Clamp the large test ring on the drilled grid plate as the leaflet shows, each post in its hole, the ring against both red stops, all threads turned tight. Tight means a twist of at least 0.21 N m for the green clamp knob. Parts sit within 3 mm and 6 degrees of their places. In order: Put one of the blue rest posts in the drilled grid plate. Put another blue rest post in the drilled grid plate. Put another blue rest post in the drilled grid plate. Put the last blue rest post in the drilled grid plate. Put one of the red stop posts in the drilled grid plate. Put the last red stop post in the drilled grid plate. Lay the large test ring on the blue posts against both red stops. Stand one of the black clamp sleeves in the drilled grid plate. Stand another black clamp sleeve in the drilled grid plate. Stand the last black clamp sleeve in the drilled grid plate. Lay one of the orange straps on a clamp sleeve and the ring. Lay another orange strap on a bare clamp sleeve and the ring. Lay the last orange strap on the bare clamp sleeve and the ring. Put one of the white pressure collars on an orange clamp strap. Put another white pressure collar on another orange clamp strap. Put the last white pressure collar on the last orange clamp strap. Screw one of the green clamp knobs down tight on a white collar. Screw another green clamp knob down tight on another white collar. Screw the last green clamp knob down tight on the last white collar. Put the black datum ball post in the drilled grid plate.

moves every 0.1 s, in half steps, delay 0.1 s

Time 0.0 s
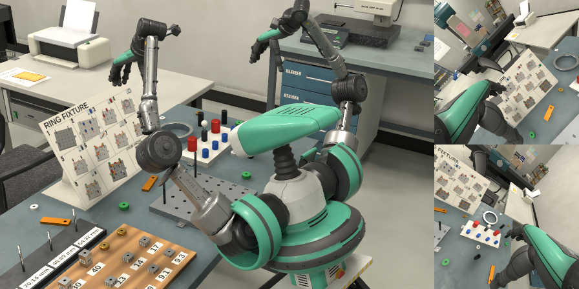C528 R549647666500600500427500569096t515488623i521606624m504606625r487607622l472604602e617665657 L448647613501600499573499431096t515512623i521394624m504394625r487393622l472396602e472657536

hold
R500502500 L500502500
Re506496500 Le496496494
R499502502e514492502 Le492490488
Re519486501 L500500500e490484481
Re523482501 Le489480478
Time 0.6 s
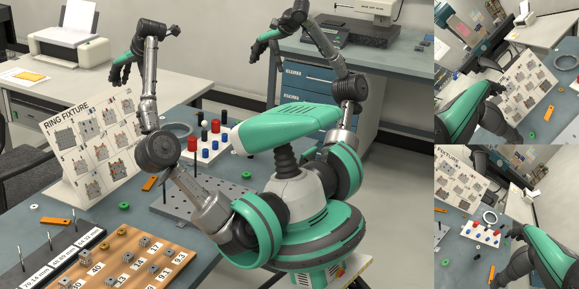C528 R548647666500600500427500569096t515488623i521606624m504606625r487607622l472604602e619664657 L448647613501600499573499431096t515512623i521394624m504394625r487393622l472396602e471655534

Re526480500 Le490478477
Re529478499 Le490474477
Re529476497 Le492474477
R500500500e528474496 L500500500e494472478
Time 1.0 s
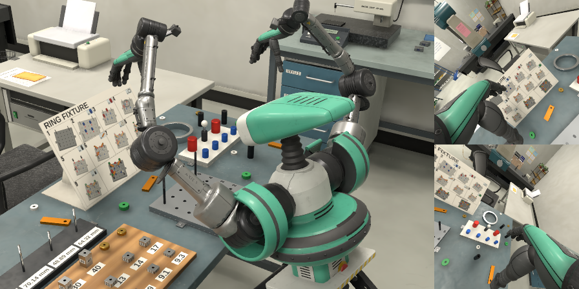C528 R548647666500600500427500569096t515488623i521606624m504606625r487607622l472604602e624660657 L448647613500600499573499431096t515512623i521394624m504394625r487393622l472396602e470651530

Re526476495 Le496474479
R500500500e523478496 L500498500e497476481
R500500500e519482497 Le497480486
R500498500e515484495 L500498500e498484488
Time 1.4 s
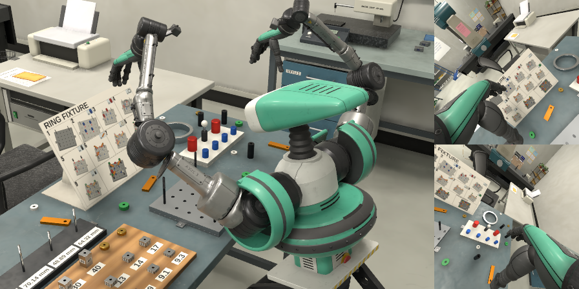C528 R549647666500600500427500569096t515488623i521606624m504606625r487607622l472604602e630654656 L449647613501600499573499431096t515512623i521394624m504394625r487393622l472396602e469644525

Re510490497 Le499490493
L498498499
hold
hold
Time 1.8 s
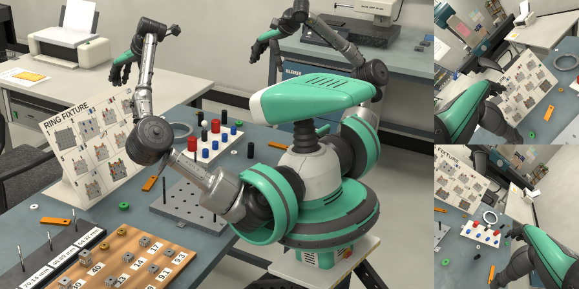C528 R549647666500600499427500569096t515488623i521606624m504606625r487607622l472604602e632653655 L448647613501600499573499431096t515512623i521394624m504394625r487393622l472396602e468643524

hold
L503496499
hold
R501498498
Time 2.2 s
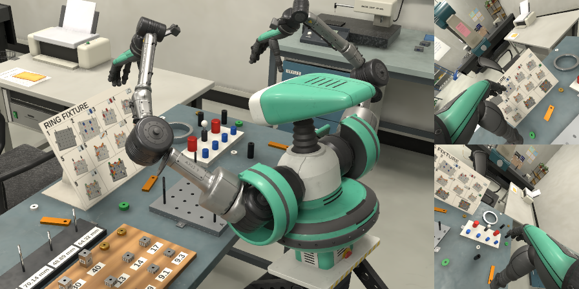C528 R548647666500600499427500569096t515488623i521606624m504606625r487607622l472604602e631653655 L448647613501600499573499431096t515512623i521394624m504394625r487393622l472396602e468643524

R496500494497498503500
R490504487490498509500
R484506481481496514500
R479508472475494518500
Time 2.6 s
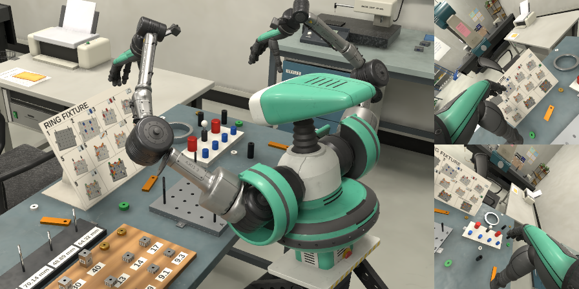C528 R547648664497600496427501568096t515488623i521606624m504606625r487607622l472604602e632653656 L448647613501600499573499431096t515512623i521394624m504394625r487393622l472396602e468643524

R474508463469494522500
R472504456461496527500
R474496448451496530500
R474488442441496532500
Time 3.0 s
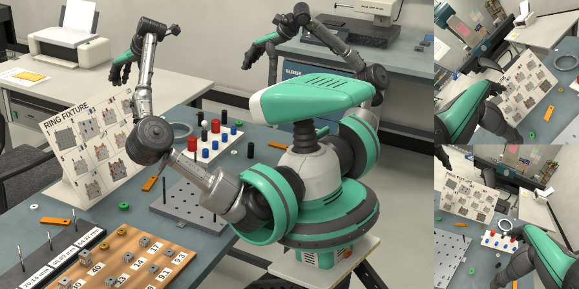C528 R540649655479593469424504564096t515488623i521606624m504606625r487607622l472604602e634659657 L448647613501600499573499431096t515512623i521394624m504394625r487393622l472396602e468643524

R478476437432498535500
R486462438424502534500
R495446444413502533500e524544499
R502428453403504532500e528546496
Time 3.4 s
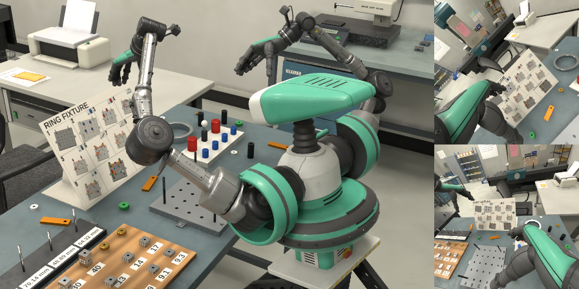C528 R535641640460558429421517558096t515488623i521606624m504606625r487607622l472604602e639667657 L448647613501600499573499431096t515512623i521394624m504394625r487393622l472396602e468643524

R512416470395506529500
R523404490386506525500
R531400515379506522500
R536404543374504518500
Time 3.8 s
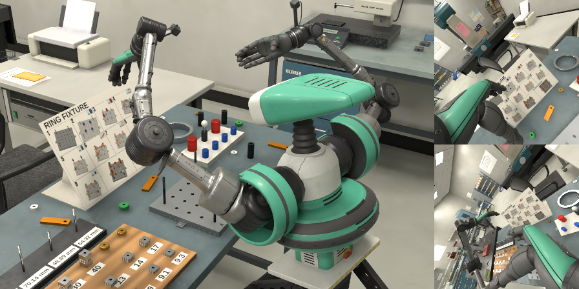C528 R537623634452493413418538542096t515488623i521606624m504606625r487607622l472604602e645673655 L448647613501600499573499431096t515512623i521394624m504394625r487393622l472396602e468643524

R539414568369502513500
R538430587365502512500e540518465
R530452595368500511500e540504465 Le501496498
R518476589373498509500e530496469
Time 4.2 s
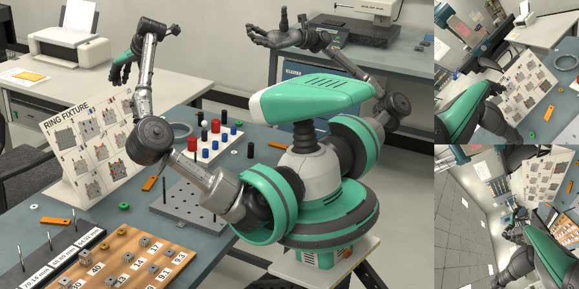C528 R546600652456416468413548494096t515488623i521606624m504606625r487607622l472604602e656679647 L448647613501600499573499431096t515512623i521394624m504394625r487393622l472396602e469642524

R496504578376498503500e521490476
R481530562383498500500
R471564549390500494500
R474592543391504488500e506482490
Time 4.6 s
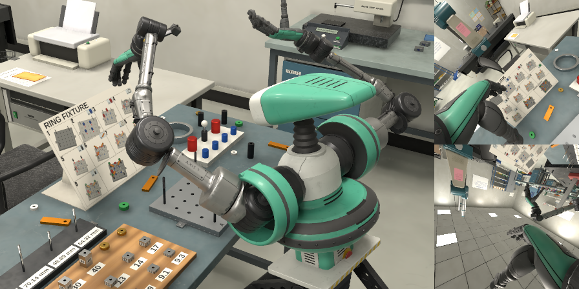C528 R546602669458417537412528462096t515488623i521606624m504606625r487607622l472604602e658677644 L448647613501600499573499431096t515512623i521394624m504394625r487393622l472396602e468643524

R483620543388510482500e506482490
R498638542387516480500e513480484
R515644537389520481500e514472476
R530644523393526482500e515470474
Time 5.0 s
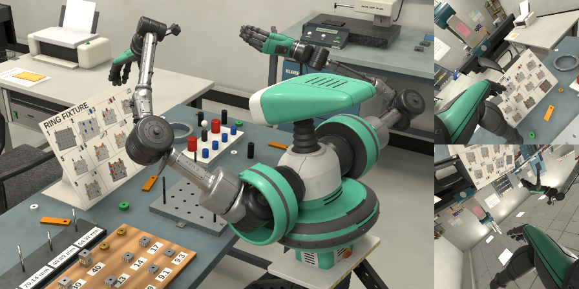C528 R543633681459486590409499458096t515488623i521606624m504606625r487607622l472604602e661671640 L448647613501600499573499431096t515512623i521394624m504394625r487393622l472396602e468643524

R543636507399530483500e514468471
R551624491405532483500e514470471
R558608479414534484500e511474472
R562588476418538488500e510472470
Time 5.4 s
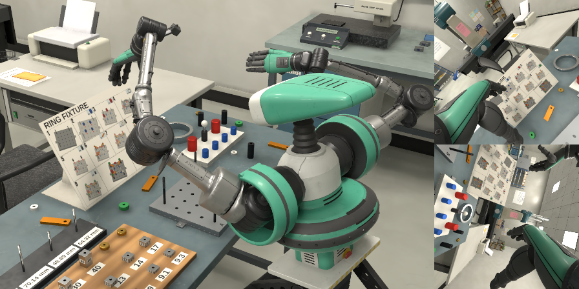C528 R553664681482555581402488486096t515488623i521606624m504606625r487607622l472604602e664664633 L448647613501600499573499431096t515512623i521394624m504394625r487393622l472396602e468643524

R564568476425540493500e512472466
R565546479432542498500e513476462
R564528485438544503500e514480460
R558516489447542509500e514484460
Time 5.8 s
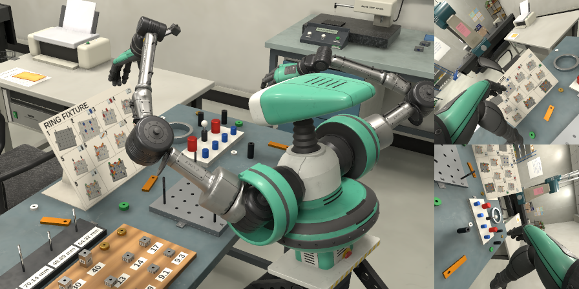C528 R568679675503590543403493521096t515488623i521606624m504606625r487607622l472604602e667659625 L448647613501600499573499431096t515512623i521394624m504394625r487393622l472396602e468643524

R551506493455538510500e513486462
R542500491461534510500e509488467
R535498493468528509500e507492473
R526496495477522508500e505494478
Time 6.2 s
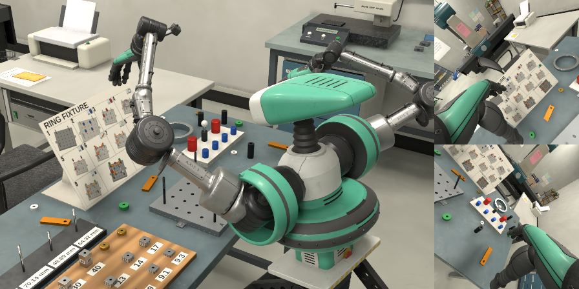C528 R578681672503599510413498549096t515488623i521606624m504606625r487607622l472604602e670657617 L449647613501600499573499431096t515512623i521394624m504394625r487393622l472396602e468643524

R519496497485514505500e504496484
R510498497490508503500
hold
hold
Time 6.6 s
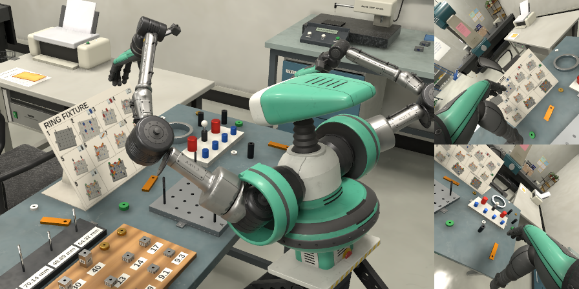C528 R582680670500600500418500557096t515488623i521606624m504606625r487607622l472604602e670656615 L449647613501600499573499431096t515512623i521394624m504394625r487393622l472396602e468643524

hold
Rr500499500
Ri501500500m501500500r500480501l501492504
Ri502500500r501448487l503463506
Rm502500500r502437457l507439486
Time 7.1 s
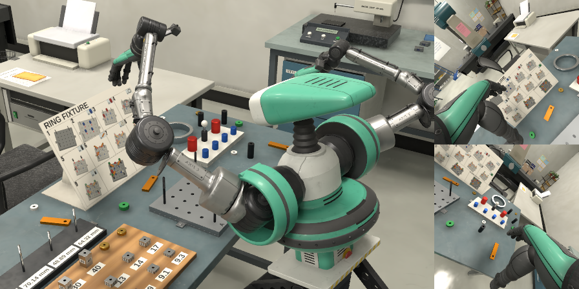C528 R582680671500600500418500557096t515488623i522606624m504606625r488595623l472600605e670656615 L448647613501600499573499431096t515512623i521394624m504394625r487393622l472396602e468643524

Ri502500500r502457447l507445457
Rr502485460l505472453
Rr501498486l501496471
Rr500500498l500501493
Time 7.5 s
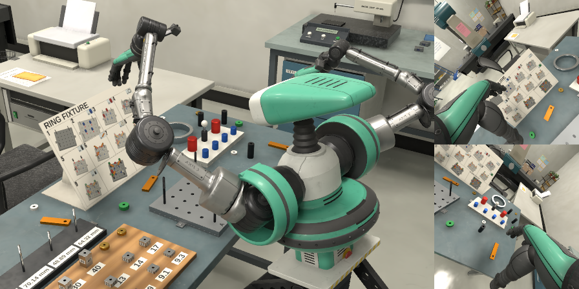C528 R581680671500600500418500557096t515488623i524605624m506606625r490540570l479538565e670656615 L448647613501600499573499431096t515512623i521394624m504394625r487393622l472396602e468643524

R498500499t500502501i500494501m500497500r500500497l500501497 L501500498
R487504499500498500500t500508501i500489501m500492500l500500498 L501506487
R473510498500496500500t500511501i500486501m500488500 L501514472500502500500
R450520497500492500500t500512501i500488500m500488500 L500524452
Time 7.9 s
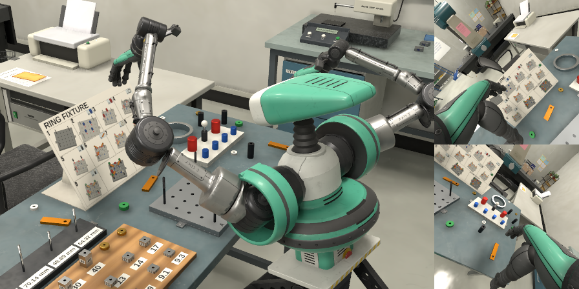C528 R580681671500600500417500556091t515493624i524597626m506601625r490540567l479539560e669656617 L449648611500600499573499431096t515512623i521394624m504394625r487393622l472396602e467644521

R429526495500490500500t500512500i500489500m500488500 L500534435500504500500
R412534494500486500500t500512500i500489500m500488500 L502544421500504500500
R403538493501486503500t500512500i500489500m500488500e452502580 L501548412500504500500
R410536493501488503500t500512500i500496500m500488500e450506575 L503544415500504500500
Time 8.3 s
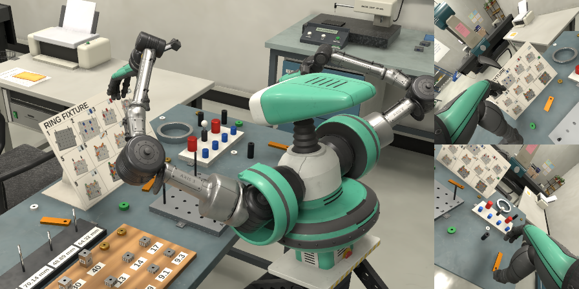C528 R566686670501600500413501550065t515506624i524584626m506588625r490540567l479539560e664655628 L449654599500600500571500430096t515512623i521394624m504394625r487393622l472396602e464650509

R420530495502488501500t500504500i500495500m500495500e447512571 L503540424498504499500
R422530496499488502500t500503500m500496500e444480548 L504538426498504499500
R415534497499488502500t500498500i500499500m500499500e433440527 L503542419498506499500
R405536496502486501500t500508499i500496499m500495499r500500499l500500499 L502546410501506498500
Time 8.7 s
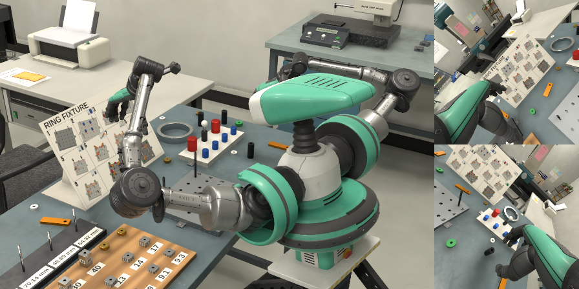C528 R546695669501600499409501541047t515515625i524576626m506577625r490540567l479539560e648650643 L450665580499600500568500427096t515512623i521394624m504394625r487393622l472396602e464662486

R397536493502484501500t500502500i500499500m500499500l500500499 L502548406501504498500
R395538492501484503500t500508499i500496499m500496499 L502550406498504499500
R396540494501484503500t500499500i500501500m500501500l500500501 L502550406498506499500
R398542495501486503500 L504550406500506500500
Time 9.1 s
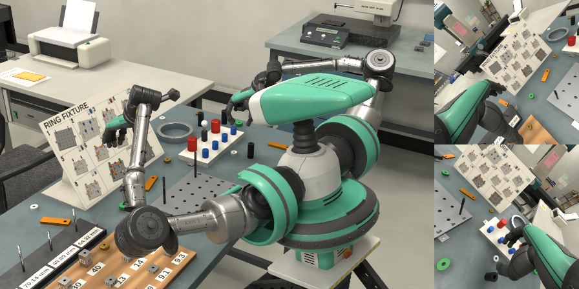C528 R524703667501600500405501530039t515520624i524574625m506574625r490540566l479539559e627640649 L450676559500600500566500425096t515512623i521394624m504394625r487393622l472396602e473675467

R401546494501486503500e399504530 L504550406500504500500
R409550495501486503500e413532538 L504548411498504499500e565562440
R432554498499490502500e435544536 L503540424498504499500
R455552499499494502500e456542528 L503532441
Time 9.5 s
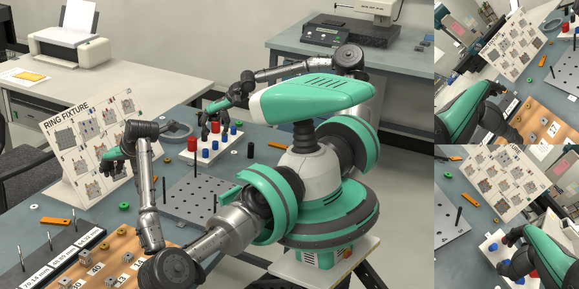C528 R504714666501600500402501520042t515518624i524575625m506575625r490540566l478539560e608644656 L451686540499600501563501422096t515512623i521394624m504394625r487393622l472396602e487689454

R478542500501496503500e480530518 L502522458498502499500
R494528500e492518510 L502514473
R500512500e498508504 L501504487
R500504500e499504502
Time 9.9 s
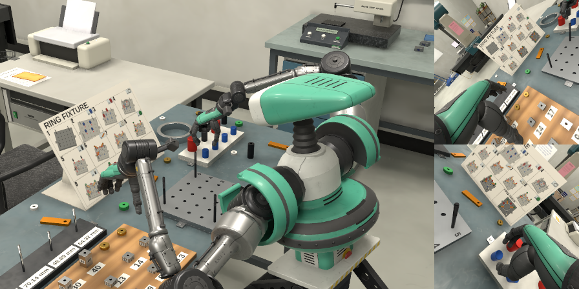C528 R500722666500600500402500518042t515518624i524575625m506575625r490540566l478539560e605649659 L451691532500600500562500421096t515512623i521394624m504394625r487393622l472396602e493693451

hold
L500500500
R500504500t500503500i500497500m500497500
R500516500t500505500i500496500m500496500
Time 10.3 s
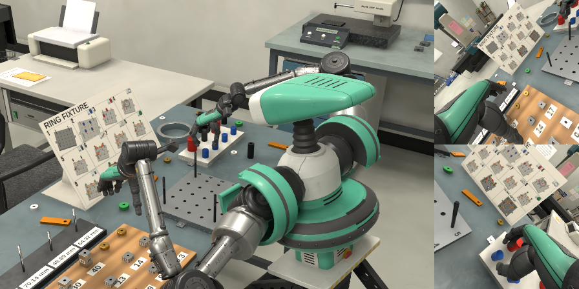C528 R500722666500600500402500518042t515518624i524575625m506575625r490540566l478539560e605649659 L451691532500600500562500421096t515512623i521394624m504394625r487393622l472396602e493693451

R500526500i500496500
R500530500t500504500i500496500m500496500
R502526501t500503500i500496500m500496500
R502520501t500503500i500496500m500496500
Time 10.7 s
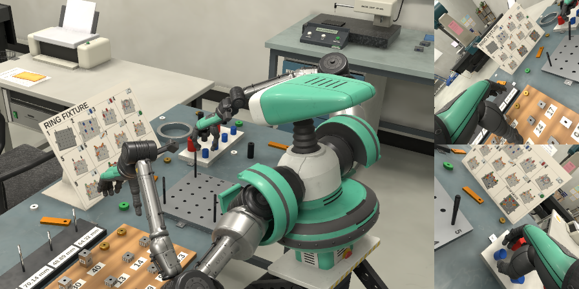C528 R499727666500600500402500518033t515523624i524571625m506571625r490540566l478539560e603650660 L451691532500600500562500422096t515512623i521394624m504394625r487393622l472396602e493693451

R500512500t500503500i500496500m500496500e500514506
R500506500t499503500i500496500m500496500e503516508
Rt499503500i500496500m500496500e506514507
Rt500504500i500496500m500496500
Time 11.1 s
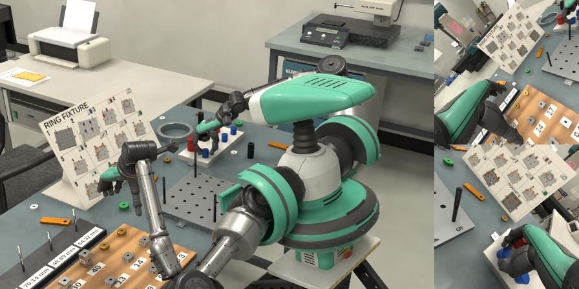C528 R500730666500600500402500518024t515526624i524565625m506565625r490540566l478539560e604653661 L451690532500600500562500422096t515512623i521394624m504394625r487393622l472396602e493693451

R500500500t500504500i500496500m500496500
Rt500504500i500501500m500496500
Rt500502500i500499500m501500500l501500499
Rt501508498i499496499m500498499r500500498l501500498
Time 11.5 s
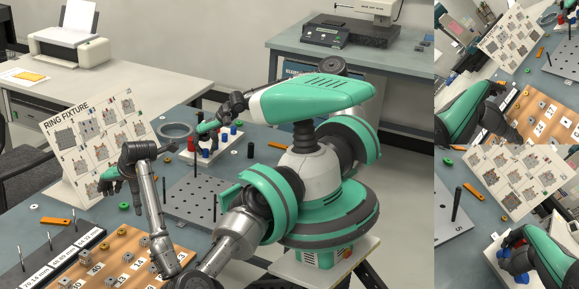C528 R499730666500600500402500518019t515529625i524564625m506562625r490540566l478539560e604653661 L451691532500600500562500422096t515512623i521394624m504394625r487393622l472396602e493693451

R500496500t501511497i499494499m500496498r500500497l501500497
R500486500t501509497i499496498r500500497
R500472500t501510497i499494498m500494498r500500497l501500497
R503454499r500500497
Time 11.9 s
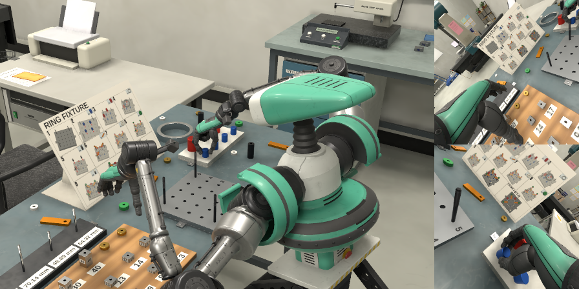C528 R499728666500600500402500518017t515530624i524563625m506563625r490540563l479539557e604653661 L451691532500600500562500422096t515512623i521394624m504394625r487393622l472396602e493693451

R503440499l501500498
R501438498r500500497l500500498
R500446500t501511498l500500498
R500460500t501511497i499494499m500494498r500501497l500500498
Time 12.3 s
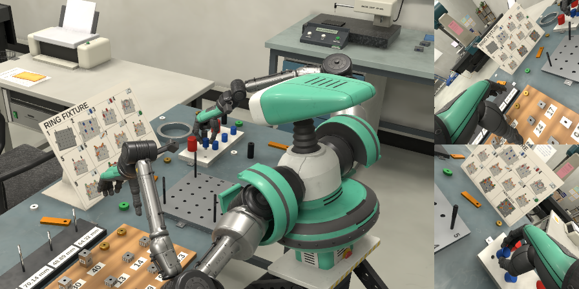C528 R500718666500600500402500518017t515530624i524562625m506562625r490540560l479539555e606651660 L451691532500600500562500422096t515512623i521394624m504394625r487393622l472396602e493693451

R500476500l500501498
Rt501512497
R500496500i499493498r499501499
Rm499493497r499501499l500501499
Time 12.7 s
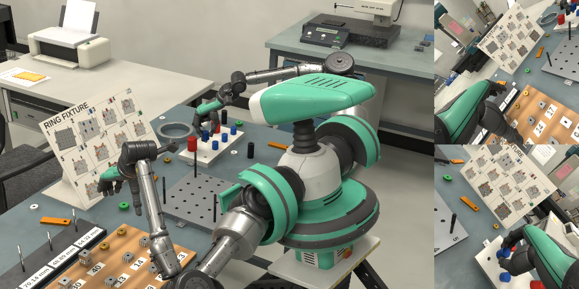C528 R500712666500600500402500518017t515530624i524562626m507562625r491541557l479540552e607649659 L451691532500600500562500422096t515512623i521394624m504394625r487393622l472396602e493693451

Rt501513496
Rr500501499l500501499 B499501500
Rr500502499l500501499 B496508498
B492518496
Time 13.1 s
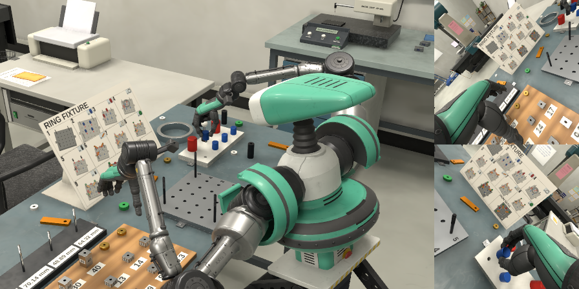C528 R500712666500600500402500518016t515530624i524562626m506562625r490542556l478541551e607649658 L451691531500600500562500422096t515512623i521394624m504394625r487393622l472396602e492693450

Rt501514496 B488528494
B484534493
B483537492
B484535492
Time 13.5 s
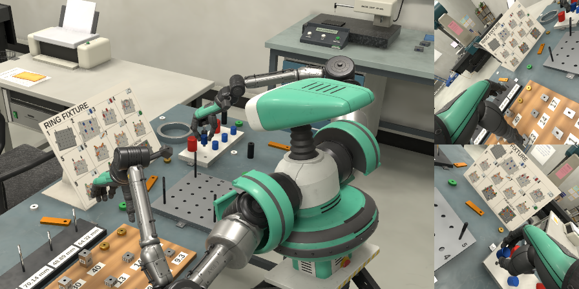C528 R497712654500600500402500520016t515531624i524562626m506562625r490543556l478542551e604649643 L446691521500600500560500420096t515512623i521394624m504394625r487393622l472396602e486693437

B487529493
B491519496
B496509498
hold
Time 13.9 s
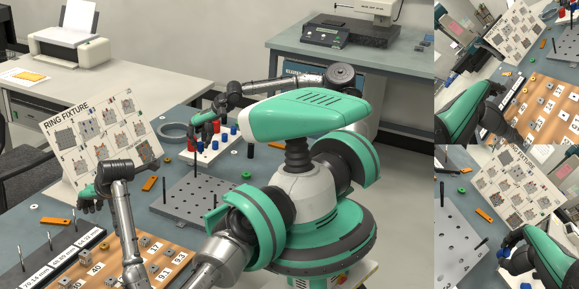C528 R495711644500600501402500521016t515531624i524562626m506562625r490543556l478542551e603649634 L442691511500600500559500419096t515512623i521394624m504394625r487393622l472396602e481693430

hold
hold
R499498497
hold
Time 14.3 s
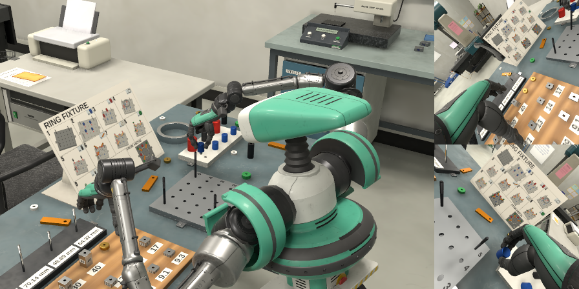C528 R496712645500600500402500521016t515531624i524562626m506562625r490543556l478542551e603649633 L442691512500600500559500419096t515512623i521394624m504394625r487393622l472396602e481693429

hold
hold
hold
R500484500
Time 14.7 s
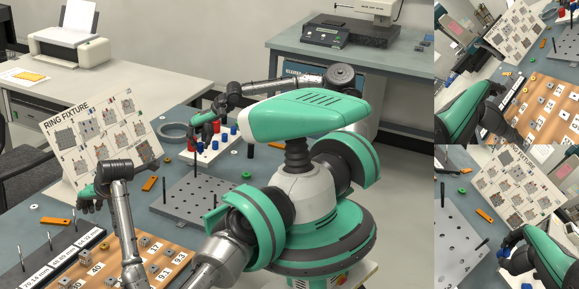C528 R495712644500600500402500521016t515531624i524562626m506562625r490543556l478542551e603649633 L442691512500600500559500419096t515512623i521394624m504394625r487393622l472396602e481693429

R500466496
R497448486
R495438470500502500500
R488448439500506500500
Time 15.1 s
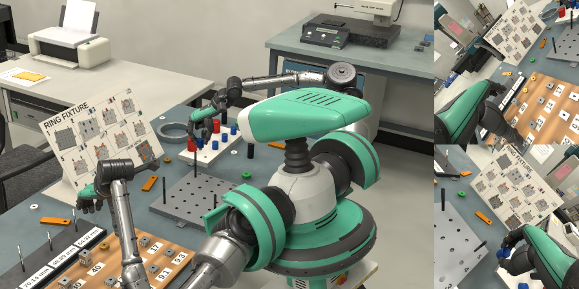C528 R495704642500600500402500522016t515531624i524562626m506562625r490543556l478542551e603646631 L442691512500600500559500419096t515512623i521394624m504394625r487393622l472396602e481693429

R481472408500508500500
R478498396500508500500e471478486
R478520396498508499500t500513496e466504503
R478540400498508499500e454518512
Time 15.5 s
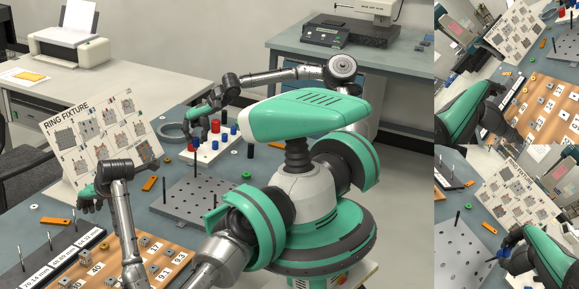C528 R491699623500600501404500527016t515531624i524562626m506562625r490543556l478542551e598641629 L442691511500600500559500419096t515512623i521394624m504394625r487393622l472396602e481693429

R480550407500508500500e445524512
R481560414500506500500e442536515
R483568424497506501500e439552518
R489570443e449578529
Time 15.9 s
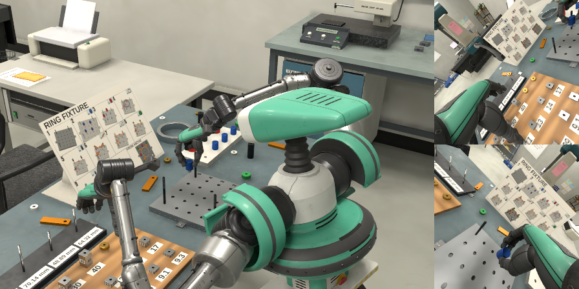C528 R487709606500600501405500531016t515531624i524562626m506562625r490543556l478542551e588645631 L442691512500600500559500419096t515512623i521394624m504394625r487393622l472396602e481693429

R493564465500504500500e459594531 Le503498499
R498550484500502500500e478576523
R500534496e491544511
R500518500e498518506 Le503498497
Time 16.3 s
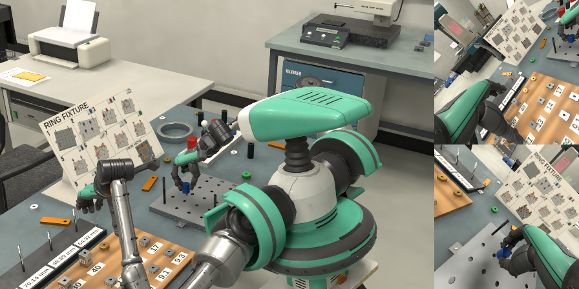C528 R485724597500600500406500534016t515531624i524562626m506562625r490543556l478542551e579664637 L442691512500600500559500419096t515512623i521394624m504394625r487393622l472396602e480694430

hold
hold
hold
R500500500
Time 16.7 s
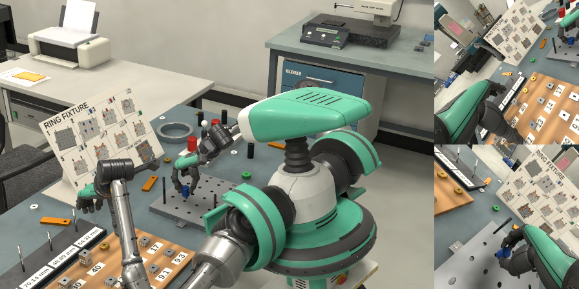C528 R485725597500600500406500534016t515531624i524562626m506562625r490543556l478542551e579664637 L442691511500600500559500419096t515512623i521394624m504394625r487393622l472396602e481693429

R498504499499500502500
R496508498498500504500
R497510497498500504500
R498508499
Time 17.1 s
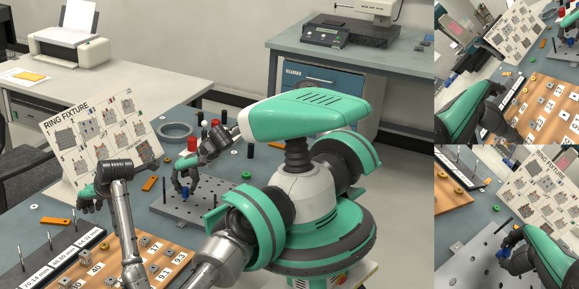C528 R484726597498600499406499534016t515531624i524562626m506562625r490543556l478542551e579665637 L442691512500600500559500419096t515512623i521394624m504394625r487393622l472396602e481693429

R500508500
R500508500
R500508500
R500508500
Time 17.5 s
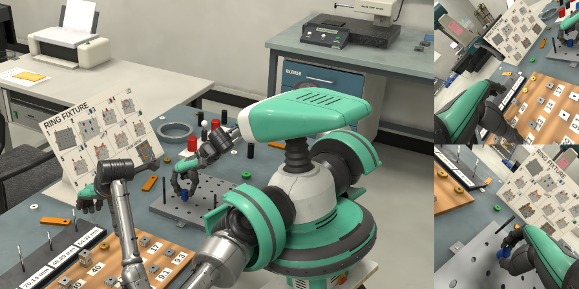C528 R484728597498600499406498534016t515531624i524562626m506562625r490543556l478542551e579666637 L442691512500600500559500419096t515512623i521394624m504394625r487393622l472396602e481693429

R501508498
R503508499
R502508501
R500506500
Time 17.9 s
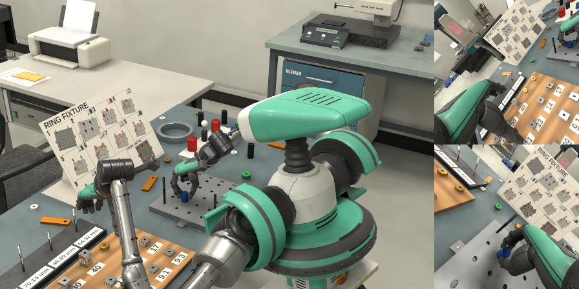C528 R484730597498600499406498534016t515531624i524562626m506562625r490543556l478542551e579666637 L442691512500600500559500419096t515512623i521394624m504394625r487393622l472396602e481693429

hold
hold
R500500500
hold
hold
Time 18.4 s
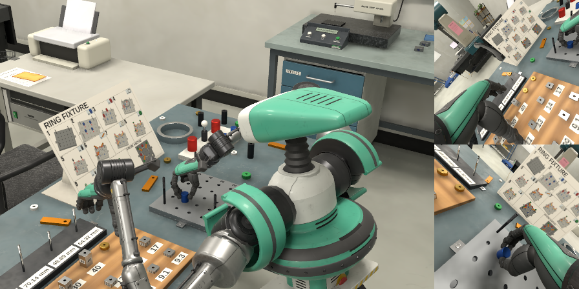C528 R484730597498600499406498534016t514530624i524562625m506562625r490543556l478542551e578666637 L442691512500600500559500419096t515512623i521394624m504394625r487393622l472396602e481693429

R500500500
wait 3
Rt502513496i499493498m500493497
hold
Rt501507499i499496499m500496499
R500502500t499500500i499500500m500500501
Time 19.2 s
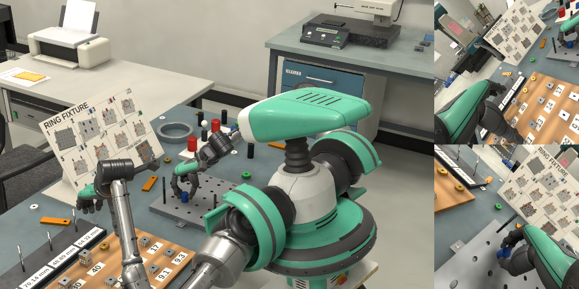C528 R484730597498600499406498534017t515530624i524562626m506562625r490543556l478542551e578666637 L442691512500600500559500419096t515512623i521394624m504394625r487393622l472396602e481693429

R502504501t499499500i500501500m500501500
Rt500499500i500502500m500502500
R500496500t500498500i500502500m500502500e501508503
R500482500t500497500i500503500m500503500e501494498
R502464501t500493500i500508500m500508500r500498504l500499503e507470494
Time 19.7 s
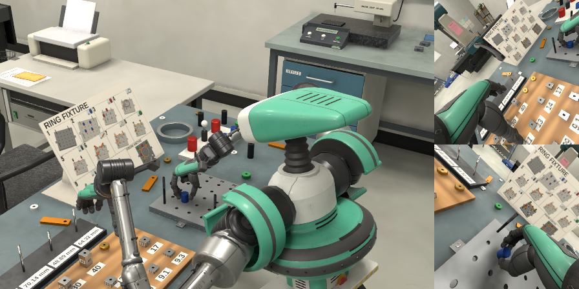C528 R484730596498600499406499534021t514528624i524564626m506564626r490543556l478542551e579667637 L442691512500600500559500419096t515512623i521394624m504394625r487393622l472396602e481693429

R501442503t500495500r500499504e510456491
R503426508t501496500r500498507l501498506e521442487
R505412515l501499503
R506404522r500500504l500500502
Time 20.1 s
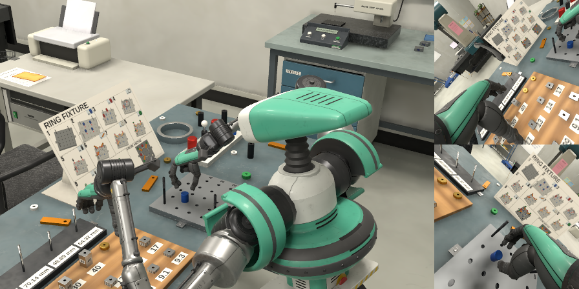C528 R485717598498600499406498534034t515522624i524572626m506572625r490541561l478540555e583656635 L442691512500600500559500419096t515512623i521394624m504394625r487393622l472396602e481693429

R508402527r500500502l500500502
R509404530r500500502
R511408532e524482495
R508418529r500500502l500500502e519488497
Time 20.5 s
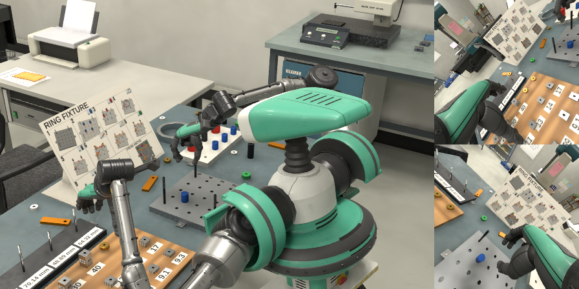C528 R486696604498600499406498534035t515522624i524572626m506572625r490541565l478540558e589650633 L442691512500600500559500419096t515512623i521394624m504394625r487393622l472396602e481693429

R507432525e512490496
R506448518e509488495
R504466512l501499501e503494497
R501480507
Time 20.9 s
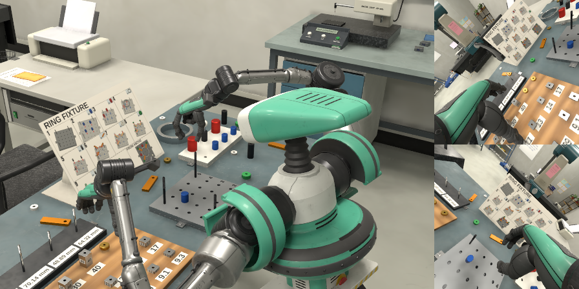C528 R488682609498600499406498534035t515522624i524572626m506572625r490541566l478540559e591648632 L442691512500600500559500419096t515512623i521394624m504394625r487393622l472396602e481693429

Rr500499500
hold
hold
hold
R502498505500502500500
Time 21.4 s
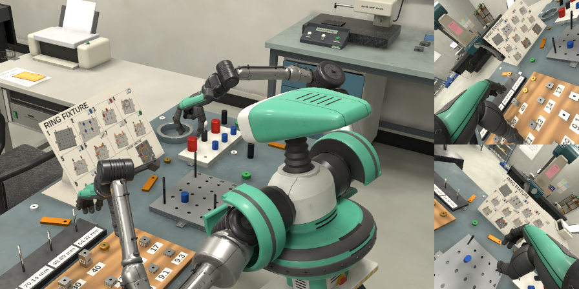C528 R488681609498600499406499534035t515522624i524572626m506572625r490540566l479539560e591648632 L442691512500600500559500419096t515512623i521394624m504394625r487393622l472396602e481693429

R505496513502504501500
R510494523502508501500
R516490535503510499500e521488496
R520488545503512499500e529482492
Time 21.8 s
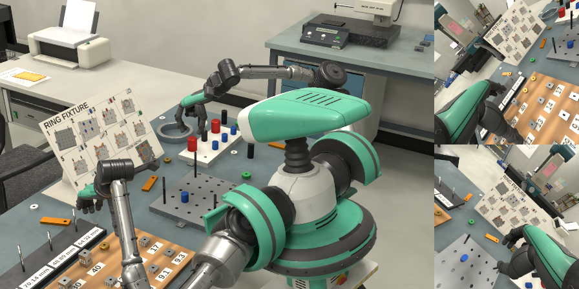C528 R490680614498600500408498539035t515522624i524572626m506572625r490540566l479539560e594647632 L442691512500600500559500419096t515512623i521394624m504394625r487393622l472396602e481693429

R526484554504514502500e533484492
R531482560504518502500e538486492
R538478570504522502500e543486490
R547474575504524502500e548486487
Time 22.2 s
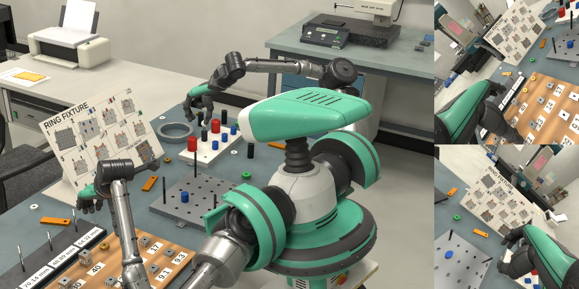C528 R496676627497600503414496550035t515522624i524572626m506572625r490540566l479539560e602643630 L442691512500600500559500419096t515512623i521394624m504394625r487393622l472396602e481693429

R556472579503524503500e554488485
R565468583500526504500e559490483
R573468586498530506500e563496483
R581470587497530507500e563502483
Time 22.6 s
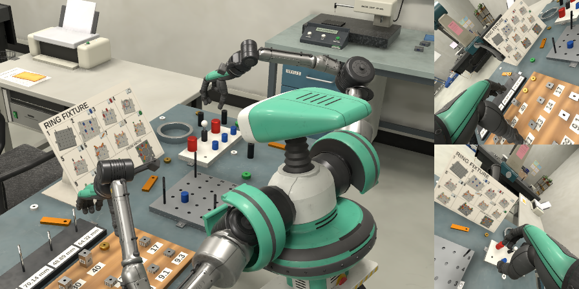C528 R510670645495600504426493567035t515522624i524572626m506572625r490540566l479539560e615642627 L442691512500600500559500419096t515512623i521394624m504394625r487393622l472396602e481693429

R588472586494530508500e568508480
R595476580491530511500e568514480
R599482575488530514500e568520480
R600490571487528516500e566528482
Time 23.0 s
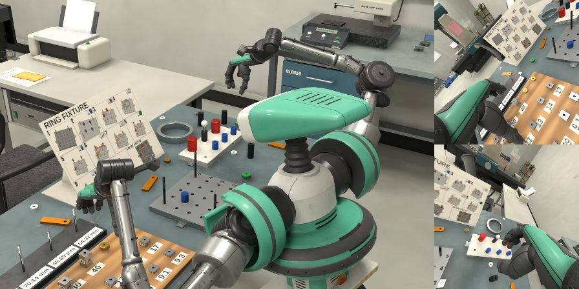C528 R527665661487599500441492580035t515522624i524572626m506572625r490540566l479539560e626644624 L442691512500600500559500419096t515512623i521394624m504394625r487393622l472396602e481693429

R599500564484526517500e561538484
R592510555480524518500e555546486
R584518547477520519500e549552490
R572526540476516522500e543558494
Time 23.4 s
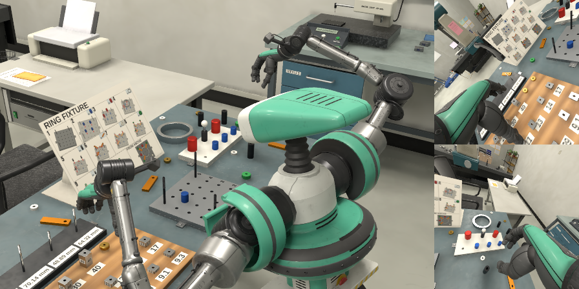C528 R549666675470595489459498591035t515522624i524572626m506572625r490540566l479539560e643655620 L442691512500600500559500419096t515512623i521394624m504394625r487393622l472396602e481693429

R554536531476512522500e533562498
R537544521474506522500e523564503
R520548519474500522500e511566509
R510548523482494518500e500564515
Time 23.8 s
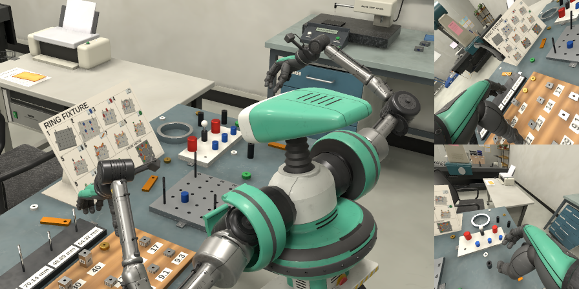C528 R557674680453584473463509593035t515522624i524572626m506572625r490540566l479539560e648670621 L442691512500600500559500419096t515512623i521394624m504394625r487393622l472396602e481693429

R501550529491490511500e489560521
R490548529499484508500e482556523
R477548525502480505500e472552527
R462544519506478502500e464540529
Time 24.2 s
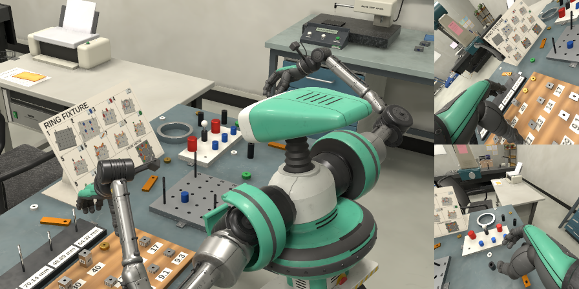C528 R556685685451579464452510587035t515522624i524572626m506572625r490540566l479539560e644682626 L442690512500600500559500419096t515512623i521394624m504394625r487393622l472396602e481693429

R447534513508476501500e457528530
R439530507511474500500e453520530
R430522502513472499500e449512529
R428514496517472496500e445502529
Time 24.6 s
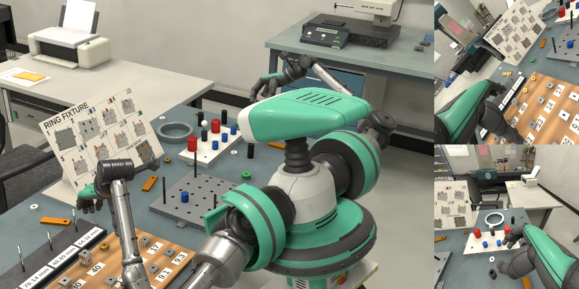C528 R545691687457582461438504578035t515522624i524572626m506572625r490540566l479539560e636687631 L442691512500600500559500419096t515512623i521394624m504394625r487393622l472396602e481693429

R428508492518474492500e446494526
R428500490520474493500e444486525
R433494490523474492500e449478520
R437488489523476490500e450472516
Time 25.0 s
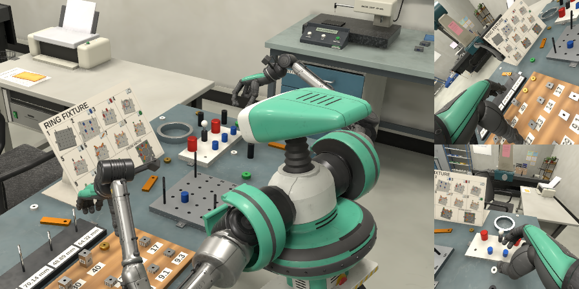C528 R528693685471589466422497562035t515522624i524572626m506572625r490540566l479539560e621684638 L442691512500600500559500419096t515512623i521394624m504394625r487393622l472396602e481693429

R444484490524478488500e452468513
R450480490526478489500e454462512
R455476493526480489500e461462506
R462478493522484488500e462464504
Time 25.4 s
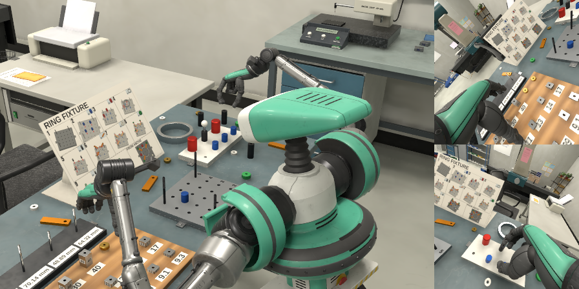C528 R517689684483597480412495547035t515522624i524572626m506572625r490540566l479539560e611677640 L442691512500600500559500419096t515512623i521394624m504394625r487393622l472396602e481693429

R465476490520486489500e468462500
R469480487517488490500e476464496
R474478485515490491500e475466498
R479482487513494490500e477470497
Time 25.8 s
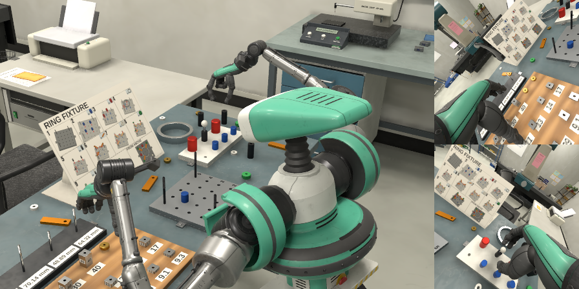C528 R511685683492599490408496539035t515522624i524572626m506572625r490540566l479539560e606670640 L442691512500600500559500419096t515512623i521394624m504394625r487393622l472396602e481693429

R484484491510496491500e482474497
R488482493509496493500e485474494
R492488494509496495500e486480497
R493490497506498496500e491486496
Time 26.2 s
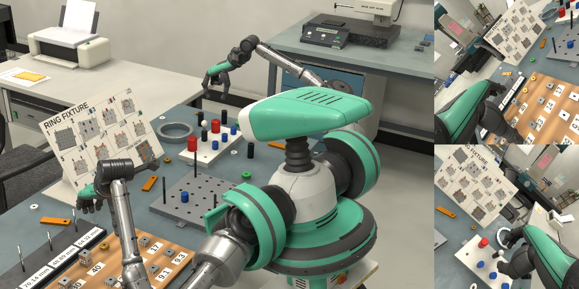C528 R508682681499600499406499535035t515522624i524572626m506572625r490540566l479539560e601663639 L442691511500600500559500419096t515512623i521394624m504394625r487393622l472396602e481692429

R496496498503498497500e494492498
R498496499e499492497
Re500500500
R501496498
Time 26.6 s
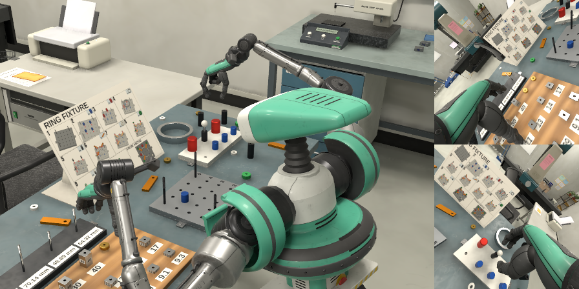C528 R507681681500600500406500534035t515522624i524572626m506572625r490540566l479539560e600662639 L442690512500600500559500419096t515512623i521394624m504394625r487393622l472396602e481693429

hold
hold
R499514502t500496500i500504500m501504500
R500528500
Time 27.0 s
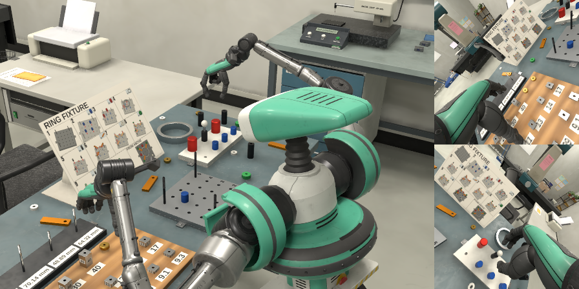C528 R507682681500600500406500534037t515521624i524573626m506573625r490540566l479539560e601663639 L442691512500600500559500419096t515512623i521394624m504394625r487393622l472396602e481693429

R502548501
R500564500m500501500
R500582500e522528505
R500594500e523526503
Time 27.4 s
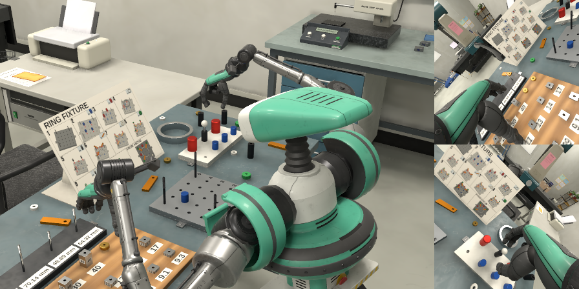C528 R507695681500600500406500534043t515518624i524576626m507576626r490540566l479539560e604668640 L442691512500600500559500419096t515512623i521394624m504394625r487393622l472396602e481693429

R502598501
R500592500
R501584498
R500566500
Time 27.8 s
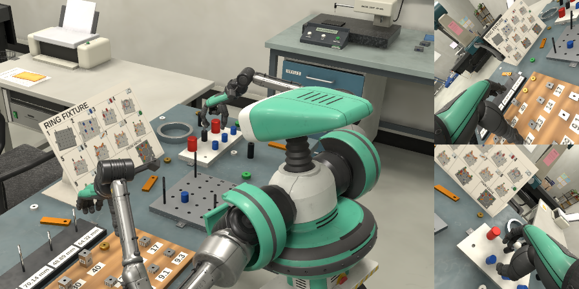C528 R508715681500600500406500534043t515518624i524576626m506576626r490540566l479539560e607675641 L442691512500600500559500419096t515512623i521394624m504394625r487393622l472396602e481692429

R502546501
R501528498
R501512498
R500504500
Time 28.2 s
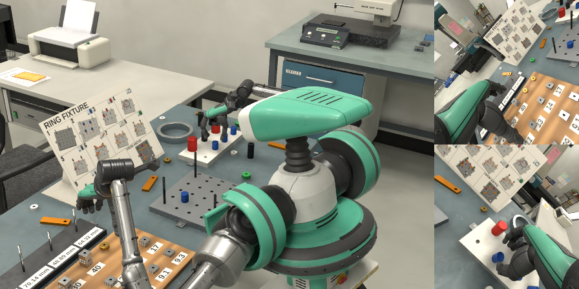C528 R508723681500600500406500534043t515518624i524576626m506576626r490540566l479539560e608677641 L442691512500600500559500419096t515512623i521394624m504394625r487393622l472396602e481692429

hold
hold
R504512502t500503500i500496500m500497500
R507524503t500505500i500494500m500495500
R507528505t500505500i500494500m500495500
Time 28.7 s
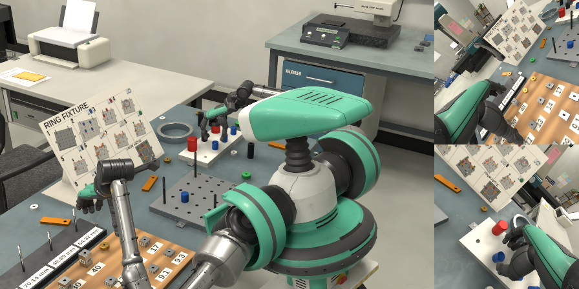C528 R508725681500600500406500534040t515519624i524574626m506574626r490540566l479539560e608678641 L442691512500600500559500419096t515512623i521394624m504394625r487393622l472396602e481692429

R503526503t500505500i500494500m500494500
R502520501t500504500i500494500m500494500
R501514498t500504500i500494500m500494500
R500506500t500504500i500493500m500494500
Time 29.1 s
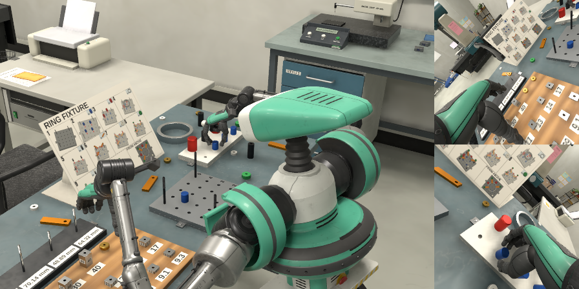C528 R509730682500600500406500534027t515525624i524566626m506567626r490540566l479539560e609680641 L442691512500600500559500419096t515512623i521394624m504394625r487393622l472396602e481692429

Rt500504500i500493500m500494500
Rt500505500i500493500m500494500
Rt500502500i499499499m500494499
R503500499t500505498i499496498m500498498r500500499l500500499
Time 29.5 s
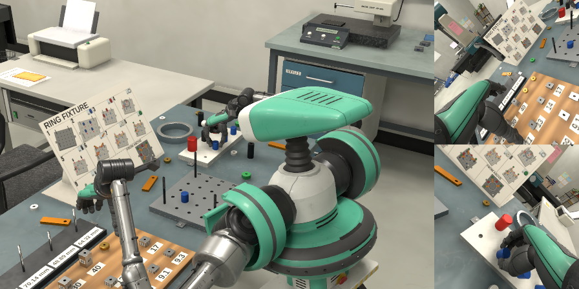C528 R509730682500600500406500534018t515528625i525561627m507561626r490540566l479539560e608680641 L442691512500600500559500419096t515512623i521394624m504394625r487393622l472396602e481692429

Rt501511497i498494498m499496498r500500497l500500498e502492501
Rl501500497
R500498500i499493498m500495498r500500497
R500486500t501510497i499492497r500500497l501501497
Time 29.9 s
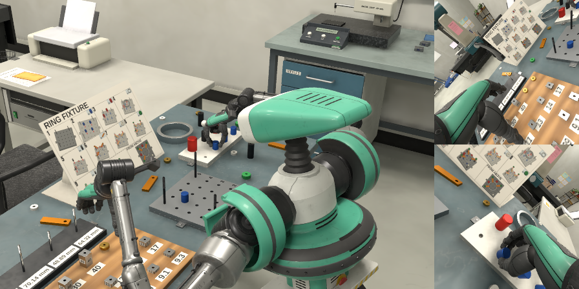C528 R509730681500600500406500534017t515529624i524561626m506561626r490540564l479539558e609679641 L442691512500600500559500419096t515512623i521394624m504394625r487393622l472396602e481693429

R501472498r500500497
R500450494500502500500r500500497l500500498
R499436482t501511497r500500497l500500498
R493428460500506500500t501513497m499495498l500500498
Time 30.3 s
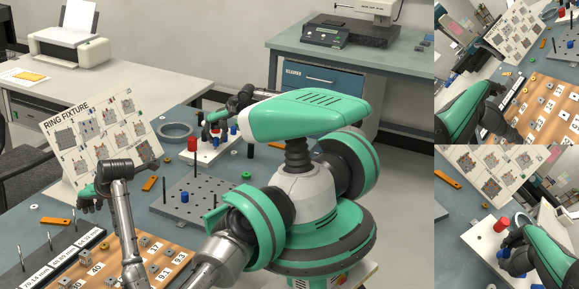C528 R509725681500600500406500535017t515528624i524560625m507561625r490540561l479539555e609677641 L442691512500600500559500419096t515512623i521394624m504394625r487393622l472396602e481693429

R489430437500510500500r500501497l500501498
R485438420500512500500m499494498l500501498
R482452411500512500500t502514496i498492497e497472497
R480466406500514500500r499501499l500501499e495470496
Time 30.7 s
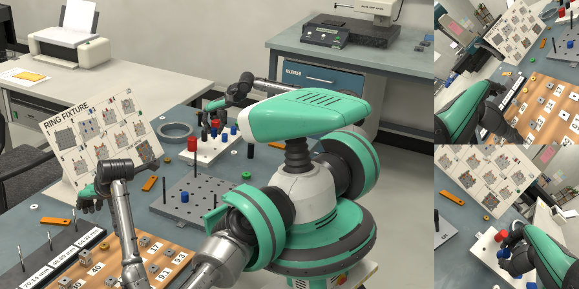C528 R506709667500600500409500542016t515529624i524560625m506561625r490540557l479540552e610671640 L442691512500600500559500419096t515512623i521394624m504394625r487393622l472396602e481693429

R482476402498514499500i498492498m500494497l500501499
R483482400498516499500r500501499
R481484399498516499500
R481488399498514499500
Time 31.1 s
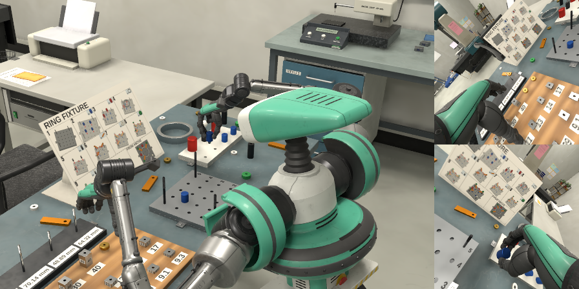C528 R502704648500600500414500551016t515529624i524560626m506560625r490541557l478541551e608667639 L442691512500600500559500419096t515512623i521394624m504394625r487393622l472396602e481693429

R481494399500514500500r499502499e458472496
R481510404500516500500e450474495
R483530409498514499500e448484496
R487556432498510499500e455500499
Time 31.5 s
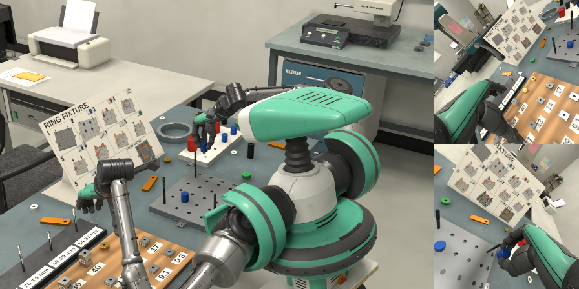C528 R498705624500600501421500561016t515529624i524560626m506560625r490543556l478541551e597662638 L442691511500600500559500419096t515512623i521394624m504394625r487393622l472396602e481693429

R490572457498506499500
R496576479
R500566494
R501548498
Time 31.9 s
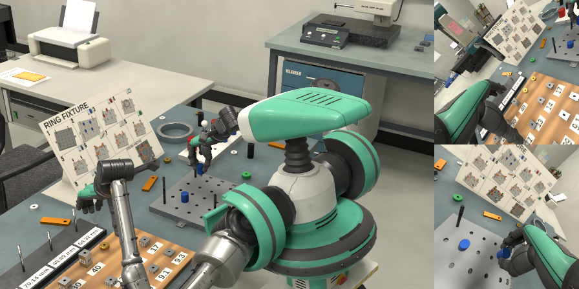C528 R496720616501600500423501564016t515529624i524560626m506560625r490543556l478541551e591666639 L442691512500600500559500419096t515512623i521394624m504394625r487393622l472396602e481693429

R500530500
R500514500
hold
hold
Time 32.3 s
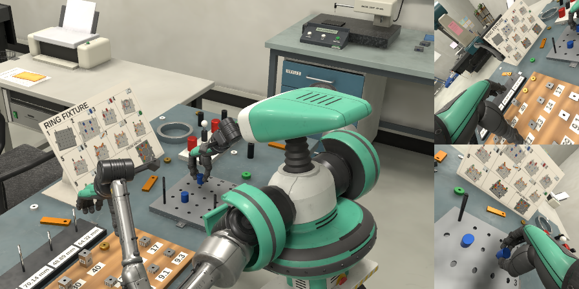C528 R496725616500600500423501564016t515529624i524560626m506560625r490543556l478541551e591668640 L442691512500600500559500419096t515512623i521394624m504394625r487393622l472396602e481693429

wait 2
R500500500
R497502501
R497506503t500514496m500495498
R497508503
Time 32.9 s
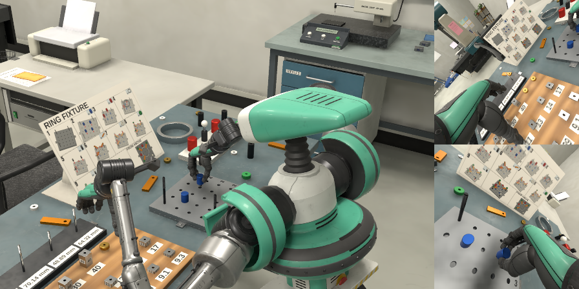C528 R496726616500600500423501564016t515529624i524560626m506561625r490543556l478541551e591668640 L442691512500600500559500419096t515512623i521394624m504394625r487393622l472396602e481693429

R499508502
R500506500502502501500t501511497i499493497m500495498e498494499
R500506500t502509498i499494498m500496499
R501508498
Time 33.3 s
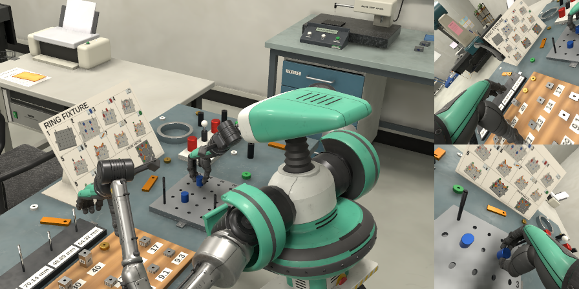C528 R495728617500600500424500565017t514529624i524560626m506561625r490543556l478541551e590668640 L442691512500600500559500419096t515512623i521394624m504394625r487393622l472396602e481693429

R501510498
R500510500m500496498
R500508500
R500504500
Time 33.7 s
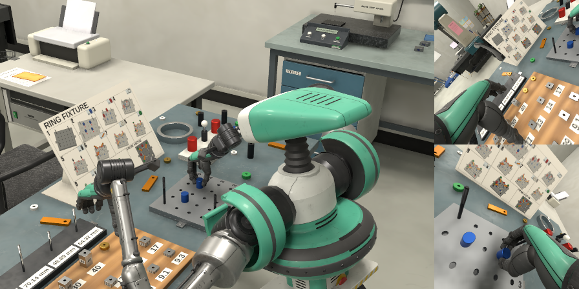C528 R495730617500600500424500565017t514529624i524560626m506561625r490543556l478541551e590669640 L442691512500600500559500419096t515512623i521394624m504394625r487393622l472396602e481693429

hold
hold
R500500500500498500500t501505499i499497499m500498499
Rt500501500i500499500m500499500
Rt500499500i500501500m500501500
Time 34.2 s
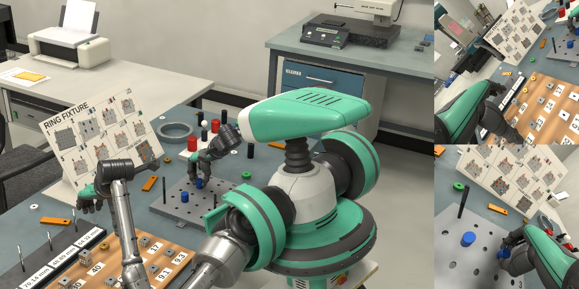C528 R495730617500600500423500564017t514528624i524560626m506561625r490543556l478541551e590669640 L442691512500600500559500419096t515512623i521394624m504394625r487393622l472396602e481693429

R500498500t500498500i500502500m500502500
R500488500t500498500i500502500m500503500
R500470500t500497500i500503500m500503500
R502448501t500493500i500510500m500508500r500499502l500499502
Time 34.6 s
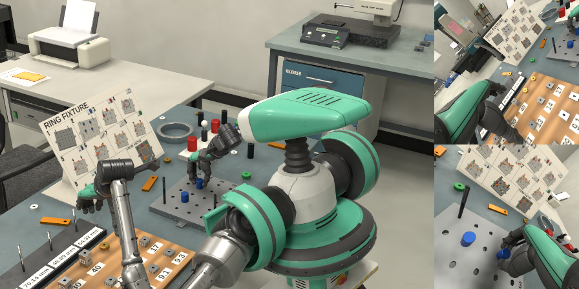C528 R495729617500600500423500564022t514526624i524562626m506563625r490543556l478541551e590669640 L442691512500600500559500419096t515512623i521394624m504394625r487393622l472396602e481693429

R502432501t501490500i500513500m500512500r500498506l501498505
R503416508t501494500m500510500r500499504l500499504e514466493 Le500500500
R506408522500498500500r501497504e521464491
R514422549500494500500r501498504l500500502
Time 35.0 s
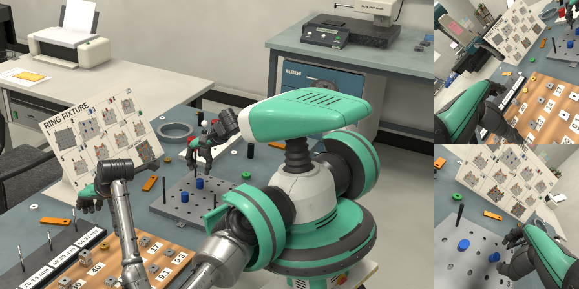C528 R496713618500600500423500564042t515518624i524575626m506575625r490541560l478540555e593662638 L442691512500600500559500419096t515512623i521394624m504394625r487393622l472396602e481693429

R521448576500490500500
R526474595500488500500r500500502
R527492602500488500500r499501503l501499503
R526506601500488500500r499500502
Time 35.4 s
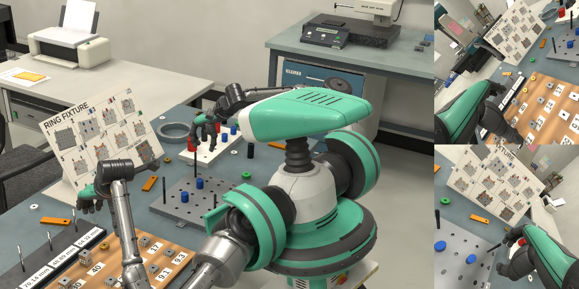C528 R500703632500600500419500559043t515518624i524576626m506576625r491539564l478540557e602663639 L442691512500600500559500419096t515512623i521394624m504394625r487393622l472396602e481693429

R526514599500488500500r500501502l500500502e540522501
R526516599500488500500l500500501e535518499
R526516599502488501500e524518499
R526516599502488501500e520518499
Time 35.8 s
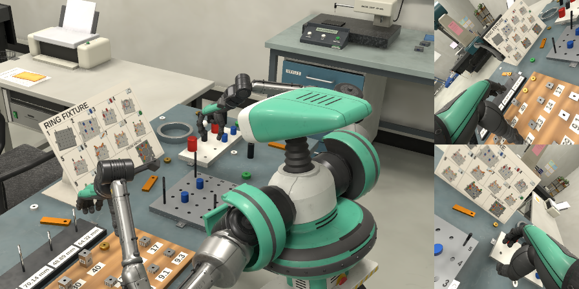C528 R506706656500600499414501550043t515518624i524576626m506576625r490540566l478539559e612669639 L442691512500600500559500419096t515512623i521394624m504394625r487393622l472396602e481693429

R526514599502488501500
R528516600500488500500
R526518599500488500500
R526524595502488501500
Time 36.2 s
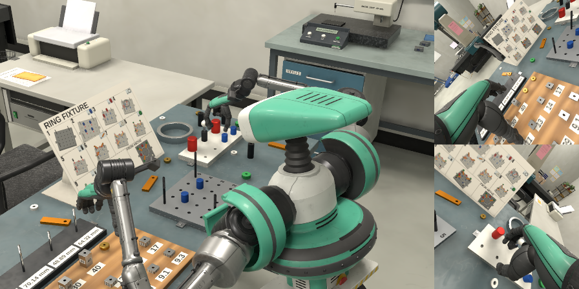C528 R512710678500600499409501542043t515518624i524576626m506576625r490540566l479539560e612673640 L442691512500600500559500419096t515512623i521394624m504394625r487393622l472396602e481693429

R525528588502488501500
R520538568502492501500
R511544548502494501500
R505538524e493508501
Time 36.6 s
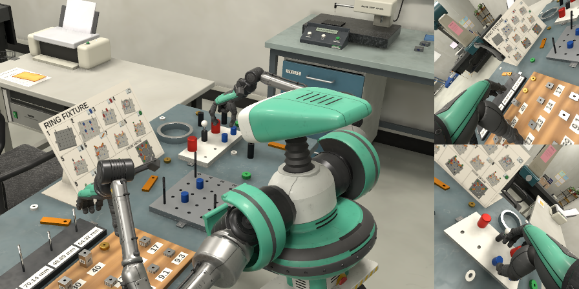C528 R517717695500600499406500535043t515518624i524576626m506576625r490540566l479539560e608677641 L442691512500600500559500419096t515512623i521394624m504394625r487393622l472396602e481693429

R501528507
hold
R503506499
hold
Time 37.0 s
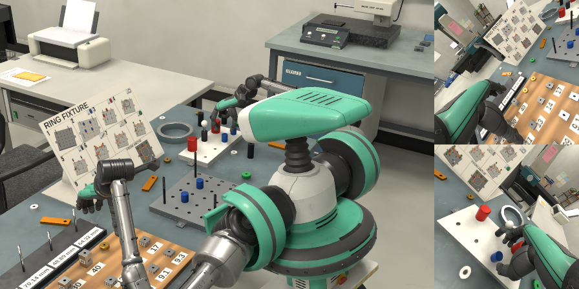C528 R517722697500600500406500534043t515518624i524576626m506576625r490540566l479539560e608678641 L442691512500600500559500419096t515512623i521394624m504394625r487393622l472396602e481693429

R500500500
R500500500t500503500i500495499m500497500
R501512498t500505500i500493499m500495500
R503526497t500505500m500495500
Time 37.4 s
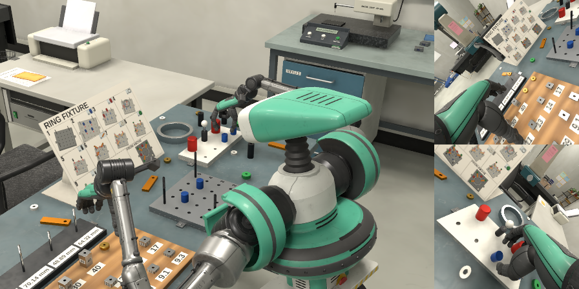C528 R517722697500600500406500534040t515519624i524574625m506575625r490540566l479539560e608678641 L442691512500600500559500419096t515512623i521394624m504394625r487393622l472396602e481693429

R505530498t500504500i500495500m500495500
R504528500t500504500i500496500m500495500
R502520501t500504500i500496500m500495500
R500514500t500504500i500496500m500495500
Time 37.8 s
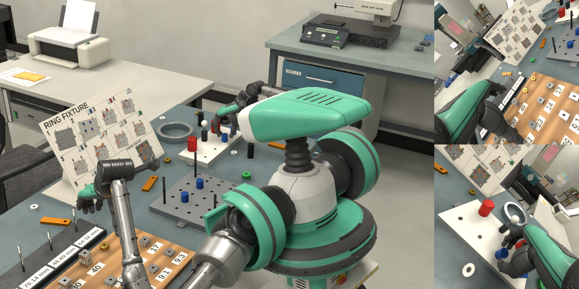C528 R518729696500600500406500534028t515524624i524567625m506568625r490540566l479539560e609680641 L442691512500600500559500419096t515512623i521394624m504394625r487393622l472396602e481693429

R500508500t500504500i500496500m500495500
Rt500505500i500496500m500495500
Rt500505500i500496500m500495500
Rt500502500i499500500m500499500
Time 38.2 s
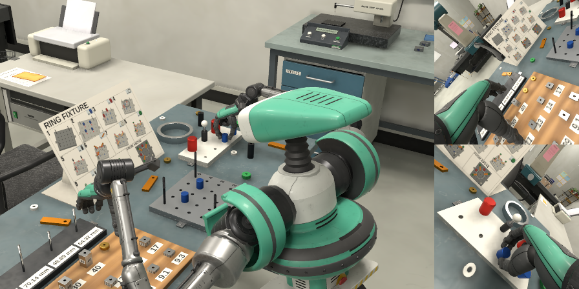C528 R518730697500600500406500534019t515529625i524563625m506563626r490540566l479539560e609680641 L442691512500600500559500419096t515512623i521394624m504394625r487393622l472396602e481693429

Rt500505498i499498499m500497498r500500499l500500499
Rt501510497i499496498m500495497r500500497l501500498
Rt501514496i499493498m500493497l501500497
R500496500r500500497
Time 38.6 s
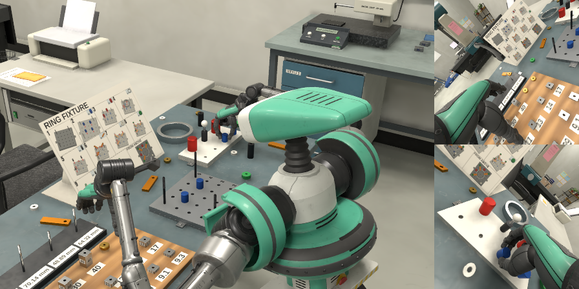C528 R518730697500600500406500534017t516530624i524562625m506562625r490540564l479539558e609680641 L442691512500600500559500419096t515512623i521394624m504394625r487393622l472396602e481693429

R501484498r500500497l501500497
R501468498i499493498m500493497
R500448489500498500500r500500497l500500498
R497434475500494500500r500500497l500500498
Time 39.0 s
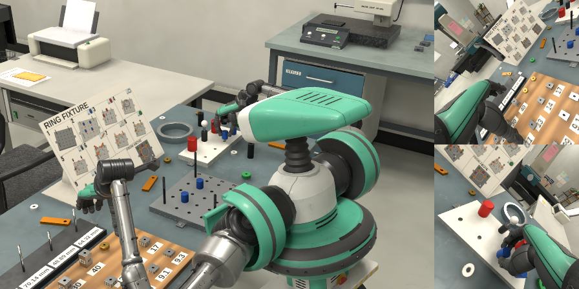C528 R518726696500600500406500534017t516530624i524562625m506562625r491540561l480539555e609680641 L442691512500600500559500419096t515512623i521394624m504394625r487393622l472396602e481693429

R494432446500488500500e517474496
R492444419501482498500i499494498r499501497l500501498e521476496
R488464402499478497500e526490494
R489482396498476499500e524498495
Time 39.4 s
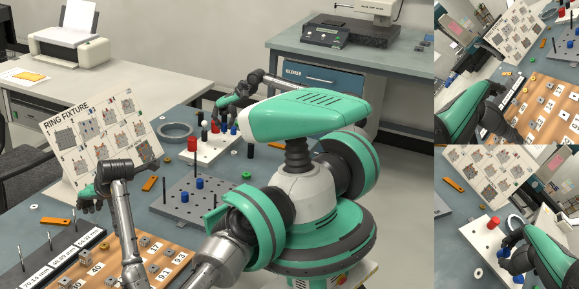C528 R516713683500600501403500525017t516530624i524562625m507562625r490540558l479540553e612675640 L442691512500600500559500419096t515512623i521394624m504394625r487393622l472396602e481693429

R487496393498476499500r500501499l500501499e522498494
R488500391500474500500
R489506390500474500500
R488508391498476499500r500501499l500501499
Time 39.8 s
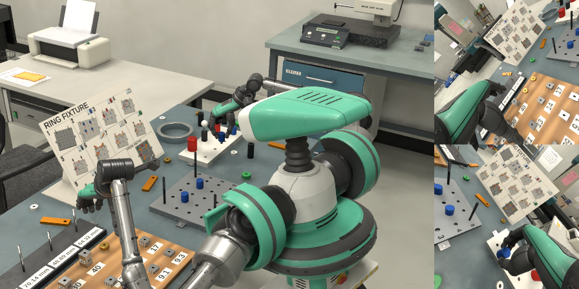C528 R513712657500600501400500504017t516530624i524562625m507562625r490541557l478541552e618675638 L442691512500600500559500419096t515512623i521394624m504394625r487393622l472396602e481693429

R486506393498476499500
R486506393498474499500
R488506391497474501500e488492502
R488506391497476501500
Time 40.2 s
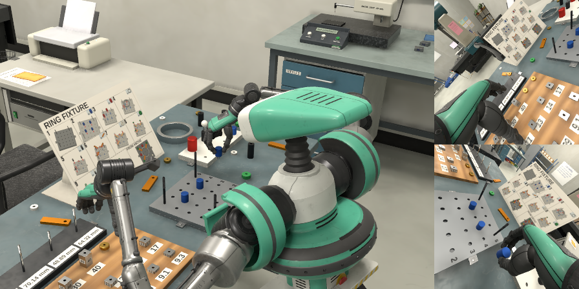C528 R510714634500600500401500486017t516530624i524562625m507562625r490542556l478542551e617675639 L442691512500600500559500419096t515512623i521394624m504394625r487393622l472396602e481693429

R488504391500476500500
R487506393500476500500
R487506393498476499500
R487506393498476499500e457488506
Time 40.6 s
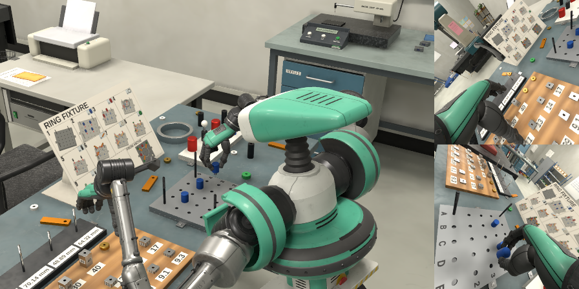C528 R507715611500600500405500468017t516530624i524562625m507562625r490542556l478542551e611674640 L442691512500600500559500419096t515512623i521394624m504394625r487393622l472396602e481693429

R487508395500476500500
R489514400500478500500
R492528419497482501500
R495540444497486501500
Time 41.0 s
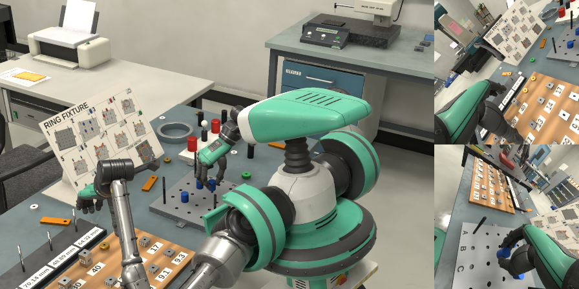C528 R505719590500600500412501453017t516530624i524562625m507562625r490542556l478542551e600672641 L442691511500600500559500419096t515512623i521394624m504394625r487393622l472396602e481693429

R497538471
R498530488
R501516498
R502504501500500500500
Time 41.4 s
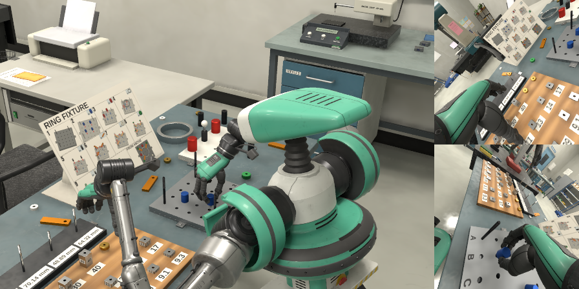C528 R504725586500600500413500451017t516530624i524562625m507562625r490542556l478542551e598675641 L442691512500600500559500419096t515512623i521394624m504394625r487393622l472396602e481693429

hold
hold
R498500499
R496504500
R496508500
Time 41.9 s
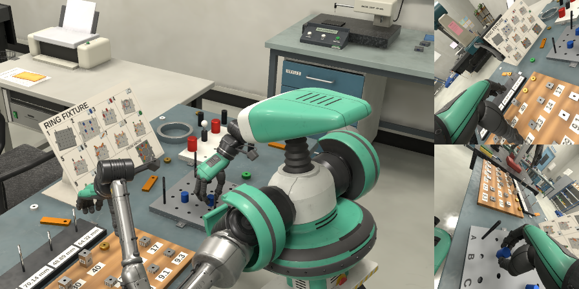C528 R504725586500600500413500451017t516530624i524562625m507562625r490542556l478542551e597675641 L442691512500600500559500419096t515512623i521394624m504394625r487393622l472396602e481693429

R496508500
R498508499
R498506499
R500506500e500498500
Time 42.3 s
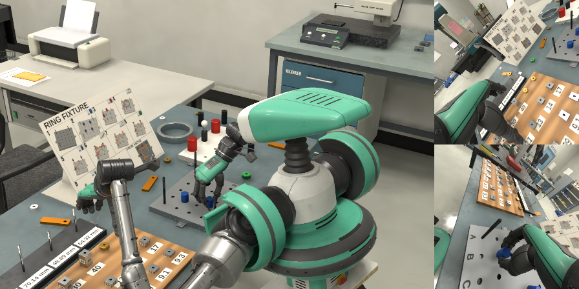C528 R503727586500600500413500451017t516530624i524562625m507562625r490542556l478542551e596676641 L442691512500600500559500419096t515512623i521394624m504394625r487393622l472396602e481693429

R500508500e500498500
R501510498
R501510498
R500508500
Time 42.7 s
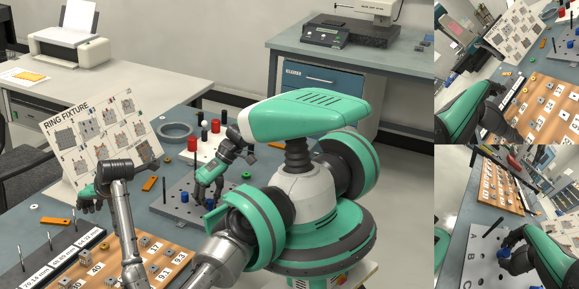C528 R504730586500600500413500451017t516530624i524562625m507562625r490542556l478542551e596676641 L442691512500600500559500419096t515512623i521394624m504394625r487393622l472396602e481693429

R500506500
hold
Rt500514496m499494498r500501499
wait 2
R500500500500498500500t500507498i500497499m500497499
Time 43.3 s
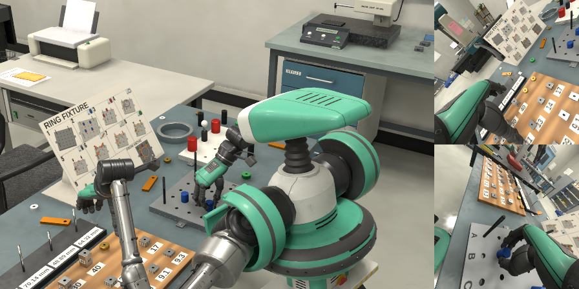C528 R503730586500600500413500451016t515530624i524562625m506562625r490543556l478542551e596676641 L442691512500600500559500419096t515512623i521394624m504394625r487393622l472396602e481693429

Rt501500500i500499500m501500500r500499500
Rt500499500i500501500m501501500
R500498500t500498500i500502500m500502500
R501486503500502500500t500498500i500503500m500502500
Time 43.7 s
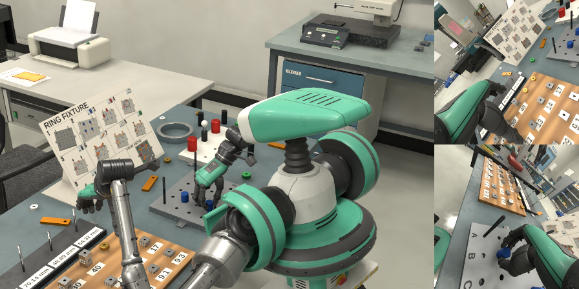C528 R503730586500600500414500450019t515528624i524563625m507563625r490542556l478542551e596676641 L442691512500600500559500419096t515512623i521394624m504394625r487393622l472396602e481693429

R501472507t500498500i500503500m500503500
R505458524500508500500t500492500i500508500m500509500r500499504l500499503
R509454547500516500500t500491500i500510500m500511500
R514464577500524500500r500499507l501498506e554488496
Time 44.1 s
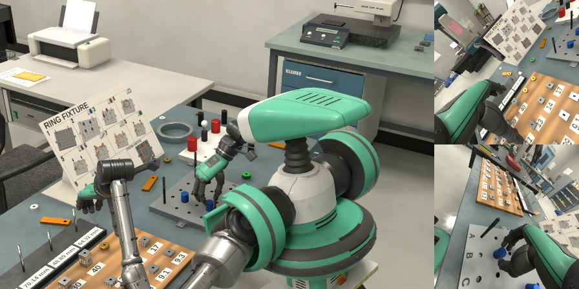C528 R504723589500600500411500454030t515524624i524569625m506569625r490541558l478541552e601674641 L442691512500600500559500419096t515512623i521394624m504394625r487393622l472396602e481693429

R516478597500530500500r500499505l500499504e559496494
R518488605500534500500r500499504l500500503e561500493
R518492605500534500500l500500502
R517492606500534500500r500500503l501499503
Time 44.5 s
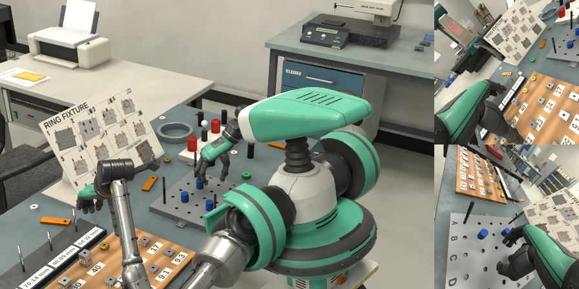C528 R508719610500600500403500475042t515518624i524575625m506576625r490540564l478540557e613674640 L442691512500600500559500419096t515512623i521394624m504394625r487393622l472396602e481693429

R517494606501534498500
R520494605501534498500
R518492605502534501500
R518492605502534501500
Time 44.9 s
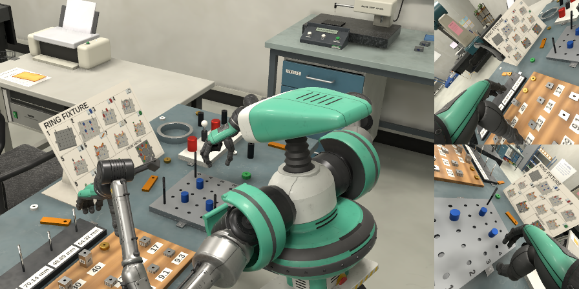C528 R512718633500600499400500500042t515518624i524575625m506576625r490540566l479539560e620676638 L442691512500600500559500419096t515512623i521394624m504394625r487393622l472396602e481693429

R517492606502532501500
R517492606500532500500e505494498
R518494605500534500500
R518492605503534499500
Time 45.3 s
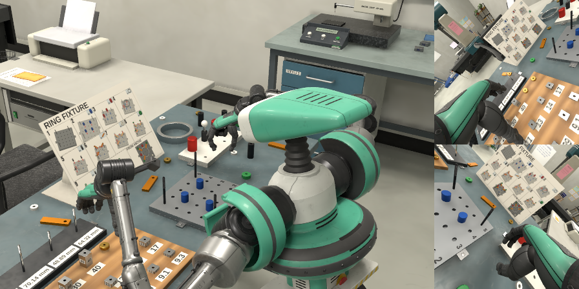C528 R515717653500600499402500522042t515518624i524575625m506576625r490540566l479539560e622676637 L442691512500600500559500419096t515512623i521394624m504394625r487393622l472396602e481693429

R518492605503534499500
R518492605500534500500
R518494605500534500500
R518494605502534501500e475492507
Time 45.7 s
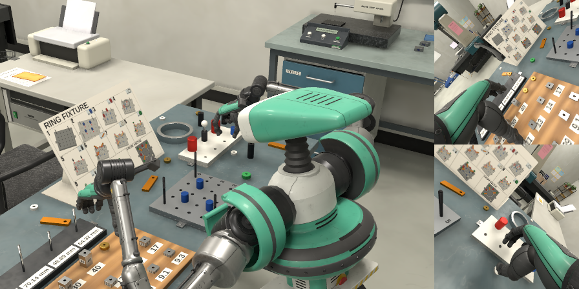C528 R520715679500600499413500549042t515518624i524575625m506576625r490540566l479539560e619675638 L442691512500600500559500419096t515512623i521394624m504394625r487393622l472396602e481693429

R518494605502534501500e472488506
R518496605502532501500
R516502599502530501500
R512522581503526499500
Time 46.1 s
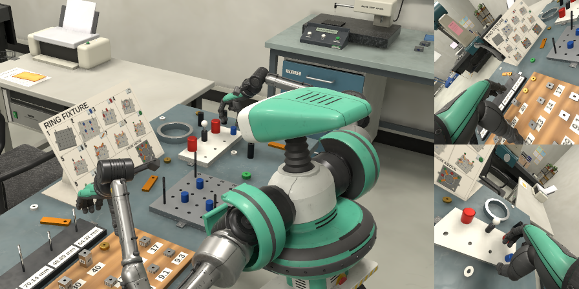C528 R523714699500600499425500566042t515518624i524575625m506576625r490540566l479539560e614674639 L442690512500600500559500419096t515512623i521394624m504394625r487393622l472396602e481693429

R506534559503520499500
R502536531
R501528509500504500500
R502514501
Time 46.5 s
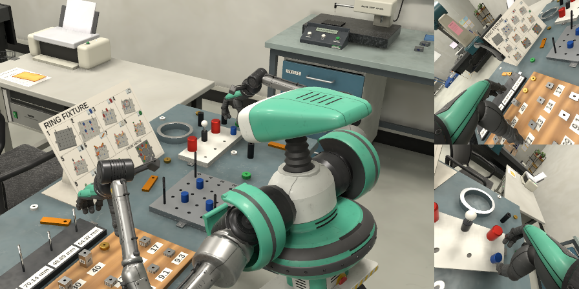C528 R525721712500600500436500576042t515518624i524575625m506576625r490540566l479539560e607676641 L442691512500600500559500419096t515512623i521394624m504394625r487393622l472396602e481693429

hold
hold
R503514499t500503500i500498500m500497500
R508528497t500505500i500496500m500495500
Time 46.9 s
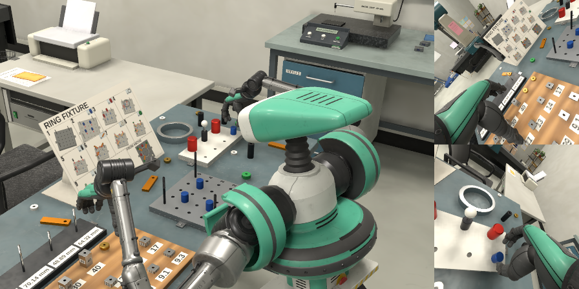C528 R525722712500600500436501577042t515518624i524575625m506576625r490540566l479539560e607676641 L442691512500600500559500419096t515512623i521394624m504394625r487393622l472396602e481693429

R508532497t500505500i500496500m500495500
R503528497t500505500i500496500m500495500
R500520500t500504500i500496500m500495500
R500514500t500504500i500496500m500495500
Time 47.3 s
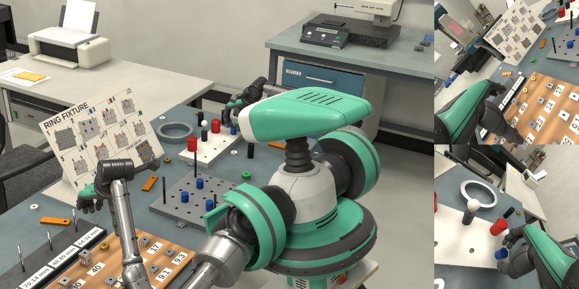C528 R527728711500600500436500577032t515523624i524571625m506570625r490540566l479539560e609678641 L442691512500600500559500419096t515512623i521394624m504394625r487393622l472396602e481693429

Rt500504500i500496500m500495500
Rt500504500i500496500m500495500
R500500500t500504500i500496500m500495500
Rt500505500i500496500m500494500
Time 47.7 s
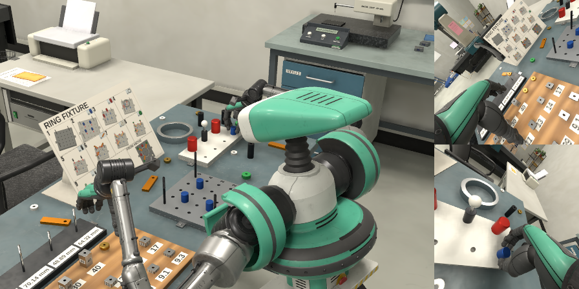C528 R527730711500600500436500577021t515528624i524565625m506564626r490540566l479539560e609679641 L442691512500600500559500419096t515512623i521394624m504394625r487393622l472396602e481693429

Rt499500500i500496500m500500499
Rt500499500i500496500
Rt500503499i499500500m500497499
R500498500t501510498i499499499m500494499r500500499l500500499
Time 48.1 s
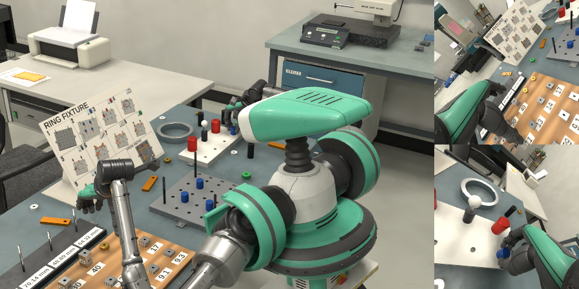C528 R526730711500600500436500577020t515528625i524562625m506563625r490540566l479539560e609679641 L442691512500600500559500419096t515512623i521394624m504394625r487393622l472396602e481693429

R501486498t501514497i499497499m500492499r500500497l501500497
R501470498t501512497i499495499m500493498
R501450492502496501500r500500497e507480499
R499434480500492500500m499492496r500500497l500500497e513472495
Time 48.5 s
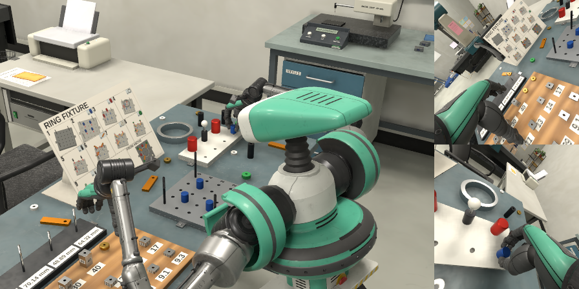C528 R527726711500600500436500577017t516530625i524563626m507562626r491540564l479539557e609677640 L442691512500600500559500419096t515512623i521394624m504394625r487393622l472396602e481693429

R497432455500484500500t500512496i499494498
R493442432500476500500r500500497
R493460417500468500500t501514496r499500497l500501498
R491476410500466500500t501515496i499494498m500492497l501501498
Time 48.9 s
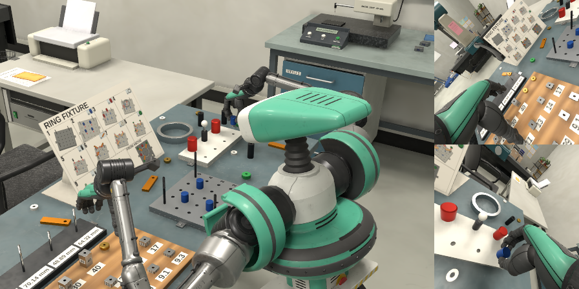C528 R525713700500600500426500567017t515530624i523562625m506561625r491540560l479539555e616674639 L442691512500600500559500419096t515512623i521394624m504394625r487393622l472396602e481693429

R491492406498464499500r500501497l500501498
R491502406498464499500r500501498l500501498
R489506405498464499500
R490506403500462500500
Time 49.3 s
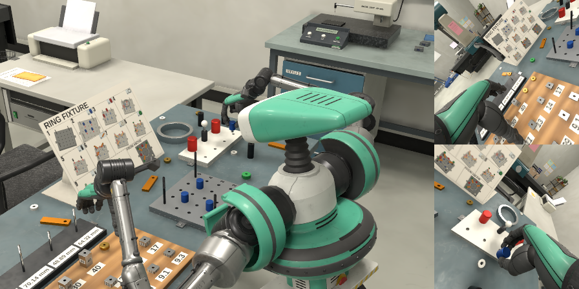C528 R523712680500600501411500545016t515530624i523562625m506561626r490541557l479540552e623675637 L442691512500600500559500419096t515512623i521394624m504394625r487393622l472396602e481693429

R492506404500462500500t500515496r500501499l500501499
R491506406498464499500e518498494
R491506406498464499500
R489506405498464499500r499502499
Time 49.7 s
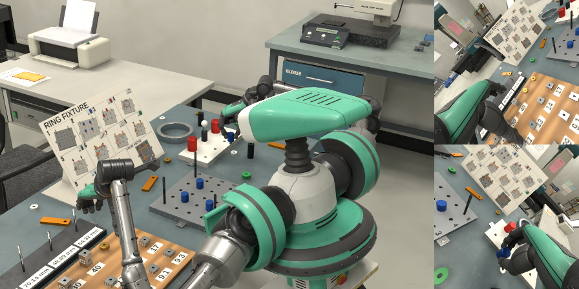C528 R521713660500600501402500520016t515530624i523562625m506561626r490541556l478542551e626676636 L442691512500600500559500419096t515512623i521394624m504394625r487393622l472396602e481693429

R489506405498464499500
R492506404498464499500
R492506404498464499500
R489504405500464500500
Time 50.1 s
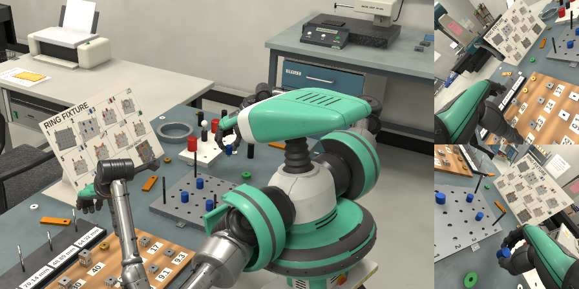C528 R519714639500600500400500493016t515530625i523562625m506561626r490543556l478542551e626676636 L442691512500600500559500419096t515512623i521394624m504394625r487393622l472396602e481693429

R489504405500464500500
R491506406497464501500e478492506
R491510410497464501500
R492516415500468500500
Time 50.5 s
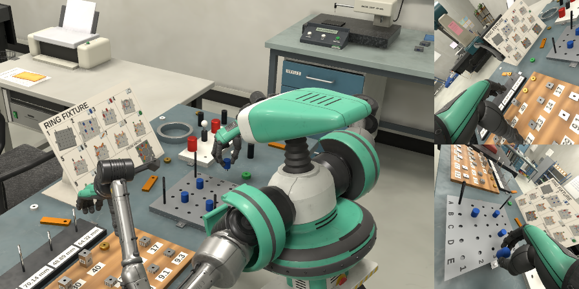C528 R517715619500600500406500466016t515530625i523562625m506561626r490543556l478542551e621675638 L442690512500600500559500419096t515512623i521394624m504394625r487393622l472396602e481693429

R494532431500474500500
R496538453498482499500
R499536476498490499500
R499528491
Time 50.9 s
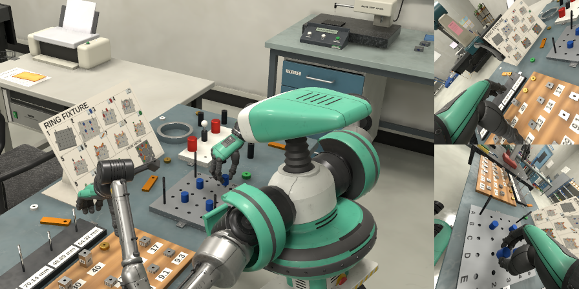C528 R516722606501600500413501451016t515530625i523562625m506561626r490543556l478542551e617677639 L442691512500600500559500419096t515512623i521394624m504394625r487393622l472396602e481693429

R501516498
R500504500
hold
hold
hold
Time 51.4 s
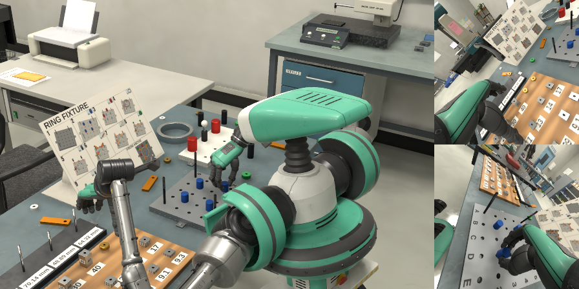C528 R516725605500600500413500450016t515530625i523562625m506561626r490543556l478542551e616678639 L442691512500600500559500419096t515512623i521394624m504394625r487393622l472396602e481693429

R498502499
R496506498
R498508499
R500508500
R500506500
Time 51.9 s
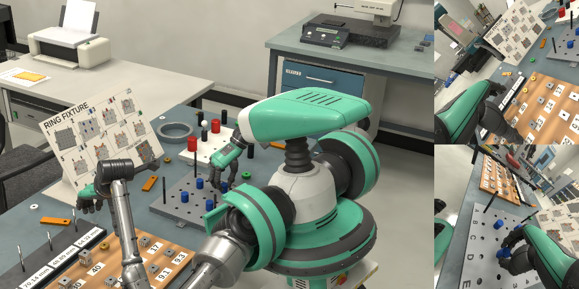C528 R515727605500600500413500450016t515530625i523562625m506561626r490543556l478542551e616678639 L442691512500600500559500419096t515512623i521394624m504394625r487393622l472396602e481693429

R500506500
R500508500
R500510500
R500510500
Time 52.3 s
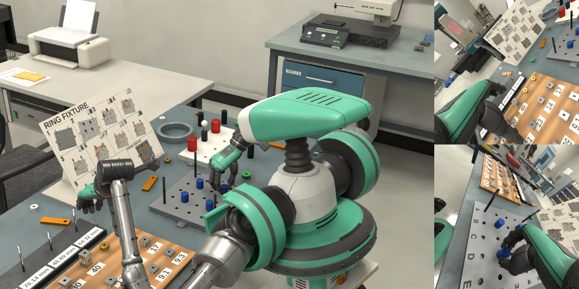C528 R515729605500600500413500450016t515530625i523562625m506561626r490543556l478542551e616679639 L442691512500600500559500419096t515512623i521394624m504394625r487393622l472396602e481693429

R500508500
hold
hold
hold
Rt500508498i500497499m500496499
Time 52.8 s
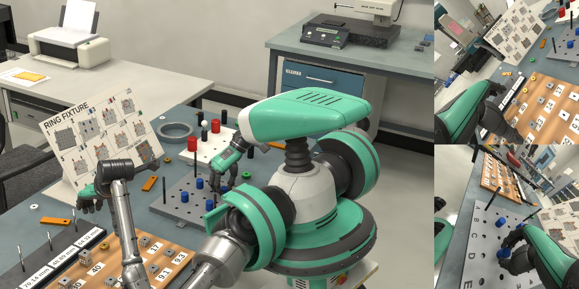C528 R515730605500600500413500450016t515530625i523562625m506561626r490543556l478542551e616679639 L442691512500600500559500419096t515512623i521394624m504394625r487393622l472396602e481693429

R502500501500498500500t500499500i500499500m500499500
Ri500501500m500501500
R500498500500502500500t500499500i500502500m500502500
R500486500t500499500i500503500m500503500
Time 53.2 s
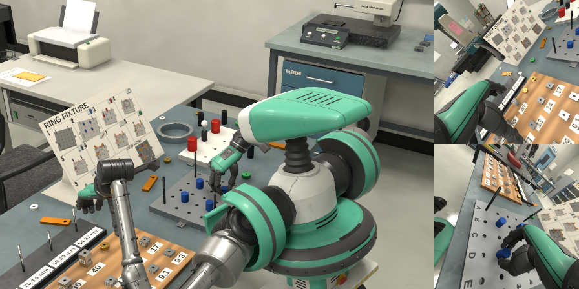C528 R515730605500600500413500450020t515528625i524563625m506563626r490543556l478542551e616679639 L442691512500600500559500419096t515512623i521394624m504394625r487393622l472396602e481693429

R500468500t500498500i500503500m500503500e503482499
R500446500t500492500i500508500m500509499r500499504l500499503
R498426504t500488500i500513500m500513499
R490416524500508500500t500486499i500515500m500515499r500498507l501498506
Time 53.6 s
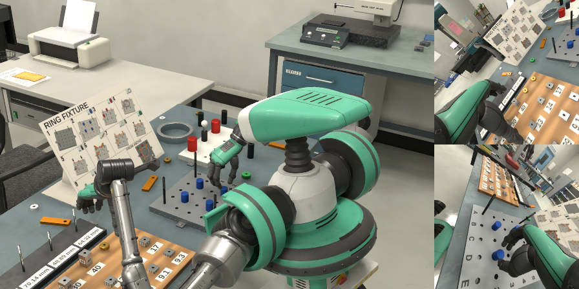C528 R515719606500600500413500450035t515522625i524572625m506572625r490542559l478541553e616675639 L442691512500600500559500419096t515512623i521394624m504394625r487393622l472396602e481693429

R482416549500518500500t500490500i500510500l500499504
R473432571500524500500r500500503l500500503
R466452588500530500500t500498500r500500502l500500502e482480501
R462472597500532500500r500500502e478484502
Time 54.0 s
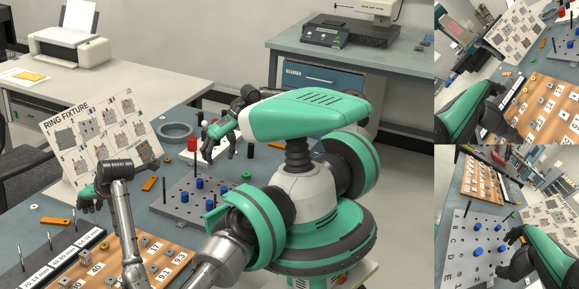C528 R509705620500600500406500466055t515512625i524581625m506582625r490541563l478540557e613671639 L442691512500600500559500419096t515512623i521394624m504394625r487393622l472396602e481693429

R461484601500534500500r500499503e475490503
R463492601500534500500r500500502l501500501e475492503
R463496601502536501500r500500501l501500501
R460496603502536501500
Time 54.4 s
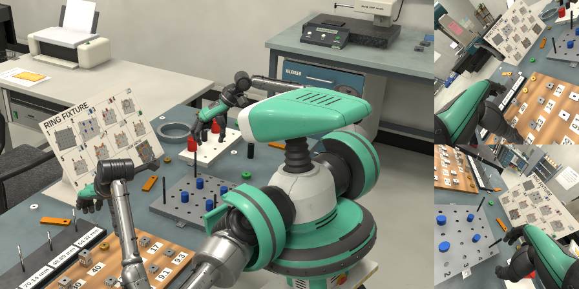C528 R502702639501600499401500487054t515512624i524581625m506582625r490541566l478540559e609669640 L442691512500600500559500419096t515512623i521394624m504394625r487393622l472396602e481693429

R460498603502534501500
R460502603502534501500e454492501
R461508601502534501500e453492498
R462524597502534501500e449502498
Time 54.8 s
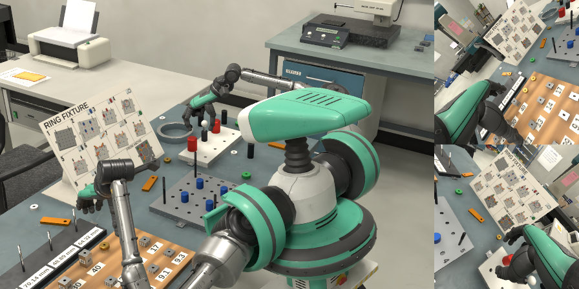C528 R493702664500600499401500516054t515512624i524581625m506582625r490541566l479540559e597668640 L442691512500600500559500419096t515512623i521394624m504394625r487393622l472396602e481693429

R466540588502530501500e449508498
R475554567502522501500
R484560543502516501500
R492550520
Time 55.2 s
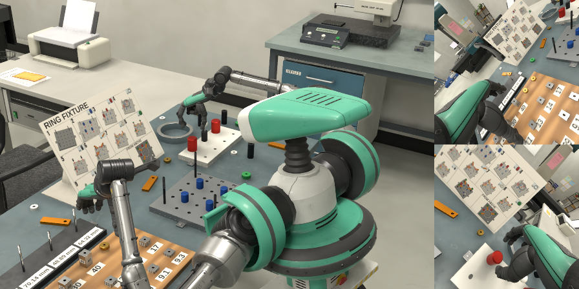C528 R488712678500600499406501533055t515512624i524581625m506582625r490541566l479540559e588671640 L442691512500600500559500419096t515512623i521394624m504394625r487393622l472396602e481693429

R497534507
R500516500
R501506498
hold
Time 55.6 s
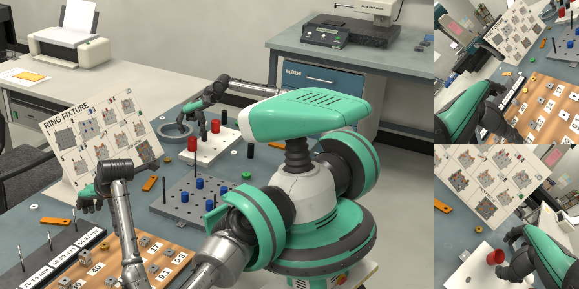C528 R487717679500600500406500534055t515512624i524581625m506582625r490541566l479540559e588673640 L442691512500600500559500419096t515512623i521394624m504394625r487393622l472396602e481693429

hold
R502514501t500505500i500495500m500495500
R504528500
R506534500t500505500i500495500m500495500
R504530502t500504500i500495500m500495500
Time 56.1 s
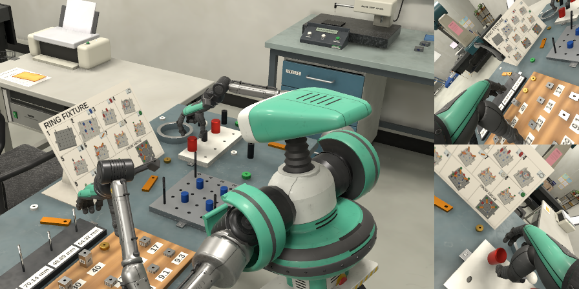C528 R488720679500600500406500534048t515515624i524578625m506578625r490541566l479540559e588674640 L442691512500600500559500419096t515512623i521394624m504394625r487393622l472396602e481693429

R502522501t500504500i500495500m500495500
R500514500t500504500i500495500m500495500
R500508500t500504500i500495500m500495500
Rt500504500i500495500m500495500
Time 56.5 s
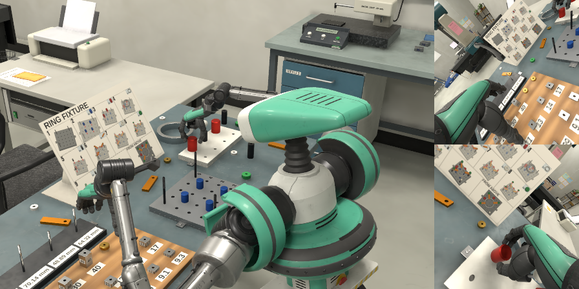C528 R488725679500600500406500534038t515520624i524572625m506572625r490541566l479540559e589676641 L442691512500600500559500419096t515512623i521394624m504394625r487393622l472396602e481693429

Rt500504500i500499500m500495500
Rt500504500i500501500m500501500
Rt500503499i500497499m500499499
Rt500507499i499493499m500496499r500500498l500500499
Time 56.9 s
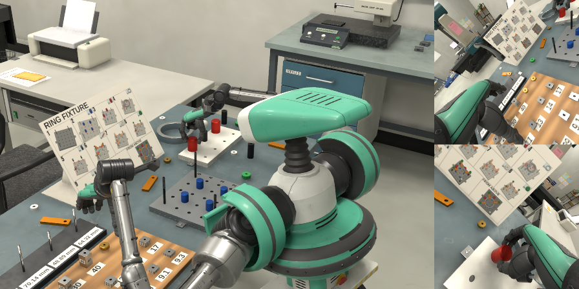C528 R488726679500600500406500534032t515523625i524570626m506569626r490541566l479540559e589676641 L442691512500600500559500419096t515512623i521394624m504394625r487393622l472396602e481693429

Rt501509498m500493498r500500497l500500497
R501496498l501500497
R501484498t501510498i499494499r500500497
R500468500t501511498r500500497l501501498
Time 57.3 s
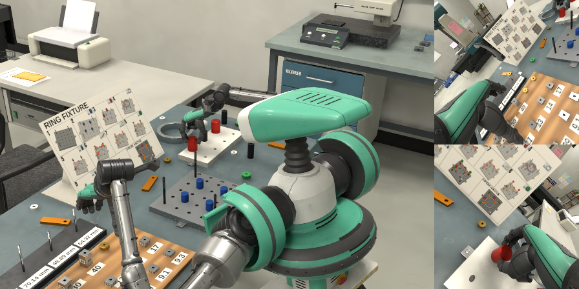C528 R488725679500600500406500534030t515524624i524569626m506568625r490541563l479540556e589676641 L442691512500600500559500419096t515512623i521394624m504394625r487393622l472396602e481693429

R500442500t501512497i499493498m500494498l500500498e497474497
R502422496r500500497l500500498e498466495
R502404490t501513497l500500498e499462493
R500400478t501514497i499493498m500493498r500501497l500501498e497462492
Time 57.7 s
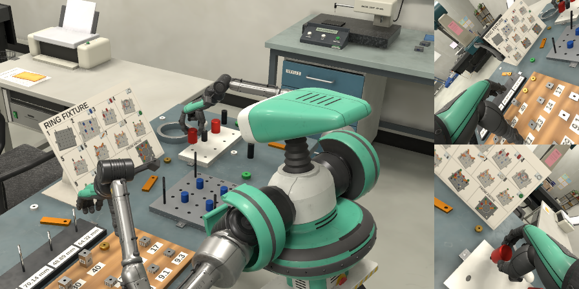C528 R488712679500600500406500534029t515524624i524568625m506568625r490540560l479540554e589670640 L442691512500600500559500419096t515512623i521394624m504394625r487393622l472396602e481693429

R501412451l500501498e509464493
R502434421r500501498e521464496
R503456404r500501498l500501499
R502474395
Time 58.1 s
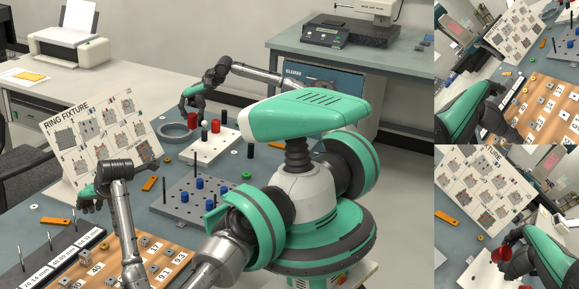C528 R488695667500600500406500534029t515524624i524568625m506568625r490541557l478541552e592662638 L442691512500600500559500419096t515512623i521394624m504394625r487393622l472396602e481693429

R501488392
R503496393
R502500390
R502500390e497478492
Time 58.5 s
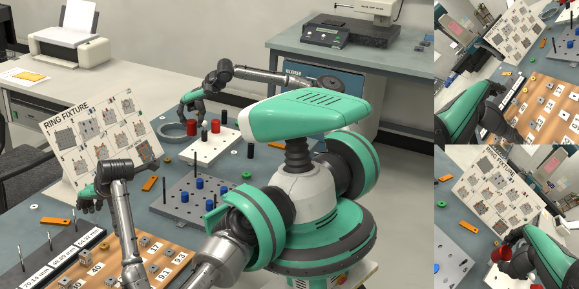C528 R488693644500600500406499534029t515524624i524568625m506568625r490542556l478542551e595660638 L442691512500600500559500419096t515512623i521394624m504394625r487393622l472396602e481693429

R502500390
R502500390
R502500390
R502500390e475474488
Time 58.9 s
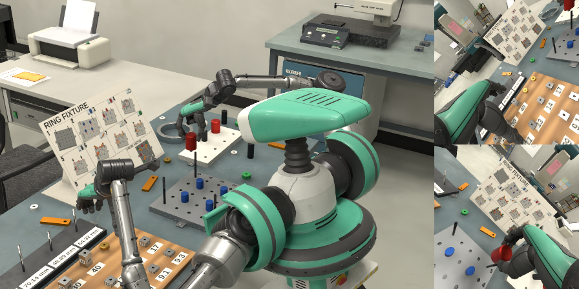C528 R488694620500600500406500534029t515524624i524568625m506568625r490542556l478542551e592655636 L442691512500600500559500419096t515512623i521394624m504394625r487393622l472396602e481693429

R503504393e468470483
R503510393e460474481
R501526397e456480482
R501542403
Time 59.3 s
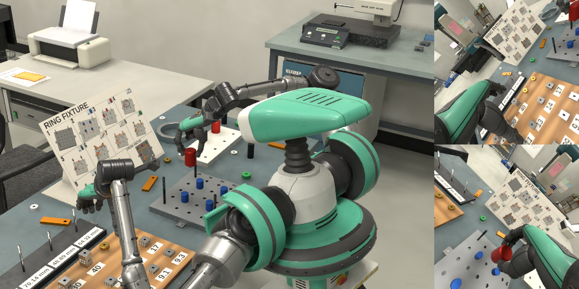C528 R489695597499600500406499534029t515524624i524568625m507568625r490542556l478542551e584649632 L442691512500600500559500419096t515512623i521394624m504394625r487393622l472396602e481693429

R501564425
R502578447
R502580473e470518499
R501572492e481520503
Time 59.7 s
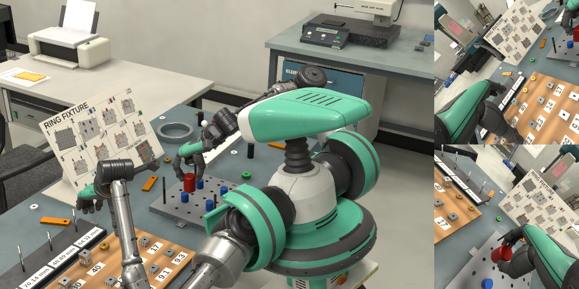C528 R489710582500600500406500534029t515524624i524568625m507568625r490542556l478542551e575651630 L442691512500600500559500419096t515512623i521394624m504394625r487393622l472396602e481693429

R500552500e488518504
R500534500
R500514500
R502504501
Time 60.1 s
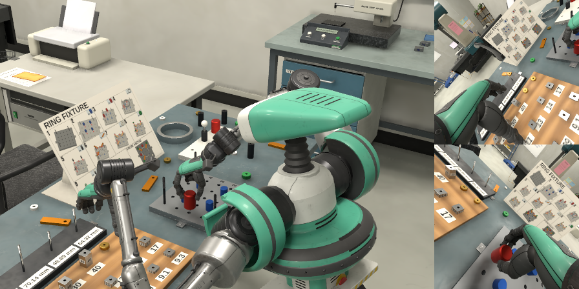C528 R489721582500600500406500534029t515524624i524568625m507568625r490542556l478542551e573654631 L442691512500600500559500419096t515512623i521394624m504394625r487393622l472396602e481693429

hold
hold
hold
R497502501
R495504502
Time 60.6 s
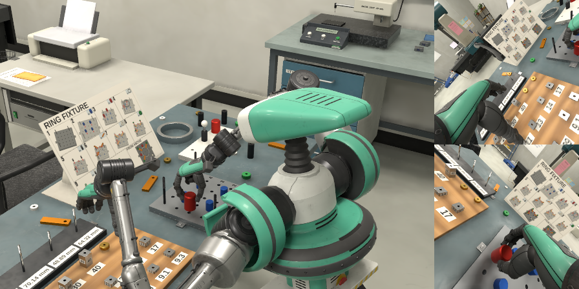C528 R489721582500600500406500534029t515524624i524568625m507568625r490542556l478542551e573655631 L442691512500600500559500419096t515512623i521394624m504394625r487393622l472396602e481693429

R497506503
R499506502
R500506500
R501506498
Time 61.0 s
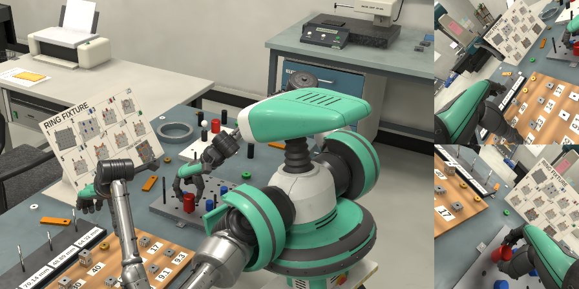C528 R488723582500600500406500534029t515524624i524568625m507568625r490542556l478542551e573656631 L442691512500600500559500419096t515512623i521394624m504394625r487393622l472396602e481693429

R501508498
R500510500
R500508500
R500506500
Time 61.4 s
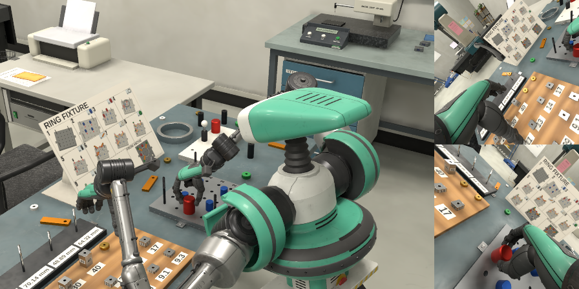C528 R488725582500600500406500534029t515524624i524568625m507568625r490542556l478542551e572657632 L442691512500600500559500419096t515512623i521394624m504394625r487393622l472396602e481693429

R502504501
hold
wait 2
R500500500t500507499i500497500m500497499
Rt500499500i500499500m500499500
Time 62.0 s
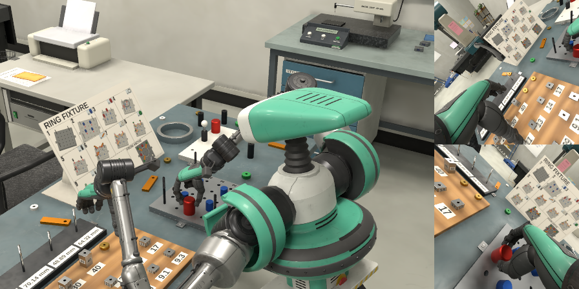C528 R488725582500600500406500534029t515524624i524568625m507568625r490542556l478542551e572657632 L442691512500600500559500419096t515512623i521394624m504394625r487393622l472396602e481693429

Ri500501500m500501500
R500498500t500498500i500502500m500502500
R502488501t500498500i500503500m500503500
R504476506t500498500i500503500m500503500
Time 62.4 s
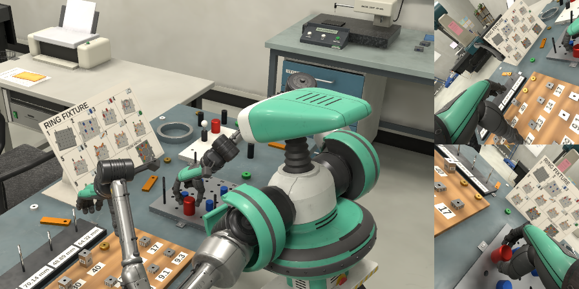C528 R488725582500600500406500534033t515521624i524570626m507570625r490542556l478542551e572657632 L442691512500600500559500419096t515512623i521394624m504394625r487393622l472396602e481693429

R513466521t500493500i500508500m500509500r500499503l501498502
R523462538t500491500i500510500m500510500l501498503e555486514
R539470559500498500500r500497504l501498506e578498521
R548482574m500504500r500499506e592512524
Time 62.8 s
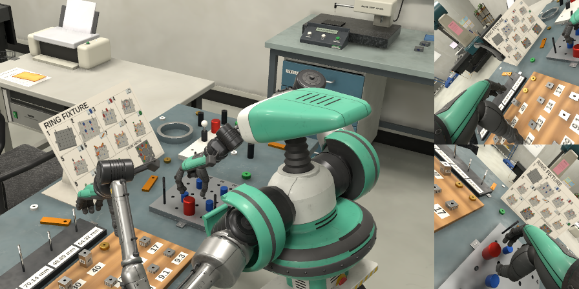C528 R493718590499600500406499534052t515513624i524580626m507580625r490540560l479540554e583655634 L442691511500600500559500419096t515512623i521394624m504394625r487393622l472396602e481693429

R553492582501498498500e597524522
R552496584501496498500l500500502e598524514
R551500581r500500502l500500502
R546498577500498500500r500500502
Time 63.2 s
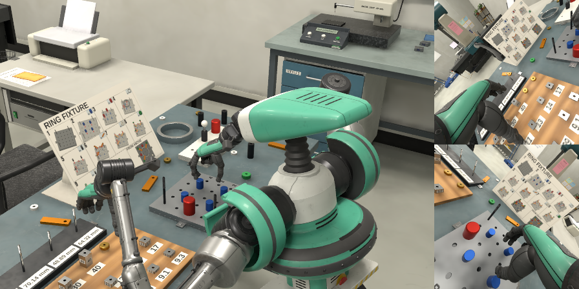C528 R504716608500600500405500532055t515512624i524581626m507581625r490540565l479539558e604661638 L442691512500600500559500419096t515512623i521394624m504394625r487393622l472396602e481693429

R543500565500498500500
R535500553
R523498538
R514498523
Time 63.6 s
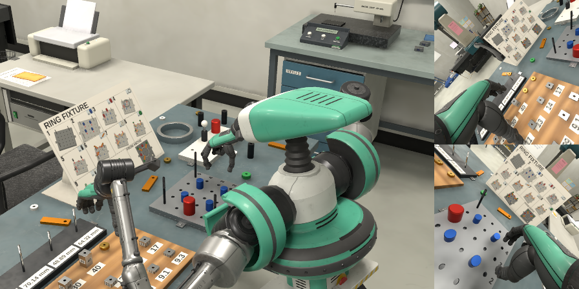C528 R512717619500600500405500531055t515512624i524581626m507581625r490540566l479539559e617666637 L442691512500600500559500419096t515512623i521394624m504394625r487393622l472396602e481693429

R506500511
hold
hold
hold
B501498501
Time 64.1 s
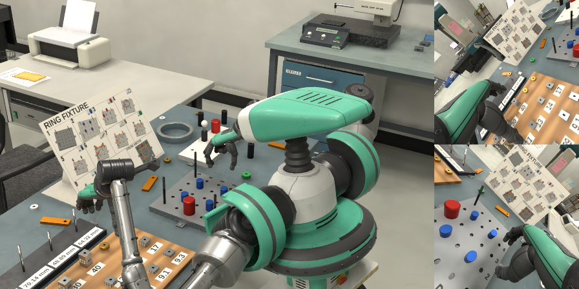C528 R513717621500600500405500531055t515512624i524581626m507581625r490540566l479539559e618667637 L442691512500600500559500419096t515512623i521394624m504394625r487393622l472396602e481693429

R500498500 B504491505
B508480510
B513470515
B518461519
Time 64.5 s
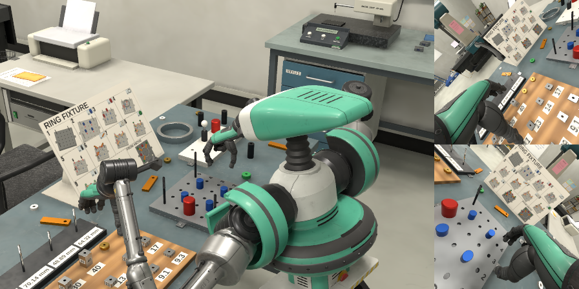C528 R513716626500600500404500528055t515512624i524581626m507581625r490540566l479539559e618667646 L445691515500600500561500421096t515512623i521394624m504394625r487393622l472396602e487693434

B521453523
B524447526
B526443528
B527440530
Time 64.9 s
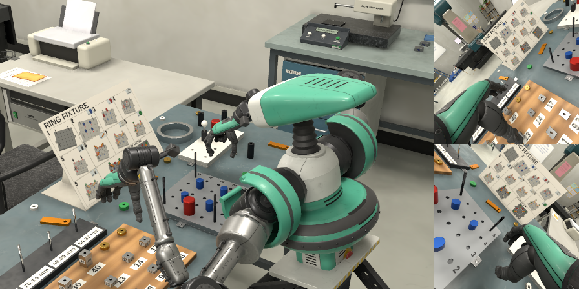C528 R513716645500600500402500521055t515512624i524581626m507581625r490540566l479539559e617667672 L454691529500600500567500426096t515512623i521394624m504394625r487393622l472396602e501693451

B528439530
B528440530
B526443529
B524447527
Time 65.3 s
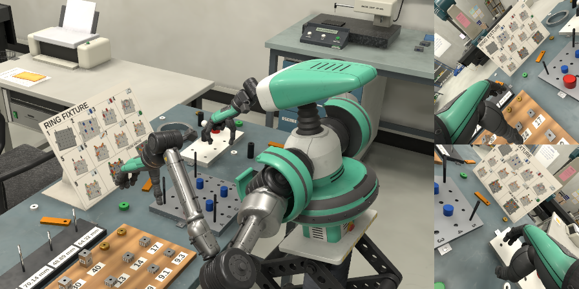C528 R512717666500600500401500512055t515512624i524581626m507581625r490540566l479539559e612667702 L463690546500600500573500432096t515512623i521394624m504394625r487393622l472396602e517693472

B521453523
B518461519
B514469515
B509479511
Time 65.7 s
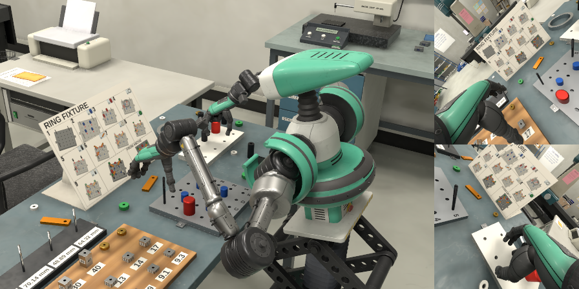C528 R509717681500600499400500506055t515512624i524581626m507581625r490540566l479539559e608667722 L469690557500600499577500437096t515512623i521394624m504394625r487393622l472396602e527693487

B504489506
hold
hold
hold
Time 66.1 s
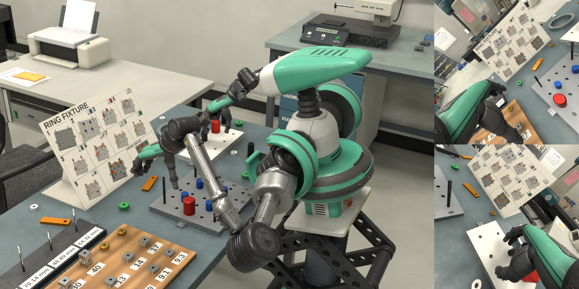C528 R509716682500600500400500505055t515512624i524581626m507581625r490540566l479539559e607667725 L470690558500600500578500437096t515512623i521394624m504394625r487393622l472396602e528693489

hold
hold
hold
hold
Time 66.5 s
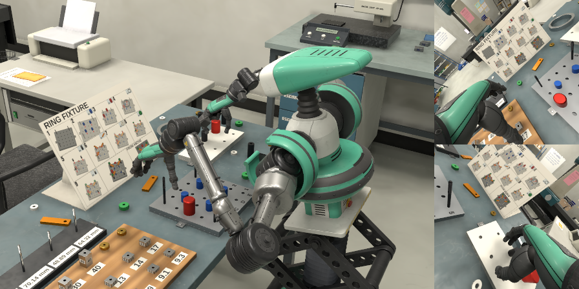C528 R509717682500600500400500505055t515512624i524581626m507581625r490540566l479539559e607667725 L469691558500600500578500437096t515512623i521394624m504394625r487393622l472396602e528693489

R501496498
R501486503
R501472509
R501454524
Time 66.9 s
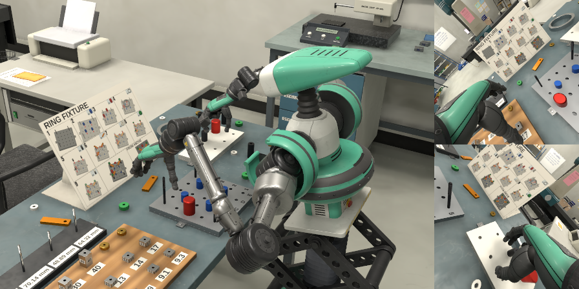C528 R509714683500600500400500505055t515512624i524581626m507581625r490540566l479539559e607666725 L469691558500600500578500437096t515512623i521394624m504394625r487393622l472396602e528693489

R503446545
R507458572500498500500
R509480594
R507506604500498500500
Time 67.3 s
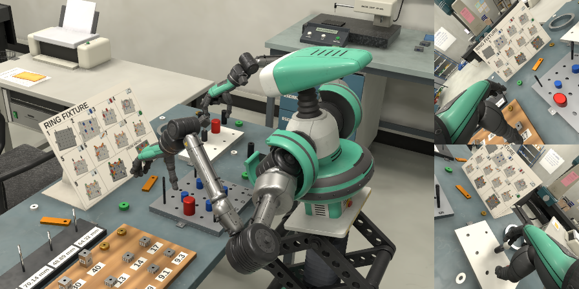C528 R510705697500600500400500504055t515512624i524581626m507581625r490540566l479539559e614668725 L469691558500600500578500437096t515512623i521394624m504394625r487393622l472396602e528693489

R507524600
R505540578502498501500
R505546552e516514498
R502540527e508508501
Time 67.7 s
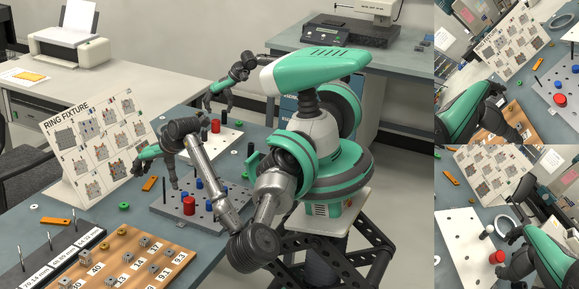C528 R511712713500600500400500503055t515512624i524581626m507581625r490540566l479539559e618673725 L469691558500600500578500437096t515512623i521394624m504394625r487393622l472396602e528693489

R503530510500500500500e504504502
R500518500
hold
hold
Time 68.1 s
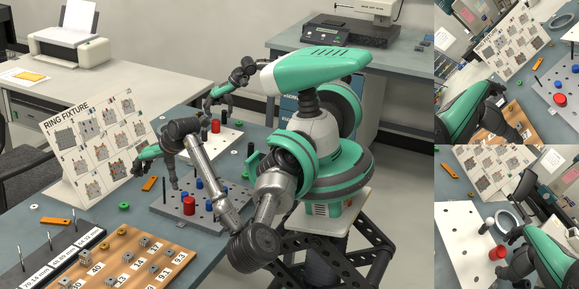C528 R512717716500600500400500502055t515512624i524581626m507581625r490540566l479539559e620674725 L469691558500600500578500437096t515512623i521394624m504394625r487393622l472396602e529693489

hold
R495502502t500505500i499495500m500495500
R490506503
R488516502t500505500i500495500m500495500
R491522501t500504500i500495500m500495500
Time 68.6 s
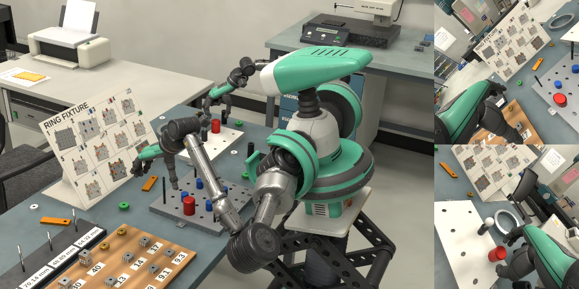C528 R510719716500600500400500502046t515516624i523577626m507577625r490540566l479539559e618674725 L469691558500600500578500437096t515512623i521394624m504394625r487393622l472396602e529693489

R496526500t500504500i500495500m500495500
R499526502t500504500i500494500m500495500
R500522500t500504500i500494500m500495500
R500516500t500504500i500494500m500495500
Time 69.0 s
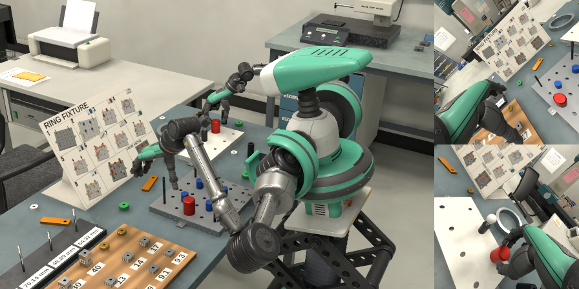C528 R509724716500600500400500502037t515520624i524571626m507572625r490540566l479539559e617675726 L469691558500600500578500437096t515512623i521394624m504394625r487393622l472396602e529693489

R500508500t500504500i500499500m500499500
Rt500505500m500501500
Rt500503499i500496499m500498499
Rt500507498i499492498m500494498r500501498l500500499
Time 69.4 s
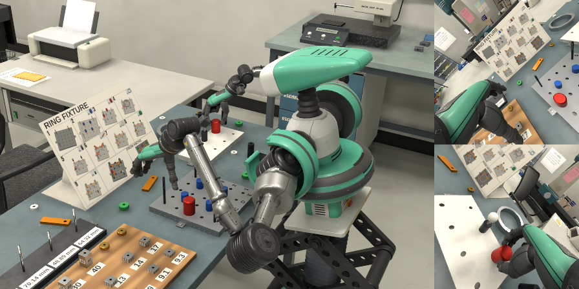C528 R509725716500600500400500503032t515524625i524570626m507571626r490540566l479539559e617675726 L469691558500600500578500437096t515512623i521394624m504394625r487393622l472396602e529693489

Rt501511497i499489497m499491497r500500497l501500497
Rt501513497i499491498
Rr500500497
R502496501r500500497l500500498
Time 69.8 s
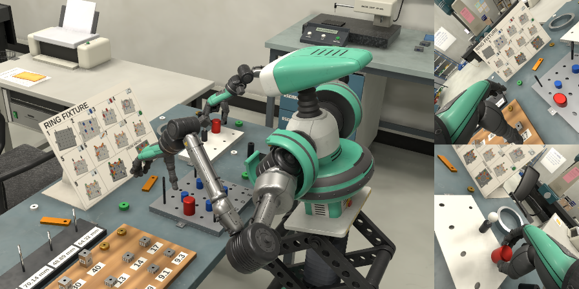C528 R509725716500600500400500503029t515523624i524567625m506568625r490540563l479539557e617675726 L469691558500600500578500437096t515512623i521394624m504394625r487393622l472396602e529693489

R502486501l500500498
R502470501r500500497l500500498
R503446499l500501498
R502426496t501514497r500500497l500501498
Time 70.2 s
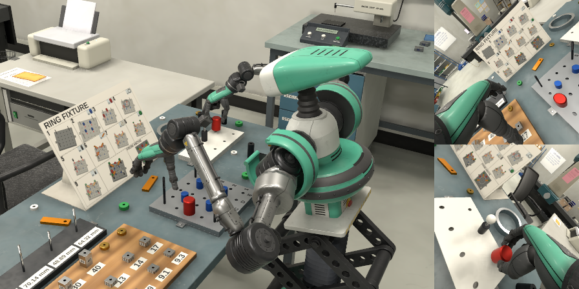C528 R509719716500600500400500503029t515523624i524567625m506568625r491540560l479540554e618674725 L469691558500600500578500437096t515512623i521394624m504394625r487393622l472396602e528693489

R496410488e486472497
R492406473r500501498l500501498e480462496
R485420446
R480440423
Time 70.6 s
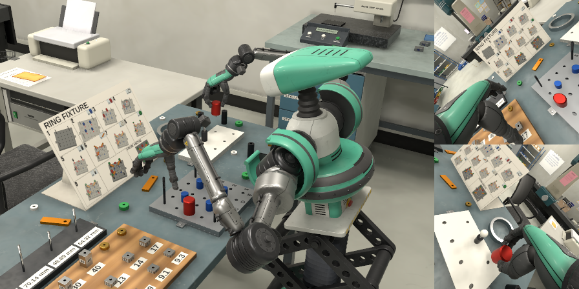C528 R508701710500600500400500503029t515523624i524567625m506568625r491541557l478541552e614668725 L469691558500600500578500437096t515512623i521394624m504394625r487393622l472396602e528693489

R473458407m500494499r499501499l500501499
R474476401
R473488398e444462488
R473494398r500502499e443462485
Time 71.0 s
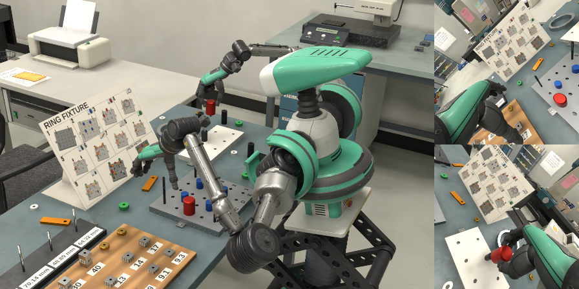C528 R502695689500600500400500503029t515523624i524567625m506568625r490541556l478542551e603660723 L469691558500600500578500437096t515512623i521394624m504394625r487393622l472396602e528693489

R473498398e437464481
R473498398e434462475
R471498397e430462469
R471496397e429462462
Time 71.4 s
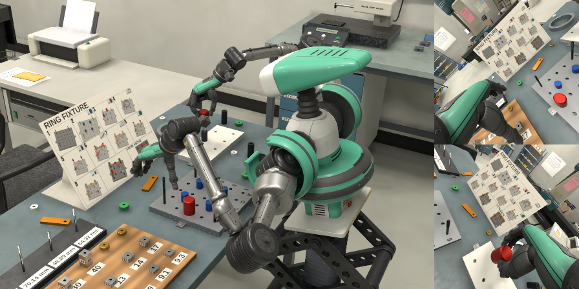C528 R495695667500600500400500503029t515523624i524567625m506568625r490543556l478542551e588652718 L469691558500600500578500437096t515512623i521394624m504394625r487393622l472396602e528693489

R473498398
R473498398
R472498400
R472498400e431474437
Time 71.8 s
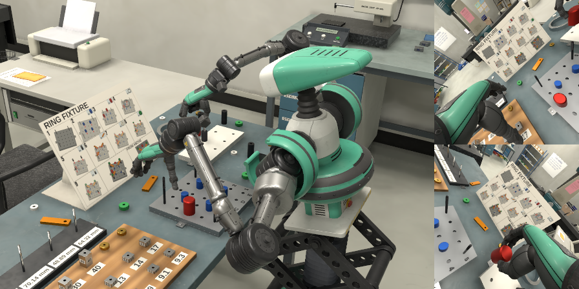C528 R489694645500600500400500503029t515523624i524567625m506568625r490543556l478542551e572645707 L469691558500600500578500437096t515512623i521394624m504394625r487393622l472396602e528693489

R474502399e437474433
R474508399e438482429
R475524403e438494429
R475542412498498499500e443504433
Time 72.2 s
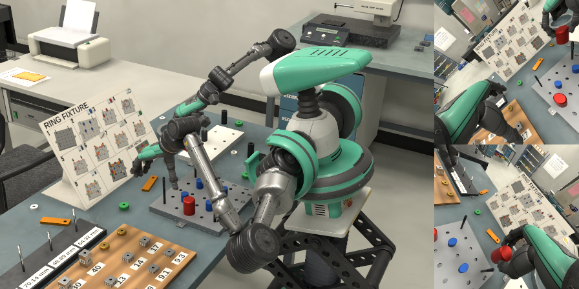C528 R483697624500600501400500503029t515523624i524567625m506568625r490543556l478542551e558642692 L469691558500600500578500437096t515512623i521394624m504394625r487393622l472396602e528693489

R480562432
R488578456
R496578479
R500570494e482520491
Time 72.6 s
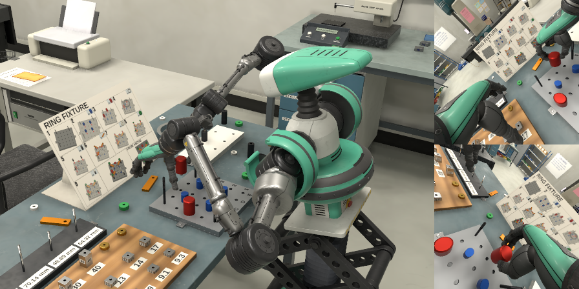C528 R480710613501600500400501502029t515523624i524567625m506568625r490543556l478542551e551645684 L469691558500600500578500437096t515512623i521394624m504394625r487393622l472396602e528693489

R502550501
R500532500
R500514500
hold
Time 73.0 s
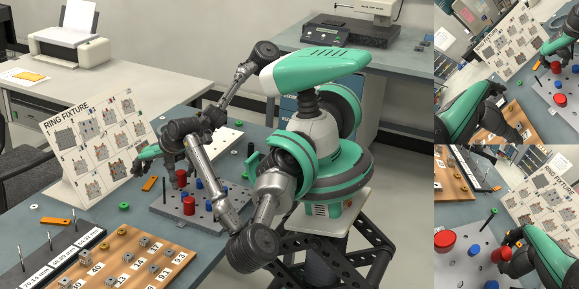C528 R480720613500600500400500502029t515523624i524567625m506568625r490543556l478542551e547649683 L469691558500600500578500437096t515512623i521394624m504394625r487393622l472396602e528693489

hold
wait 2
R500500500502500501500
R499502502506500502500
R500506500
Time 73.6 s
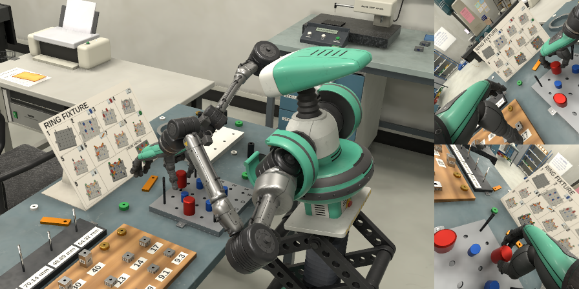C528 R480721613500600502400500502029t515523624i524567625m506568625r490543556l478542551e547648683 L469691558500600500578500437096t515512623i521394624m504394625r487393622l472396602e528693489

R500506500
R500506500
R500506500
R501508498
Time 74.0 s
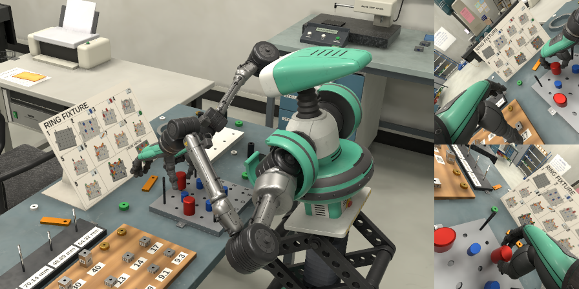C528 R480722613499600502400499502029t515523624i524567625m506568625r490543556l478542551e547649682 L469691558500600500578500437096t515512623i521394624m504394625r487393622l472396602e528693489

R501510498
R500508500
R502508501
hold
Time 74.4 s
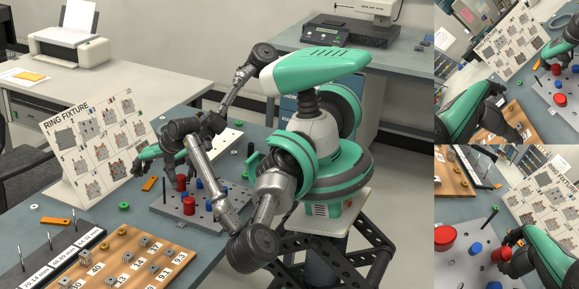C528 R480725613499600502400499502029t515523624i524567625m506568625r490543556l478542551e546650682 L469691558500600500578500437096t515512623i521394624m504394625r487393622l472396602e528693489

hold
R500500500
hold
hold
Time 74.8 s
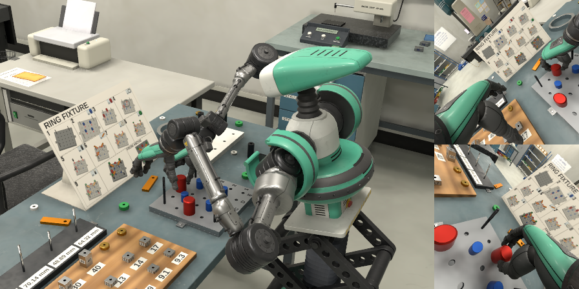C528 R480725613499600502400499502029t515523624i524567625m506568625r490543556l478542551e546650682 L469691558500600500578500437096t515512623i521394624m504394625r487393622l472396602e528693489

hold
Li501500500r500508501l500501501
Ri498492498m501493497 Li502500500m501500500r500538496l502520507
Lm502500500r502563471l505552499
Li502500500r502555450l507563471
Lr502528451l505543452
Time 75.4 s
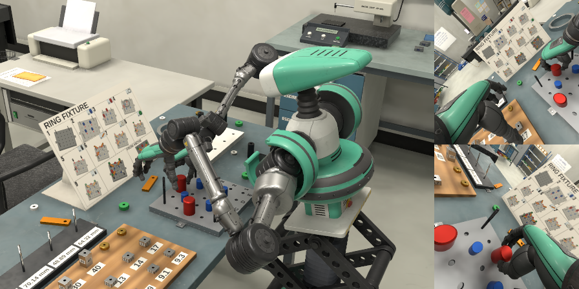C528 R480725613499600502400499502029t515523624i524567625m507568625r490543556l478542551e546650682 L469691558500600500578500437096t515512623i523395624m505394625r487432616l474418609e528693489

Lr501505472l502514460
Ll500500484
Lr500499497l501500498
Rt500507499i499496499m500497499 Lt500495501i500509501m500506500r500500498l501500497
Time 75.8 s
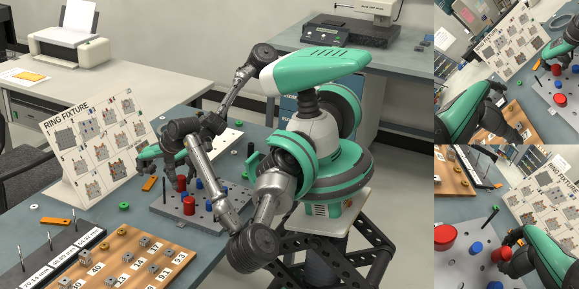C528 R480725613499600502400499502029t515523624i524567625m507568625r490543556l478542551e546650682 L469691558500600500578500437096t515512623i524395624m506394625r490460568l478461563e528693489

Rt499500500i500499500m500499500 Lt500489501i500514501m500511500
Rt500499500i500501500m500501500 Lt500489501i500514500m500512500
Rt500498500i500502500m500502500 Lt500487500i500511500m500512500
R502492501t500498500i500503500m500502500 L501500507500502500500t500488500i500512500m500512500
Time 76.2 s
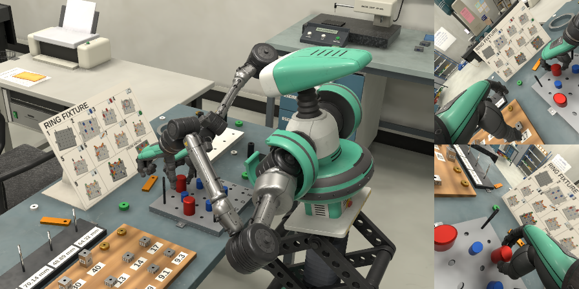C528 R480725613499600502400499502032t515521624i524569626m507569625r490543556l478542551e546650682 L469691558500600500578500437079t515501624i524410625m506405625r490460566l479461560e528693489

R502478501t500497500i500503500m500503500 L500504522500506500500t500487500i500513500m500512500
R500456500t500494500i500508500m500508500r500498504l500499503e512478498 L500508541501510503500t500487500i500512500m500512500
R500434500t500496500 L498510562500516504500t500489500i500505500m500511500
R499420513502498501500r500498507l501498506 L497514581502522505500t500497500i500503500m500505500
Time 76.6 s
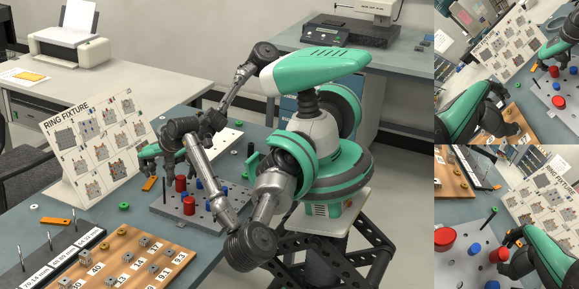C528 R480718613499600502400499502042t514517624i524575626m507575625r490542558l478541552e548646682 L469692565499600500574501433049t515486624i524424625m506420625r490460566l479461560e525690490

R499416534502492501500m499501500l500499503 L497518598502526505500t500498500m500504500
R498430562501482503500l500500503 L498520605502528505500i500502500
R499458588502474505500r500500502l500500502e553506578 L498520610502528505500t501488498i499507499m500506498r500500498l500499498
R498488605502470505500r500500502e557520584 L498520610501528507500t500499500i500501500m501501500r501500500l500499500
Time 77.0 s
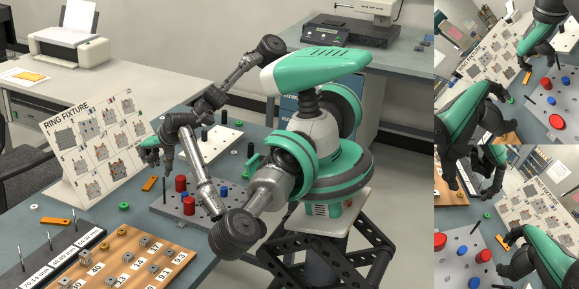C528 R479704620498600503400498495047t514516624i524578626m506578625r490541563l478540556e554644689 L469695582496600501562503422043t515483624i524426625m506425625r490460566l479461560e516684493

R499508608503470503500r500500502 L499518608501528507500t499500500i500498500r500500501l500500501
R500520606505470504500r500500502l500500501 L498520605501526507500t499504501r500500501
R498526605505470504500 L497520607501526507500i500498500m500499500
R498526605505470504500 L495520606501528507500e439468570
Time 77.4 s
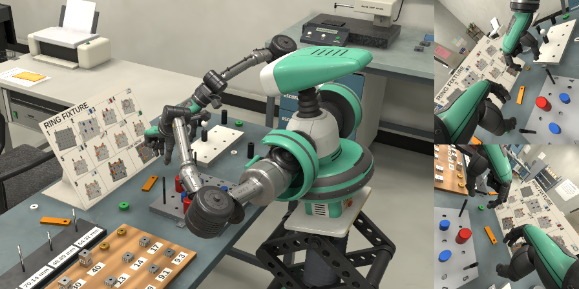C528 R479705645493600505405495470047t514516624i524578626m506578625r490540566l478540558e569654711 L468701608492600502542506410040t515481624i524426625m507426625r490460566l479461560e498674507

R498526605505470504500l501499501 L497520607501528507500e444468574
R498526605507470505500 L497518607501528507500e448470580
R498526605507470505500 L497518607501528509500
R498526605507470505500e535542525 L495518606501528509500
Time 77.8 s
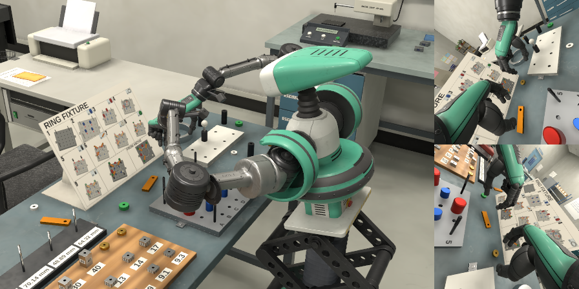C528 R479710665489599506412493452047t514516624i524578626m506578625r490540566l479539559e577662718 L468705628489599504525507403040t515481624i524426625m507426625r490460566l479461560e489669519

R498526605507470505500e527542520 L495518606500528506500
R498526605507470503500e518540514 L497520607500528506500
R498526605507470503500e510536508 L497520607499526508500
R498526605509470504500e503528503 L495518606501526509500
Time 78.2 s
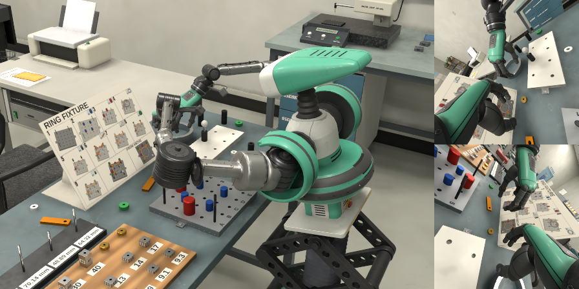C528 R478717691485599507427494432047t514516624i524578626m506578625r490540566l479539560e583673723 L467710654485599506501506400040t515481624i524426625m507426625r490460566l479461560e479667546

R500528606509470504500 L498518605499528508500
R499528603509470504500 L497520607499528508500
R497526602509470504500 L495518608498526510500
R496524594509472504500 L494522605498526510500
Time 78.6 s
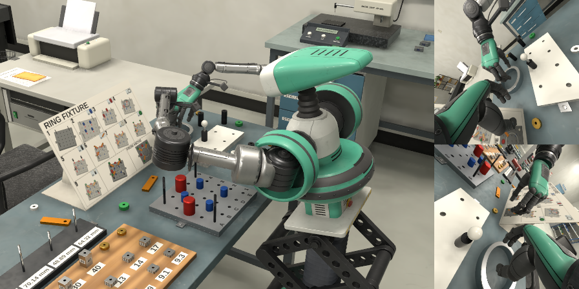C528 R478723713480598509444496417047t514516624i524578626m506578625r490540566l479539560e580680722 L466714677481598508481504402040t515481624i524426625m507426625r490460566l479461560e478670570

R499520582507478503500 L495526602499526508500
R500516563506484500500 L497534585499522508500
R500510543506488500500 L500542565498516506500e531526577
R499504523504492502500e482494491 L499542540498510504500e523522550
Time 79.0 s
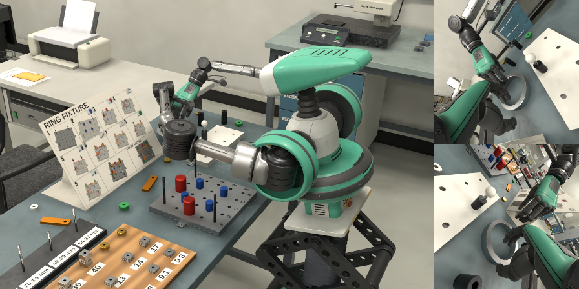C528 R478727728477597509456498410047t514516624i524578626m506578625r490540566l479539560e574682720 L465720695477597509465501406040t515481624i524426625m507426625r490460566l479461560e483676587

Re493492497 L497536518501506503500e511518522
L498522504
hold
hold
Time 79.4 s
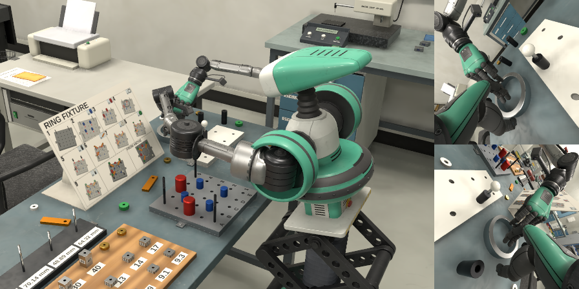C528 R477727731476597510460499408047t514516624i524578626m506578625r490540566l479539560e571681719 L465728701477597510460500408040t515481624i524426625m507426625r490460566l479461560e486679594

hold
R494502498t501503500i500497500m500497500 L494494500
R491504496t501504500i500498500m500498500 L489490500
R493504497t501509499i500496499m500496499r500500498l500500498 L492496499
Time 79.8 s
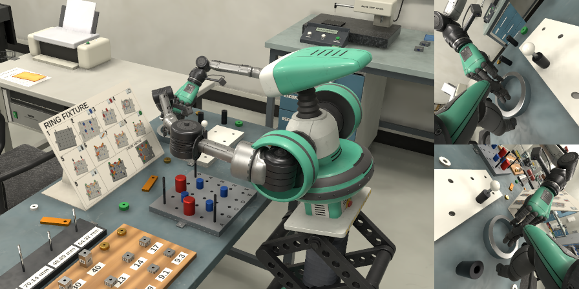C528 R477728731476597510460499408044t515517624i524577626m506576625r490540566l479539560e571681718 L464727701476597510460500408040t515481624i524426625m507426625r490460566l479461560e486679594

Rt500501500i500499500m500499500r500499500l501500500 L496508498
Rt500505499i500496499m500496499r500500499l500500499
R501498498t500497500i500500501m500500501r500500501l500500501
hold
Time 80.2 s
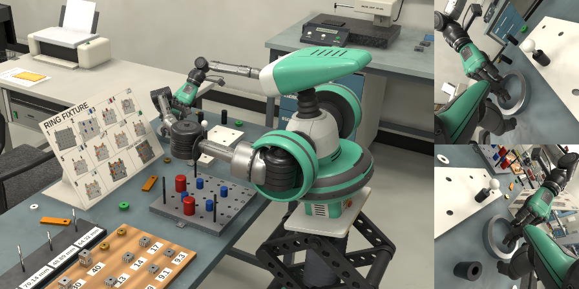C528 R476728731476597510460499408035t515523624i524573625m506573625r490540565l479539559e570682718 L463728701476597510460500408040t515481624i524426625m507426625r490460566l479461560e486680595

L500500500
R500502500t500501501i500496500m500497500 L500502500t500496500i500502500m500502500
R500514500t500504501i500493500m500494500 L502516501t500494500i500504500m500505500
R501528498i500493499 L502530501i500504500
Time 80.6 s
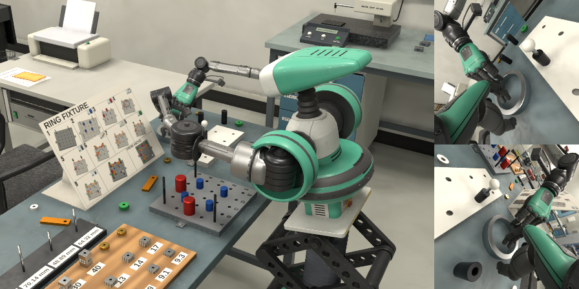C528 R476729731476597510460499409037t515520624i524572626m506573626r490540566l479539559e570682718 L463729701476597510460500408037t515479625i524427625m506427625r490460566l479461560e486680595

R501534498t500505500i500493500m500494500 L500534500t500495500i500504500m500505500
R500530500t500506500i500494500m500494500 L501530498t500496500i500504500m500505500
R500522500i500495500m500494500 L501524498t500496500i500504500m500505500
R501516498t499505500i500494500m500494500 L500516500t500496500i500504500m500505500
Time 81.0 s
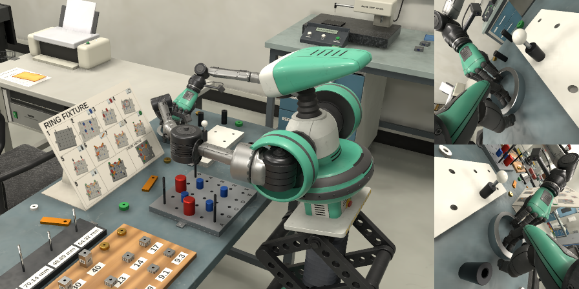C528 R476735731476597510460500408023t516527625i524564626m506565626r490540566l479539559e570685718 L464736701476597510460500408025t515473625i524432625m506433625r490460566l479461560e486683595

Rt499505500i500494500m500494500 Lt500495500i500504500m500505500
Rt500505500i500494500m500494500 Li500504500m500505500
Rt500506499i500498499m500499499 Lt500495500i500504500m500505500
Rt500506500 Lt500495500i500505500m500505500
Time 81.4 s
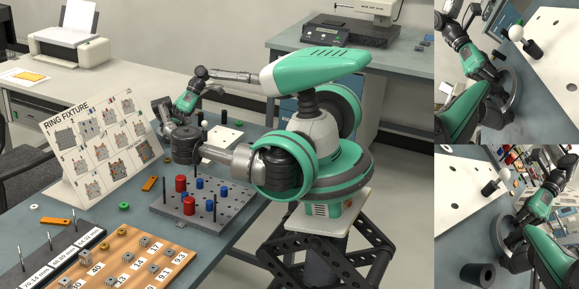C528 R476737730476597510460499408012t515532625i524559626m506559626r490540566l479539559e570686718 L464737701476597510460500408014t515468625i524437625m507439625r490460566l479461560e486685595

Rt501508497i499493498m500494497 Lt500495500i500505500m499500500
Rt502521492i497485495m499486494r500500497l500500498 Lt500500499i500505500m500499500
Rt504533483i496478491m499479490l501500497 Lt500497499i500501500m500502499
R501500503t505536481i495478490m499479489r500500497 Lt501483494i499507497m500510496r500500499l500500498
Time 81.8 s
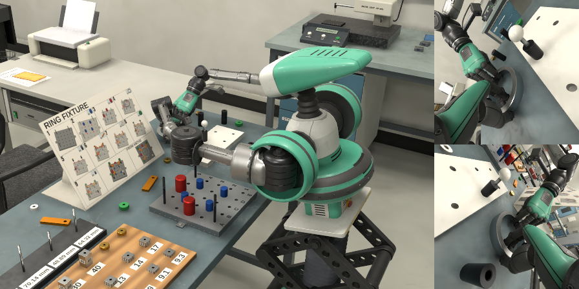C528 R476737730476597510460499408008t515534624i525557626m505558625r490540564l479539558e570686718 L464737701476597510460500408012t515467625i524440626m506439626r490460566l479461560e486685595

Rr500500497l501501497 Lt503472489i498512495m499515494r500500497l501500497
R503498503t503538481i491482492m502482491r500500497 Lt503470487i497515494m499516493
R506490502m501483491r500500497l500500498 L499490497t504468485i497517493m498518491r500500497l501499497
R504478502t503538480i492481491r500500497l500500498 L499478497t505465482i497519492m498519490r500500497
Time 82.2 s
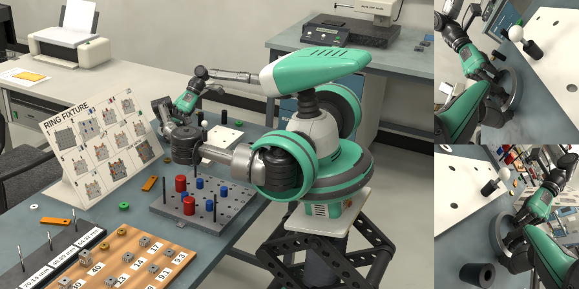C528 R476737731476597510460499408008t516534624i521557625m505558626r490540561l479540555e570686718 L464737701476597510460500408008t515463624i524440625m506440626r490460563l479461557e486685595

R503460499 L502458496t505464481i497520491m499521489l500500498
R505440493502502501500t504536481r500501497l500501498 L504440491r500500497l500500498
R511424485 L508424481i495518492l500500498e491458479
R515414478 L512414475e490450472
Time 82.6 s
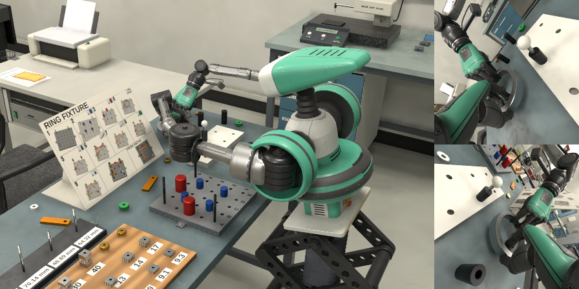C528 R477727729477597510459500409007t515535624i519557625m508557626r491541558l479540552e572682719 L464728700477597510460500408008t515464624i526441625m502441626r490460560l479460554e485680593

R518412473r499501499l500501499 L515410469i495519491r500499497l500499498e488452465
R520414467 L517412464e487456462
R521420465e525464508 L517420464e490460461
R520424467m497481490r500501499l500501499 L517426464m503521488r500499499l500499498
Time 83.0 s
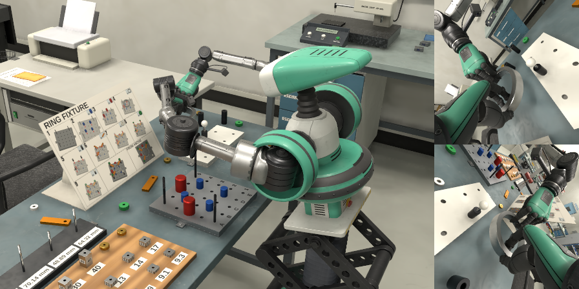C528 R480711723477597510459500409007t515535624i519557625m508557626r490542557l478541552e577675721 L468712693476597510460500408008t515464624i526441625m502441626r490459557l478459552e482671585

R518436471 L517436468
R516448476 L515448474
R511460485 L509460482i493520491m500520489r499499499
R506472492 L507470488
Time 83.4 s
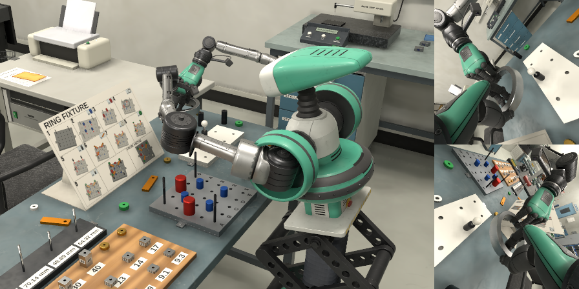C528 R483702718477597510459500409007t514535624i518557625m507557626r490542556l478542551e580671721 L470702688476597510460500408008t516464624i525441625m506441626r490458556l478458551e482666580

R504482495 L505482493
Lt502464481i499518492m496518490r500499500
R503490499
Rt504536481i501479490m498481489r500501500
B499500501
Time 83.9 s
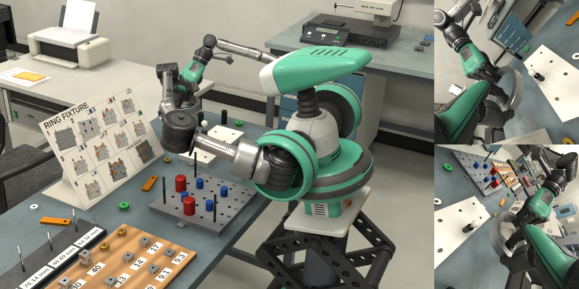C528 R483700717477597510459500409007t514535624i518557625m507557626r490542556l478542551e580671721 L470700688476597510460500408007t517464624i521442625m509441626r490457556l478458551e482666580

Ri500480491 B492504509
Rt502537481i497484493m497481489 B479509523
B465515538
Lt501464481m496519490 B454519549
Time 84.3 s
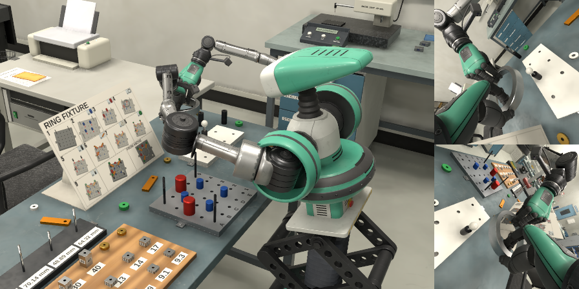C528 R480702709477597508463499407008t516534624i524556625m508557625r490543556l478542551e578671713 L470702679476597508464499407007t517464624i521442625m509441626r490457556l478458551e488666566

B449521554
B450520553
Lm504522488 B457517546
B468512535
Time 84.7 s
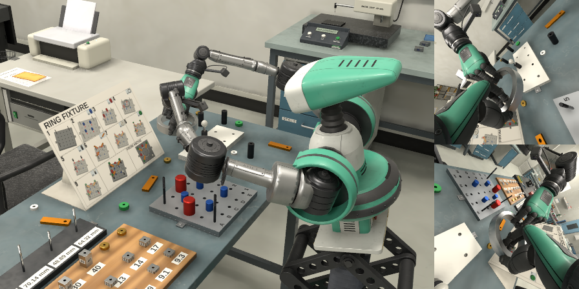C528 R480699669475597506478500402008t515534624i525557626m507557625r490543556l478542551e574671692 L474700638475597506479500402008t513465624i520442625m500441626r490457556l478458551e508666532

B483507520
Lt503463481m501520489
hold
hold
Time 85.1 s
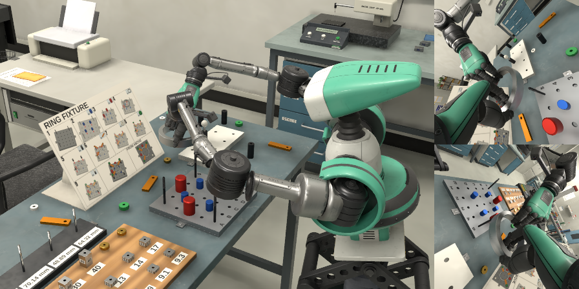C528 R481700658474597504483500401008t515534624i526557626m507557625r490543556l478542551e574671688 L476700627475597504484500401008t514464624i521442625m504441626r490457556l478458551e514666526

hold
hold
hold
hold
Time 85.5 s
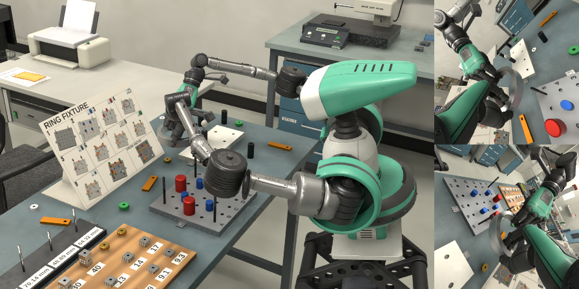C528 R480700659475597504483500401008t515534624i526557626m507557625r490543556l478542551e574671688 L476700628475597504484500401008t514464624i521442625m503441626r490457556l478458551e513666526

hold
hold
hold
R509496489t503537481 L509496489500500500500
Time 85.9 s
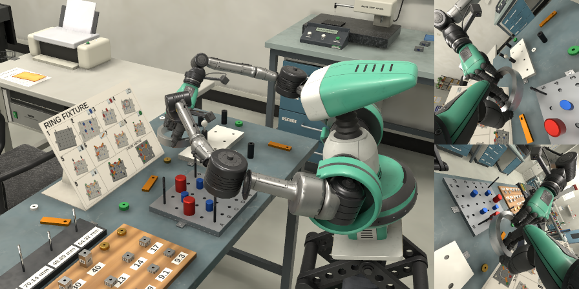C528 R480700659475597504483500401008t515534624i526557626m507557625r490543556l478542551e574671688 L476701628475597504484500401008t514464624i521442625m503441626r490457556l478458551e513666526

R515496480 L513496479t502463481i500517493m501520488
R520494467500502500500 L517496468
R526492457 L524492458501502503500
R533492445 L533492445m497518490
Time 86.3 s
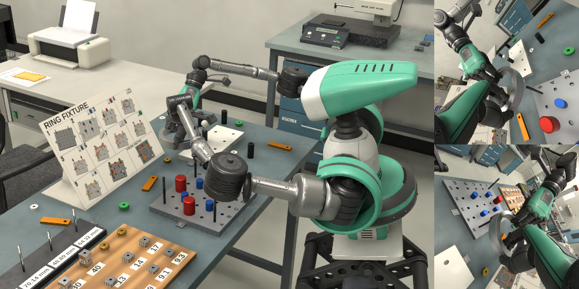C528 R483701654475597504482499402008t515534624i526557625m507557625r490543556l478542551e576671690 L478701623475597504484500401007t516465624i524442625m509442625r490457556l478458551e513666518

R540488434502502501500 L540488434500502500500
R545488428 L542490429499504497500
R546492426500502500500e519490508 L541494426e517496427
R544500425498502499500e515490506 L541500426498504499500
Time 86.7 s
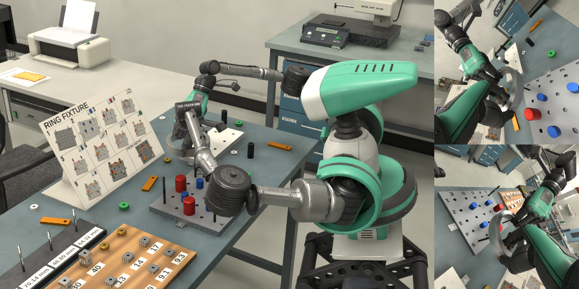C528 R491700640475597505481500402008t515534624i526557625m507557625r490543556l478542551e580671692 L486700609475597505482500402007t516465624i524442625m507442625r490457556l478458551e516667502

R543504427500502500500t504537481e511492505 L540504428
R542516429500502500500e506496502 L541516430500502500500
R540524434500502500500 L538526433500502500500
R533534445500502500500 L531534446498504499500
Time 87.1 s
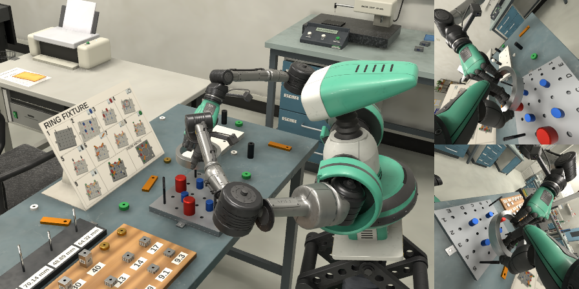C528 R498702627475597505479500402008t515534624i526556625m507557625r490543556l478542551e582670692 L493703595475597505480500402007t516465624i524442625m507442625r490457556l478458551e520668490

R526540457 L524540458
R518540473 L518542473
R511536485 L511536485
R507526494 L505526493
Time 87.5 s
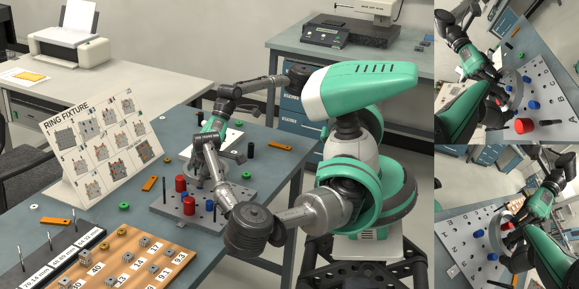C528 R504711617475597506478500402008t516534624i526556625m508557625r490543556l478542551e582672693 L498712586475597505479500402007t516465624i524442625m507442625r490457556l478458551e525673480

R503514499 L503516499
R503504499500502500500
R503498499
Rt505538480m497482490 L503494499
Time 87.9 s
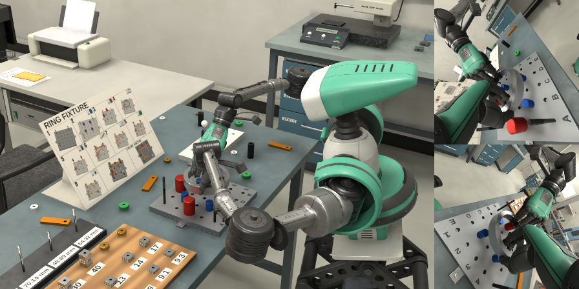C528 R504716616475597506477500403008t516534624i526556625m508557625r490543556l478542551e582673693 L499717585475597505479500402007t516465624i524442625m507442625r490457556l478458551e526675479

hold
hold
Rm495481489
R504494500 L504494500
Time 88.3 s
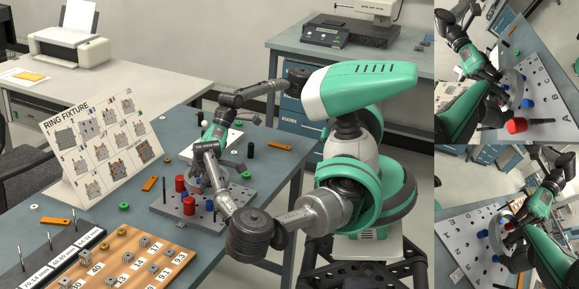C528 R504716616475597505477500403008t517534624i526556625m510557625r490543556l478542551e582673693 L499717585475597505479500402007t516465624i524442625m507442625r490457556l478458551e526675479

R505492498 L505492498
Rm499482490
hold
Rm501483491
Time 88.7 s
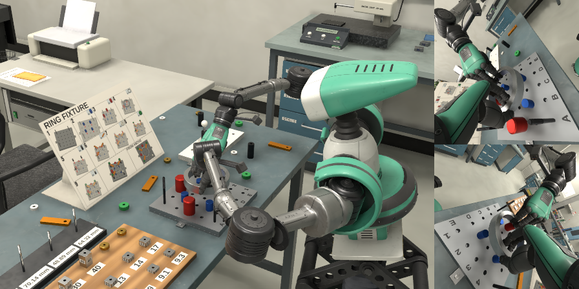C528 R505716616475597505477500403008t515534624i526556625m504557625r490543556l478542551e582673693 L499716585475597505479500402007t516465624i524442625m507442625r490457556l478458551e526675479

hold
R499496502498500499500 L502496501498502499500
R497498503497500497500i494483493m496481490 L497496503496502498500
R495502502497500497500e498498499 L494498504495500496500
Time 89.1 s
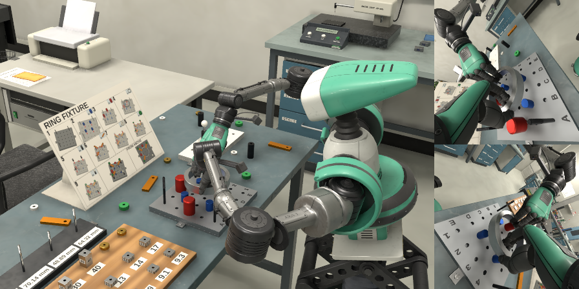C528 R504716616476597504478499403008t517534624i526557625m510557625r490543556l478542551e581674693 L499717585476597505478499402007t516465624i524442625m507442625r490457556l478458551e525675480

R497504501e500498500 L497500501
R500504500i496482492m498482490 L503504499
R503504499 L504506500
R503506499 L504506500
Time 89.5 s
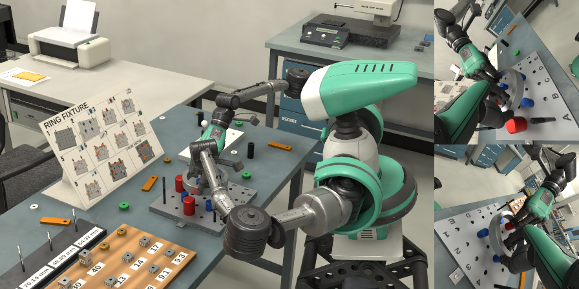C528 R503718617477597503478498403008t513534624i522557626m503558626r490543556l478542551e581674693 L498718585477597503479498402007t516465624i524442625m507442625r490457556l478458551e524676481

R502506501i499481491m504484492 L504508500
R502506501 L504508500
R502506501i497483492 L504506500
R503506499i491486494m497483491 L501504498e501498498
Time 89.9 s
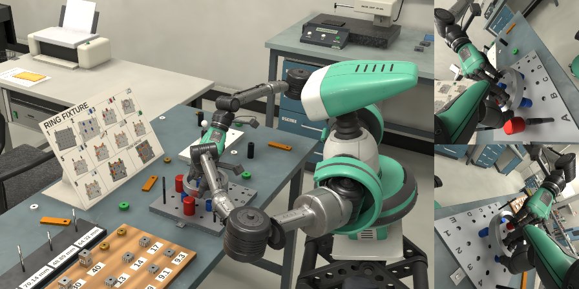C528 R503721617477597503477498403008t518533624i530555625m509556625r490543556l478542551e581675693 L498721586478597503479498402007t516465624i524442625m507442625r490457556l478458551e524677481

R503506499m495482490 L501506498e501498498
R503506499i495483493 L503506499e501500498
R501504498i496482492 L503504499e501500498
R498502499 L501502498
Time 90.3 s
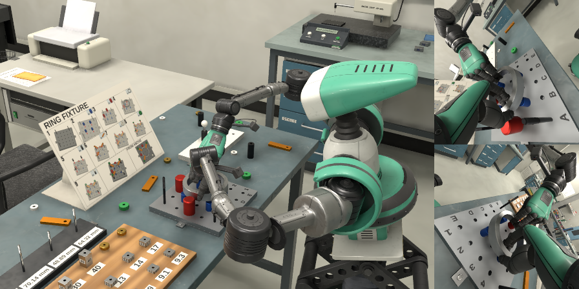C528 R503723617477597503478498403008t517534624i525556626m509557625r490543556l478542551e581676693 L498723585478597503479498402007t516465624i524442625m507442625r490457556l478458551e524677480

L498500499
R498498499 L498498499
R501500498 L501498498
R503502499 L503500499
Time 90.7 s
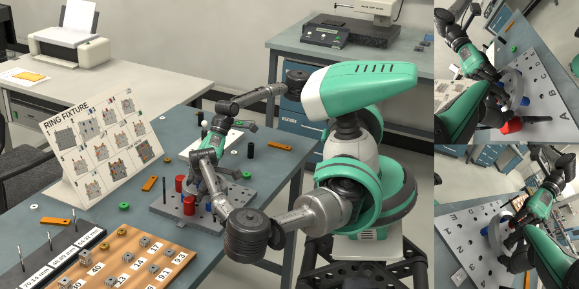C528 R502724616477597503478498403008t516534624i523556626m509557625r490543556l478542551e580676693 L497724585477597503479498402007t516465624i524442625m507442625r490457556l478458551e524677480

hold
Li497516493
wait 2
R500500500
R500496500 L500494500
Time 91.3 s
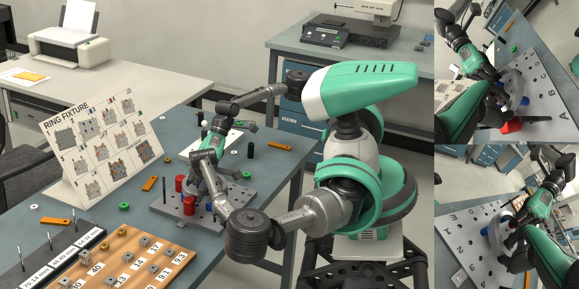C528 R503724616477597503478498403007t516534624i522556625m509556625r490543556l478542551e580676693 L497724585477597503479498402007t515465624i524442625m507442625r490457556l478458551e524677480

R500494500 L500492500
hold
R500496500 L500494500
R500498500 L500498500
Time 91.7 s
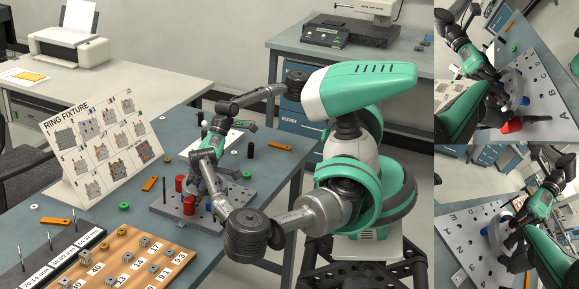C528 R503724616477597503478498403007t516534624i523556626m509556625r490543556l478542551e580676692 L497724585477597503478498402007t515465624i524442625m507442625r490457556l478458551e524677481

R500500500
L503498499
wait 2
R502496501
Ri498483493m496481490
R500496500
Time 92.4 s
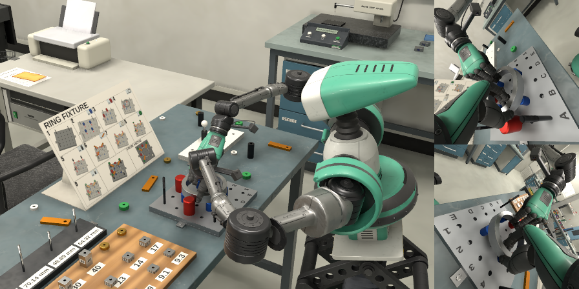C528 R503724616477597503478498403007t516534624i523556626m509557625r490543556l478542551e580677692 L497724585477597503479498402007t515465624i524442625m507442625r490457556l478458551e524677481

hold
R502496501i496486494m500484492
hold
hold
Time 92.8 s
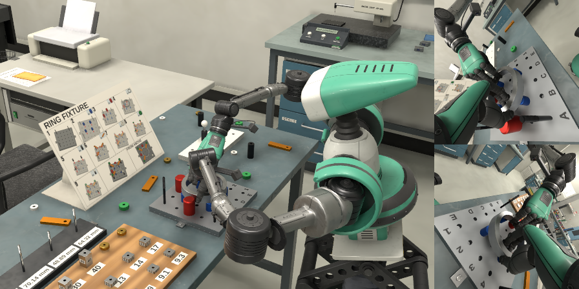C528 R503724616477597503478498403008t515534624i525556626m505557626r490543556l478542551e580677693 L497724585477597503479498402007t515465624i524442625m507442625r490457556l478458551e524677481

Ri497484493m496481489
hold
hold
Ri496486494
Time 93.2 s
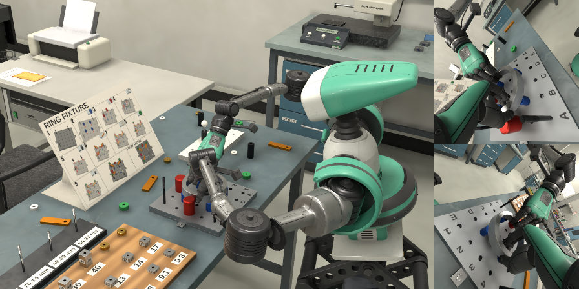C528 R503724616477597503477498403008t516534624i525557626m509557625r490543556l478542551e580677693 L497724585477597503478498402007t515465624i524442625m507442625r490457556l478458551e524677481

hold
R500498500t503534484i496488495m496483491 L500502500t500468485i498513494m498516491
R500500500t501515495i499495498m498493497 Lt499486495i499506498m499507497
R499504497500498500500t500499500i501500500m499500500 L501502498500498500500t500501500i500499500m501500500
Rt500499500i501501500m499501500 Lt500501500i500499500m501499500
R500504500500500500500t500499500i500502500m500502500 L501502498500502500500t500501500i500498500m500498500
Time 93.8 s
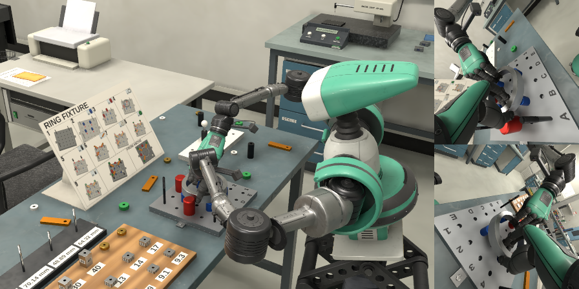C528 R503724616476597503478498402011t516531625i526557626m509558626r490543556l478542551e580677692 L497724585477597503479498402011t515467625i524440625m507441625r490457556l478458551e524677480

R500504500500502500500t500499500i500503500m500503500 Lt500501500i500498500m500498500
Rt500497500i500505500m500505500 Lt500504500i500496500m500496500
Rt499492500i499510500m499510500r500500503l500499501 L500498500t500510499i500489500m500490500r500502504l500501501
R500498500t499491500i499510500m499510500r500499504l500498503 Lr500501504l500502505
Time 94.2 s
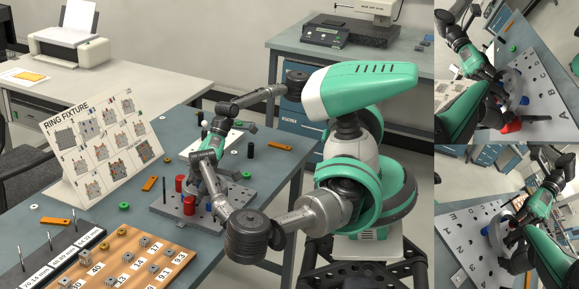C528 R502725616477597503477498403020t516528625i526563626m509563626r490543556l478542551e580677693 L497725585477597503478498402020t515471625i524435625m507436625r490458557l478459551e524677480

Rt499495500i498507500m498507500r500498507l501498506 Lt500506500i500495500m499494500r500502507l500502504
Rl501499504 Ll501501506
Rt500501500m499500500r500500503l501498503 Lr500501505
Rr500500502l501499503 Lt500499500r500500502l501500504
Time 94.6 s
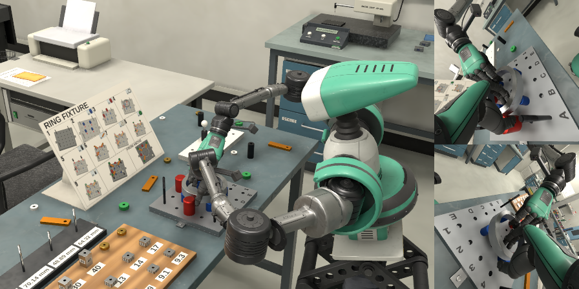C528 R502725616476597503477498403032t515523625i524570626m507570626r490541563l479540556e580677693 L497724585477597503478498402032t515477624i524430625m506430625r490460563l478461556e524677480

Rr500500502 Lr500500502l500500502
R500500500l500500502 L500500500
Rr500499501
Rr500499501l500500501
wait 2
Rt500497500i500503500m500504500
Rt500494500i500506500m500506500
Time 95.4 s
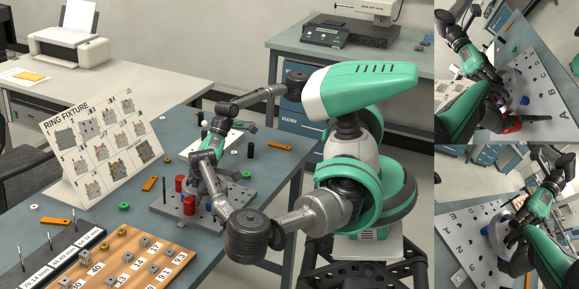C528 R502725616476597503477498403031t515523625i524570626m507570626r490540566l479539559e580677692 L497725585477597503478498402031t515476624i524430625m506430625r490460566l478461559e524677480

hold
hold
hold
hold
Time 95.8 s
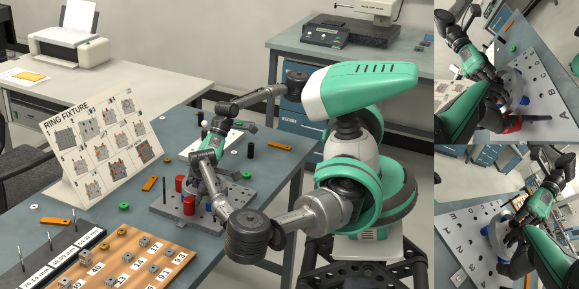C528 R502725616476597503477498403043t515518625i524576626m507576626r490540566l479539559e580677692 L497725585477597503478498402031t515476624i524430625m506430625r490460566l478461559e524677480

L500494500
L500480500
L501462498500498500500
L502444490500494500500
L504436474503488499500
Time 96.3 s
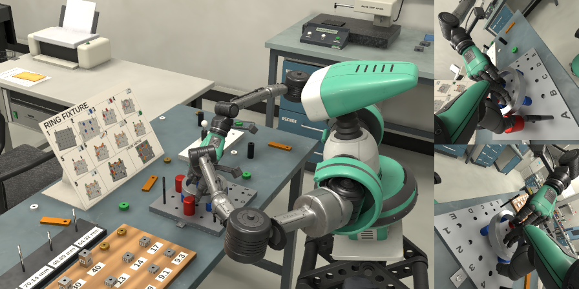C528 R502725616477597503477498403043t515518625i524576626m507576626r490540566l479539559e580677692 L497721585477597503479498402031t515476624i524430625m506430625r490460566l478461559e525676480

L508444454504478495500
L509458435506470492500
L509470426507466492500
L509478424507464494500
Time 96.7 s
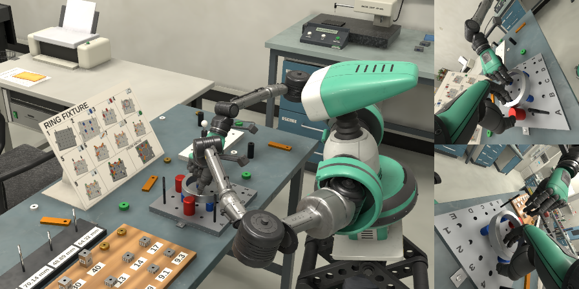C528 R502725616476597503477498403043t515518625i524576626m507576626r490540566l479539559e580677693 L498708574480598503497502400031t515476624i524430625m506430625r490460566l478461559e535675469

L511480425505464493500
L511480427504466491500
L511482427504466491500
L509482426503464493500
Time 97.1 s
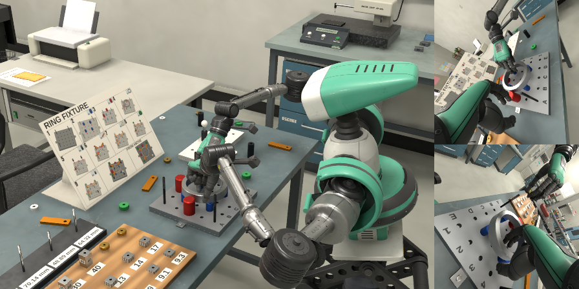C528 R502725616476597503477498403043t515518625i524576626m507576626r490540566l479539559e580677692 L500704560484599502520506402031t515476624i524430625m506430625r490460566l478461559e545677460

L509482424503464493500
L511480425503464493500
L511480425503464493500
L509480424502464494500
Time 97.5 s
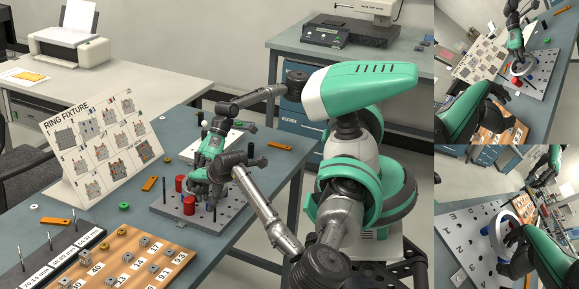C528 R502725616477597503477498403043t515518625i524576626m507576626r490540566l479539559e580677693 L503701543489599502546507412031t515476624i524430625m506430625r490460566l478461559e560680453

L509480426500464494500e552524484
L511480427501464492500e545524490
L509482426501464492500e544522492
L509480426500466494500e543514496
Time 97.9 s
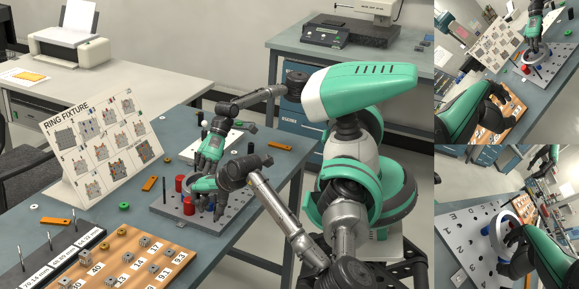C528 R502725616477597503477498403043t515518625i524576626m507576626r490540566l479539559e580678693 L505696527493600501569505428031t515476624i524430625m506430625r490460566l478461559e573685449

L511482427500466494500e538514498
L511482431499466493500e530512499
L507484440498470495500e522510498
R499494502 L504488452500478496500
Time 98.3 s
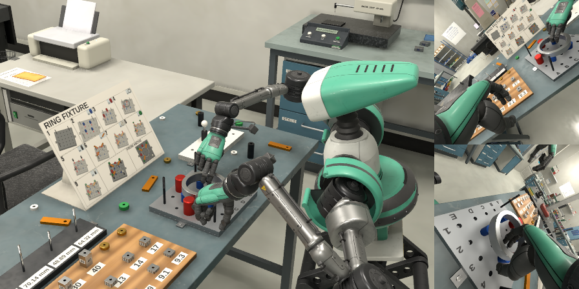C528 R502725616477597503477498403043t515518625i524576626m507576626r490540566l479539559e580677693 L507692510498600500587502450031t515476624i524430625m506430625r490460566l478461559e583689449

R500480500 L505490467499484497500
R500474500 L504494480499490497500
R500482500 L501498492
hold
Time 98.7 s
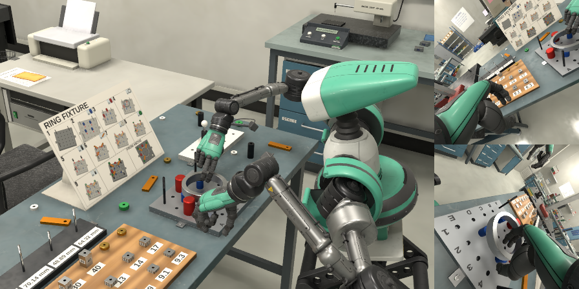C528 R502721616476597503477498403043t515518625i524576626m507576626r490540566l479539559e580676692 L508690503500600500591500460031t515476624i524430625m506430625r490460566l478461559e585689449

hold
hold
R501466509498502499500
R501434524499508497500
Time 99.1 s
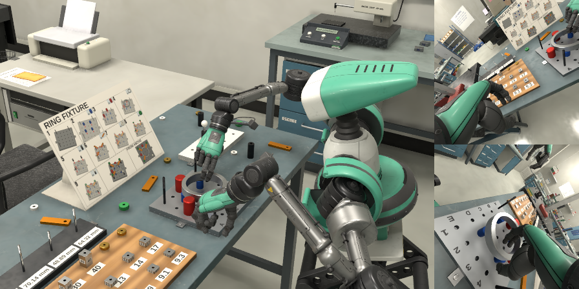C528 R502720616477597503477498403043t515518625i524576626m507576626r490540566l479539559e580675693 L508691503500600500591500460031t515476624i524430625m506430625r490460566l478461559e585689449

R498424553497516497500e530478512
R496436578495524496500e543482517
R494456599493530497500e552494521
R495476608492534494500e554506522
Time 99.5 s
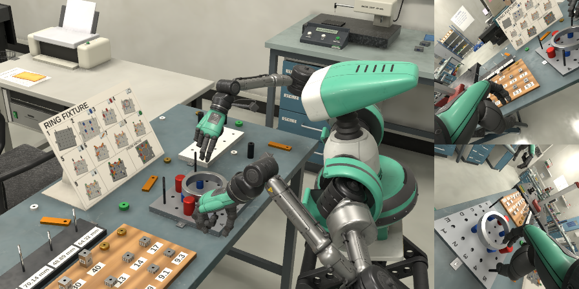C528 R502706629479598503464495407043t515518625i524576626m507576626r490540566l479539559e589672696 L508690503500600500591500459031t515476624i524430625m506430625r490460566l478461559e585689449

R493490612492534494500e547510517
R491496611493534495500e544508514 L500498500
R494498610493536495500e541502510
R496502611494536493500
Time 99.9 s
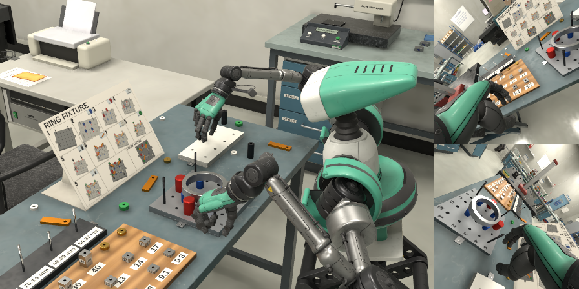C528 R500704653483599502441492420043t515518625i524576626m507576626r490540566l479539559e599674699 L508690503500600500591500459031t515476624i524430625m506430625r490460566l478461559e585689449

R493498612496536494500
R491500611496534494500
R491500611496534494500
R494500610496536494500
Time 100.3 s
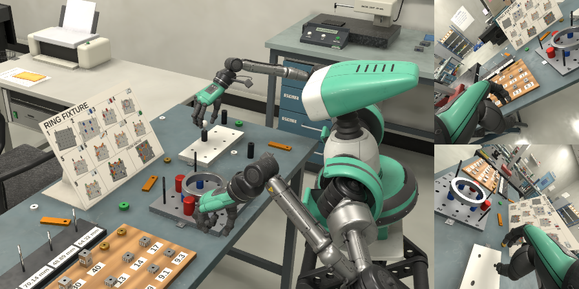C528 R499704674488599501424492436043t515518625i524576626m507576626r490540566l479539559e603675700 L508690503500600500591500459031t515476624i524430625m506430625r490460566l478461559e585689449

R496500611498536495500
R494500610498536495500e498494499
R491498611498536495500e488490497
R491498611498534495500e483490495
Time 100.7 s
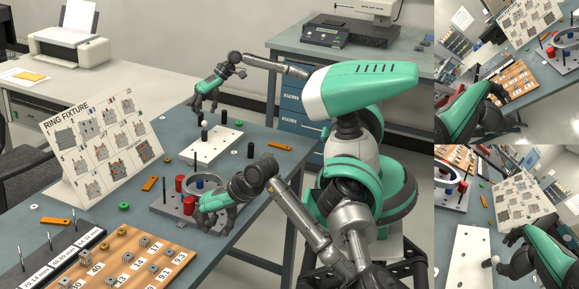C528 R498704702493600500408494462043t515518625i524576626m507576626r490540566l479539559e602675700 L508690503500600500591500459031t515476624i524430625m506430625r490460566l478461559e585689449

R494504610498534495500
R495510608500534494500
R494528604500534494500
R492542594500532496500
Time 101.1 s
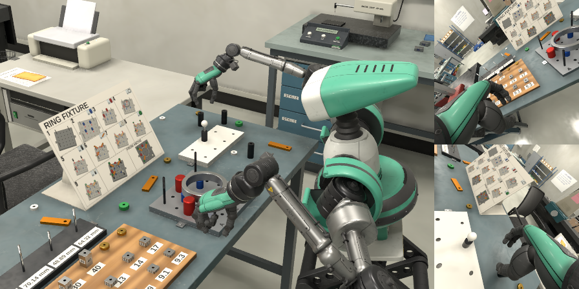C528 R497705723497600500401497483043t515518625i524576626m507576626r490540566l479539559e598674699 L508690503500600500591500459031t515476624i524430625m506430625r490460566l478461559e585689449

R492554572502524496500
R496558548503514499500
R497550523503506499500
R500534506
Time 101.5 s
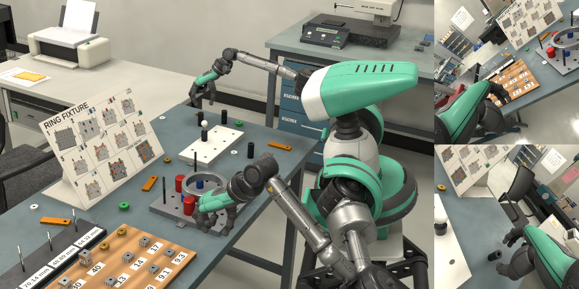C528 R497717739500600500400500502043t515518625i524576626m507576626r490540566l479539559e590677697 L508690503500600500591500459031t515476624i524430625m506430625r490460566l478461559e585689449

R500516500500502500500
R500504500
R500500500
hold
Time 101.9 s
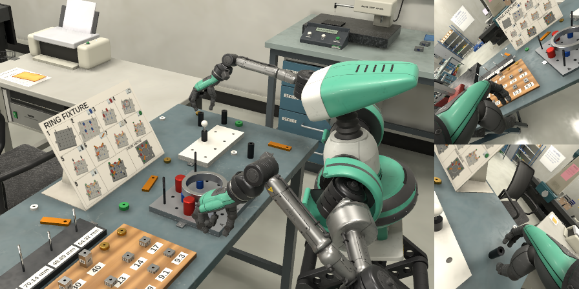C528 R496721740501600500400501503043t515518625i524576626m507576626r490540566l479539559e591678697 L508690503500600500591500459031t515476624i524430625m506430625r490460566l478461559e585689449

R500500500t500505500i500496500m500497500
R496504498t500507500i500494500m500494500
R490508498t500507500i500494500
R488518497t500506500i500493500m500494500
R490526498t500505500i500493500m500494500
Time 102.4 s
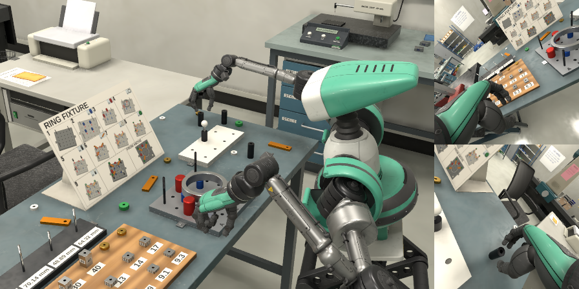C528 R495722739501600500400501503031t515524625i524570626m507570626r490540566l479539559e589679697 L508690503500600500591500459031t515476624i524430625m506430625r490460566l478461559e585689449

R496530500t500505500i500493500m500494500e496502498
R500530500t500505500i500493500m500494500e502504501
R502524501t500505500i500493500m500494500
R502520501t500500499i500498500m500494500
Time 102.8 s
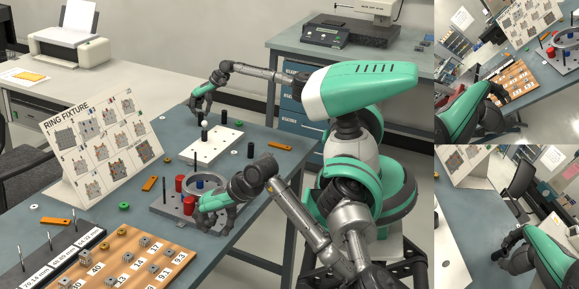C528 R494728739501600500400501503019t515529625i524563626m507563626r490540566l479539559e588680697 L508690503500600500591500459031t515476624i524430625m506430625r490460566l478461559e585689449

R500510500t500506498i499496498m500498498
Rt501512496i499495497m499497497r500500497l500501498
Rt502518495i499493497m499495497l501500497
Rt501514496i499494498m500496498r500500497l501500497
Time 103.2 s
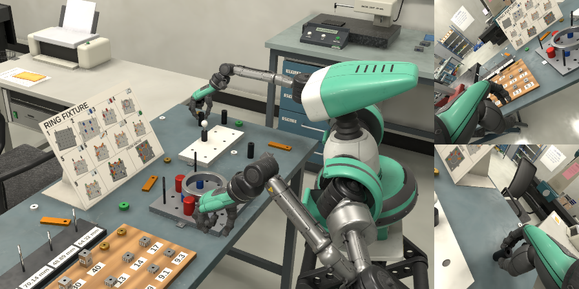C528 R494730739501600500400501503017t515530624i524561625m506562625r490540564l479539558e589681697 L508690503500600500591500459031t515476624i524430625m506430625r490460566l478461559e585689449

Rr500500497l501500497
Ri498493498m500495498r500500497
Rr500500497l500500498
R500498500t502513496r500500497l500500498
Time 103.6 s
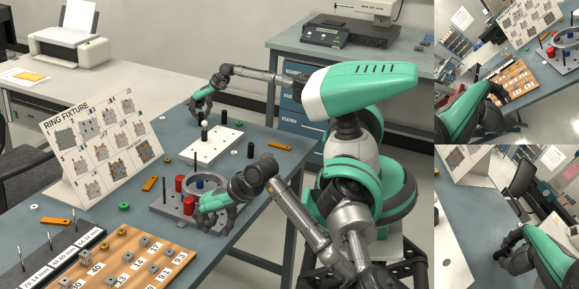C528 R494730739501600500400501503016t515531624i524561625m506562625r490540561l479539555e589681697 L508690503500600500591500459031t515476624i524430625m506430625r490460566l478461559e585689449

R500486500i499492498m500494498l500500498
R499470497t502514496r500501497l500501498
R498446484
R495432465l500501499
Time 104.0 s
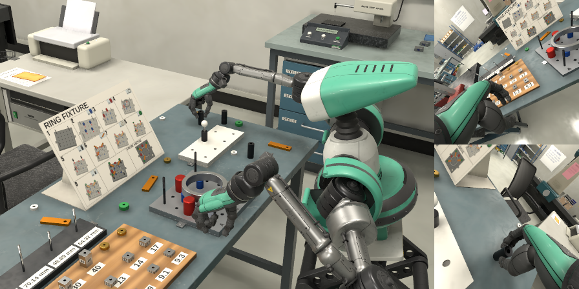C528 R494726739501600500400501503016t515531624i524562626m506562625r491540558l479540552e589679697 L508690503500600500591500459031t515476624i524430625m506430625r490460566l478461559e584689449

R490428440502502501500i498491497r499501499l500501499
R488434419
R484448407500502500500e520478504
R483462400498504499500r500502499l500501499e513478501
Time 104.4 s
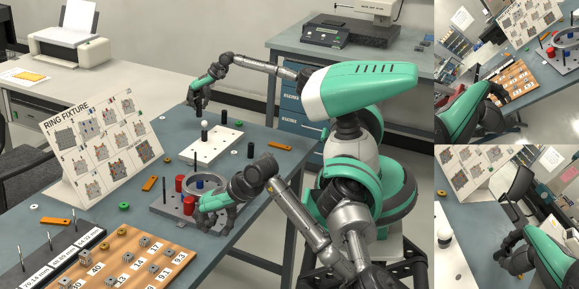C528 R492712725500600501400500504016t515531624i524561626m506562625r490541556l478541551e594674698 L508690503500600500591500459031t515476624i524430625m506430625r490460566l478461559e584689449

R480474395498504499500e507484499
R481480393e499486497
R481482393500504500500e493486495
R481482393e481486492
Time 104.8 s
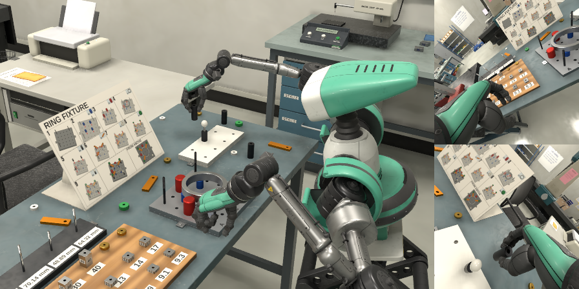C528 R488708705501600500400500506016t515531624i524561626m506562625r490543556l478542551e595671698 L508690503500600500591500459031t515476624i524430625m506430625r490460566l478461559e585689449

R481482393498504499500e479484489
R481482393e471482486
R482480395498504499500e466482484
R483484394e463478479
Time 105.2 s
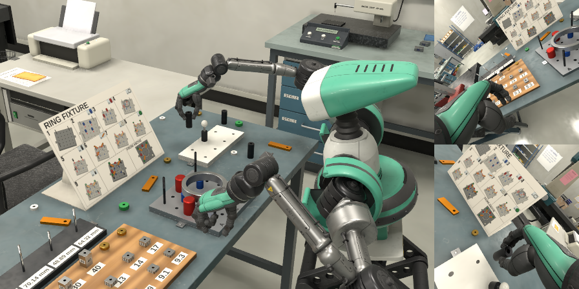C528 R484704682500600500400500509016t515531624i524561626m506562625r490543556l478542551e590668696 L508690503500600500591500459031t515476624i524430625m506430625r490460566l478461559e585689449

R481482393500504500500
R480480395
R481482393500502500500
R483482394500504500500e453474461
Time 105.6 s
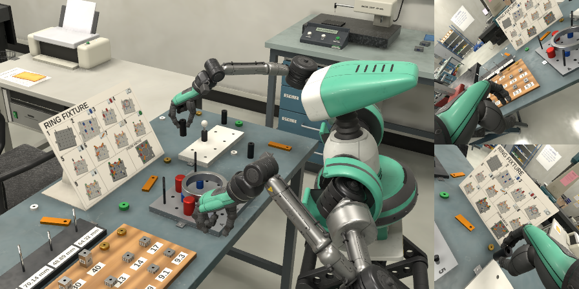C528 R479700659501600500401501512016t515531624i524561626m506562625r490543556l478542551e581663690 L508690503500600500591500459031t515476624i524430625m506430625r490460566l478461559e585689449

R483482394e450470454
R480480395499504502500e451472450
R480482395e448474442
R482482395500504500500
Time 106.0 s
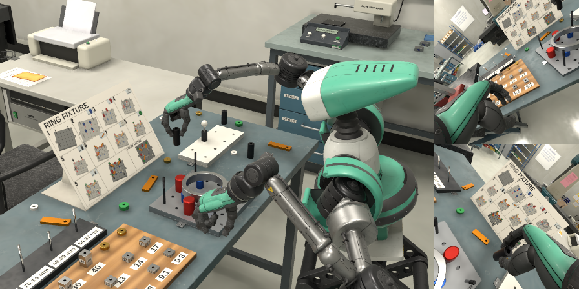C528 R475696634500600500401500515016t515531624i524561626m506562625r490543556l478542551e567656677 L508690503500600500591500459031t515476624i524430625m506430625r490460566l478461559e585689449

R483482394500504500500
R483482394500504500500
R482486395e456484422
R483492400499504502500e460486419
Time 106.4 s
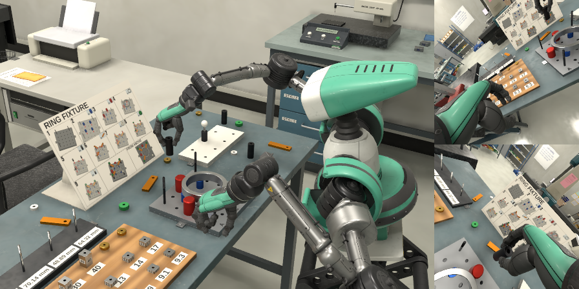C528 R471693614501600500402501518016t515531624i524561626m506562625r490543556l478542551e559653666 L508690503500600500591500459031t515476624i524430625m506430625r490460566l478461559e584689449

R485508416e468500435
R491526438e476508453
R494534467498500499500e486508475
R498526488e491508490
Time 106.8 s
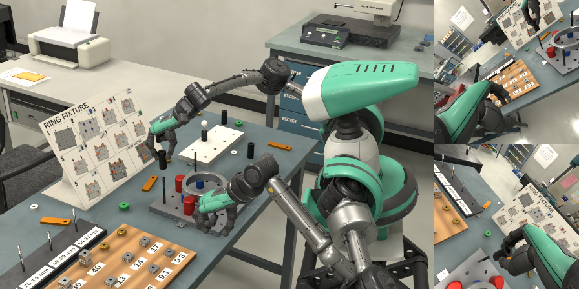C528 R468695595500600500402500519016t515531624i524561626m506562625r490543556l478542551e552653652 L508691503500600500591500459031t515476624i524430625m506430625r490460566l478461559e585689449

R501512498
R502504501
hold
hold
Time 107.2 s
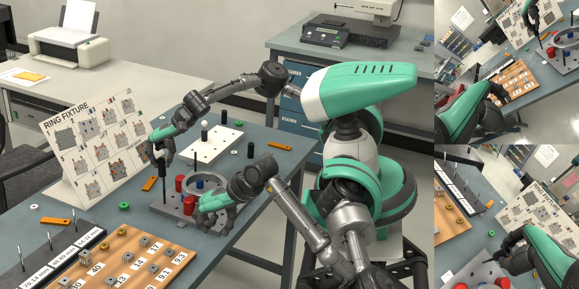C528 R467699594500600500402500520016t515531624i524561626m506562625r490543556l478542551e551654651 L508690503500600500591500459031t515476624i524430625m506430625r490460566l478461559e584689449

hold
R507500499501500503500
R512500498500500504500
R509502499
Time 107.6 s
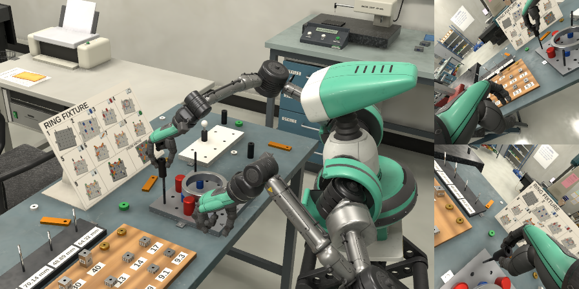C528 R468700593499600500402499519016t515531624i524561626m506562625r490543556l478542551e552654652 L508690503500600500591500459031t515476624i524430625m506430625r490460566l478461559e584689449

R504504502
R500506500
R500506500
R500508500
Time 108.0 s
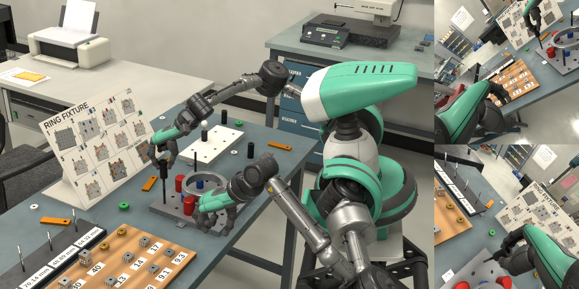C528 R469701593498600500402499519016t515531624i524561626m506562625r490543556l478542551e552654652 L508690503500600500591500459031t515476624i524430625m506430625r490460566l478461559e584689449

R502508501
R502508501
R500506500
hold
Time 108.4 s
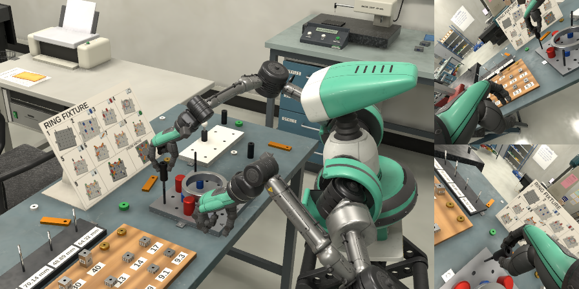C528 R469703594499600500402499520016t515531624i524561626m506562625r490543556l478542551e551655653 L508690503500600500591500459031t515476624i524430625m506430625r490460566l478461559e584689449

hold
R503498499
hold
R500500500
R500510500
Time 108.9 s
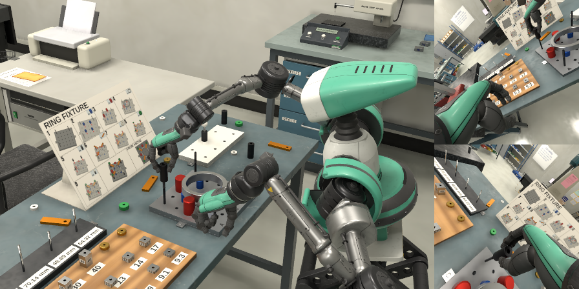C528 R469703593499600500402499519016t515531624i524561626m506562625r490543556l478542551e551655653 L508690503500600500591500459031t515476624i524430625m506430625r490460566l478461559e584689449

R500526500
R502544501
R502556501e496514505
R502560501
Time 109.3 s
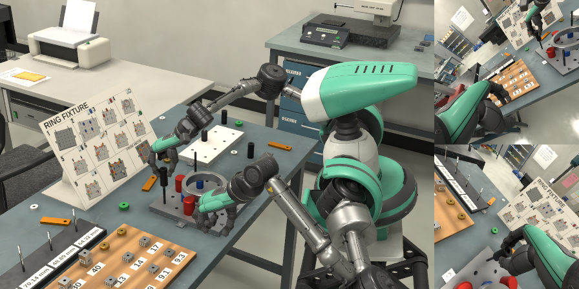C528 R469711593498600500402499519016t515531624i524561626m506562625r490543556l478542551e550658653 L508690503500600500591500459031t515476624i524430625m506430625r490460566l478461559e584689449

R500556500
R500546500
R500532500
R502522501
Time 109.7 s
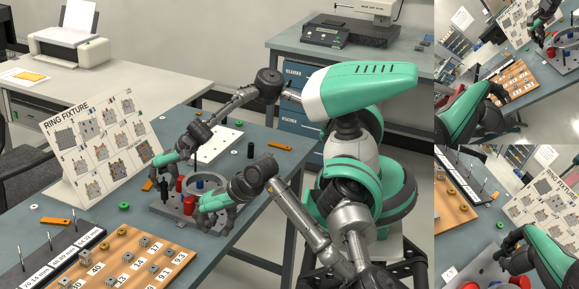C528 R469721594499600500402499519016t515531624i524561626m506562625r490543556l478542551e549662654 L508690503500600500591500459031t515476624i524430625m506430625r490460566l478461559e584689449

R502514501
hold
hold
hold
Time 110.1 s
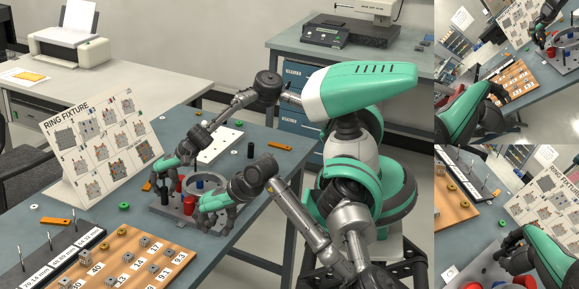C528 R469725594498600500402498519016t515531624i524562626m506562625r490543556l478542551e549663654 L508690503500600500591500459031t515476624i524430625m506430625r490460566l478461559e584689449

R502500501t501507498i499495498m500497499
Rt500501500i500499500m500499500
Rt500499500i500501500m500501500
R500496500t500498500i500501500m500502500
R500484500t500498500i500502500m500502500
R502468501t500498500i500503500m500503500
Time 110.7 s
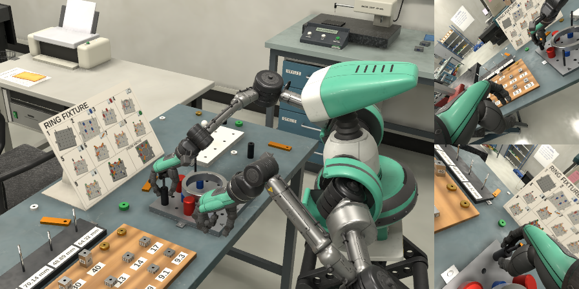C528 R469724594499600500402499519021t515528624i524564626m507564625r490543556l478542551e549663654 L508690503500600500591500459031t515476624i524430625m506430625r490460566l478461559e584689449

R503448508t500493500i500509500m500508500r500499502l500499501e510476506
R506434518t500490500i500512500m500511500r500498506l501498505e516468513
R515428543500498500500r500499504l500498504e527470535
R524434568500496500500i500505499r500497505l501498504e540474560
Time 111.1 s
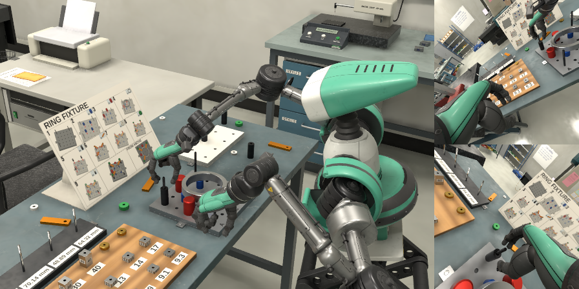C528 R470711598498600500402498519040t515520624i524575626m507575625r490541560l478540554e553657658 L508690503500600500591500459031t515476624i524430625m506430625r490460566l478461559e585689449

R529452588500494500500r500498504l500499504e550486574
R532468595500494500500e555492577
R533488600501494498500r500500502l500501503
R533488600500492500500r500500502l501500502
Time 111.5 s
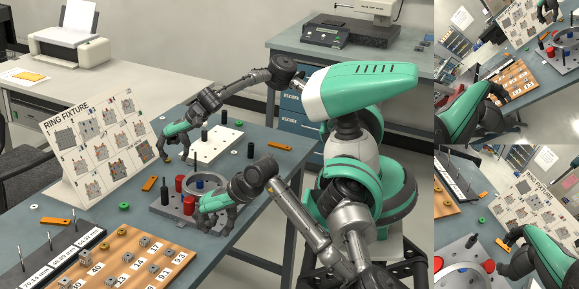C528 R476704615498600500401498515043t515518624i524576625m507576625r490539564l478539558e561656670 L508690503500600500591500459031t515476624i524430625m506430625r490460566l478461559e585689449

R535500599501492498500
R535498601501494498500r500501501e565516559
R534498602501494498500r500501501e567518553
R534496602501494498500e569518548
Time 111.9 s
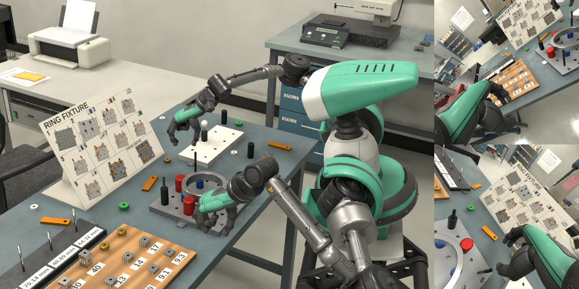C528 R484703640499600500400499509043t515518624i524576625m507576625r490540566l479539560e579660688 L508691503500600500591500459031t515476624i524430625m506430625r490460566l478461559e585689449

R535496601501494498500
R535498601500494500500
R535498601500492500500
R535498601501492498500
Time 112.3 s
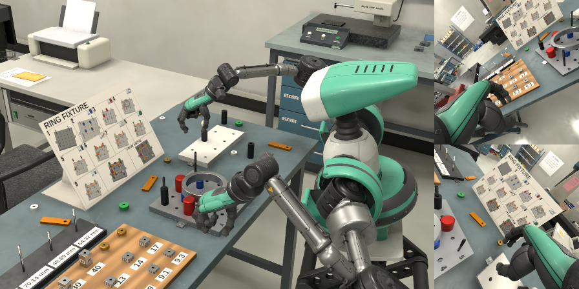C528 R492702661499600500400499504043t515518624i524576625m507576625r490540566l479539560e594666696 L508690503500600500591500459031t515476624i524430625m506430625r490460566l478461559e584689449

R533498600501494498500e557520519
R533496600500494500500e550518514
R535496601500494500500e547516511
R535498601501494498500e542516508
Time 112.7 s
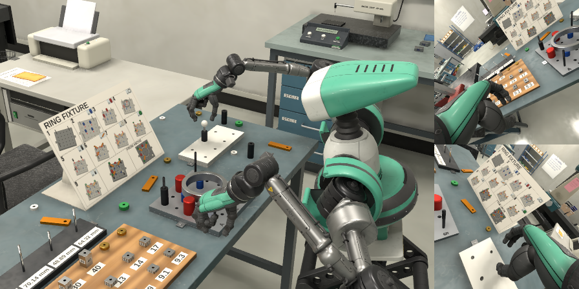C528 R499702683499600499400499499043t515518624i524576625m507576625r490540566l479539560e605670700 L508691503500600500591500459031t515476624i524430625m506430625r490460566l478461559e585689449

R535496601503494499500
R535498601503494499500
R535498601500494500500
R535498601500494500500
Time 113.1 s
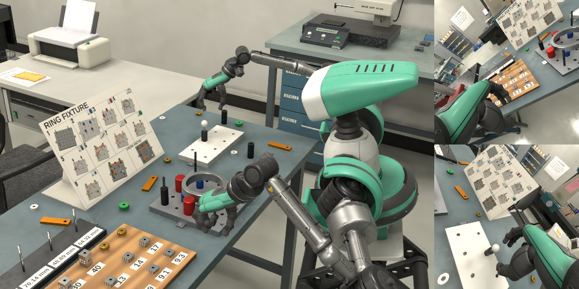C528 R507702705500600500400500494043t515518624i524576625m507576625r490540566l479539560e612674701 L508690503500600500591500459031t515476624i524430625m506430625r490460566l478461559e585689449

R533498600501492498500
R533500600501492498500
R533506600502494501500
R533518598502494501500e491498501
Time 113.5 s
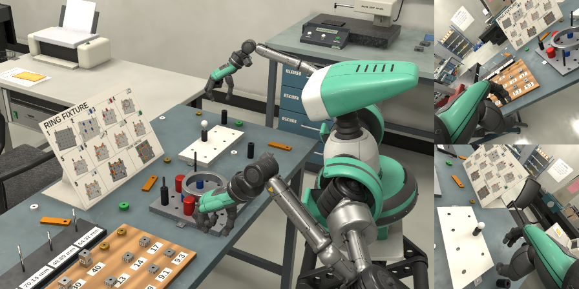C528 R514702726500600500401500489043t515518624i524576625m507576625r490540566l479539560e613675701 L508690503500600500591500459031t515476624i524430625m506430625r490460566l478461559e585689449

R530536590501494498500e489500500 Le496502500
R527550578501496498500e485502500
R517562554
R508558529502498501500
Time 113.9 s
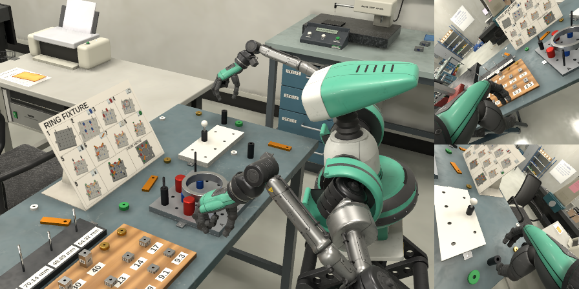C528 R520710742500600499401500486043t515518624i524576625m507576625r490540566l479539560e610675701 L508691503500600500591500459031t515476624i524430625m506430625r490460566l478461559e584689449

R506548511
R505532504
R500516500
hold
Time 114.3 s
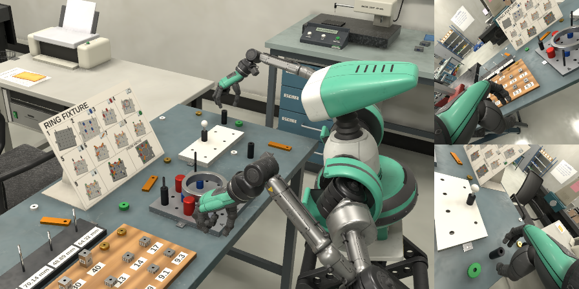C528 R521720744500600500401500485043t515518624i524576625m507576625r490540566l479539560e610678701 L508690503500600500591500459031t515476624i524430625m506430625r490460566l478461559e584689449

hold
hold
R496502500t500503500i500498500m500497500
R489508500t500505500i500496500m500495500
R489520500m500495500
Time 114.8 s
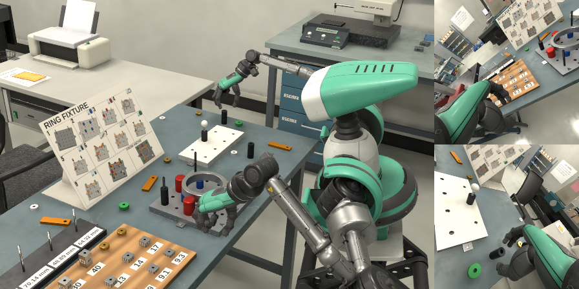C528 R520721744500600500401500485041t515519624i524575625m507575625r490540566l479539560e609678701 L508690503500600500591500459031t515476624i524430625m506430625r490460566l478461559e584689449

R491528501t500504500i500496500m500495500
R496532500t500504500i500496500m500495500
R498530499i500496500m500495500
R501526498t500504500i500496500m500495500
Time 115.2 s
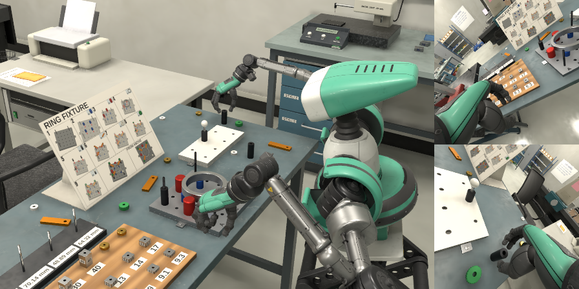C528 R518727744500600500401500485030t515524624i524570625m507568625r490540566l479539560e608679701 L508690503500600500591500459031t515476624i524430625m506430625r490460566l478461559e584689449

R502518501t500504500i500496500m500495500
Rt500504500i500496500m500495500
R500502500t500504500i500496500m500500499
Rt500504500i500496500
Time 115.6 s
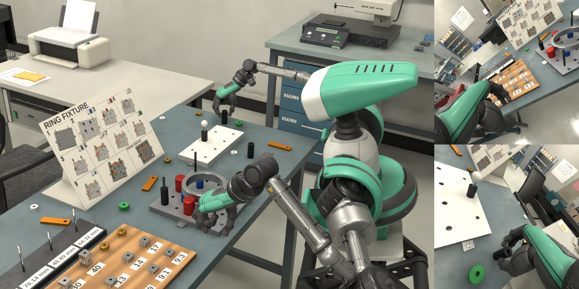C528 R518730745500600500401500485021t515528624i524565625m507563626r490540566l479539560e608680701 L508690503500600500591500459031t515476624i524430625m506430625r490460566l478461559e584689449

Rt500499500i500496501m500502500
Ri500496500
Rt500504499i499499500m500499500
Rt501510498i499498499m500496499r500500497l500500498
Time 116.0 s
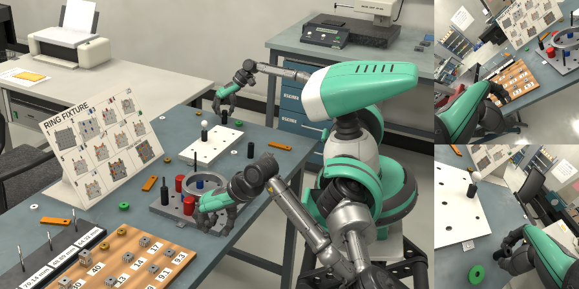C528 R518730744500600500401500485021t515528625i524562626m507565625r490540566l479539560e608680701 L508690503500600500591500459031t515476624i524430625m506430625r490460566l478461559e584689449

R502498501t500508498i499499499m500497499l500500497
R502486501t500507499i499497499m500497499
R501468498t500507498i499495498m499496498r500500497l501500497
R496446488t501508498i499494498
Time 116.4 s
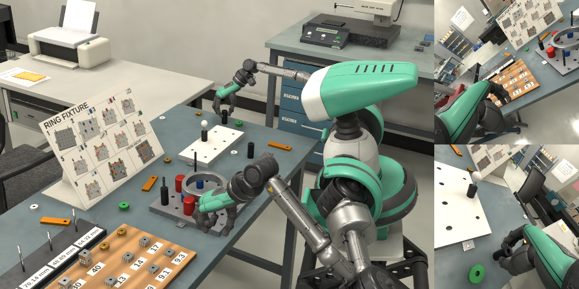C528 R518728745500600500401500485018t515531624i524563625m507564625r490540563l479539557e608679701 L508690503500600500591500459031t515476624i524430625m506430625r490460566l478461559e584689449

R494432474t501509497m500495498r500500497l501501498
R489424452t501510498r500500497l500500498
R484424433t501512497i499494498l500500498e519480501
R480436416t501513496m500495498r500501497l500500498
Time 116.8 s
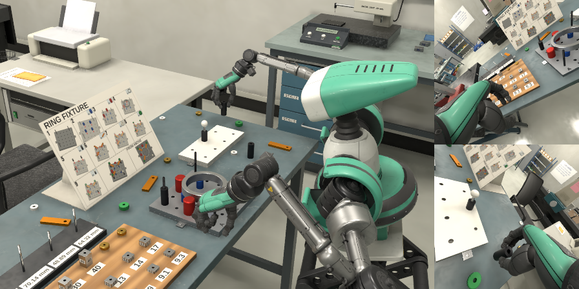C528 R516714737500600500401500485017t515531624i523562625m507563625r491540560l479539554e611676701 L508690503500600500591500459031t515476624i524430625m506430625r490460566l478461559e584689449

R480450407t501514496i499493498m499494498l500501498
R479462403
R476468400r499501499l500501499
R474470399t502513496r499501499l500501499
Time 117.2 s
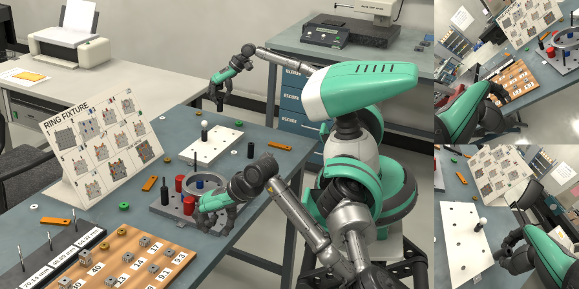C528 R512704717500600500401500486016t514532624i524562625m506563625r491541557l479540552e613675701 L508690503500600500591500459031t515476624i524430625m506430625r490460566l478461559e584689449

R476472400
R477472398e483482495
R477472398r500501499l500501500e478478495
R477472398e474476494
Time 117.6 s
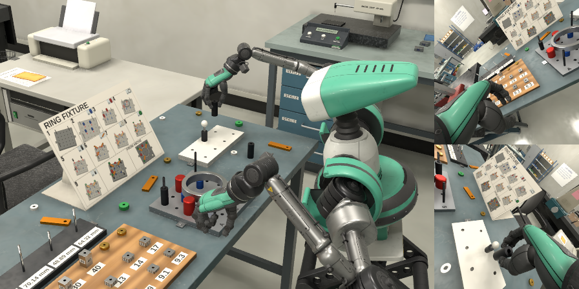C528 R507699698500600500401501486016t515532624i524562625m506563625r490542557l478541551e611673701 L508690503500600500591500459031t515476624i524430625m506430625r490460566l478461559e584689449

R476474400
R476472400
R476472400
R476472400
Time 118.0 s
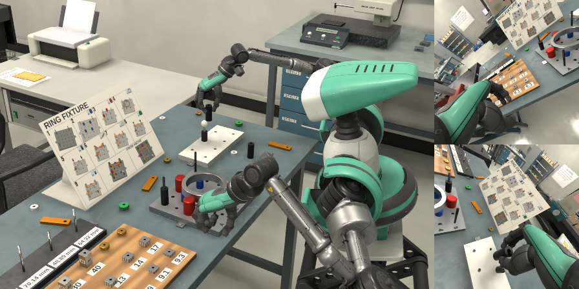C528 R501693674500600501401500486016t515532624i524562625m506563625r490542556l478542551e602667699 L508690503500600500591500459031t515476624i524430625m506430625r490460566l478461559e584689449

R476472400e452468480
R476476400e450464475
R477482398e449462471
R479500398498498499500
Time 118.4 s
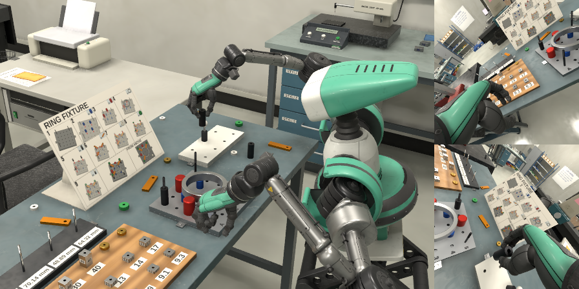C528 R496688655500600500401500486016t515532624i524562625m506563625r490542556l478542551e593661695 L508690503500600500591500459031t515476624i524430625m506430625r490460566l478461559e584689449

R478516405
R484536429
R488546454
R496542479
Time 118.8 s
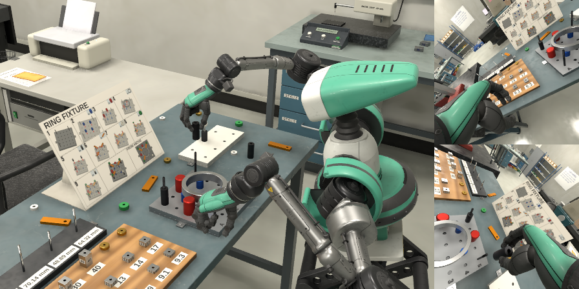C528 R491693634501600500401501485016t515532624i524562625m506563625r490542556l478542551e582658689 L508691503500600500591500459031t515476624i524430625m506430625r490460566l478461559e584689449

R500530494
R502514501
hold
R500498500
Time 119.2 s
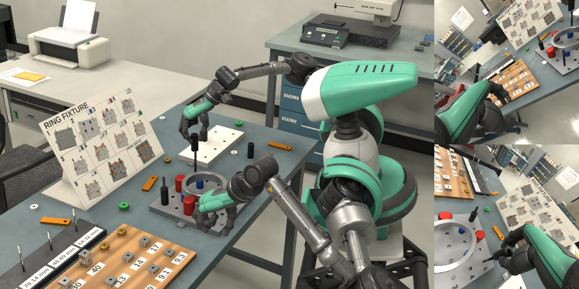C528 R491699632501600500401501485016t515532624i524562625m506563625r490542556l478542551e581659689 L508690503500600500591500459031t515476624i524430625m506430625r490460566l478461559e584689449

hold
Rt500513497r500501500
R504502502
R504506502
R504508502e506498502
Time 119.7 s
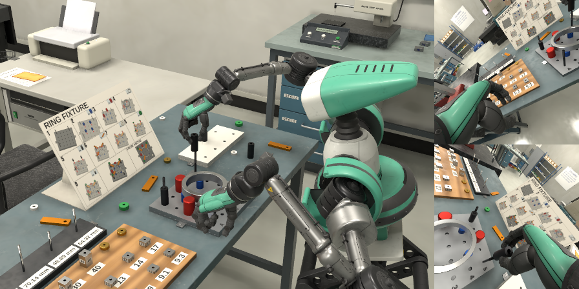C528 R491699632501600500401500485016t514532625i524562625m506563625r490543556l478542551e581660689 L508690503500600500591500459031t515476624i524430625m506430625r490460566l478461559e584689449

R503508499e503494499
R501506498
R500506500
R500508500
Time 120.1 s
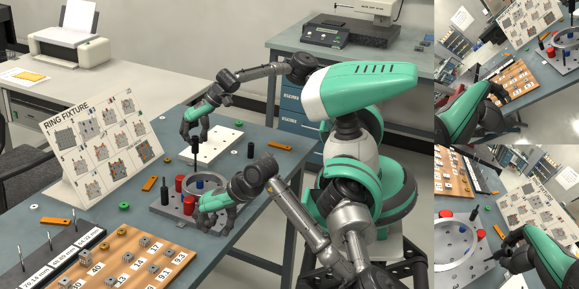C528 R491701632500600500401500485016t514532625i524562625m506563625r490543556l478542551e582659689 L508690503500600500591500459031t515476624i524430625m506430625r490460566l478461559e584689449

R500508500t502513496
R500508500
R502506501
hold
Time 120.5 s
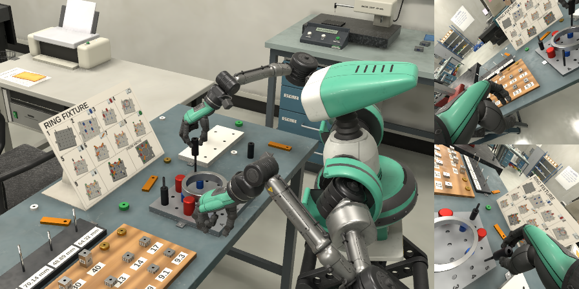C528 R491703632501600500401501485016t514532625i524562625m506563625r490543556l478542551e582660690 L508690503500600500591500459031t515476624i524430625m506430625r490460566l478461559e584689449

hold
hold
R500512500
R500530500
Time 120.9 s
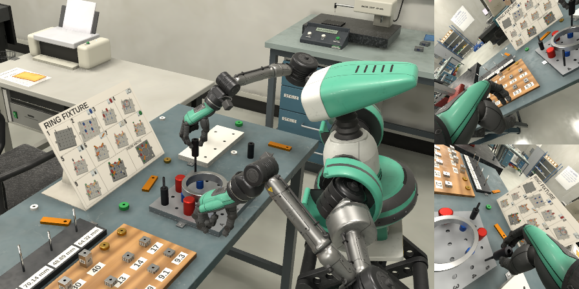C528 R491704632500600500401500485016t514532625i524562625m506563625r490543556l478542551e582660690 L508690503500600500591500459031t515476624i524430625m506430625r490460566l478461559e584689449

R500548500
R500556500
R500560500
R499556502e498514504
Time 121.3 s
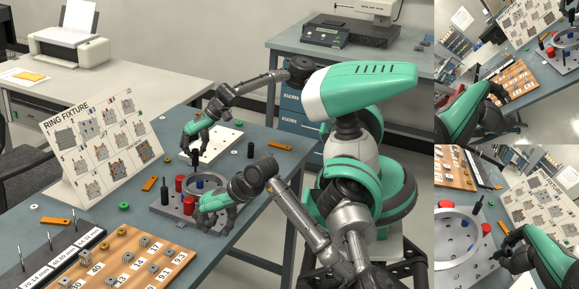C528 R492716632501600500401501485016t514532625i524562625m506563625r490543556l478542551e581665691 L508690503500600500591500459031t515476624i524430625m506430625r490460566l478461559e584689449

R499544502
R502532501
R502522501
R499514502
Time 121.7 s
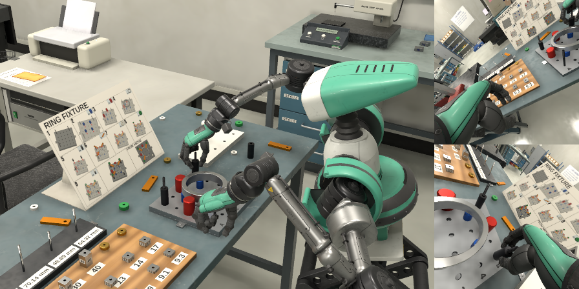C528 R492724632501600500401501485016t515531625i524562625m506563625r490543556l478542551e581667691 L508690503500600500591500459031t515476624i524430625m506430625r490460566l478461559e584689449

R500506500
hold
hold
Rt501510497i499495499m500496499
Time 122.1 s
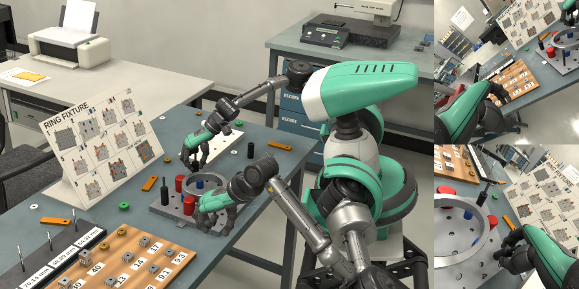C528 R492725632500600500401500485016t515531625i524562625m506563625r490543556l478542551e580667691 L508690503500600500591500459031t515476624i524430625m506430625r490460566l478461559e584689449

Rt500503499i500498499m500499499
Rt500499500i500501500m500501500
R500498500t500499500i500501500m500501500
R500486500t500498500i500502500m500502500
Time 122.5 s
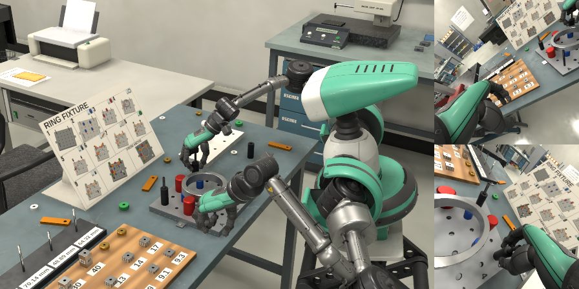C528 R492725632501600500401501485019t515530625i524564625m506564625r490543556l478542551e580667691 L508690503500600500591500459031t515476624i524430625m506430625r490460566l478461559e584689449

R500470500t500498500i500502500m500502500
R500448500t500494500i500506500m500506500r500499501l500499501
R503428503t500489500i500511500m500511500r500500503l500500503
R516416513500498500500r500498506l500499504e524470504
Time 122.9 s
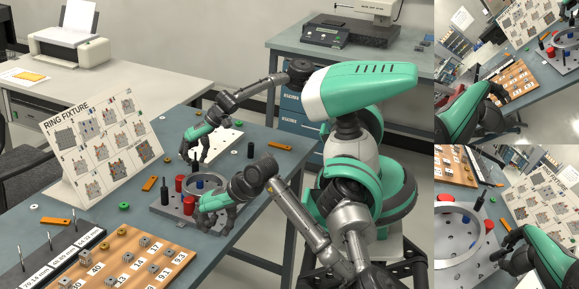C528 R492715633500600500401500485031t514524625i524570625m506570625r490543557l478541552e581665691 L508690503500600500591500459031t515476624i524430625m506430625r490460566l478461559e584689449

R532418528500494500500t501494500r500499503l501498506
R555440546500488500500r500497504
R572468562500486500500m501500500r500499505l500500502
R580492569500484500500l500500502
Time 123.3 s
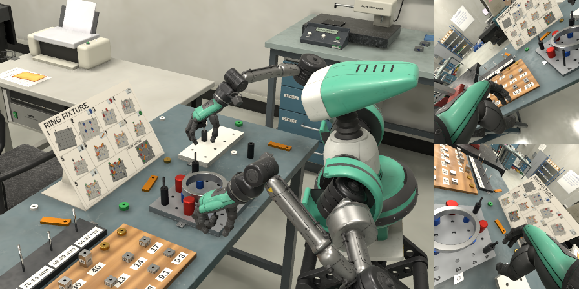C528 R500702640500600500402500479043t515518625i524576625m506576625r490540562l479539558e590662694 L508691503500600500591500459031t515476624i524430625m506430625r490460566l478461559e584689449

R582510570501484498500r500500502
R580520567501484498500r500500501
R580524567501484498500
R580526569501484498500
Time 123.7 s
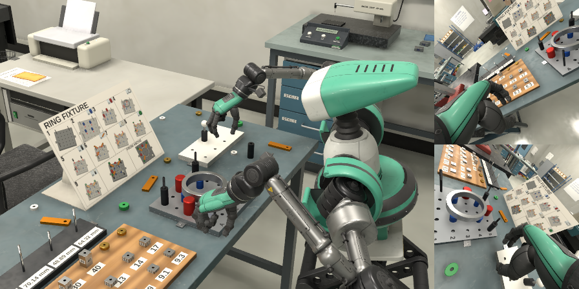C528 R520705656500600500406500467043t515518625i524576625m507576625r490540566l478540559e616674701 L508690503500600500591500459031t515476624i524430625m506430625r490460566l478461559e584689449

R580526569501484498500
R577530566501484498500l501499500
R572536562501484498500
R556544549501488498500e563536478
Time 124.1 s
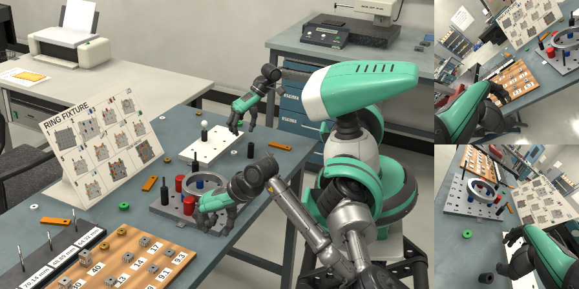C528 R536711670500600500410500456043t515518625i524576625m507576625r490540566l479539559e636684698 L508690503500600500591500459031t515476624i524430625m506430625r490460566l478461559e584689449

R538548533501492498500e544532483
R518542518
R508530507
R502516501
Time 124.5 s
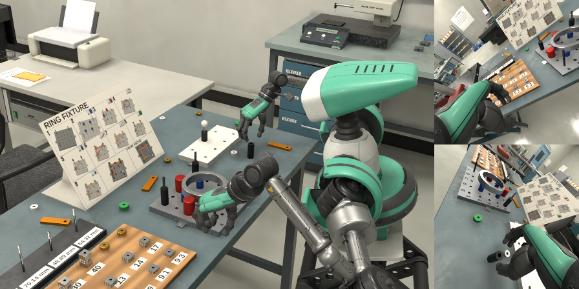C528 R541720675500600500412500452043t515518625i524576625m507576625r490540566l479539559e643688696 L508690503500600500591500459031t515476624i524430625m506430625r490460566l478461559e584689449

hold
hold
hold
R497516501t500506499i500495500m500496500
R497532503
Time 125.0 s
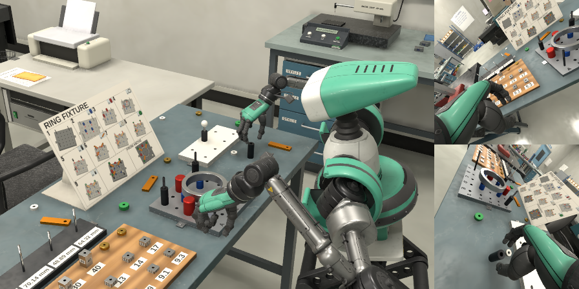C528 R542720675500600500412501452043t515518625i524576625m507576625r490540566l479539559e643688696 L508690503500600500591500459031t515476624i524430625m506430625r490460566l478461559e584689449

R497536503t500505500i500495500m500496500
R497532501t500503500i500495500m500496500
R500526500t500503500i500495500m500496500
R502516501t500504500i500495500m500496500
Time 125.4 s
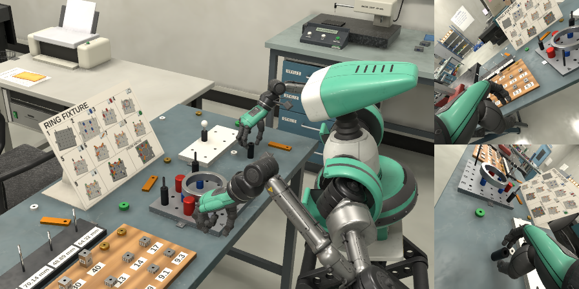C528 R541728675501600500412501452030t515524624i524569625m507570625r490540566l479539559e643688696 L508690503500600500591500459031t515476624i524430625m506430625r490460566l478461559e584689449

R500508500i500495500m500496500
R500502500t500503500i500495500m500496500
Rt499504500i500495500m500496500
Ri500499500m500496500
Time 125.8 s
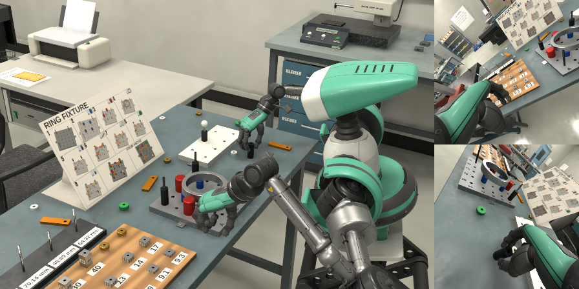C528 R541730675500600500412501452022t516527624i524564626m507566625r490540566l479539559e643688696 L508690503500600500591500459031t515476624i524430625m506430625r490460566l478461559e584689449

Rt500504500m500496500
Rt500499500m500496500
Rt501504499i499496499m500499499
R500498500t501509497i499493498m499497498r500500498l500501498
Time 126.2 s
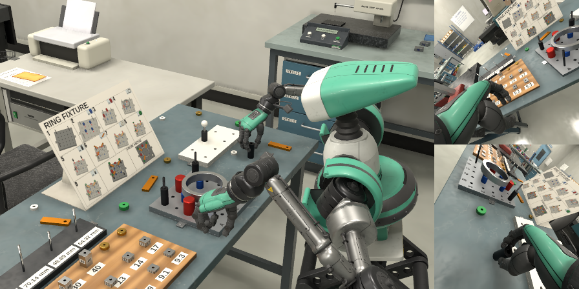C528 R541730675500600500412501452019t515528625i524563626m507562626r490540566l479539559e644688696 L508690503500600500591500459031t515476624i524430625m506430625r490460566l478461559e584689449

R500486500t501512497r500500497l500500497
R497470497l501500497
R485452483500502500500t500509498m500496499r500500497l501500497
R471442464500504500500r500500497
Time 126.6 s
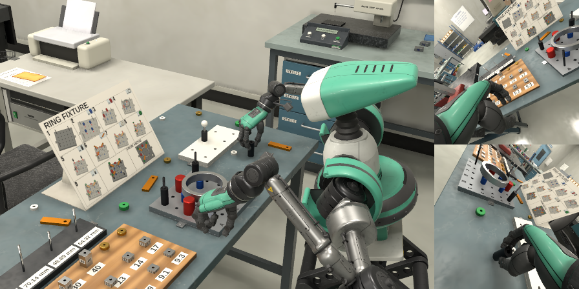C528 R541727675500600500412501452016t515530624i524562625m506562625r490540563l479539557e643688696 L508690503500600500591500459031t515476624i524430625m506430625r490460566l478461559e584689449

R454446442500506500500t501510497i499494498l500500498
R443456427500508500500t501512497i499493498m500495498r500500497l500500498
R439464417500508500500t502514496m500494498l500500498
R441468413497508501500r500501497l500501498e412458514
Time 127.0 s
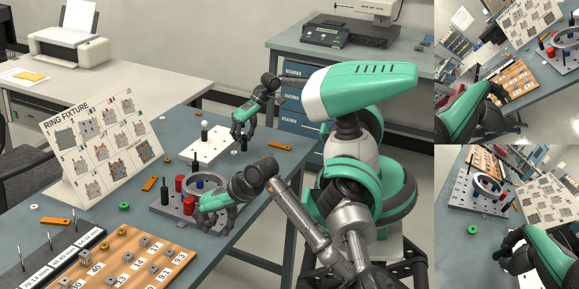C528 R532716664501600501410501456016t515530624i524561625m506562625r491540560l479539554e631682700 L508690503500600500591500459031t515476624i524430625m506430625r490460566l478461559e584689449

R446470411497508501500i498492498e412454503
R451470409499510502500l500501499e410450493
R454472406499510502500r499501499l500501499e410450487
R457472405500510500500e408446477
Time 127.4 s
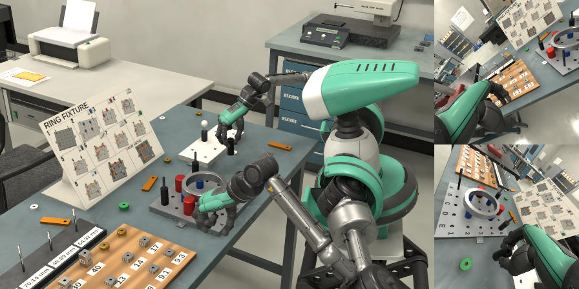C528 R519710645501600500407501462016t515531624i524561626m506562625r491541558l479540552e611672701 L508690503500600500591500459031t515476624i524430625m506430625r490460566l478461559e585688449

R462470402500510500500
R467468400499510502500m500494497r500501499l500501499
R473470398499510502500
R477470398499510502500e421448444
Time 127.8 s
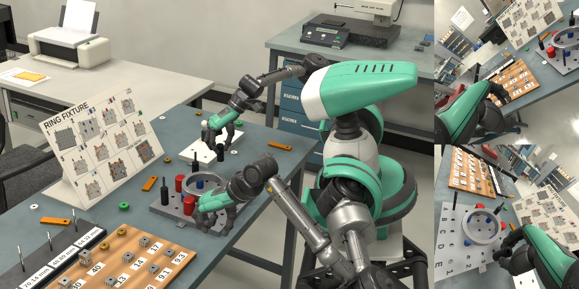C528 R510703621501600500405501470016t515531624i524561626m506562625r490542557l478542551e586659692 L508690503500600500591500459031t515476624i524430625m506430625r490460566l478461559e584689449

R481472397499510502500e428450438
R486472397500508500500e433454432
R490472397498508499500e438458425
R495470396498510499500e446458420
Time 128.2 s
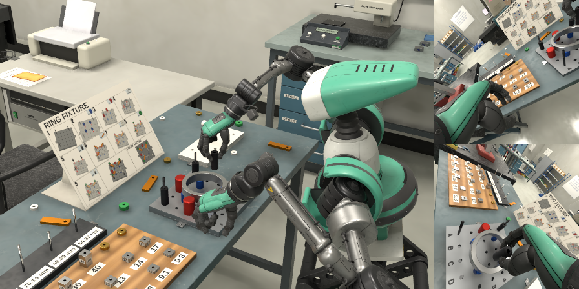C528 R506698602501600501403501476016t515531624i524561626m507562625r490542556l478542551e575651681 L508690503500600500591500459031t515476624i524430625m506430625r490460566l478461559e584689449

R499472396499510502500e452460416
R502480399499508502500e459468416
R504500415499506502500e467480428
R506520438500506500500e473492444
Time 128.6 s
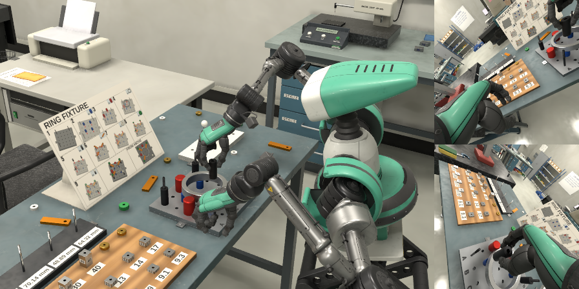C528 R506693577500600500401501483016t515531624i524561626m507562625r490542556l478542551e562642659 L508690503500600500591500459031t515476624i524430625m506430625r490460566l478461559e584689449

R503526467e484500470
R503526488
R503516499
hold
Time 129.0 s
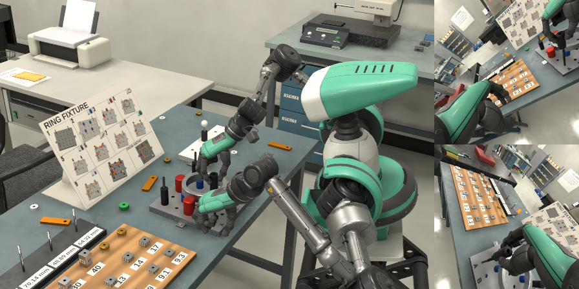C528 R506698571501600500401501485016t515531624i524561626m507562625r490542556l478542551e560642655 L508691503500600500591500459031t515476624i524430625m506430625r490460566l478461559e584689449

hold
hold
R502500501499500502500
R506502502496500505500
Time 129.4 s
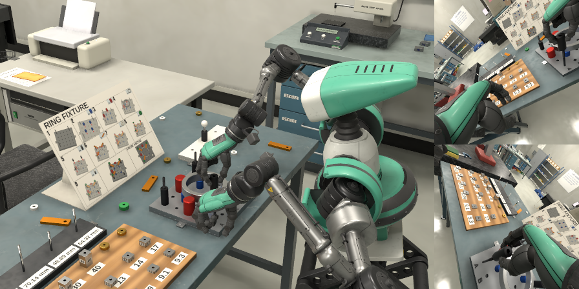C528 R506698571500600500401500485016t515531624i524561626m507562625r490542556l478542551e560642655 L508690503500600500591500459031t515476624i524430625m506430625r490460566l478461559e584689449

R508504501
R506504500
R502506501
R500506500
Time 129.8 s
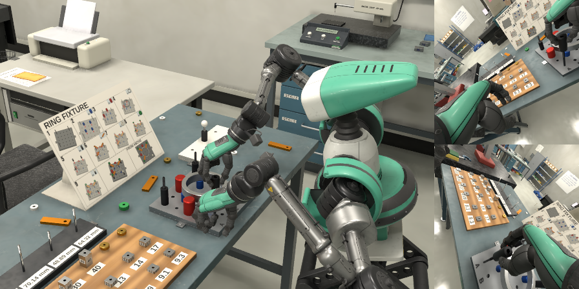C528 R507700571498600498401498485016t515531624i524561626m507562625r490542556l478542551e560643656 L508690503500600500591500459031t515476624i524430625m506430625r490460566l478461559e584689449

R500508500
R500510500
R499508502
R502506501
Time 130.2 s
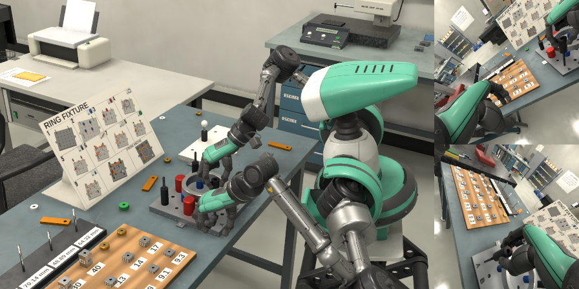C528 R507702571498600498401498485016t515531624i524561626m507562625r490542556l478542551e560643656 L508690503500600500591500459031t515476624i524430625m506430625r490460566l478461559e584689449

R502504501
Rt500513496i498491497r500501499
hold
hold
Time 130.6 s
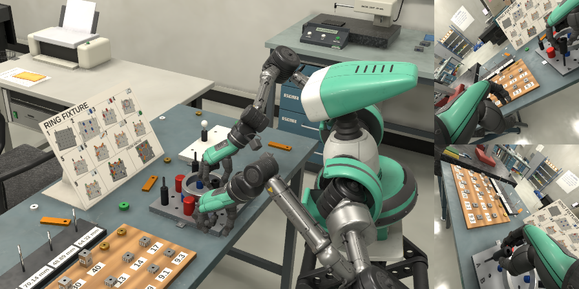C528 R507703571498600498401498485016t514531624i524561626m507562625r490542556l478542551e559644656 L508690503500600500591500459031t515476624i524430625m506430625r490460566l478461559e584689449

R500512500
R500528500
R500546500e490512498
R500558500e488514497
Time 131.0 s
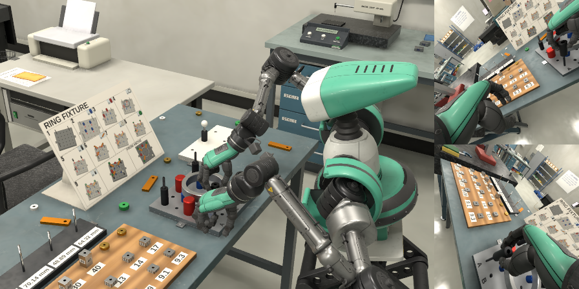C528 R507707571498600498401498485016t514530624i524561626m507562625r490543556l478542551e559645656 L508690503500600500591500459031t515476624i524430625m506430625r490460566l478461559e584689449

R502560501e487516495
R502556501e486520497
R499544502e488518497
R500534500t502514496e492512499
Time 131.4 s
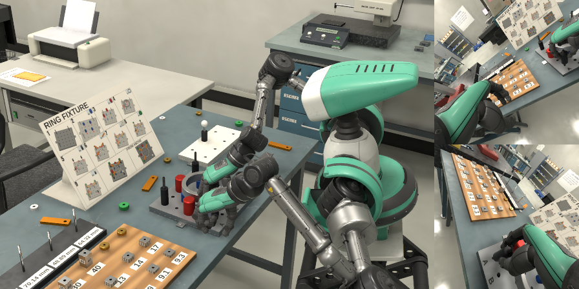C528 R507721571498600498401498485016t514530624i524561626m507562625r490543556l478542551e555649655 L508690503500600500591500459031t515476624i524430625m506430625r490460566l478461559e584689449

R502522501
R502512501
R500504500
hold
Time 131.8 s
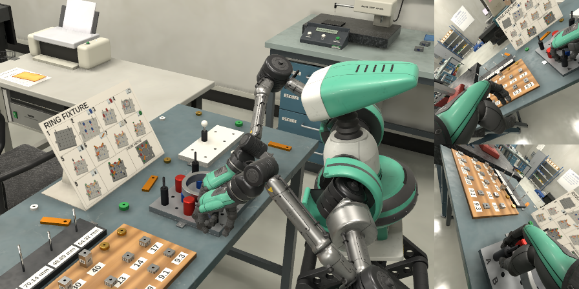C528 R507724571498600498401498485016t514530624i524561626m507562625r490543556l478542551e554651654 L508690503500600500591500459031t515476624i524430625m506430625r490460566l478461559e584689449

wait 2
R502500501t501507499i499496499m500497499
R502500501499498502500t501500500i500499500m500499500
Rt500499500i500501500m500501500
R500496500500500500500t500499500i500502500m500502500
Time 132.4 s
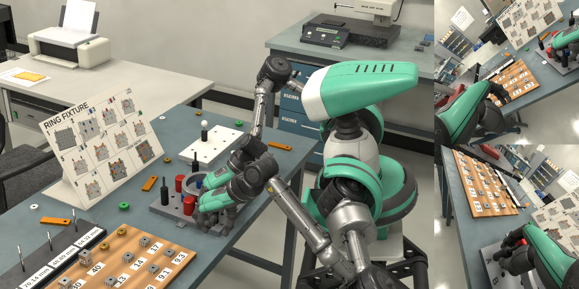C528 R507724571497600498401497484018t514529624i524562626m507563625r490543556l478542551e554651655 L508690503500600500591500459031t515476624i524430625m506430625r490460566l478461559e584689449

R500486500t500498500i500502500m500503500
R499470502500502500500t500497500i500503500m500503500
R491450511500504500500t500492500i500510500m500508500r500499504l500499503
R479434524500506500500i500510500m500508500e521478517
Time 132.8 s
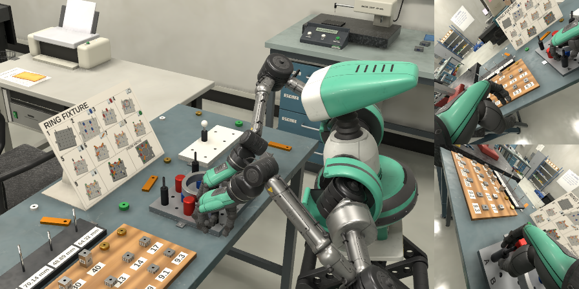C528 R506718572498600498401497486026t514525625i524566626m507567625r490542556l478542551e556649656 L508690503500600500591500459031t515476624i524430625m506430625r490460566l478461559e584689449

R460436544501508498500t501495500r500498507l501498506e524480525
R443444561501512498500r500499504l500499503
R434464572501516498500m500501500l501498503
R429480579500518500500r500500502l501499503
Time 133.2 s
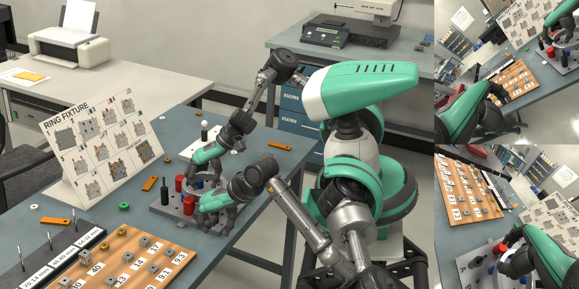C528 R495707584499600499400499495038t515520624i524574626m507573625r490541562l478540556e560647661 L508690503500600500591500459031t515476624i524430625m506430625r490460566l478461559e584689449

R426492580500518500500e505512519
R426496580500516500500r500500502l500500502e503510514
R427496578500516500500r500500502e498514510
R426498580502518501500l500500501e494514504
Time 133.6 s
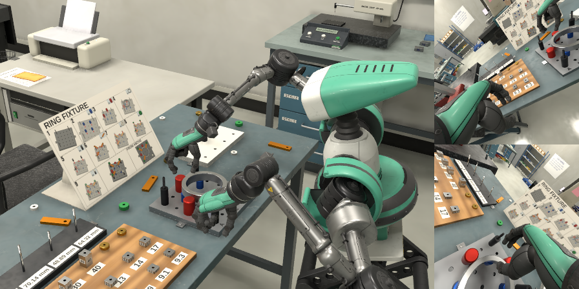C528 R480706601499600498400499507038t515520624i524574626m507573625r490541565l479539559e560650665 L508690503500600500591500459031t515476624i524430625m506430625r490460566l478461559e584689449

R428504581503518499500
R429504579502518501500
R430518577500518500500
R431532573500516500500
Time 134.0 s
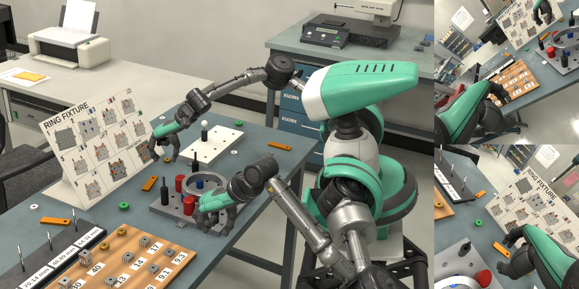C528 R464708618500600499402500521038t515520624i524574626m507573625r490541566l479539559e557655664 L508690503500600500591500459031t515476624i524430625m506430625r490460566l478461559e584689449

R442554563502514501500e479532487
R455570546502510501500e483532489
R476576527e484536496
R492572510e491530501
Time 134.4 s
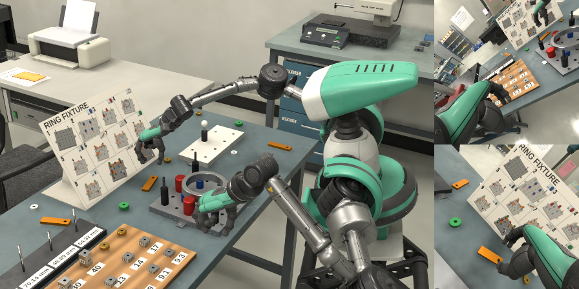C528 R455722629501600500404501528038t515520624i524574626m507573625r490541566l479539559e553663662 L508691503500600500591500459031t515476624i524430625m506430625r490460566l478461559e584689449

R500552500
R502534496
R501516498
hold
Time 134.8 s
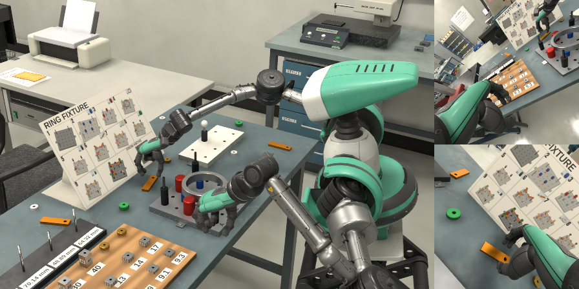C528 R454730629501600500404501527038t515520624i524574626m507573625r490541566l479539559e552666662 L508690503500600500591500459031t515476624i524430625m506430625r490460566l478461559e584689449

R500498500500502500500
hold
hold
R500514496500498500500
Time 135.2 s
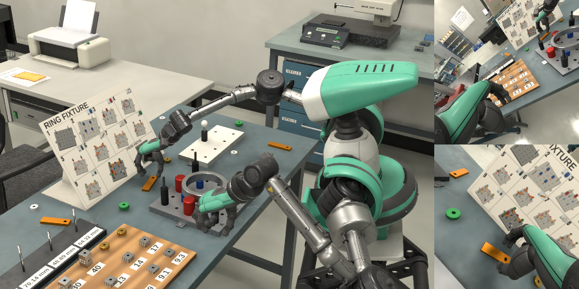C528 R454730629501600500404501528038t515520624i524574626m507573625r490541566l479539559e552666662 L508690503500600500591500459031t515476624i524430625m506430625r490460566l478461559e584689449

R497528492500496500500
R498532495500496500500
R498528499
R500520500
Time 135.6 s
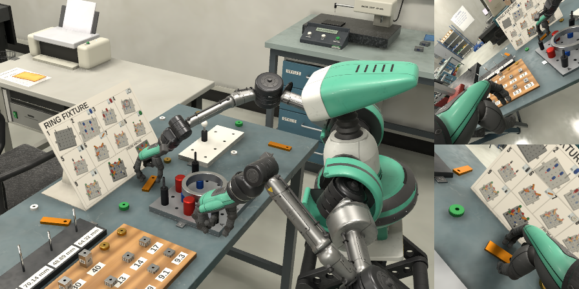C528 R454736628501600500403501526038t515520624i524574626m507573625r490541566l479539559e551669662 L508690503500600500591500459031t515476624i524430625m506430625r490460566l478461559e584689449

R501514498
R500506500
R500502500
hold
Ri500500499
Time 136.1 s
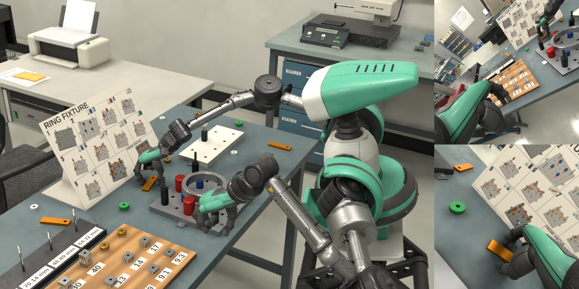C528 R454737628500600500403500526038t515520624i524574626m507573625r490541566l479539559e551670661 L508690503500600500591500459031t515476624i524430625m506430625r490460566l478461559e584689449

Rt500503500i500496499m500498500
Rt500505500i500494500m500495500
R500504500t500505500i500496500
Rt500506500i500496500m500495500
R499504502t500506500i500495500m500495500
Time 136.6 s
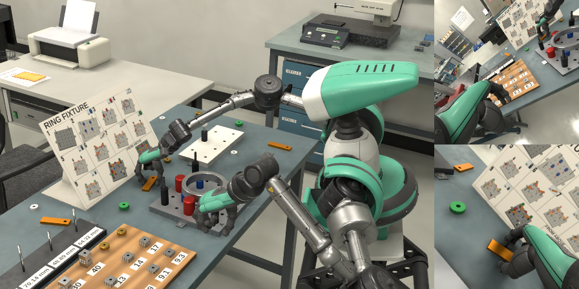C528 R454737628501600500403501526031t515522625i524568625m507568625r490541566l479539559e551670661 L508690503500600500591500459031t515476624i524430625m506430625r490460566l478461559e584689449

Rt500506499m500495500
R499504502t500507499i500496500m500495500
Rt500507499i500495500m500495500
Ri500495500m500495500
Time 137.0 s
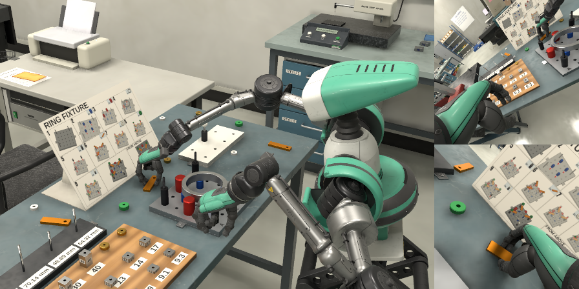C528 R454737628501600500403501526021t515526625i524563626m507563626r490541566l479539559e551670661 L508690503500600500591500459031t515476624i524430625m506430625r490460566l478461559e584689449

Rt501500500i500497500m499500500
Rt501507499i499498499m499497499
Rt501514496i499495498m499495497r500500497l500500498
Rt502520494i499493497m500492496l501500497
Rt502519495
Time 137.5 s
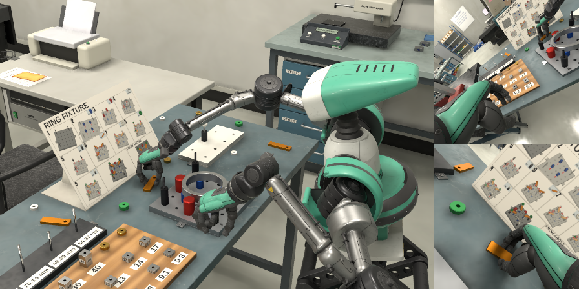C528 R454737628501600500403501526020t515527624i524562625m506562625r490541564l479539559e551670661 L508690503500600500591500459031t515476624i524430625m506430625r490460566l478461559e584689449

Ri499491497m500491497r500500497l501501497
hold
Rr500500497l500500498
Rr500500497l500500498
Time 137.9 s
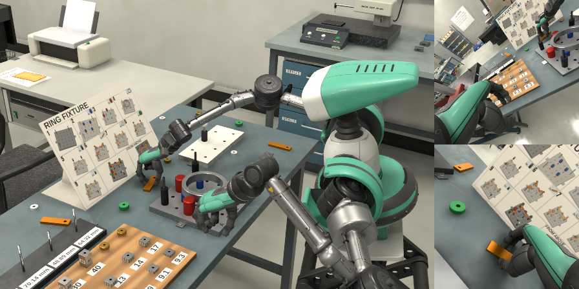C528 R454738628501600500403501526019t515528624i524562625m506561625r490541561l479540555e551670661 L508690503500600500591500459031t515476624i524430625m506430625r490460566l478461559e584689449

R500502500
R500492500t501518495r500501497l500501498
R502478501500498500500
R511456500499494502500e512474513
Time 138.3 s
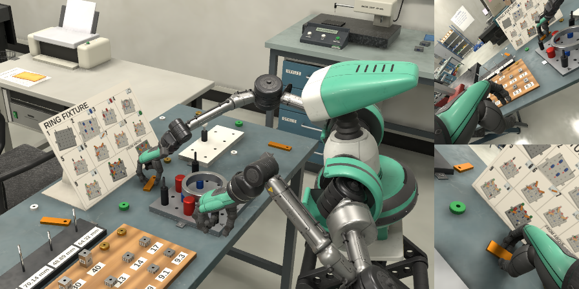C528 R454737628501600500403501526019t515528624i524562625m507562625r491541558l479540553e551670661 L508690503500600500591500459031t515476624i524430625m506430625r490460566l478461559e584689449

R524440499499492502500r499501499l500501499e520462521
R542430498500486500500
R558426496500480500500
R571432496500476500500
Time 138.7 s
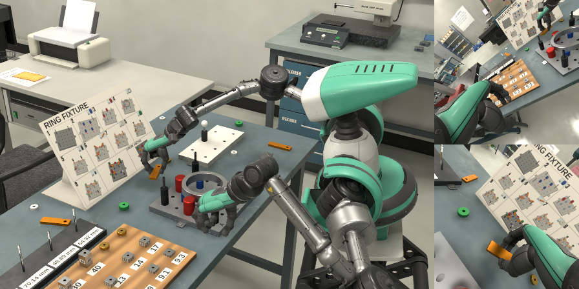C528 R462722627500600500401500516019t515528624i524562625m507562625r490542557l478541552e558661669 L508690503500600500591500459031t515476624i524430625m506430625r490460566l478461559e584689449

R576436494501472498500
R578438495501472498500e556474547
R578440495501472498500e558476543
R578444495500472500500e557484541
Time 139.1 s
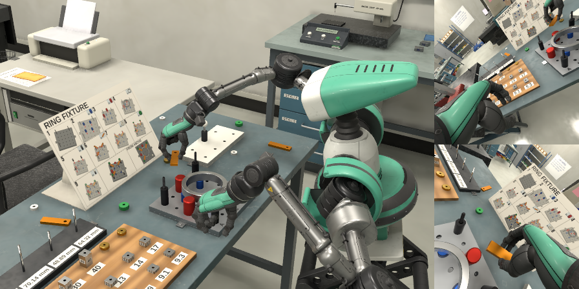C528 R476710626500600501400500498019t515528624i524562625m507562625r490542557l478541552e567657678 L508690503500600500591500459031t515476624i524430625m506430625r490460566l478461559e584689449

R576452494499472497500e554492537
R564474496499476497500
R551500497501482498500
R529514497501488498500
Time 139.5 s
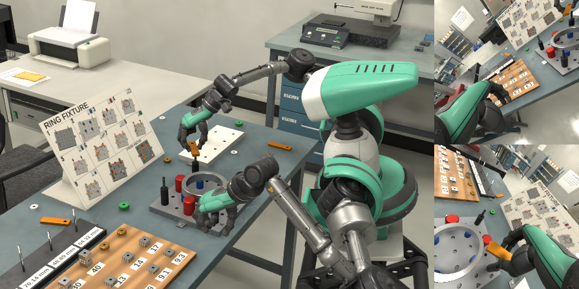C528 R491703625500600500402500480019t515528624i524561625m507562625r490542557l478541552e578655686 L508690503500600500591500459031t515476624i524430625m506430625r490460566l478461559e584689449

R512518498
R502512501
R500504500
hold
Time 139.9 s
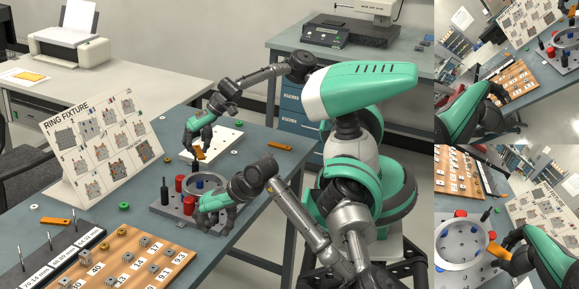C528 R494706625501600500403501476019t515528624i524561625m507562625r490542557l478541552e581657688 L508690503500600500591500459031t515476624i524430625m506430625r490460566l478461559e584689449

hold
R498502499
R496506498501500503500
R494508498
R496508498502500501500
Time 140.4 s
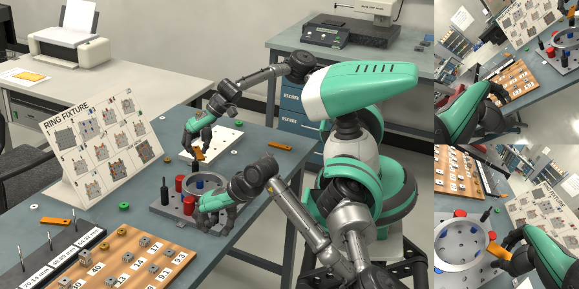C528 R493707625499600501403500476019t515528624i524561625m507562625r490542557l478541552e580657688 L508690503500600500591500459031t515476624i524430625m506430625r490460566l478461559e584689449

R498508499
R500508500
R500508500
R500508500
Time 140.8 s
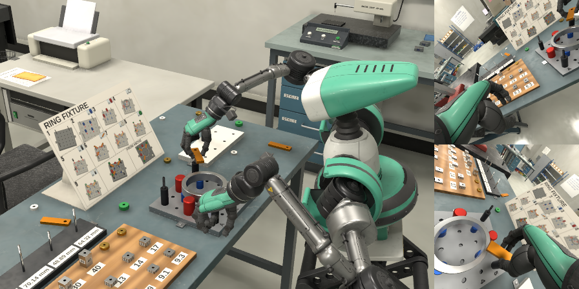C528 R493709624500600502403500476019t515528624i524561625m507562625r490542557l478541552e579658687 L508690503500600500591500459031t515476624i524430625m506430625r490460566l478461559e584689449

R500508500
R500510500
R500510500
R500510500
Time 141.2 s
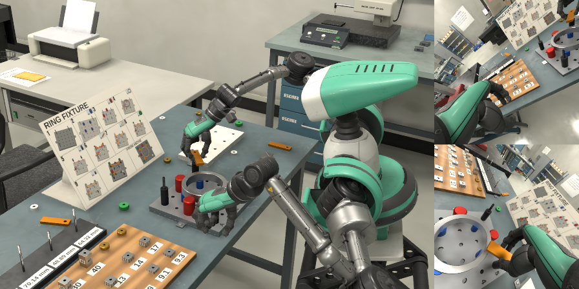C528 R492711624500600502403500476019t515528624i524561625m507562625r490542557l478541552e579658687 L508690503500600500591500459031t515476624i524430625m506430625r490460566l478461559e584689449

R500510500
R502512501
R502510501
R500510500t503518495i498492498m499491496r500501499l500501499
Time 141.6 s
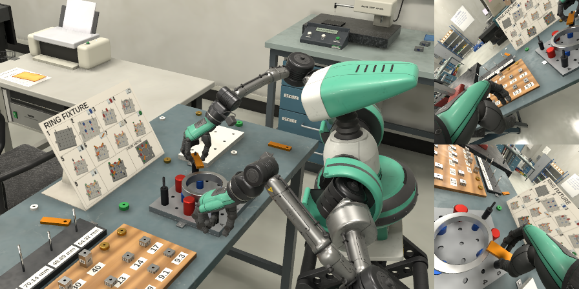C528 R493714625500600502403500476019t515528624i524561625m507562625r490542557l478541552e579660688 L508690503500600500591500459031t515476624i524430625m506430625r490460566l478461559e584689449

R501510498
R501510498e501494498
R500510500e501494498
R500510500e498502499
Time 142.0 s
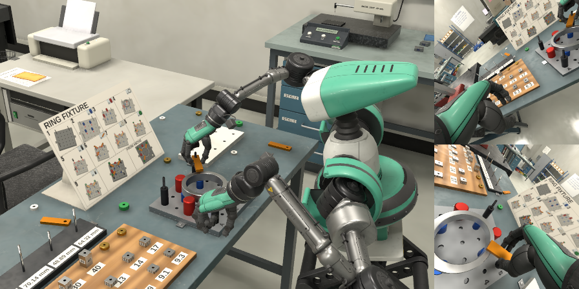C528 R492716624500600502403500476019t516528624i524562626m506561625r490543556l478542551e579660688 L508691503500600500591500459031t515476624i524430625m506430625r490460566l478461559e584689449

R500510500
R502512501
hold
R500502500t501518495
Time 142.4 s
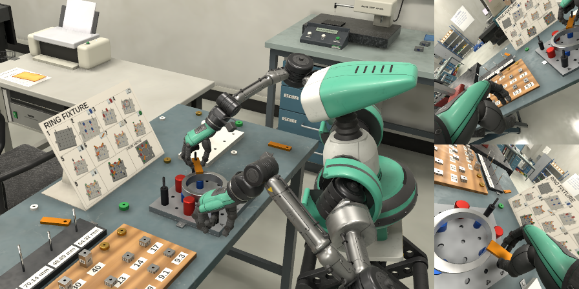C528 R493718624500600502403500476019t516528624i524562626m506561625r490543556l478542551e578660688 L508690503500600500591500459031t515476624i524430625m506430625r490460566l478461559e584690449

hold
hold
Rt500514496i499493498m500493497
Rt500505499i500497499m500497499
Rt500499500i500501500m500501500
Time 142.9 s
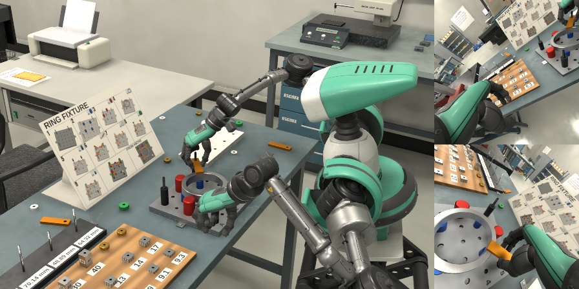C528 R492718624500600502403500476019t515528624i524562626m506562625r490543556l478542551e578660688 L508690503500600500591500459031t515476624i524430625m506430625r490460566l478461559e584690449

R500498500
R500486500t501499500i500502500m500502500
R503468503t500498500i500503500m500502500
R514448512501496503500t500495500i500506500m500506500r500500501l500500501
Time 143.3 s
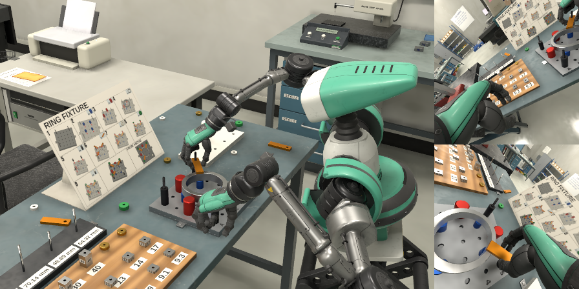C528 R492716624500600502403500476023t515526625i524564626m506564625r490543556l478542551e579660688 L508690503500600500591500459031t515476624i524430625m506430625r490460566l478461559e584690449

R531438525499492502500t500492500i500510500m500510500r500498504l500498503
R552448547500486500500t500495500i500508500r500499504l501497504
R571466564501478498500t500498500r500498507l501499503e587518542
R581488572501476498500l501498503
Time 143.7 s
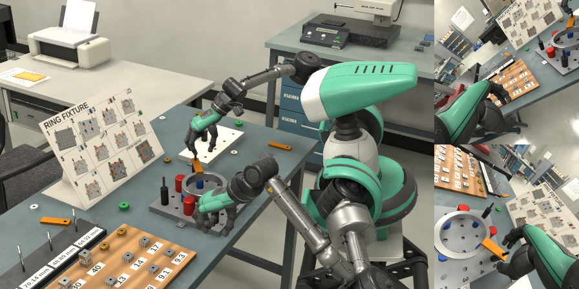C528 R501705632499600502405499469039t515519625i524573626m506573625r490541559l478540554e592661695 L508690503500600500591500459031t515476624i524430625m506430625r490460566l478461559e584689449

R583506573501476498500r500500504l501498503
R582520575499474497500r500500502
R582522575499474497500r500500502l500500502
R583524573501476498500
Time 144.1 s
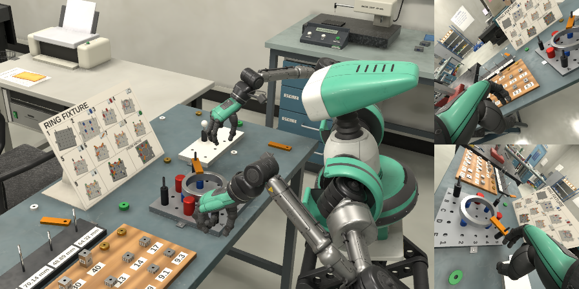C528 R518707647499600501412499452039t515519625i524574626m506574625r490540564l479538557e615673701 L508690503500600500591500459031t515476624i524430625m506430625r490460566l478461559e584689449

R583524573501476498500
R584524573502474496500r500500501l500501501
R584524575502474496500
R582524575499476497500e574546476
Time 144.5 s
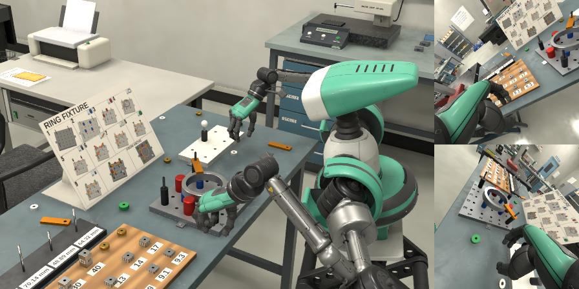C528 R536711663499600501423500437039t515519625i524574626m506574625r490540566l478539559e634684699 L508690503500600500591500459031t515476624i524430625m506430625r490460566l478461559e584689449

R582524575499476497500l501500501e564548474
R582522575501474498500
R582524575502474496500
R581528572500476496500
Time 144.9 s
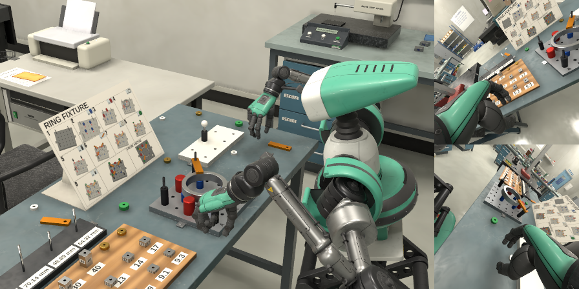C528 R551715677499600500434499425039t515519625i524574626m506574625r490540566l479539560e645691695 L508690503500600500591500459031t515476624i524430625m506430625r490460566l478461559e584689449

R576532568499478497500e536526476
R562542555501482498500e528522479
R544550540502486496500e519512486
R525544523502492496500e510508491
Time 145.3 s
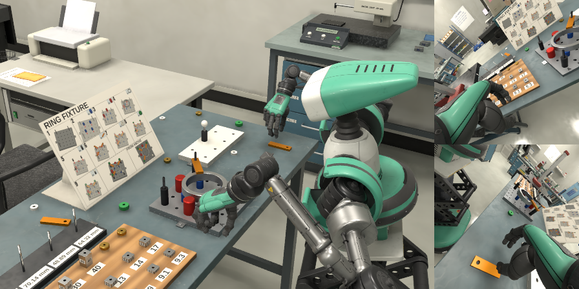C528 R567722690499600500446499416039t515519625i524574626m506574625r490540566l479539560e653697689 L508690503500600500591500459031t515476624i524430625m506430625r490460566l478461559e584689449

R509532510e507506494
R501516503
hold
R500500500
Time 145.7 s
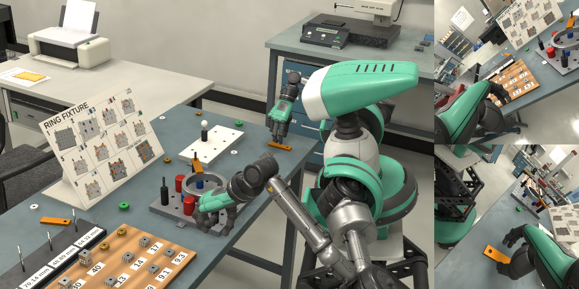C528 R571730693500600500449500414039t515519625i524574626m506574625r490540566l479539560e655698688 L508690503500600500591500459031t515476624i524430625m506430625r490460566l478461559e584689449

hold
R500502500
R497512503500498500500
R496526505500494500500
R496530505
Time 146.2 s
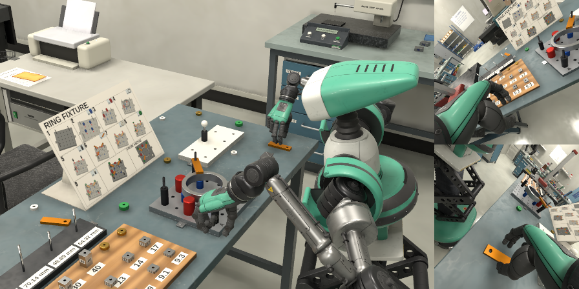C528 R570731694500600500450500414039t515519625i524574626m506574625r490540566l479539560e655697688 L508690503500600500591500459031t515476624i524430625m506430625r490460566l478461559e584689449

R499528502
R500522500
R500516500
hold
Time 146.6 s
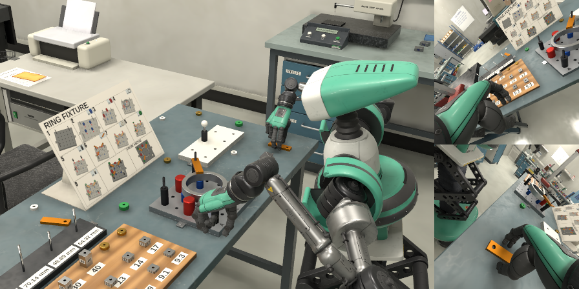C528 R570737694501600500452500412039t515519625i524574626m506574625r490540566l479539560e655697688 L508690503500600500591500459031t515476624i524430625m506430625r490460566l478461559e584689449

hold
hold
Rt500506500i500495500m500495500
hold
Ri500494500m500495500
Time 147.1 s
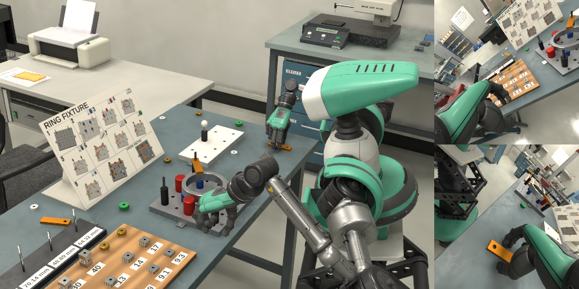C528 R570737694500600500452500412034t515522625i524572626m506570625r490540566l479539560e655697688 L508690503500600500591500459031t515476624i524430625m506430625r490460566l478461559e584689449

Rt500505500i500494500m500495500
Rt500505500i500494500m500495500
Rt500505500i500493500m500495500
Rt500505500i499492500m500495500
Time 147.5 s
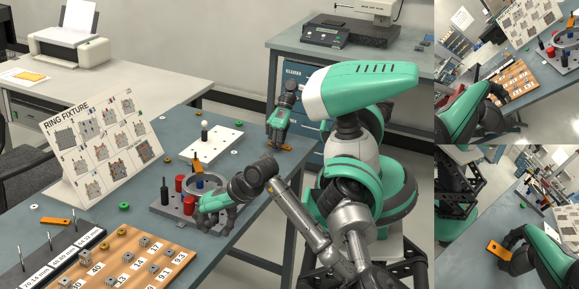C528 R570737694500600500452500412025t515527625i524568626m506565625r490540566l479539560e655697688 L508690503500600500591500459031t515476624i524430625m506430625r490460566l478461559e584689449

Rt500501500i499492500m500499500
Ri499491499
Ri500490498
Rt500507498i499494498m500497499
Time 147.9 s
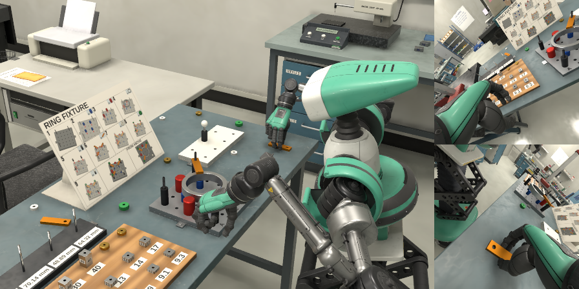C528 R570737694500600500452500412022t515527625i524563627m506564626r490540566l479539560e655697688 L508690503500600500591500459031t515476624i524430625m506430625r490460566l478461559e584689449

Rt501515497i499493498m500494498r500500498l500500498
Rt502521494i498491497m500492497r500500497l500500497
Rt502521494i498489497m500491497l501500497
Ri498489496r500500497l501501497
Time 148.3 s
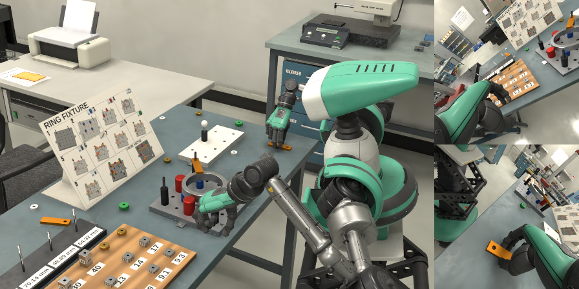C528 R570737694500600500452500412019t515529625i524562626m506563625r490540564l479539557e655697688 L508690503500600500591500459031t515476624i524430625m506430625r490460566l478461559e584689449

Rm499491496r500500497
R501498503t503519494l500500498
R501486503r500500497l500500498
R500464500
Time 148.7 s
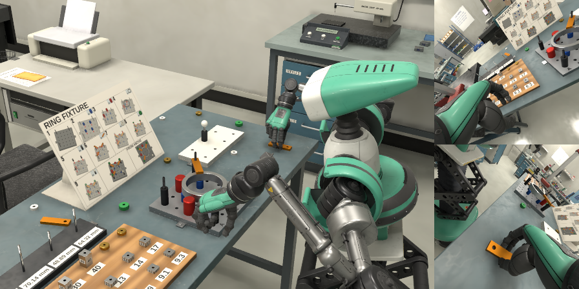C528 R570736694500600500452500413019t515529625i524562626m506563625r490540561l479540554e655697688 L508690503500600500591500459031t515476624i524430625m506430625r490460566l478461559e584689449

R501440498r500500497l500501498
R501430498e488498508
R500432500e485500509
R500444500r500501498l500501498
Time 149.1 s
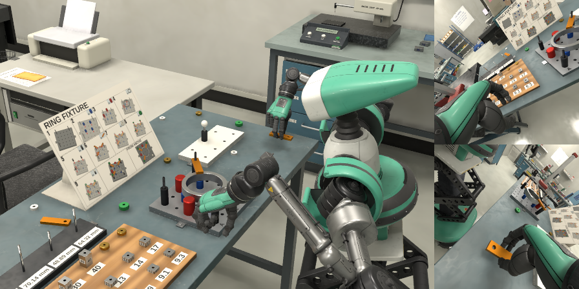C528 R570723694500600500452500413019t515529625i524562626m506562625r490540558l479540552e653696690 L508690503500600500591500459031t515476624i524430625m506430625r490460566l478461559e584689449

R500460500
R500478500
Rr499502499
R500498500
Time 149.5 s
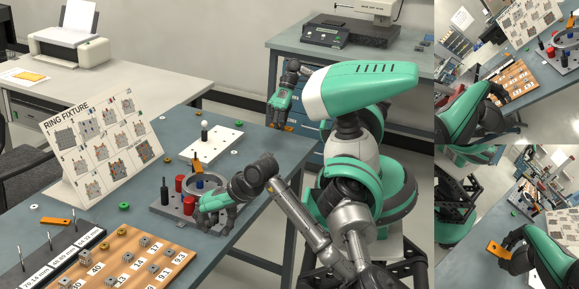C528 R570717694500600500452500413019t515529625i524562626m506562625r490541556l478541551e651695691 L508690503500600500591500459031t515476624i524430625m506430625r490460566l478461559e584689449

hold
hold
B500502498
B500508491
B501516481
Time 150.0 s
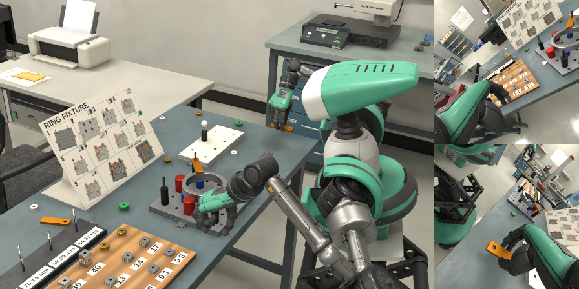C528 R571717694500600500451500413019t515529625i524562626m506562625r490542556l478541551e652695689 L507690504500600500591500459031t515476624i524430625m506430625r490460566l478461559e583689448

B502524471
B502532462
B503540453
B504546446
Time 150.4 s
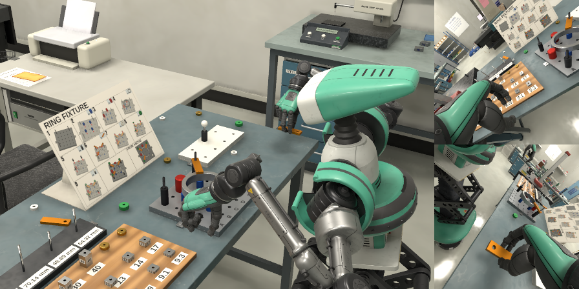C528 R578717687500600500443500418019t515529625i524562626m506562625r490542556l478541551e658695678 L498690504500600500587500450031t515476624i524430625m506430625r490460566l478461559e571689443

B505551439
B505556434
B506559430
B506561428
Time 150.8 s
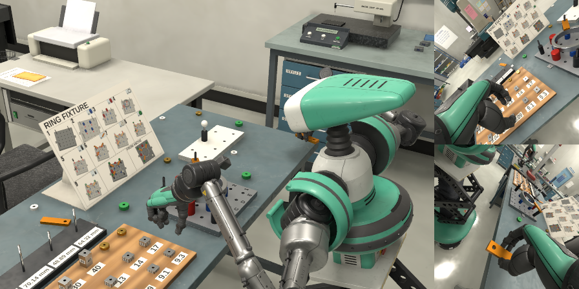C528 R594717669500600500427500432019t515529625i524562626m506562625r490542556l478541551e670695640 L476690506500600500574500433031t515476624i524430625m506430625r490460566l478461559e531689431

B506562427
B506561427
B507560428
B506557432
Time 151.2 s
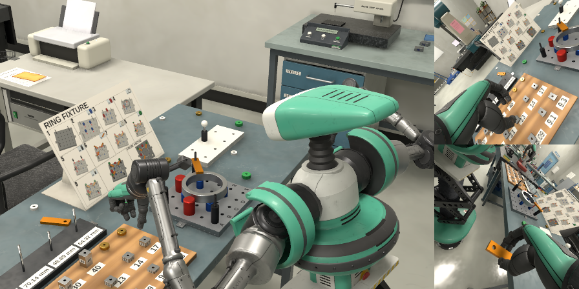C528 R605717647500600500414500449019t515529625i524562626m506562625r490542556l478541551e673695603 L454690514500600500558500418031t515476624i524430625m506430625r490460566l478461559e492689429

B505553437
B504548442
B504543449
B503536457
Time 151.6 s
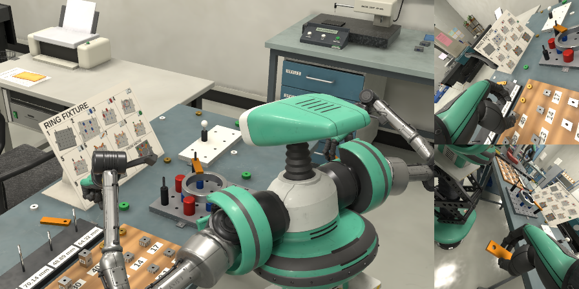C528 R610717628500600500406500465019t515529625i524562626m506562625r490542556l478541551e669695573 L438690524500600500543500410031t515476624i524430625m506430625r490460566l478461559e461689433

B502529466
B501521475
B500512486
hold
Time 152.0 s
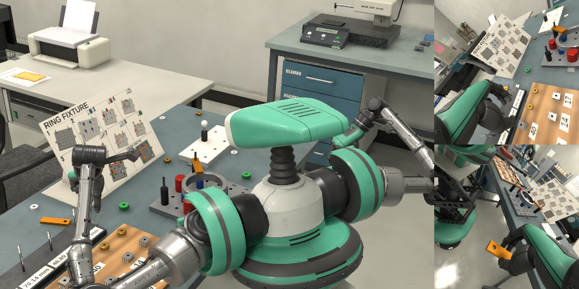C528 R611717620501600500404501473019t515529625i524562626m506562625r490542556l478541551e666695560 L432691529500600500535500406031t515476624i524430625m506430625r490460566l478461559e447689437

hold
hold
hold
hold
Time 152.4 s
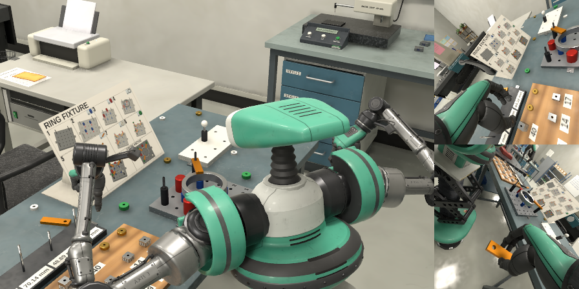C528 R612717620500600500404500473019t515529625i524562626m506562625r490542556l478541551e666695560 L433690530500600500535500406031t515476624i524430625m506430625r490460566l478461559e447689437

hold
hold
hold
R486498503500504500500
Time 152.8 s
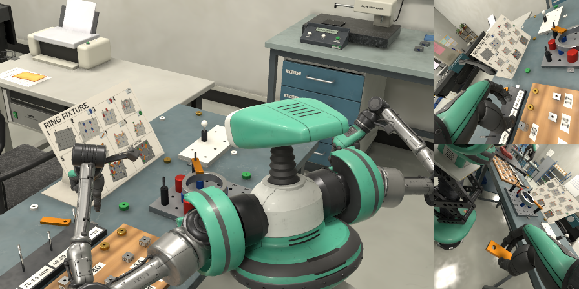C528 R611717620500600500404500473019t515529625i524562626m506562625r490542556l478541551e666695560 L432690530500600500535500406031t515476624i524430625m506430625r490460566l478461559e447689437

R466494503500510500500
R443490507500518500500
R423488509500526500500
R406486509500532500500
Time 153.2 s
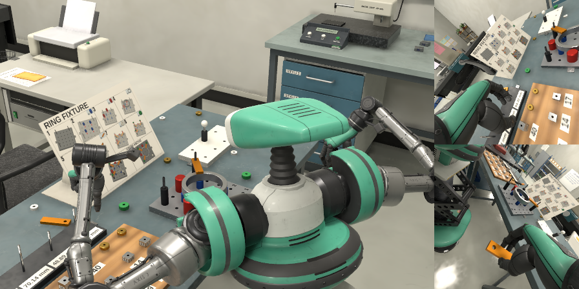C528 R602716621501600500402501482019t515529625i524562626m506562625r490542556l478541551e666694562 L432690530500600500535500407031t515476624i524430625m506430625r490460566l478461559e447689437

R396484507502534501500
R388482504501536503500
R387482501501538503500
R388484500501538503500
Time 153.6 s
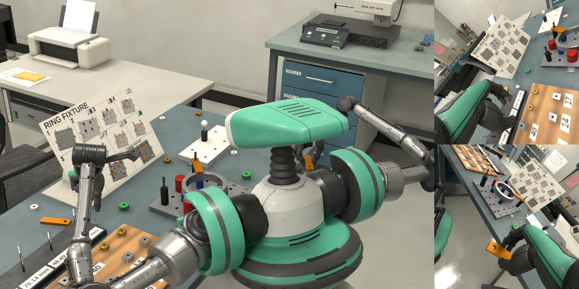C528 R577712623501600499401501512019t515529625i524562626m506562625r490542556l478541551e663686573 L432690530500600500535500407031t515476624i524430625m506430625r490460566l478461559e447689437

R388484495501538503500
R387482491501538503500
R389482487502538501500
R390482483502538501500e434442572 Le498500499
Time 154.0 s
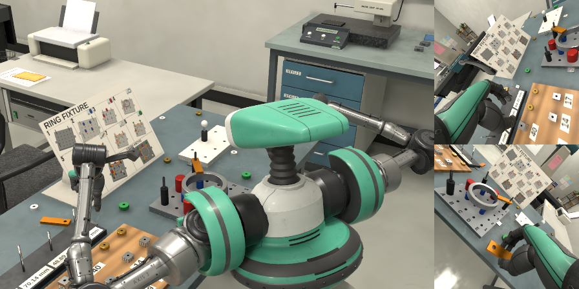C528 R553709622501600499408501539019t515529625i524562626m506562625r490542556l478541551e653677587 L432690530500600500535500407031t515476624i524430625m506430625r490460566l478461559e447689437

R389482481501538503500e420434569
R390482479501538503500e409430564 Le499498497
R391486475500538500500
R391482471502538501500
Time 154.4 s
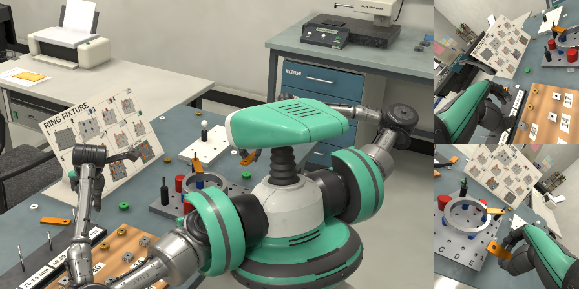C528 R533706618501600499420501560019t515529625i524562626m506562625r490542556l478541551e640667598 L432690530500600500535500407031t515476624i524430625m506430625r490460566l478461559e447689437

R393484467502538501500
R394484463501538503500e366438521
R396482459501538503500e364442505
R399482457500536500500e361450491
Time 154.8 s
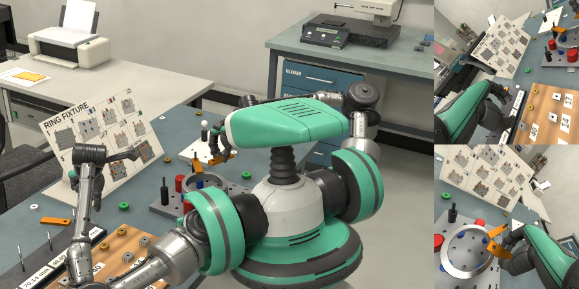C528 R507702610501600500443500582019t515529625i524562626m506562625r490542556l478541551e605650607 L432690530500600500535500407031t515476624i524430625m506430625r490460566l478461559e447689437

R400486455500536500500e362460478
R401486451501536503500
R406492451501534503500
R422510457500528500500
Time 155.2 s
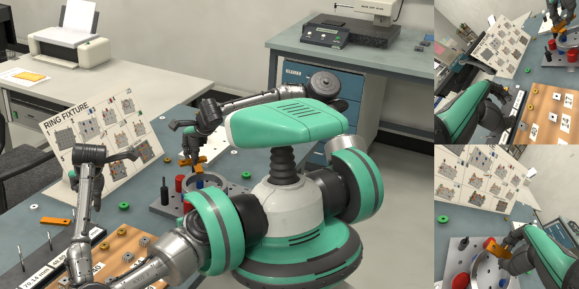C528 R488700601500600500464500593019t515529625i524562626m506562625r490542556l478541551e583644603 L432690530500600500535500407031t515476624i524430625m506430625r490460566l478461559e447689437

R443528466500522500500
R469534481500512500500e454508481
R490528494
R500516500
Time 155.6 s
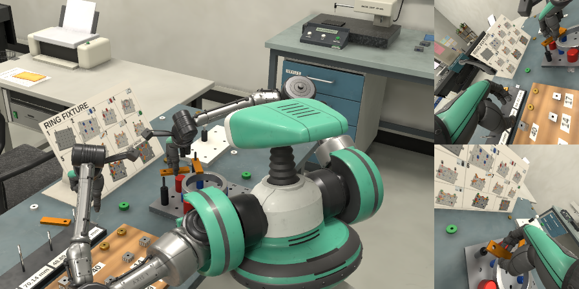C528 R477706595501600500477500597019t515529625i524562626m506562625r490542556l478541551e564646596 L432691530500600500535500406031t515476624i524430625m506430625r490460566l478461559e447689437

R501506498499500502500
hold
hold
hold
R497500503
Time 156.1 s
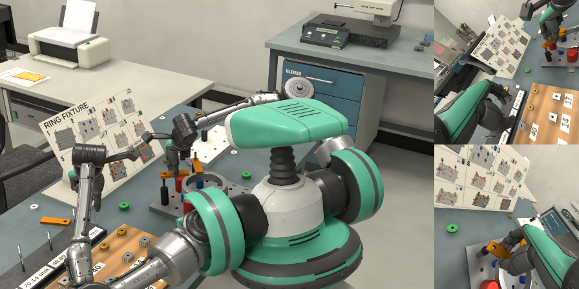C528 R477707595500600500477500597019t515529625i524562626m506562625r490542556l478541551e564646596 L432690530500600500535500406031t515476624i524430625m506430625r490460566l478461559e447689437

R494500504
R497504503
R499506502
R500506500
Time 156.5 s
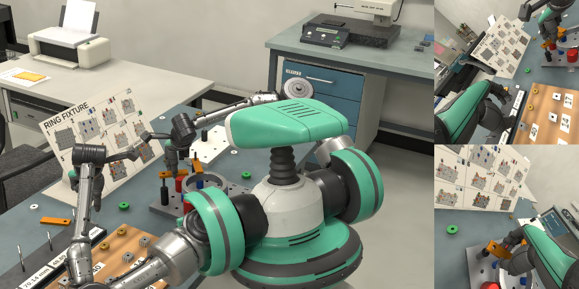C528 R476708596500600500477500597019t515529625i524562626m506562625r490542556l478541551e563647596 L432690530500600500535500406031t515476624i524430625m506430625r490460566l478461559e447689437

R500506500
R501508498
R500510500
R500512500
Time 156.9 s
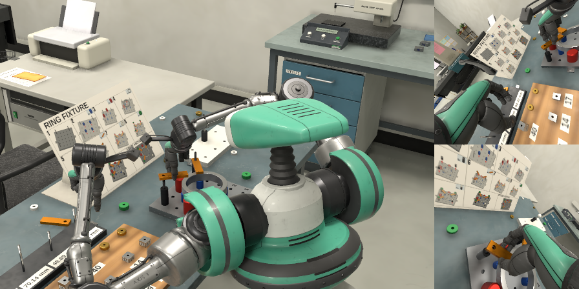C528 R476709596500600500476500597019t515529625i524562626m506562625r490542556l478541551e563647596 L432690530500600500535500406031t515476624i524430625m506430625r490460566l478461559e447689437

R500512500
R503510499
R503510499
R500510500
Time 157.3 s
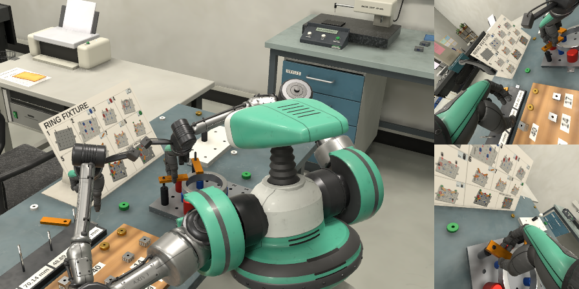C528 R476712596500600500476500597019t515529625i524562626m506562625r490542556l478541551e562649597 L432690530500600500535500406031t515476624i524430625m506430625r490460566l478461559e447689437

R500510500
R500510500
R500510500
R500510500
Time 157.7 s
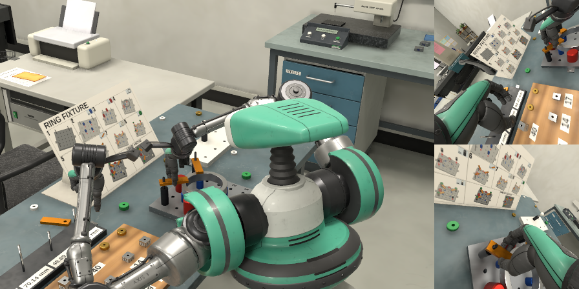C528 R476714596500600500477500597019t515529625i524562626m506562625r490542556l478541551e562650597 L432690530500600500535500406031t515476624i524430625m506430625r490460566l478461559e447689437

R500510500
R500510500t503520493i498490497m500491496
R501510498
R503508499
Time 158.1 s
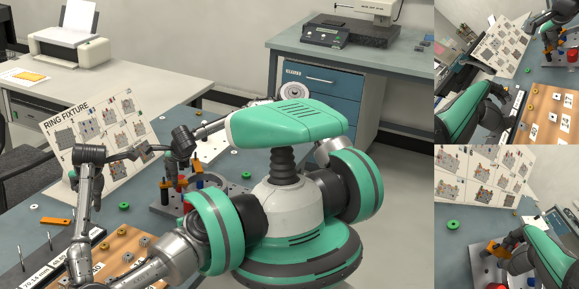C528 R476716596500600500477500597019t516529625i524562626m506562625r490542556l478541551e562650598 L432690530500600500535500406031t515476624i524430625m506430625r490460566l478461559e447689437

R502504501
hold
hold
R500500500500498500500t501514496i499493498m500494497 L492504510500502500500t500504500i500496500m500497500
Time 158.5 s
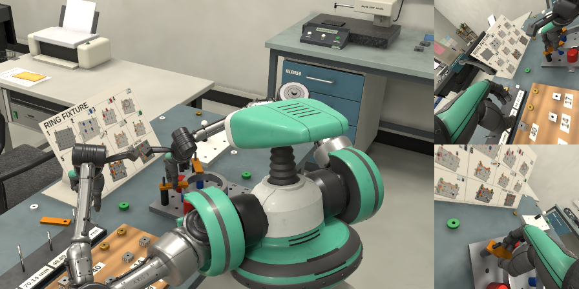C528 R476718596500600500476500597019t516529624i524562626m506562625r490542556l478541551e562651598 L432690530500600500535500406031t515476624i524430625m506430625r490460566l478461559e447689437

Rt500504499i500498499m500498499 L481510520500506500500m500496500
Rt500499500i500501500m500501500 L469516535500512500500m500497500
R500496500t500499500i500501500m500501500e498492495 L458522545500516500500
R500486500500502500500t500499500i500502500m500502500 L444530557500520500500
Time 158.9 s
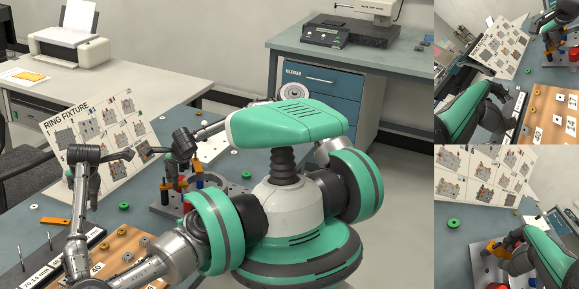C528 R476718596500600500476500597022t516527625i524564626m506563625r490542556l478541551e562650598 L427693535500600500529500404038t515480624i524427625m506426625r490460566l478461559e444686441

R502472501t500498500i500503500m500502500 L437534565502522501500
R516456509500498500500t500494500i499508500m500506500r500499502l500499501 L434536570501522503500
R532446522500496500500t500495500m500507500r500499504l500499503 L434536572501524503500
R557452536500494500500t499497500i500505499l501498507 L434536572501524503500
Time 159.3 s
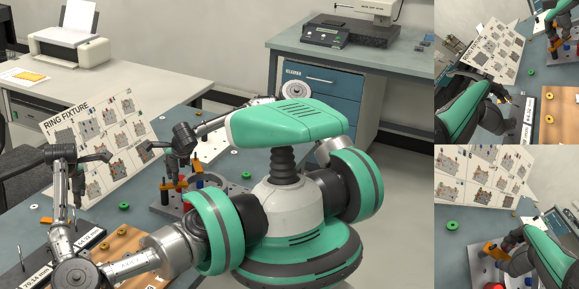C528 R478711597500600500475500597030t516523625i524569626m506568625r490542557l478541551e567647599 L414701549500600500514499401039t515480624i524426625m506426625r490460566l478461559e436682452

R576464546500492500500r500499506e589484526 L434538570502522501500
R587476551500492500500l500500503e600488524 L438544567502522501500
R592482549500490500500r500499505l500500502e608500522 L439552564501522503500
R594484545501490498500r500500502l500500502e609510519 L447560556501518503500
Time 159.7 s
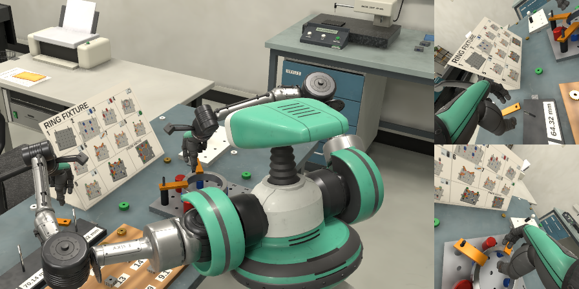C528 R492704605500600500471500596035t515522625i524572625m506572625r490541563l479539557e582645603 L401709562501600500498500400039t515480624i524426625m506426625r490460566l478461559e430680464

R595486543501490498500r500500502e612516511 L454566548502516501500
R596486539499490497500e611520502 L466566536502512501500
R598484536498490499500e613524492 L478560521501508503500
R599484532500492500500e613528483 L492544510
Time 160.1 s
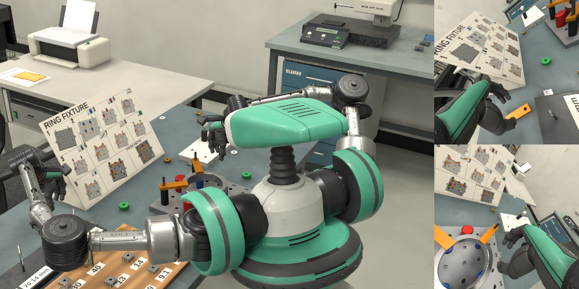C528 R513701615500600500463500593035t515522625i524572625m506572625r490540566l478539559e607648605 L392722573501600500486500401039t515480624i524426625m506426625r490460566l478461559e427680477

R602486526501492498500e609534476 L497528501
R601484522501490498500 L500512500
R602484520501490498500
R603484518500490500500
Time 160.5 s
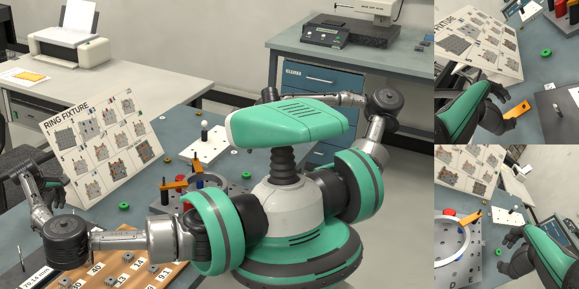C528 R537698621500600500456500590035t515522625i524572625m506572625r490540566l478539559e636659598 L390730574500600500485500401039t515480624i524426625m506426625r490460566l478461559e427682479

R604486515498490499500
R604486510499492497500
R603484507501492498500
R602486503501490498500 L500500500
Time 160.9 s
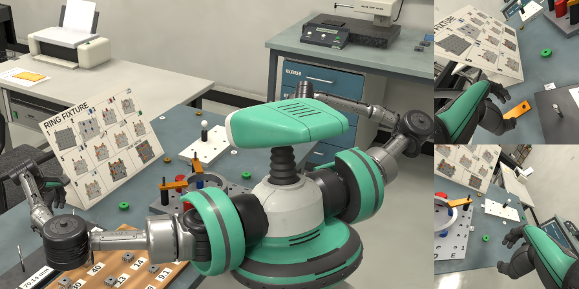C528 R559695624500600500450500586035t515522625i524572625m506572625r490540566l478539559e654674586 L390730574500600500485500401039t515480624i524426625m506426625r490460566l478461559e427682479

R604486499501490498500
R604486495499490497500
R598486493498492499500
R585486492498494499500
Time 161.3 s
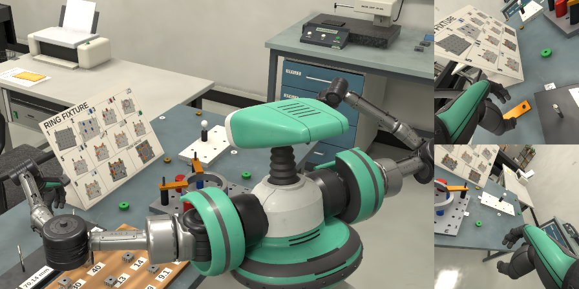C528 R582692623500600500443500582035t515522625i524572625m506572625r490540566l478539559e663688572 L390730574500600500485500401039t515480624i524426625m506426625r490460566l478461559e427682479

R570488492501494498500
R548492494
R530496495498496499500
R516498498498498499500
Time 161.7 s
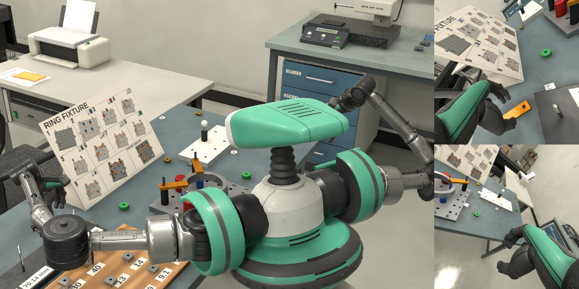C528 R595690622500600500440500580035t515522625i524572625m506572625r490540566l478539559e665694566 L390730574500600500485500401039t515480624i524426625m506426625r490460566l478461559e427682479

hold
R500498500
hold
L501502498
L499514497
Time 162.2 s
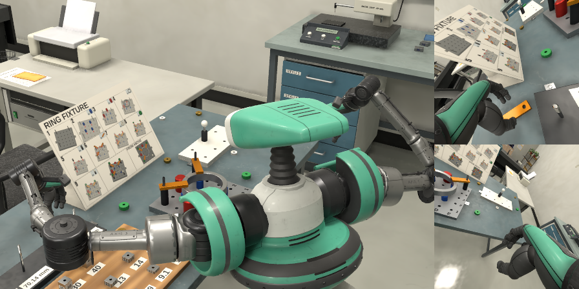C528 R596690621500600500440500580035t515522625i524572625m506572625r490540566l478539559e665694565 L390730574500600500485500401039t515480624i524426625m506426625r490460566l478461559e427682479

L495526496
L495530496500498500500e501500498
Re499504502 L499528497
L501522498
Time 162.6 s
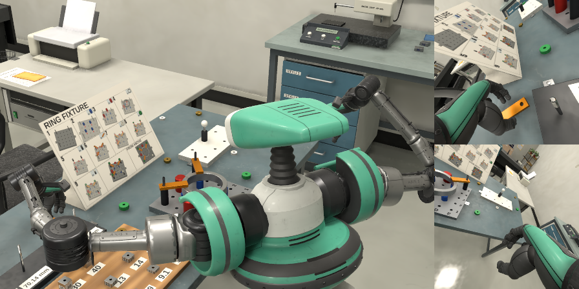C528 R596690621500600500440500580035t515522625i524572625m506572625r490540566l478539559e665694565 L390735573500600500485500401039t515480624i524426625m506426625r490460566l478461559e427682478

L501518498
hold
hold
hold
L500502500
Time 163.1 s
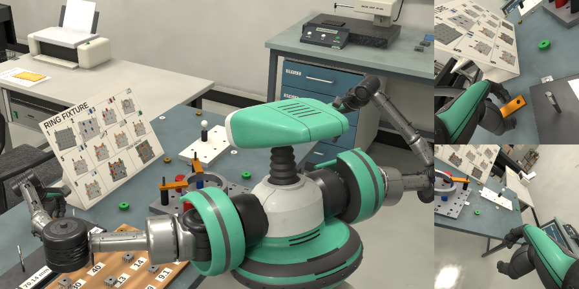C528 R596690621500600500440500580035t515522625i524572625m506572625r490540566l478539559e664695566 L390738573500600500486500401039t515480624i524426625m506426625r490460566l478461559e427683478

hold
L500504500
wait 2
Lt500494500i500504500m500505500
hold
Li500504500m500505500
Lt500494500i500504501m500505500
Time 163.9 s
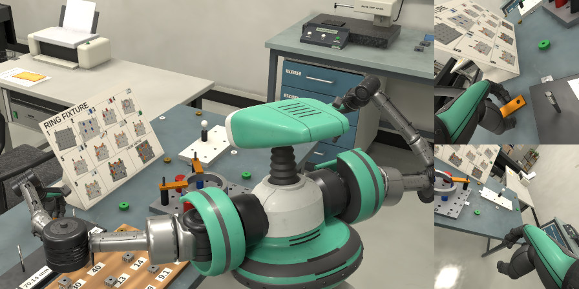C528 R596690621500600500440500580035t515522625i524572625m506572625r490540566l478539559e664695566 L390738573499600500486500401032t515478625i524430625m506431625r490460566l478461559e427683479

Lt500494500i500504501m500505500
Lt500494500i500505500m500505500
Lt500493500i500507500m500506500
Lt500493500i500507500m500506500
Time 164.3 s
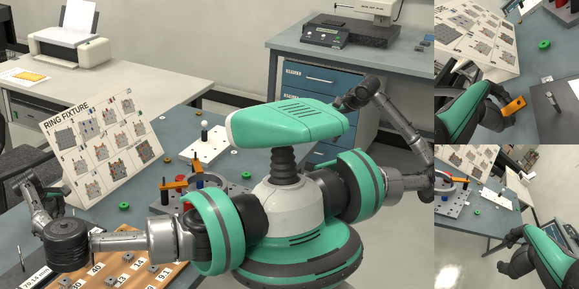C528 R596690621500600500440500580035t515522625i524572625m506572625r490540566l478539559e664695566 L390738573500600500486500401024t515475625i524435626m506436626r490460566l478461559e427683479

Lt500495500i500506500m500501500
Lt501493498i500503499m500503499
Lt501486496i499505498m500505497r500500498l501500499
Lt502480494i498508497m500509496r500500497l501500497
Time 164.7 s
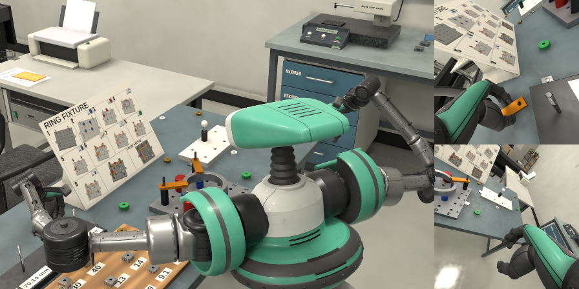C528 R596690621500600500440500580035t515522625i524572625m506572625r490540566l478539559e664695566 L390738573499600500486500401020t515474625i524438626m506438626r490460565l479461559e427683479

Lt502478494i498509497
Lt502479494m499509497r500500497
L499498502m499509496r500500497l501500498
L500484500l501499498
L511460500500504500500r500500497l500500498
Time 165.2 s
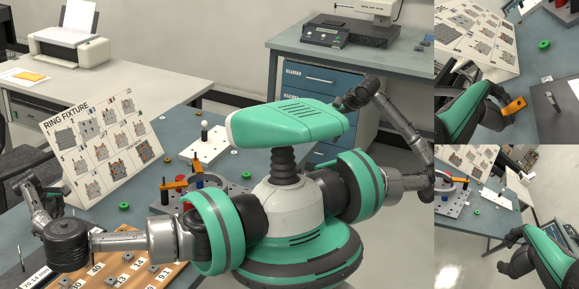C528 R596690621500600500440500580035t515522625i524572625m506572625r490540566l478539559e664695566 L390738573500600500486500401019t515472625i524438626m506439626r490460562l479461556e427683479

L530440499500508500500l500500498
L558438502500516500500r500499497l500500498
L584448502500524500500
L600460504501530498500
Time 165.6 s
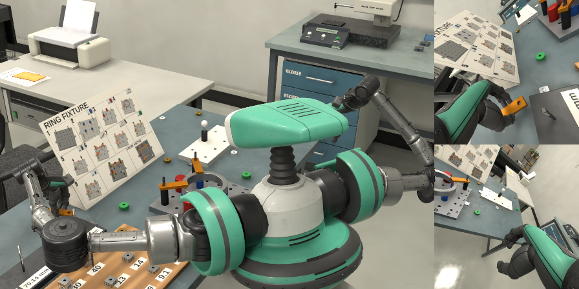C528 R596689621500600500440500580035t515522625i524572625m506572625r490540566l478539559e664695566 L398726573499600500477500403019t515472625i524438626m506439625r490460558l479460553e427681475

L605468502501532498500r499499498l500499499e502488486
L609472503500532500500
L609472503498532499500
L610474502498532499500i499510497r500498499l500499499
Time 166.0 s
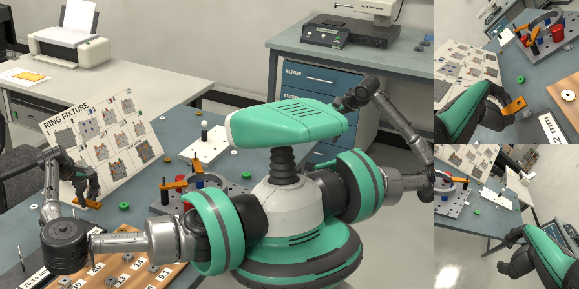C528 R596690621500600500440500580035t515522625i524572625m506572625r490540566l478539559e664695566 L421719574499600500455500411019t515472625i524438626m506439625r490459556l478459552e428679473

L609472503501530498500
L609472503501530498500
L609472503499532497500
L611472504498532499500
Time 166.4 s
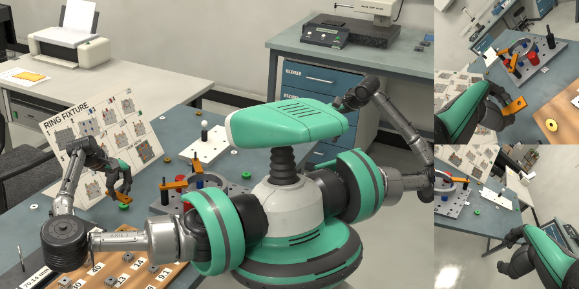C528 R596690621500600500440500580035t515522625i524572625m506572625r490540566l478539559e664695566 L444713574499600500436500423019t515473625i524439626m506439625r490457556l478458551e427678476

L609472503500532500500e496482535
L609472503501532498500
L607472503501532498500
L607474503498530499500
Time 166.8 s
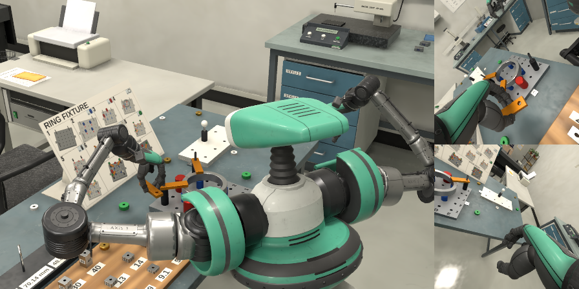C528 R596690621500600500440500580035t515522625i524572625m506572625r490540566l478539559e664695566 L468707575500600500419500441019t515473625i524439626m506439625r490457556l478458551e427674485

L609472503500530500500
L609472503501532498500e509474568
L607476503501532498500e514474573
L596490503500528500500e515482569
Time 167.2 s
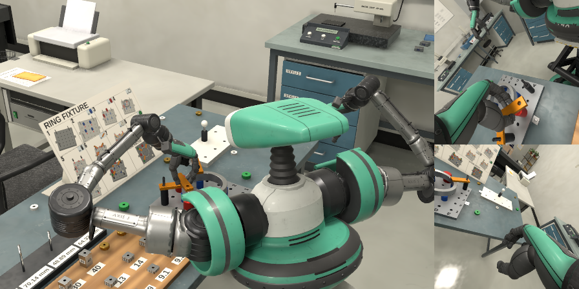C528 R596690622500600500440500580035t515522625i524572625m506572625r490540566l478539559e664695566 L488702576499600500409499459019t515473625i524439626m506439625r490457556l478458551e427671496

L581510503500522500500e513494557
L554524500499514497500e509502536
L524530499499508497500e501510513
L506524500e497510501
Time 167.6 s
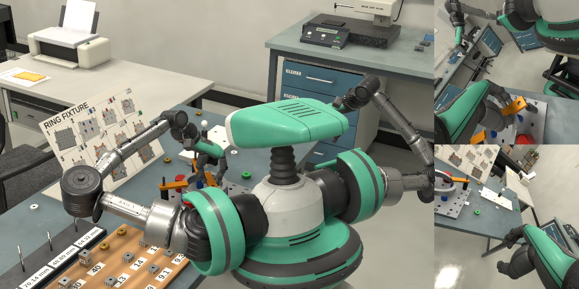C528 R596690622500600500440500580035t515522625i524572625m506572625r490540566l478539559e664695566 L506704576500600499403500475019t515473625i524439626m506439625r490457556l478458551e430669509

hold
L500502500
hold
hold
hold
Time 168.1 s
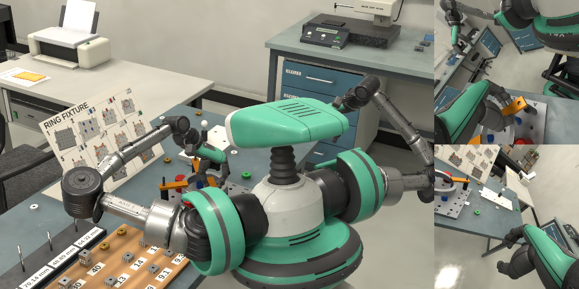C528 R596690621500600500440500580035t515522625i524572625m506572625r490540566l478539559e664695566 L507707576500600500403500476019t515473625i524439626m506439625r490457556l478458551e430670509

hold
L498496499
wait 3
L502500501
L503504503500498500500
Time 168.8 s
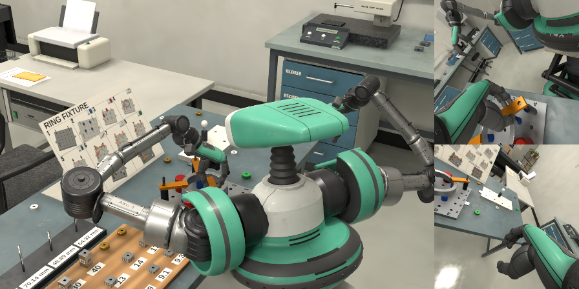C528 R596690621500600500440500580035t515522625i524572625m506572625r490540566l478539559e664695566 L506706576500600500403500476019t515473625i524439626m506439625r490457556l478458551e430670509

L503508503
L502510501500498500500
L500508500
L498508499
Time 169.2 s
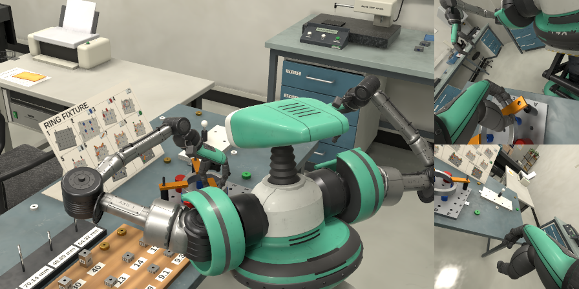C528 R596690621500600500440500580035t515522625i524572625m506572625r490540566l478539559e664695566 L507708577500600500403500474019t515473625i524439626m506439625r490457556l478458551e430670509

L498508499
L500510500
L500510500
L500510500
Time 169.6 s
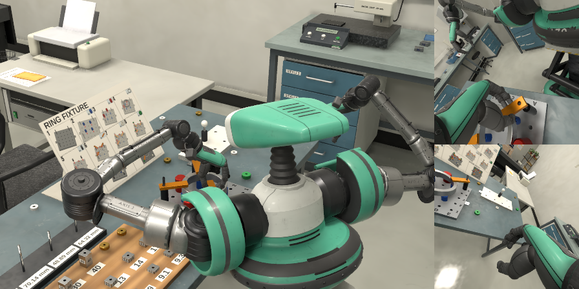C528 R596690621500600500440500580035t515522625i524572625m506572625r490540566l478539559e664695566 L507710577500600500403500475019t515473625i524439626m506439625r490457556l478458551e430671509

L500510500
L500510500
L500510500
L501510498
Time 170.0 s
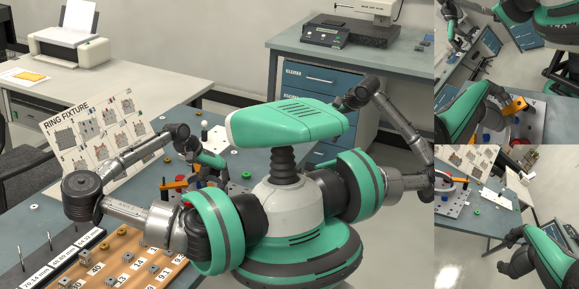C528 R596690621500600500440500580035t515522625i524572625m506572625r490540566l478539559e664695566 L507713577500600500403500474019t515473625i524439626m506439625r490457556l478458551e430672509

L501510498
L500510500
L500512500
L500512500
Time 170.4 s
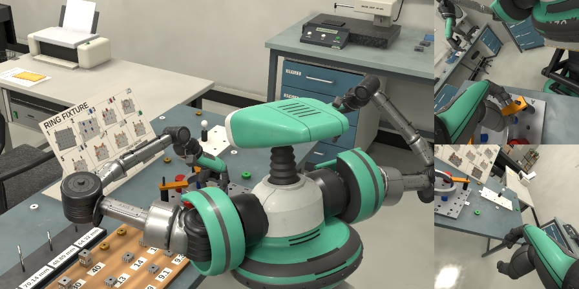C528 R596690621500600500440500580035t515522625i524572625m506572625r490540566l478539559e664695566 L507715577500600500403500474019t515473625i524439626m506439625r490457556l478458551e430673509

L500510500
L500510500
L501510498
hold
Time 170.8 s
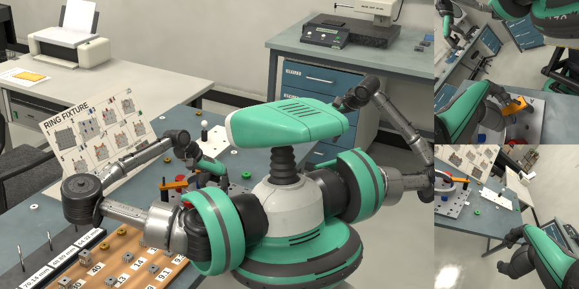C528 R596690621500600500440500580035t515522625i524572625m506572625r490540566l478539559e664695566 L507718577500600500403500474019t515473625i524439626m506439625r490457556l478458551e430675509

L500502500t503479494i498510496m500508497
hold
hold
Lt503483496i498508498m499507498
L500502500500498500500t501494499i499503499m499503499e501490498
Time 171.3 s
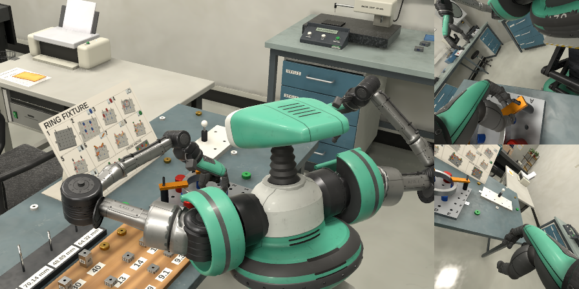C528 R596690621500600500440500580035t515522625i524572625m506572625r490540566l478539559e664695566 L507718577500600500403500474018t515473625i524439625m507439625r490457556l478458551e430675509

Lt500501500i500499500m500499500e501490498
L498500499500502500500t500501500
L498490499t500501500i500498500m500498500
L500482500t500502500i500498500m500498500
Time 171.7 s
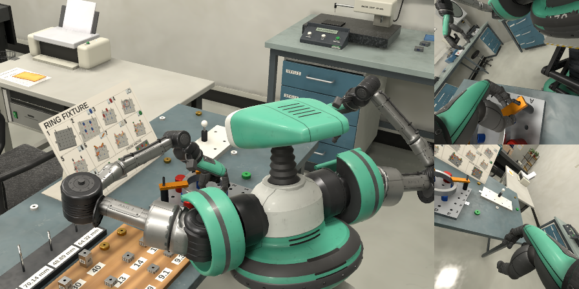C528 R596690621500600500440500580035t515522625i524572625m506572625r490540566l478539559e664695566 L507718577500600500403500475022t515475625i524437626m507437626r490457556l478458551e430673509

Lt500504500i500494500m500494500r500501501l500500501
Lt500505500i500492500m500491500r500502504l500502504
Lt500503499i500493500r500501503l500501503
Lr500501506l501502505
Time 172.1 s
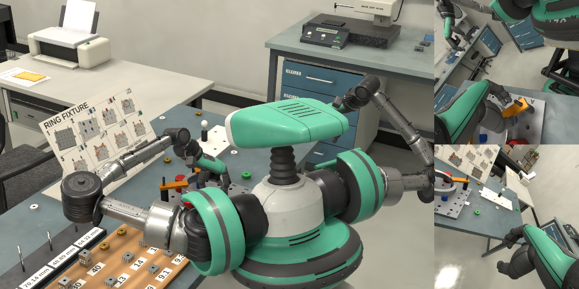C528 R596690621500600500440500580035t515522625i524572625m506572625r490540566l478539559e664695566 L507716577500600500403500475033t514479625i524431625m507430626r490458558l478459553e430673509

Lm500499500l501500503
Lt501499500r500500502l500500503
Lr500500502l500500501
Lt500503501i499495501m499504497r500500502
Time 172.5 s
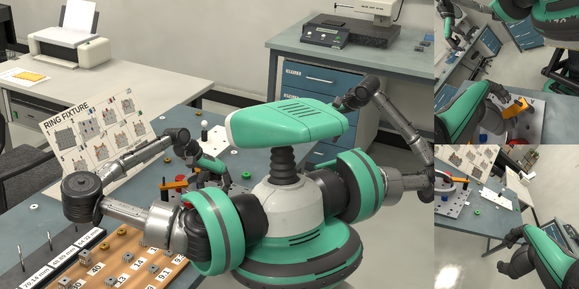C528 R596690621500600500440500580035t515522625i524572625m506572625r490540566l478539559e664695566 L507716577500600500403500475036t515479624i524428626m507428626r490459562l478460557e430673509

Lt500514502i497484502m498518486
Lt500525501i496476501m499527469r500500502l501501501
Lt500529498i495473497m500524460l501500501
Lt500521496i494481496m501511468r500501501l500500502
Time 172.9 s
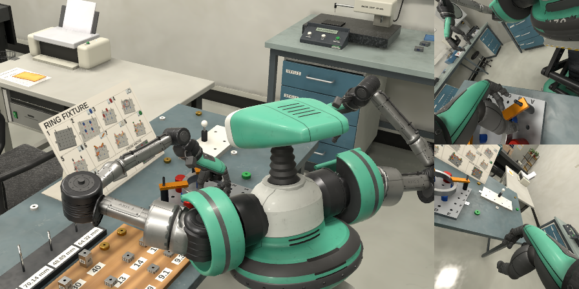C528 R596690621500600500440500580035t515522625i524572625m506572625r490540566l478539559e664695566 L507716577500600500403500475057t515501626i520404627m505454596r490459565l479461558e430673509

Lt500511497m501502480r500501501l500500502
Lm501500491l500500501
Li499500500m500500495
L500496500t500493501i499503501
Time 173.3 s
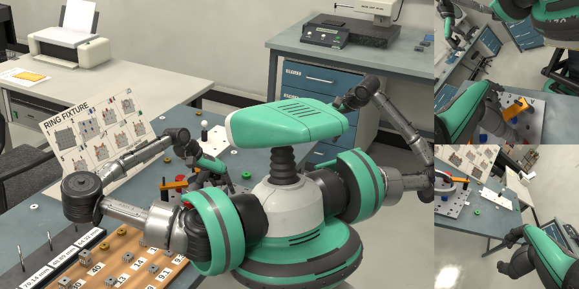C528 R596690621500600500440500580035t515522625i524572625m506572625r490540566l478539559e664695566 L507716577500600500403500475072t515512623i515394624m506457576r490460566l478461560e430673509

L497484497500498500500t500487502i499508502
L492470494t500485500i500511501
L477456486500492500500t500487495i500512501
L458448476500486500500t500489490i500511495
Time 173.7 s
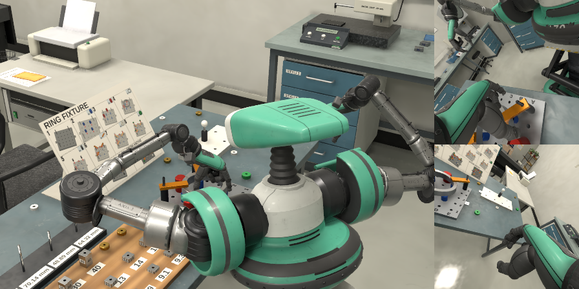C528 R596690622500600500440500580035t515522625i524572625m506572625r490540566l478539559e664695566 L504710575500600500404500472049t515496623i515406625m506457575r490460566l478461560e429671506

L434452466500478500500t501489484i500512488
L413464458500472500500t501491487i501512483
L403482456500470500500t501490491i501510487e493510396
L399494461500468500500t500496496i501509493e502514399
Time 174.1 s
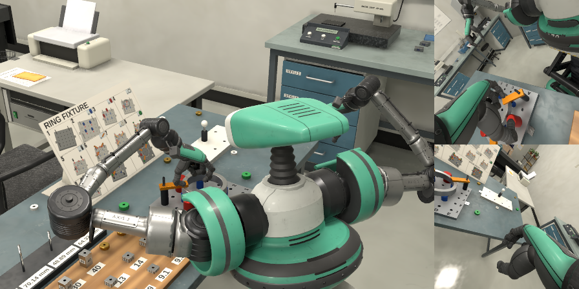C528 R596690621500600500440500580035t515522625i524572625m506572625r490540566l478539559e664695566 L487702567500600501411501454029t516483608i516422609m506457575r490460566l478461560e427672486

L397502467497468501500t500497499i500503498
L395504470497466501500t500497500i500503500
L394506474500466500500t500498500i500502500m500500499
L394506480500464500500t501500500i500502500
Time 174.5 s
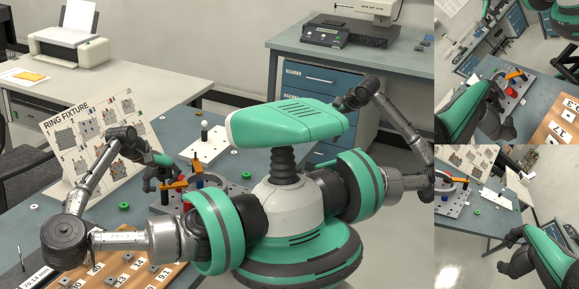C528 R596690621500600500440500580035t515522625i524572625m506572625r490540566l478539559e664695566 L465703561501600500425501433022t516479607i516427608m506457574r490460566l478461560e429677468

L393506487499464502500t500500499i500502499
L393504493499464502500t500496499i501505498m500500498r500499498l501500498
L392506499499464502500t499501500i500501500m500500501r500499500l501500500
L392506505499464502500t500500501i500498501r500500501
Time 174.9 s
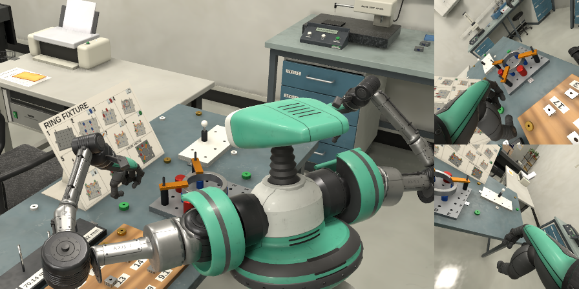C528 R596690621500600500440500580035t515522625i524572625m506572625r490540566l478539559e664695566 L445704559500600500443500418019t516478606i517431606m506457573r490460565l479461559e431679461

L393506513500464500500l500500501
L395504520500464500500
L396504527499464502500
L397504531499464502500
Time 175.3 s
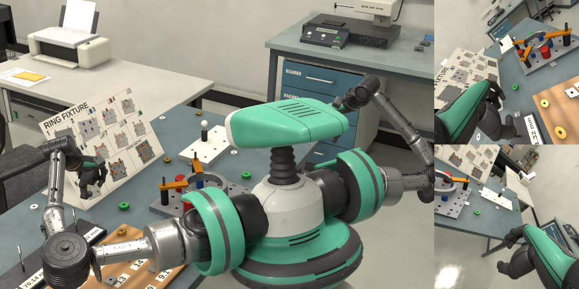C528 R596690621500600500440500580035t515522625i524572625m506572625r490540566l478539559e664695566 L419705563501600500471500404021t516479607i517428608m506457575r490460567l479461560e430679463

L400506539501464503500
L402504544501464503500e485488548
L403504551501464503500e487484557
L406504555501466503500e488484566
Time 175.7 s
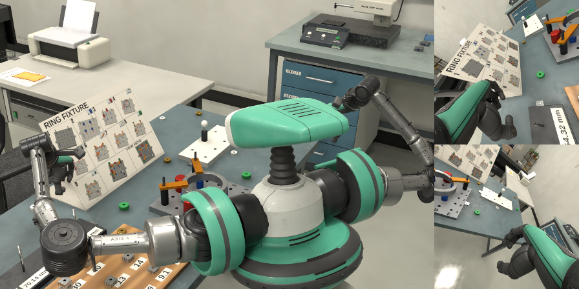C528 R596690621500600500440500580035t515522625i524572625m506572625r490540566l478539559e664695566 L397707571501600500497500400021t516479607i517428608m506457575r490460567l479461560e428677474

L409510560502466501500e491486576
L411514563501468503500
L420528564501470503500
L429544562501472503500
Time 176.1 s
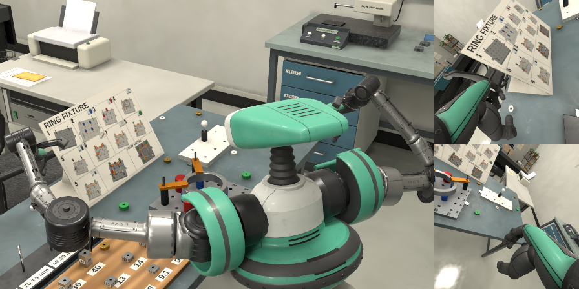C528 R596690621500600500440500580035t515522625i524572625m506572625r490540566l478539559e664695566 L380710582501600500518499402021t516479607i517428608m506457575r490460567l479461560e426675486

L444564553501478503500
L460580540501486503500
L480582522501492503500
L495574511
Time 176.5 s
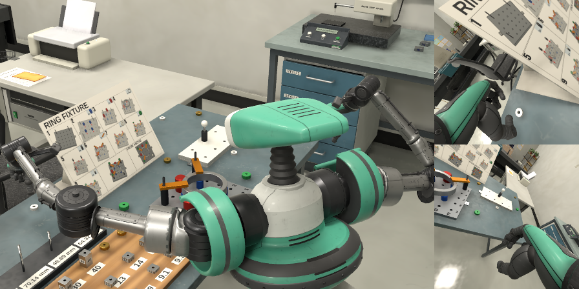C528 R596690622500600500440500580035t515522625i524572625m506572625r490540566l478539559e664695566 L369726592501600500533499405021t516479607i517428608m506457575r490460567l479461560e428680504

L501554503
L501536503
L501516503
hold
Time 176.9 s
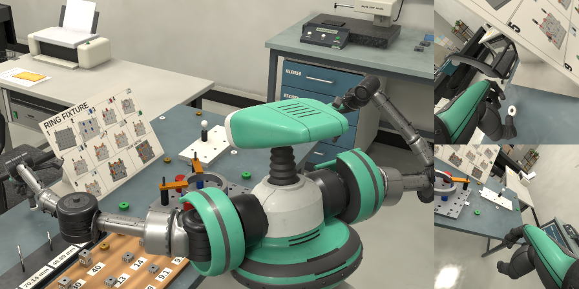C528 R596690621500600500440500580035t515522625i524572625m506572625r490540566l478539559e664695566 L368735592500600500533500405021t516479607i517428608m506457575r490460567l479461560e428684504

L502500501
hold
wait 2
L497512497
L494526493e501504503
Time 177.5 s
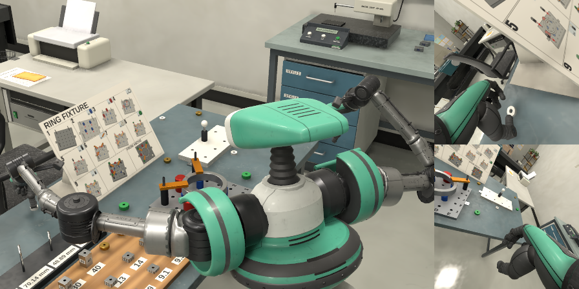C528 R596690621500600500440500580035t515522625i524572625m506572625r490540566l478539559e664695566 L369735592500600500533500405021t516479607i517428608m506457575r490460567l479461560e428684504

L494530493e501504503
L497526497
L500522500
L499514502
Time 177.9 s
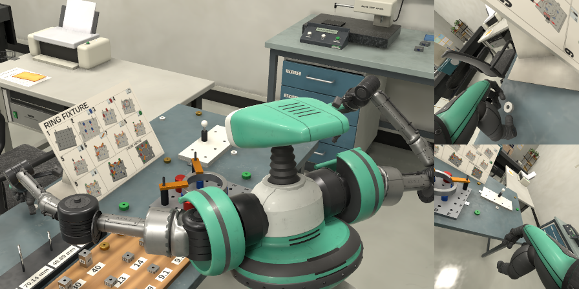C528 R596690621500600500440500580035t515522625i524572625m506572625r490540566l478539559e664694565 L368742591500600500533500405021t516479607i517428608m506457575r490460567l479461560e428686505

L500506500
hold
hold
Lt501497500i500503500
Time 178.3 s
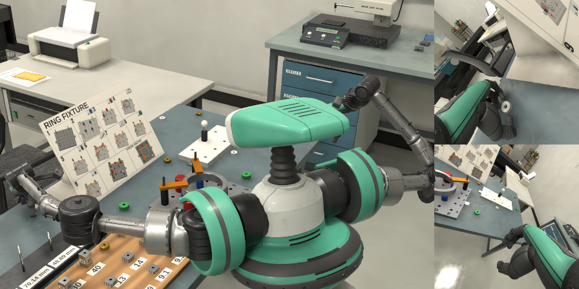C528 R596690621500600500440500580035t515522625i524572625m506572625r490540566l478539559e664694565 L368743591500600500533500406021t516478607i517428607m506457575r490460567l479461560e428686505

Lt501495500i500505500
hold
L498504499i500505500
Li500505500
Lt500498500
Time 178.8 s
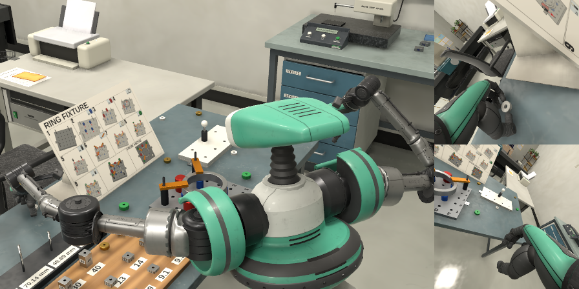C528 R596690621500600500440500580035t515522625i524572625m506572625r490540566l478539559e664694565 L368743591500600500533500405013t517474606i517434607m506457575r490460567l479461560e428686505

Lt500498500i500505500
Lt500497500i500505500
Lt500501500i500500501
L501504498t500498499i500501499m500500498r500500498l500500499
Li500501499m500500497r500500497l500500497
Lt500496499i500503499
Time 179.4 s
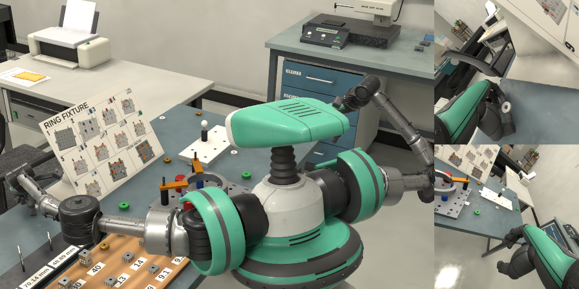C528 R596690621500600500440500580035t515522625i524572625m506572625r490540566l478539559e664694565 L368743591500600500533500406011t517473606i518436607m506457573r490460566l479461559e428686505

Lt500498500m500500497r500500497
Lm500500497r500500497l501499498
Lm500500497l501499498
Lm500500497r500499497l500499498
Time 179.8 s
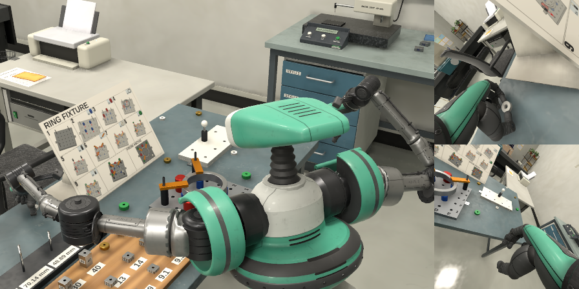C528 R596690621500600500440500580035t515522625i524572625m506572625r490540566l478539559e664694565 L368743591500600500533500406009t517471606i518436607m506457570r490460562l479460556e428686505

hold
hold
L500502500m500499499r499499499l500500499
L500490500
L501472498
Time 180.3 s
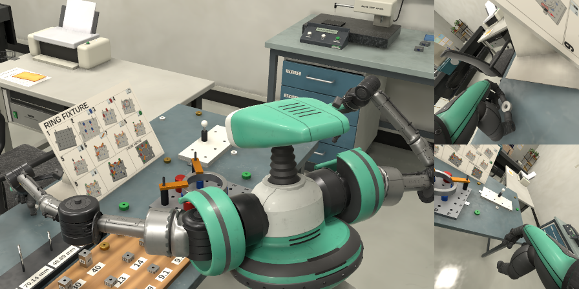C528 R596690621500600500440500580035t515522625i524572625m506572625r490540566l478539559e664694565 L368742591500600500533500405010t517471606i518436608m506456567r490459559l478459554e428686505

L505446493
L515430485l501500500
L534422469500502500500m500500501r500500501l501500501
L550426456
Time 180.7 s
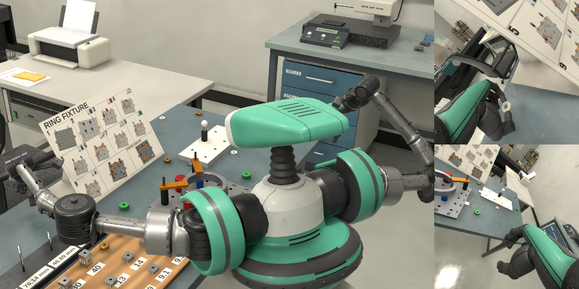C528 R596690622500600500440500580035t515522625i524572625m506572625r490540566l478539559e664694566 L371729588500600500532500405010t517471607i518436608m506456567r490458559l478459554e427681496

L563436446500504500500
L575448444
L583460445499504497500
L590470448499506497500
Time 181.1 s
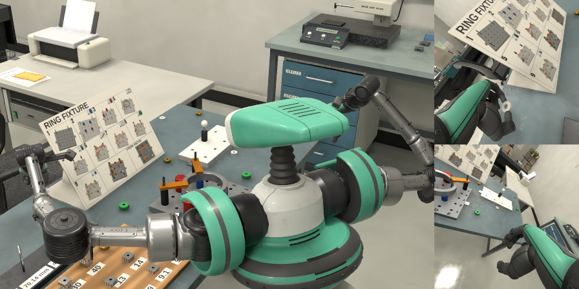C528 R596690621500600500440500580035t515522625i524572625m506572625r490540566l478539559e664694566 L387717576499600500530501405010t517471607i518436608m506456567r490458560l479459555e427679476

L594474454499506497500
L598474460499506497500m500500499r500500499l500500499
L601474470499506497500
L603474481499506497500
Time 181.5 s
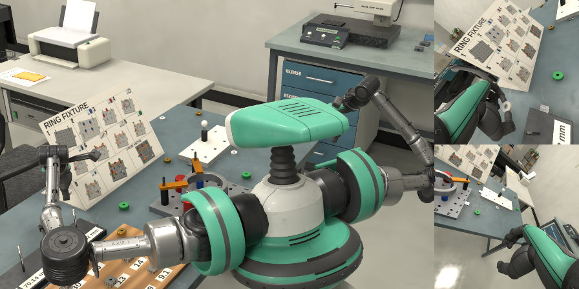C528 R596690621500600500440500580035t515522625i524572625m506572625r490540566l478539559e664694566 L407711568499600501526501403010t517471607i518436608m506456567r490459560l478459554e431680463

L604474495499506497500
L606474505499506497500
L605474517498506499500
L602474526498506499500
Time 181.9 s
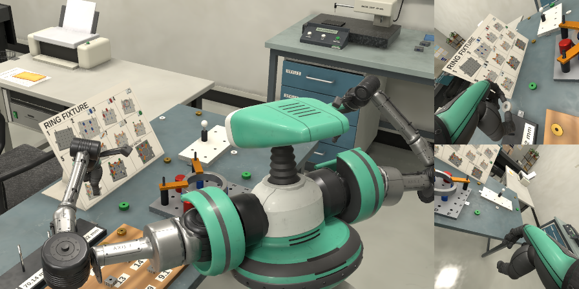C528 R596690621500600500440500580035t515522625i524572625m506572625r490540566l478539559e664694566 L427707567500600500523500403010t517471607i518436608m506456566r490459559l478459554e431680461

Re499500502 L598474536e485478548
L596476546501504498500e486474561
L591476552501506498500e487470575
L589486558e487470583
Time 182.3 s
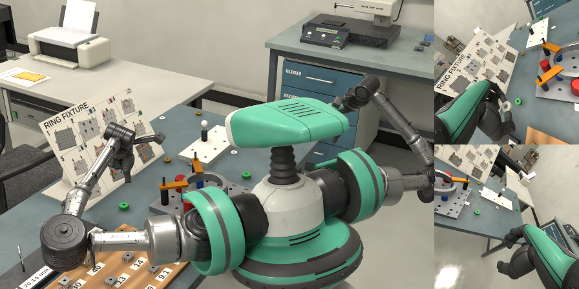C528 R596690621500600500440500580035t515522625i524572625m506572625r490540566l478539559e664695566 L450701577500600500519500402010t517471607i518436608m506456566r490459559l478459554e428674475

L583500562500504500500e495472586
L576518563500504500500m500500501l501500501e498480584
L555536551501504498500r500500501e503490562
L534546533e502502538
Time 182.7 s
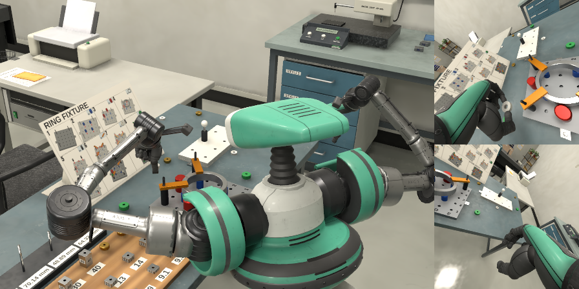C528 R596690622500600500440500580035t515522625i524572625m506572625r490540566l478539559e664695566 L466704590500600499516499401010t517471607i518436608m506456567r490459560l479459554e427669493

L515542515e499512517
L506532502502500501500
L501516498
L500504500
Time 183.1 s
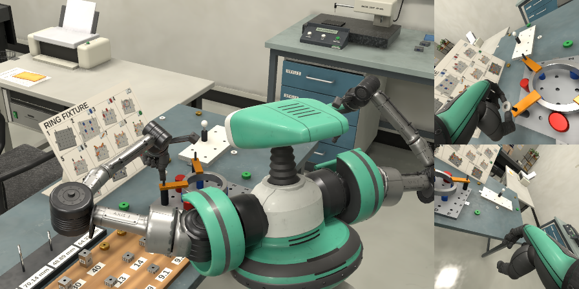C528 R596690621500600500440500580035t515522625i524572625m506572625r490540566l478539559e664695566 L468711592500600500516500401010t517471607i518436608m506456567r490459560l479459555e427671495

hold
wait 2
L500504500501500498500
L499508502502500496500
L499510502500500496500
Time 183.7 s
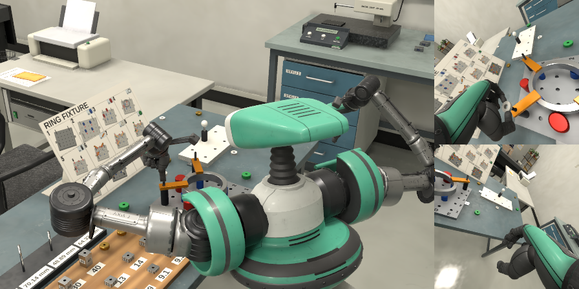C528 R596690621500600500440500580035t515522625i524572625m506572625r490540566l478539559e664695566 L468711592500600500516500401010t517471607i518436608m506456567r490459560l479459555e427672495

L500508500
L502508501
L500508500
L500508500
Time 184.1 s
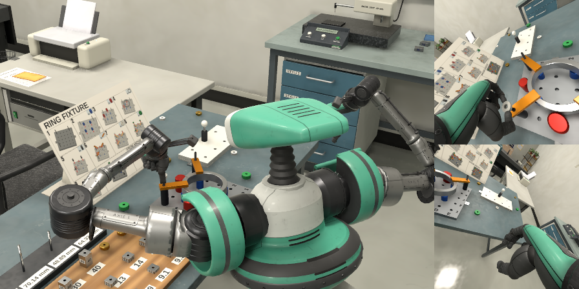C528 R596690621500600500440500580035t515522625i524572625m506572625r490540566l478539559e664695566 L468713592502600500516500401010t517471607i518436608m506456567r490459560l479459555e427673494

L500510500
L500512500
L501512498
L501510498
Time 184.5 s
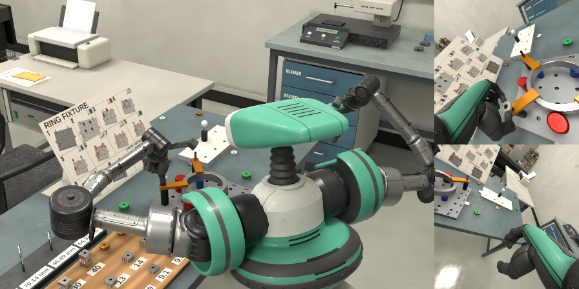C528 R596690621500600500440500580035t515522625i524572625m506572625r490540566l478539559e664695566 L468716592502600500516500401010t517471607i518436608m506456567r490459560l479459555e427673494

L500510500
L500510500
L500510500
L500510500
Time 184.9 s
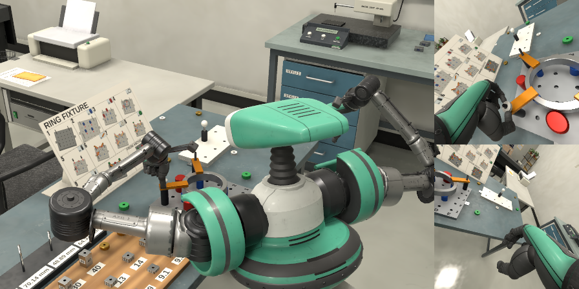C528 R596690621500600500440500580035t515522625i524572625m506572625r490540566l478539559e664695566 L468718592502600500516500401010t517471607i518436608m506456567r490459560l479459555e427674494

L500512500
hold
hold
hold
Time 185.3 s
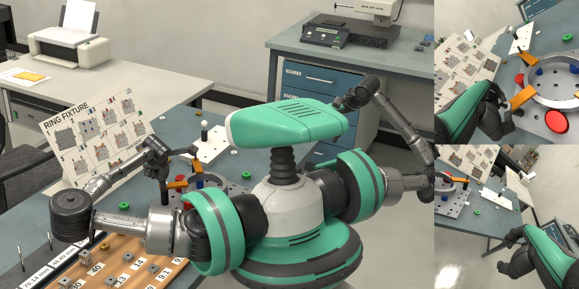C528 R596690621500600500440500580035t515522625i524572625m506572625r490540566l478539559e664695566 L468720592502600500516500401010t517471607i518436608m506456567r490459560l479459555e427675494

hold
Rt500494501i499508502m499493497
Rt500483501i496520502m499482483 L500500500
Rt500472500i494525500m499473464
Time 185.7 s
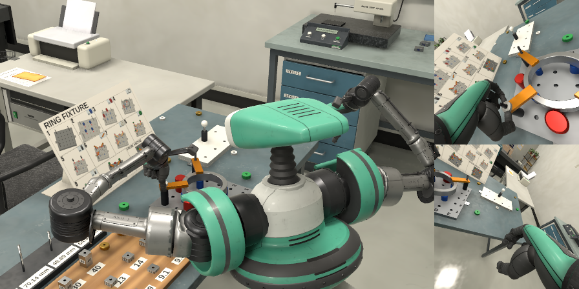C528 R596690621500600500440500580038t515519625i524577626m506568623r490540566l478539559e664695566 L468720592502600500516500401010t517471607i518436608m506456567r490459560l479459555e427675494

Rt500472498i495524497m500480456
Ri494515496m501491468
Rm501498487
Rm501500495
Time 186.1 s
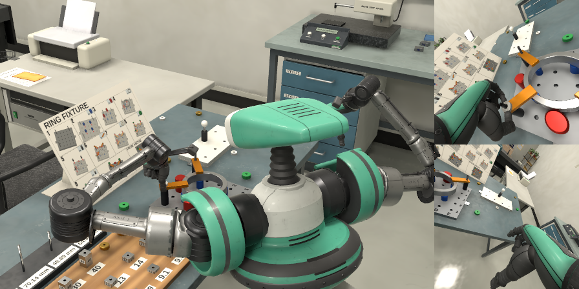C528 R596690621500600500440500580070t515489623i516605624m506544577r490540566l478539559e664695566 L468720592502600500516500401010t517471607i518436608m506456567r490459560l479459555e427675494

hold
hold
hold
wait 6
R491504507500504500500t500507501i500491502 Lt500500499i500502499
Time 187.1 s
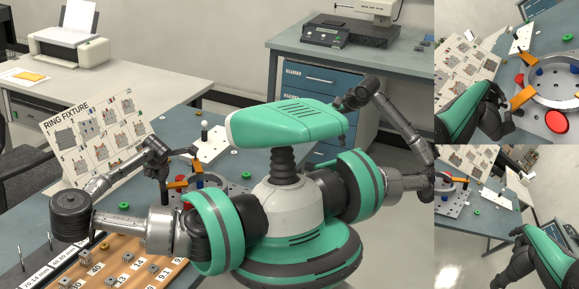C528 R596690621500600500440500580071t515488623i515605623m507544574r490540566l478539559e664695566 L468720592502600500516500401010t517471607i518436608m506456567r490459560l479459555e427675494

R478510517500510500500t500513501i500485502 Lt500500499i500501500
R463520532500516500500t500515500i500483496 Lt500501500i500499500
R450526544500522500500t500512495i500487491 L500498500t500501500
R435532553500526500500t500512489i501488484 L500484500t500502501i500498500
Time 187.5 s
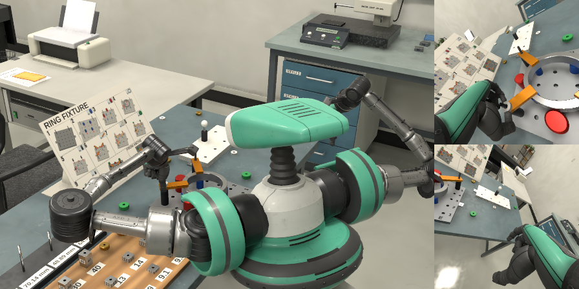C528 R589694628501600499449501586046t515504623i515586621m507544574r490540566l478539559e663689571 L468720592502600500516500401012t517472606i517435608m506456567r490459560l479459555e427675494

R426538560502530501500t501512484i501489487 L497468497t500503500i500497500
R424540564502532501500t501510487i502490492 L488452482t499506500i499494500m500500501r500500501l500500501
R423540566502534501500t501508492i501497497 L478442463i499494500m500501504r500501503l500501502
R422538563502534501500t500503497i500497499 L465444438500498500500m500501505r500502503l500502503e500490426
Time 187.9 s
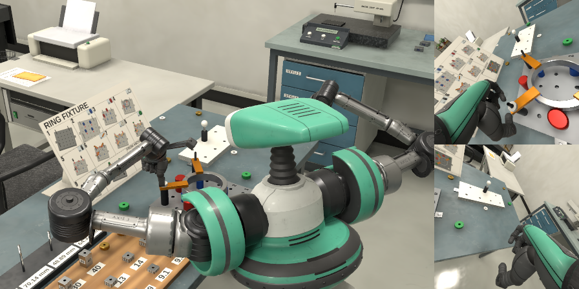C528 R573702642501600499470501596027t516517607i517574608m507544574r490540566l478539559e655678585 L466711589502600500516500401020t517478606i517430608m506456569r490459561l478460556e427673490

R422538563502532501500t500504499e428446570 L452456418500496500500m500500505r500501503
R422538563502532501500t500502499i500497499 L445466408499496502500r500500502l500500502
R422538563502534501500t500501500i500499500 L444472406499496502500r500500502l501500502
R422540565502534501500i500498500 L444474406497494501500m500500501r500500502
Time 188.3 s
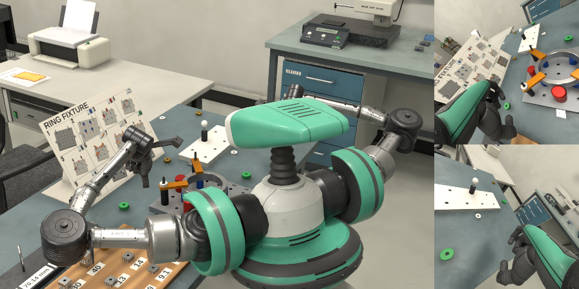C528 R557710655501600499494501600022t516520606i517572607m507544574r490540566l478539559e638668600 L455703570501600501519501402021t516479606i517428608m506456573r490460565l478461559e429676468

R423540566502534501500t500504499i501495499m500500497r500500498l501500498 L445474406497492501500
R423540566502534501500t500499500i500499500m499500500r500500501l501500500e389486545 L445472406498490499500
R424540564502532501500t501501500i500502500r500500501e383494538 L444472406498490499500
R426544560502532501500t500500501i499504501m500500502r500500501e385504528 L444474406497490501500
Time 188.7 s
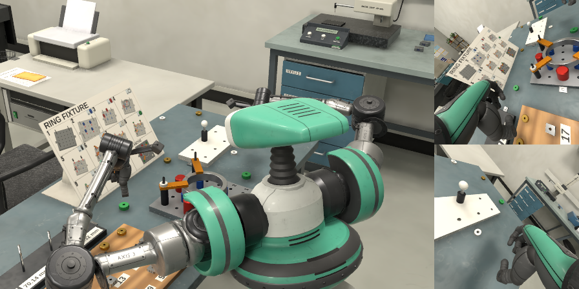C528 R543718668501600499516501599020t516521606i517569607m506544573r490540565l479539559e620665608 L444698553501600501525500403021t516479606i517428608m506456574r490460566l479461559e435681453

R432550556502530501500l500500501 L445474408497490501500
R447554545502524501500 L453478420497490501500e535530456
R464552531502516501500 L460482434497490501500e527524470
R482544517 L471486454497492501500e519518484
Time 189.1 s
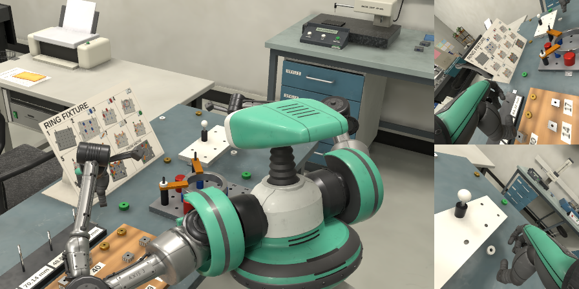C528 R529731679501600499536501593021t516522607i517572608m506544575r490540566l479539560e594670614 L433692533500600500533500405021t516479606i517428608m506456574r490460566l479461559e445689439

R495530507 L482488469500494500500
R502514501 L492494484
hold
hold
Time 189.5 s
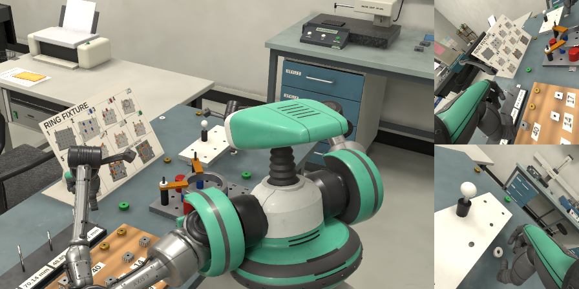C528 R528735680501600500536500593021t516522607i517572608m506544575r490540566l479539560e592672614 L430691529500600501535500406021t516479606i517428608m506456574r490460566l479461559e447691437

hold
R494514504
R490528504
R490532503
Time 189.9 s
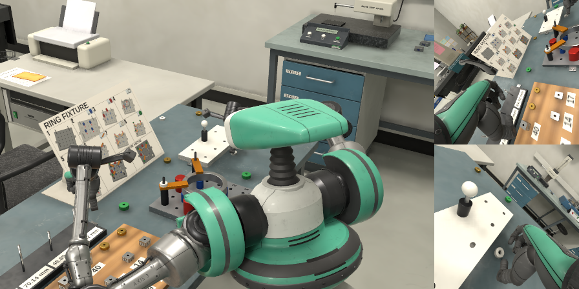C528 R527737680501600500536500593021t516522607i517573608m506544575r490540566l479539560e591674614 L430691529500600500535500406021t516479606i517428608m506456574r490460566l479461559e447691437

R497526503e490506498
R499520502 Le499502502
R501514498
R501512498500502500500
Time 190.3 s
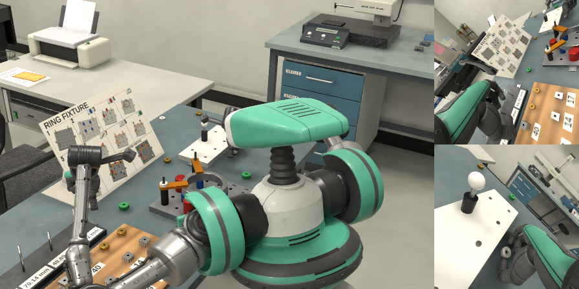C528 R527742681501600500536500593021t516522607i517573607m506544575r490540566l479539560e589676614 L430691529500600500535500406021t516479606i517428608m506456574r490460566l479461559e447691437

hold
Rt500499500
Rt501499500i500500501
Rt501503500i500498501
Rt501505500i500496501
Ri501495501
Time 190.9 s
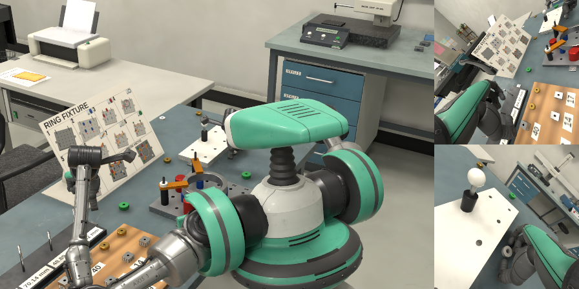C528 R527742681501600500537500593020t517523606i517572607m506544575r490540566l479539560e589676614 L430691529500600500535500406021t516479606i517428608m506456574r490460566l479461559e447691437

R501504498
Ri500495500
Rt500501500i500495500
Rt500502500
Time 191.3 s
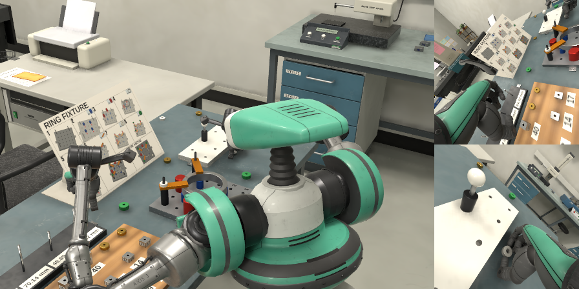C528 R527742681500600500537500593012t517527606i518565607m506544575r490540566l479539560e589676614 L430691529500600500535500406021t516479606i517428608m506456574r490460566l479461559e447691437

Rt500503500i500496500
Rt500500499i500499500m500500499
Rt500501499i500498499m500500497r500500498l500500498
Rr500500497
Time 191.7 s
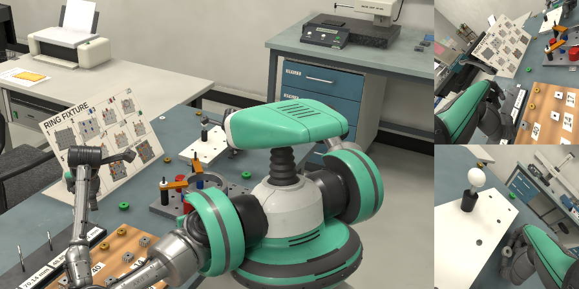C528 R527742681500600500537500593011t517527606i518564607m506544574r490540566l479539560e589676614 L430691529500600500535500406021t516479606i517428608m506456574r490460566l479461559e447691437

Rt500503500i500497500m500500497l501500497
Rm500500497r500500497
Rm500500497r500500497l501500498
Rm500500497l500500498
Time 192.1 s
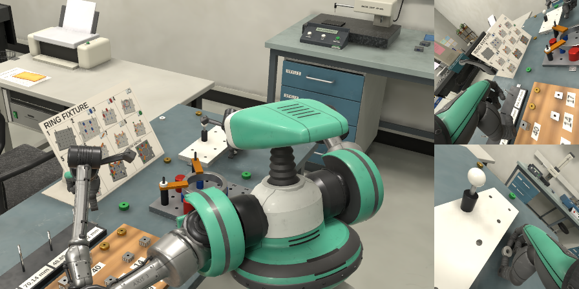C528 R527742681500600500537500593010t517529606i518564607m506544570r490540562l479539556e589676614 L430691529500600500535500406021t516479606i517428608m506456574r490460566l479461559e447691437

Rm500500497r500501498
hold
Rr500501498l500501499
R500502500
R500492500
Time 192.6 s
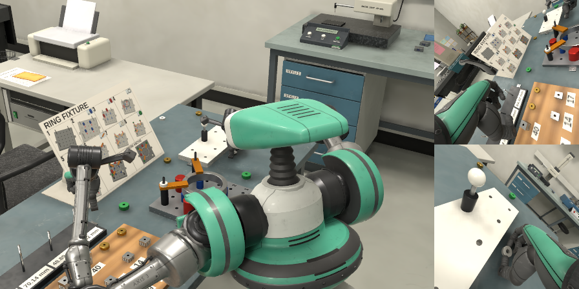C528 R527742681501600500537500593010t517529606i518564607m506544567r490541559l479540554e589676614 L430691529500600500535500406021t516479606i517428608m506456574r490460566l479461559e447691437

R501478498
R495456491500496500500
R486442477500490500500e510468496
R472440456500482500500e513464495
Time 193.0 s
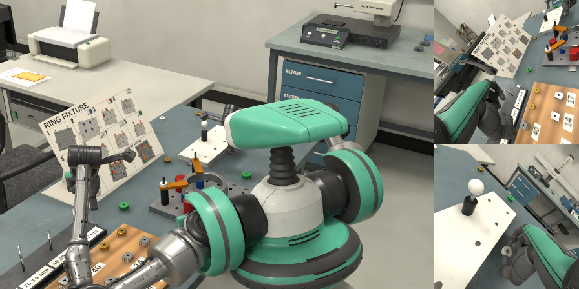C528 R525734678501600500534500594010t517529606i518564608m506544567r490541559l478540554e591672614 L430691529500600500535500406021t516479606i517428608m506456574r490460566l479461559e447691437

R460448438500476500500e513468495
R453460429500472500500e510476496
R453468429500472500500e506480496
R459474438498476499500e502486496
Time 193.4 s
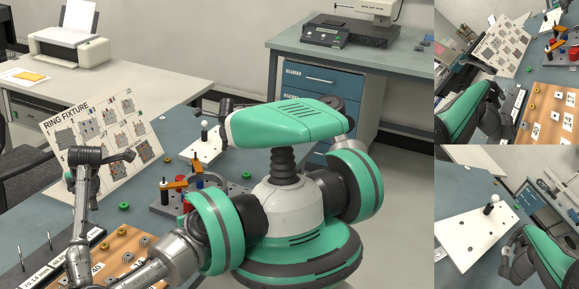C528 R517726666500600501517499599010t517529606i518564608m506544567r490541559l478540554e593667613 L430691529500600500535500406021t516479606i517428608m506456574r490460566l479461559e447690437

R467480450498480499500e497488497
R478488465498484499500e499490497
R486490477499490502500
R494496489
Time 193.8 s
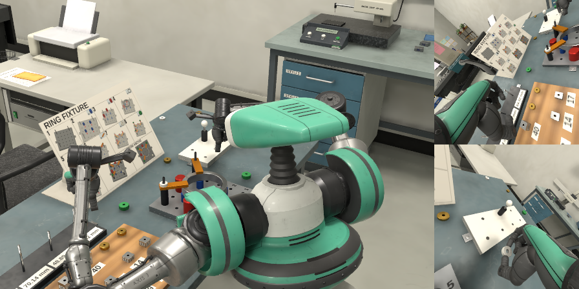C528 R510722656501600500503500600010t517529606i518564608m506544567r490541559l478540554e593664612 L430691529500600500535500406021t516479606i517428608m506456574r490460566l479461559e447690437

hold
hold
hold
B500498502
B500494507
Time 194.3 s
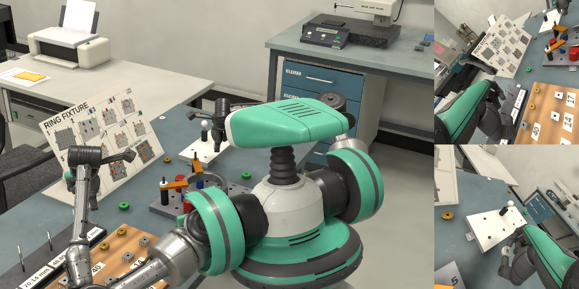C528 R510722656500600500503500600010t517529606i518564608m506544567r490541559l478540554e593664612 L430691529500600500535500406021t516479606i517428608m506456574r490460566l479461559e447690437

B500487515
B500479522
B501472530
R504500502 B501465537
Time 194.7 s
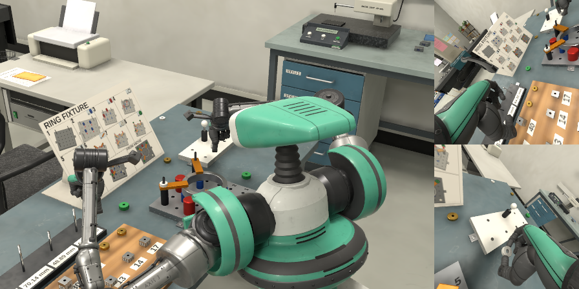C528 R507722656500600500496500600010t517529606i518564608m506544567r490541559l478540554e593664619 L435691525500600500541500409021t516479606i517428608m506456574r490460566l479461559e459690435

B501459544
Ri501496498l500500499 B502454550
B502449556
B503444561
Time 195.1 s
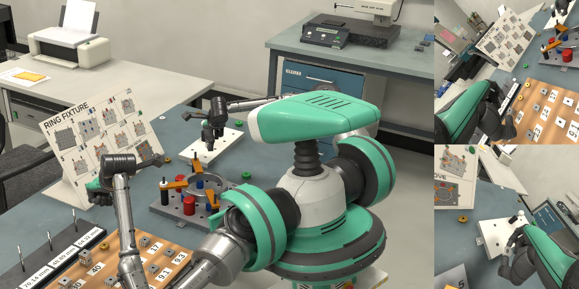C528 R501722658500600500482500598010t517529607i518564608m506544567r490541559l478540553e591664633 L449691517500600500554500416021t516479606i517428608m506456574r490460566l479461559e486690431

B503440565
B504438568
B504435571
B504433573
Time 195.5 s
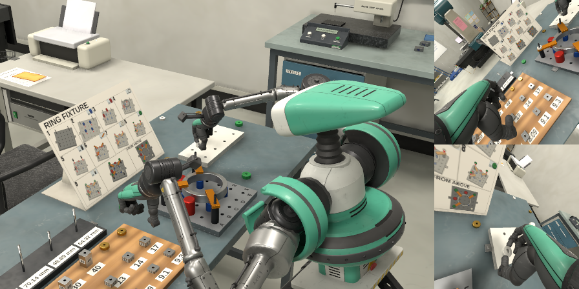C528 R493722659500600500465500594010t517529607i518564608m506544567r490541559l478540553e587664647 L468691511500600500568500427021t516479606i517428608m506456574r490460566l479461559e513690432

B504432575
B504432575
B504433574
B504434572
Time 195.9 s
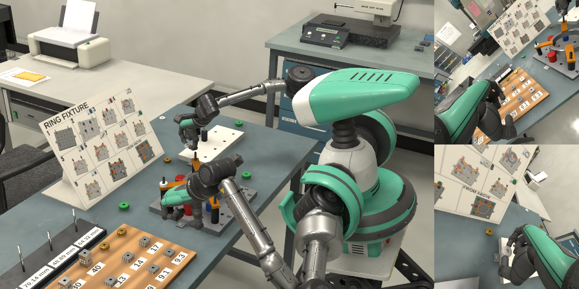C528 R483722657500600500443500582010t517529607i518564608m506544567r490541559l478540553e575664672 L494691508500600500584500446021t516479606i517428608m506456574r490460566l479461559e563690444

B504436569
B503439566
B503443562
B503447558
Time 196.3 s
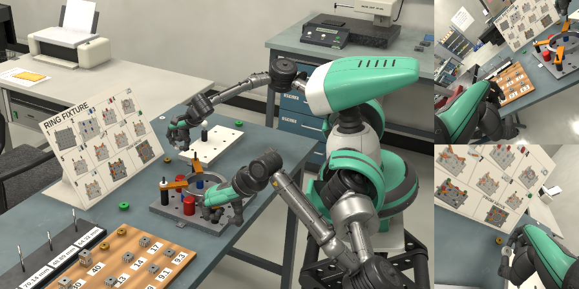C528 R474722654500600500427500569010t517529607i518564608m506544567r490541559l478540553e561664687 L516691511500600500593500464021t516479606i517428608m506456574r490460566l479461559e595690462

B502452553
B501457547
B501463540
B501469533
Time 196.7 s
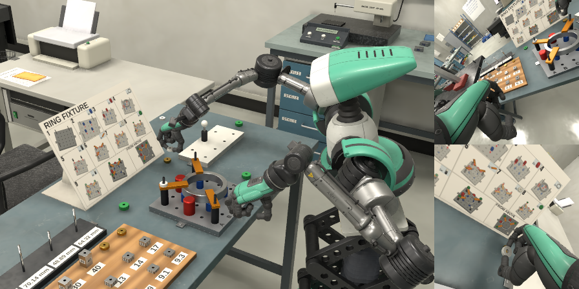C528 R469722651500600500418500557010t517529607i518564608m506544567r490541559l478540553e550664696 L530691515500600500597500478021t516479606i517428608m506456574r490460566l479461559e616690478

B500476526
B500483519
B500491511
hold
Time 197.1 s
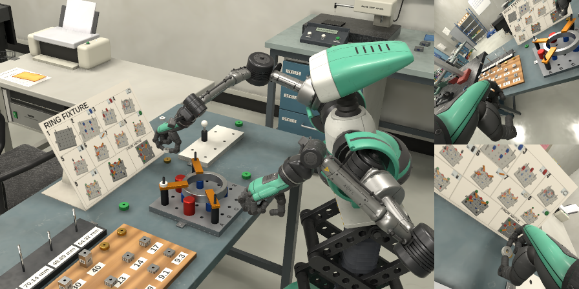C528 R466722650500600500415500552010t517529607i518564608m506544567r490541559l478540553e545664699 L536691517500600500599500484021t516479606i517428608m506456574r490460566l479461559e624690486

hold
hold
hold
hold
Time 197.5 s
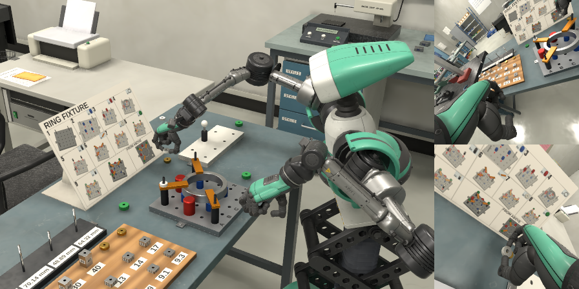C528 R466722649500600500415500552010t517529607i518564608m506544567r490541559l478540553e545664699 L536691516500600500599500484021t516479606i517428608m506456574r490460566l479461559e624690485

R506496490500496500500
R516492472500490500500
R526486452500482500500
R535482436500474500500
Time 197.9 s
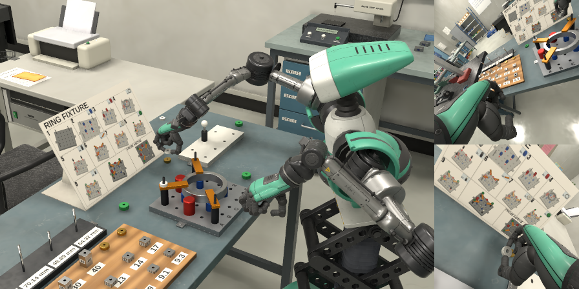C528 R469721645500600500412500548010t517529607i518564608m506544567r490541559l478540553e545663699 L536691517500600500599500484021t516479606i517428608m506456574r490460566l479461559e624690486

R543478420500468500500e499482487
R549476412500466500500
R550474408500464500500
R551476406500462500500
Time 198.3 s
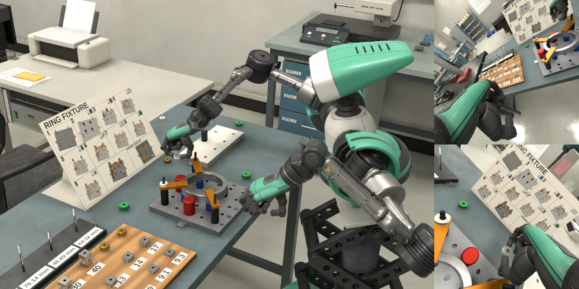C528 R479715625500600501403500523010t517529607i518564608m506544567r490541559l478540553e545660695 L536691517500600500599500484021t516479606i517428608m506456574r490460566l479461559e624690486

R551474406498464499500e493486469
R550476408498464499500e493484465
R550474408500464500500e493484460
R550474408500464500500e491492459
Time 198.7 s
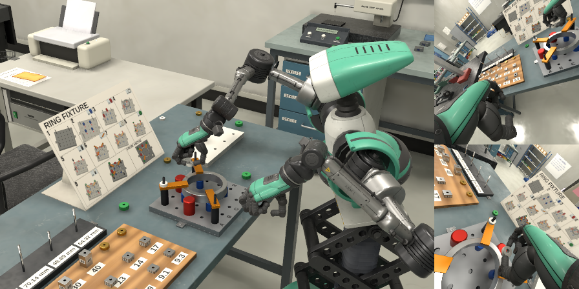C528 R490710605500600501400500495010t517529607i518564608m506544567r490541559l478540553e543657687 L536691517500600500599500484021t516479606i517428608m506456574r490460566l479461559e624690486

R549474406498462499500e492490456
R551478406498462499500
R550478408500464500500
R549484412500466500500
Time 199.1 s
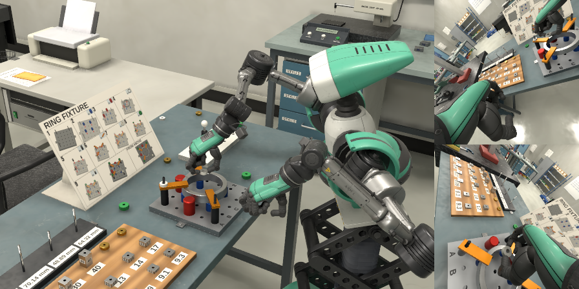C528 R501705585500600501405500468010t517529607i518564608m506544567r490541559l478540553e541655677 L536691517500600500599500484021t516479606i517428608m506456574r490460566l479461559e624690486

R541504426498472499500
R531524446498478499500e493512469
R516530472500488500500e496508483
R505526489500496500500
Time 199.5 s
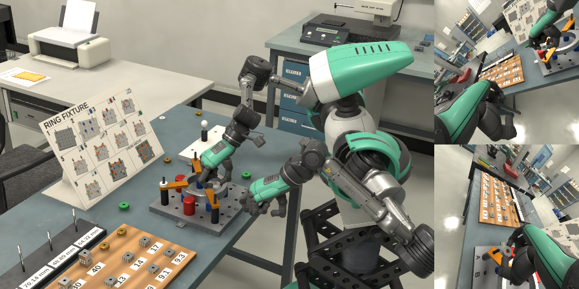C528 R507708572500600501412501453010t517529607i518564608m506544567r490541559l478540553e540657669 L536691517500600500599500484021t516479606i517428608m506456574r490460566l479461559e624691486

R501514498
hold
R499500502
hold
hold
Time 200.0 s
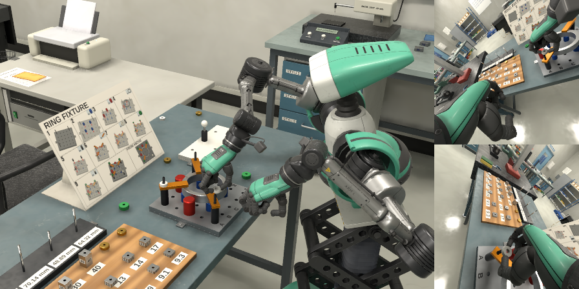C528 R507710572500600501412501453010t517529607i518564608m506544567r490541559l478540553e539658669 L536691517500600500599500484021t516479606i517428608m506456574r490460566l479461559e624691486

hold
R500500500
R497504497
R494508493
R494508493
R497506497
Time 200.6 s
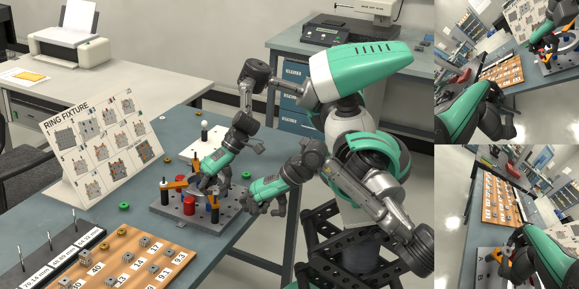C528 R507712571500600501412501453010t517529607i518564608m506544567r490541559l478540553e539658668 L536691517500600500599500484021t516479606i517428608m506456574r490460566l479461559e624691486

R500506500
R502508501
R502508501
R500508500
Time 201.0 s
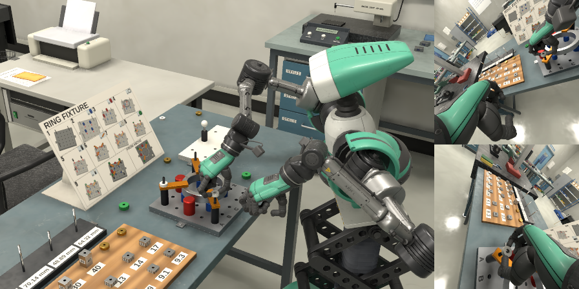C528 R506714571500600500412501453010t517529607i518564608m506544567r490541559l478540553e539659668 L536691517500600500599500484021t516479606i517428608m506456574r490460566l479461559e624691486

R500510500
R500512500
R502512501
R502510501
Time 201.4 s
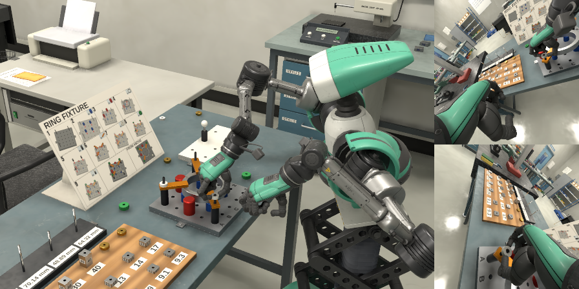C528 R506716571500600501412501453010t517529607i518564608m506544567r490541559l478540553e538660668 L536691517500600500599500484021t516479606i517428608m506456574r490460566l479461559e624691486

R500510500
R500510500
R500510500
R500510500
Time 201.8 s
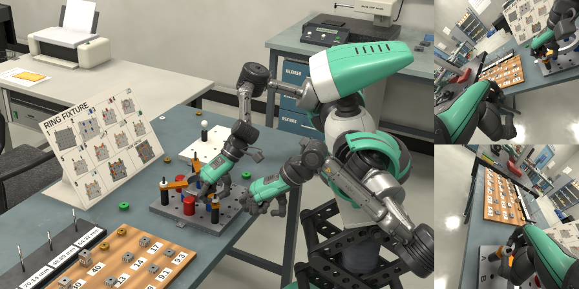C528 R506718571500600501412501453010t517529607i518564608m506544567r490541559l478540553e538661668 L536691517500600500599500484021t516479606i517428608m506456574r490460566l479461559e624691486

R500510500
R500508500
hold
hold
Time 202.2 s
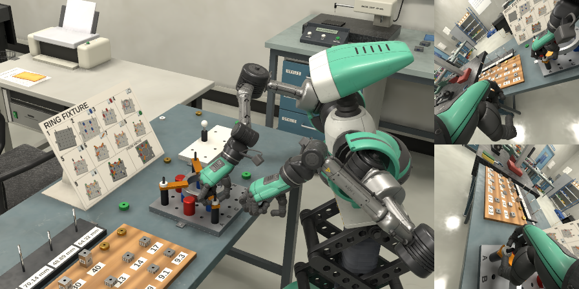C528 R506720571500600501412501453010t517529607i518564608m506544567r490541559l478540553e538662667 L536691517500600500599500484021t516479606i517428608m506456574r490460566l479461559e624691486

R500498500500498500500
Rt500501500i500499500
Rt500499500i500501500
R502498501
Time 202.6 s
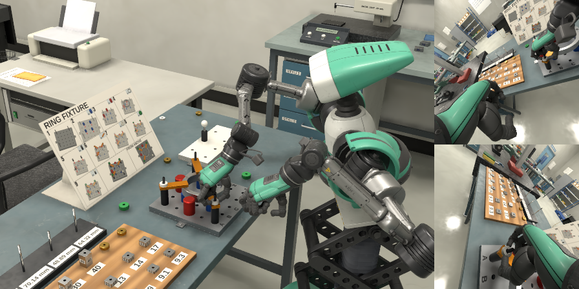C528 R506720571500600500412501452010t517529607i518564608m506544567r490541559l478540553e538662668 L536691517500600500599500484021t516479606i517428608m506456574r490460566l479461559e624691486

R502486501t500498500i500502500
R499468502500502500500t500497500i500502499e506482502
R496450516500504500500t499495500i499505499e509472515
R492438531499506502500t499494500i499506500m500500504r500500502l500500502e508472527
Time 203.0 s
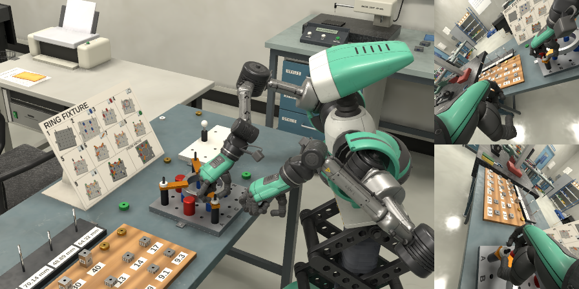C528 R506714572500600500412500453015t517525607i518567607m506544567r490541559l478540553e539659669 L536691517500600500599500484021t516479606i517428608m506456574r490460566l479461559e624690486

R484442560500510500500t499496500m500500506r500500504l500500503e513476548
R477452583500512500500m500500506l500500503e515482569
R473474597500516500500r500501503l500500503e517492576
R473488603500518500500m500500502r500500502e519500579
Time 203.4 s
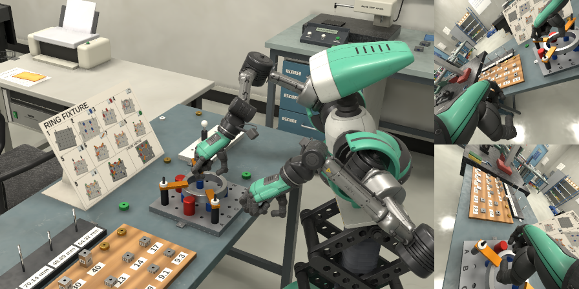C528 R502704588500600500408499462021t516521607i517572608m506544573r490541563l478540557e542655682 L536691517500600500599500484021t516479606i517428608m506456574r490460566l479461559e624690486

R473502603501516498500r500500502e522506578
R473506603501516498500l501500501e525508575
R473508603500518500500r500499501
R473510603502518501500r500499501
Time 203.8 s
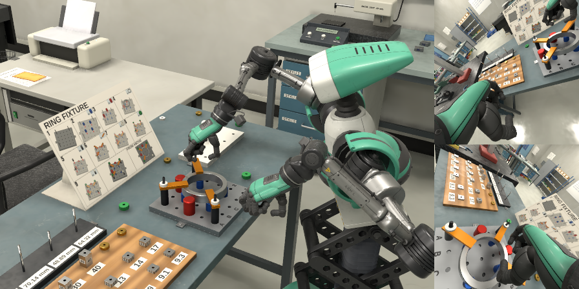C528 R496705611500600499404500474021t516521607i517572608m506544574r490541565l479540558e548657699 L536691517500600500599500484021t516479606i517428608m506456574r490460566l479461559e624690486

R471510603503516499500l500499501
R471510603501516498500r500500501e536514560
R471510603500518500500e539512557
R472508605502518501500e541512553
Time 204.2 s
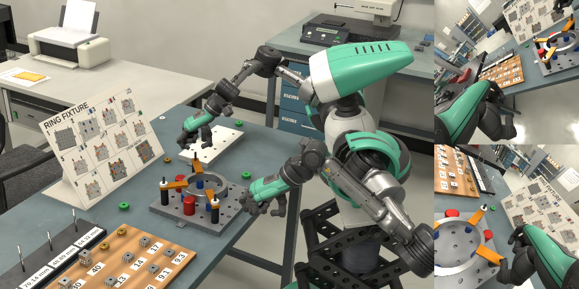C528 R490707633500600499401500486021t516521607i517572608m506544574r490540566l478539559e555661712 L536691517500600500599500484021t516479606i517428608m506456574r490460566l479461559e624690486

R473508603502516501500
R471506603500516500500
R471510603500518500500
R471510603502518501500
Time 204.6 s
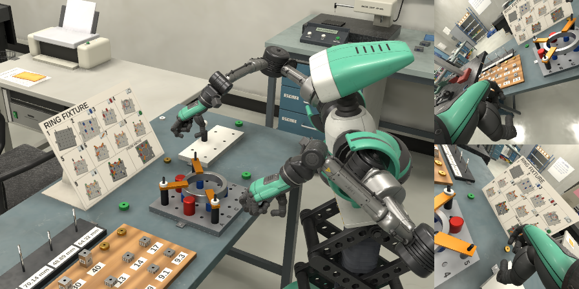C528 R484709656500600499400500499021t516521607i517572608m506544574r490540566l478539559e563666722 L536691517500600500599500484021t516479606i517428608m506456574r490460566l479461559e624690486

R471508603502518501500e531514530
R470508605500518500500e531510525
R473508603500516500500e528508522
R473508603502516501500
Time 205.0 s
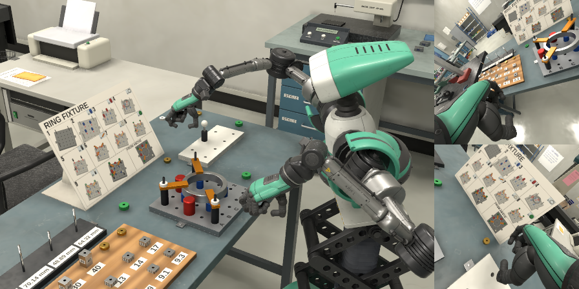C528 R478712678500600500401500512021t516521607i517572608m506544574r490541566l478539559e570668728 L536691517500600500599500484021t516479606i517428608m506456574r490460566l479461559e624690486

R471508603502518501500
R471510603500518500500
R473508603500516500500
R473508603502516501500
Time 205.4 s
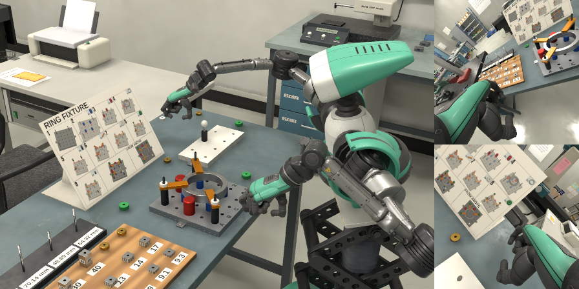C528 R471714701501600500403501524021t516521607i517572608m506544574r490541566l478539559e573671730 L536691517500600500599500484021t516479606i517428608m506456574r490460566l479461559e624690486

R473508603502518501500e504500502
R471510603500518500500
R471508603499518502500
R474512602502518501500
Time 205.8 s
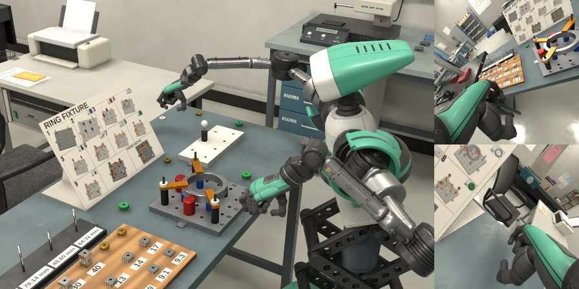C528 R465716723501600499407501537021t516521607i517572608m506544574r490541566l478539559e572672729 L536691517500600500599500484021t516479606i517428608m506456574r490460566l479461559e625690486

R472516601502516501500
R471522598502516501500
R475538593502516501500
R477550583501514503500e462514478
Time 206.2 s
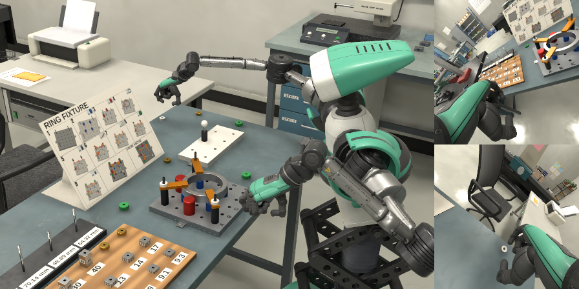C528 R460720742501600500411501546021t516521607i517572608m506544574r490541566l478539559e568674727 L536691517500600500599500484021t516479606i517428608m506456574r490460566l479461559e625690486

R481558562499510502500
R487556538502508501500
R493548517502504501500
R498534506
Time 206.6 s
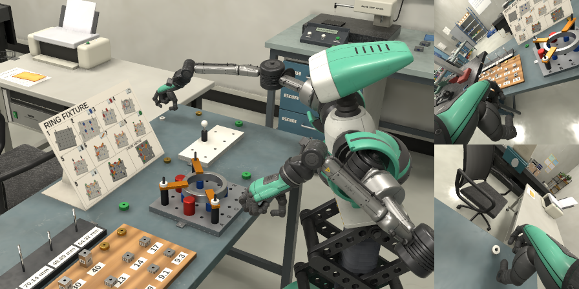C528 R457733754501600500415501553021t516521607i517572608m506544574r490541566l478539559e560679722 L536691517500600500599500484021t516479606i517428608m506456574r490460566l479461559e624690486

R499516502
hold
hold
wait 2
R493490495
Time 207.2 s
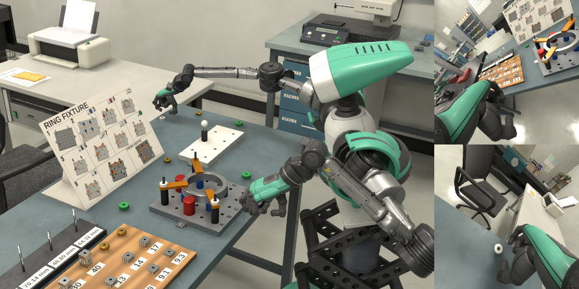C528 R457735754500600500415500552021t516521607i517572608m506544574r490541566l478539559e560680722 L536691517500600500599500484021t516479606i517428608m506456574r490460566l479461559e624690486

R484484491
R484496491
R492512494
R496512498
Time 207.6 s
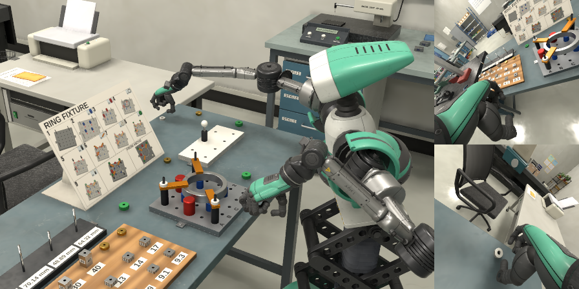C528 R454734753500600500415500552021t516521607i517572608m506544574r490541566l478539559e557680719 L536691517500600500599500484021t516479606i517428608m506456574r490460566l479461559e624690486

hold
hold
hold
R500512500
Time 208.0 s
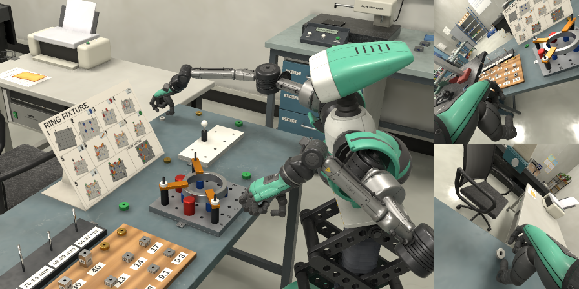C528 R454735753500600500415500552021t516521607i517572608m506544574r490541566l478539559e557681719 L536691517500600500599500484021t516479606i517428608m506456574r490460566l479461559e624690486

R501526503
R499530502
R500526500
R501520498
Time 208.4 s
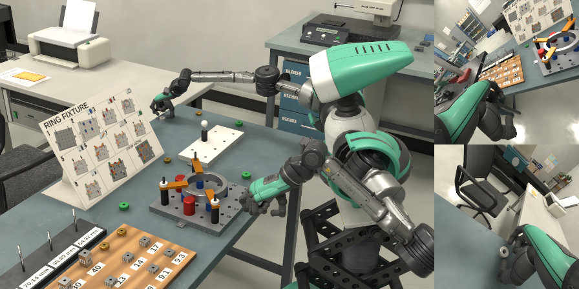C528 R454741753500600500415500552021t516521607i517572608m506544574r490541566l478539559e556683718 L536691517500600500599500484021t516479606i517428608m506456574r490460566l479461559e624690486

R500512500
R500506500
hold
hold
R500504500t501505500i500495501
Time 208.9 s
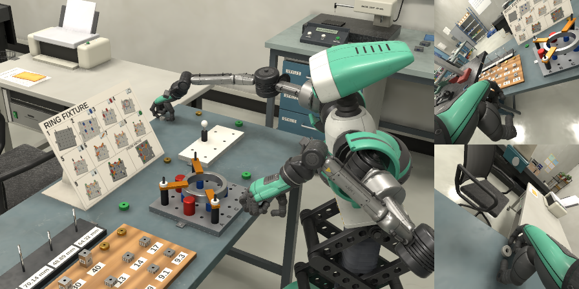C528 R454742753500600500415500552021t516521607i517572607m506544574r490541566l478539559e556684718 L536691517500600500599500484021t516479606i517428608m506456574r490460566l479461559e624690486

hold
hold
Ri500495500
Rt500502500i500495500
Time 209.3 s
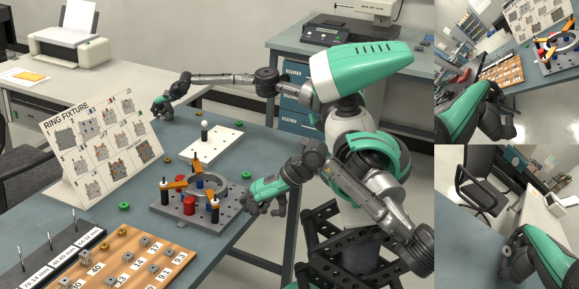C528 R454742753500600500415500553014t517526607i517567608m506544574r490541566l478539559e556684718 L536691517500600500599500484021t516479606i517428608m506456574r490460566l479461559e624690486

hold
R502504501t500503500i500495500
Rt500499500i500499500
Rt500501499i500498499m500500499r500500499l501500499
Rt500502499m500500497r500500497l501500497
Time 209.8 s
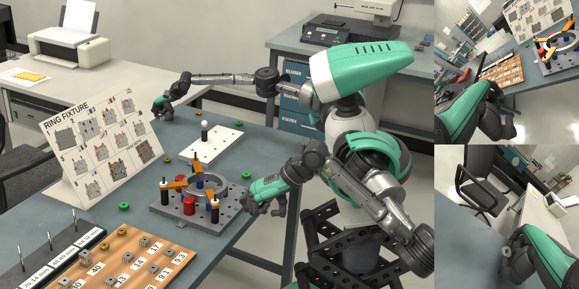C528 R454742753500600500415500552011t517527607i518563608m507544574r490541566l478539559e556684718 L536691517500600500599500484021t516479606i517428608m506456574r490460566l479461559e624690486

Rt500503499i500497499
Rm500500497r500500497
Rm500500497r500500497l500500498
hold
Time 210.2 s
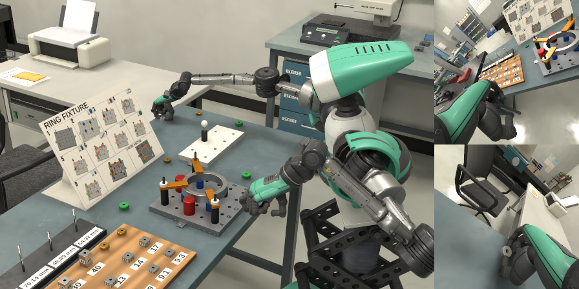C528 R454742753500600500415500552010t517529606i518563607m507544570r490540563l479539556e556684718 L536691517500600500599500484021t516479606i517428608m506456574r490460566l479461559e624690486

Rm500500497r500501497l500501498
hold
hold
hold
R500496500
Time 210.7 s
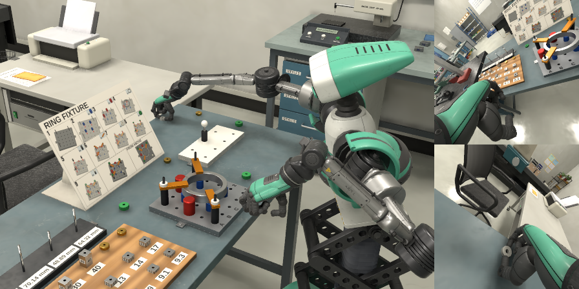C528 R454742753500600500415500552010t517529606i518563607m507544567r491541560l479540554e556684718 L536691517500600500599500484021t516479606i517428608m506456574r490460566l479461559e624690486

R500482500
R504462491500498500500
R511442474500494500500
R519438449500490500500e537462532
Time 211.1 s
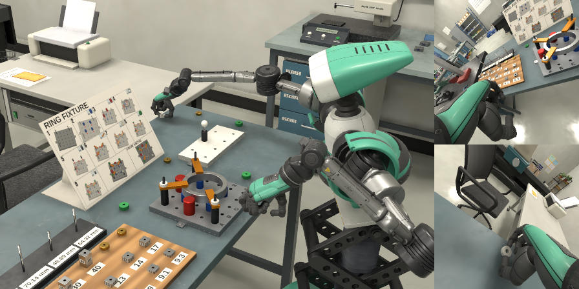C528 R455735751500600500414500551010t517529606i518563607m507544567r491541560l479540554e559681721 L536691517500600500599500484021t516479606i517428608m506456574r490460566l479461559e624690486

R525448424500484500500e542466534
R532462407500480500500e545476533
R532470401498478499500
R533474399498478499500
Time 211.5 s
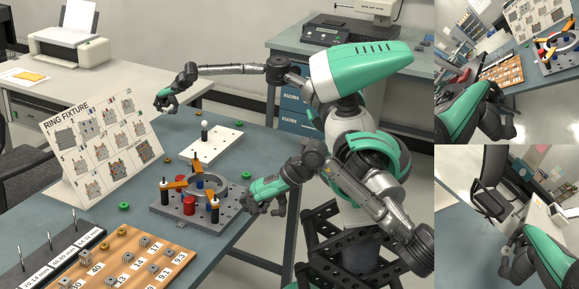C528 R461726732500600501408499539010t517529606i518563607m507544567r491541559l479540554e568675728 L536691517500600500599500484021t516479606i517428608m506456574r490460566l479461559e624690486

R533474397498478499500
R533474397499478497500
R532474396499478497500
R532474396498478499500e506488502
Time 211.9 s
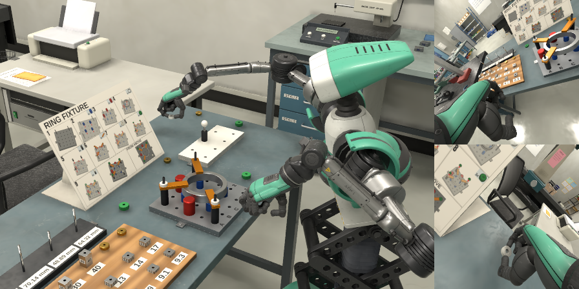C528 R467721713500600501403500526010t517529606i518563607m507544567r491541559l479540554e572674730 L536691517500600500599500484021t516479606i517428608m506456574r490460566l479461559e624690486

R533476397498478499500e501482498
R533476399500478500500
R533474399500478500500
R533476399499478497500
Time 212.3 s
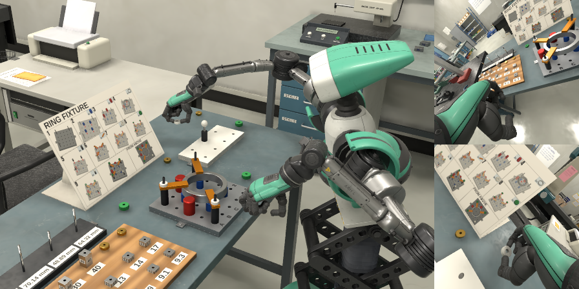C528 R475716688499600501400499508010t517529606i518563607m507544567r491541559l479540554e573671730 L536691517500600500599500484021t516479606i517428608m506456574r490460566l479461559e624690486

R533474399499480497500
R531474398498480499500e480482485
R533474399500478500500e477480482
R533474399500478500500e475478477
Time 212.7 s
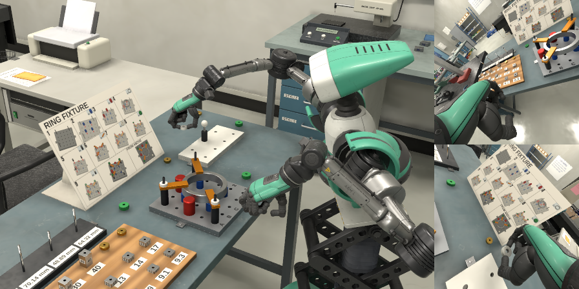C528 R480711669500600500400500494010t517529606i518563607m507544567r491541559l479540554e570669728 L536691517500600500599500484021t516479606i517428608m506456574r490460566l479461559e624690486

R533476399498478499500e472478473
R533476399498478499500
R533480399500478500500
R528492410500482500500
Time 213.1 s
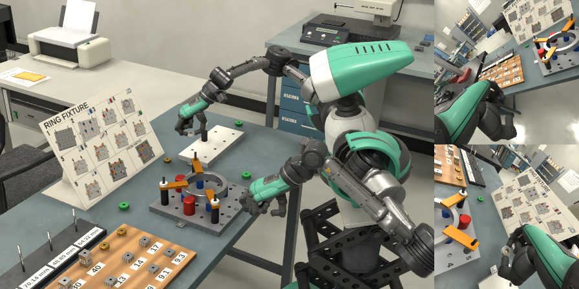C528 R488705644500600501403500476010t517529606i518563607m507544567r491541559l479540554e562663720 L536691517500600500599500484021t516479606i517428608m506456574r490460566l479461559e624690486

R523514427498486499500
R517528453498490499500
R508530480e493502491
R502522494500498500500
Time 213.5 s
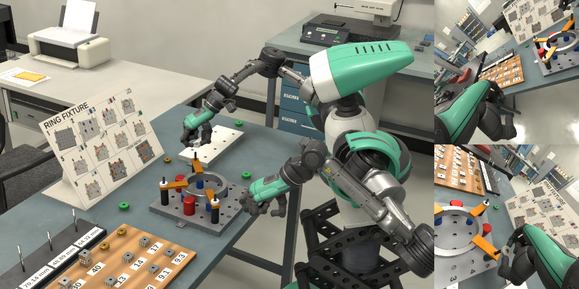C528 R492709633500600500405500469010t517529606i518563607m507544567r491541559l479540554e557664716 L536691517500600500599500484021t516479606i517428608m506456574r490460566l479461559e624690486

hold
hold
hold
R497502501
R494504500
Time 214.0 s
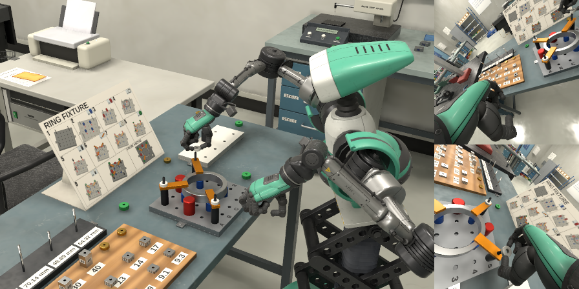C528 R492711633500600500405500468010t517529606i518563607m507544567r491541559l479540554e557664716 L536691517500600500599500484021t516479606i517428608m506456574r490460566l479461559e624690486

R492506499
R494508498
R498508499
R500508500
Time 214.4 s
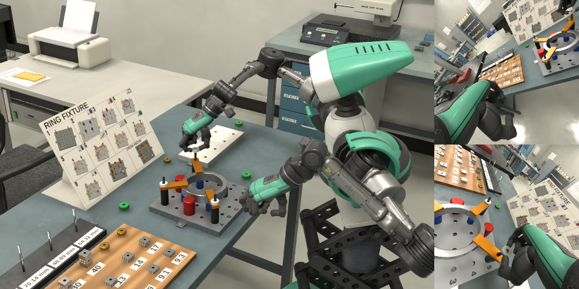C528 R491712633500600500405500468010t517529606i518563607m507544567r491541559l479540554e556664715 L536691517500600500599500484021t516479606i517428608m506456574r490460566l479461559e624690486

R499508502
R499508502
R500508500
R500510500
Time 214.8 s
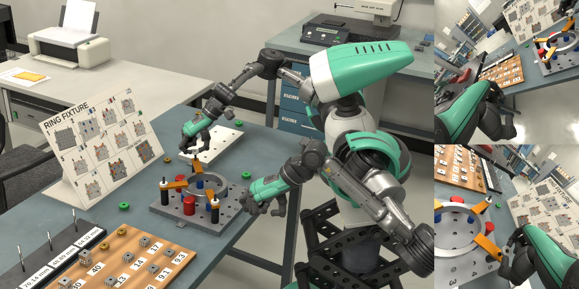C528 R490714633500600500405500468010t517529606i518563607m507544567r491541559l479540554e556665715 L536691517500600500599500484021t516479606i517428608m506456574r490460566l479461559e624690486

R500510500
R502510501
R502512501
R500512500
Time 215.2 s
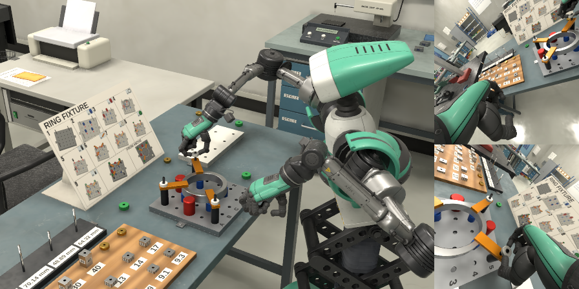C528 R491717633500600501405500468010t517529606i518563607m507544567r491541559l479540554e556666715 L536691517500600500599500484021t516479606i517428608m506456574r490460566l479461559e624690486

R500510500
R500510500
R500510500
R500508500
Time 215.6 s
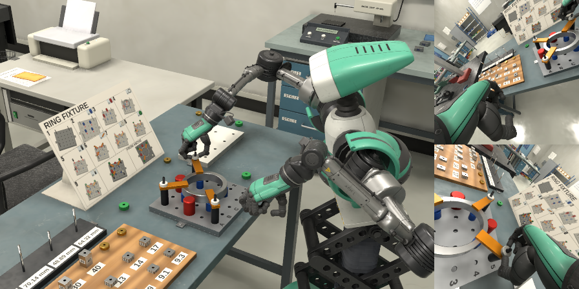C528 R490719633500600500405500468010t517529606i518563607m507544567r491541559l479540554e556667715 L536691517500600500599500484021t516479606i517428608m506456574r490460566l479461559e624690486

hold
R502502501
hold
R500500500
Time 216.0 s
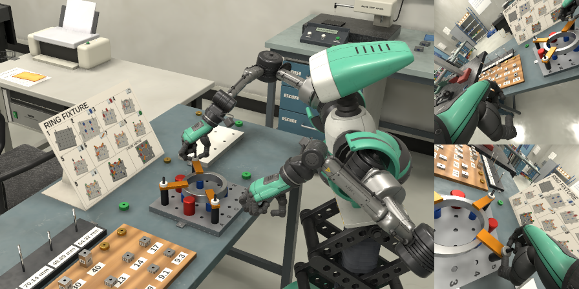C528 R490720633500600500405500468010t517529606i518563607m507544567r491541559l479540554e556667715 L536691517500600500599500484021t516479606i517428608m506456574r490460566l479461559e624690486

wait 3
R501500498
Rt500501500i501496498m500500499r499501499
hold
hold
R500498500 Lt500500501i500499502
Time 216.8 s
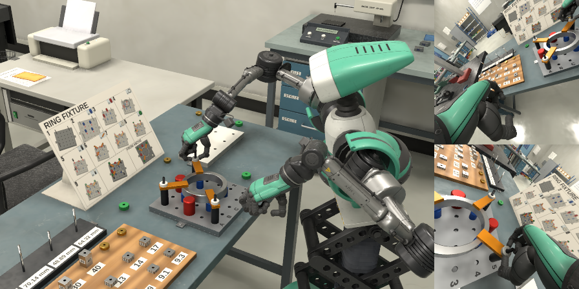C528 R490720633500600500405500468010t517529607i518563607m507544566r490542559l479540554e555667715 L536691517500600500599500484021t516479606i517428608m506456574r490460566l479461559e624690486

Lt501504507i500493509m500500509
Lt503515516i501481516m499489532
Lt500526516i503472514m499460548
Lt499528509i505478507m500447540
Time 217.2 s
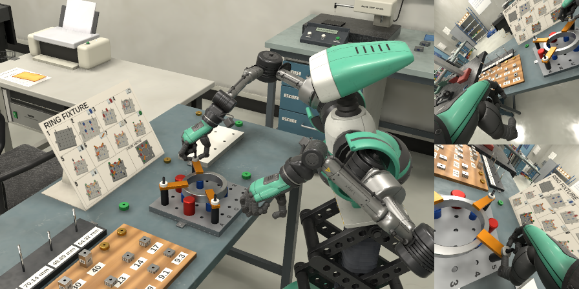C528 R490720633500600500405500468010t517529607i518563607m507544566r490542559l479540554e555667715 L536691517500600500599500484050t518492622i517408624m505447606r490460566l479461559e624690486

Li505487500m501450519
Lt498509499i505496499m502470503
hold
hold
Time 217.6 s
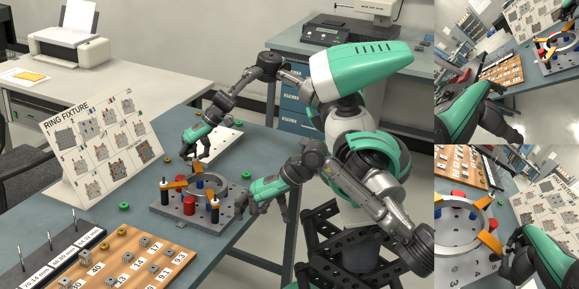C528 R490720633500600500405500468010t517529607i518563607m507544566r490542559l479540554e555667715 L536691517500600500599500484096t515512623i523396625m506395625r490460566l479461559e624690486

Lm500498500
hold
Ri500498499 L496500505t500496501i500505501m500505500
Rt500501500i500499500 L484504513t500490501i500511501m500512500
R500500500500498500500t500499500i500501500 L468510526t500489501i500511500m500512500
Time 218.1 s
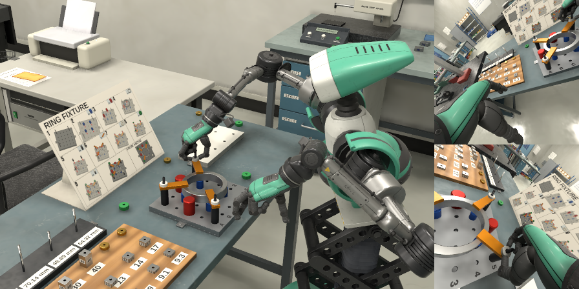C528 R490720633500600500405500468010t517529607i518563607m507544566r490542559l479540554e555667715 L535691517500600500599500484096t515510624i524399626m507397625r490460566l479461559e624690485

R500500500500500500500t500498500i500502500 L449514540t500487500m500512500
R499494502t500497501i500502500 L433518553t500488500i500507499m500512500
R500482500t500496501i500503500 L421522561t500488500i500511500m500512500
R504466506t499494500i499507500m500500503r500500502l500500502 L416524567t500488500i500512500m500512500
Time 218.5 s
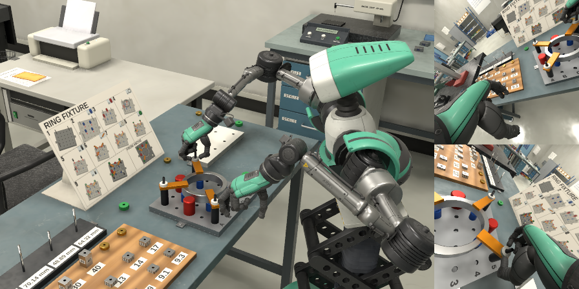C528 R490719633500600500405500469013t517526607i518565608m507544566r490542559l479540554e556667715 L524695527500600500599500484067t515494624i524411625m507413625r490460566l479461559e615685483

R512450518500502500500t499496499m500500505r500500503e517480511 L414524568499502502500t500496500i500510500m500505500
R523444538m500500506r500501503e535482530 L414524568t500497500i500505500m500505500
R538452561500504500500m500500505r500500502l500500502e555490546 L416522569t500497500m500502500
R549464576500506500500r500500502 L416522569i500501500m500503500r500500499
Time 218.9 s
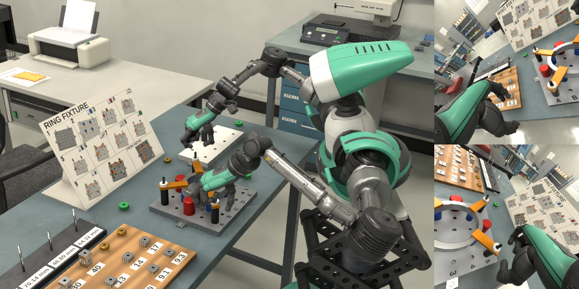C528 R494709638500600500405500470021t516522607i517572608m507543571r490542562l478540556e560664718 L505700541501600500598499483050t515487624i524422625m506421625r490460566l479461559e594678484

R555472583501506498500r500500502l500500502 L414524568501500503500t499500500m500501500r500500501e407478533
R556476585501506498500r500500502 L414524568t500499500i500501500m500501500r500499500
R556478585500506500500m500500501 L414522567m500499500r500500501
R556478585501508498500r500499501l501500501 L414522567t500499500
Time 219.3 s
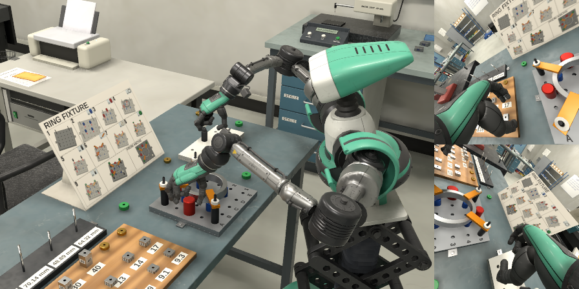C528 R507703658499600500403499475021t516522607i517572608m507543574r490542564l478540558e581669733 L485706558500600500598500482046t515484624i524423625m506423625r490460566l479461559e569673494

R555478587501508498500 L412522568
R555480587501506498500r500499501l501499501 L412524568e423496568
R555478587501506498500r500499501 L414524567499502502500i500499500e429496573
R556478585501506498500 L414522567e433500580
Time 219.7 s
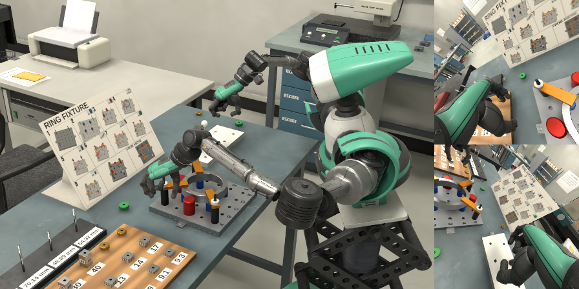C528 R517699675500600500402500479021t516522607i517572608m507543574r490541565l479540559e595675738 L468711571501600500598499482046t515484624i524423625m506422625r490460566l479461559e555672505

R556478585501506498500 L413524566e438502587
R556478585501506498500 L413526566
R554480585501506498500 L415528565
R550482579501506498500e551544491 L425536558
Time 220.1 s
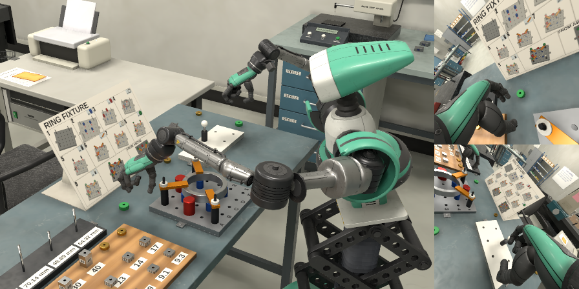C528 R529694693500600500401500484021t516522607i517572608m507543574r490541566l479539559e613684740 L450717585501600500598499481046t515484624i524422625m506422625r490460566l479461559e541673524

R542484567501506498500e536536491 L441544543
R532486550 L462546525
R523488533502504501500 L481538510
R514494519 L494526500
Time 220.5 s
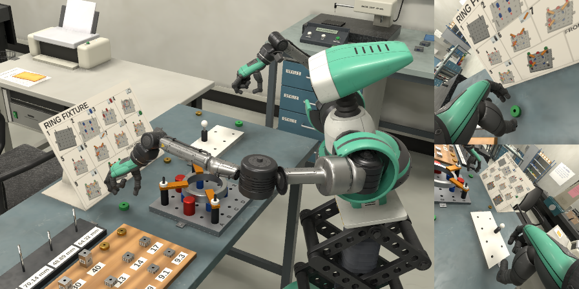C528 R538691706500600500401500488021t516522607i517572608m507543574r490541566l479539559e624692738 L439727594500600500598500481046t515484624i524422625m506422625r490460566l479461559e534679542

R505496509 L498510499
R501498503
hold
hold
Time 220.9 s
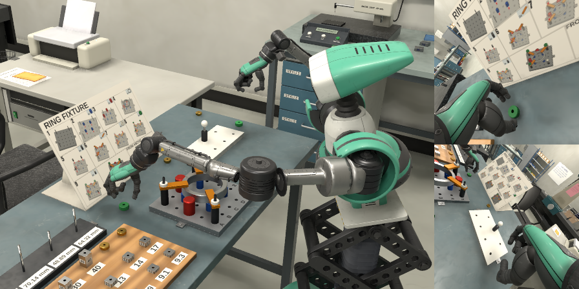C528 R539690707500600500401500488021t516522607i517572608m507543574r490541566l479539559e624693738 L439729594500600500598500481046t515484624i524422625m506422625r490460566l479461559e534680543

L500514494t500495500i500505500m500505500
L499526491
L499532493t500495500i500505500m500505500
L497526497t500496500i500505500m500505500
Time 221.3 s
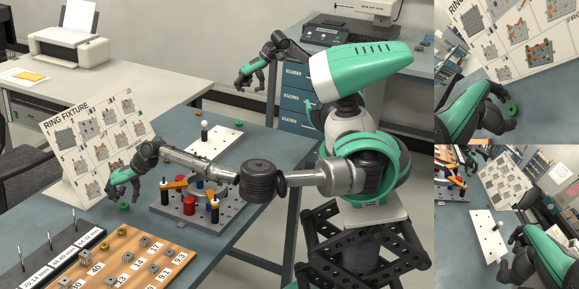C528 R539690707500600500401500488021t516522607i517572608m507543574r490541566l479539559e624693738 L439732593500600500598500481038t515480625i524427625m506426625r490460566l479461559e534681542

L499522497t500496500i500505500m500505500
L500514500t500496500i500505500m500505500
L500506500t500495500i500505500m500505500
Lt500495500i500505500m500505500
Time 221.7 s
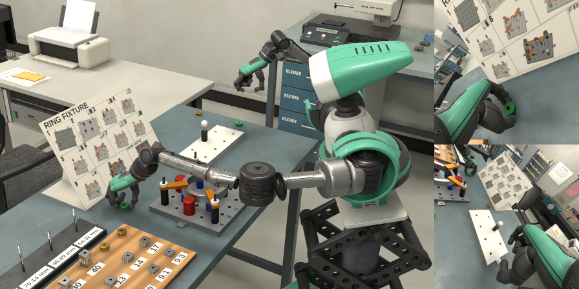C528 R539690707500600500401500488021t516522607i517572608m507543574r490541566l479539559e624693738 L438737592500600500598500481028t515476625i524432625m506432625r490460566l479461559e534684542

Lt499500500i500505500m500505500
Lt500497499i500501499m500501499r500500499
Lt501491498i499502499m500502498r500500498l500499499
Lt502486497i499503499m500503498r500500497l500500497
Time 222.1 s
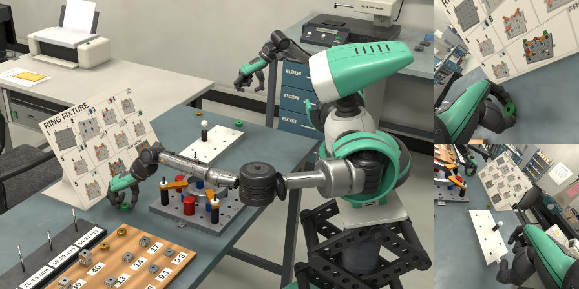C528 R539690707500600500401500488021t516522607i517572608m507543574r490541566l479539559e624693738 L438737593500600500598500481025t515475625i524435625m506434625r490460566l479461559e534684542

Lt501487497i499505499m500505498r500500497l501500497
L502498501i499506498m499506498r500500497l501500497
L502486501m499507498r500500497l501499497
L503472499r500500497e501482498
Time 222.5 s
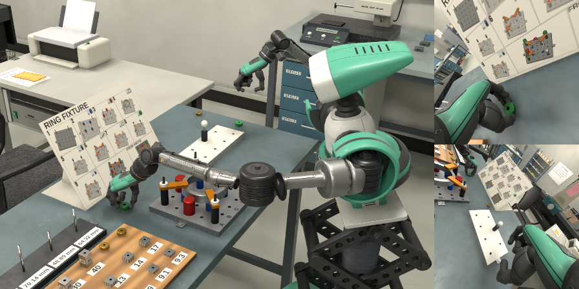C528 R539690707500600500401500488021t516522607i517572608m507543574r490541566l479539559e624693738 L438736593500600500598500481024t515473624i523435625m506434625r490460562l479461556e534684542

L511452500m500506498r500500497l500500498e503472488
L523436501i500506499r500500497l500500498e507466477
L540426501e511464461
L556418501e517458453
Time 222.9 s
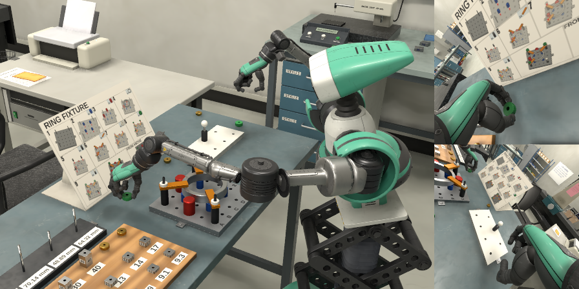C528 R539690707500600500401500488021t516522607i517572608m507543574r490541566l479539559e625693738 L442725593499600500598501482024t515473624i524435625m506434625r490460559l479460553e535679539

L566426501r500499498l500499499e520464450
L573426502e525464450
L576434503e524466456
L575438502r499499499l500499499
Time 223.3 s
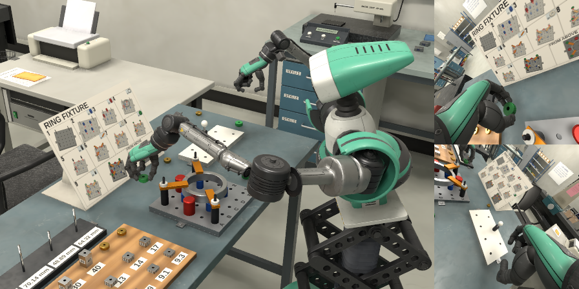C528 R539690707500600500401500488021t516522607i517572608m507543574r490541566l479539559e625693738 L458708593499600500598501482023t515473624i524435625m506434625r491459557l479459552e541668526

L568462502
L558488502
L534508501r500498499
L513518501
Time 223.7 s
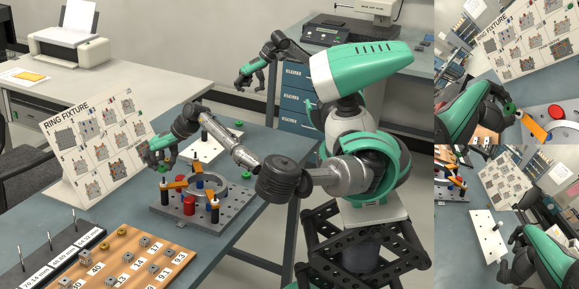C528 R539690707500600500401500488021t516522607i517572608m507543574r490541566l479539559e625693738 L469703594499600500598501482023t515473624i524435625m506434625r490459556l478459551e544666521

L502516501
hold
hold
hold
L498500499
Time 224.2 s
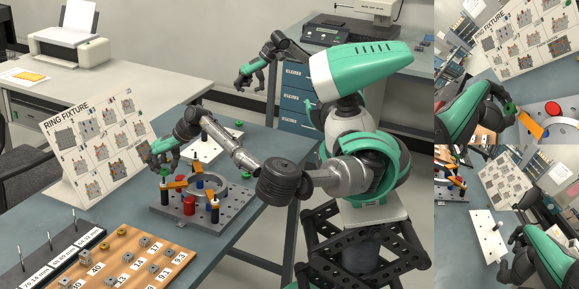C528 R539690707500600500401500488021t516522607i517572608m507543574r490541566l479539559e625693738 L470705594500600500598500482023t515473624i524435625m506434625r490457556l478458551e544667520

L496504498
L494506498
L496508498
L498508499
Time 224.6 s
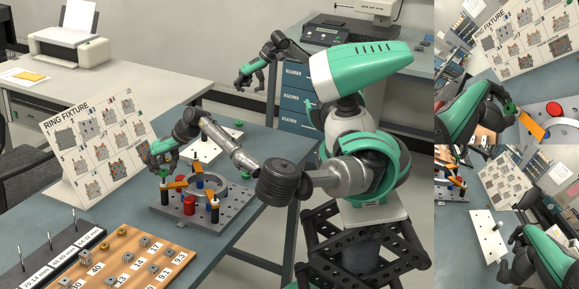C528 R539690707500600500401500488021t516522607i517572608m507543574r490541566l479539559e625693738 L469707593500600500598500482023t515473624i524435625m506434625r490457556l478458551e544668520

L500508500
L501508498
L501508498
L500510500
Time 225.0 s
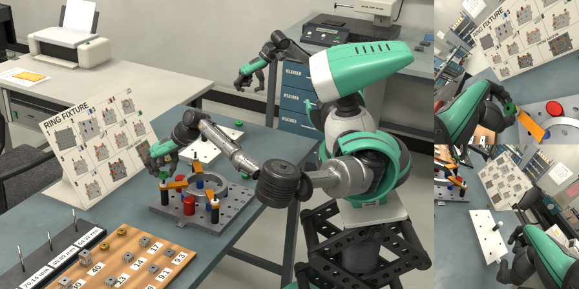C528 R539690707500600500401500488021t516522607i517572608m507543574r490541566l479539559e625693738 L469709593500600500598500481023t515473624i524435625m506434625r490457556l478459551e544669520

L500510500
L500510500
L500508500
L500506500
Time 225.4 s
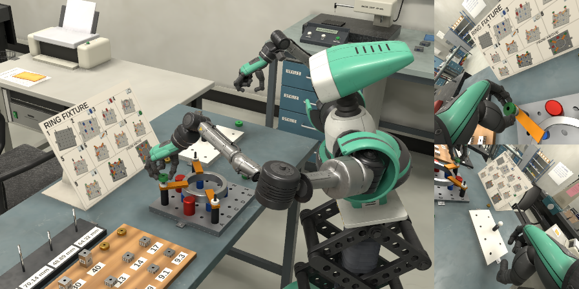C528 R539690707500600500401500488021t516522607i517572608m507543574r490541566l479539559e625693738 L469711593500600500598500481023t515473624i524435625m506434625r490457556l478458551e544670520

hold
L500500500
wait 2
L523504533t500494499i499503499m500503499e495490511
L537506558500496500500t500501500i500501500m500501500
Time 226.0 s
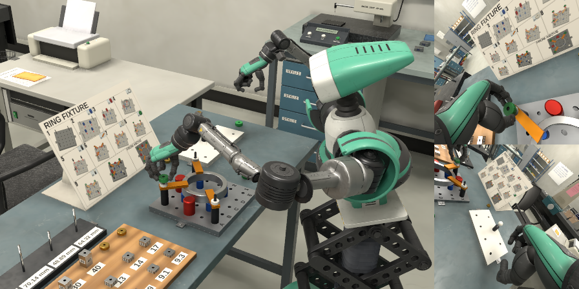C528 R539690707500600500401500488021t516522607i517572608m507543574r490541566l479539559e624693738 L470711595499600500598501482023t514471624i524436625m506431626r490457556l478458551e544669520

L503506546501496498500i500498500m500502499
L454500501500494500500t500507501i501495501m500502499
L448498446500494500500t500503500i500495500m500497500r500501502l501502502
L476500410r500502506l501502505e523506455
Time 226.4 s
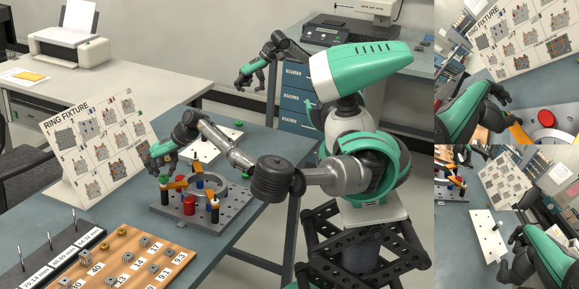C528 R539691708500600500401500488021t516522607i517572608m507543574r490541566l479539559e624693738 L466712597500600500599500485028t520476625i524433625m506433625r490457556l478459551e542670524

L519500411499494502500r500502506e537500435
L546502435499492502500i500499500e541498437
L541504506t494494499r500500502l500500503e510496487
L515498563500496500500t499498500r500500502l500500502e480492533
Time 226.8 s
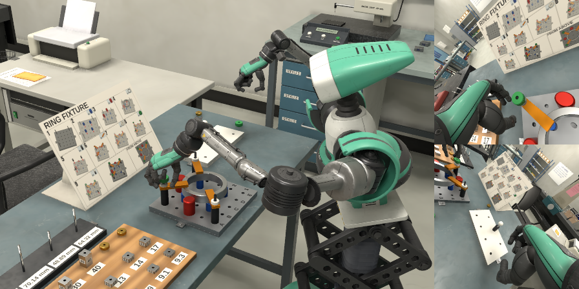C528 R539690706500600500401500488021t516522607i517572608m507543574r490541566l479539559e624692738 L472712586499600500599501490029t515476624i524431625m506431625r490459562l479461556e548670514

L510498591498494499500r500500502e465490559
L515500595501498498500r500500502l500500502e466492562
L487500553501498498500i500506499r500500502e477498547
L450498495500496500500i500502500m501505499e487502527
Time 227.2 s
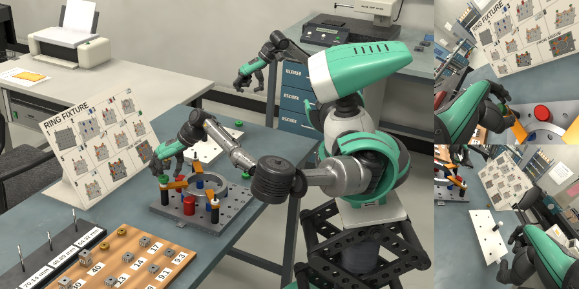C528 R539691708500600500401500488021t516522607i517572608m507543574r490541566l479539559e624693738 L471712601500600500600500493029t515475624i524431625m506430625r490459564l478461559e541668526

L453500440502494501500i500501500e506504485
L483502409502494501500i500499500r500501501
L527500414499494502500
L553502439497494501500t490493499
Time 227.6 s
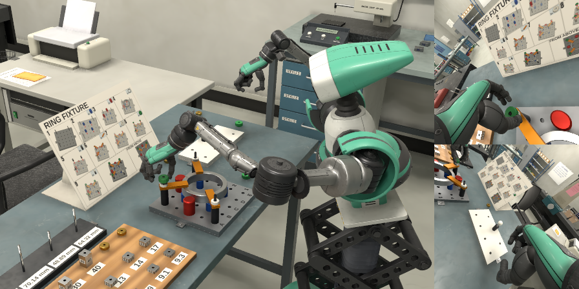C528 R539691708500600500401500488021t516522607i517572608m507543574r490541566l479539559e625693738 L468712588499600500600501498033t519480625i524431625m507432625r490460566l478461559e545669518

L540502508500496500500t494495499
L511500563500496500500t498499500e476488542
L502500591498496499500
L506500595501498498500i501505500
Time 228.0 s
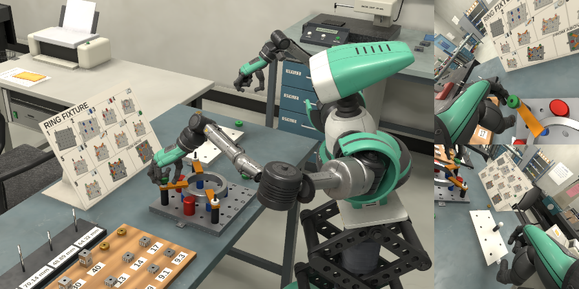C528 R538690706500600500401500488021t516522607i517572608m507543574r490541566l479539559e624692738 L471712591499600500600501502032t514475624i523424626m507431625r490460566l478461559e545669518

L481500551501496498500t501500500i500506500m500505499
L451498488i500502500m499504499
L460500434502496501500e510502476
L493500406502494501500i500499500
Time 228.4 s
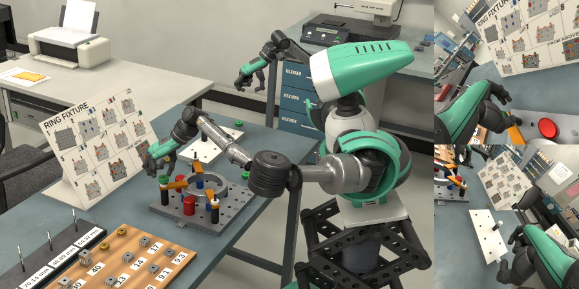C528 R539691708500600500401500488021t516522607i517572608m507543574r490541566l479539559e625692738 L465712596500600500600500504029t520476625i524432625m506431625r490460566l478461559e541668527

L535500419499494502500t495499500
L556502447497494501500t490492499
L538502513500496500500t494494499
L505500562500494500500t498498500e475490546
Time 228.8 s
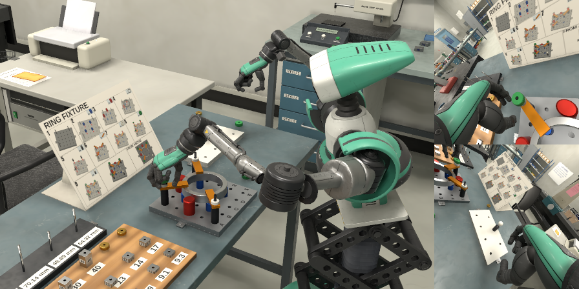C528 R539690706500600500401500488021t516522607i517572608m507543574r490541566l479539559e625692738 L473712586499600501600501509029t516475624i524431626m506432625r490460566l478461559e546669517

L493500590t499500500e464484572
L498500594498498499500i501506499
L478498547500496500500m501505499
L452498485i500501500
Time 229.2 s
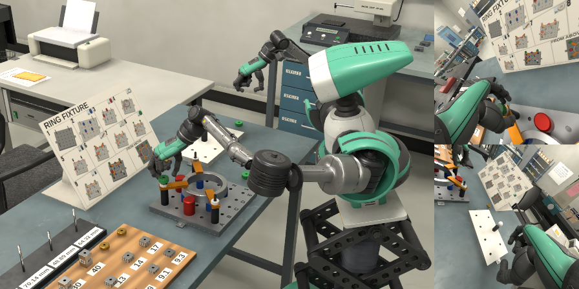C528 R539691708500600500401500488021t516522607i517572608m507543574r490541566l479539559e625692738 L469712601500600499599500513029t515475624i524432625m506431625r490460566l478461559e539667531

L466498430502496501500
L502502406500494500500
L543500422500494500500t495499500e536500428
L560502453500494500500t489492499e531496446
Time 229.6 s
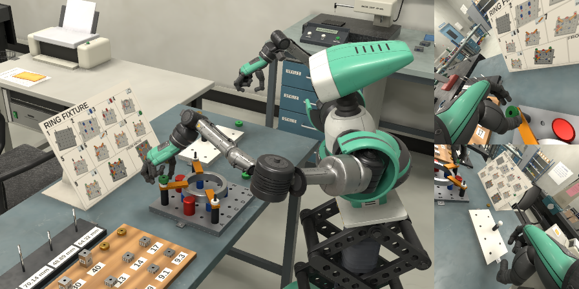C528 R539691708500600500401500488021t516522607i517572608m507543574r490541566l479539559e625692738 L467712589500600500599500516037t523483625i524431626m506431625r490460566l478461559e541668525

L536502517500496500500t495495499e502490501
L500500565498494499500t499499500
L485500589498494499500
L488500592500498500500
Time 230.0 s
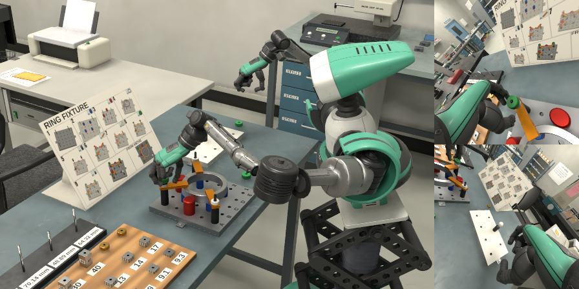C528 R539690706500600500401500488021t516522607i517572608m507543574r490541566l479539559e624692738 L471712592499600500598501521032t515475624i523425626m506431625r490460566l478461559e543667523

L473500545500498500500i500505499
L457498484500496500500i500501500
L484498455502494501500
L523500453e518492456
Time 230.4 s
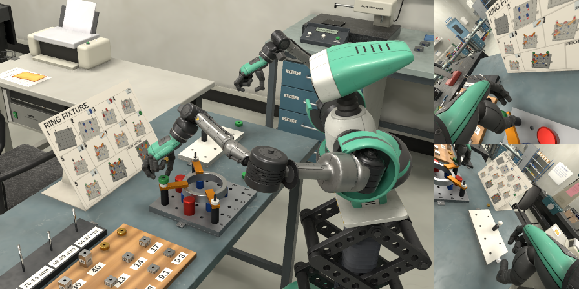C528 R539691708500600500401500488021t516522607i517572608m507543574r490541566l479539559e625692738 L466713597500600500597500525029t515475625i524431626m506431625r490460566l478461559e539668532

L528500473e517490464
L513498490500498500500e505500489
hold
hold
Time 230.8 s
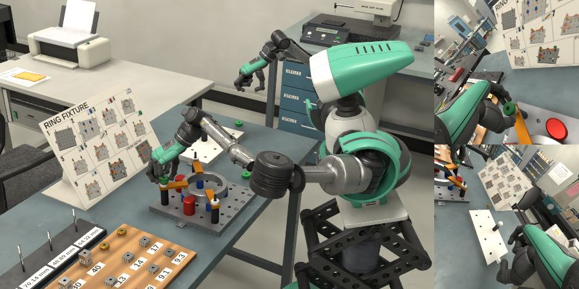C528 R539690707500600500401500488021t516522607i517572608m507543574r490541566l479539559e625692738 L469712593499600500597501526029t515476625i524431626m506431625r490460566l478461559e541667527

L506504537
L508504566
L483504536500498500500
L458500481e497500507
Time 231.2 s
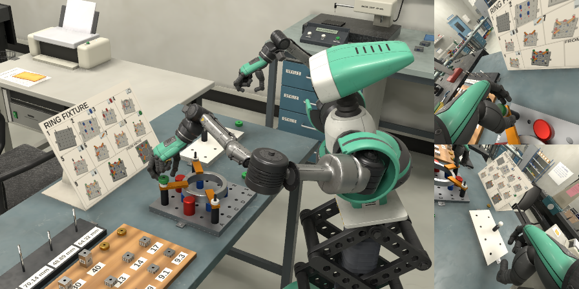C528 R539691707500600500401500488021t516522607i517572608m507543574r490541566l479539559e625692738 L468713601500600500596500527029t515476625i524431626m506431625r490460566l478461559e538668534

L476500427500498500500e514500460
L513498406500498500500e531502424
L552500426e535498426
L565502462500496500500t491491499e528496447
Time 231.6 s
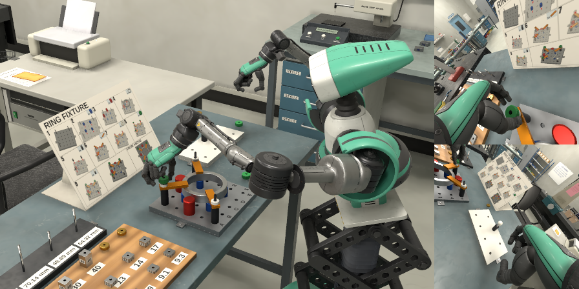C528 R539691708500600500401500488021t516522607i517572608m507543574r490541566l479539559e625692738 L470713587499600500596501528033t518479625i524431626m506431625r490460566l478461559e543668522

L534502523500498500500t496495499
L491500565t499498499
L477502588498498499500
L481502589i501505499
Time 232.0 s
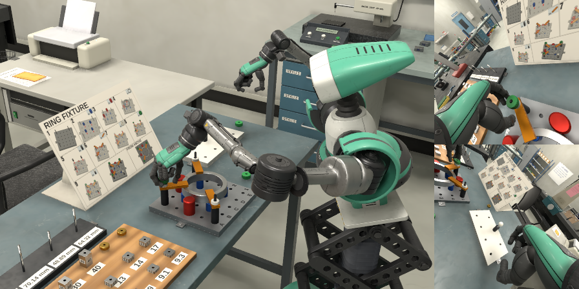C528 R538690707500600500401500488021t516522607i517572608m507543574r490541566l479539559e624692738 L471713595499600499595501531032t515475624i524427626m506426626r490460566l478461559e540667529

L470500542t500501500i500505498
L455498477500500500500i500501500m500505499e497502507
L479498424502498501500m500501500e517498453
L516500407502498501500e533498419
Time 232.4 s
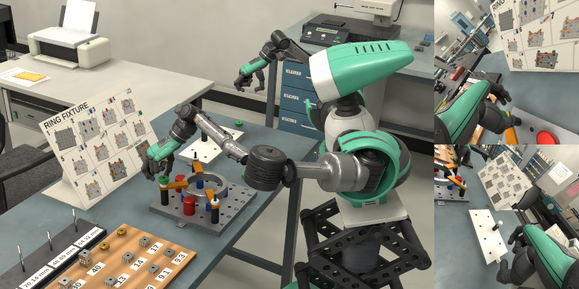C528 R539691708500600500401500488021t516522607i517572608m507543574r490541566l479539559e625692738 L465713595500600500595500530030t520476624i524431626m506432625r490460566l478461559e539667532

L555502429500496500500
L566502464t488491500
L533502524t496495500
L489500565498498499500t499498500
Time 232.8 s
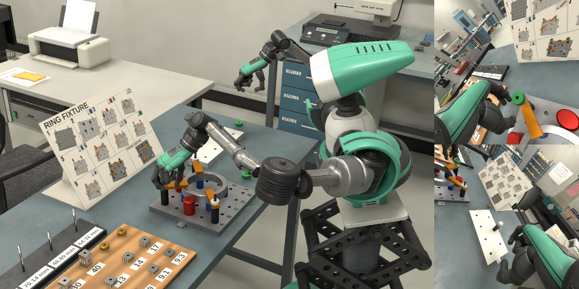C528 R539690707500600500401500488021t516522607i517572608m507543574r490541566l479539559e625692738 L474713587499600501595501532029t515476625i524431626m506432625r490460566l478461559e543667522

L473500586e465496581
L479502589500500500500t501500500i501505499e473492577
L469500539i500505499
L458496481502498501500i500501499m501505498
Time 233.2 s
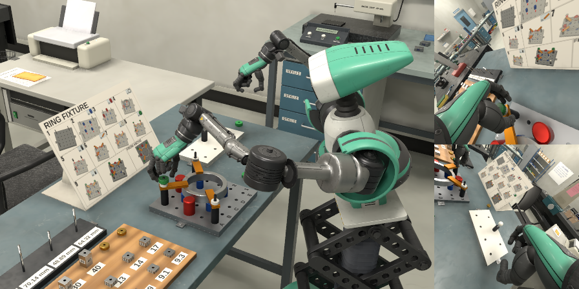C528 R538691707500600500401500488021t516522607i517572608m507543574r490541566l479539559e624693738 L469714601500600499594500534029t515475624i524431626m506429626r490460566l478461559e538667534

L489500452m500501500
L527502455i500499500
L530500475
L515498491t497499500
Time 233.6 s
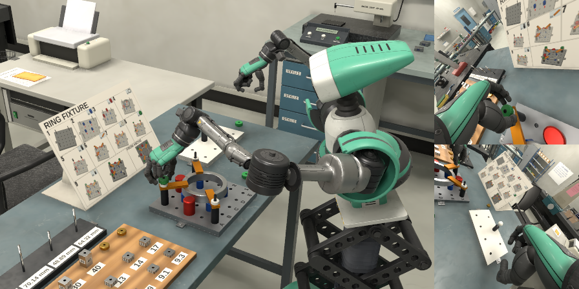C528 R539690707500600500401500488021t516522607i517572608m507543574r490541566l479539559e625692738 L469714593499600500594500535029t517476625i524431625m506431625r490460566l478461559e540667529

Lt497499499
Lt499500500
Lt500496500i500503500m500503500
Lt500495500i500505500m500505500
Lt500497500i500505500m500506500
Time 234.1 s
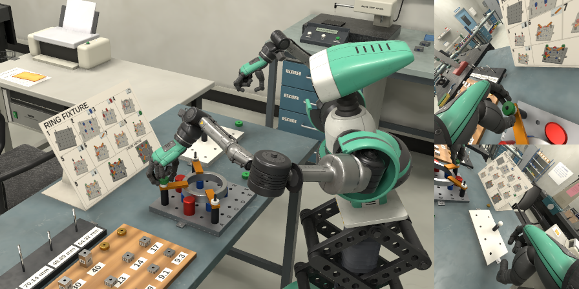C528 R539690707500600500401500488021t516522607i517572608m507543574r490541566l479539559e625692738 L469714593500600500594500535027t515474625i524432625m506433626r490460566l478461559e540667529

Li500501500m500501500
Lt501486496i499505498m500506497r500499499l501500499
Lt503474491i498511496m500511494r500500497l501500497
L503498499500502500500t504466487i498515495m499516493
L501498498500516500500i498515495r500500497
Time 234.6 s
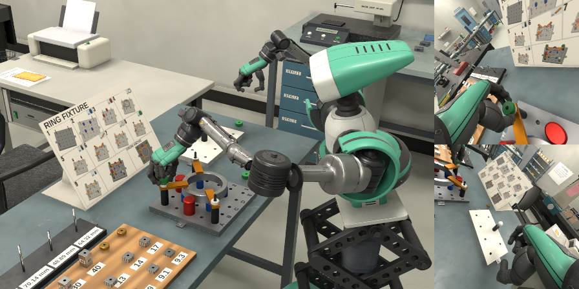C528 R539690707500600500401500488021t516522607i517572608m507543574r490541566l479539559e625692738 L469714593500600500594500535023t515472624i524434625m506435625r490460565l479461558e540667529

L500498500500530500500i498516495r500500497l500500498
L501498498500538500500t502468487r500500497l500500498
L498498499499540502500r500500497l500499498e515502469
L498498499499540502500t500469487r500500497l501499498
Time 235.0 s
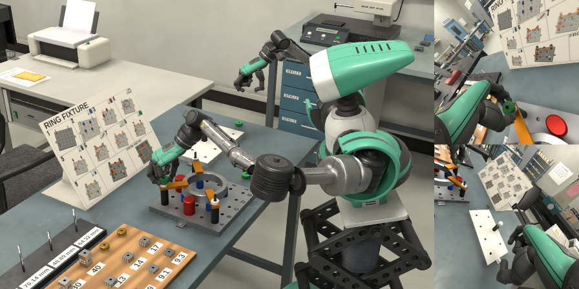C528 R539690707500600500401500488021t516522607i517572608m507543574r490541566l479539559e625692738 L469714593500600500599500513021t518471624i524434625m505436625r490460561l479461555e542669523

L500498500500540500500
L498498499500542500500t499468487m501513494r500499498l500499498
L498498499500540500500
L500498500500530500500
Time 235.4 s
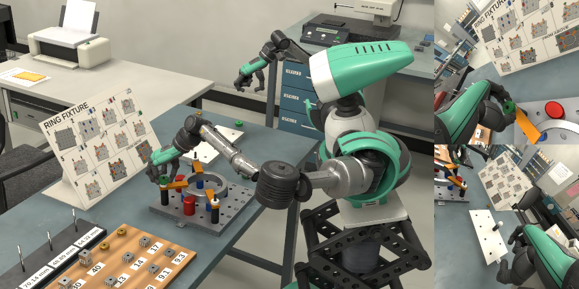C528 R539690707500600500401500488021t516522607i517572608m507543574r490541566l479539559e625692738 L469714593500600500599500483021t518471624i524434625m505436625r491460558l479459553e545671519

L499498502500520500500t497469487r499499499l500499499
L499498502500514500500
L500498500500514500500
L500498500500514500500t496468487r500499499l500500499
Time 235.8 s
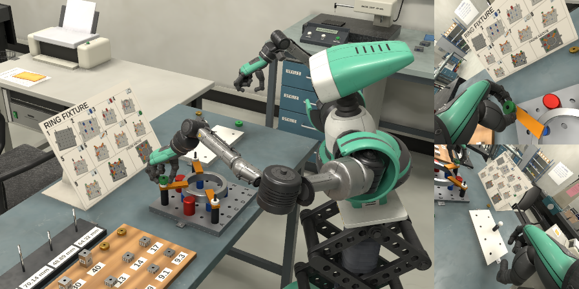C528 R539690707500600500401500488021t516522607i517572608m507543574r490541566l479539559e625692738 L469714592500600500596500471021t519472624i524434625m506436625r490459557l478458552e545672518

L499498502500514500500
L499498502500514500500
L501498503500514500500t496469487r500499499
L501498503500514500500
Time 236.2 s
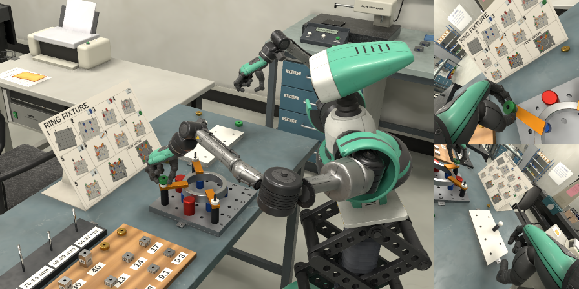C528 R539690707500600500401500488021t516522607i517572608m507543574r490541566l479539559e625692738 L469714592500600500592500461021t518471624i524434625m506437625r490458556l478458551e545673517

L501498503500516500500
L501498503500516500500e504498495
L501498503500516500500t495469487m500512495
L501498503500526500500
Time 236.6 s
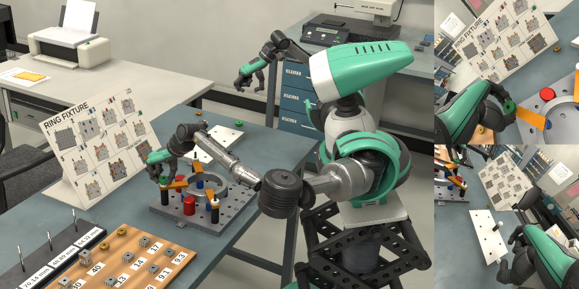C528 R539690707500600500401500488021t516522607i517572608m507543574r490541566l479539559e625692738 L469714592500600500587500451021t518471624i524433625m506437625r490457556l478458551e546673516

L501498503500534500500
L501498503500530500500
L503498503500522500500
L503498503500516500500
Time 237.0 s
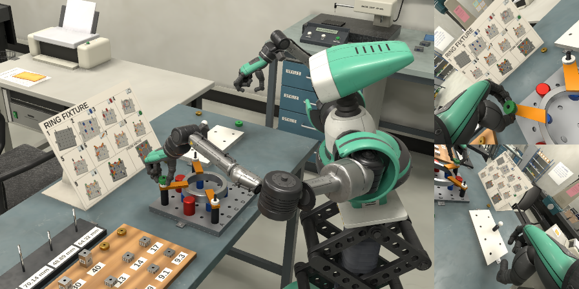C528 R539690707500600500401500488021t516522607i517572608m507543574r490541566l479539559e625692738 L469714592500600500576500435021t516471624i524433625m506437625r490457556l478458551e545675516

L503498503500514500500
L502498501500498500500
Lt494469487i498518494m500511495
hold
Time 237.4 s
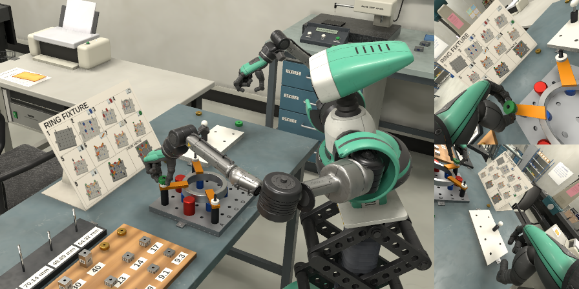C528 R539690707500600500401500488021t516522607i517572608m507543574r490541566l479539559e625692738 L469714592500600500574500433021t517471624i524433626m506437625r490457556l478458551e545676516

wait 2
Lt497477492i499514496m500508497
Lt498492498i500505499m500503499
Lt500501500i500499500m500499500
Lt500501500m500499500
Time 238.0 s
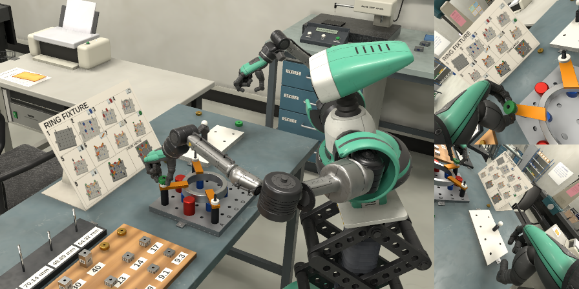C528 R539690707500600500401500488021t516522607i517572608m507543574r490541566l479539559e625692738 L469714592500600500575500434022t516472625i524433626m506437625r490457556l478458551e545675516

Lt499501500i500498500m500498500
Lt499501500i500498500m500498500
Lt499505500i500495500m500494500r500501501l500501501
Lt499512499i500490499m500487499r500501502
Lt499509500i500492500m500489500r500502506l501502505
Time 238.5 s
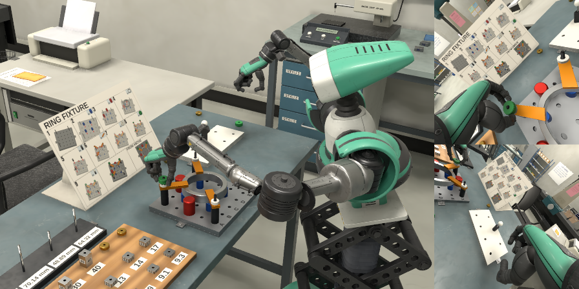C528 R539690707500600500401500488021t516522607i517572608m507543574r490541566l479539559e625692738 L469713592500600500574500433029t516475625i524429626m506433625r490457556l478458551e545675516

Li500496500r500501505l501501504
Lt500501500m500499500l501501506
Lr500500502
L500498500i500501500r500500502l500501504
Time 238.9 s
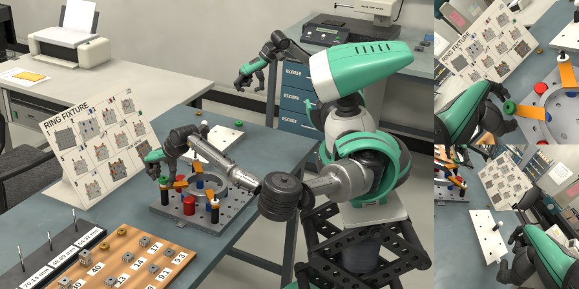C528 R539690707500600500401500488021t516522607i517572608m507543574r490541566l479539559e625692738 L469713592500600500574500433047t515484624i524422626m506422625r490459562l479460557e545675516

L502486501r500500502l500500502
L508472506r500500502
L530464521500498500500r500500502
L554466537500496500500r500500502
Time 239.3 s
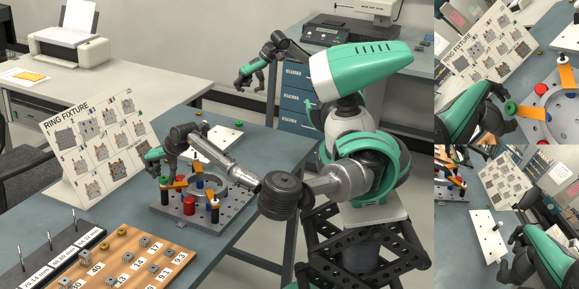C528 R539690707500600500401500488021t516522607i517572608m507543574r490541566l479539559e625692738 L470710593500600500575500433046t515484624i524423626m506423625r490459564l478461559e546674516

L574482547500494500500
L585498556500494500500e506482496
L592508561500494500500e501484503
L593510562501494498500e495486511
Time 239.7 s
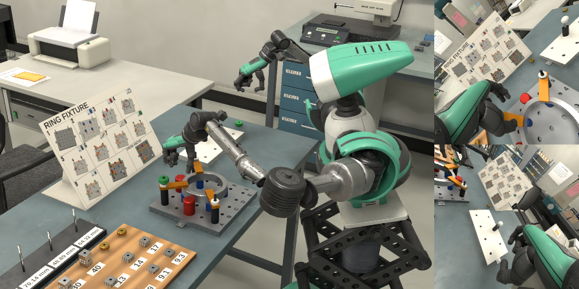C528 R539690707500600500401500488021t516522607i517572608m507543574r490541566l479539559e625692738 L484707602499600500577500436046t515484624i524423626m506423625r490459566l479461559e547671515

L592512561501492498500e493484517
L591508563500492500500
L593508562500494500500
L592514561501494498500
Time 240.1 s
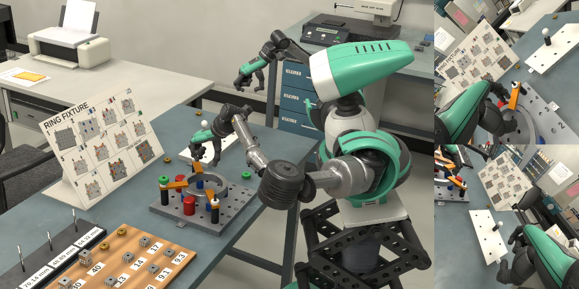C528 R539690707500600500401500488021t516522607i517572608m507543574r490541566l479539559e625692738 L504709616499600500580501441046t515484624i524423626m506423625r490459566l479461559e545667518

L589516562501494498500e478482549
L588524560501494498500e478480560
L583538556501494498500
L575548550500494500500
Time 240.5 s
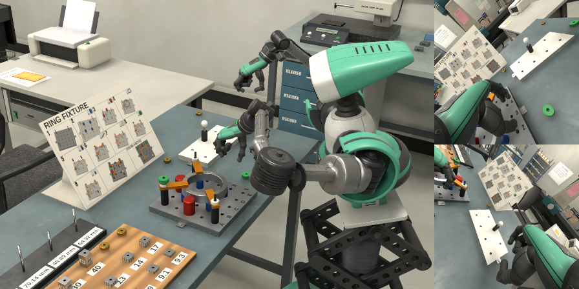C528 R539691707500600500401500488021t516522607i517572608m507543574r490541566l479539559e624693738 L524713629500600500583500444046t515484624i524423626m506423625r490459566l479461559e541664529

L556560538
L536560523500498500500
L517550511
L507534503
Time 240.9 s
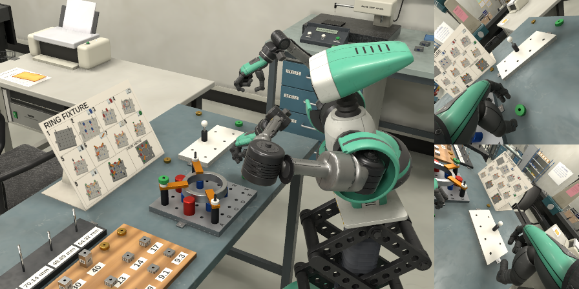C528 R539690707500600500401500488021t516522607i517572608m507543574r490541566l479539559e624693738 L536726637499600500585500447046t515484624i524423626m506423625r490459566l479461559e536668542

L502516501
hold
hold
L495514502t500497500i500503500m500502500
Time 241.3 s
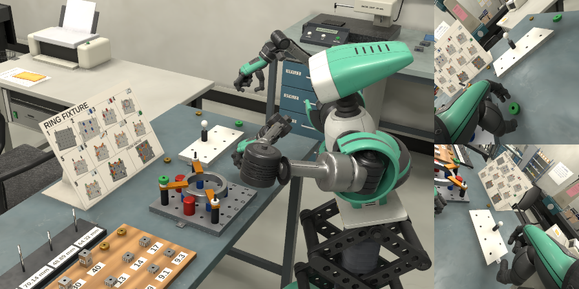C528 R539690707500600500401500488021t516522607i517572608m507543574r490541566l479539559e624693738 L537729638500600500585500447046t515484624i524423626m506423625r490459566l479461559e536669542

L492526503t500495500i500505500m500505500e499508508
L492530503i500506500e498508506
L497526503t500496500i500506500m500504500
L500520500t500496500i500506500m500504500
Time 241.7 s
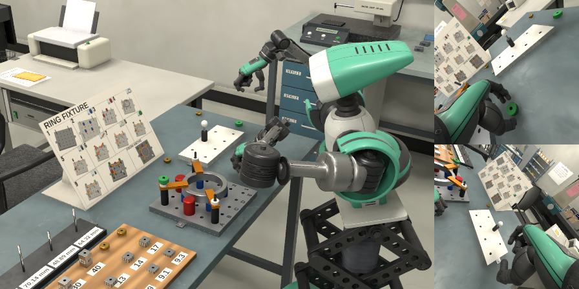C528 R539691707500600500401500488021t516522607i517572608m507543574r490541566l479539559e624693738 L535735638500600500585500447037t515480624i524428626m506427625r490459566l479461559e535671543

L498514499t500496500i500506500m500504500
Lt500496500i500506500m500504500
Lt500496500i500506500m500504500
Lt500499500i500506500m500504500
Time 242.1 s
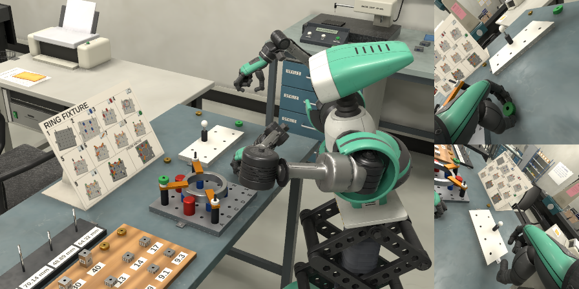C528 R539690707500600500401500488021t516522607i517572608m507543574r490541566l479539559e624693738 L535737638500600500585500447027t515476624i524435626m506432625r490459566l479461559e535672543

Lt500501500i499501499m500504500
Li499500499m500504500
Lm500504500
Lm500505500
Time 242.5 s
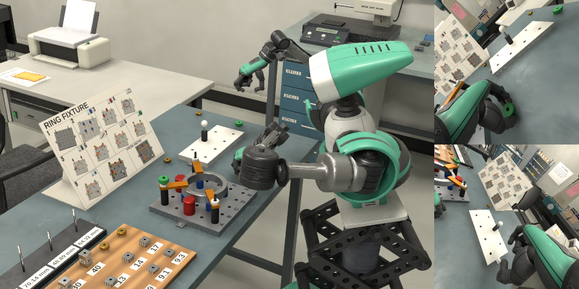C528 R539690707500600500401500488021t516522607i517572608m507543574r490541566l479539559e624693738 L535737638500600500585500447026t515477625i524436625m506436625r490459566l479461559e535672543

L500498500t500494499i500502500m500501500
L500486500t500489498i500504499m500502499r500500498l500500498
L501470498t500488498r500500497l501500497
L497448486i499505499m500504498
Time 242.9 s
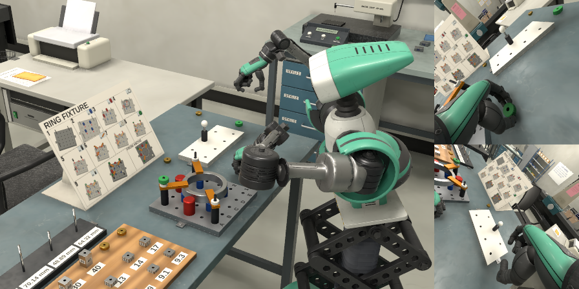C528 R539690707500600500401500488021t516522607i517572608m507543574r490541566l479539559e624693738 L535735638500600500585500447024t515475624i524436625m506437626r490459565l478460558e535671543

L490434472m500505498r500500497l501499498
L481426451t501492499r500500497l500500498e524466441
L473428433l500500498e533472419
L467436417t501491498m500505498r500500497l500500498e544480408
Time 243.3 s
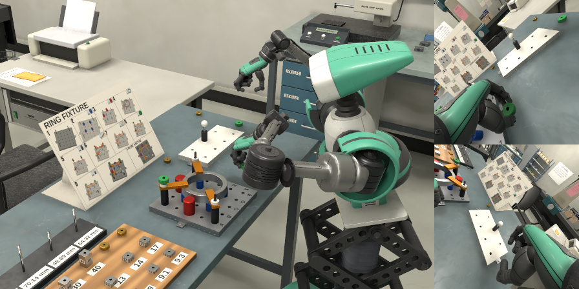C528 R539690707500600500401500488021t516522607i517572608m507543574r490541566l479539559e624693738 L533723633499600500585500447023t515475625i524436626m506437626r490459562l479460556e538666535

L465448410t501489497i499506498l500499498
L462458407t501488497m500506497r500499497l500499498
L461466406t501487497l500499498
L461468404t501489498m500505498l500499498
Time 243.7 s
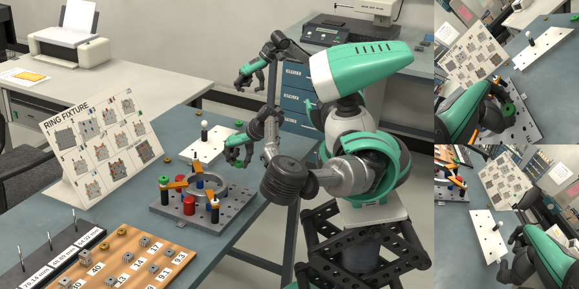C528 R539691707500600500401500488021t516522607i517572608m507543574r490541566l479539559e625693738 L525711614500600500585501447023t515475624i523437625m506437625r490459559l479459553e549665514

L461468404t501490498i500505499m500504499r499499498
L461466404t500491498i500504499e565510440
L461468404r499499499e564510448
L461470404t501490498i499505499m500505498r500499500e559514457
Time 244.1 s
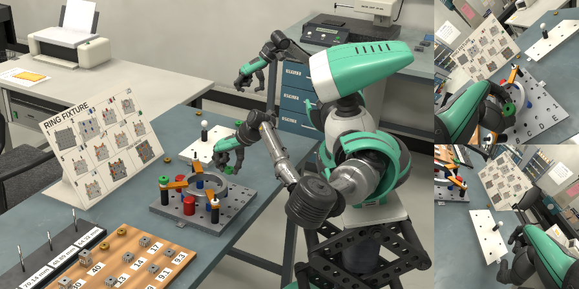C528 R539690707500600500401500488021t516522607i517572608m507543574r490541566l479539559e625693738 L516704591500600500585500447023t515475625i524437625m506437625r490458556l478458551e566669496

L462476407e552516467
L467496422
L475518440t501491498
L486528466t501490498
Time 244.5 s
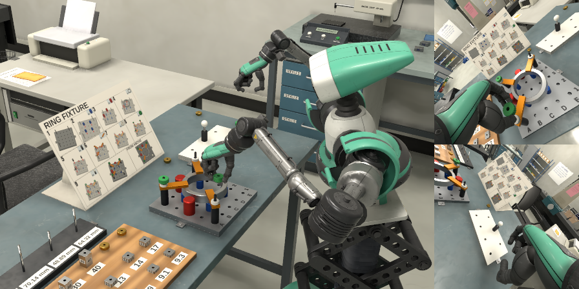C528 R539690707500600500401500488021t516522607i517572608m507543574r490541566l479539559e625692738 L508701573500600501585500447023t515475625i524437626m506437625r490457556l478458551e576673490

L496526488t501491498m500504498
L500516500
hold
hold
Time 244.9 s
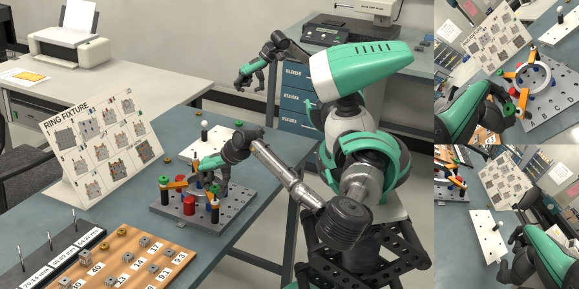C528 R539690707500600500401500488021t516522607i517572608m507543574r490541566l479539559e625692738 L507705570500600500585500447023t515475624i524437626m507437625r490457556l478458551e577675489

hold
L502502501
L503506503
L502508505
L501508503
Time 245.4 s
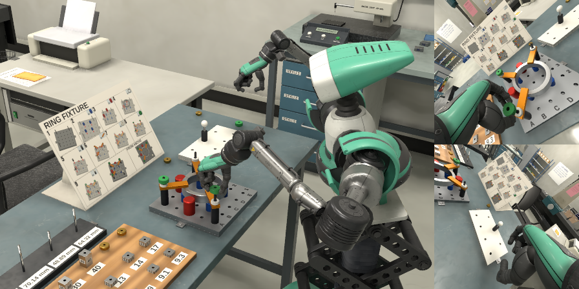C528 R539690707500600500401500488021t516522607i517572608m507543574r490541566l479539559e625692738 L508706570500600500585500447023t515475624i524437626m507437625r490457556l478458551e577675489

L500508500
L500508500
L500508500
L500508500
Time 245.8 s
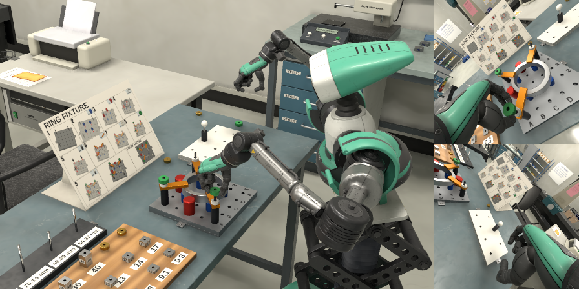C528 R539690707500600500401500488021t516522607i517572608m507543574r490541566l479539559e625692738 L508708570500600500585500447023t515475624i524437626m507437625r490457556l478458551e577675489

L500510500
L500510500
L502510501
L502508501
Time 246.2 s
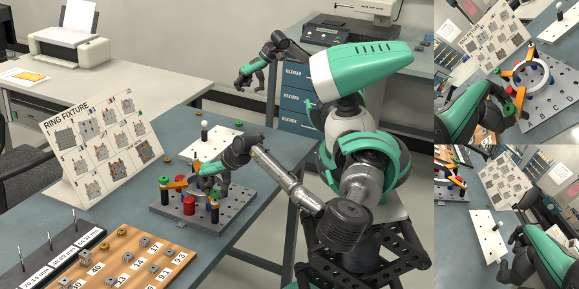C528 R539690707500600500401500488021t516522607i517572608m507543574r490541566l479539559e625692738 L507710571500600500585500447023t515475624i524437626m507437625r490457556l478458551e577676489

L500506500
L500504500
hold
hold
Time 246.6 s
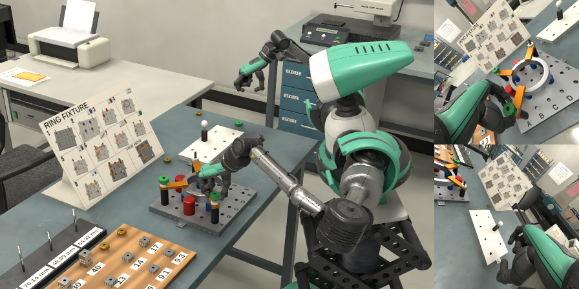C528 R539690707500600500401500488021t516522607i517572608m507543574r490541566l479539559e625692738 L507712571500600500585500447023t515475624i524437626m507437625r490457556l478458551e578676489

L535500521t501493499i499504499m500503499
L558502539t500498500i500501500m500501500
L521502539t501503500i500498500m500504498
L461500516t500507501i501496501m500502499e462488519
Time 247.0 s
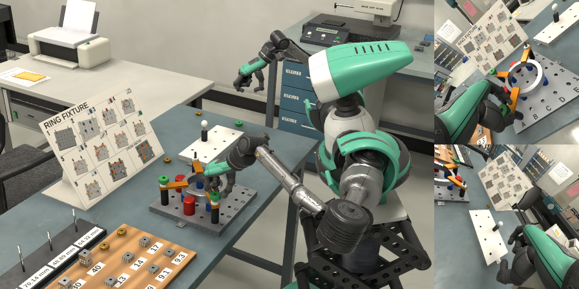C528 R539691707500600500401500488021t516522607i517572608m507543574r490541566l479539559e625692738 L514712576500600500585500447018t516471624i524439625m507436625r490457556l478458551e576676490

L432500472i500492500m500495500r500501504l500501503
L441500428t500501500i500494500
L484498413t494497499
L518500423499498502500t488490499r500500502l500500502
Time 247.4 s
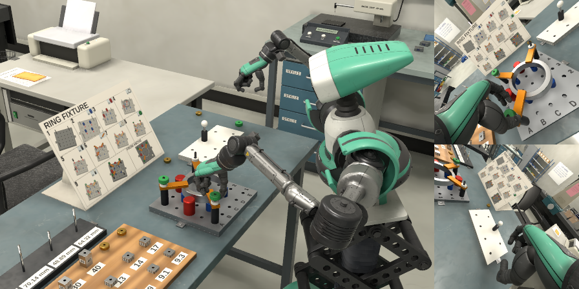C528 R539691708500600500401500488021t516522607i517572608m507543574r490541566l479539559e624693738 L504712571501600500585499447037t530485625i524432626m507433625r490458559l478459553e575676490

L539502488t494494499m500499500r500500502l500500502
L540500549t498498500
L545498575t499500500r500500502l500500502
L552500580i501508499r500500502
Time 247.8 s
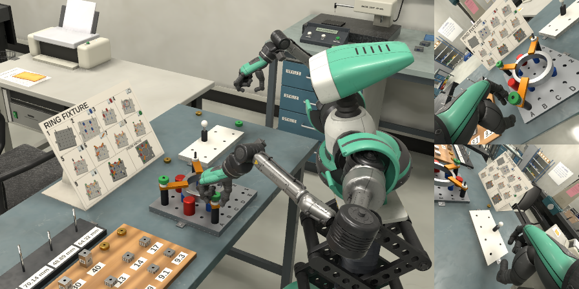C528 R539690707500600500401500488021t516522607i517572608m507543574r490541566l479539559e624693738 L509712565499600500586501449032t515475624i522424626m507431625r490458562l478459556e582677487

L512500555i500508499m500507499r500500502
L455498520i500502499m500506499l501500501e458486519
L428502470m500501500r500501501
L440502430i500499500r500501501
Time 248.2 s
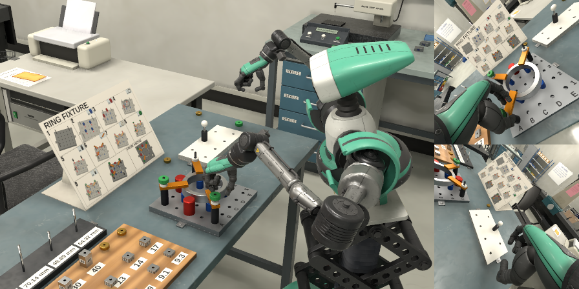C528 R539690707500600500401500488021t516522607i517572608m507543574r490541566l479539559e625693738 L508712576500600500585500447028t515475624i524432625m506432625r490458564l478459558e573675491

L484500413t494498500r500501501l500501501
L518502423t488490500r500501501
L538504487t495494499
L540500549t498498500r500500501l501501501
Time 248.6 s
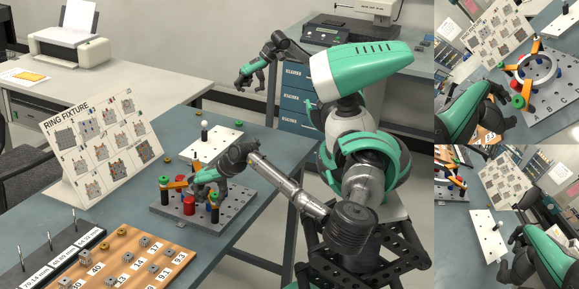C528 R539690707500600500401500488021t516522607i517572608m507543574r490541566l479539559e625693738 L506712562500600500585500448030t516477625i524431625m506431625r490460565l478460558e582677487

L547498575t499500500
L554500580i501507499
L512500555i501508499
L453498520i500502500m500506499e454488522
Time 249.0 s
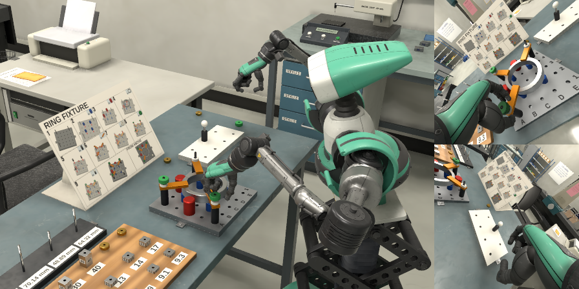C528 R538691707500600500401500488021t516522607i517572608m507543574r490541566l479539559e624693738 L514712574500600500585500448031t515475624i523430625m506426626r490460566l479461559e578676489

L428500470m500501500e484494508
L441502428i500499500
L484500413
L518500423t488490499
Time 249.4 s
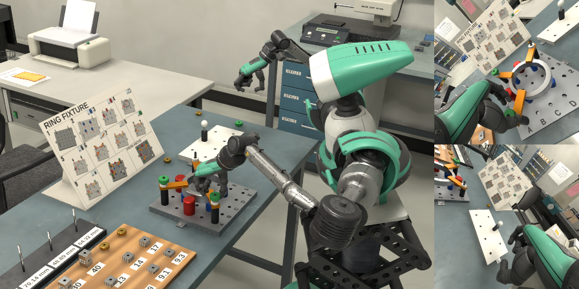C528 R539691708500600500401500488021t516522607i517572608m507543574r490541566l479539559e625692738 L504712568501600500585499448037t524484625i524432625m506431625r490460566l479461559e579677489

L538504487t495494499
L540500549t499498500
L547498575t499500500
L554500580i501507499
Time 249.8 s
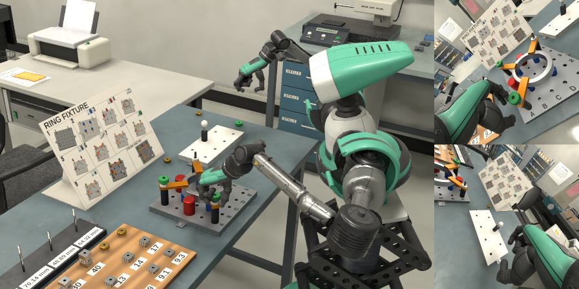C528 R538690707500600500401500488021t516522607i517572608m507543574r490541566l479539559e624692738 L509712567499600500586501448033t515475624i523422626m506430626r490460566l479461559e580677488

L512500555i500508499m501507498
L455498520i500502500m500506498e454488522
L428500470e484494508
L438502429i500499500m500500501
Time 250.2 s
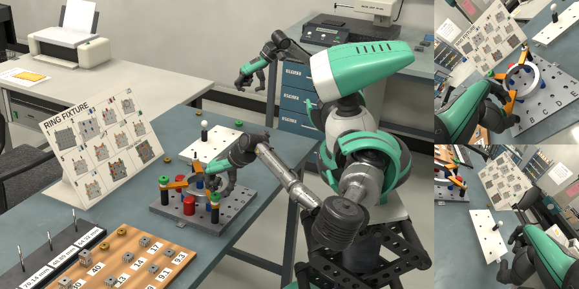C528 R539690708500600500401500488021t516522607i517572608m507543574r490541566l479539559e625692738 L510712577500600499585500448028t515475624i524432625m507431625r490460566l479461559e574675491

L484500413m500499501
L520502424t489489499
L539502488t495494499
L540498549t499498500
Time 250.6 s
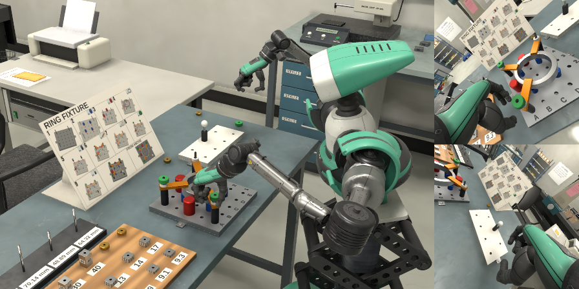C528 R539690707500600500401500488021t516522607i517572608m507543574r490541566l479539559e625692738 L507713561500600500585500448029t516476624i524431625m506431626r490460566l479461559e584678487

L544498576t499500500
L553500582i501507499
L512500555i501509499m501506498
L459498522i500502500m500506498e458488519
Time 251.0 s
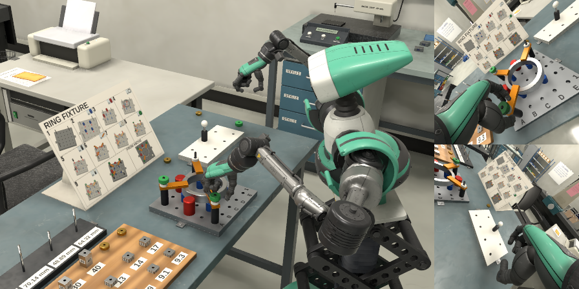C528 R538691708500600500401500488021t516522607i517572608m507543574r490541566l479539559e625692738 L514712576500600499585500448030t515475624i523431625m506429626r490460566l479461559e576676490

L456502482i501500500m500502499
L483502452
L501500460i500499500m500499500
Lt496499500
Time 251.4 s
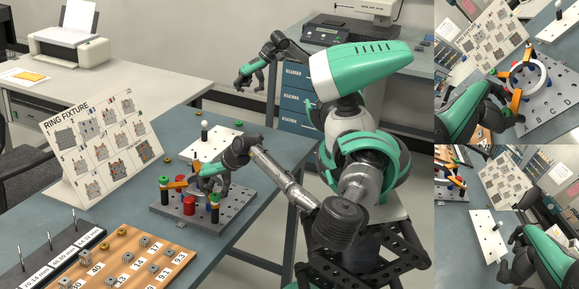C528 R538691707500600500401500488021t516522607i517572608m507543574r490541566l479539559e625692738 L508713572501600500585499447029t518476625i524432625m506432625r490460566l479461559e576676490

hold
hold
hold
hold
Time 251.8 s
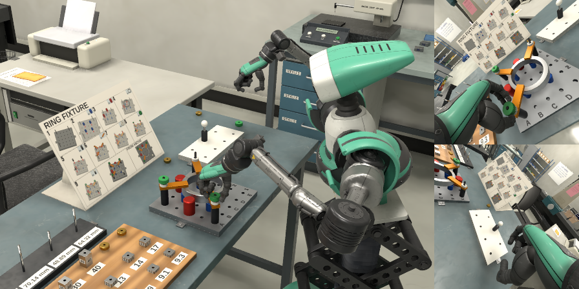C528 R539691707500600500401500488021t516522607i517572608m507543574r490541566l479539559e625692738 L508713570500600500585500447029t515475625i524431625m506431625r490460566l479461559e578676489

L533500520
L555500540
L515500538m500503500
L454500518
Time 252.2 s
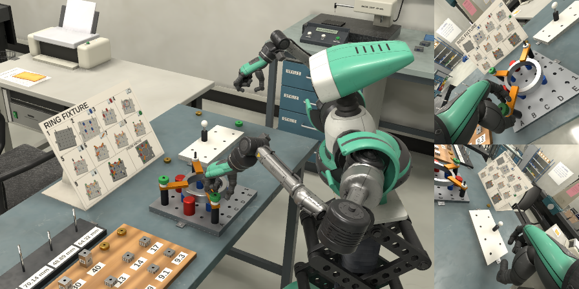C528 R539690707500600500401500488021t516522607i517572608m507543574r490541566l479539559e625692738 L514713575500600500585500447030t515475625i524431625m506429625r490460566l479461559e576676490

L430502471
L441502428
L482500411
L517500421t488491499
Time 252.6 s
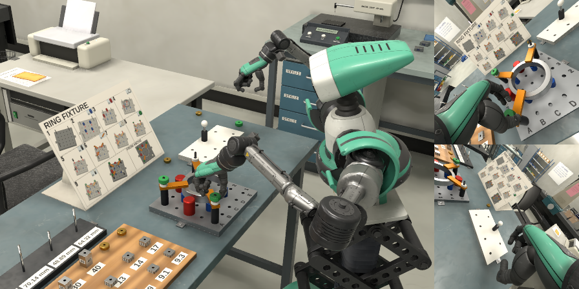C528 R539691708500600500401500488021t516522607i517572608m507543574r490541566l479539559e625692738 L504713571501600500585499447038t530484625i524431625m506431625r490460566l479461559e575677490

L538502487t495494499
L540500549t499498500
L545500575t499500500e472488510
L552500580i501507499e469484513
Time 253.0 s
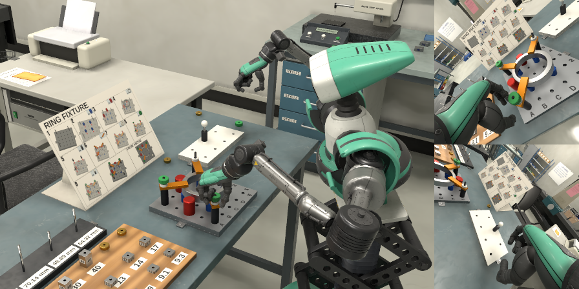C528 R538690707500600500401500488021t516522607i517572608m507543574r490541566l479539559e624692738 L509713568499600500586501448033t515475624i523423626m506430626r490460566l479461559e580677488

L512500555i500508499e461484516
L455498520i500502500m500506498e454490522
L430502469i501500500m500501499
L441502428i500499500
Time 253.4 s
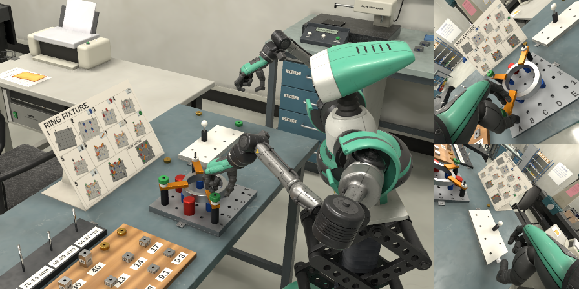C528 R539690707500600500401500488021t516522607i517572608m507543574r490541566l479539559e625692738 L510713577500600499585500448028t515475624i523432625m506431625r490460566l479461559e574675491

L482500413i500499500
L518500423t489490499
L539502488t495495499
L540500549t498498500
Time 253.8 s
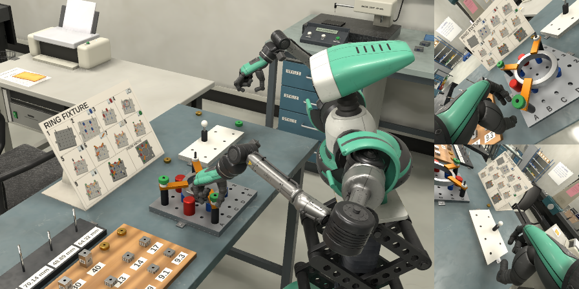C528 R539690707500600500401500488021t516522607i517572608m507543574r490541566l479539559e625692738 L507713561500600500585500448029t516476624i524431625m506431625r490460566l479461559e584678487

L544500576t499500500
L553502582
L514500560i501509499
L458496524i500502500m501507499e455490520
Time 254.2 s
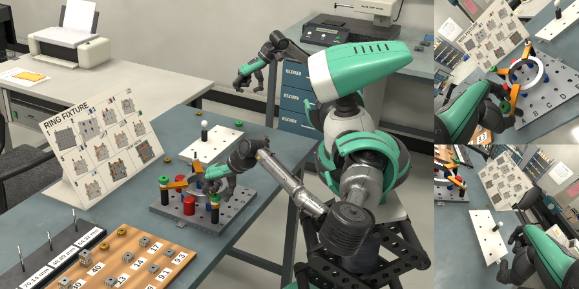C528 R538691707500600500401500488021t516522607i517572608m507543574r490541566l479539559e625692738 L514713575500600500585500448031t515475624i524430625m506429625r490460566l479461559e576677490

L430500469m500502500e487496505
L439502427e522504489
L482500413m500499500
L515502420t485497501
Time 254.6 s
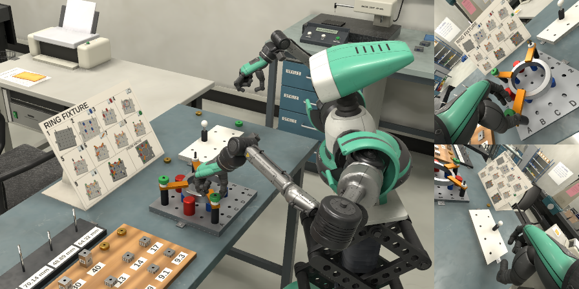C528 R539691708500600500401500488021t516522607i517572608m507543574r490541566l479539559e625693738 L504713572501600500585499447032t534479624i524432625m506432625r490460566l479461559e575676490

L525502482t486494500
L519500549t495498499
L510498556t497499500
L509498536
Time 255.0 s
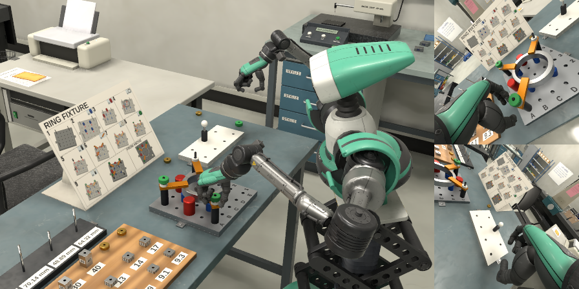C528 R538690706500600501401500488021t516522607i517572608m507543574r490541566l479539559e624692737 L507713568500600500585500448030t516475624i523430626m506431625r490460566l479461559e579677488

hold
hold
hold
hold
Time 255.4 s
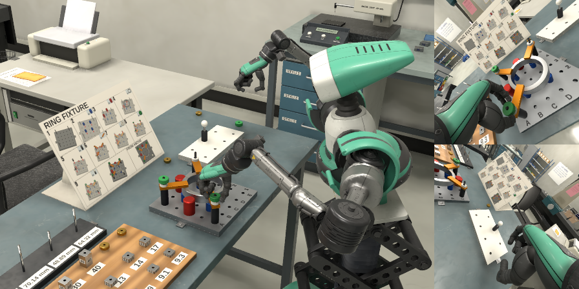C528 R539690707500600500401500488021t516522607i517572608m507543574r490541566l479539559e625692738 L508713570500600500585500447029t515475625i524431626m506431625r490460566l479461559e578677489

L499500502
hold
L500500500
hold
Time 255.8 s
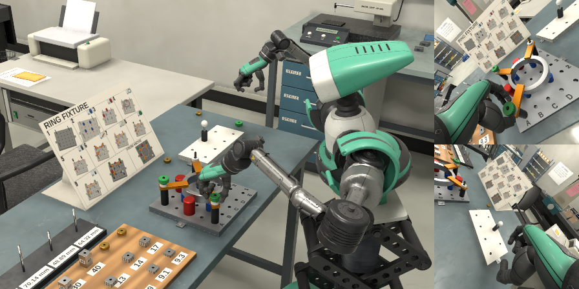C528 R539690707500600500401500488021t516522607i517572608m507543574r490541566l479539559e625692738 L508713570500600500585500447029t515475625i524431626m506431625r490460566l479461559e578677489

hold
L500500500
Lt500494500i500506500m500505500
L503500499
Lt500499500i500506500
Lt500497499i500503499m500501500
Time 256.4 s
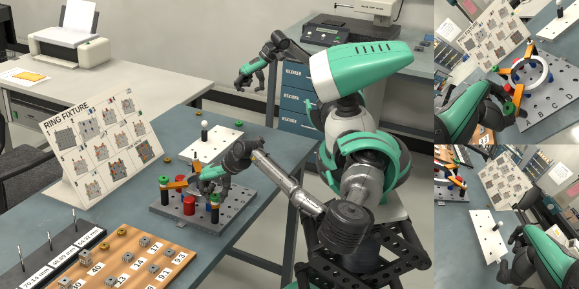C528 R539690707500600500401500488021t516522607i517572608m507543574r490541566l479539559e625692738 L508713570500600500585500447025t515473625i524433626m506434625r490460566l479461559e578677489

L501502498t501485496i499509498m500506498r500500499l500500499
Lt503473490i498514495m499511495r500500497l500500497
L501500498500510500500t504465486i497518493m499515493
L500500500500526500500r500500497
L500500500500536500500t503468487i497519494r500500497l501499497
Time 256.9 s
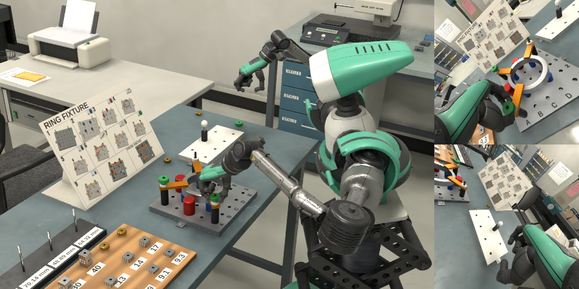C528 R539690707500600500401500488021t516522607i517572608m507543574r490541566l479539559e625692738 L508713570500600500582500443021t516471624i524434626m506435625r490460563l479461557e579677489

L500500500500540500500
L500500500500540500500r500500497
L501500503500540500500t498468487i497520493m500513495r500500497l500500498
L501500503500540500500
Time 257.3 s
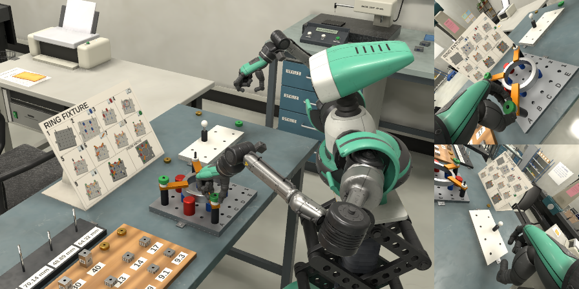C528 R539690707500600500401500488021t516522607i517572608m507543574r490541566l479539559e625692738 L508713570500600500563500422020t521471624i524434626m505437624r490460560l479460554e578678489

L503500503500542500500
L503500503498536499500t494468487m501510495r500499498l500499498e487492505
L503500503498526499500
L504500502500518500500t491468487
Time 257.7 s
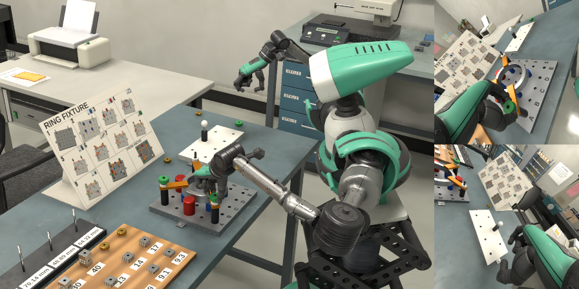C528 R539690707500600500401500488021t516522607i517572608m507543574r490541566l479539559e625692738 L507713570500600500542500409020t522471624i523434626m505438624r490460558l479460552e575678490

L502498501500498500500t490468487r499499499l500499499
hold
Lt489468487r499499499
hold
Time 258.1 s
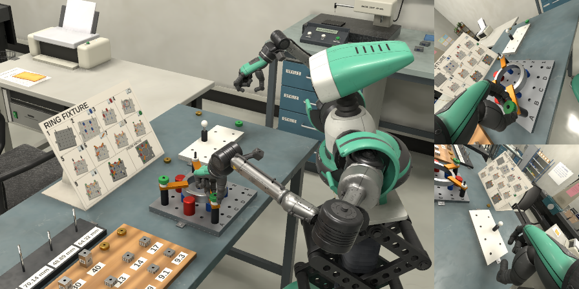C528 R539690707500600500401500488021t516522607i517572608m507543574r490541566l479539559e625692738 L507713570500600500541500409020t521471624i524434626m506438624r490458556l478458551e575677490

Lt489468486r500498499
hold
Rt501499502i500502504m499500502 Lt488468486
Rt501492511i500511513m499503518
Rt502480517i501524517m498519539 Lt487468486m500510496
Rt499471514i503526512m500552546
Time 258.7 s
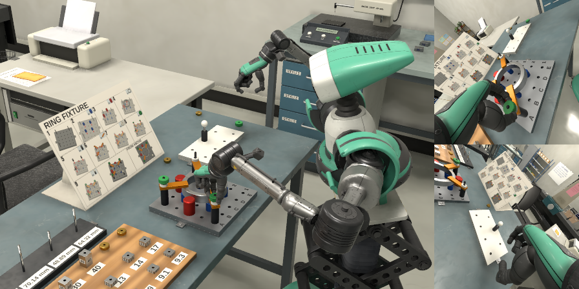C528 R539690707500600500401500488029t517517614i516579617m506544585r490541566l479539559e625692738 L507713570500600500541500409020t520471624i524434626m506437624r490457556l478458551e575677490

Rt499476506i505518504m501555533
Rt497485499i506507500 Lt487468486
Ri504505499m501521500
Rm500509499
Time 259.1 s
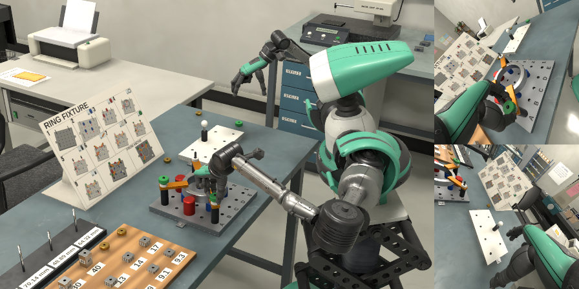C528 R539690707500600500401500488096t516490623i522602625m506599627r490541566l479539559e625692738 L508713570500600500541500409021t519471624i524434626m506437625r490457556l478458551e575677490

hold
hold
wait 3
R499504508500502500500t500504501i500496501m500499500 Lt493471488i498517494
R497512518500506500500t500512502i500490501m500493500 L500496500t494487496i499508498m500505498
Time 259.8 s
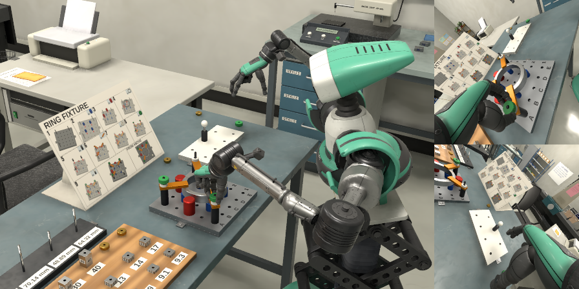C528 R539691708500600500401500489096t515489623i523605624m506606625r490541566l479539559e625693738 L508713570500600500541500409021t518471624i524434626m506437625r490457556l478458551e575677490

R496522531500510500500t500517502i500485501m500488500 L500486500t500501500i500499500m500499500
R496528542500512500500t500515501i501488500m500489500 L501470498
R493536553500516500500t500511500i501489500m500488500 L506450490500496500500t499502500i500499500m500498500
R493544564500518500500t500510500i500488500m500488500 L516442476500488500500t500501500i500499500m500498500
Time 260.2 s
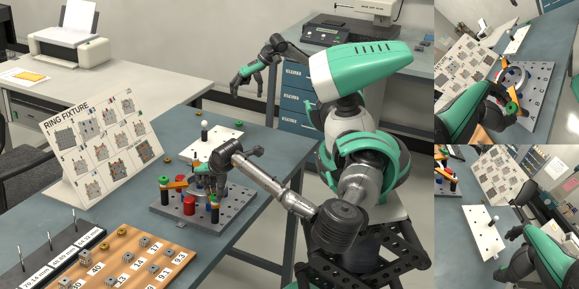C528 R537697716500600500400500498070t515506625i524589625m506593625r490541566l479539559e629695736 L508707569500600500542500409024t518473625i524432626m505435625r490457556l478458551e575676490

R492550568500520500500i500488500m500488500e524518488 L526454459500478500500t499506500i500495500m500493500r500502504l500501503
R491554565501520503500t500505500i500495500m500489500 L532466444500470500500t498509500i500492499m501490500
R491560559501518503500t500503500i500497500m500495500 L535476435500466500500t497507500i500494499r500502507l501502506
R494566552500516500500m500496500 L539482432500464500500r500500504l501501503
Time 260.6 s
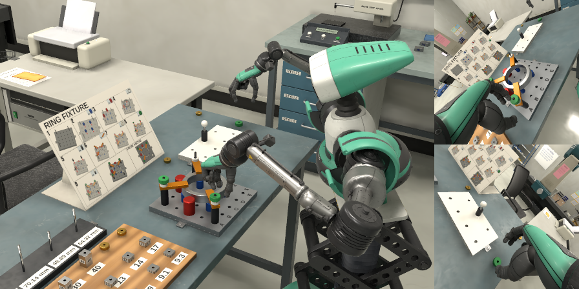C528 R536707729500600500401500511051t515513625i524579625m506580626r490541566l479539559e634697734 L513700560499600500557500418037t517479625i524426626m506427625r490459559l478459553e584676487

R493568543500514500500t500503500e522508489 L538486433501464498500r500500504l500500502
R495566533502510501500i500498499m500497499e515514489 L536484433501464498500r500500502l500500502
R496558520502506501500i500499500m500499500 L534484432500464500500r500500502
R498548510 L536486433498466499500r500500502
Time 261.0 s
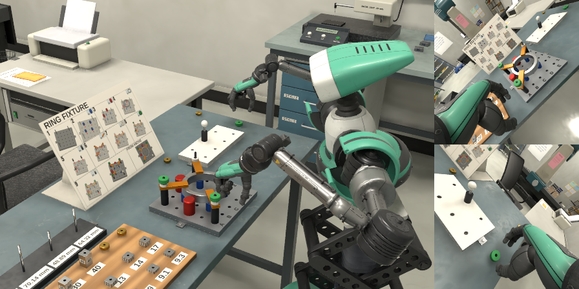C528 R534723738500600500402500520046t515516625i524577625m506577625r490541566l479539559e639700731 L522696543499600500579501439042t516482625i524424625m506425625r490459564l478460557e604680483

R500534504 L538486433498466499500l500500502
R501522503 L536484433500464500500r500501501e555524503
R500510500500502500500 L535484435501464498500r500501501
L535486436501466498500l501500501
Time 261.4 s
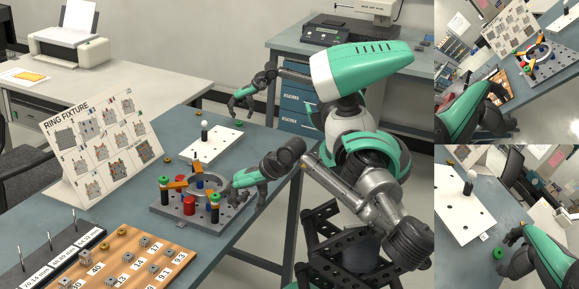C528 R535729738500600500402500520046t515516625i524577625m506577626r490541566l479539559e640700731 L529693530499600500591501459042t516482625i524424625m506425625r490459565l478460559e615684483

L530488443498472499500
L525490454498476499500
L517492468500482500500
L510496480500490500500
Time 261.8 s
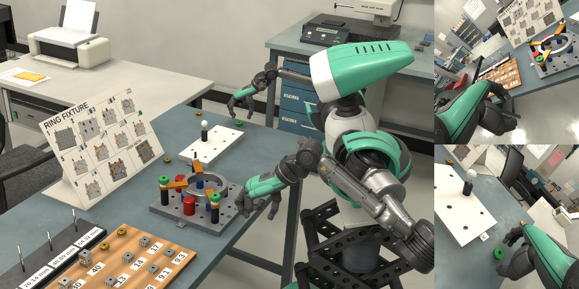C528 R535729738500600500402500521046t515516625i524577625m506577626r490541566l479539559e640700731 L535691519499600500598501478042t515482625i524424625m506425625r490460566l479461560e624687485

R500500500 L504496491
L501498498499498497500
hold
L500500500500500500500
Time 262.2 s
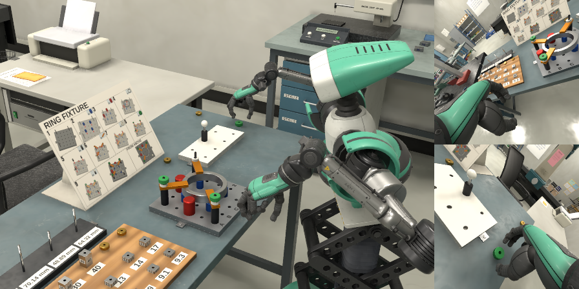C528 R534729738500600500402500521046t515516625i524577625m506577626r490541566l479539559e640700731 L536690517500600500598500482042t516482625i524424625m506425625r490460566l479461560e625687485

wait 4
R499500502
L502500501
hold
hold
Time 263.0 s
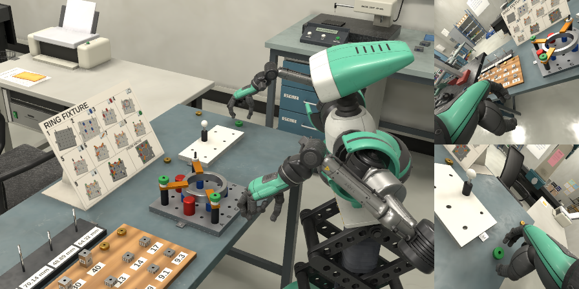C528 R534729738500600500402500521046t515516625i524577625m506577626r490541566l479539559e640700731 L536690517500600500598500482042t516482625i524424625m506425625r490460566l479461560e626687486

L500498500
hold
R498506499t500505500i500495500m500495500
R494520500
R493528501t500505500i500495500m500495500
R495528502t500505500i500495500m500495500
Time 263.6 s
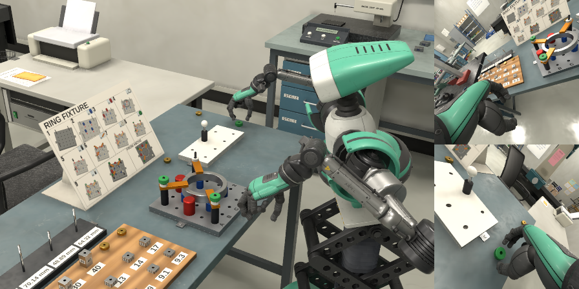C528 R533732738500600500402500521037t515521625i524572625m506573626r490541566l479539559e640699731 L536690517500600500598500482042t516482625i524424625m506425625r490460566l479461560e625687486

R498524499t500505500i500495500m500495500
R500518500t500505500i500495500m500495500
R500512500t500505500i500495500m500495500e503508497
R500504500t500506500i500495500m500495500
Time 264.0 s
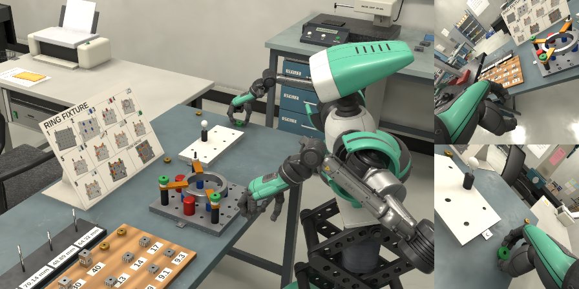C528 R533736739500600500402500521027t515525625i524567626m506568626r490541566l479539559e640699731 L536690517500600500598500482042t516482625i524424625m506425625r490460566l479461560e625687486

Rt500502499i500499499m500499499
Rt500507498i499498499m500498499r500500499
Rt501511497i499496499m500496498r500500497l500500497
Rt501513497i499495499m500494498l501500497
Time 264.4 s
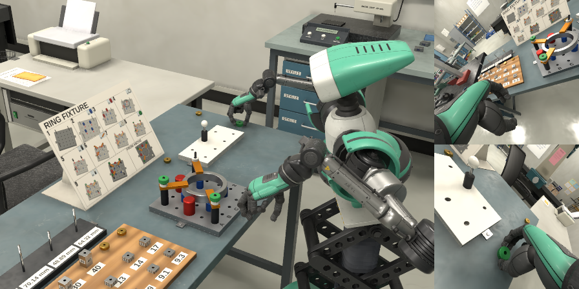C528 R533737738500600500402500521025t515527624i524566625m506567625r490541565l479539559e640700730 L536690517500600500598500482042t515482625i524424625m506425625r490460566l479461560e625687486

Ri499494499r500500497
Rr500500497l501501498
R500492500l500500498
R500478500m500494498r500500497l500500498
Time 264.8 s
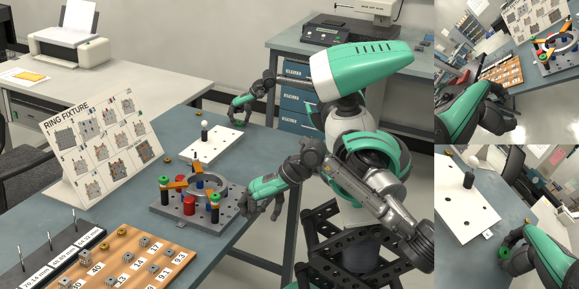C528 R533736738500600500402500521024t515527624i523566626m506566625r490541561l479540555e640700730 L536690517500600500598500482042t516482625i524424625m506425625r490460566l479461560e626687486

R497458490500496500500r500500497l500500498
R490438477500492500500
R483430456500488500500r500501497l500501498e470494516
R474432436500482500500
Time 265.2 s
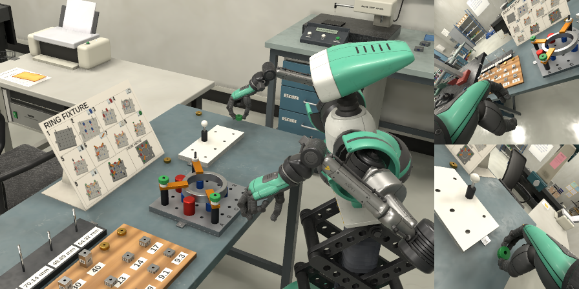C528 R531724733500600500401500515024t515527624i523566626m506566625r490541558l479540553e637698733 L536690517500600500598500482042t516482625i524424625m506425625r490460566l479461560e625687486

R467440417500478500500
R462454407500474500500r500501499l500501499
R462466402500472500500 L500500500
R460474402500472500500
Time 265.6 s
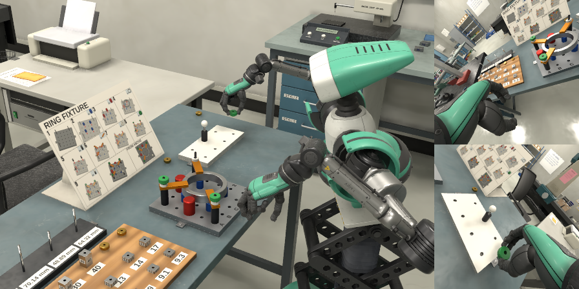C528 R524715717500600500400500500024t515527624i523566626m506566625r490542557l478541552e628694736 L536690517500600500598500482042t516482625i524424625m506425625r490460566l479461560e625687486

R461478400500472500500r499501499l500501499
R459478399500470500500
R459478399498470499500
R459478399498472499500
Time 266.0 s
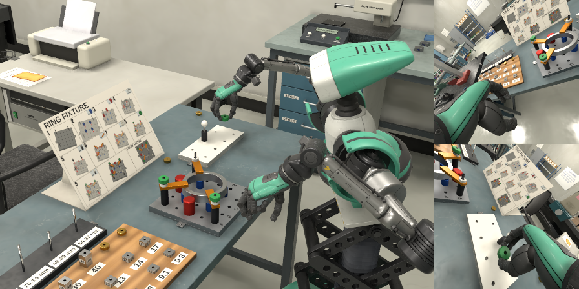C528 R515709693500600501403500475024t515527624i523566626m506566625r490543556l478542551e608683740 L536690517500600500598500482042t516482625i524424625m506425625r490460566l479461560e625687486

R461478400499472502500
R461478400499472502500e416452483
R461476400499472502500e417446475 Le499504502
R461476400499472502500
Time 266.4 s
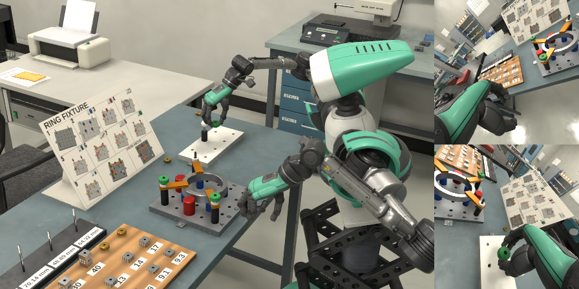C528 R506704671500600501410500455024t515527624i523566626m506566625r490543556l478542551e589672737 L536690518500600500598500482042t516482625i524424625m506425625r490460566l479461560e626687486

R460480402500472500500
R458476401498472499500
R459480399497472501500
R461482400499472502500e425466441
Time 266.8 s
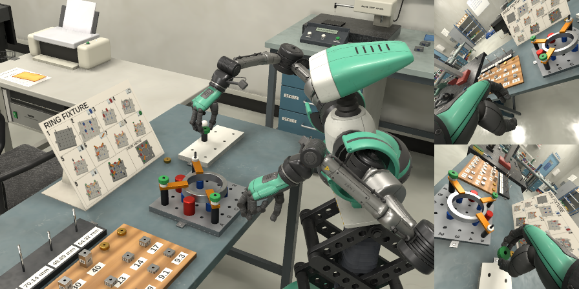C528 R497700649500600501422501438024t515527624i523566626m506566625r490543556l478542551e571663727 L536690517500600500598500482042t516482625i524424625m506425625r490460566l479461560e625688485

R465494412499474502500
R470514430499478502500
R480530455497486501500
R490532481
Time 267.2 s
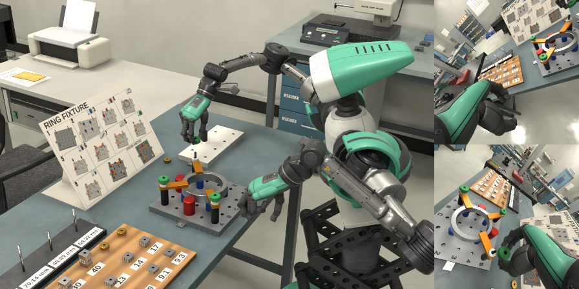C528 R491702633500600500433500426024t515527624i523566626m506566625r490543556l478542551e559661717 L536691517500600500598500482042t515482625i524424625m506425625r490460566l479461560e625688486

R497522497
R502510501500500500500
hold
hold
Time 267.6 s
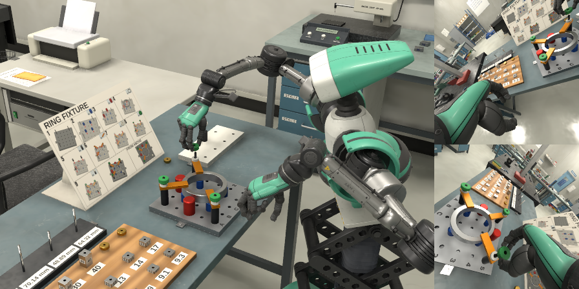C528 R490705633500600500433500425024t515527624i523566626m506566625r490543556l478542551e559662717 L536690517500600500598500482042t516482625i524424625m506425625r490460566l479461560e625688486

hold
R502500501
R505502498
R505506498
R504508500
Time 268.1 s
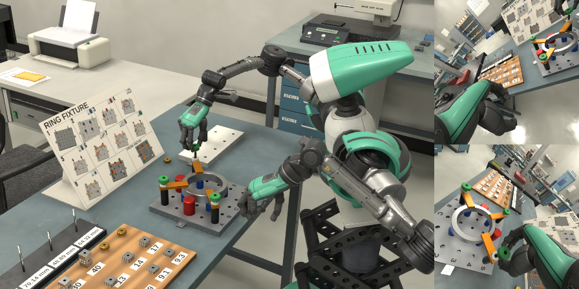C528 R491706632500600500433500426024t515527624i523566626m506566625r490543556l478542551e559662717 L536690517500600500598500482042t516482625i524424625m506425625r490460566l479461560e625688486

R503508499
R500508500
R500508500
R500508500
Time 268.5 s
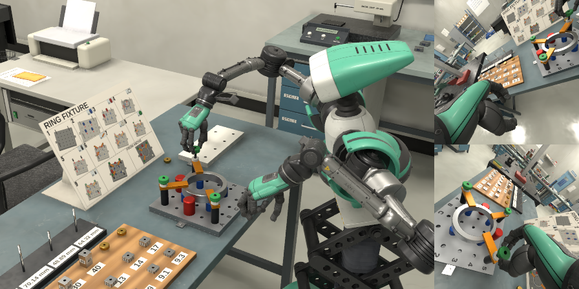C528 R491708632500600500433500425024t515527624i523566626m506566625r490543556l478542551e559663717 L536690517500600500598500482042t515482625i524424625m506425625r490460566l479461560e625688486

R500510500
R500512500
R500510500
R502508501
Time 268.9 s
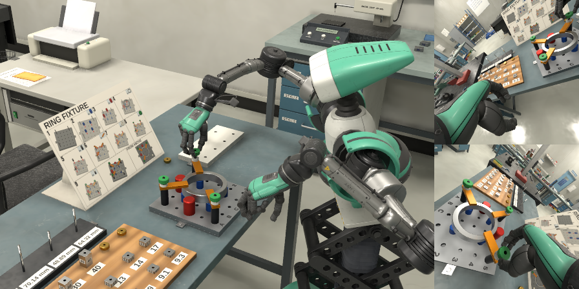C528 R491710632500600500433500426024t515527624i523566626m506566625r490543556l478542551e558664717 L536690517500600500598500482042t516482625i524424625m506425625r490460566l479461560e625688486

hold
R500502500
hold
hold
R483502536t501507499i500496499m500496499e510502513
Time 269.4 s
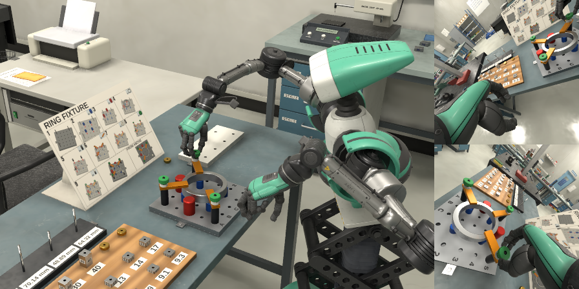C528 R491711632500600500433500426024t515527624i523566626m506566625r490543556l478542551e558664717 L536690517500600500598500482042t516482625i524424625m506425625r490460566l479461560e625688486

R468504563t500501500i500499500m500499500e515508517
R461504527t499497500i499497499m500502500e495502496
R474504463t499493501i499498500m500505501
R517500427t499495500i500504500m500504500r500498503l500499501
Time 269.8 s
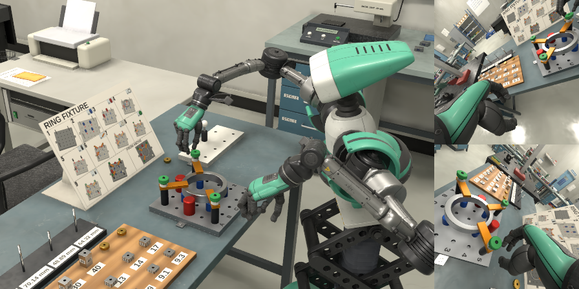C528 R485712637500600500433500426022t515528624i524566625m506566625r490543556l478542551e557664716 L536690518500600500598500482042t516482625i524424625m506425625r490460566l479461560e625688486

R560500427t500497500i500503500r500498506l501497503
R583498467l501498506
R578496506t515510500r500500504e538494535
R519498538t505506500r500500503l500500503e532502533
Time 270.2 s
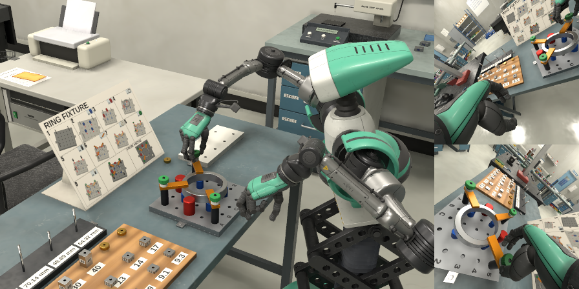C528 R495712627500600500433500425034t511520625i524569626m506568625r490540561l478540554e557663716 L535690518500600500598500481042t515482625i524424625m506425625r490460566l479461560e625688486

R461500549t501502500l501499502e508512512
R433500559t499500500r500500502l500500502e498514504
R433504563r500500502e498512504
R449504518i499493499m499493499l500500501
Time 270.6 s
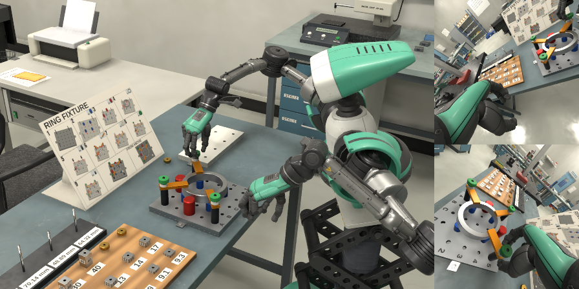C528 R490711637500600500434500425033t516525624i525576626m506571626r490541564l478539558e561665719 L536691517500600500598500482042t515482625i524424625m506425625r490460566l479461560e625688485

R474500459m500499500
R518498423i500499500r500500501l501500501
R560498427
R582500469e522482515
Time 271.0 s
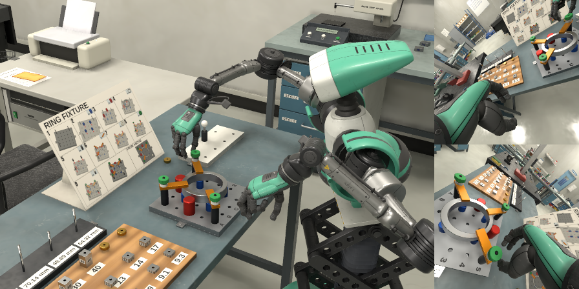C528 R486712632500600500433500426031t510523624i524568625m506568625r490540565l478539559e556664714 L536690518500600500598500481042t515482625i524424625m506425625r490460566l479461560e625688486

R575498507t513512500
R517498537t504505500
R460502551t500501500
R435502560
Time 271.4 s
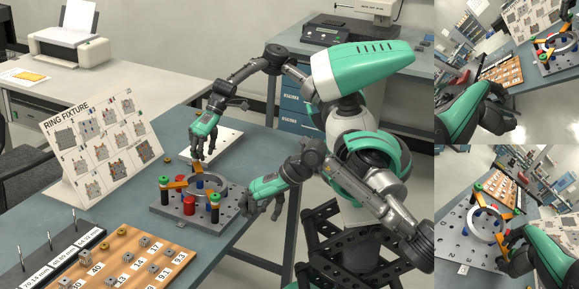C528 R498711631500600500434499425030t516525624i524569626m508572626r490540566l479539559e561663719 L536690517500600500598500482042t516482625i524424625m506425625r490460566l479461560e626687485

R433504563m498492498
R449504518i498493499m499493498
R474500459i499494499m500499500e464486461
R518498425i500499499
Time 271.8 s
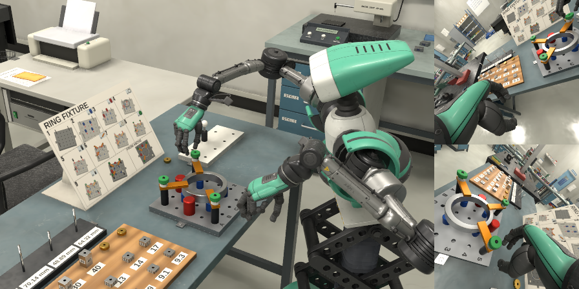C528 R485712637500600500433500425029t515525624i524569626m506568625r490540566l479539559e557664716 L536690518500600499598500481042t516482625i524424625m506425625r490460566l479461560e625687486

R558498427
R580498468i500501500
R575498507t513512500
R519498538t505506500
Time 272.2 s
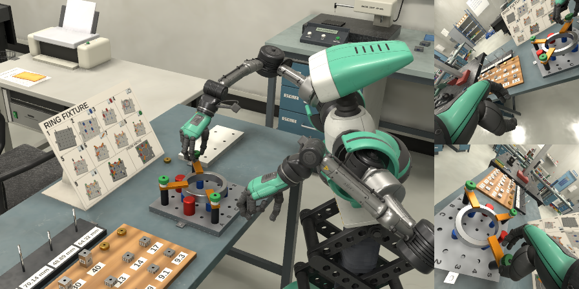C528 R497712628500600500433500425031t513522624i524569625m506569625r490541566l479539559e560662718 L536690518500600500598500481042t515482625i524424625m506425625r490460566l479461560e625688486

R460500551t501501500e510510513
R435502560e501506503
R433504563t499499500m498492498
R449504518i498493499m499493498
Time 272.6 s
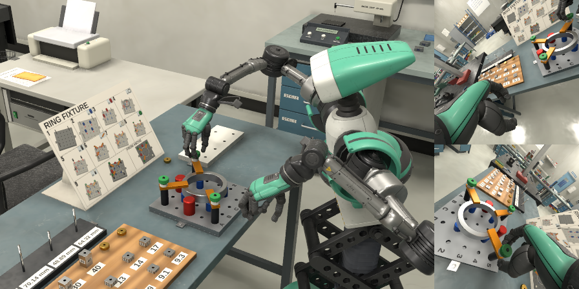C528 R490712637500600500434500425034t516525624i525576626m507571626r490540566l479539559e561664719 L536691517500600500598500482042t515482625i524424625m506425625r490460566l479461560e625688485

R472500458i499494499m500498499
R518498425i500499500m499500500
R560498427m500501500
R583498467e522482515
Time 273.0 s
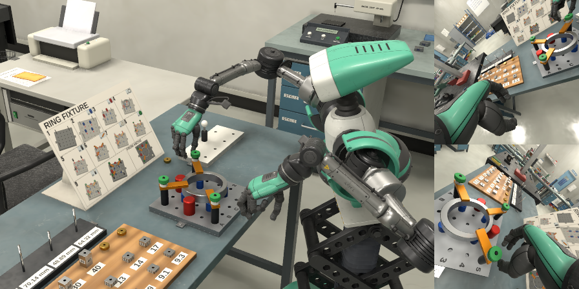C528 R488712630500600501433500426034t506519624i524568625m506568625r490541566l479539559e556662714 L535690518500600500598500481042t515482625i524424625m506425625r490460566l479461560e625688486

R575498507t513512500
R516500539t504505499
R460502551t500501500
R435502560
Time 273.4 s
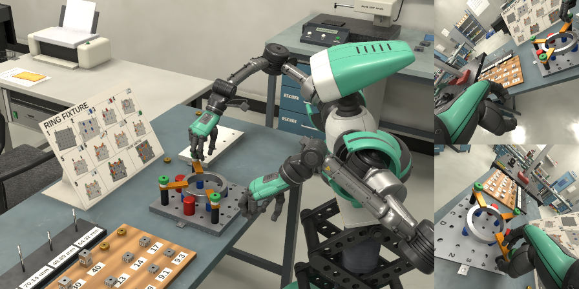C528 R497712631500600500434499425030t516525624i524569625m508572626r490540566l479539559e561663719 L536690517500600500598500482042t516482625i524424625m506425625r490460566l479461560e626687485

R433504563m498492499
R449504518i498493499m499493499
R472500463i499494499m500498500e467488465
R513498453i500499500m500501500e484482476
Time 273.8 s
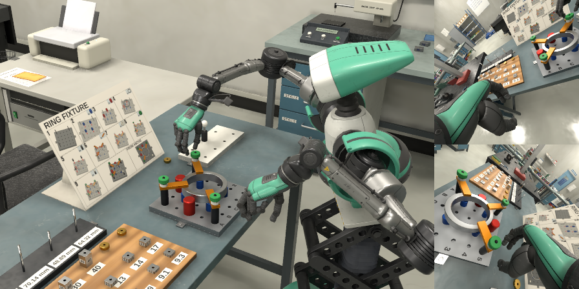C528 R485712638500600500433500425029t515524624i524569625m506568625r490540566l479539559e557664716 L536690518500600500598500481042t516482625i524424625m506425625r490460566l479461560e625688486

R544498472m500501500e512486507
R539498494
hold
hold
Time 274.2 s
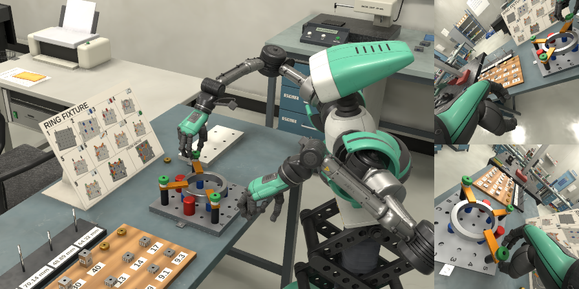C528 R491712632500600500433500425030t514524625i524569625m506569625r490541566l479539559e559662717 L536690517500600500598500481042t515482625i524424625m506425625r490460566l479461560e625688486

hold
hold
hold
R486500535
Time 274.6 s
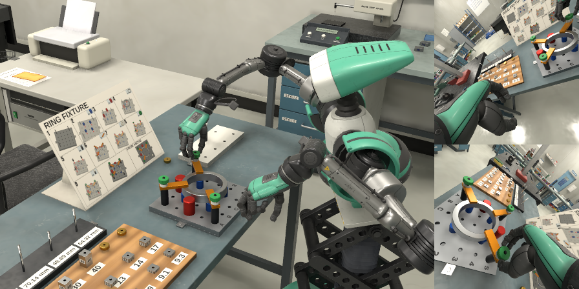C528 R491712632500600500433500426029t515524625i524569625m506569625r490541566l479539559e559662717 L536690517500600500598500482042t515482625i524424625m506425625r490460566l479461560e625688486

R471502560
R466502521
R475502460
R516500424e474480463
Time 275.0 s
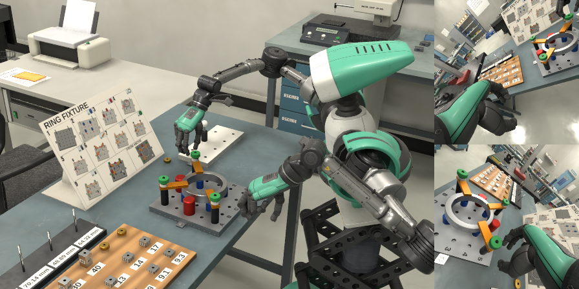C528 R485713637500600500433500426029t515524625i524569626m506569625r490540566l479539559e557664716 L536690518500600500598500482042t515482625i524424625m506425625r490460566l479461560e625688486

R559500429e495476485
R584498469e523486518
R577496508t515512500e539496537
R517500537t505506500
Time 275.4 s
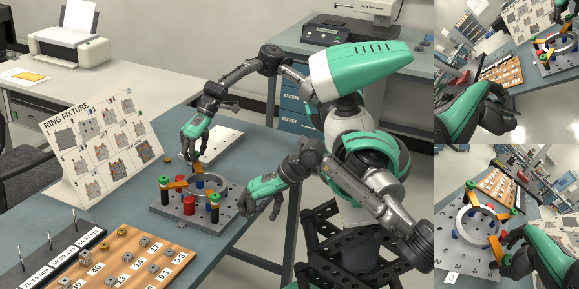C528 R497713628500600500433500425032t513522625i524569626m506569625r490540566l479539559e560661718 L536691518500600500598500481042t515482625i524424625m506425625r490460566l479461560e625688486

R459498548t501502500
R435504558t499500500
R435504564
R451504519t499499500i498494499m499493499
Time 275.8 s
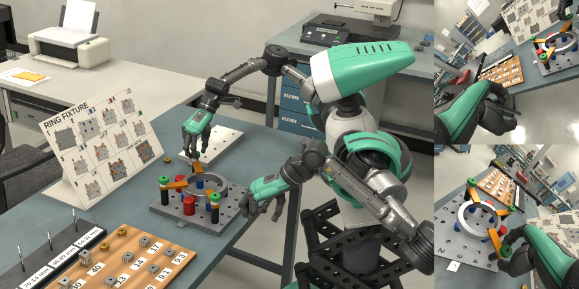C528 R492712635500600500434500425033t516526625i525574626m507574626r490540566l479539559e561663719 L536691517500600500598500482042t515482625i524424625m506425625r490460566l479461560e625688485

R474500459i498494499m500498500e467486460
R518498423i500499500m501500500e474476463
R560498427m500501500e497474486
R582502469
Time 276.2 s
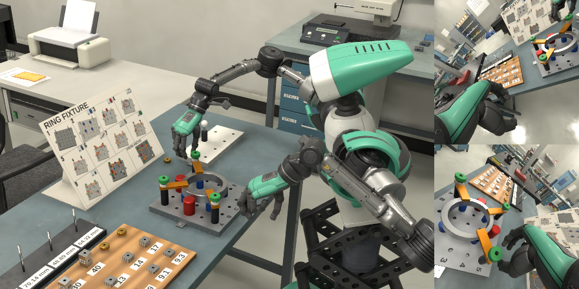C528 R488713630500600501433501426035t505518624i524568625m507568625r490540566l479539559e557661714 L535691518500600500598500481042t515482625i524424625m506425625r490460566l479461560e625688486

R574500509t513512500
R516500539
R461500549t501501500
R435502558
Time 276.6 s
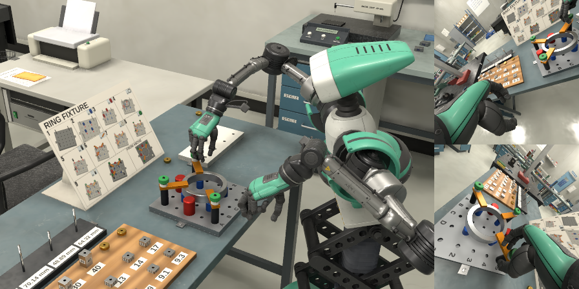C528 R498712631500600500434500425030t516526624i524569626m507572626r490540566l479539559e561662719 L536690517500600500598500482042t516482625i524424625m506425625r490460566l479461560e625688485

R433504563t499499500m498492498
R448504522m499492498e482500482
R471500466i498493499m500498500e468486463
R510498454i499498499e485484479
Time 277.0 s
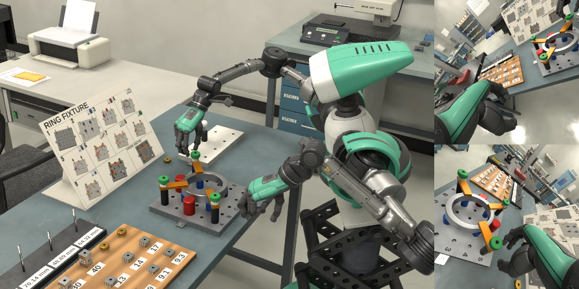C528 R485713637500600500433500425029t515525624i524569626m506568625r490540566l479539559e557663716 L536690518500600500598500481042t516482625i524424625m506425625r490460566l479461560e625688486

R544498472i499500500m500501500
R540498493i500501500m500501500
hold
hold
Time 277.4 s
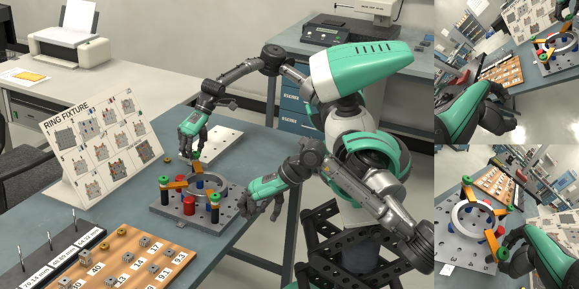C528 R491713632500600500433500425030t515524624i523569625m506568625r490540566l479539559e559662717 L536690517500600500598500481042t515482625i524424625m506425625r490460566l479461560e625688486

hold
hold
R502498501
hold
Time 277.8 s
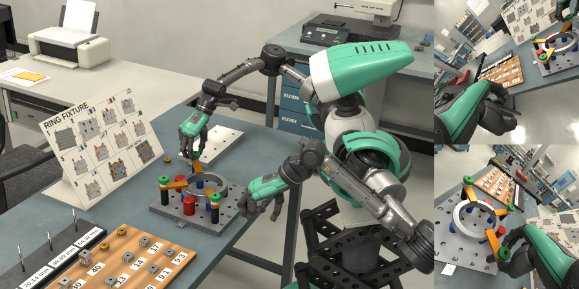C528 R491713632500600500433500426029t515524624i524569625m506569625r490540566l479539559e559662717 L536691517500600500598500482042t515482625i524424625m506425625r490460566l479461560e625688486

R502498501
R502498501
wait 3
R500500500t500505500i500495500m500495500
R500502500
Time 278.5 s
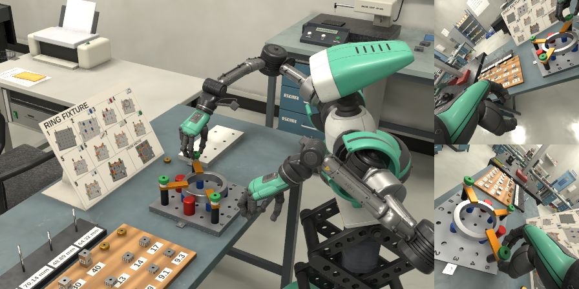C528 R491713632500600500433500426029t515524624i524569625m506569625r490540566l479539559e559662717 L536690517500600500598500482042t515482625i524424625m506425625r490460566l479461560e625688486

Rt500505500i500495500m500495500
R502502501t500506499m500497499
Rt502518494i499492497m500492496r500500498l500500498
R502502501500502500500t503529489i498486495m499486494r500500497
R502500501500516500500t504531487i498485494m499484493l501500497
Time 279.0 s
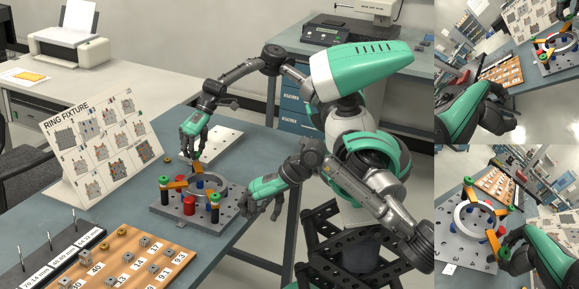C528 R491713632500600500433500426023t515528624i524566625m506566625r490541565l479539558e559662717 L536690517500600500598500482042t515482625i524424625m506425625r490460566l479461560e625688486

R500500500500532500500t504531488i497484495m499484493r500500497
R500500500500540500500m500483493r500500497l501501498
R500500500500540500500l500500498
R499500502500540500500t508531488r500500497l500500498e499476487
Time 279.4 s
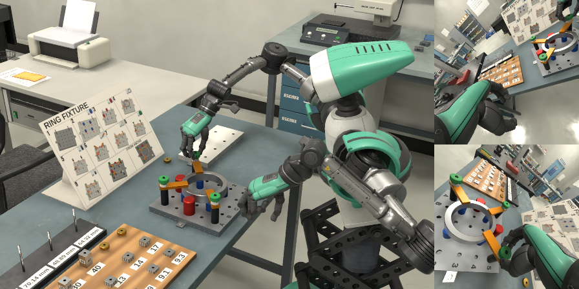C528 R492713632500600500420500440021t512529624i524564625m506566625r490540562l479540556e560659716 L536690517500600500598500482042t515482625i524424625m506425625r490460566l479461560e625688486

R499500502500538500500
R499500502500530500500t510531488r500501497l500501498
R499500502500522500500
R499500502500516500500t511531487r500501498l500501498
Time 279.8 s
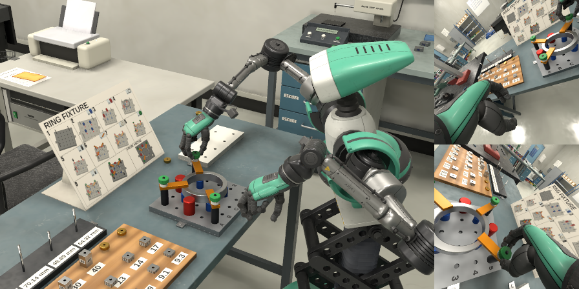C528 R492713632500600500408500462021t510529624i524564625m506567625r490540559l479540554e559656714 L536690517500600500598500482042t515482625i524424625m506425625r490460566l479461560e625688485

R499500502500514500500
R499500502501514498500t512532487r500501498l500501498
R499500502501514498500
R499500502500514500500
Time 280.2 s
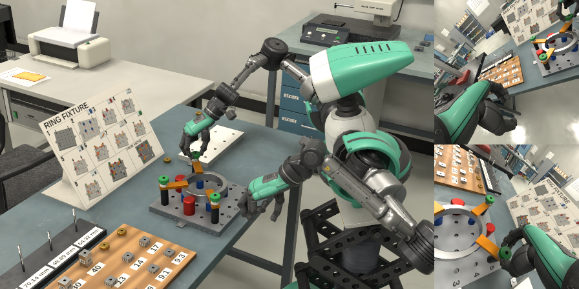C528 R492713632500600500404500472021t510529624i524564625m507567625r490541557l478541552e558654712 L536690517500600500598500482042t516482625i524424625m506425625r490460566l479461560e625688486

R499500502500516500500t514532487r500501500
R499500502500516500500
R499500502500516500500e496488488
R499500502500514500500
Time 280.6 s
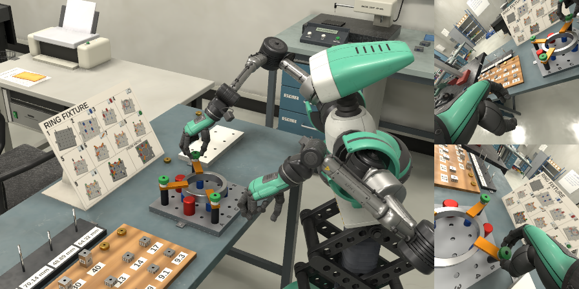C528 R491713632499600500402499483021t512529624i524564625m507567625r490543556l478542551e557653710 L536690517500600500598500482042t515482625i524424625m506425625r490460566l479461560e625688486

R500500500500498500500
hold
hold
hold
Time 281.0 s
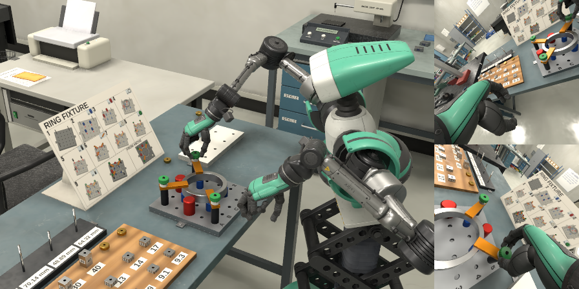C528 R491713632499600500402499483021t517529624i524563625m506566625r490543556l478542551e558653710 L536690517500600500598500481042t515482625i524424625m506425625r490460566l479461560e625688485

hold
Rt506525490i498489496m499486494
Rt502510497i499496499m500494498
Rt500499500i500501500m500501500
Rt500499500i500501500
Rt501499500i500502500m500502500
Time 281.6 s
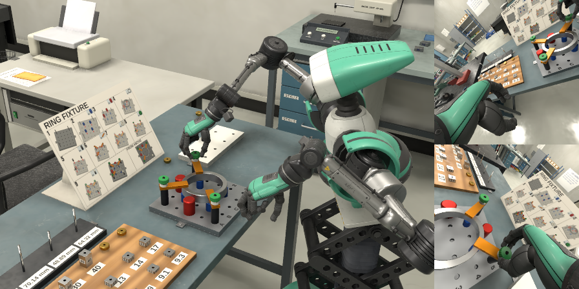C528 R491713632499600500402499483024t516527624i524565625m506568626r490543556l478542551e557653710 L536690517500600500598500482042t515482625i524424625m506425625r490460566l479461560e625688486

Rt501498500i500502500m500502500
Rt500495500i499505500m500505500r500500501l500500501
Rt499489500i499511500m500509500r500499502l500498504
Rt499491500m500507500r500498506l501497504
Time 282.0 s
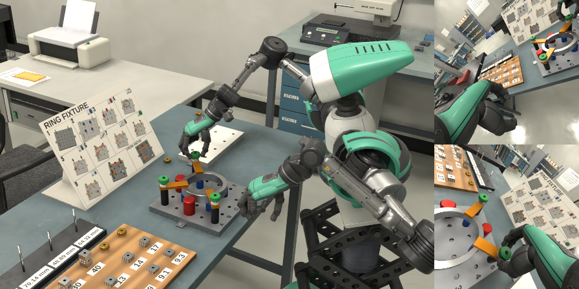C528 R491713632500600500401500483035t516522624i524571625m506573626r490542557l478541552e558653710 L536690517500600500598500482042t515482625i524424625m506425625r490460566l479461560e625688486

Rt499494500r500499504l500499504
Ri500502500l501500502
Rt499500500r500500502l500500502
R500498500
R501488503r500500502l500500502
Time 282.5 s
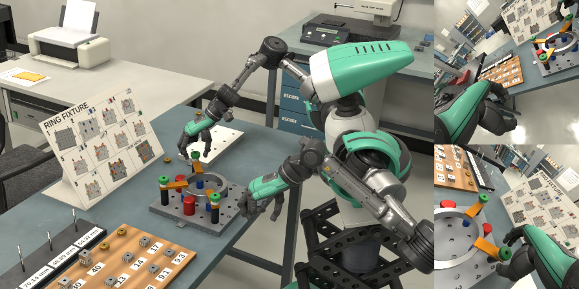C528 R491713632500600500401500483046t515516624i523577625m506577626r490541562l478539556e557653710 L536690517500600500598500482042t515482625i524424625m506425625r490460566l479461560e625688486

R501474507r500500502
R503464525500498500500l501500502
R506460548r500500502
R508468575500496500500
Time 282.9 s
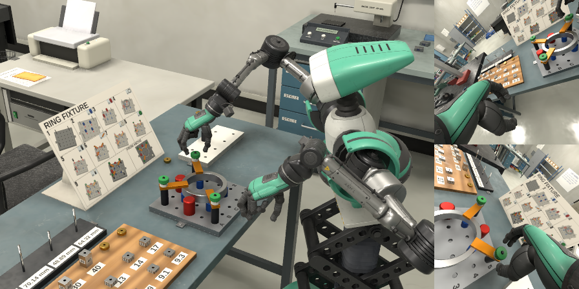C528 R492708634499600500402499482046t515517624i523577625m506577626r490541564l478540558e560652712 L536690517500600500598500482042t515482625i524424625m506425625r490460566l479461560e625688486

R510480593500494500500r500499501l500500501
R512490602500494500500r500499501e567532564
R512492602501494498500
R512494602501492498500
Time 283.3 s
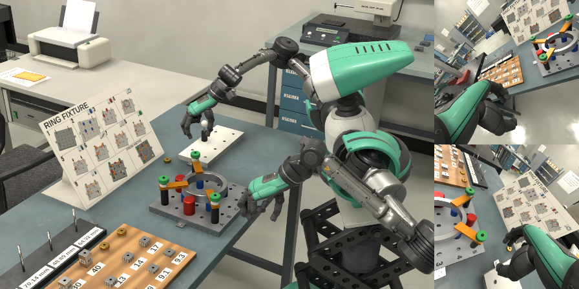C528 R494703655499600499402499478046t515517624i523577625m506577626r490540566l479539559e575659728 L536690518500600500598500481042t515482625i524424625m506425625r490460566l479461560e625688486

R512494602501492498500
R511494604502494501500
R511496604502494501500
R513500600501494498500
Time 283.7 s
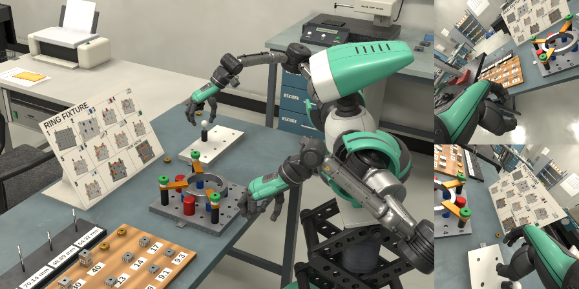C528 R497702677499600500404499473046t515517624i523577625m506577626r490540566l479539559e588669736 L536690517500600500598500482042t515482625i524424625m506425625r490460566l479461560e625688486

R511506595501494498500
R508520577
R506534554502496501500
R503536529
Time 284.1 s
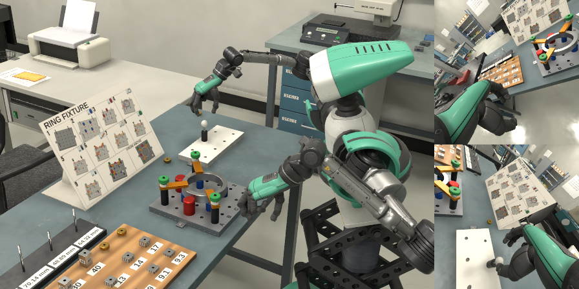C528 R499705696500600500405500470046t515517624i523577625m506577626r490540566l479539559e597676739 L536690518500600500598500482042t515482625i524424625m506425625r490460566l479461560e625688486

R502528512
R500514500
hold
hold
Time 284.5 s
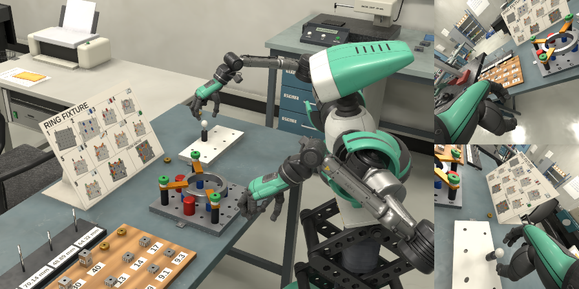C528 R499710698500600500405500469046t515517624i523577625m506577626r490540566l479539559e598677739 L536690517500600500598500482042t515482625i524424625m506425625r490460566l479461560e625688486

R500500500
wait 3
R498500499
hold
R500500500
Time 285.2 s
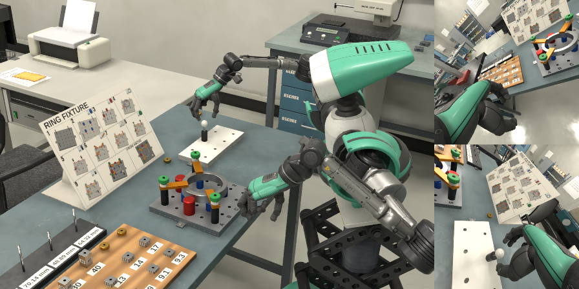C528 R499710698500600500405500469046t515517624i523577625m506577626r490540566l479539559e598677739 L536690517500600500598500482042t515482625i524424625m506425625r490460566l479461560e625688486

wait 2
R498516499t500505500i500495500m500494500
R494532498
R496546500i500495500m500494500
R498552499t500504500i500495500m500494500
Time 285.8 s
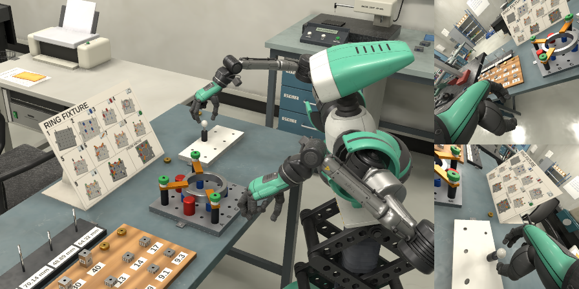C528 R498715698500600500405500469037t515521624i523573625m506572626r490540566l479539559e598678739 L536690517500600500598500482042t515482625i524424625m506425625r490460566l479461560e625688486

R500550500t500504500i500495500m500494500
R500544500i500495500m500494500
R500536500t500504500i500495500m500494500
R500526500t500504500i500495500m500494500
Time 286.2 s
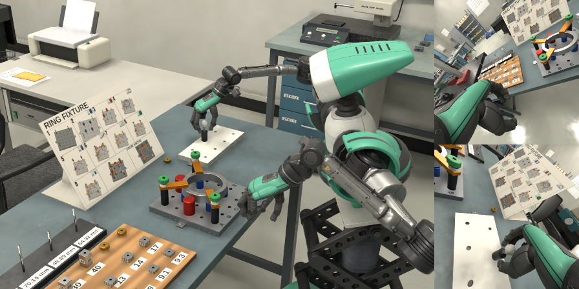C528 R498725698500600500405500469027t515524624i523567625m506565626r490540566l479539559e598680739 L536690517500600500598500482042t515482625i524424625m506425625r490460566l479461560e625688486

Rt500504500i500495500m500499499
Rt500504500i500495500
R502500501t500505500i500499500
Rt500501500i500498500m500499500
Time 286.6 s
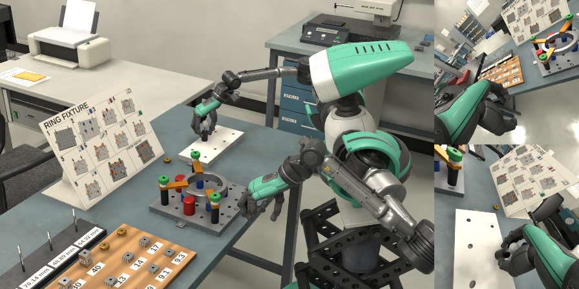C528 R498728698500600500405500469020t515528624i524563626m506563625r490540566l479539559e598680739 L536690517500600500598500482042t515482625i524424625m506425625r490460566l479461560e625688486

R500500500t501505498i499496498m500496499r500500499l500500499
R500498500t501509497i499492497m500493498r500500497l500500497
R500486500t501511497l501500497
R501470498t501509498i499494499m500496499r500500497
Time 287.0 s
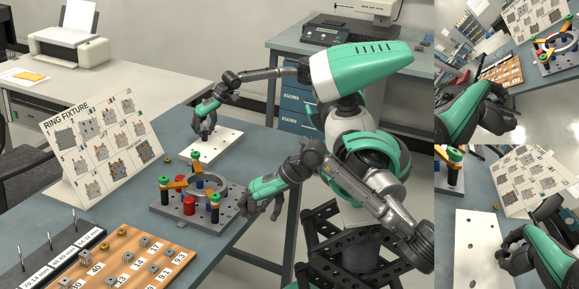C528 R498728698500600500405500469018t515529624i524562625m507562625r490540565l478539558e599680739 L536690517500600500598500482042t515482625i524424625m506425625r490460566l479461560e625688486

R504450491500498500500t501510498r500500497l501501498
R508436480500496500500t501509498l501500498
R516432455500490500500t501510497i499494498r500500497l500500498
R524440430500484500500t501511497i499493498m499495498r500500497l500500498e484476496 Le499500502
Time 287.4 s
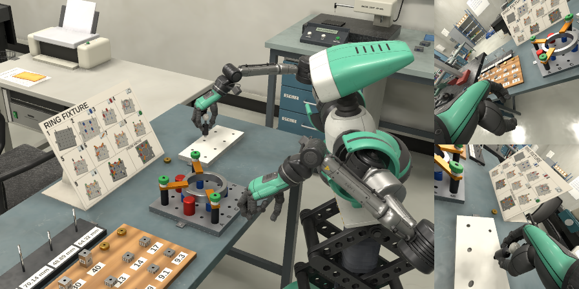C528 R499717695500600500406500467017t515530624i524562626m507562625r491540561l479540555e597678739 L536690518500600500598500482042t515482625i524424625m506425625r490460566l479461560e625688486

R531460413500480500500t501512496l500500498
R535478404501478498500t502513496i499492497m499494497r499501498l500501498
R536496402499478497500t502514496i499491497m500493497r499501498l500501498
R534502401498478499500
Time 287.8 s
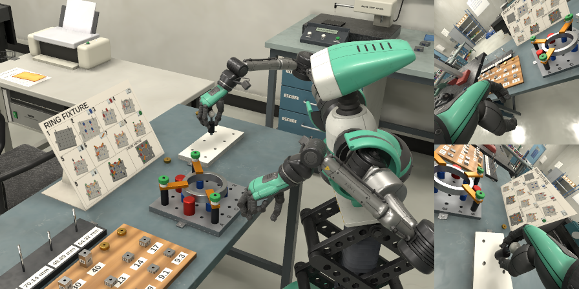C528 R506709676500600501412501453016t515530624i524562626m506561625r490540558l479540553e592674738 L536690517500600500598500481042t515482625i524424625m506425625r490460566l479461560e625688485

R534506401498478499500m500494498r500501499l500501499
R534506401500478500500e464460481
R534506401500478500500 Le502502501
R533504403500478500500t501514496r500502499
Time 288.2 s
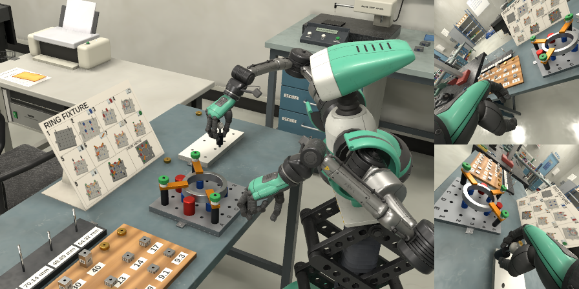C528 R513711655500600501421501439016t515530624i524562625m506561625r490541557l478541551e584667734 L536691518500600500598500482042t515482625i524424625m506425625r490460566l479461560e625688485

R536504402498478499500
R536506402498478499500
R536506402498478499500e443462455
R536506402498478499500e441464448
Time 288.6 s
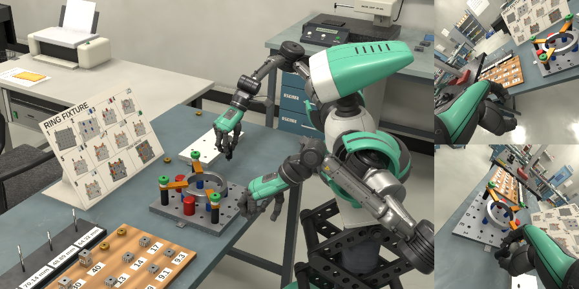C528 R521712633501600501432501427016t515530624i524562625m506561625r490543556l478542551e572659726 L536690518500600500598500482042t515482625i524424625m506425625r490460566l479461560e625688486

R532510405497478501500e443470444
R532518411497480501500e444478441
R524528430500484500500e451488450
R517536453500488500500e463500463
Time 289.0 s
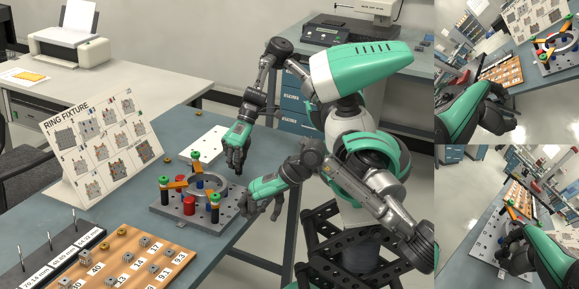C528 R528716614500600501444501417016t515530624i524562625m506561625r490543556l478542551e560654714 L536690517500600500598500482042t515482625i524424625m506425625r490460566l479461560e625688486

R508536475e478504480
R503528493
R500514500
hold
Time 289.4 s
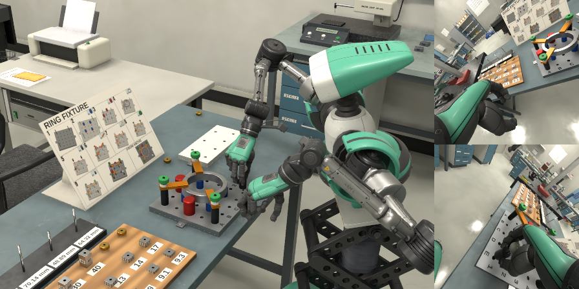C528 R529722609500600501447501415016t515530624i524562625m506561625r490543556l478542551e557655711 L536690517500600500598500482042t515482625i524424625m506425625r490460566l479461560e625688486

hold
hold
R502498501
R505500504
R505502504
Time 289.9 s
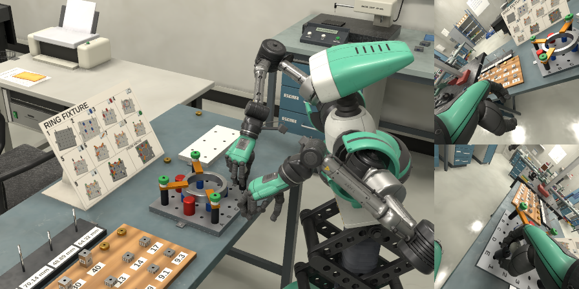C528 R529723609500600501447501415016t515530624i524562625m506561625r490543556l478542551e557655711 L536690517500600500598500482042t515482625i524424625m506425625r490460566l479461560e625688486

R503504503
R500506500
R500508500
R500508500
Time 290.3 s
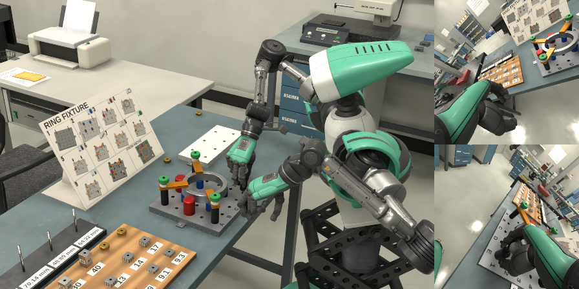C528 R530724609500600500447501415016t515530624i524562625m506561625r490543556l478542551e557656712 L536690517500600500598500482042t515482625i524424625m506425625r490460566l479461560e625688486

R502508501
R500508500
R500508500
R500506500
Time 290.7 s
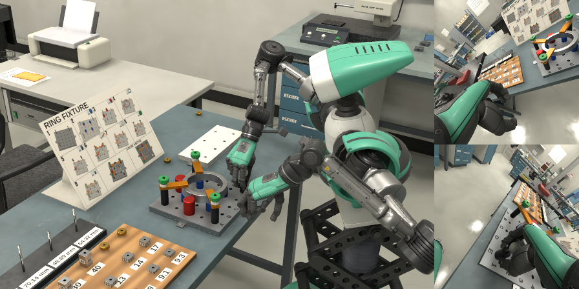C528 R530727609500600500447501415016t515530624i524562625m506561625r490543556l478542551e556657711 L536690517500600500598500482042t515482625i524424625m506425625r490460566l479461560e625688486

hold
hold
hold
R500498500500498500500t501507499i499495499m500497499
Rt501500500i500499500m500499500
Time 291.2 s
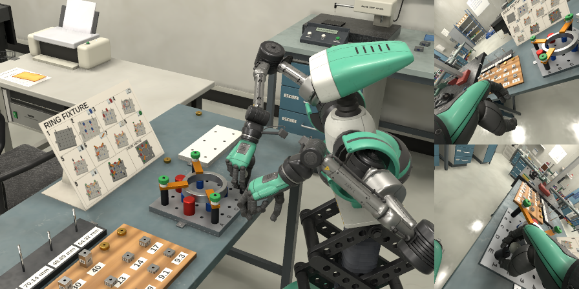C528 R530727609500600501447501415016t515530624i524562625m506561625r490543556l478542551e556657711 L536690517500600500598500482042t515482625i524424625m506425625r490460566l479461560e625688486

Rt500499500i500501500m500501500
R502496501t500499500i500502500m500502500
R502486501500502500500t500499500i500503500m500503500
R502470501t500498500i500503500m500503500
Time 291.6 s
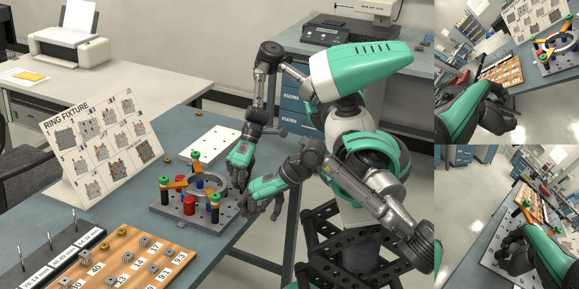C528 R530727609500600501448501415020t515528624i525563626m506562625r490543556l478542551e556657711 L536690517500600500598500482042t515482625i524424625m506425625r490460566l479461560e625688486

R500448500t500492500i500509500m500509500r500499504l500499501
R499428502t500487500i499514500m500514500l500498505e520474508
R501414518m500513500r500498507l500499504e534474523
R505408536l500499503e544486535
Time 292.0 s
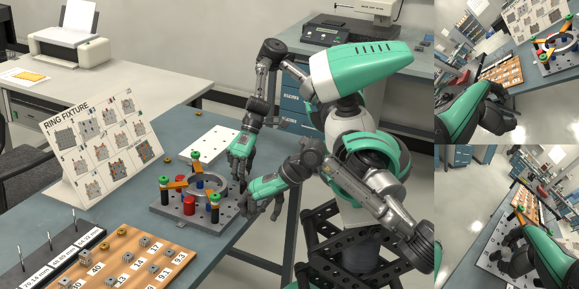C528 R530717610500600500447500415035t515521625i524572626m506571625r490542559l478540553e559654712 L536690517500600500598500482042t515482625i524424625m506425625r490460566l479461560e625688486

R507412557r500501503l500500502e552502547
R508422570r500500502e558512554
R509434584r500500502l501500502e562522554
R508446592r500499502e566532555
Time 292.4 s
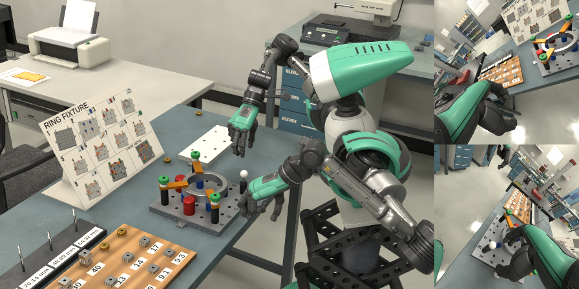C528 R531696623500600500447500415050t515514624i524579626m506579625r490541564l478540557e573655725 L536690517500600500598500481042t515482625i524424625m506425625r490460566l479461560e625688486

R508458596l500500502e568540551
R509466594r500499501l500500502e564542544
R508490581e554542533
R507512563
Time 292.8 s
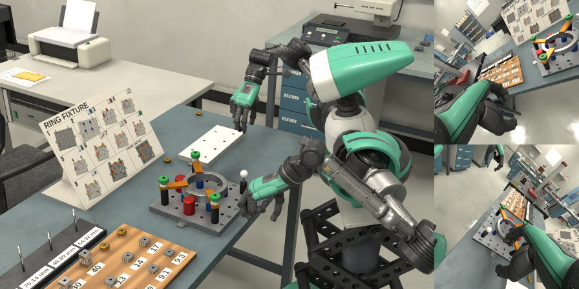C528 R533688643500600499447499415050t515514624i524579626m506579625r490540566l478540559e587664734 L536690517500600500598500482042t515482625i524424625m506425625r490460566l479461560e625688486

R503524536
R501524513
R499516502
hold
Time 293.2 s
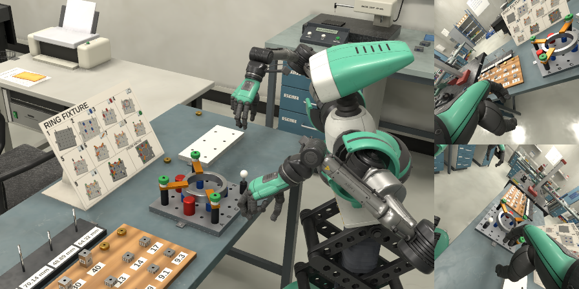C528 R534692649501600500447500415050t515514624i524579626m506579625r490540566l478540559e591668736 L536690517500600500598500482042t515482625i524424625m506425625r490460566l479461560e625688486

hold
hold
hold
hold
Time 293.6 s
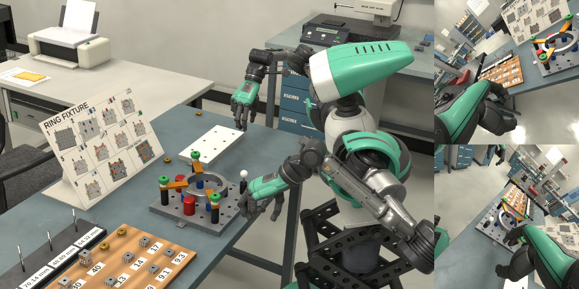C528 R534693649501600500447500415050t515514624i524579626m506579625r490540566l478540559e591668736 L536690517500600500598500482042t515482625i524424625m506425625r490460566l479461560e625688486

hold
hold
hold
hold
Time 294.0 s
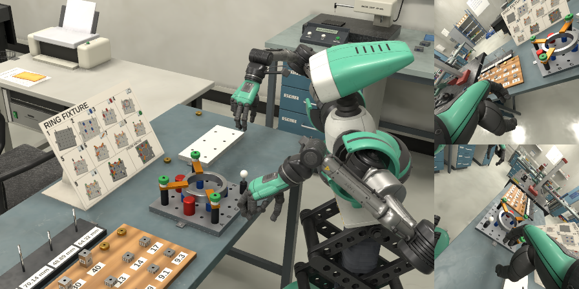C528 R534693649501600500447501415050t515514624i524579626m506579625r490540566l478540559e591668736 L536690517500600500598500482042t515482625i524424625m506425625r490460566l479461560e625688486

done
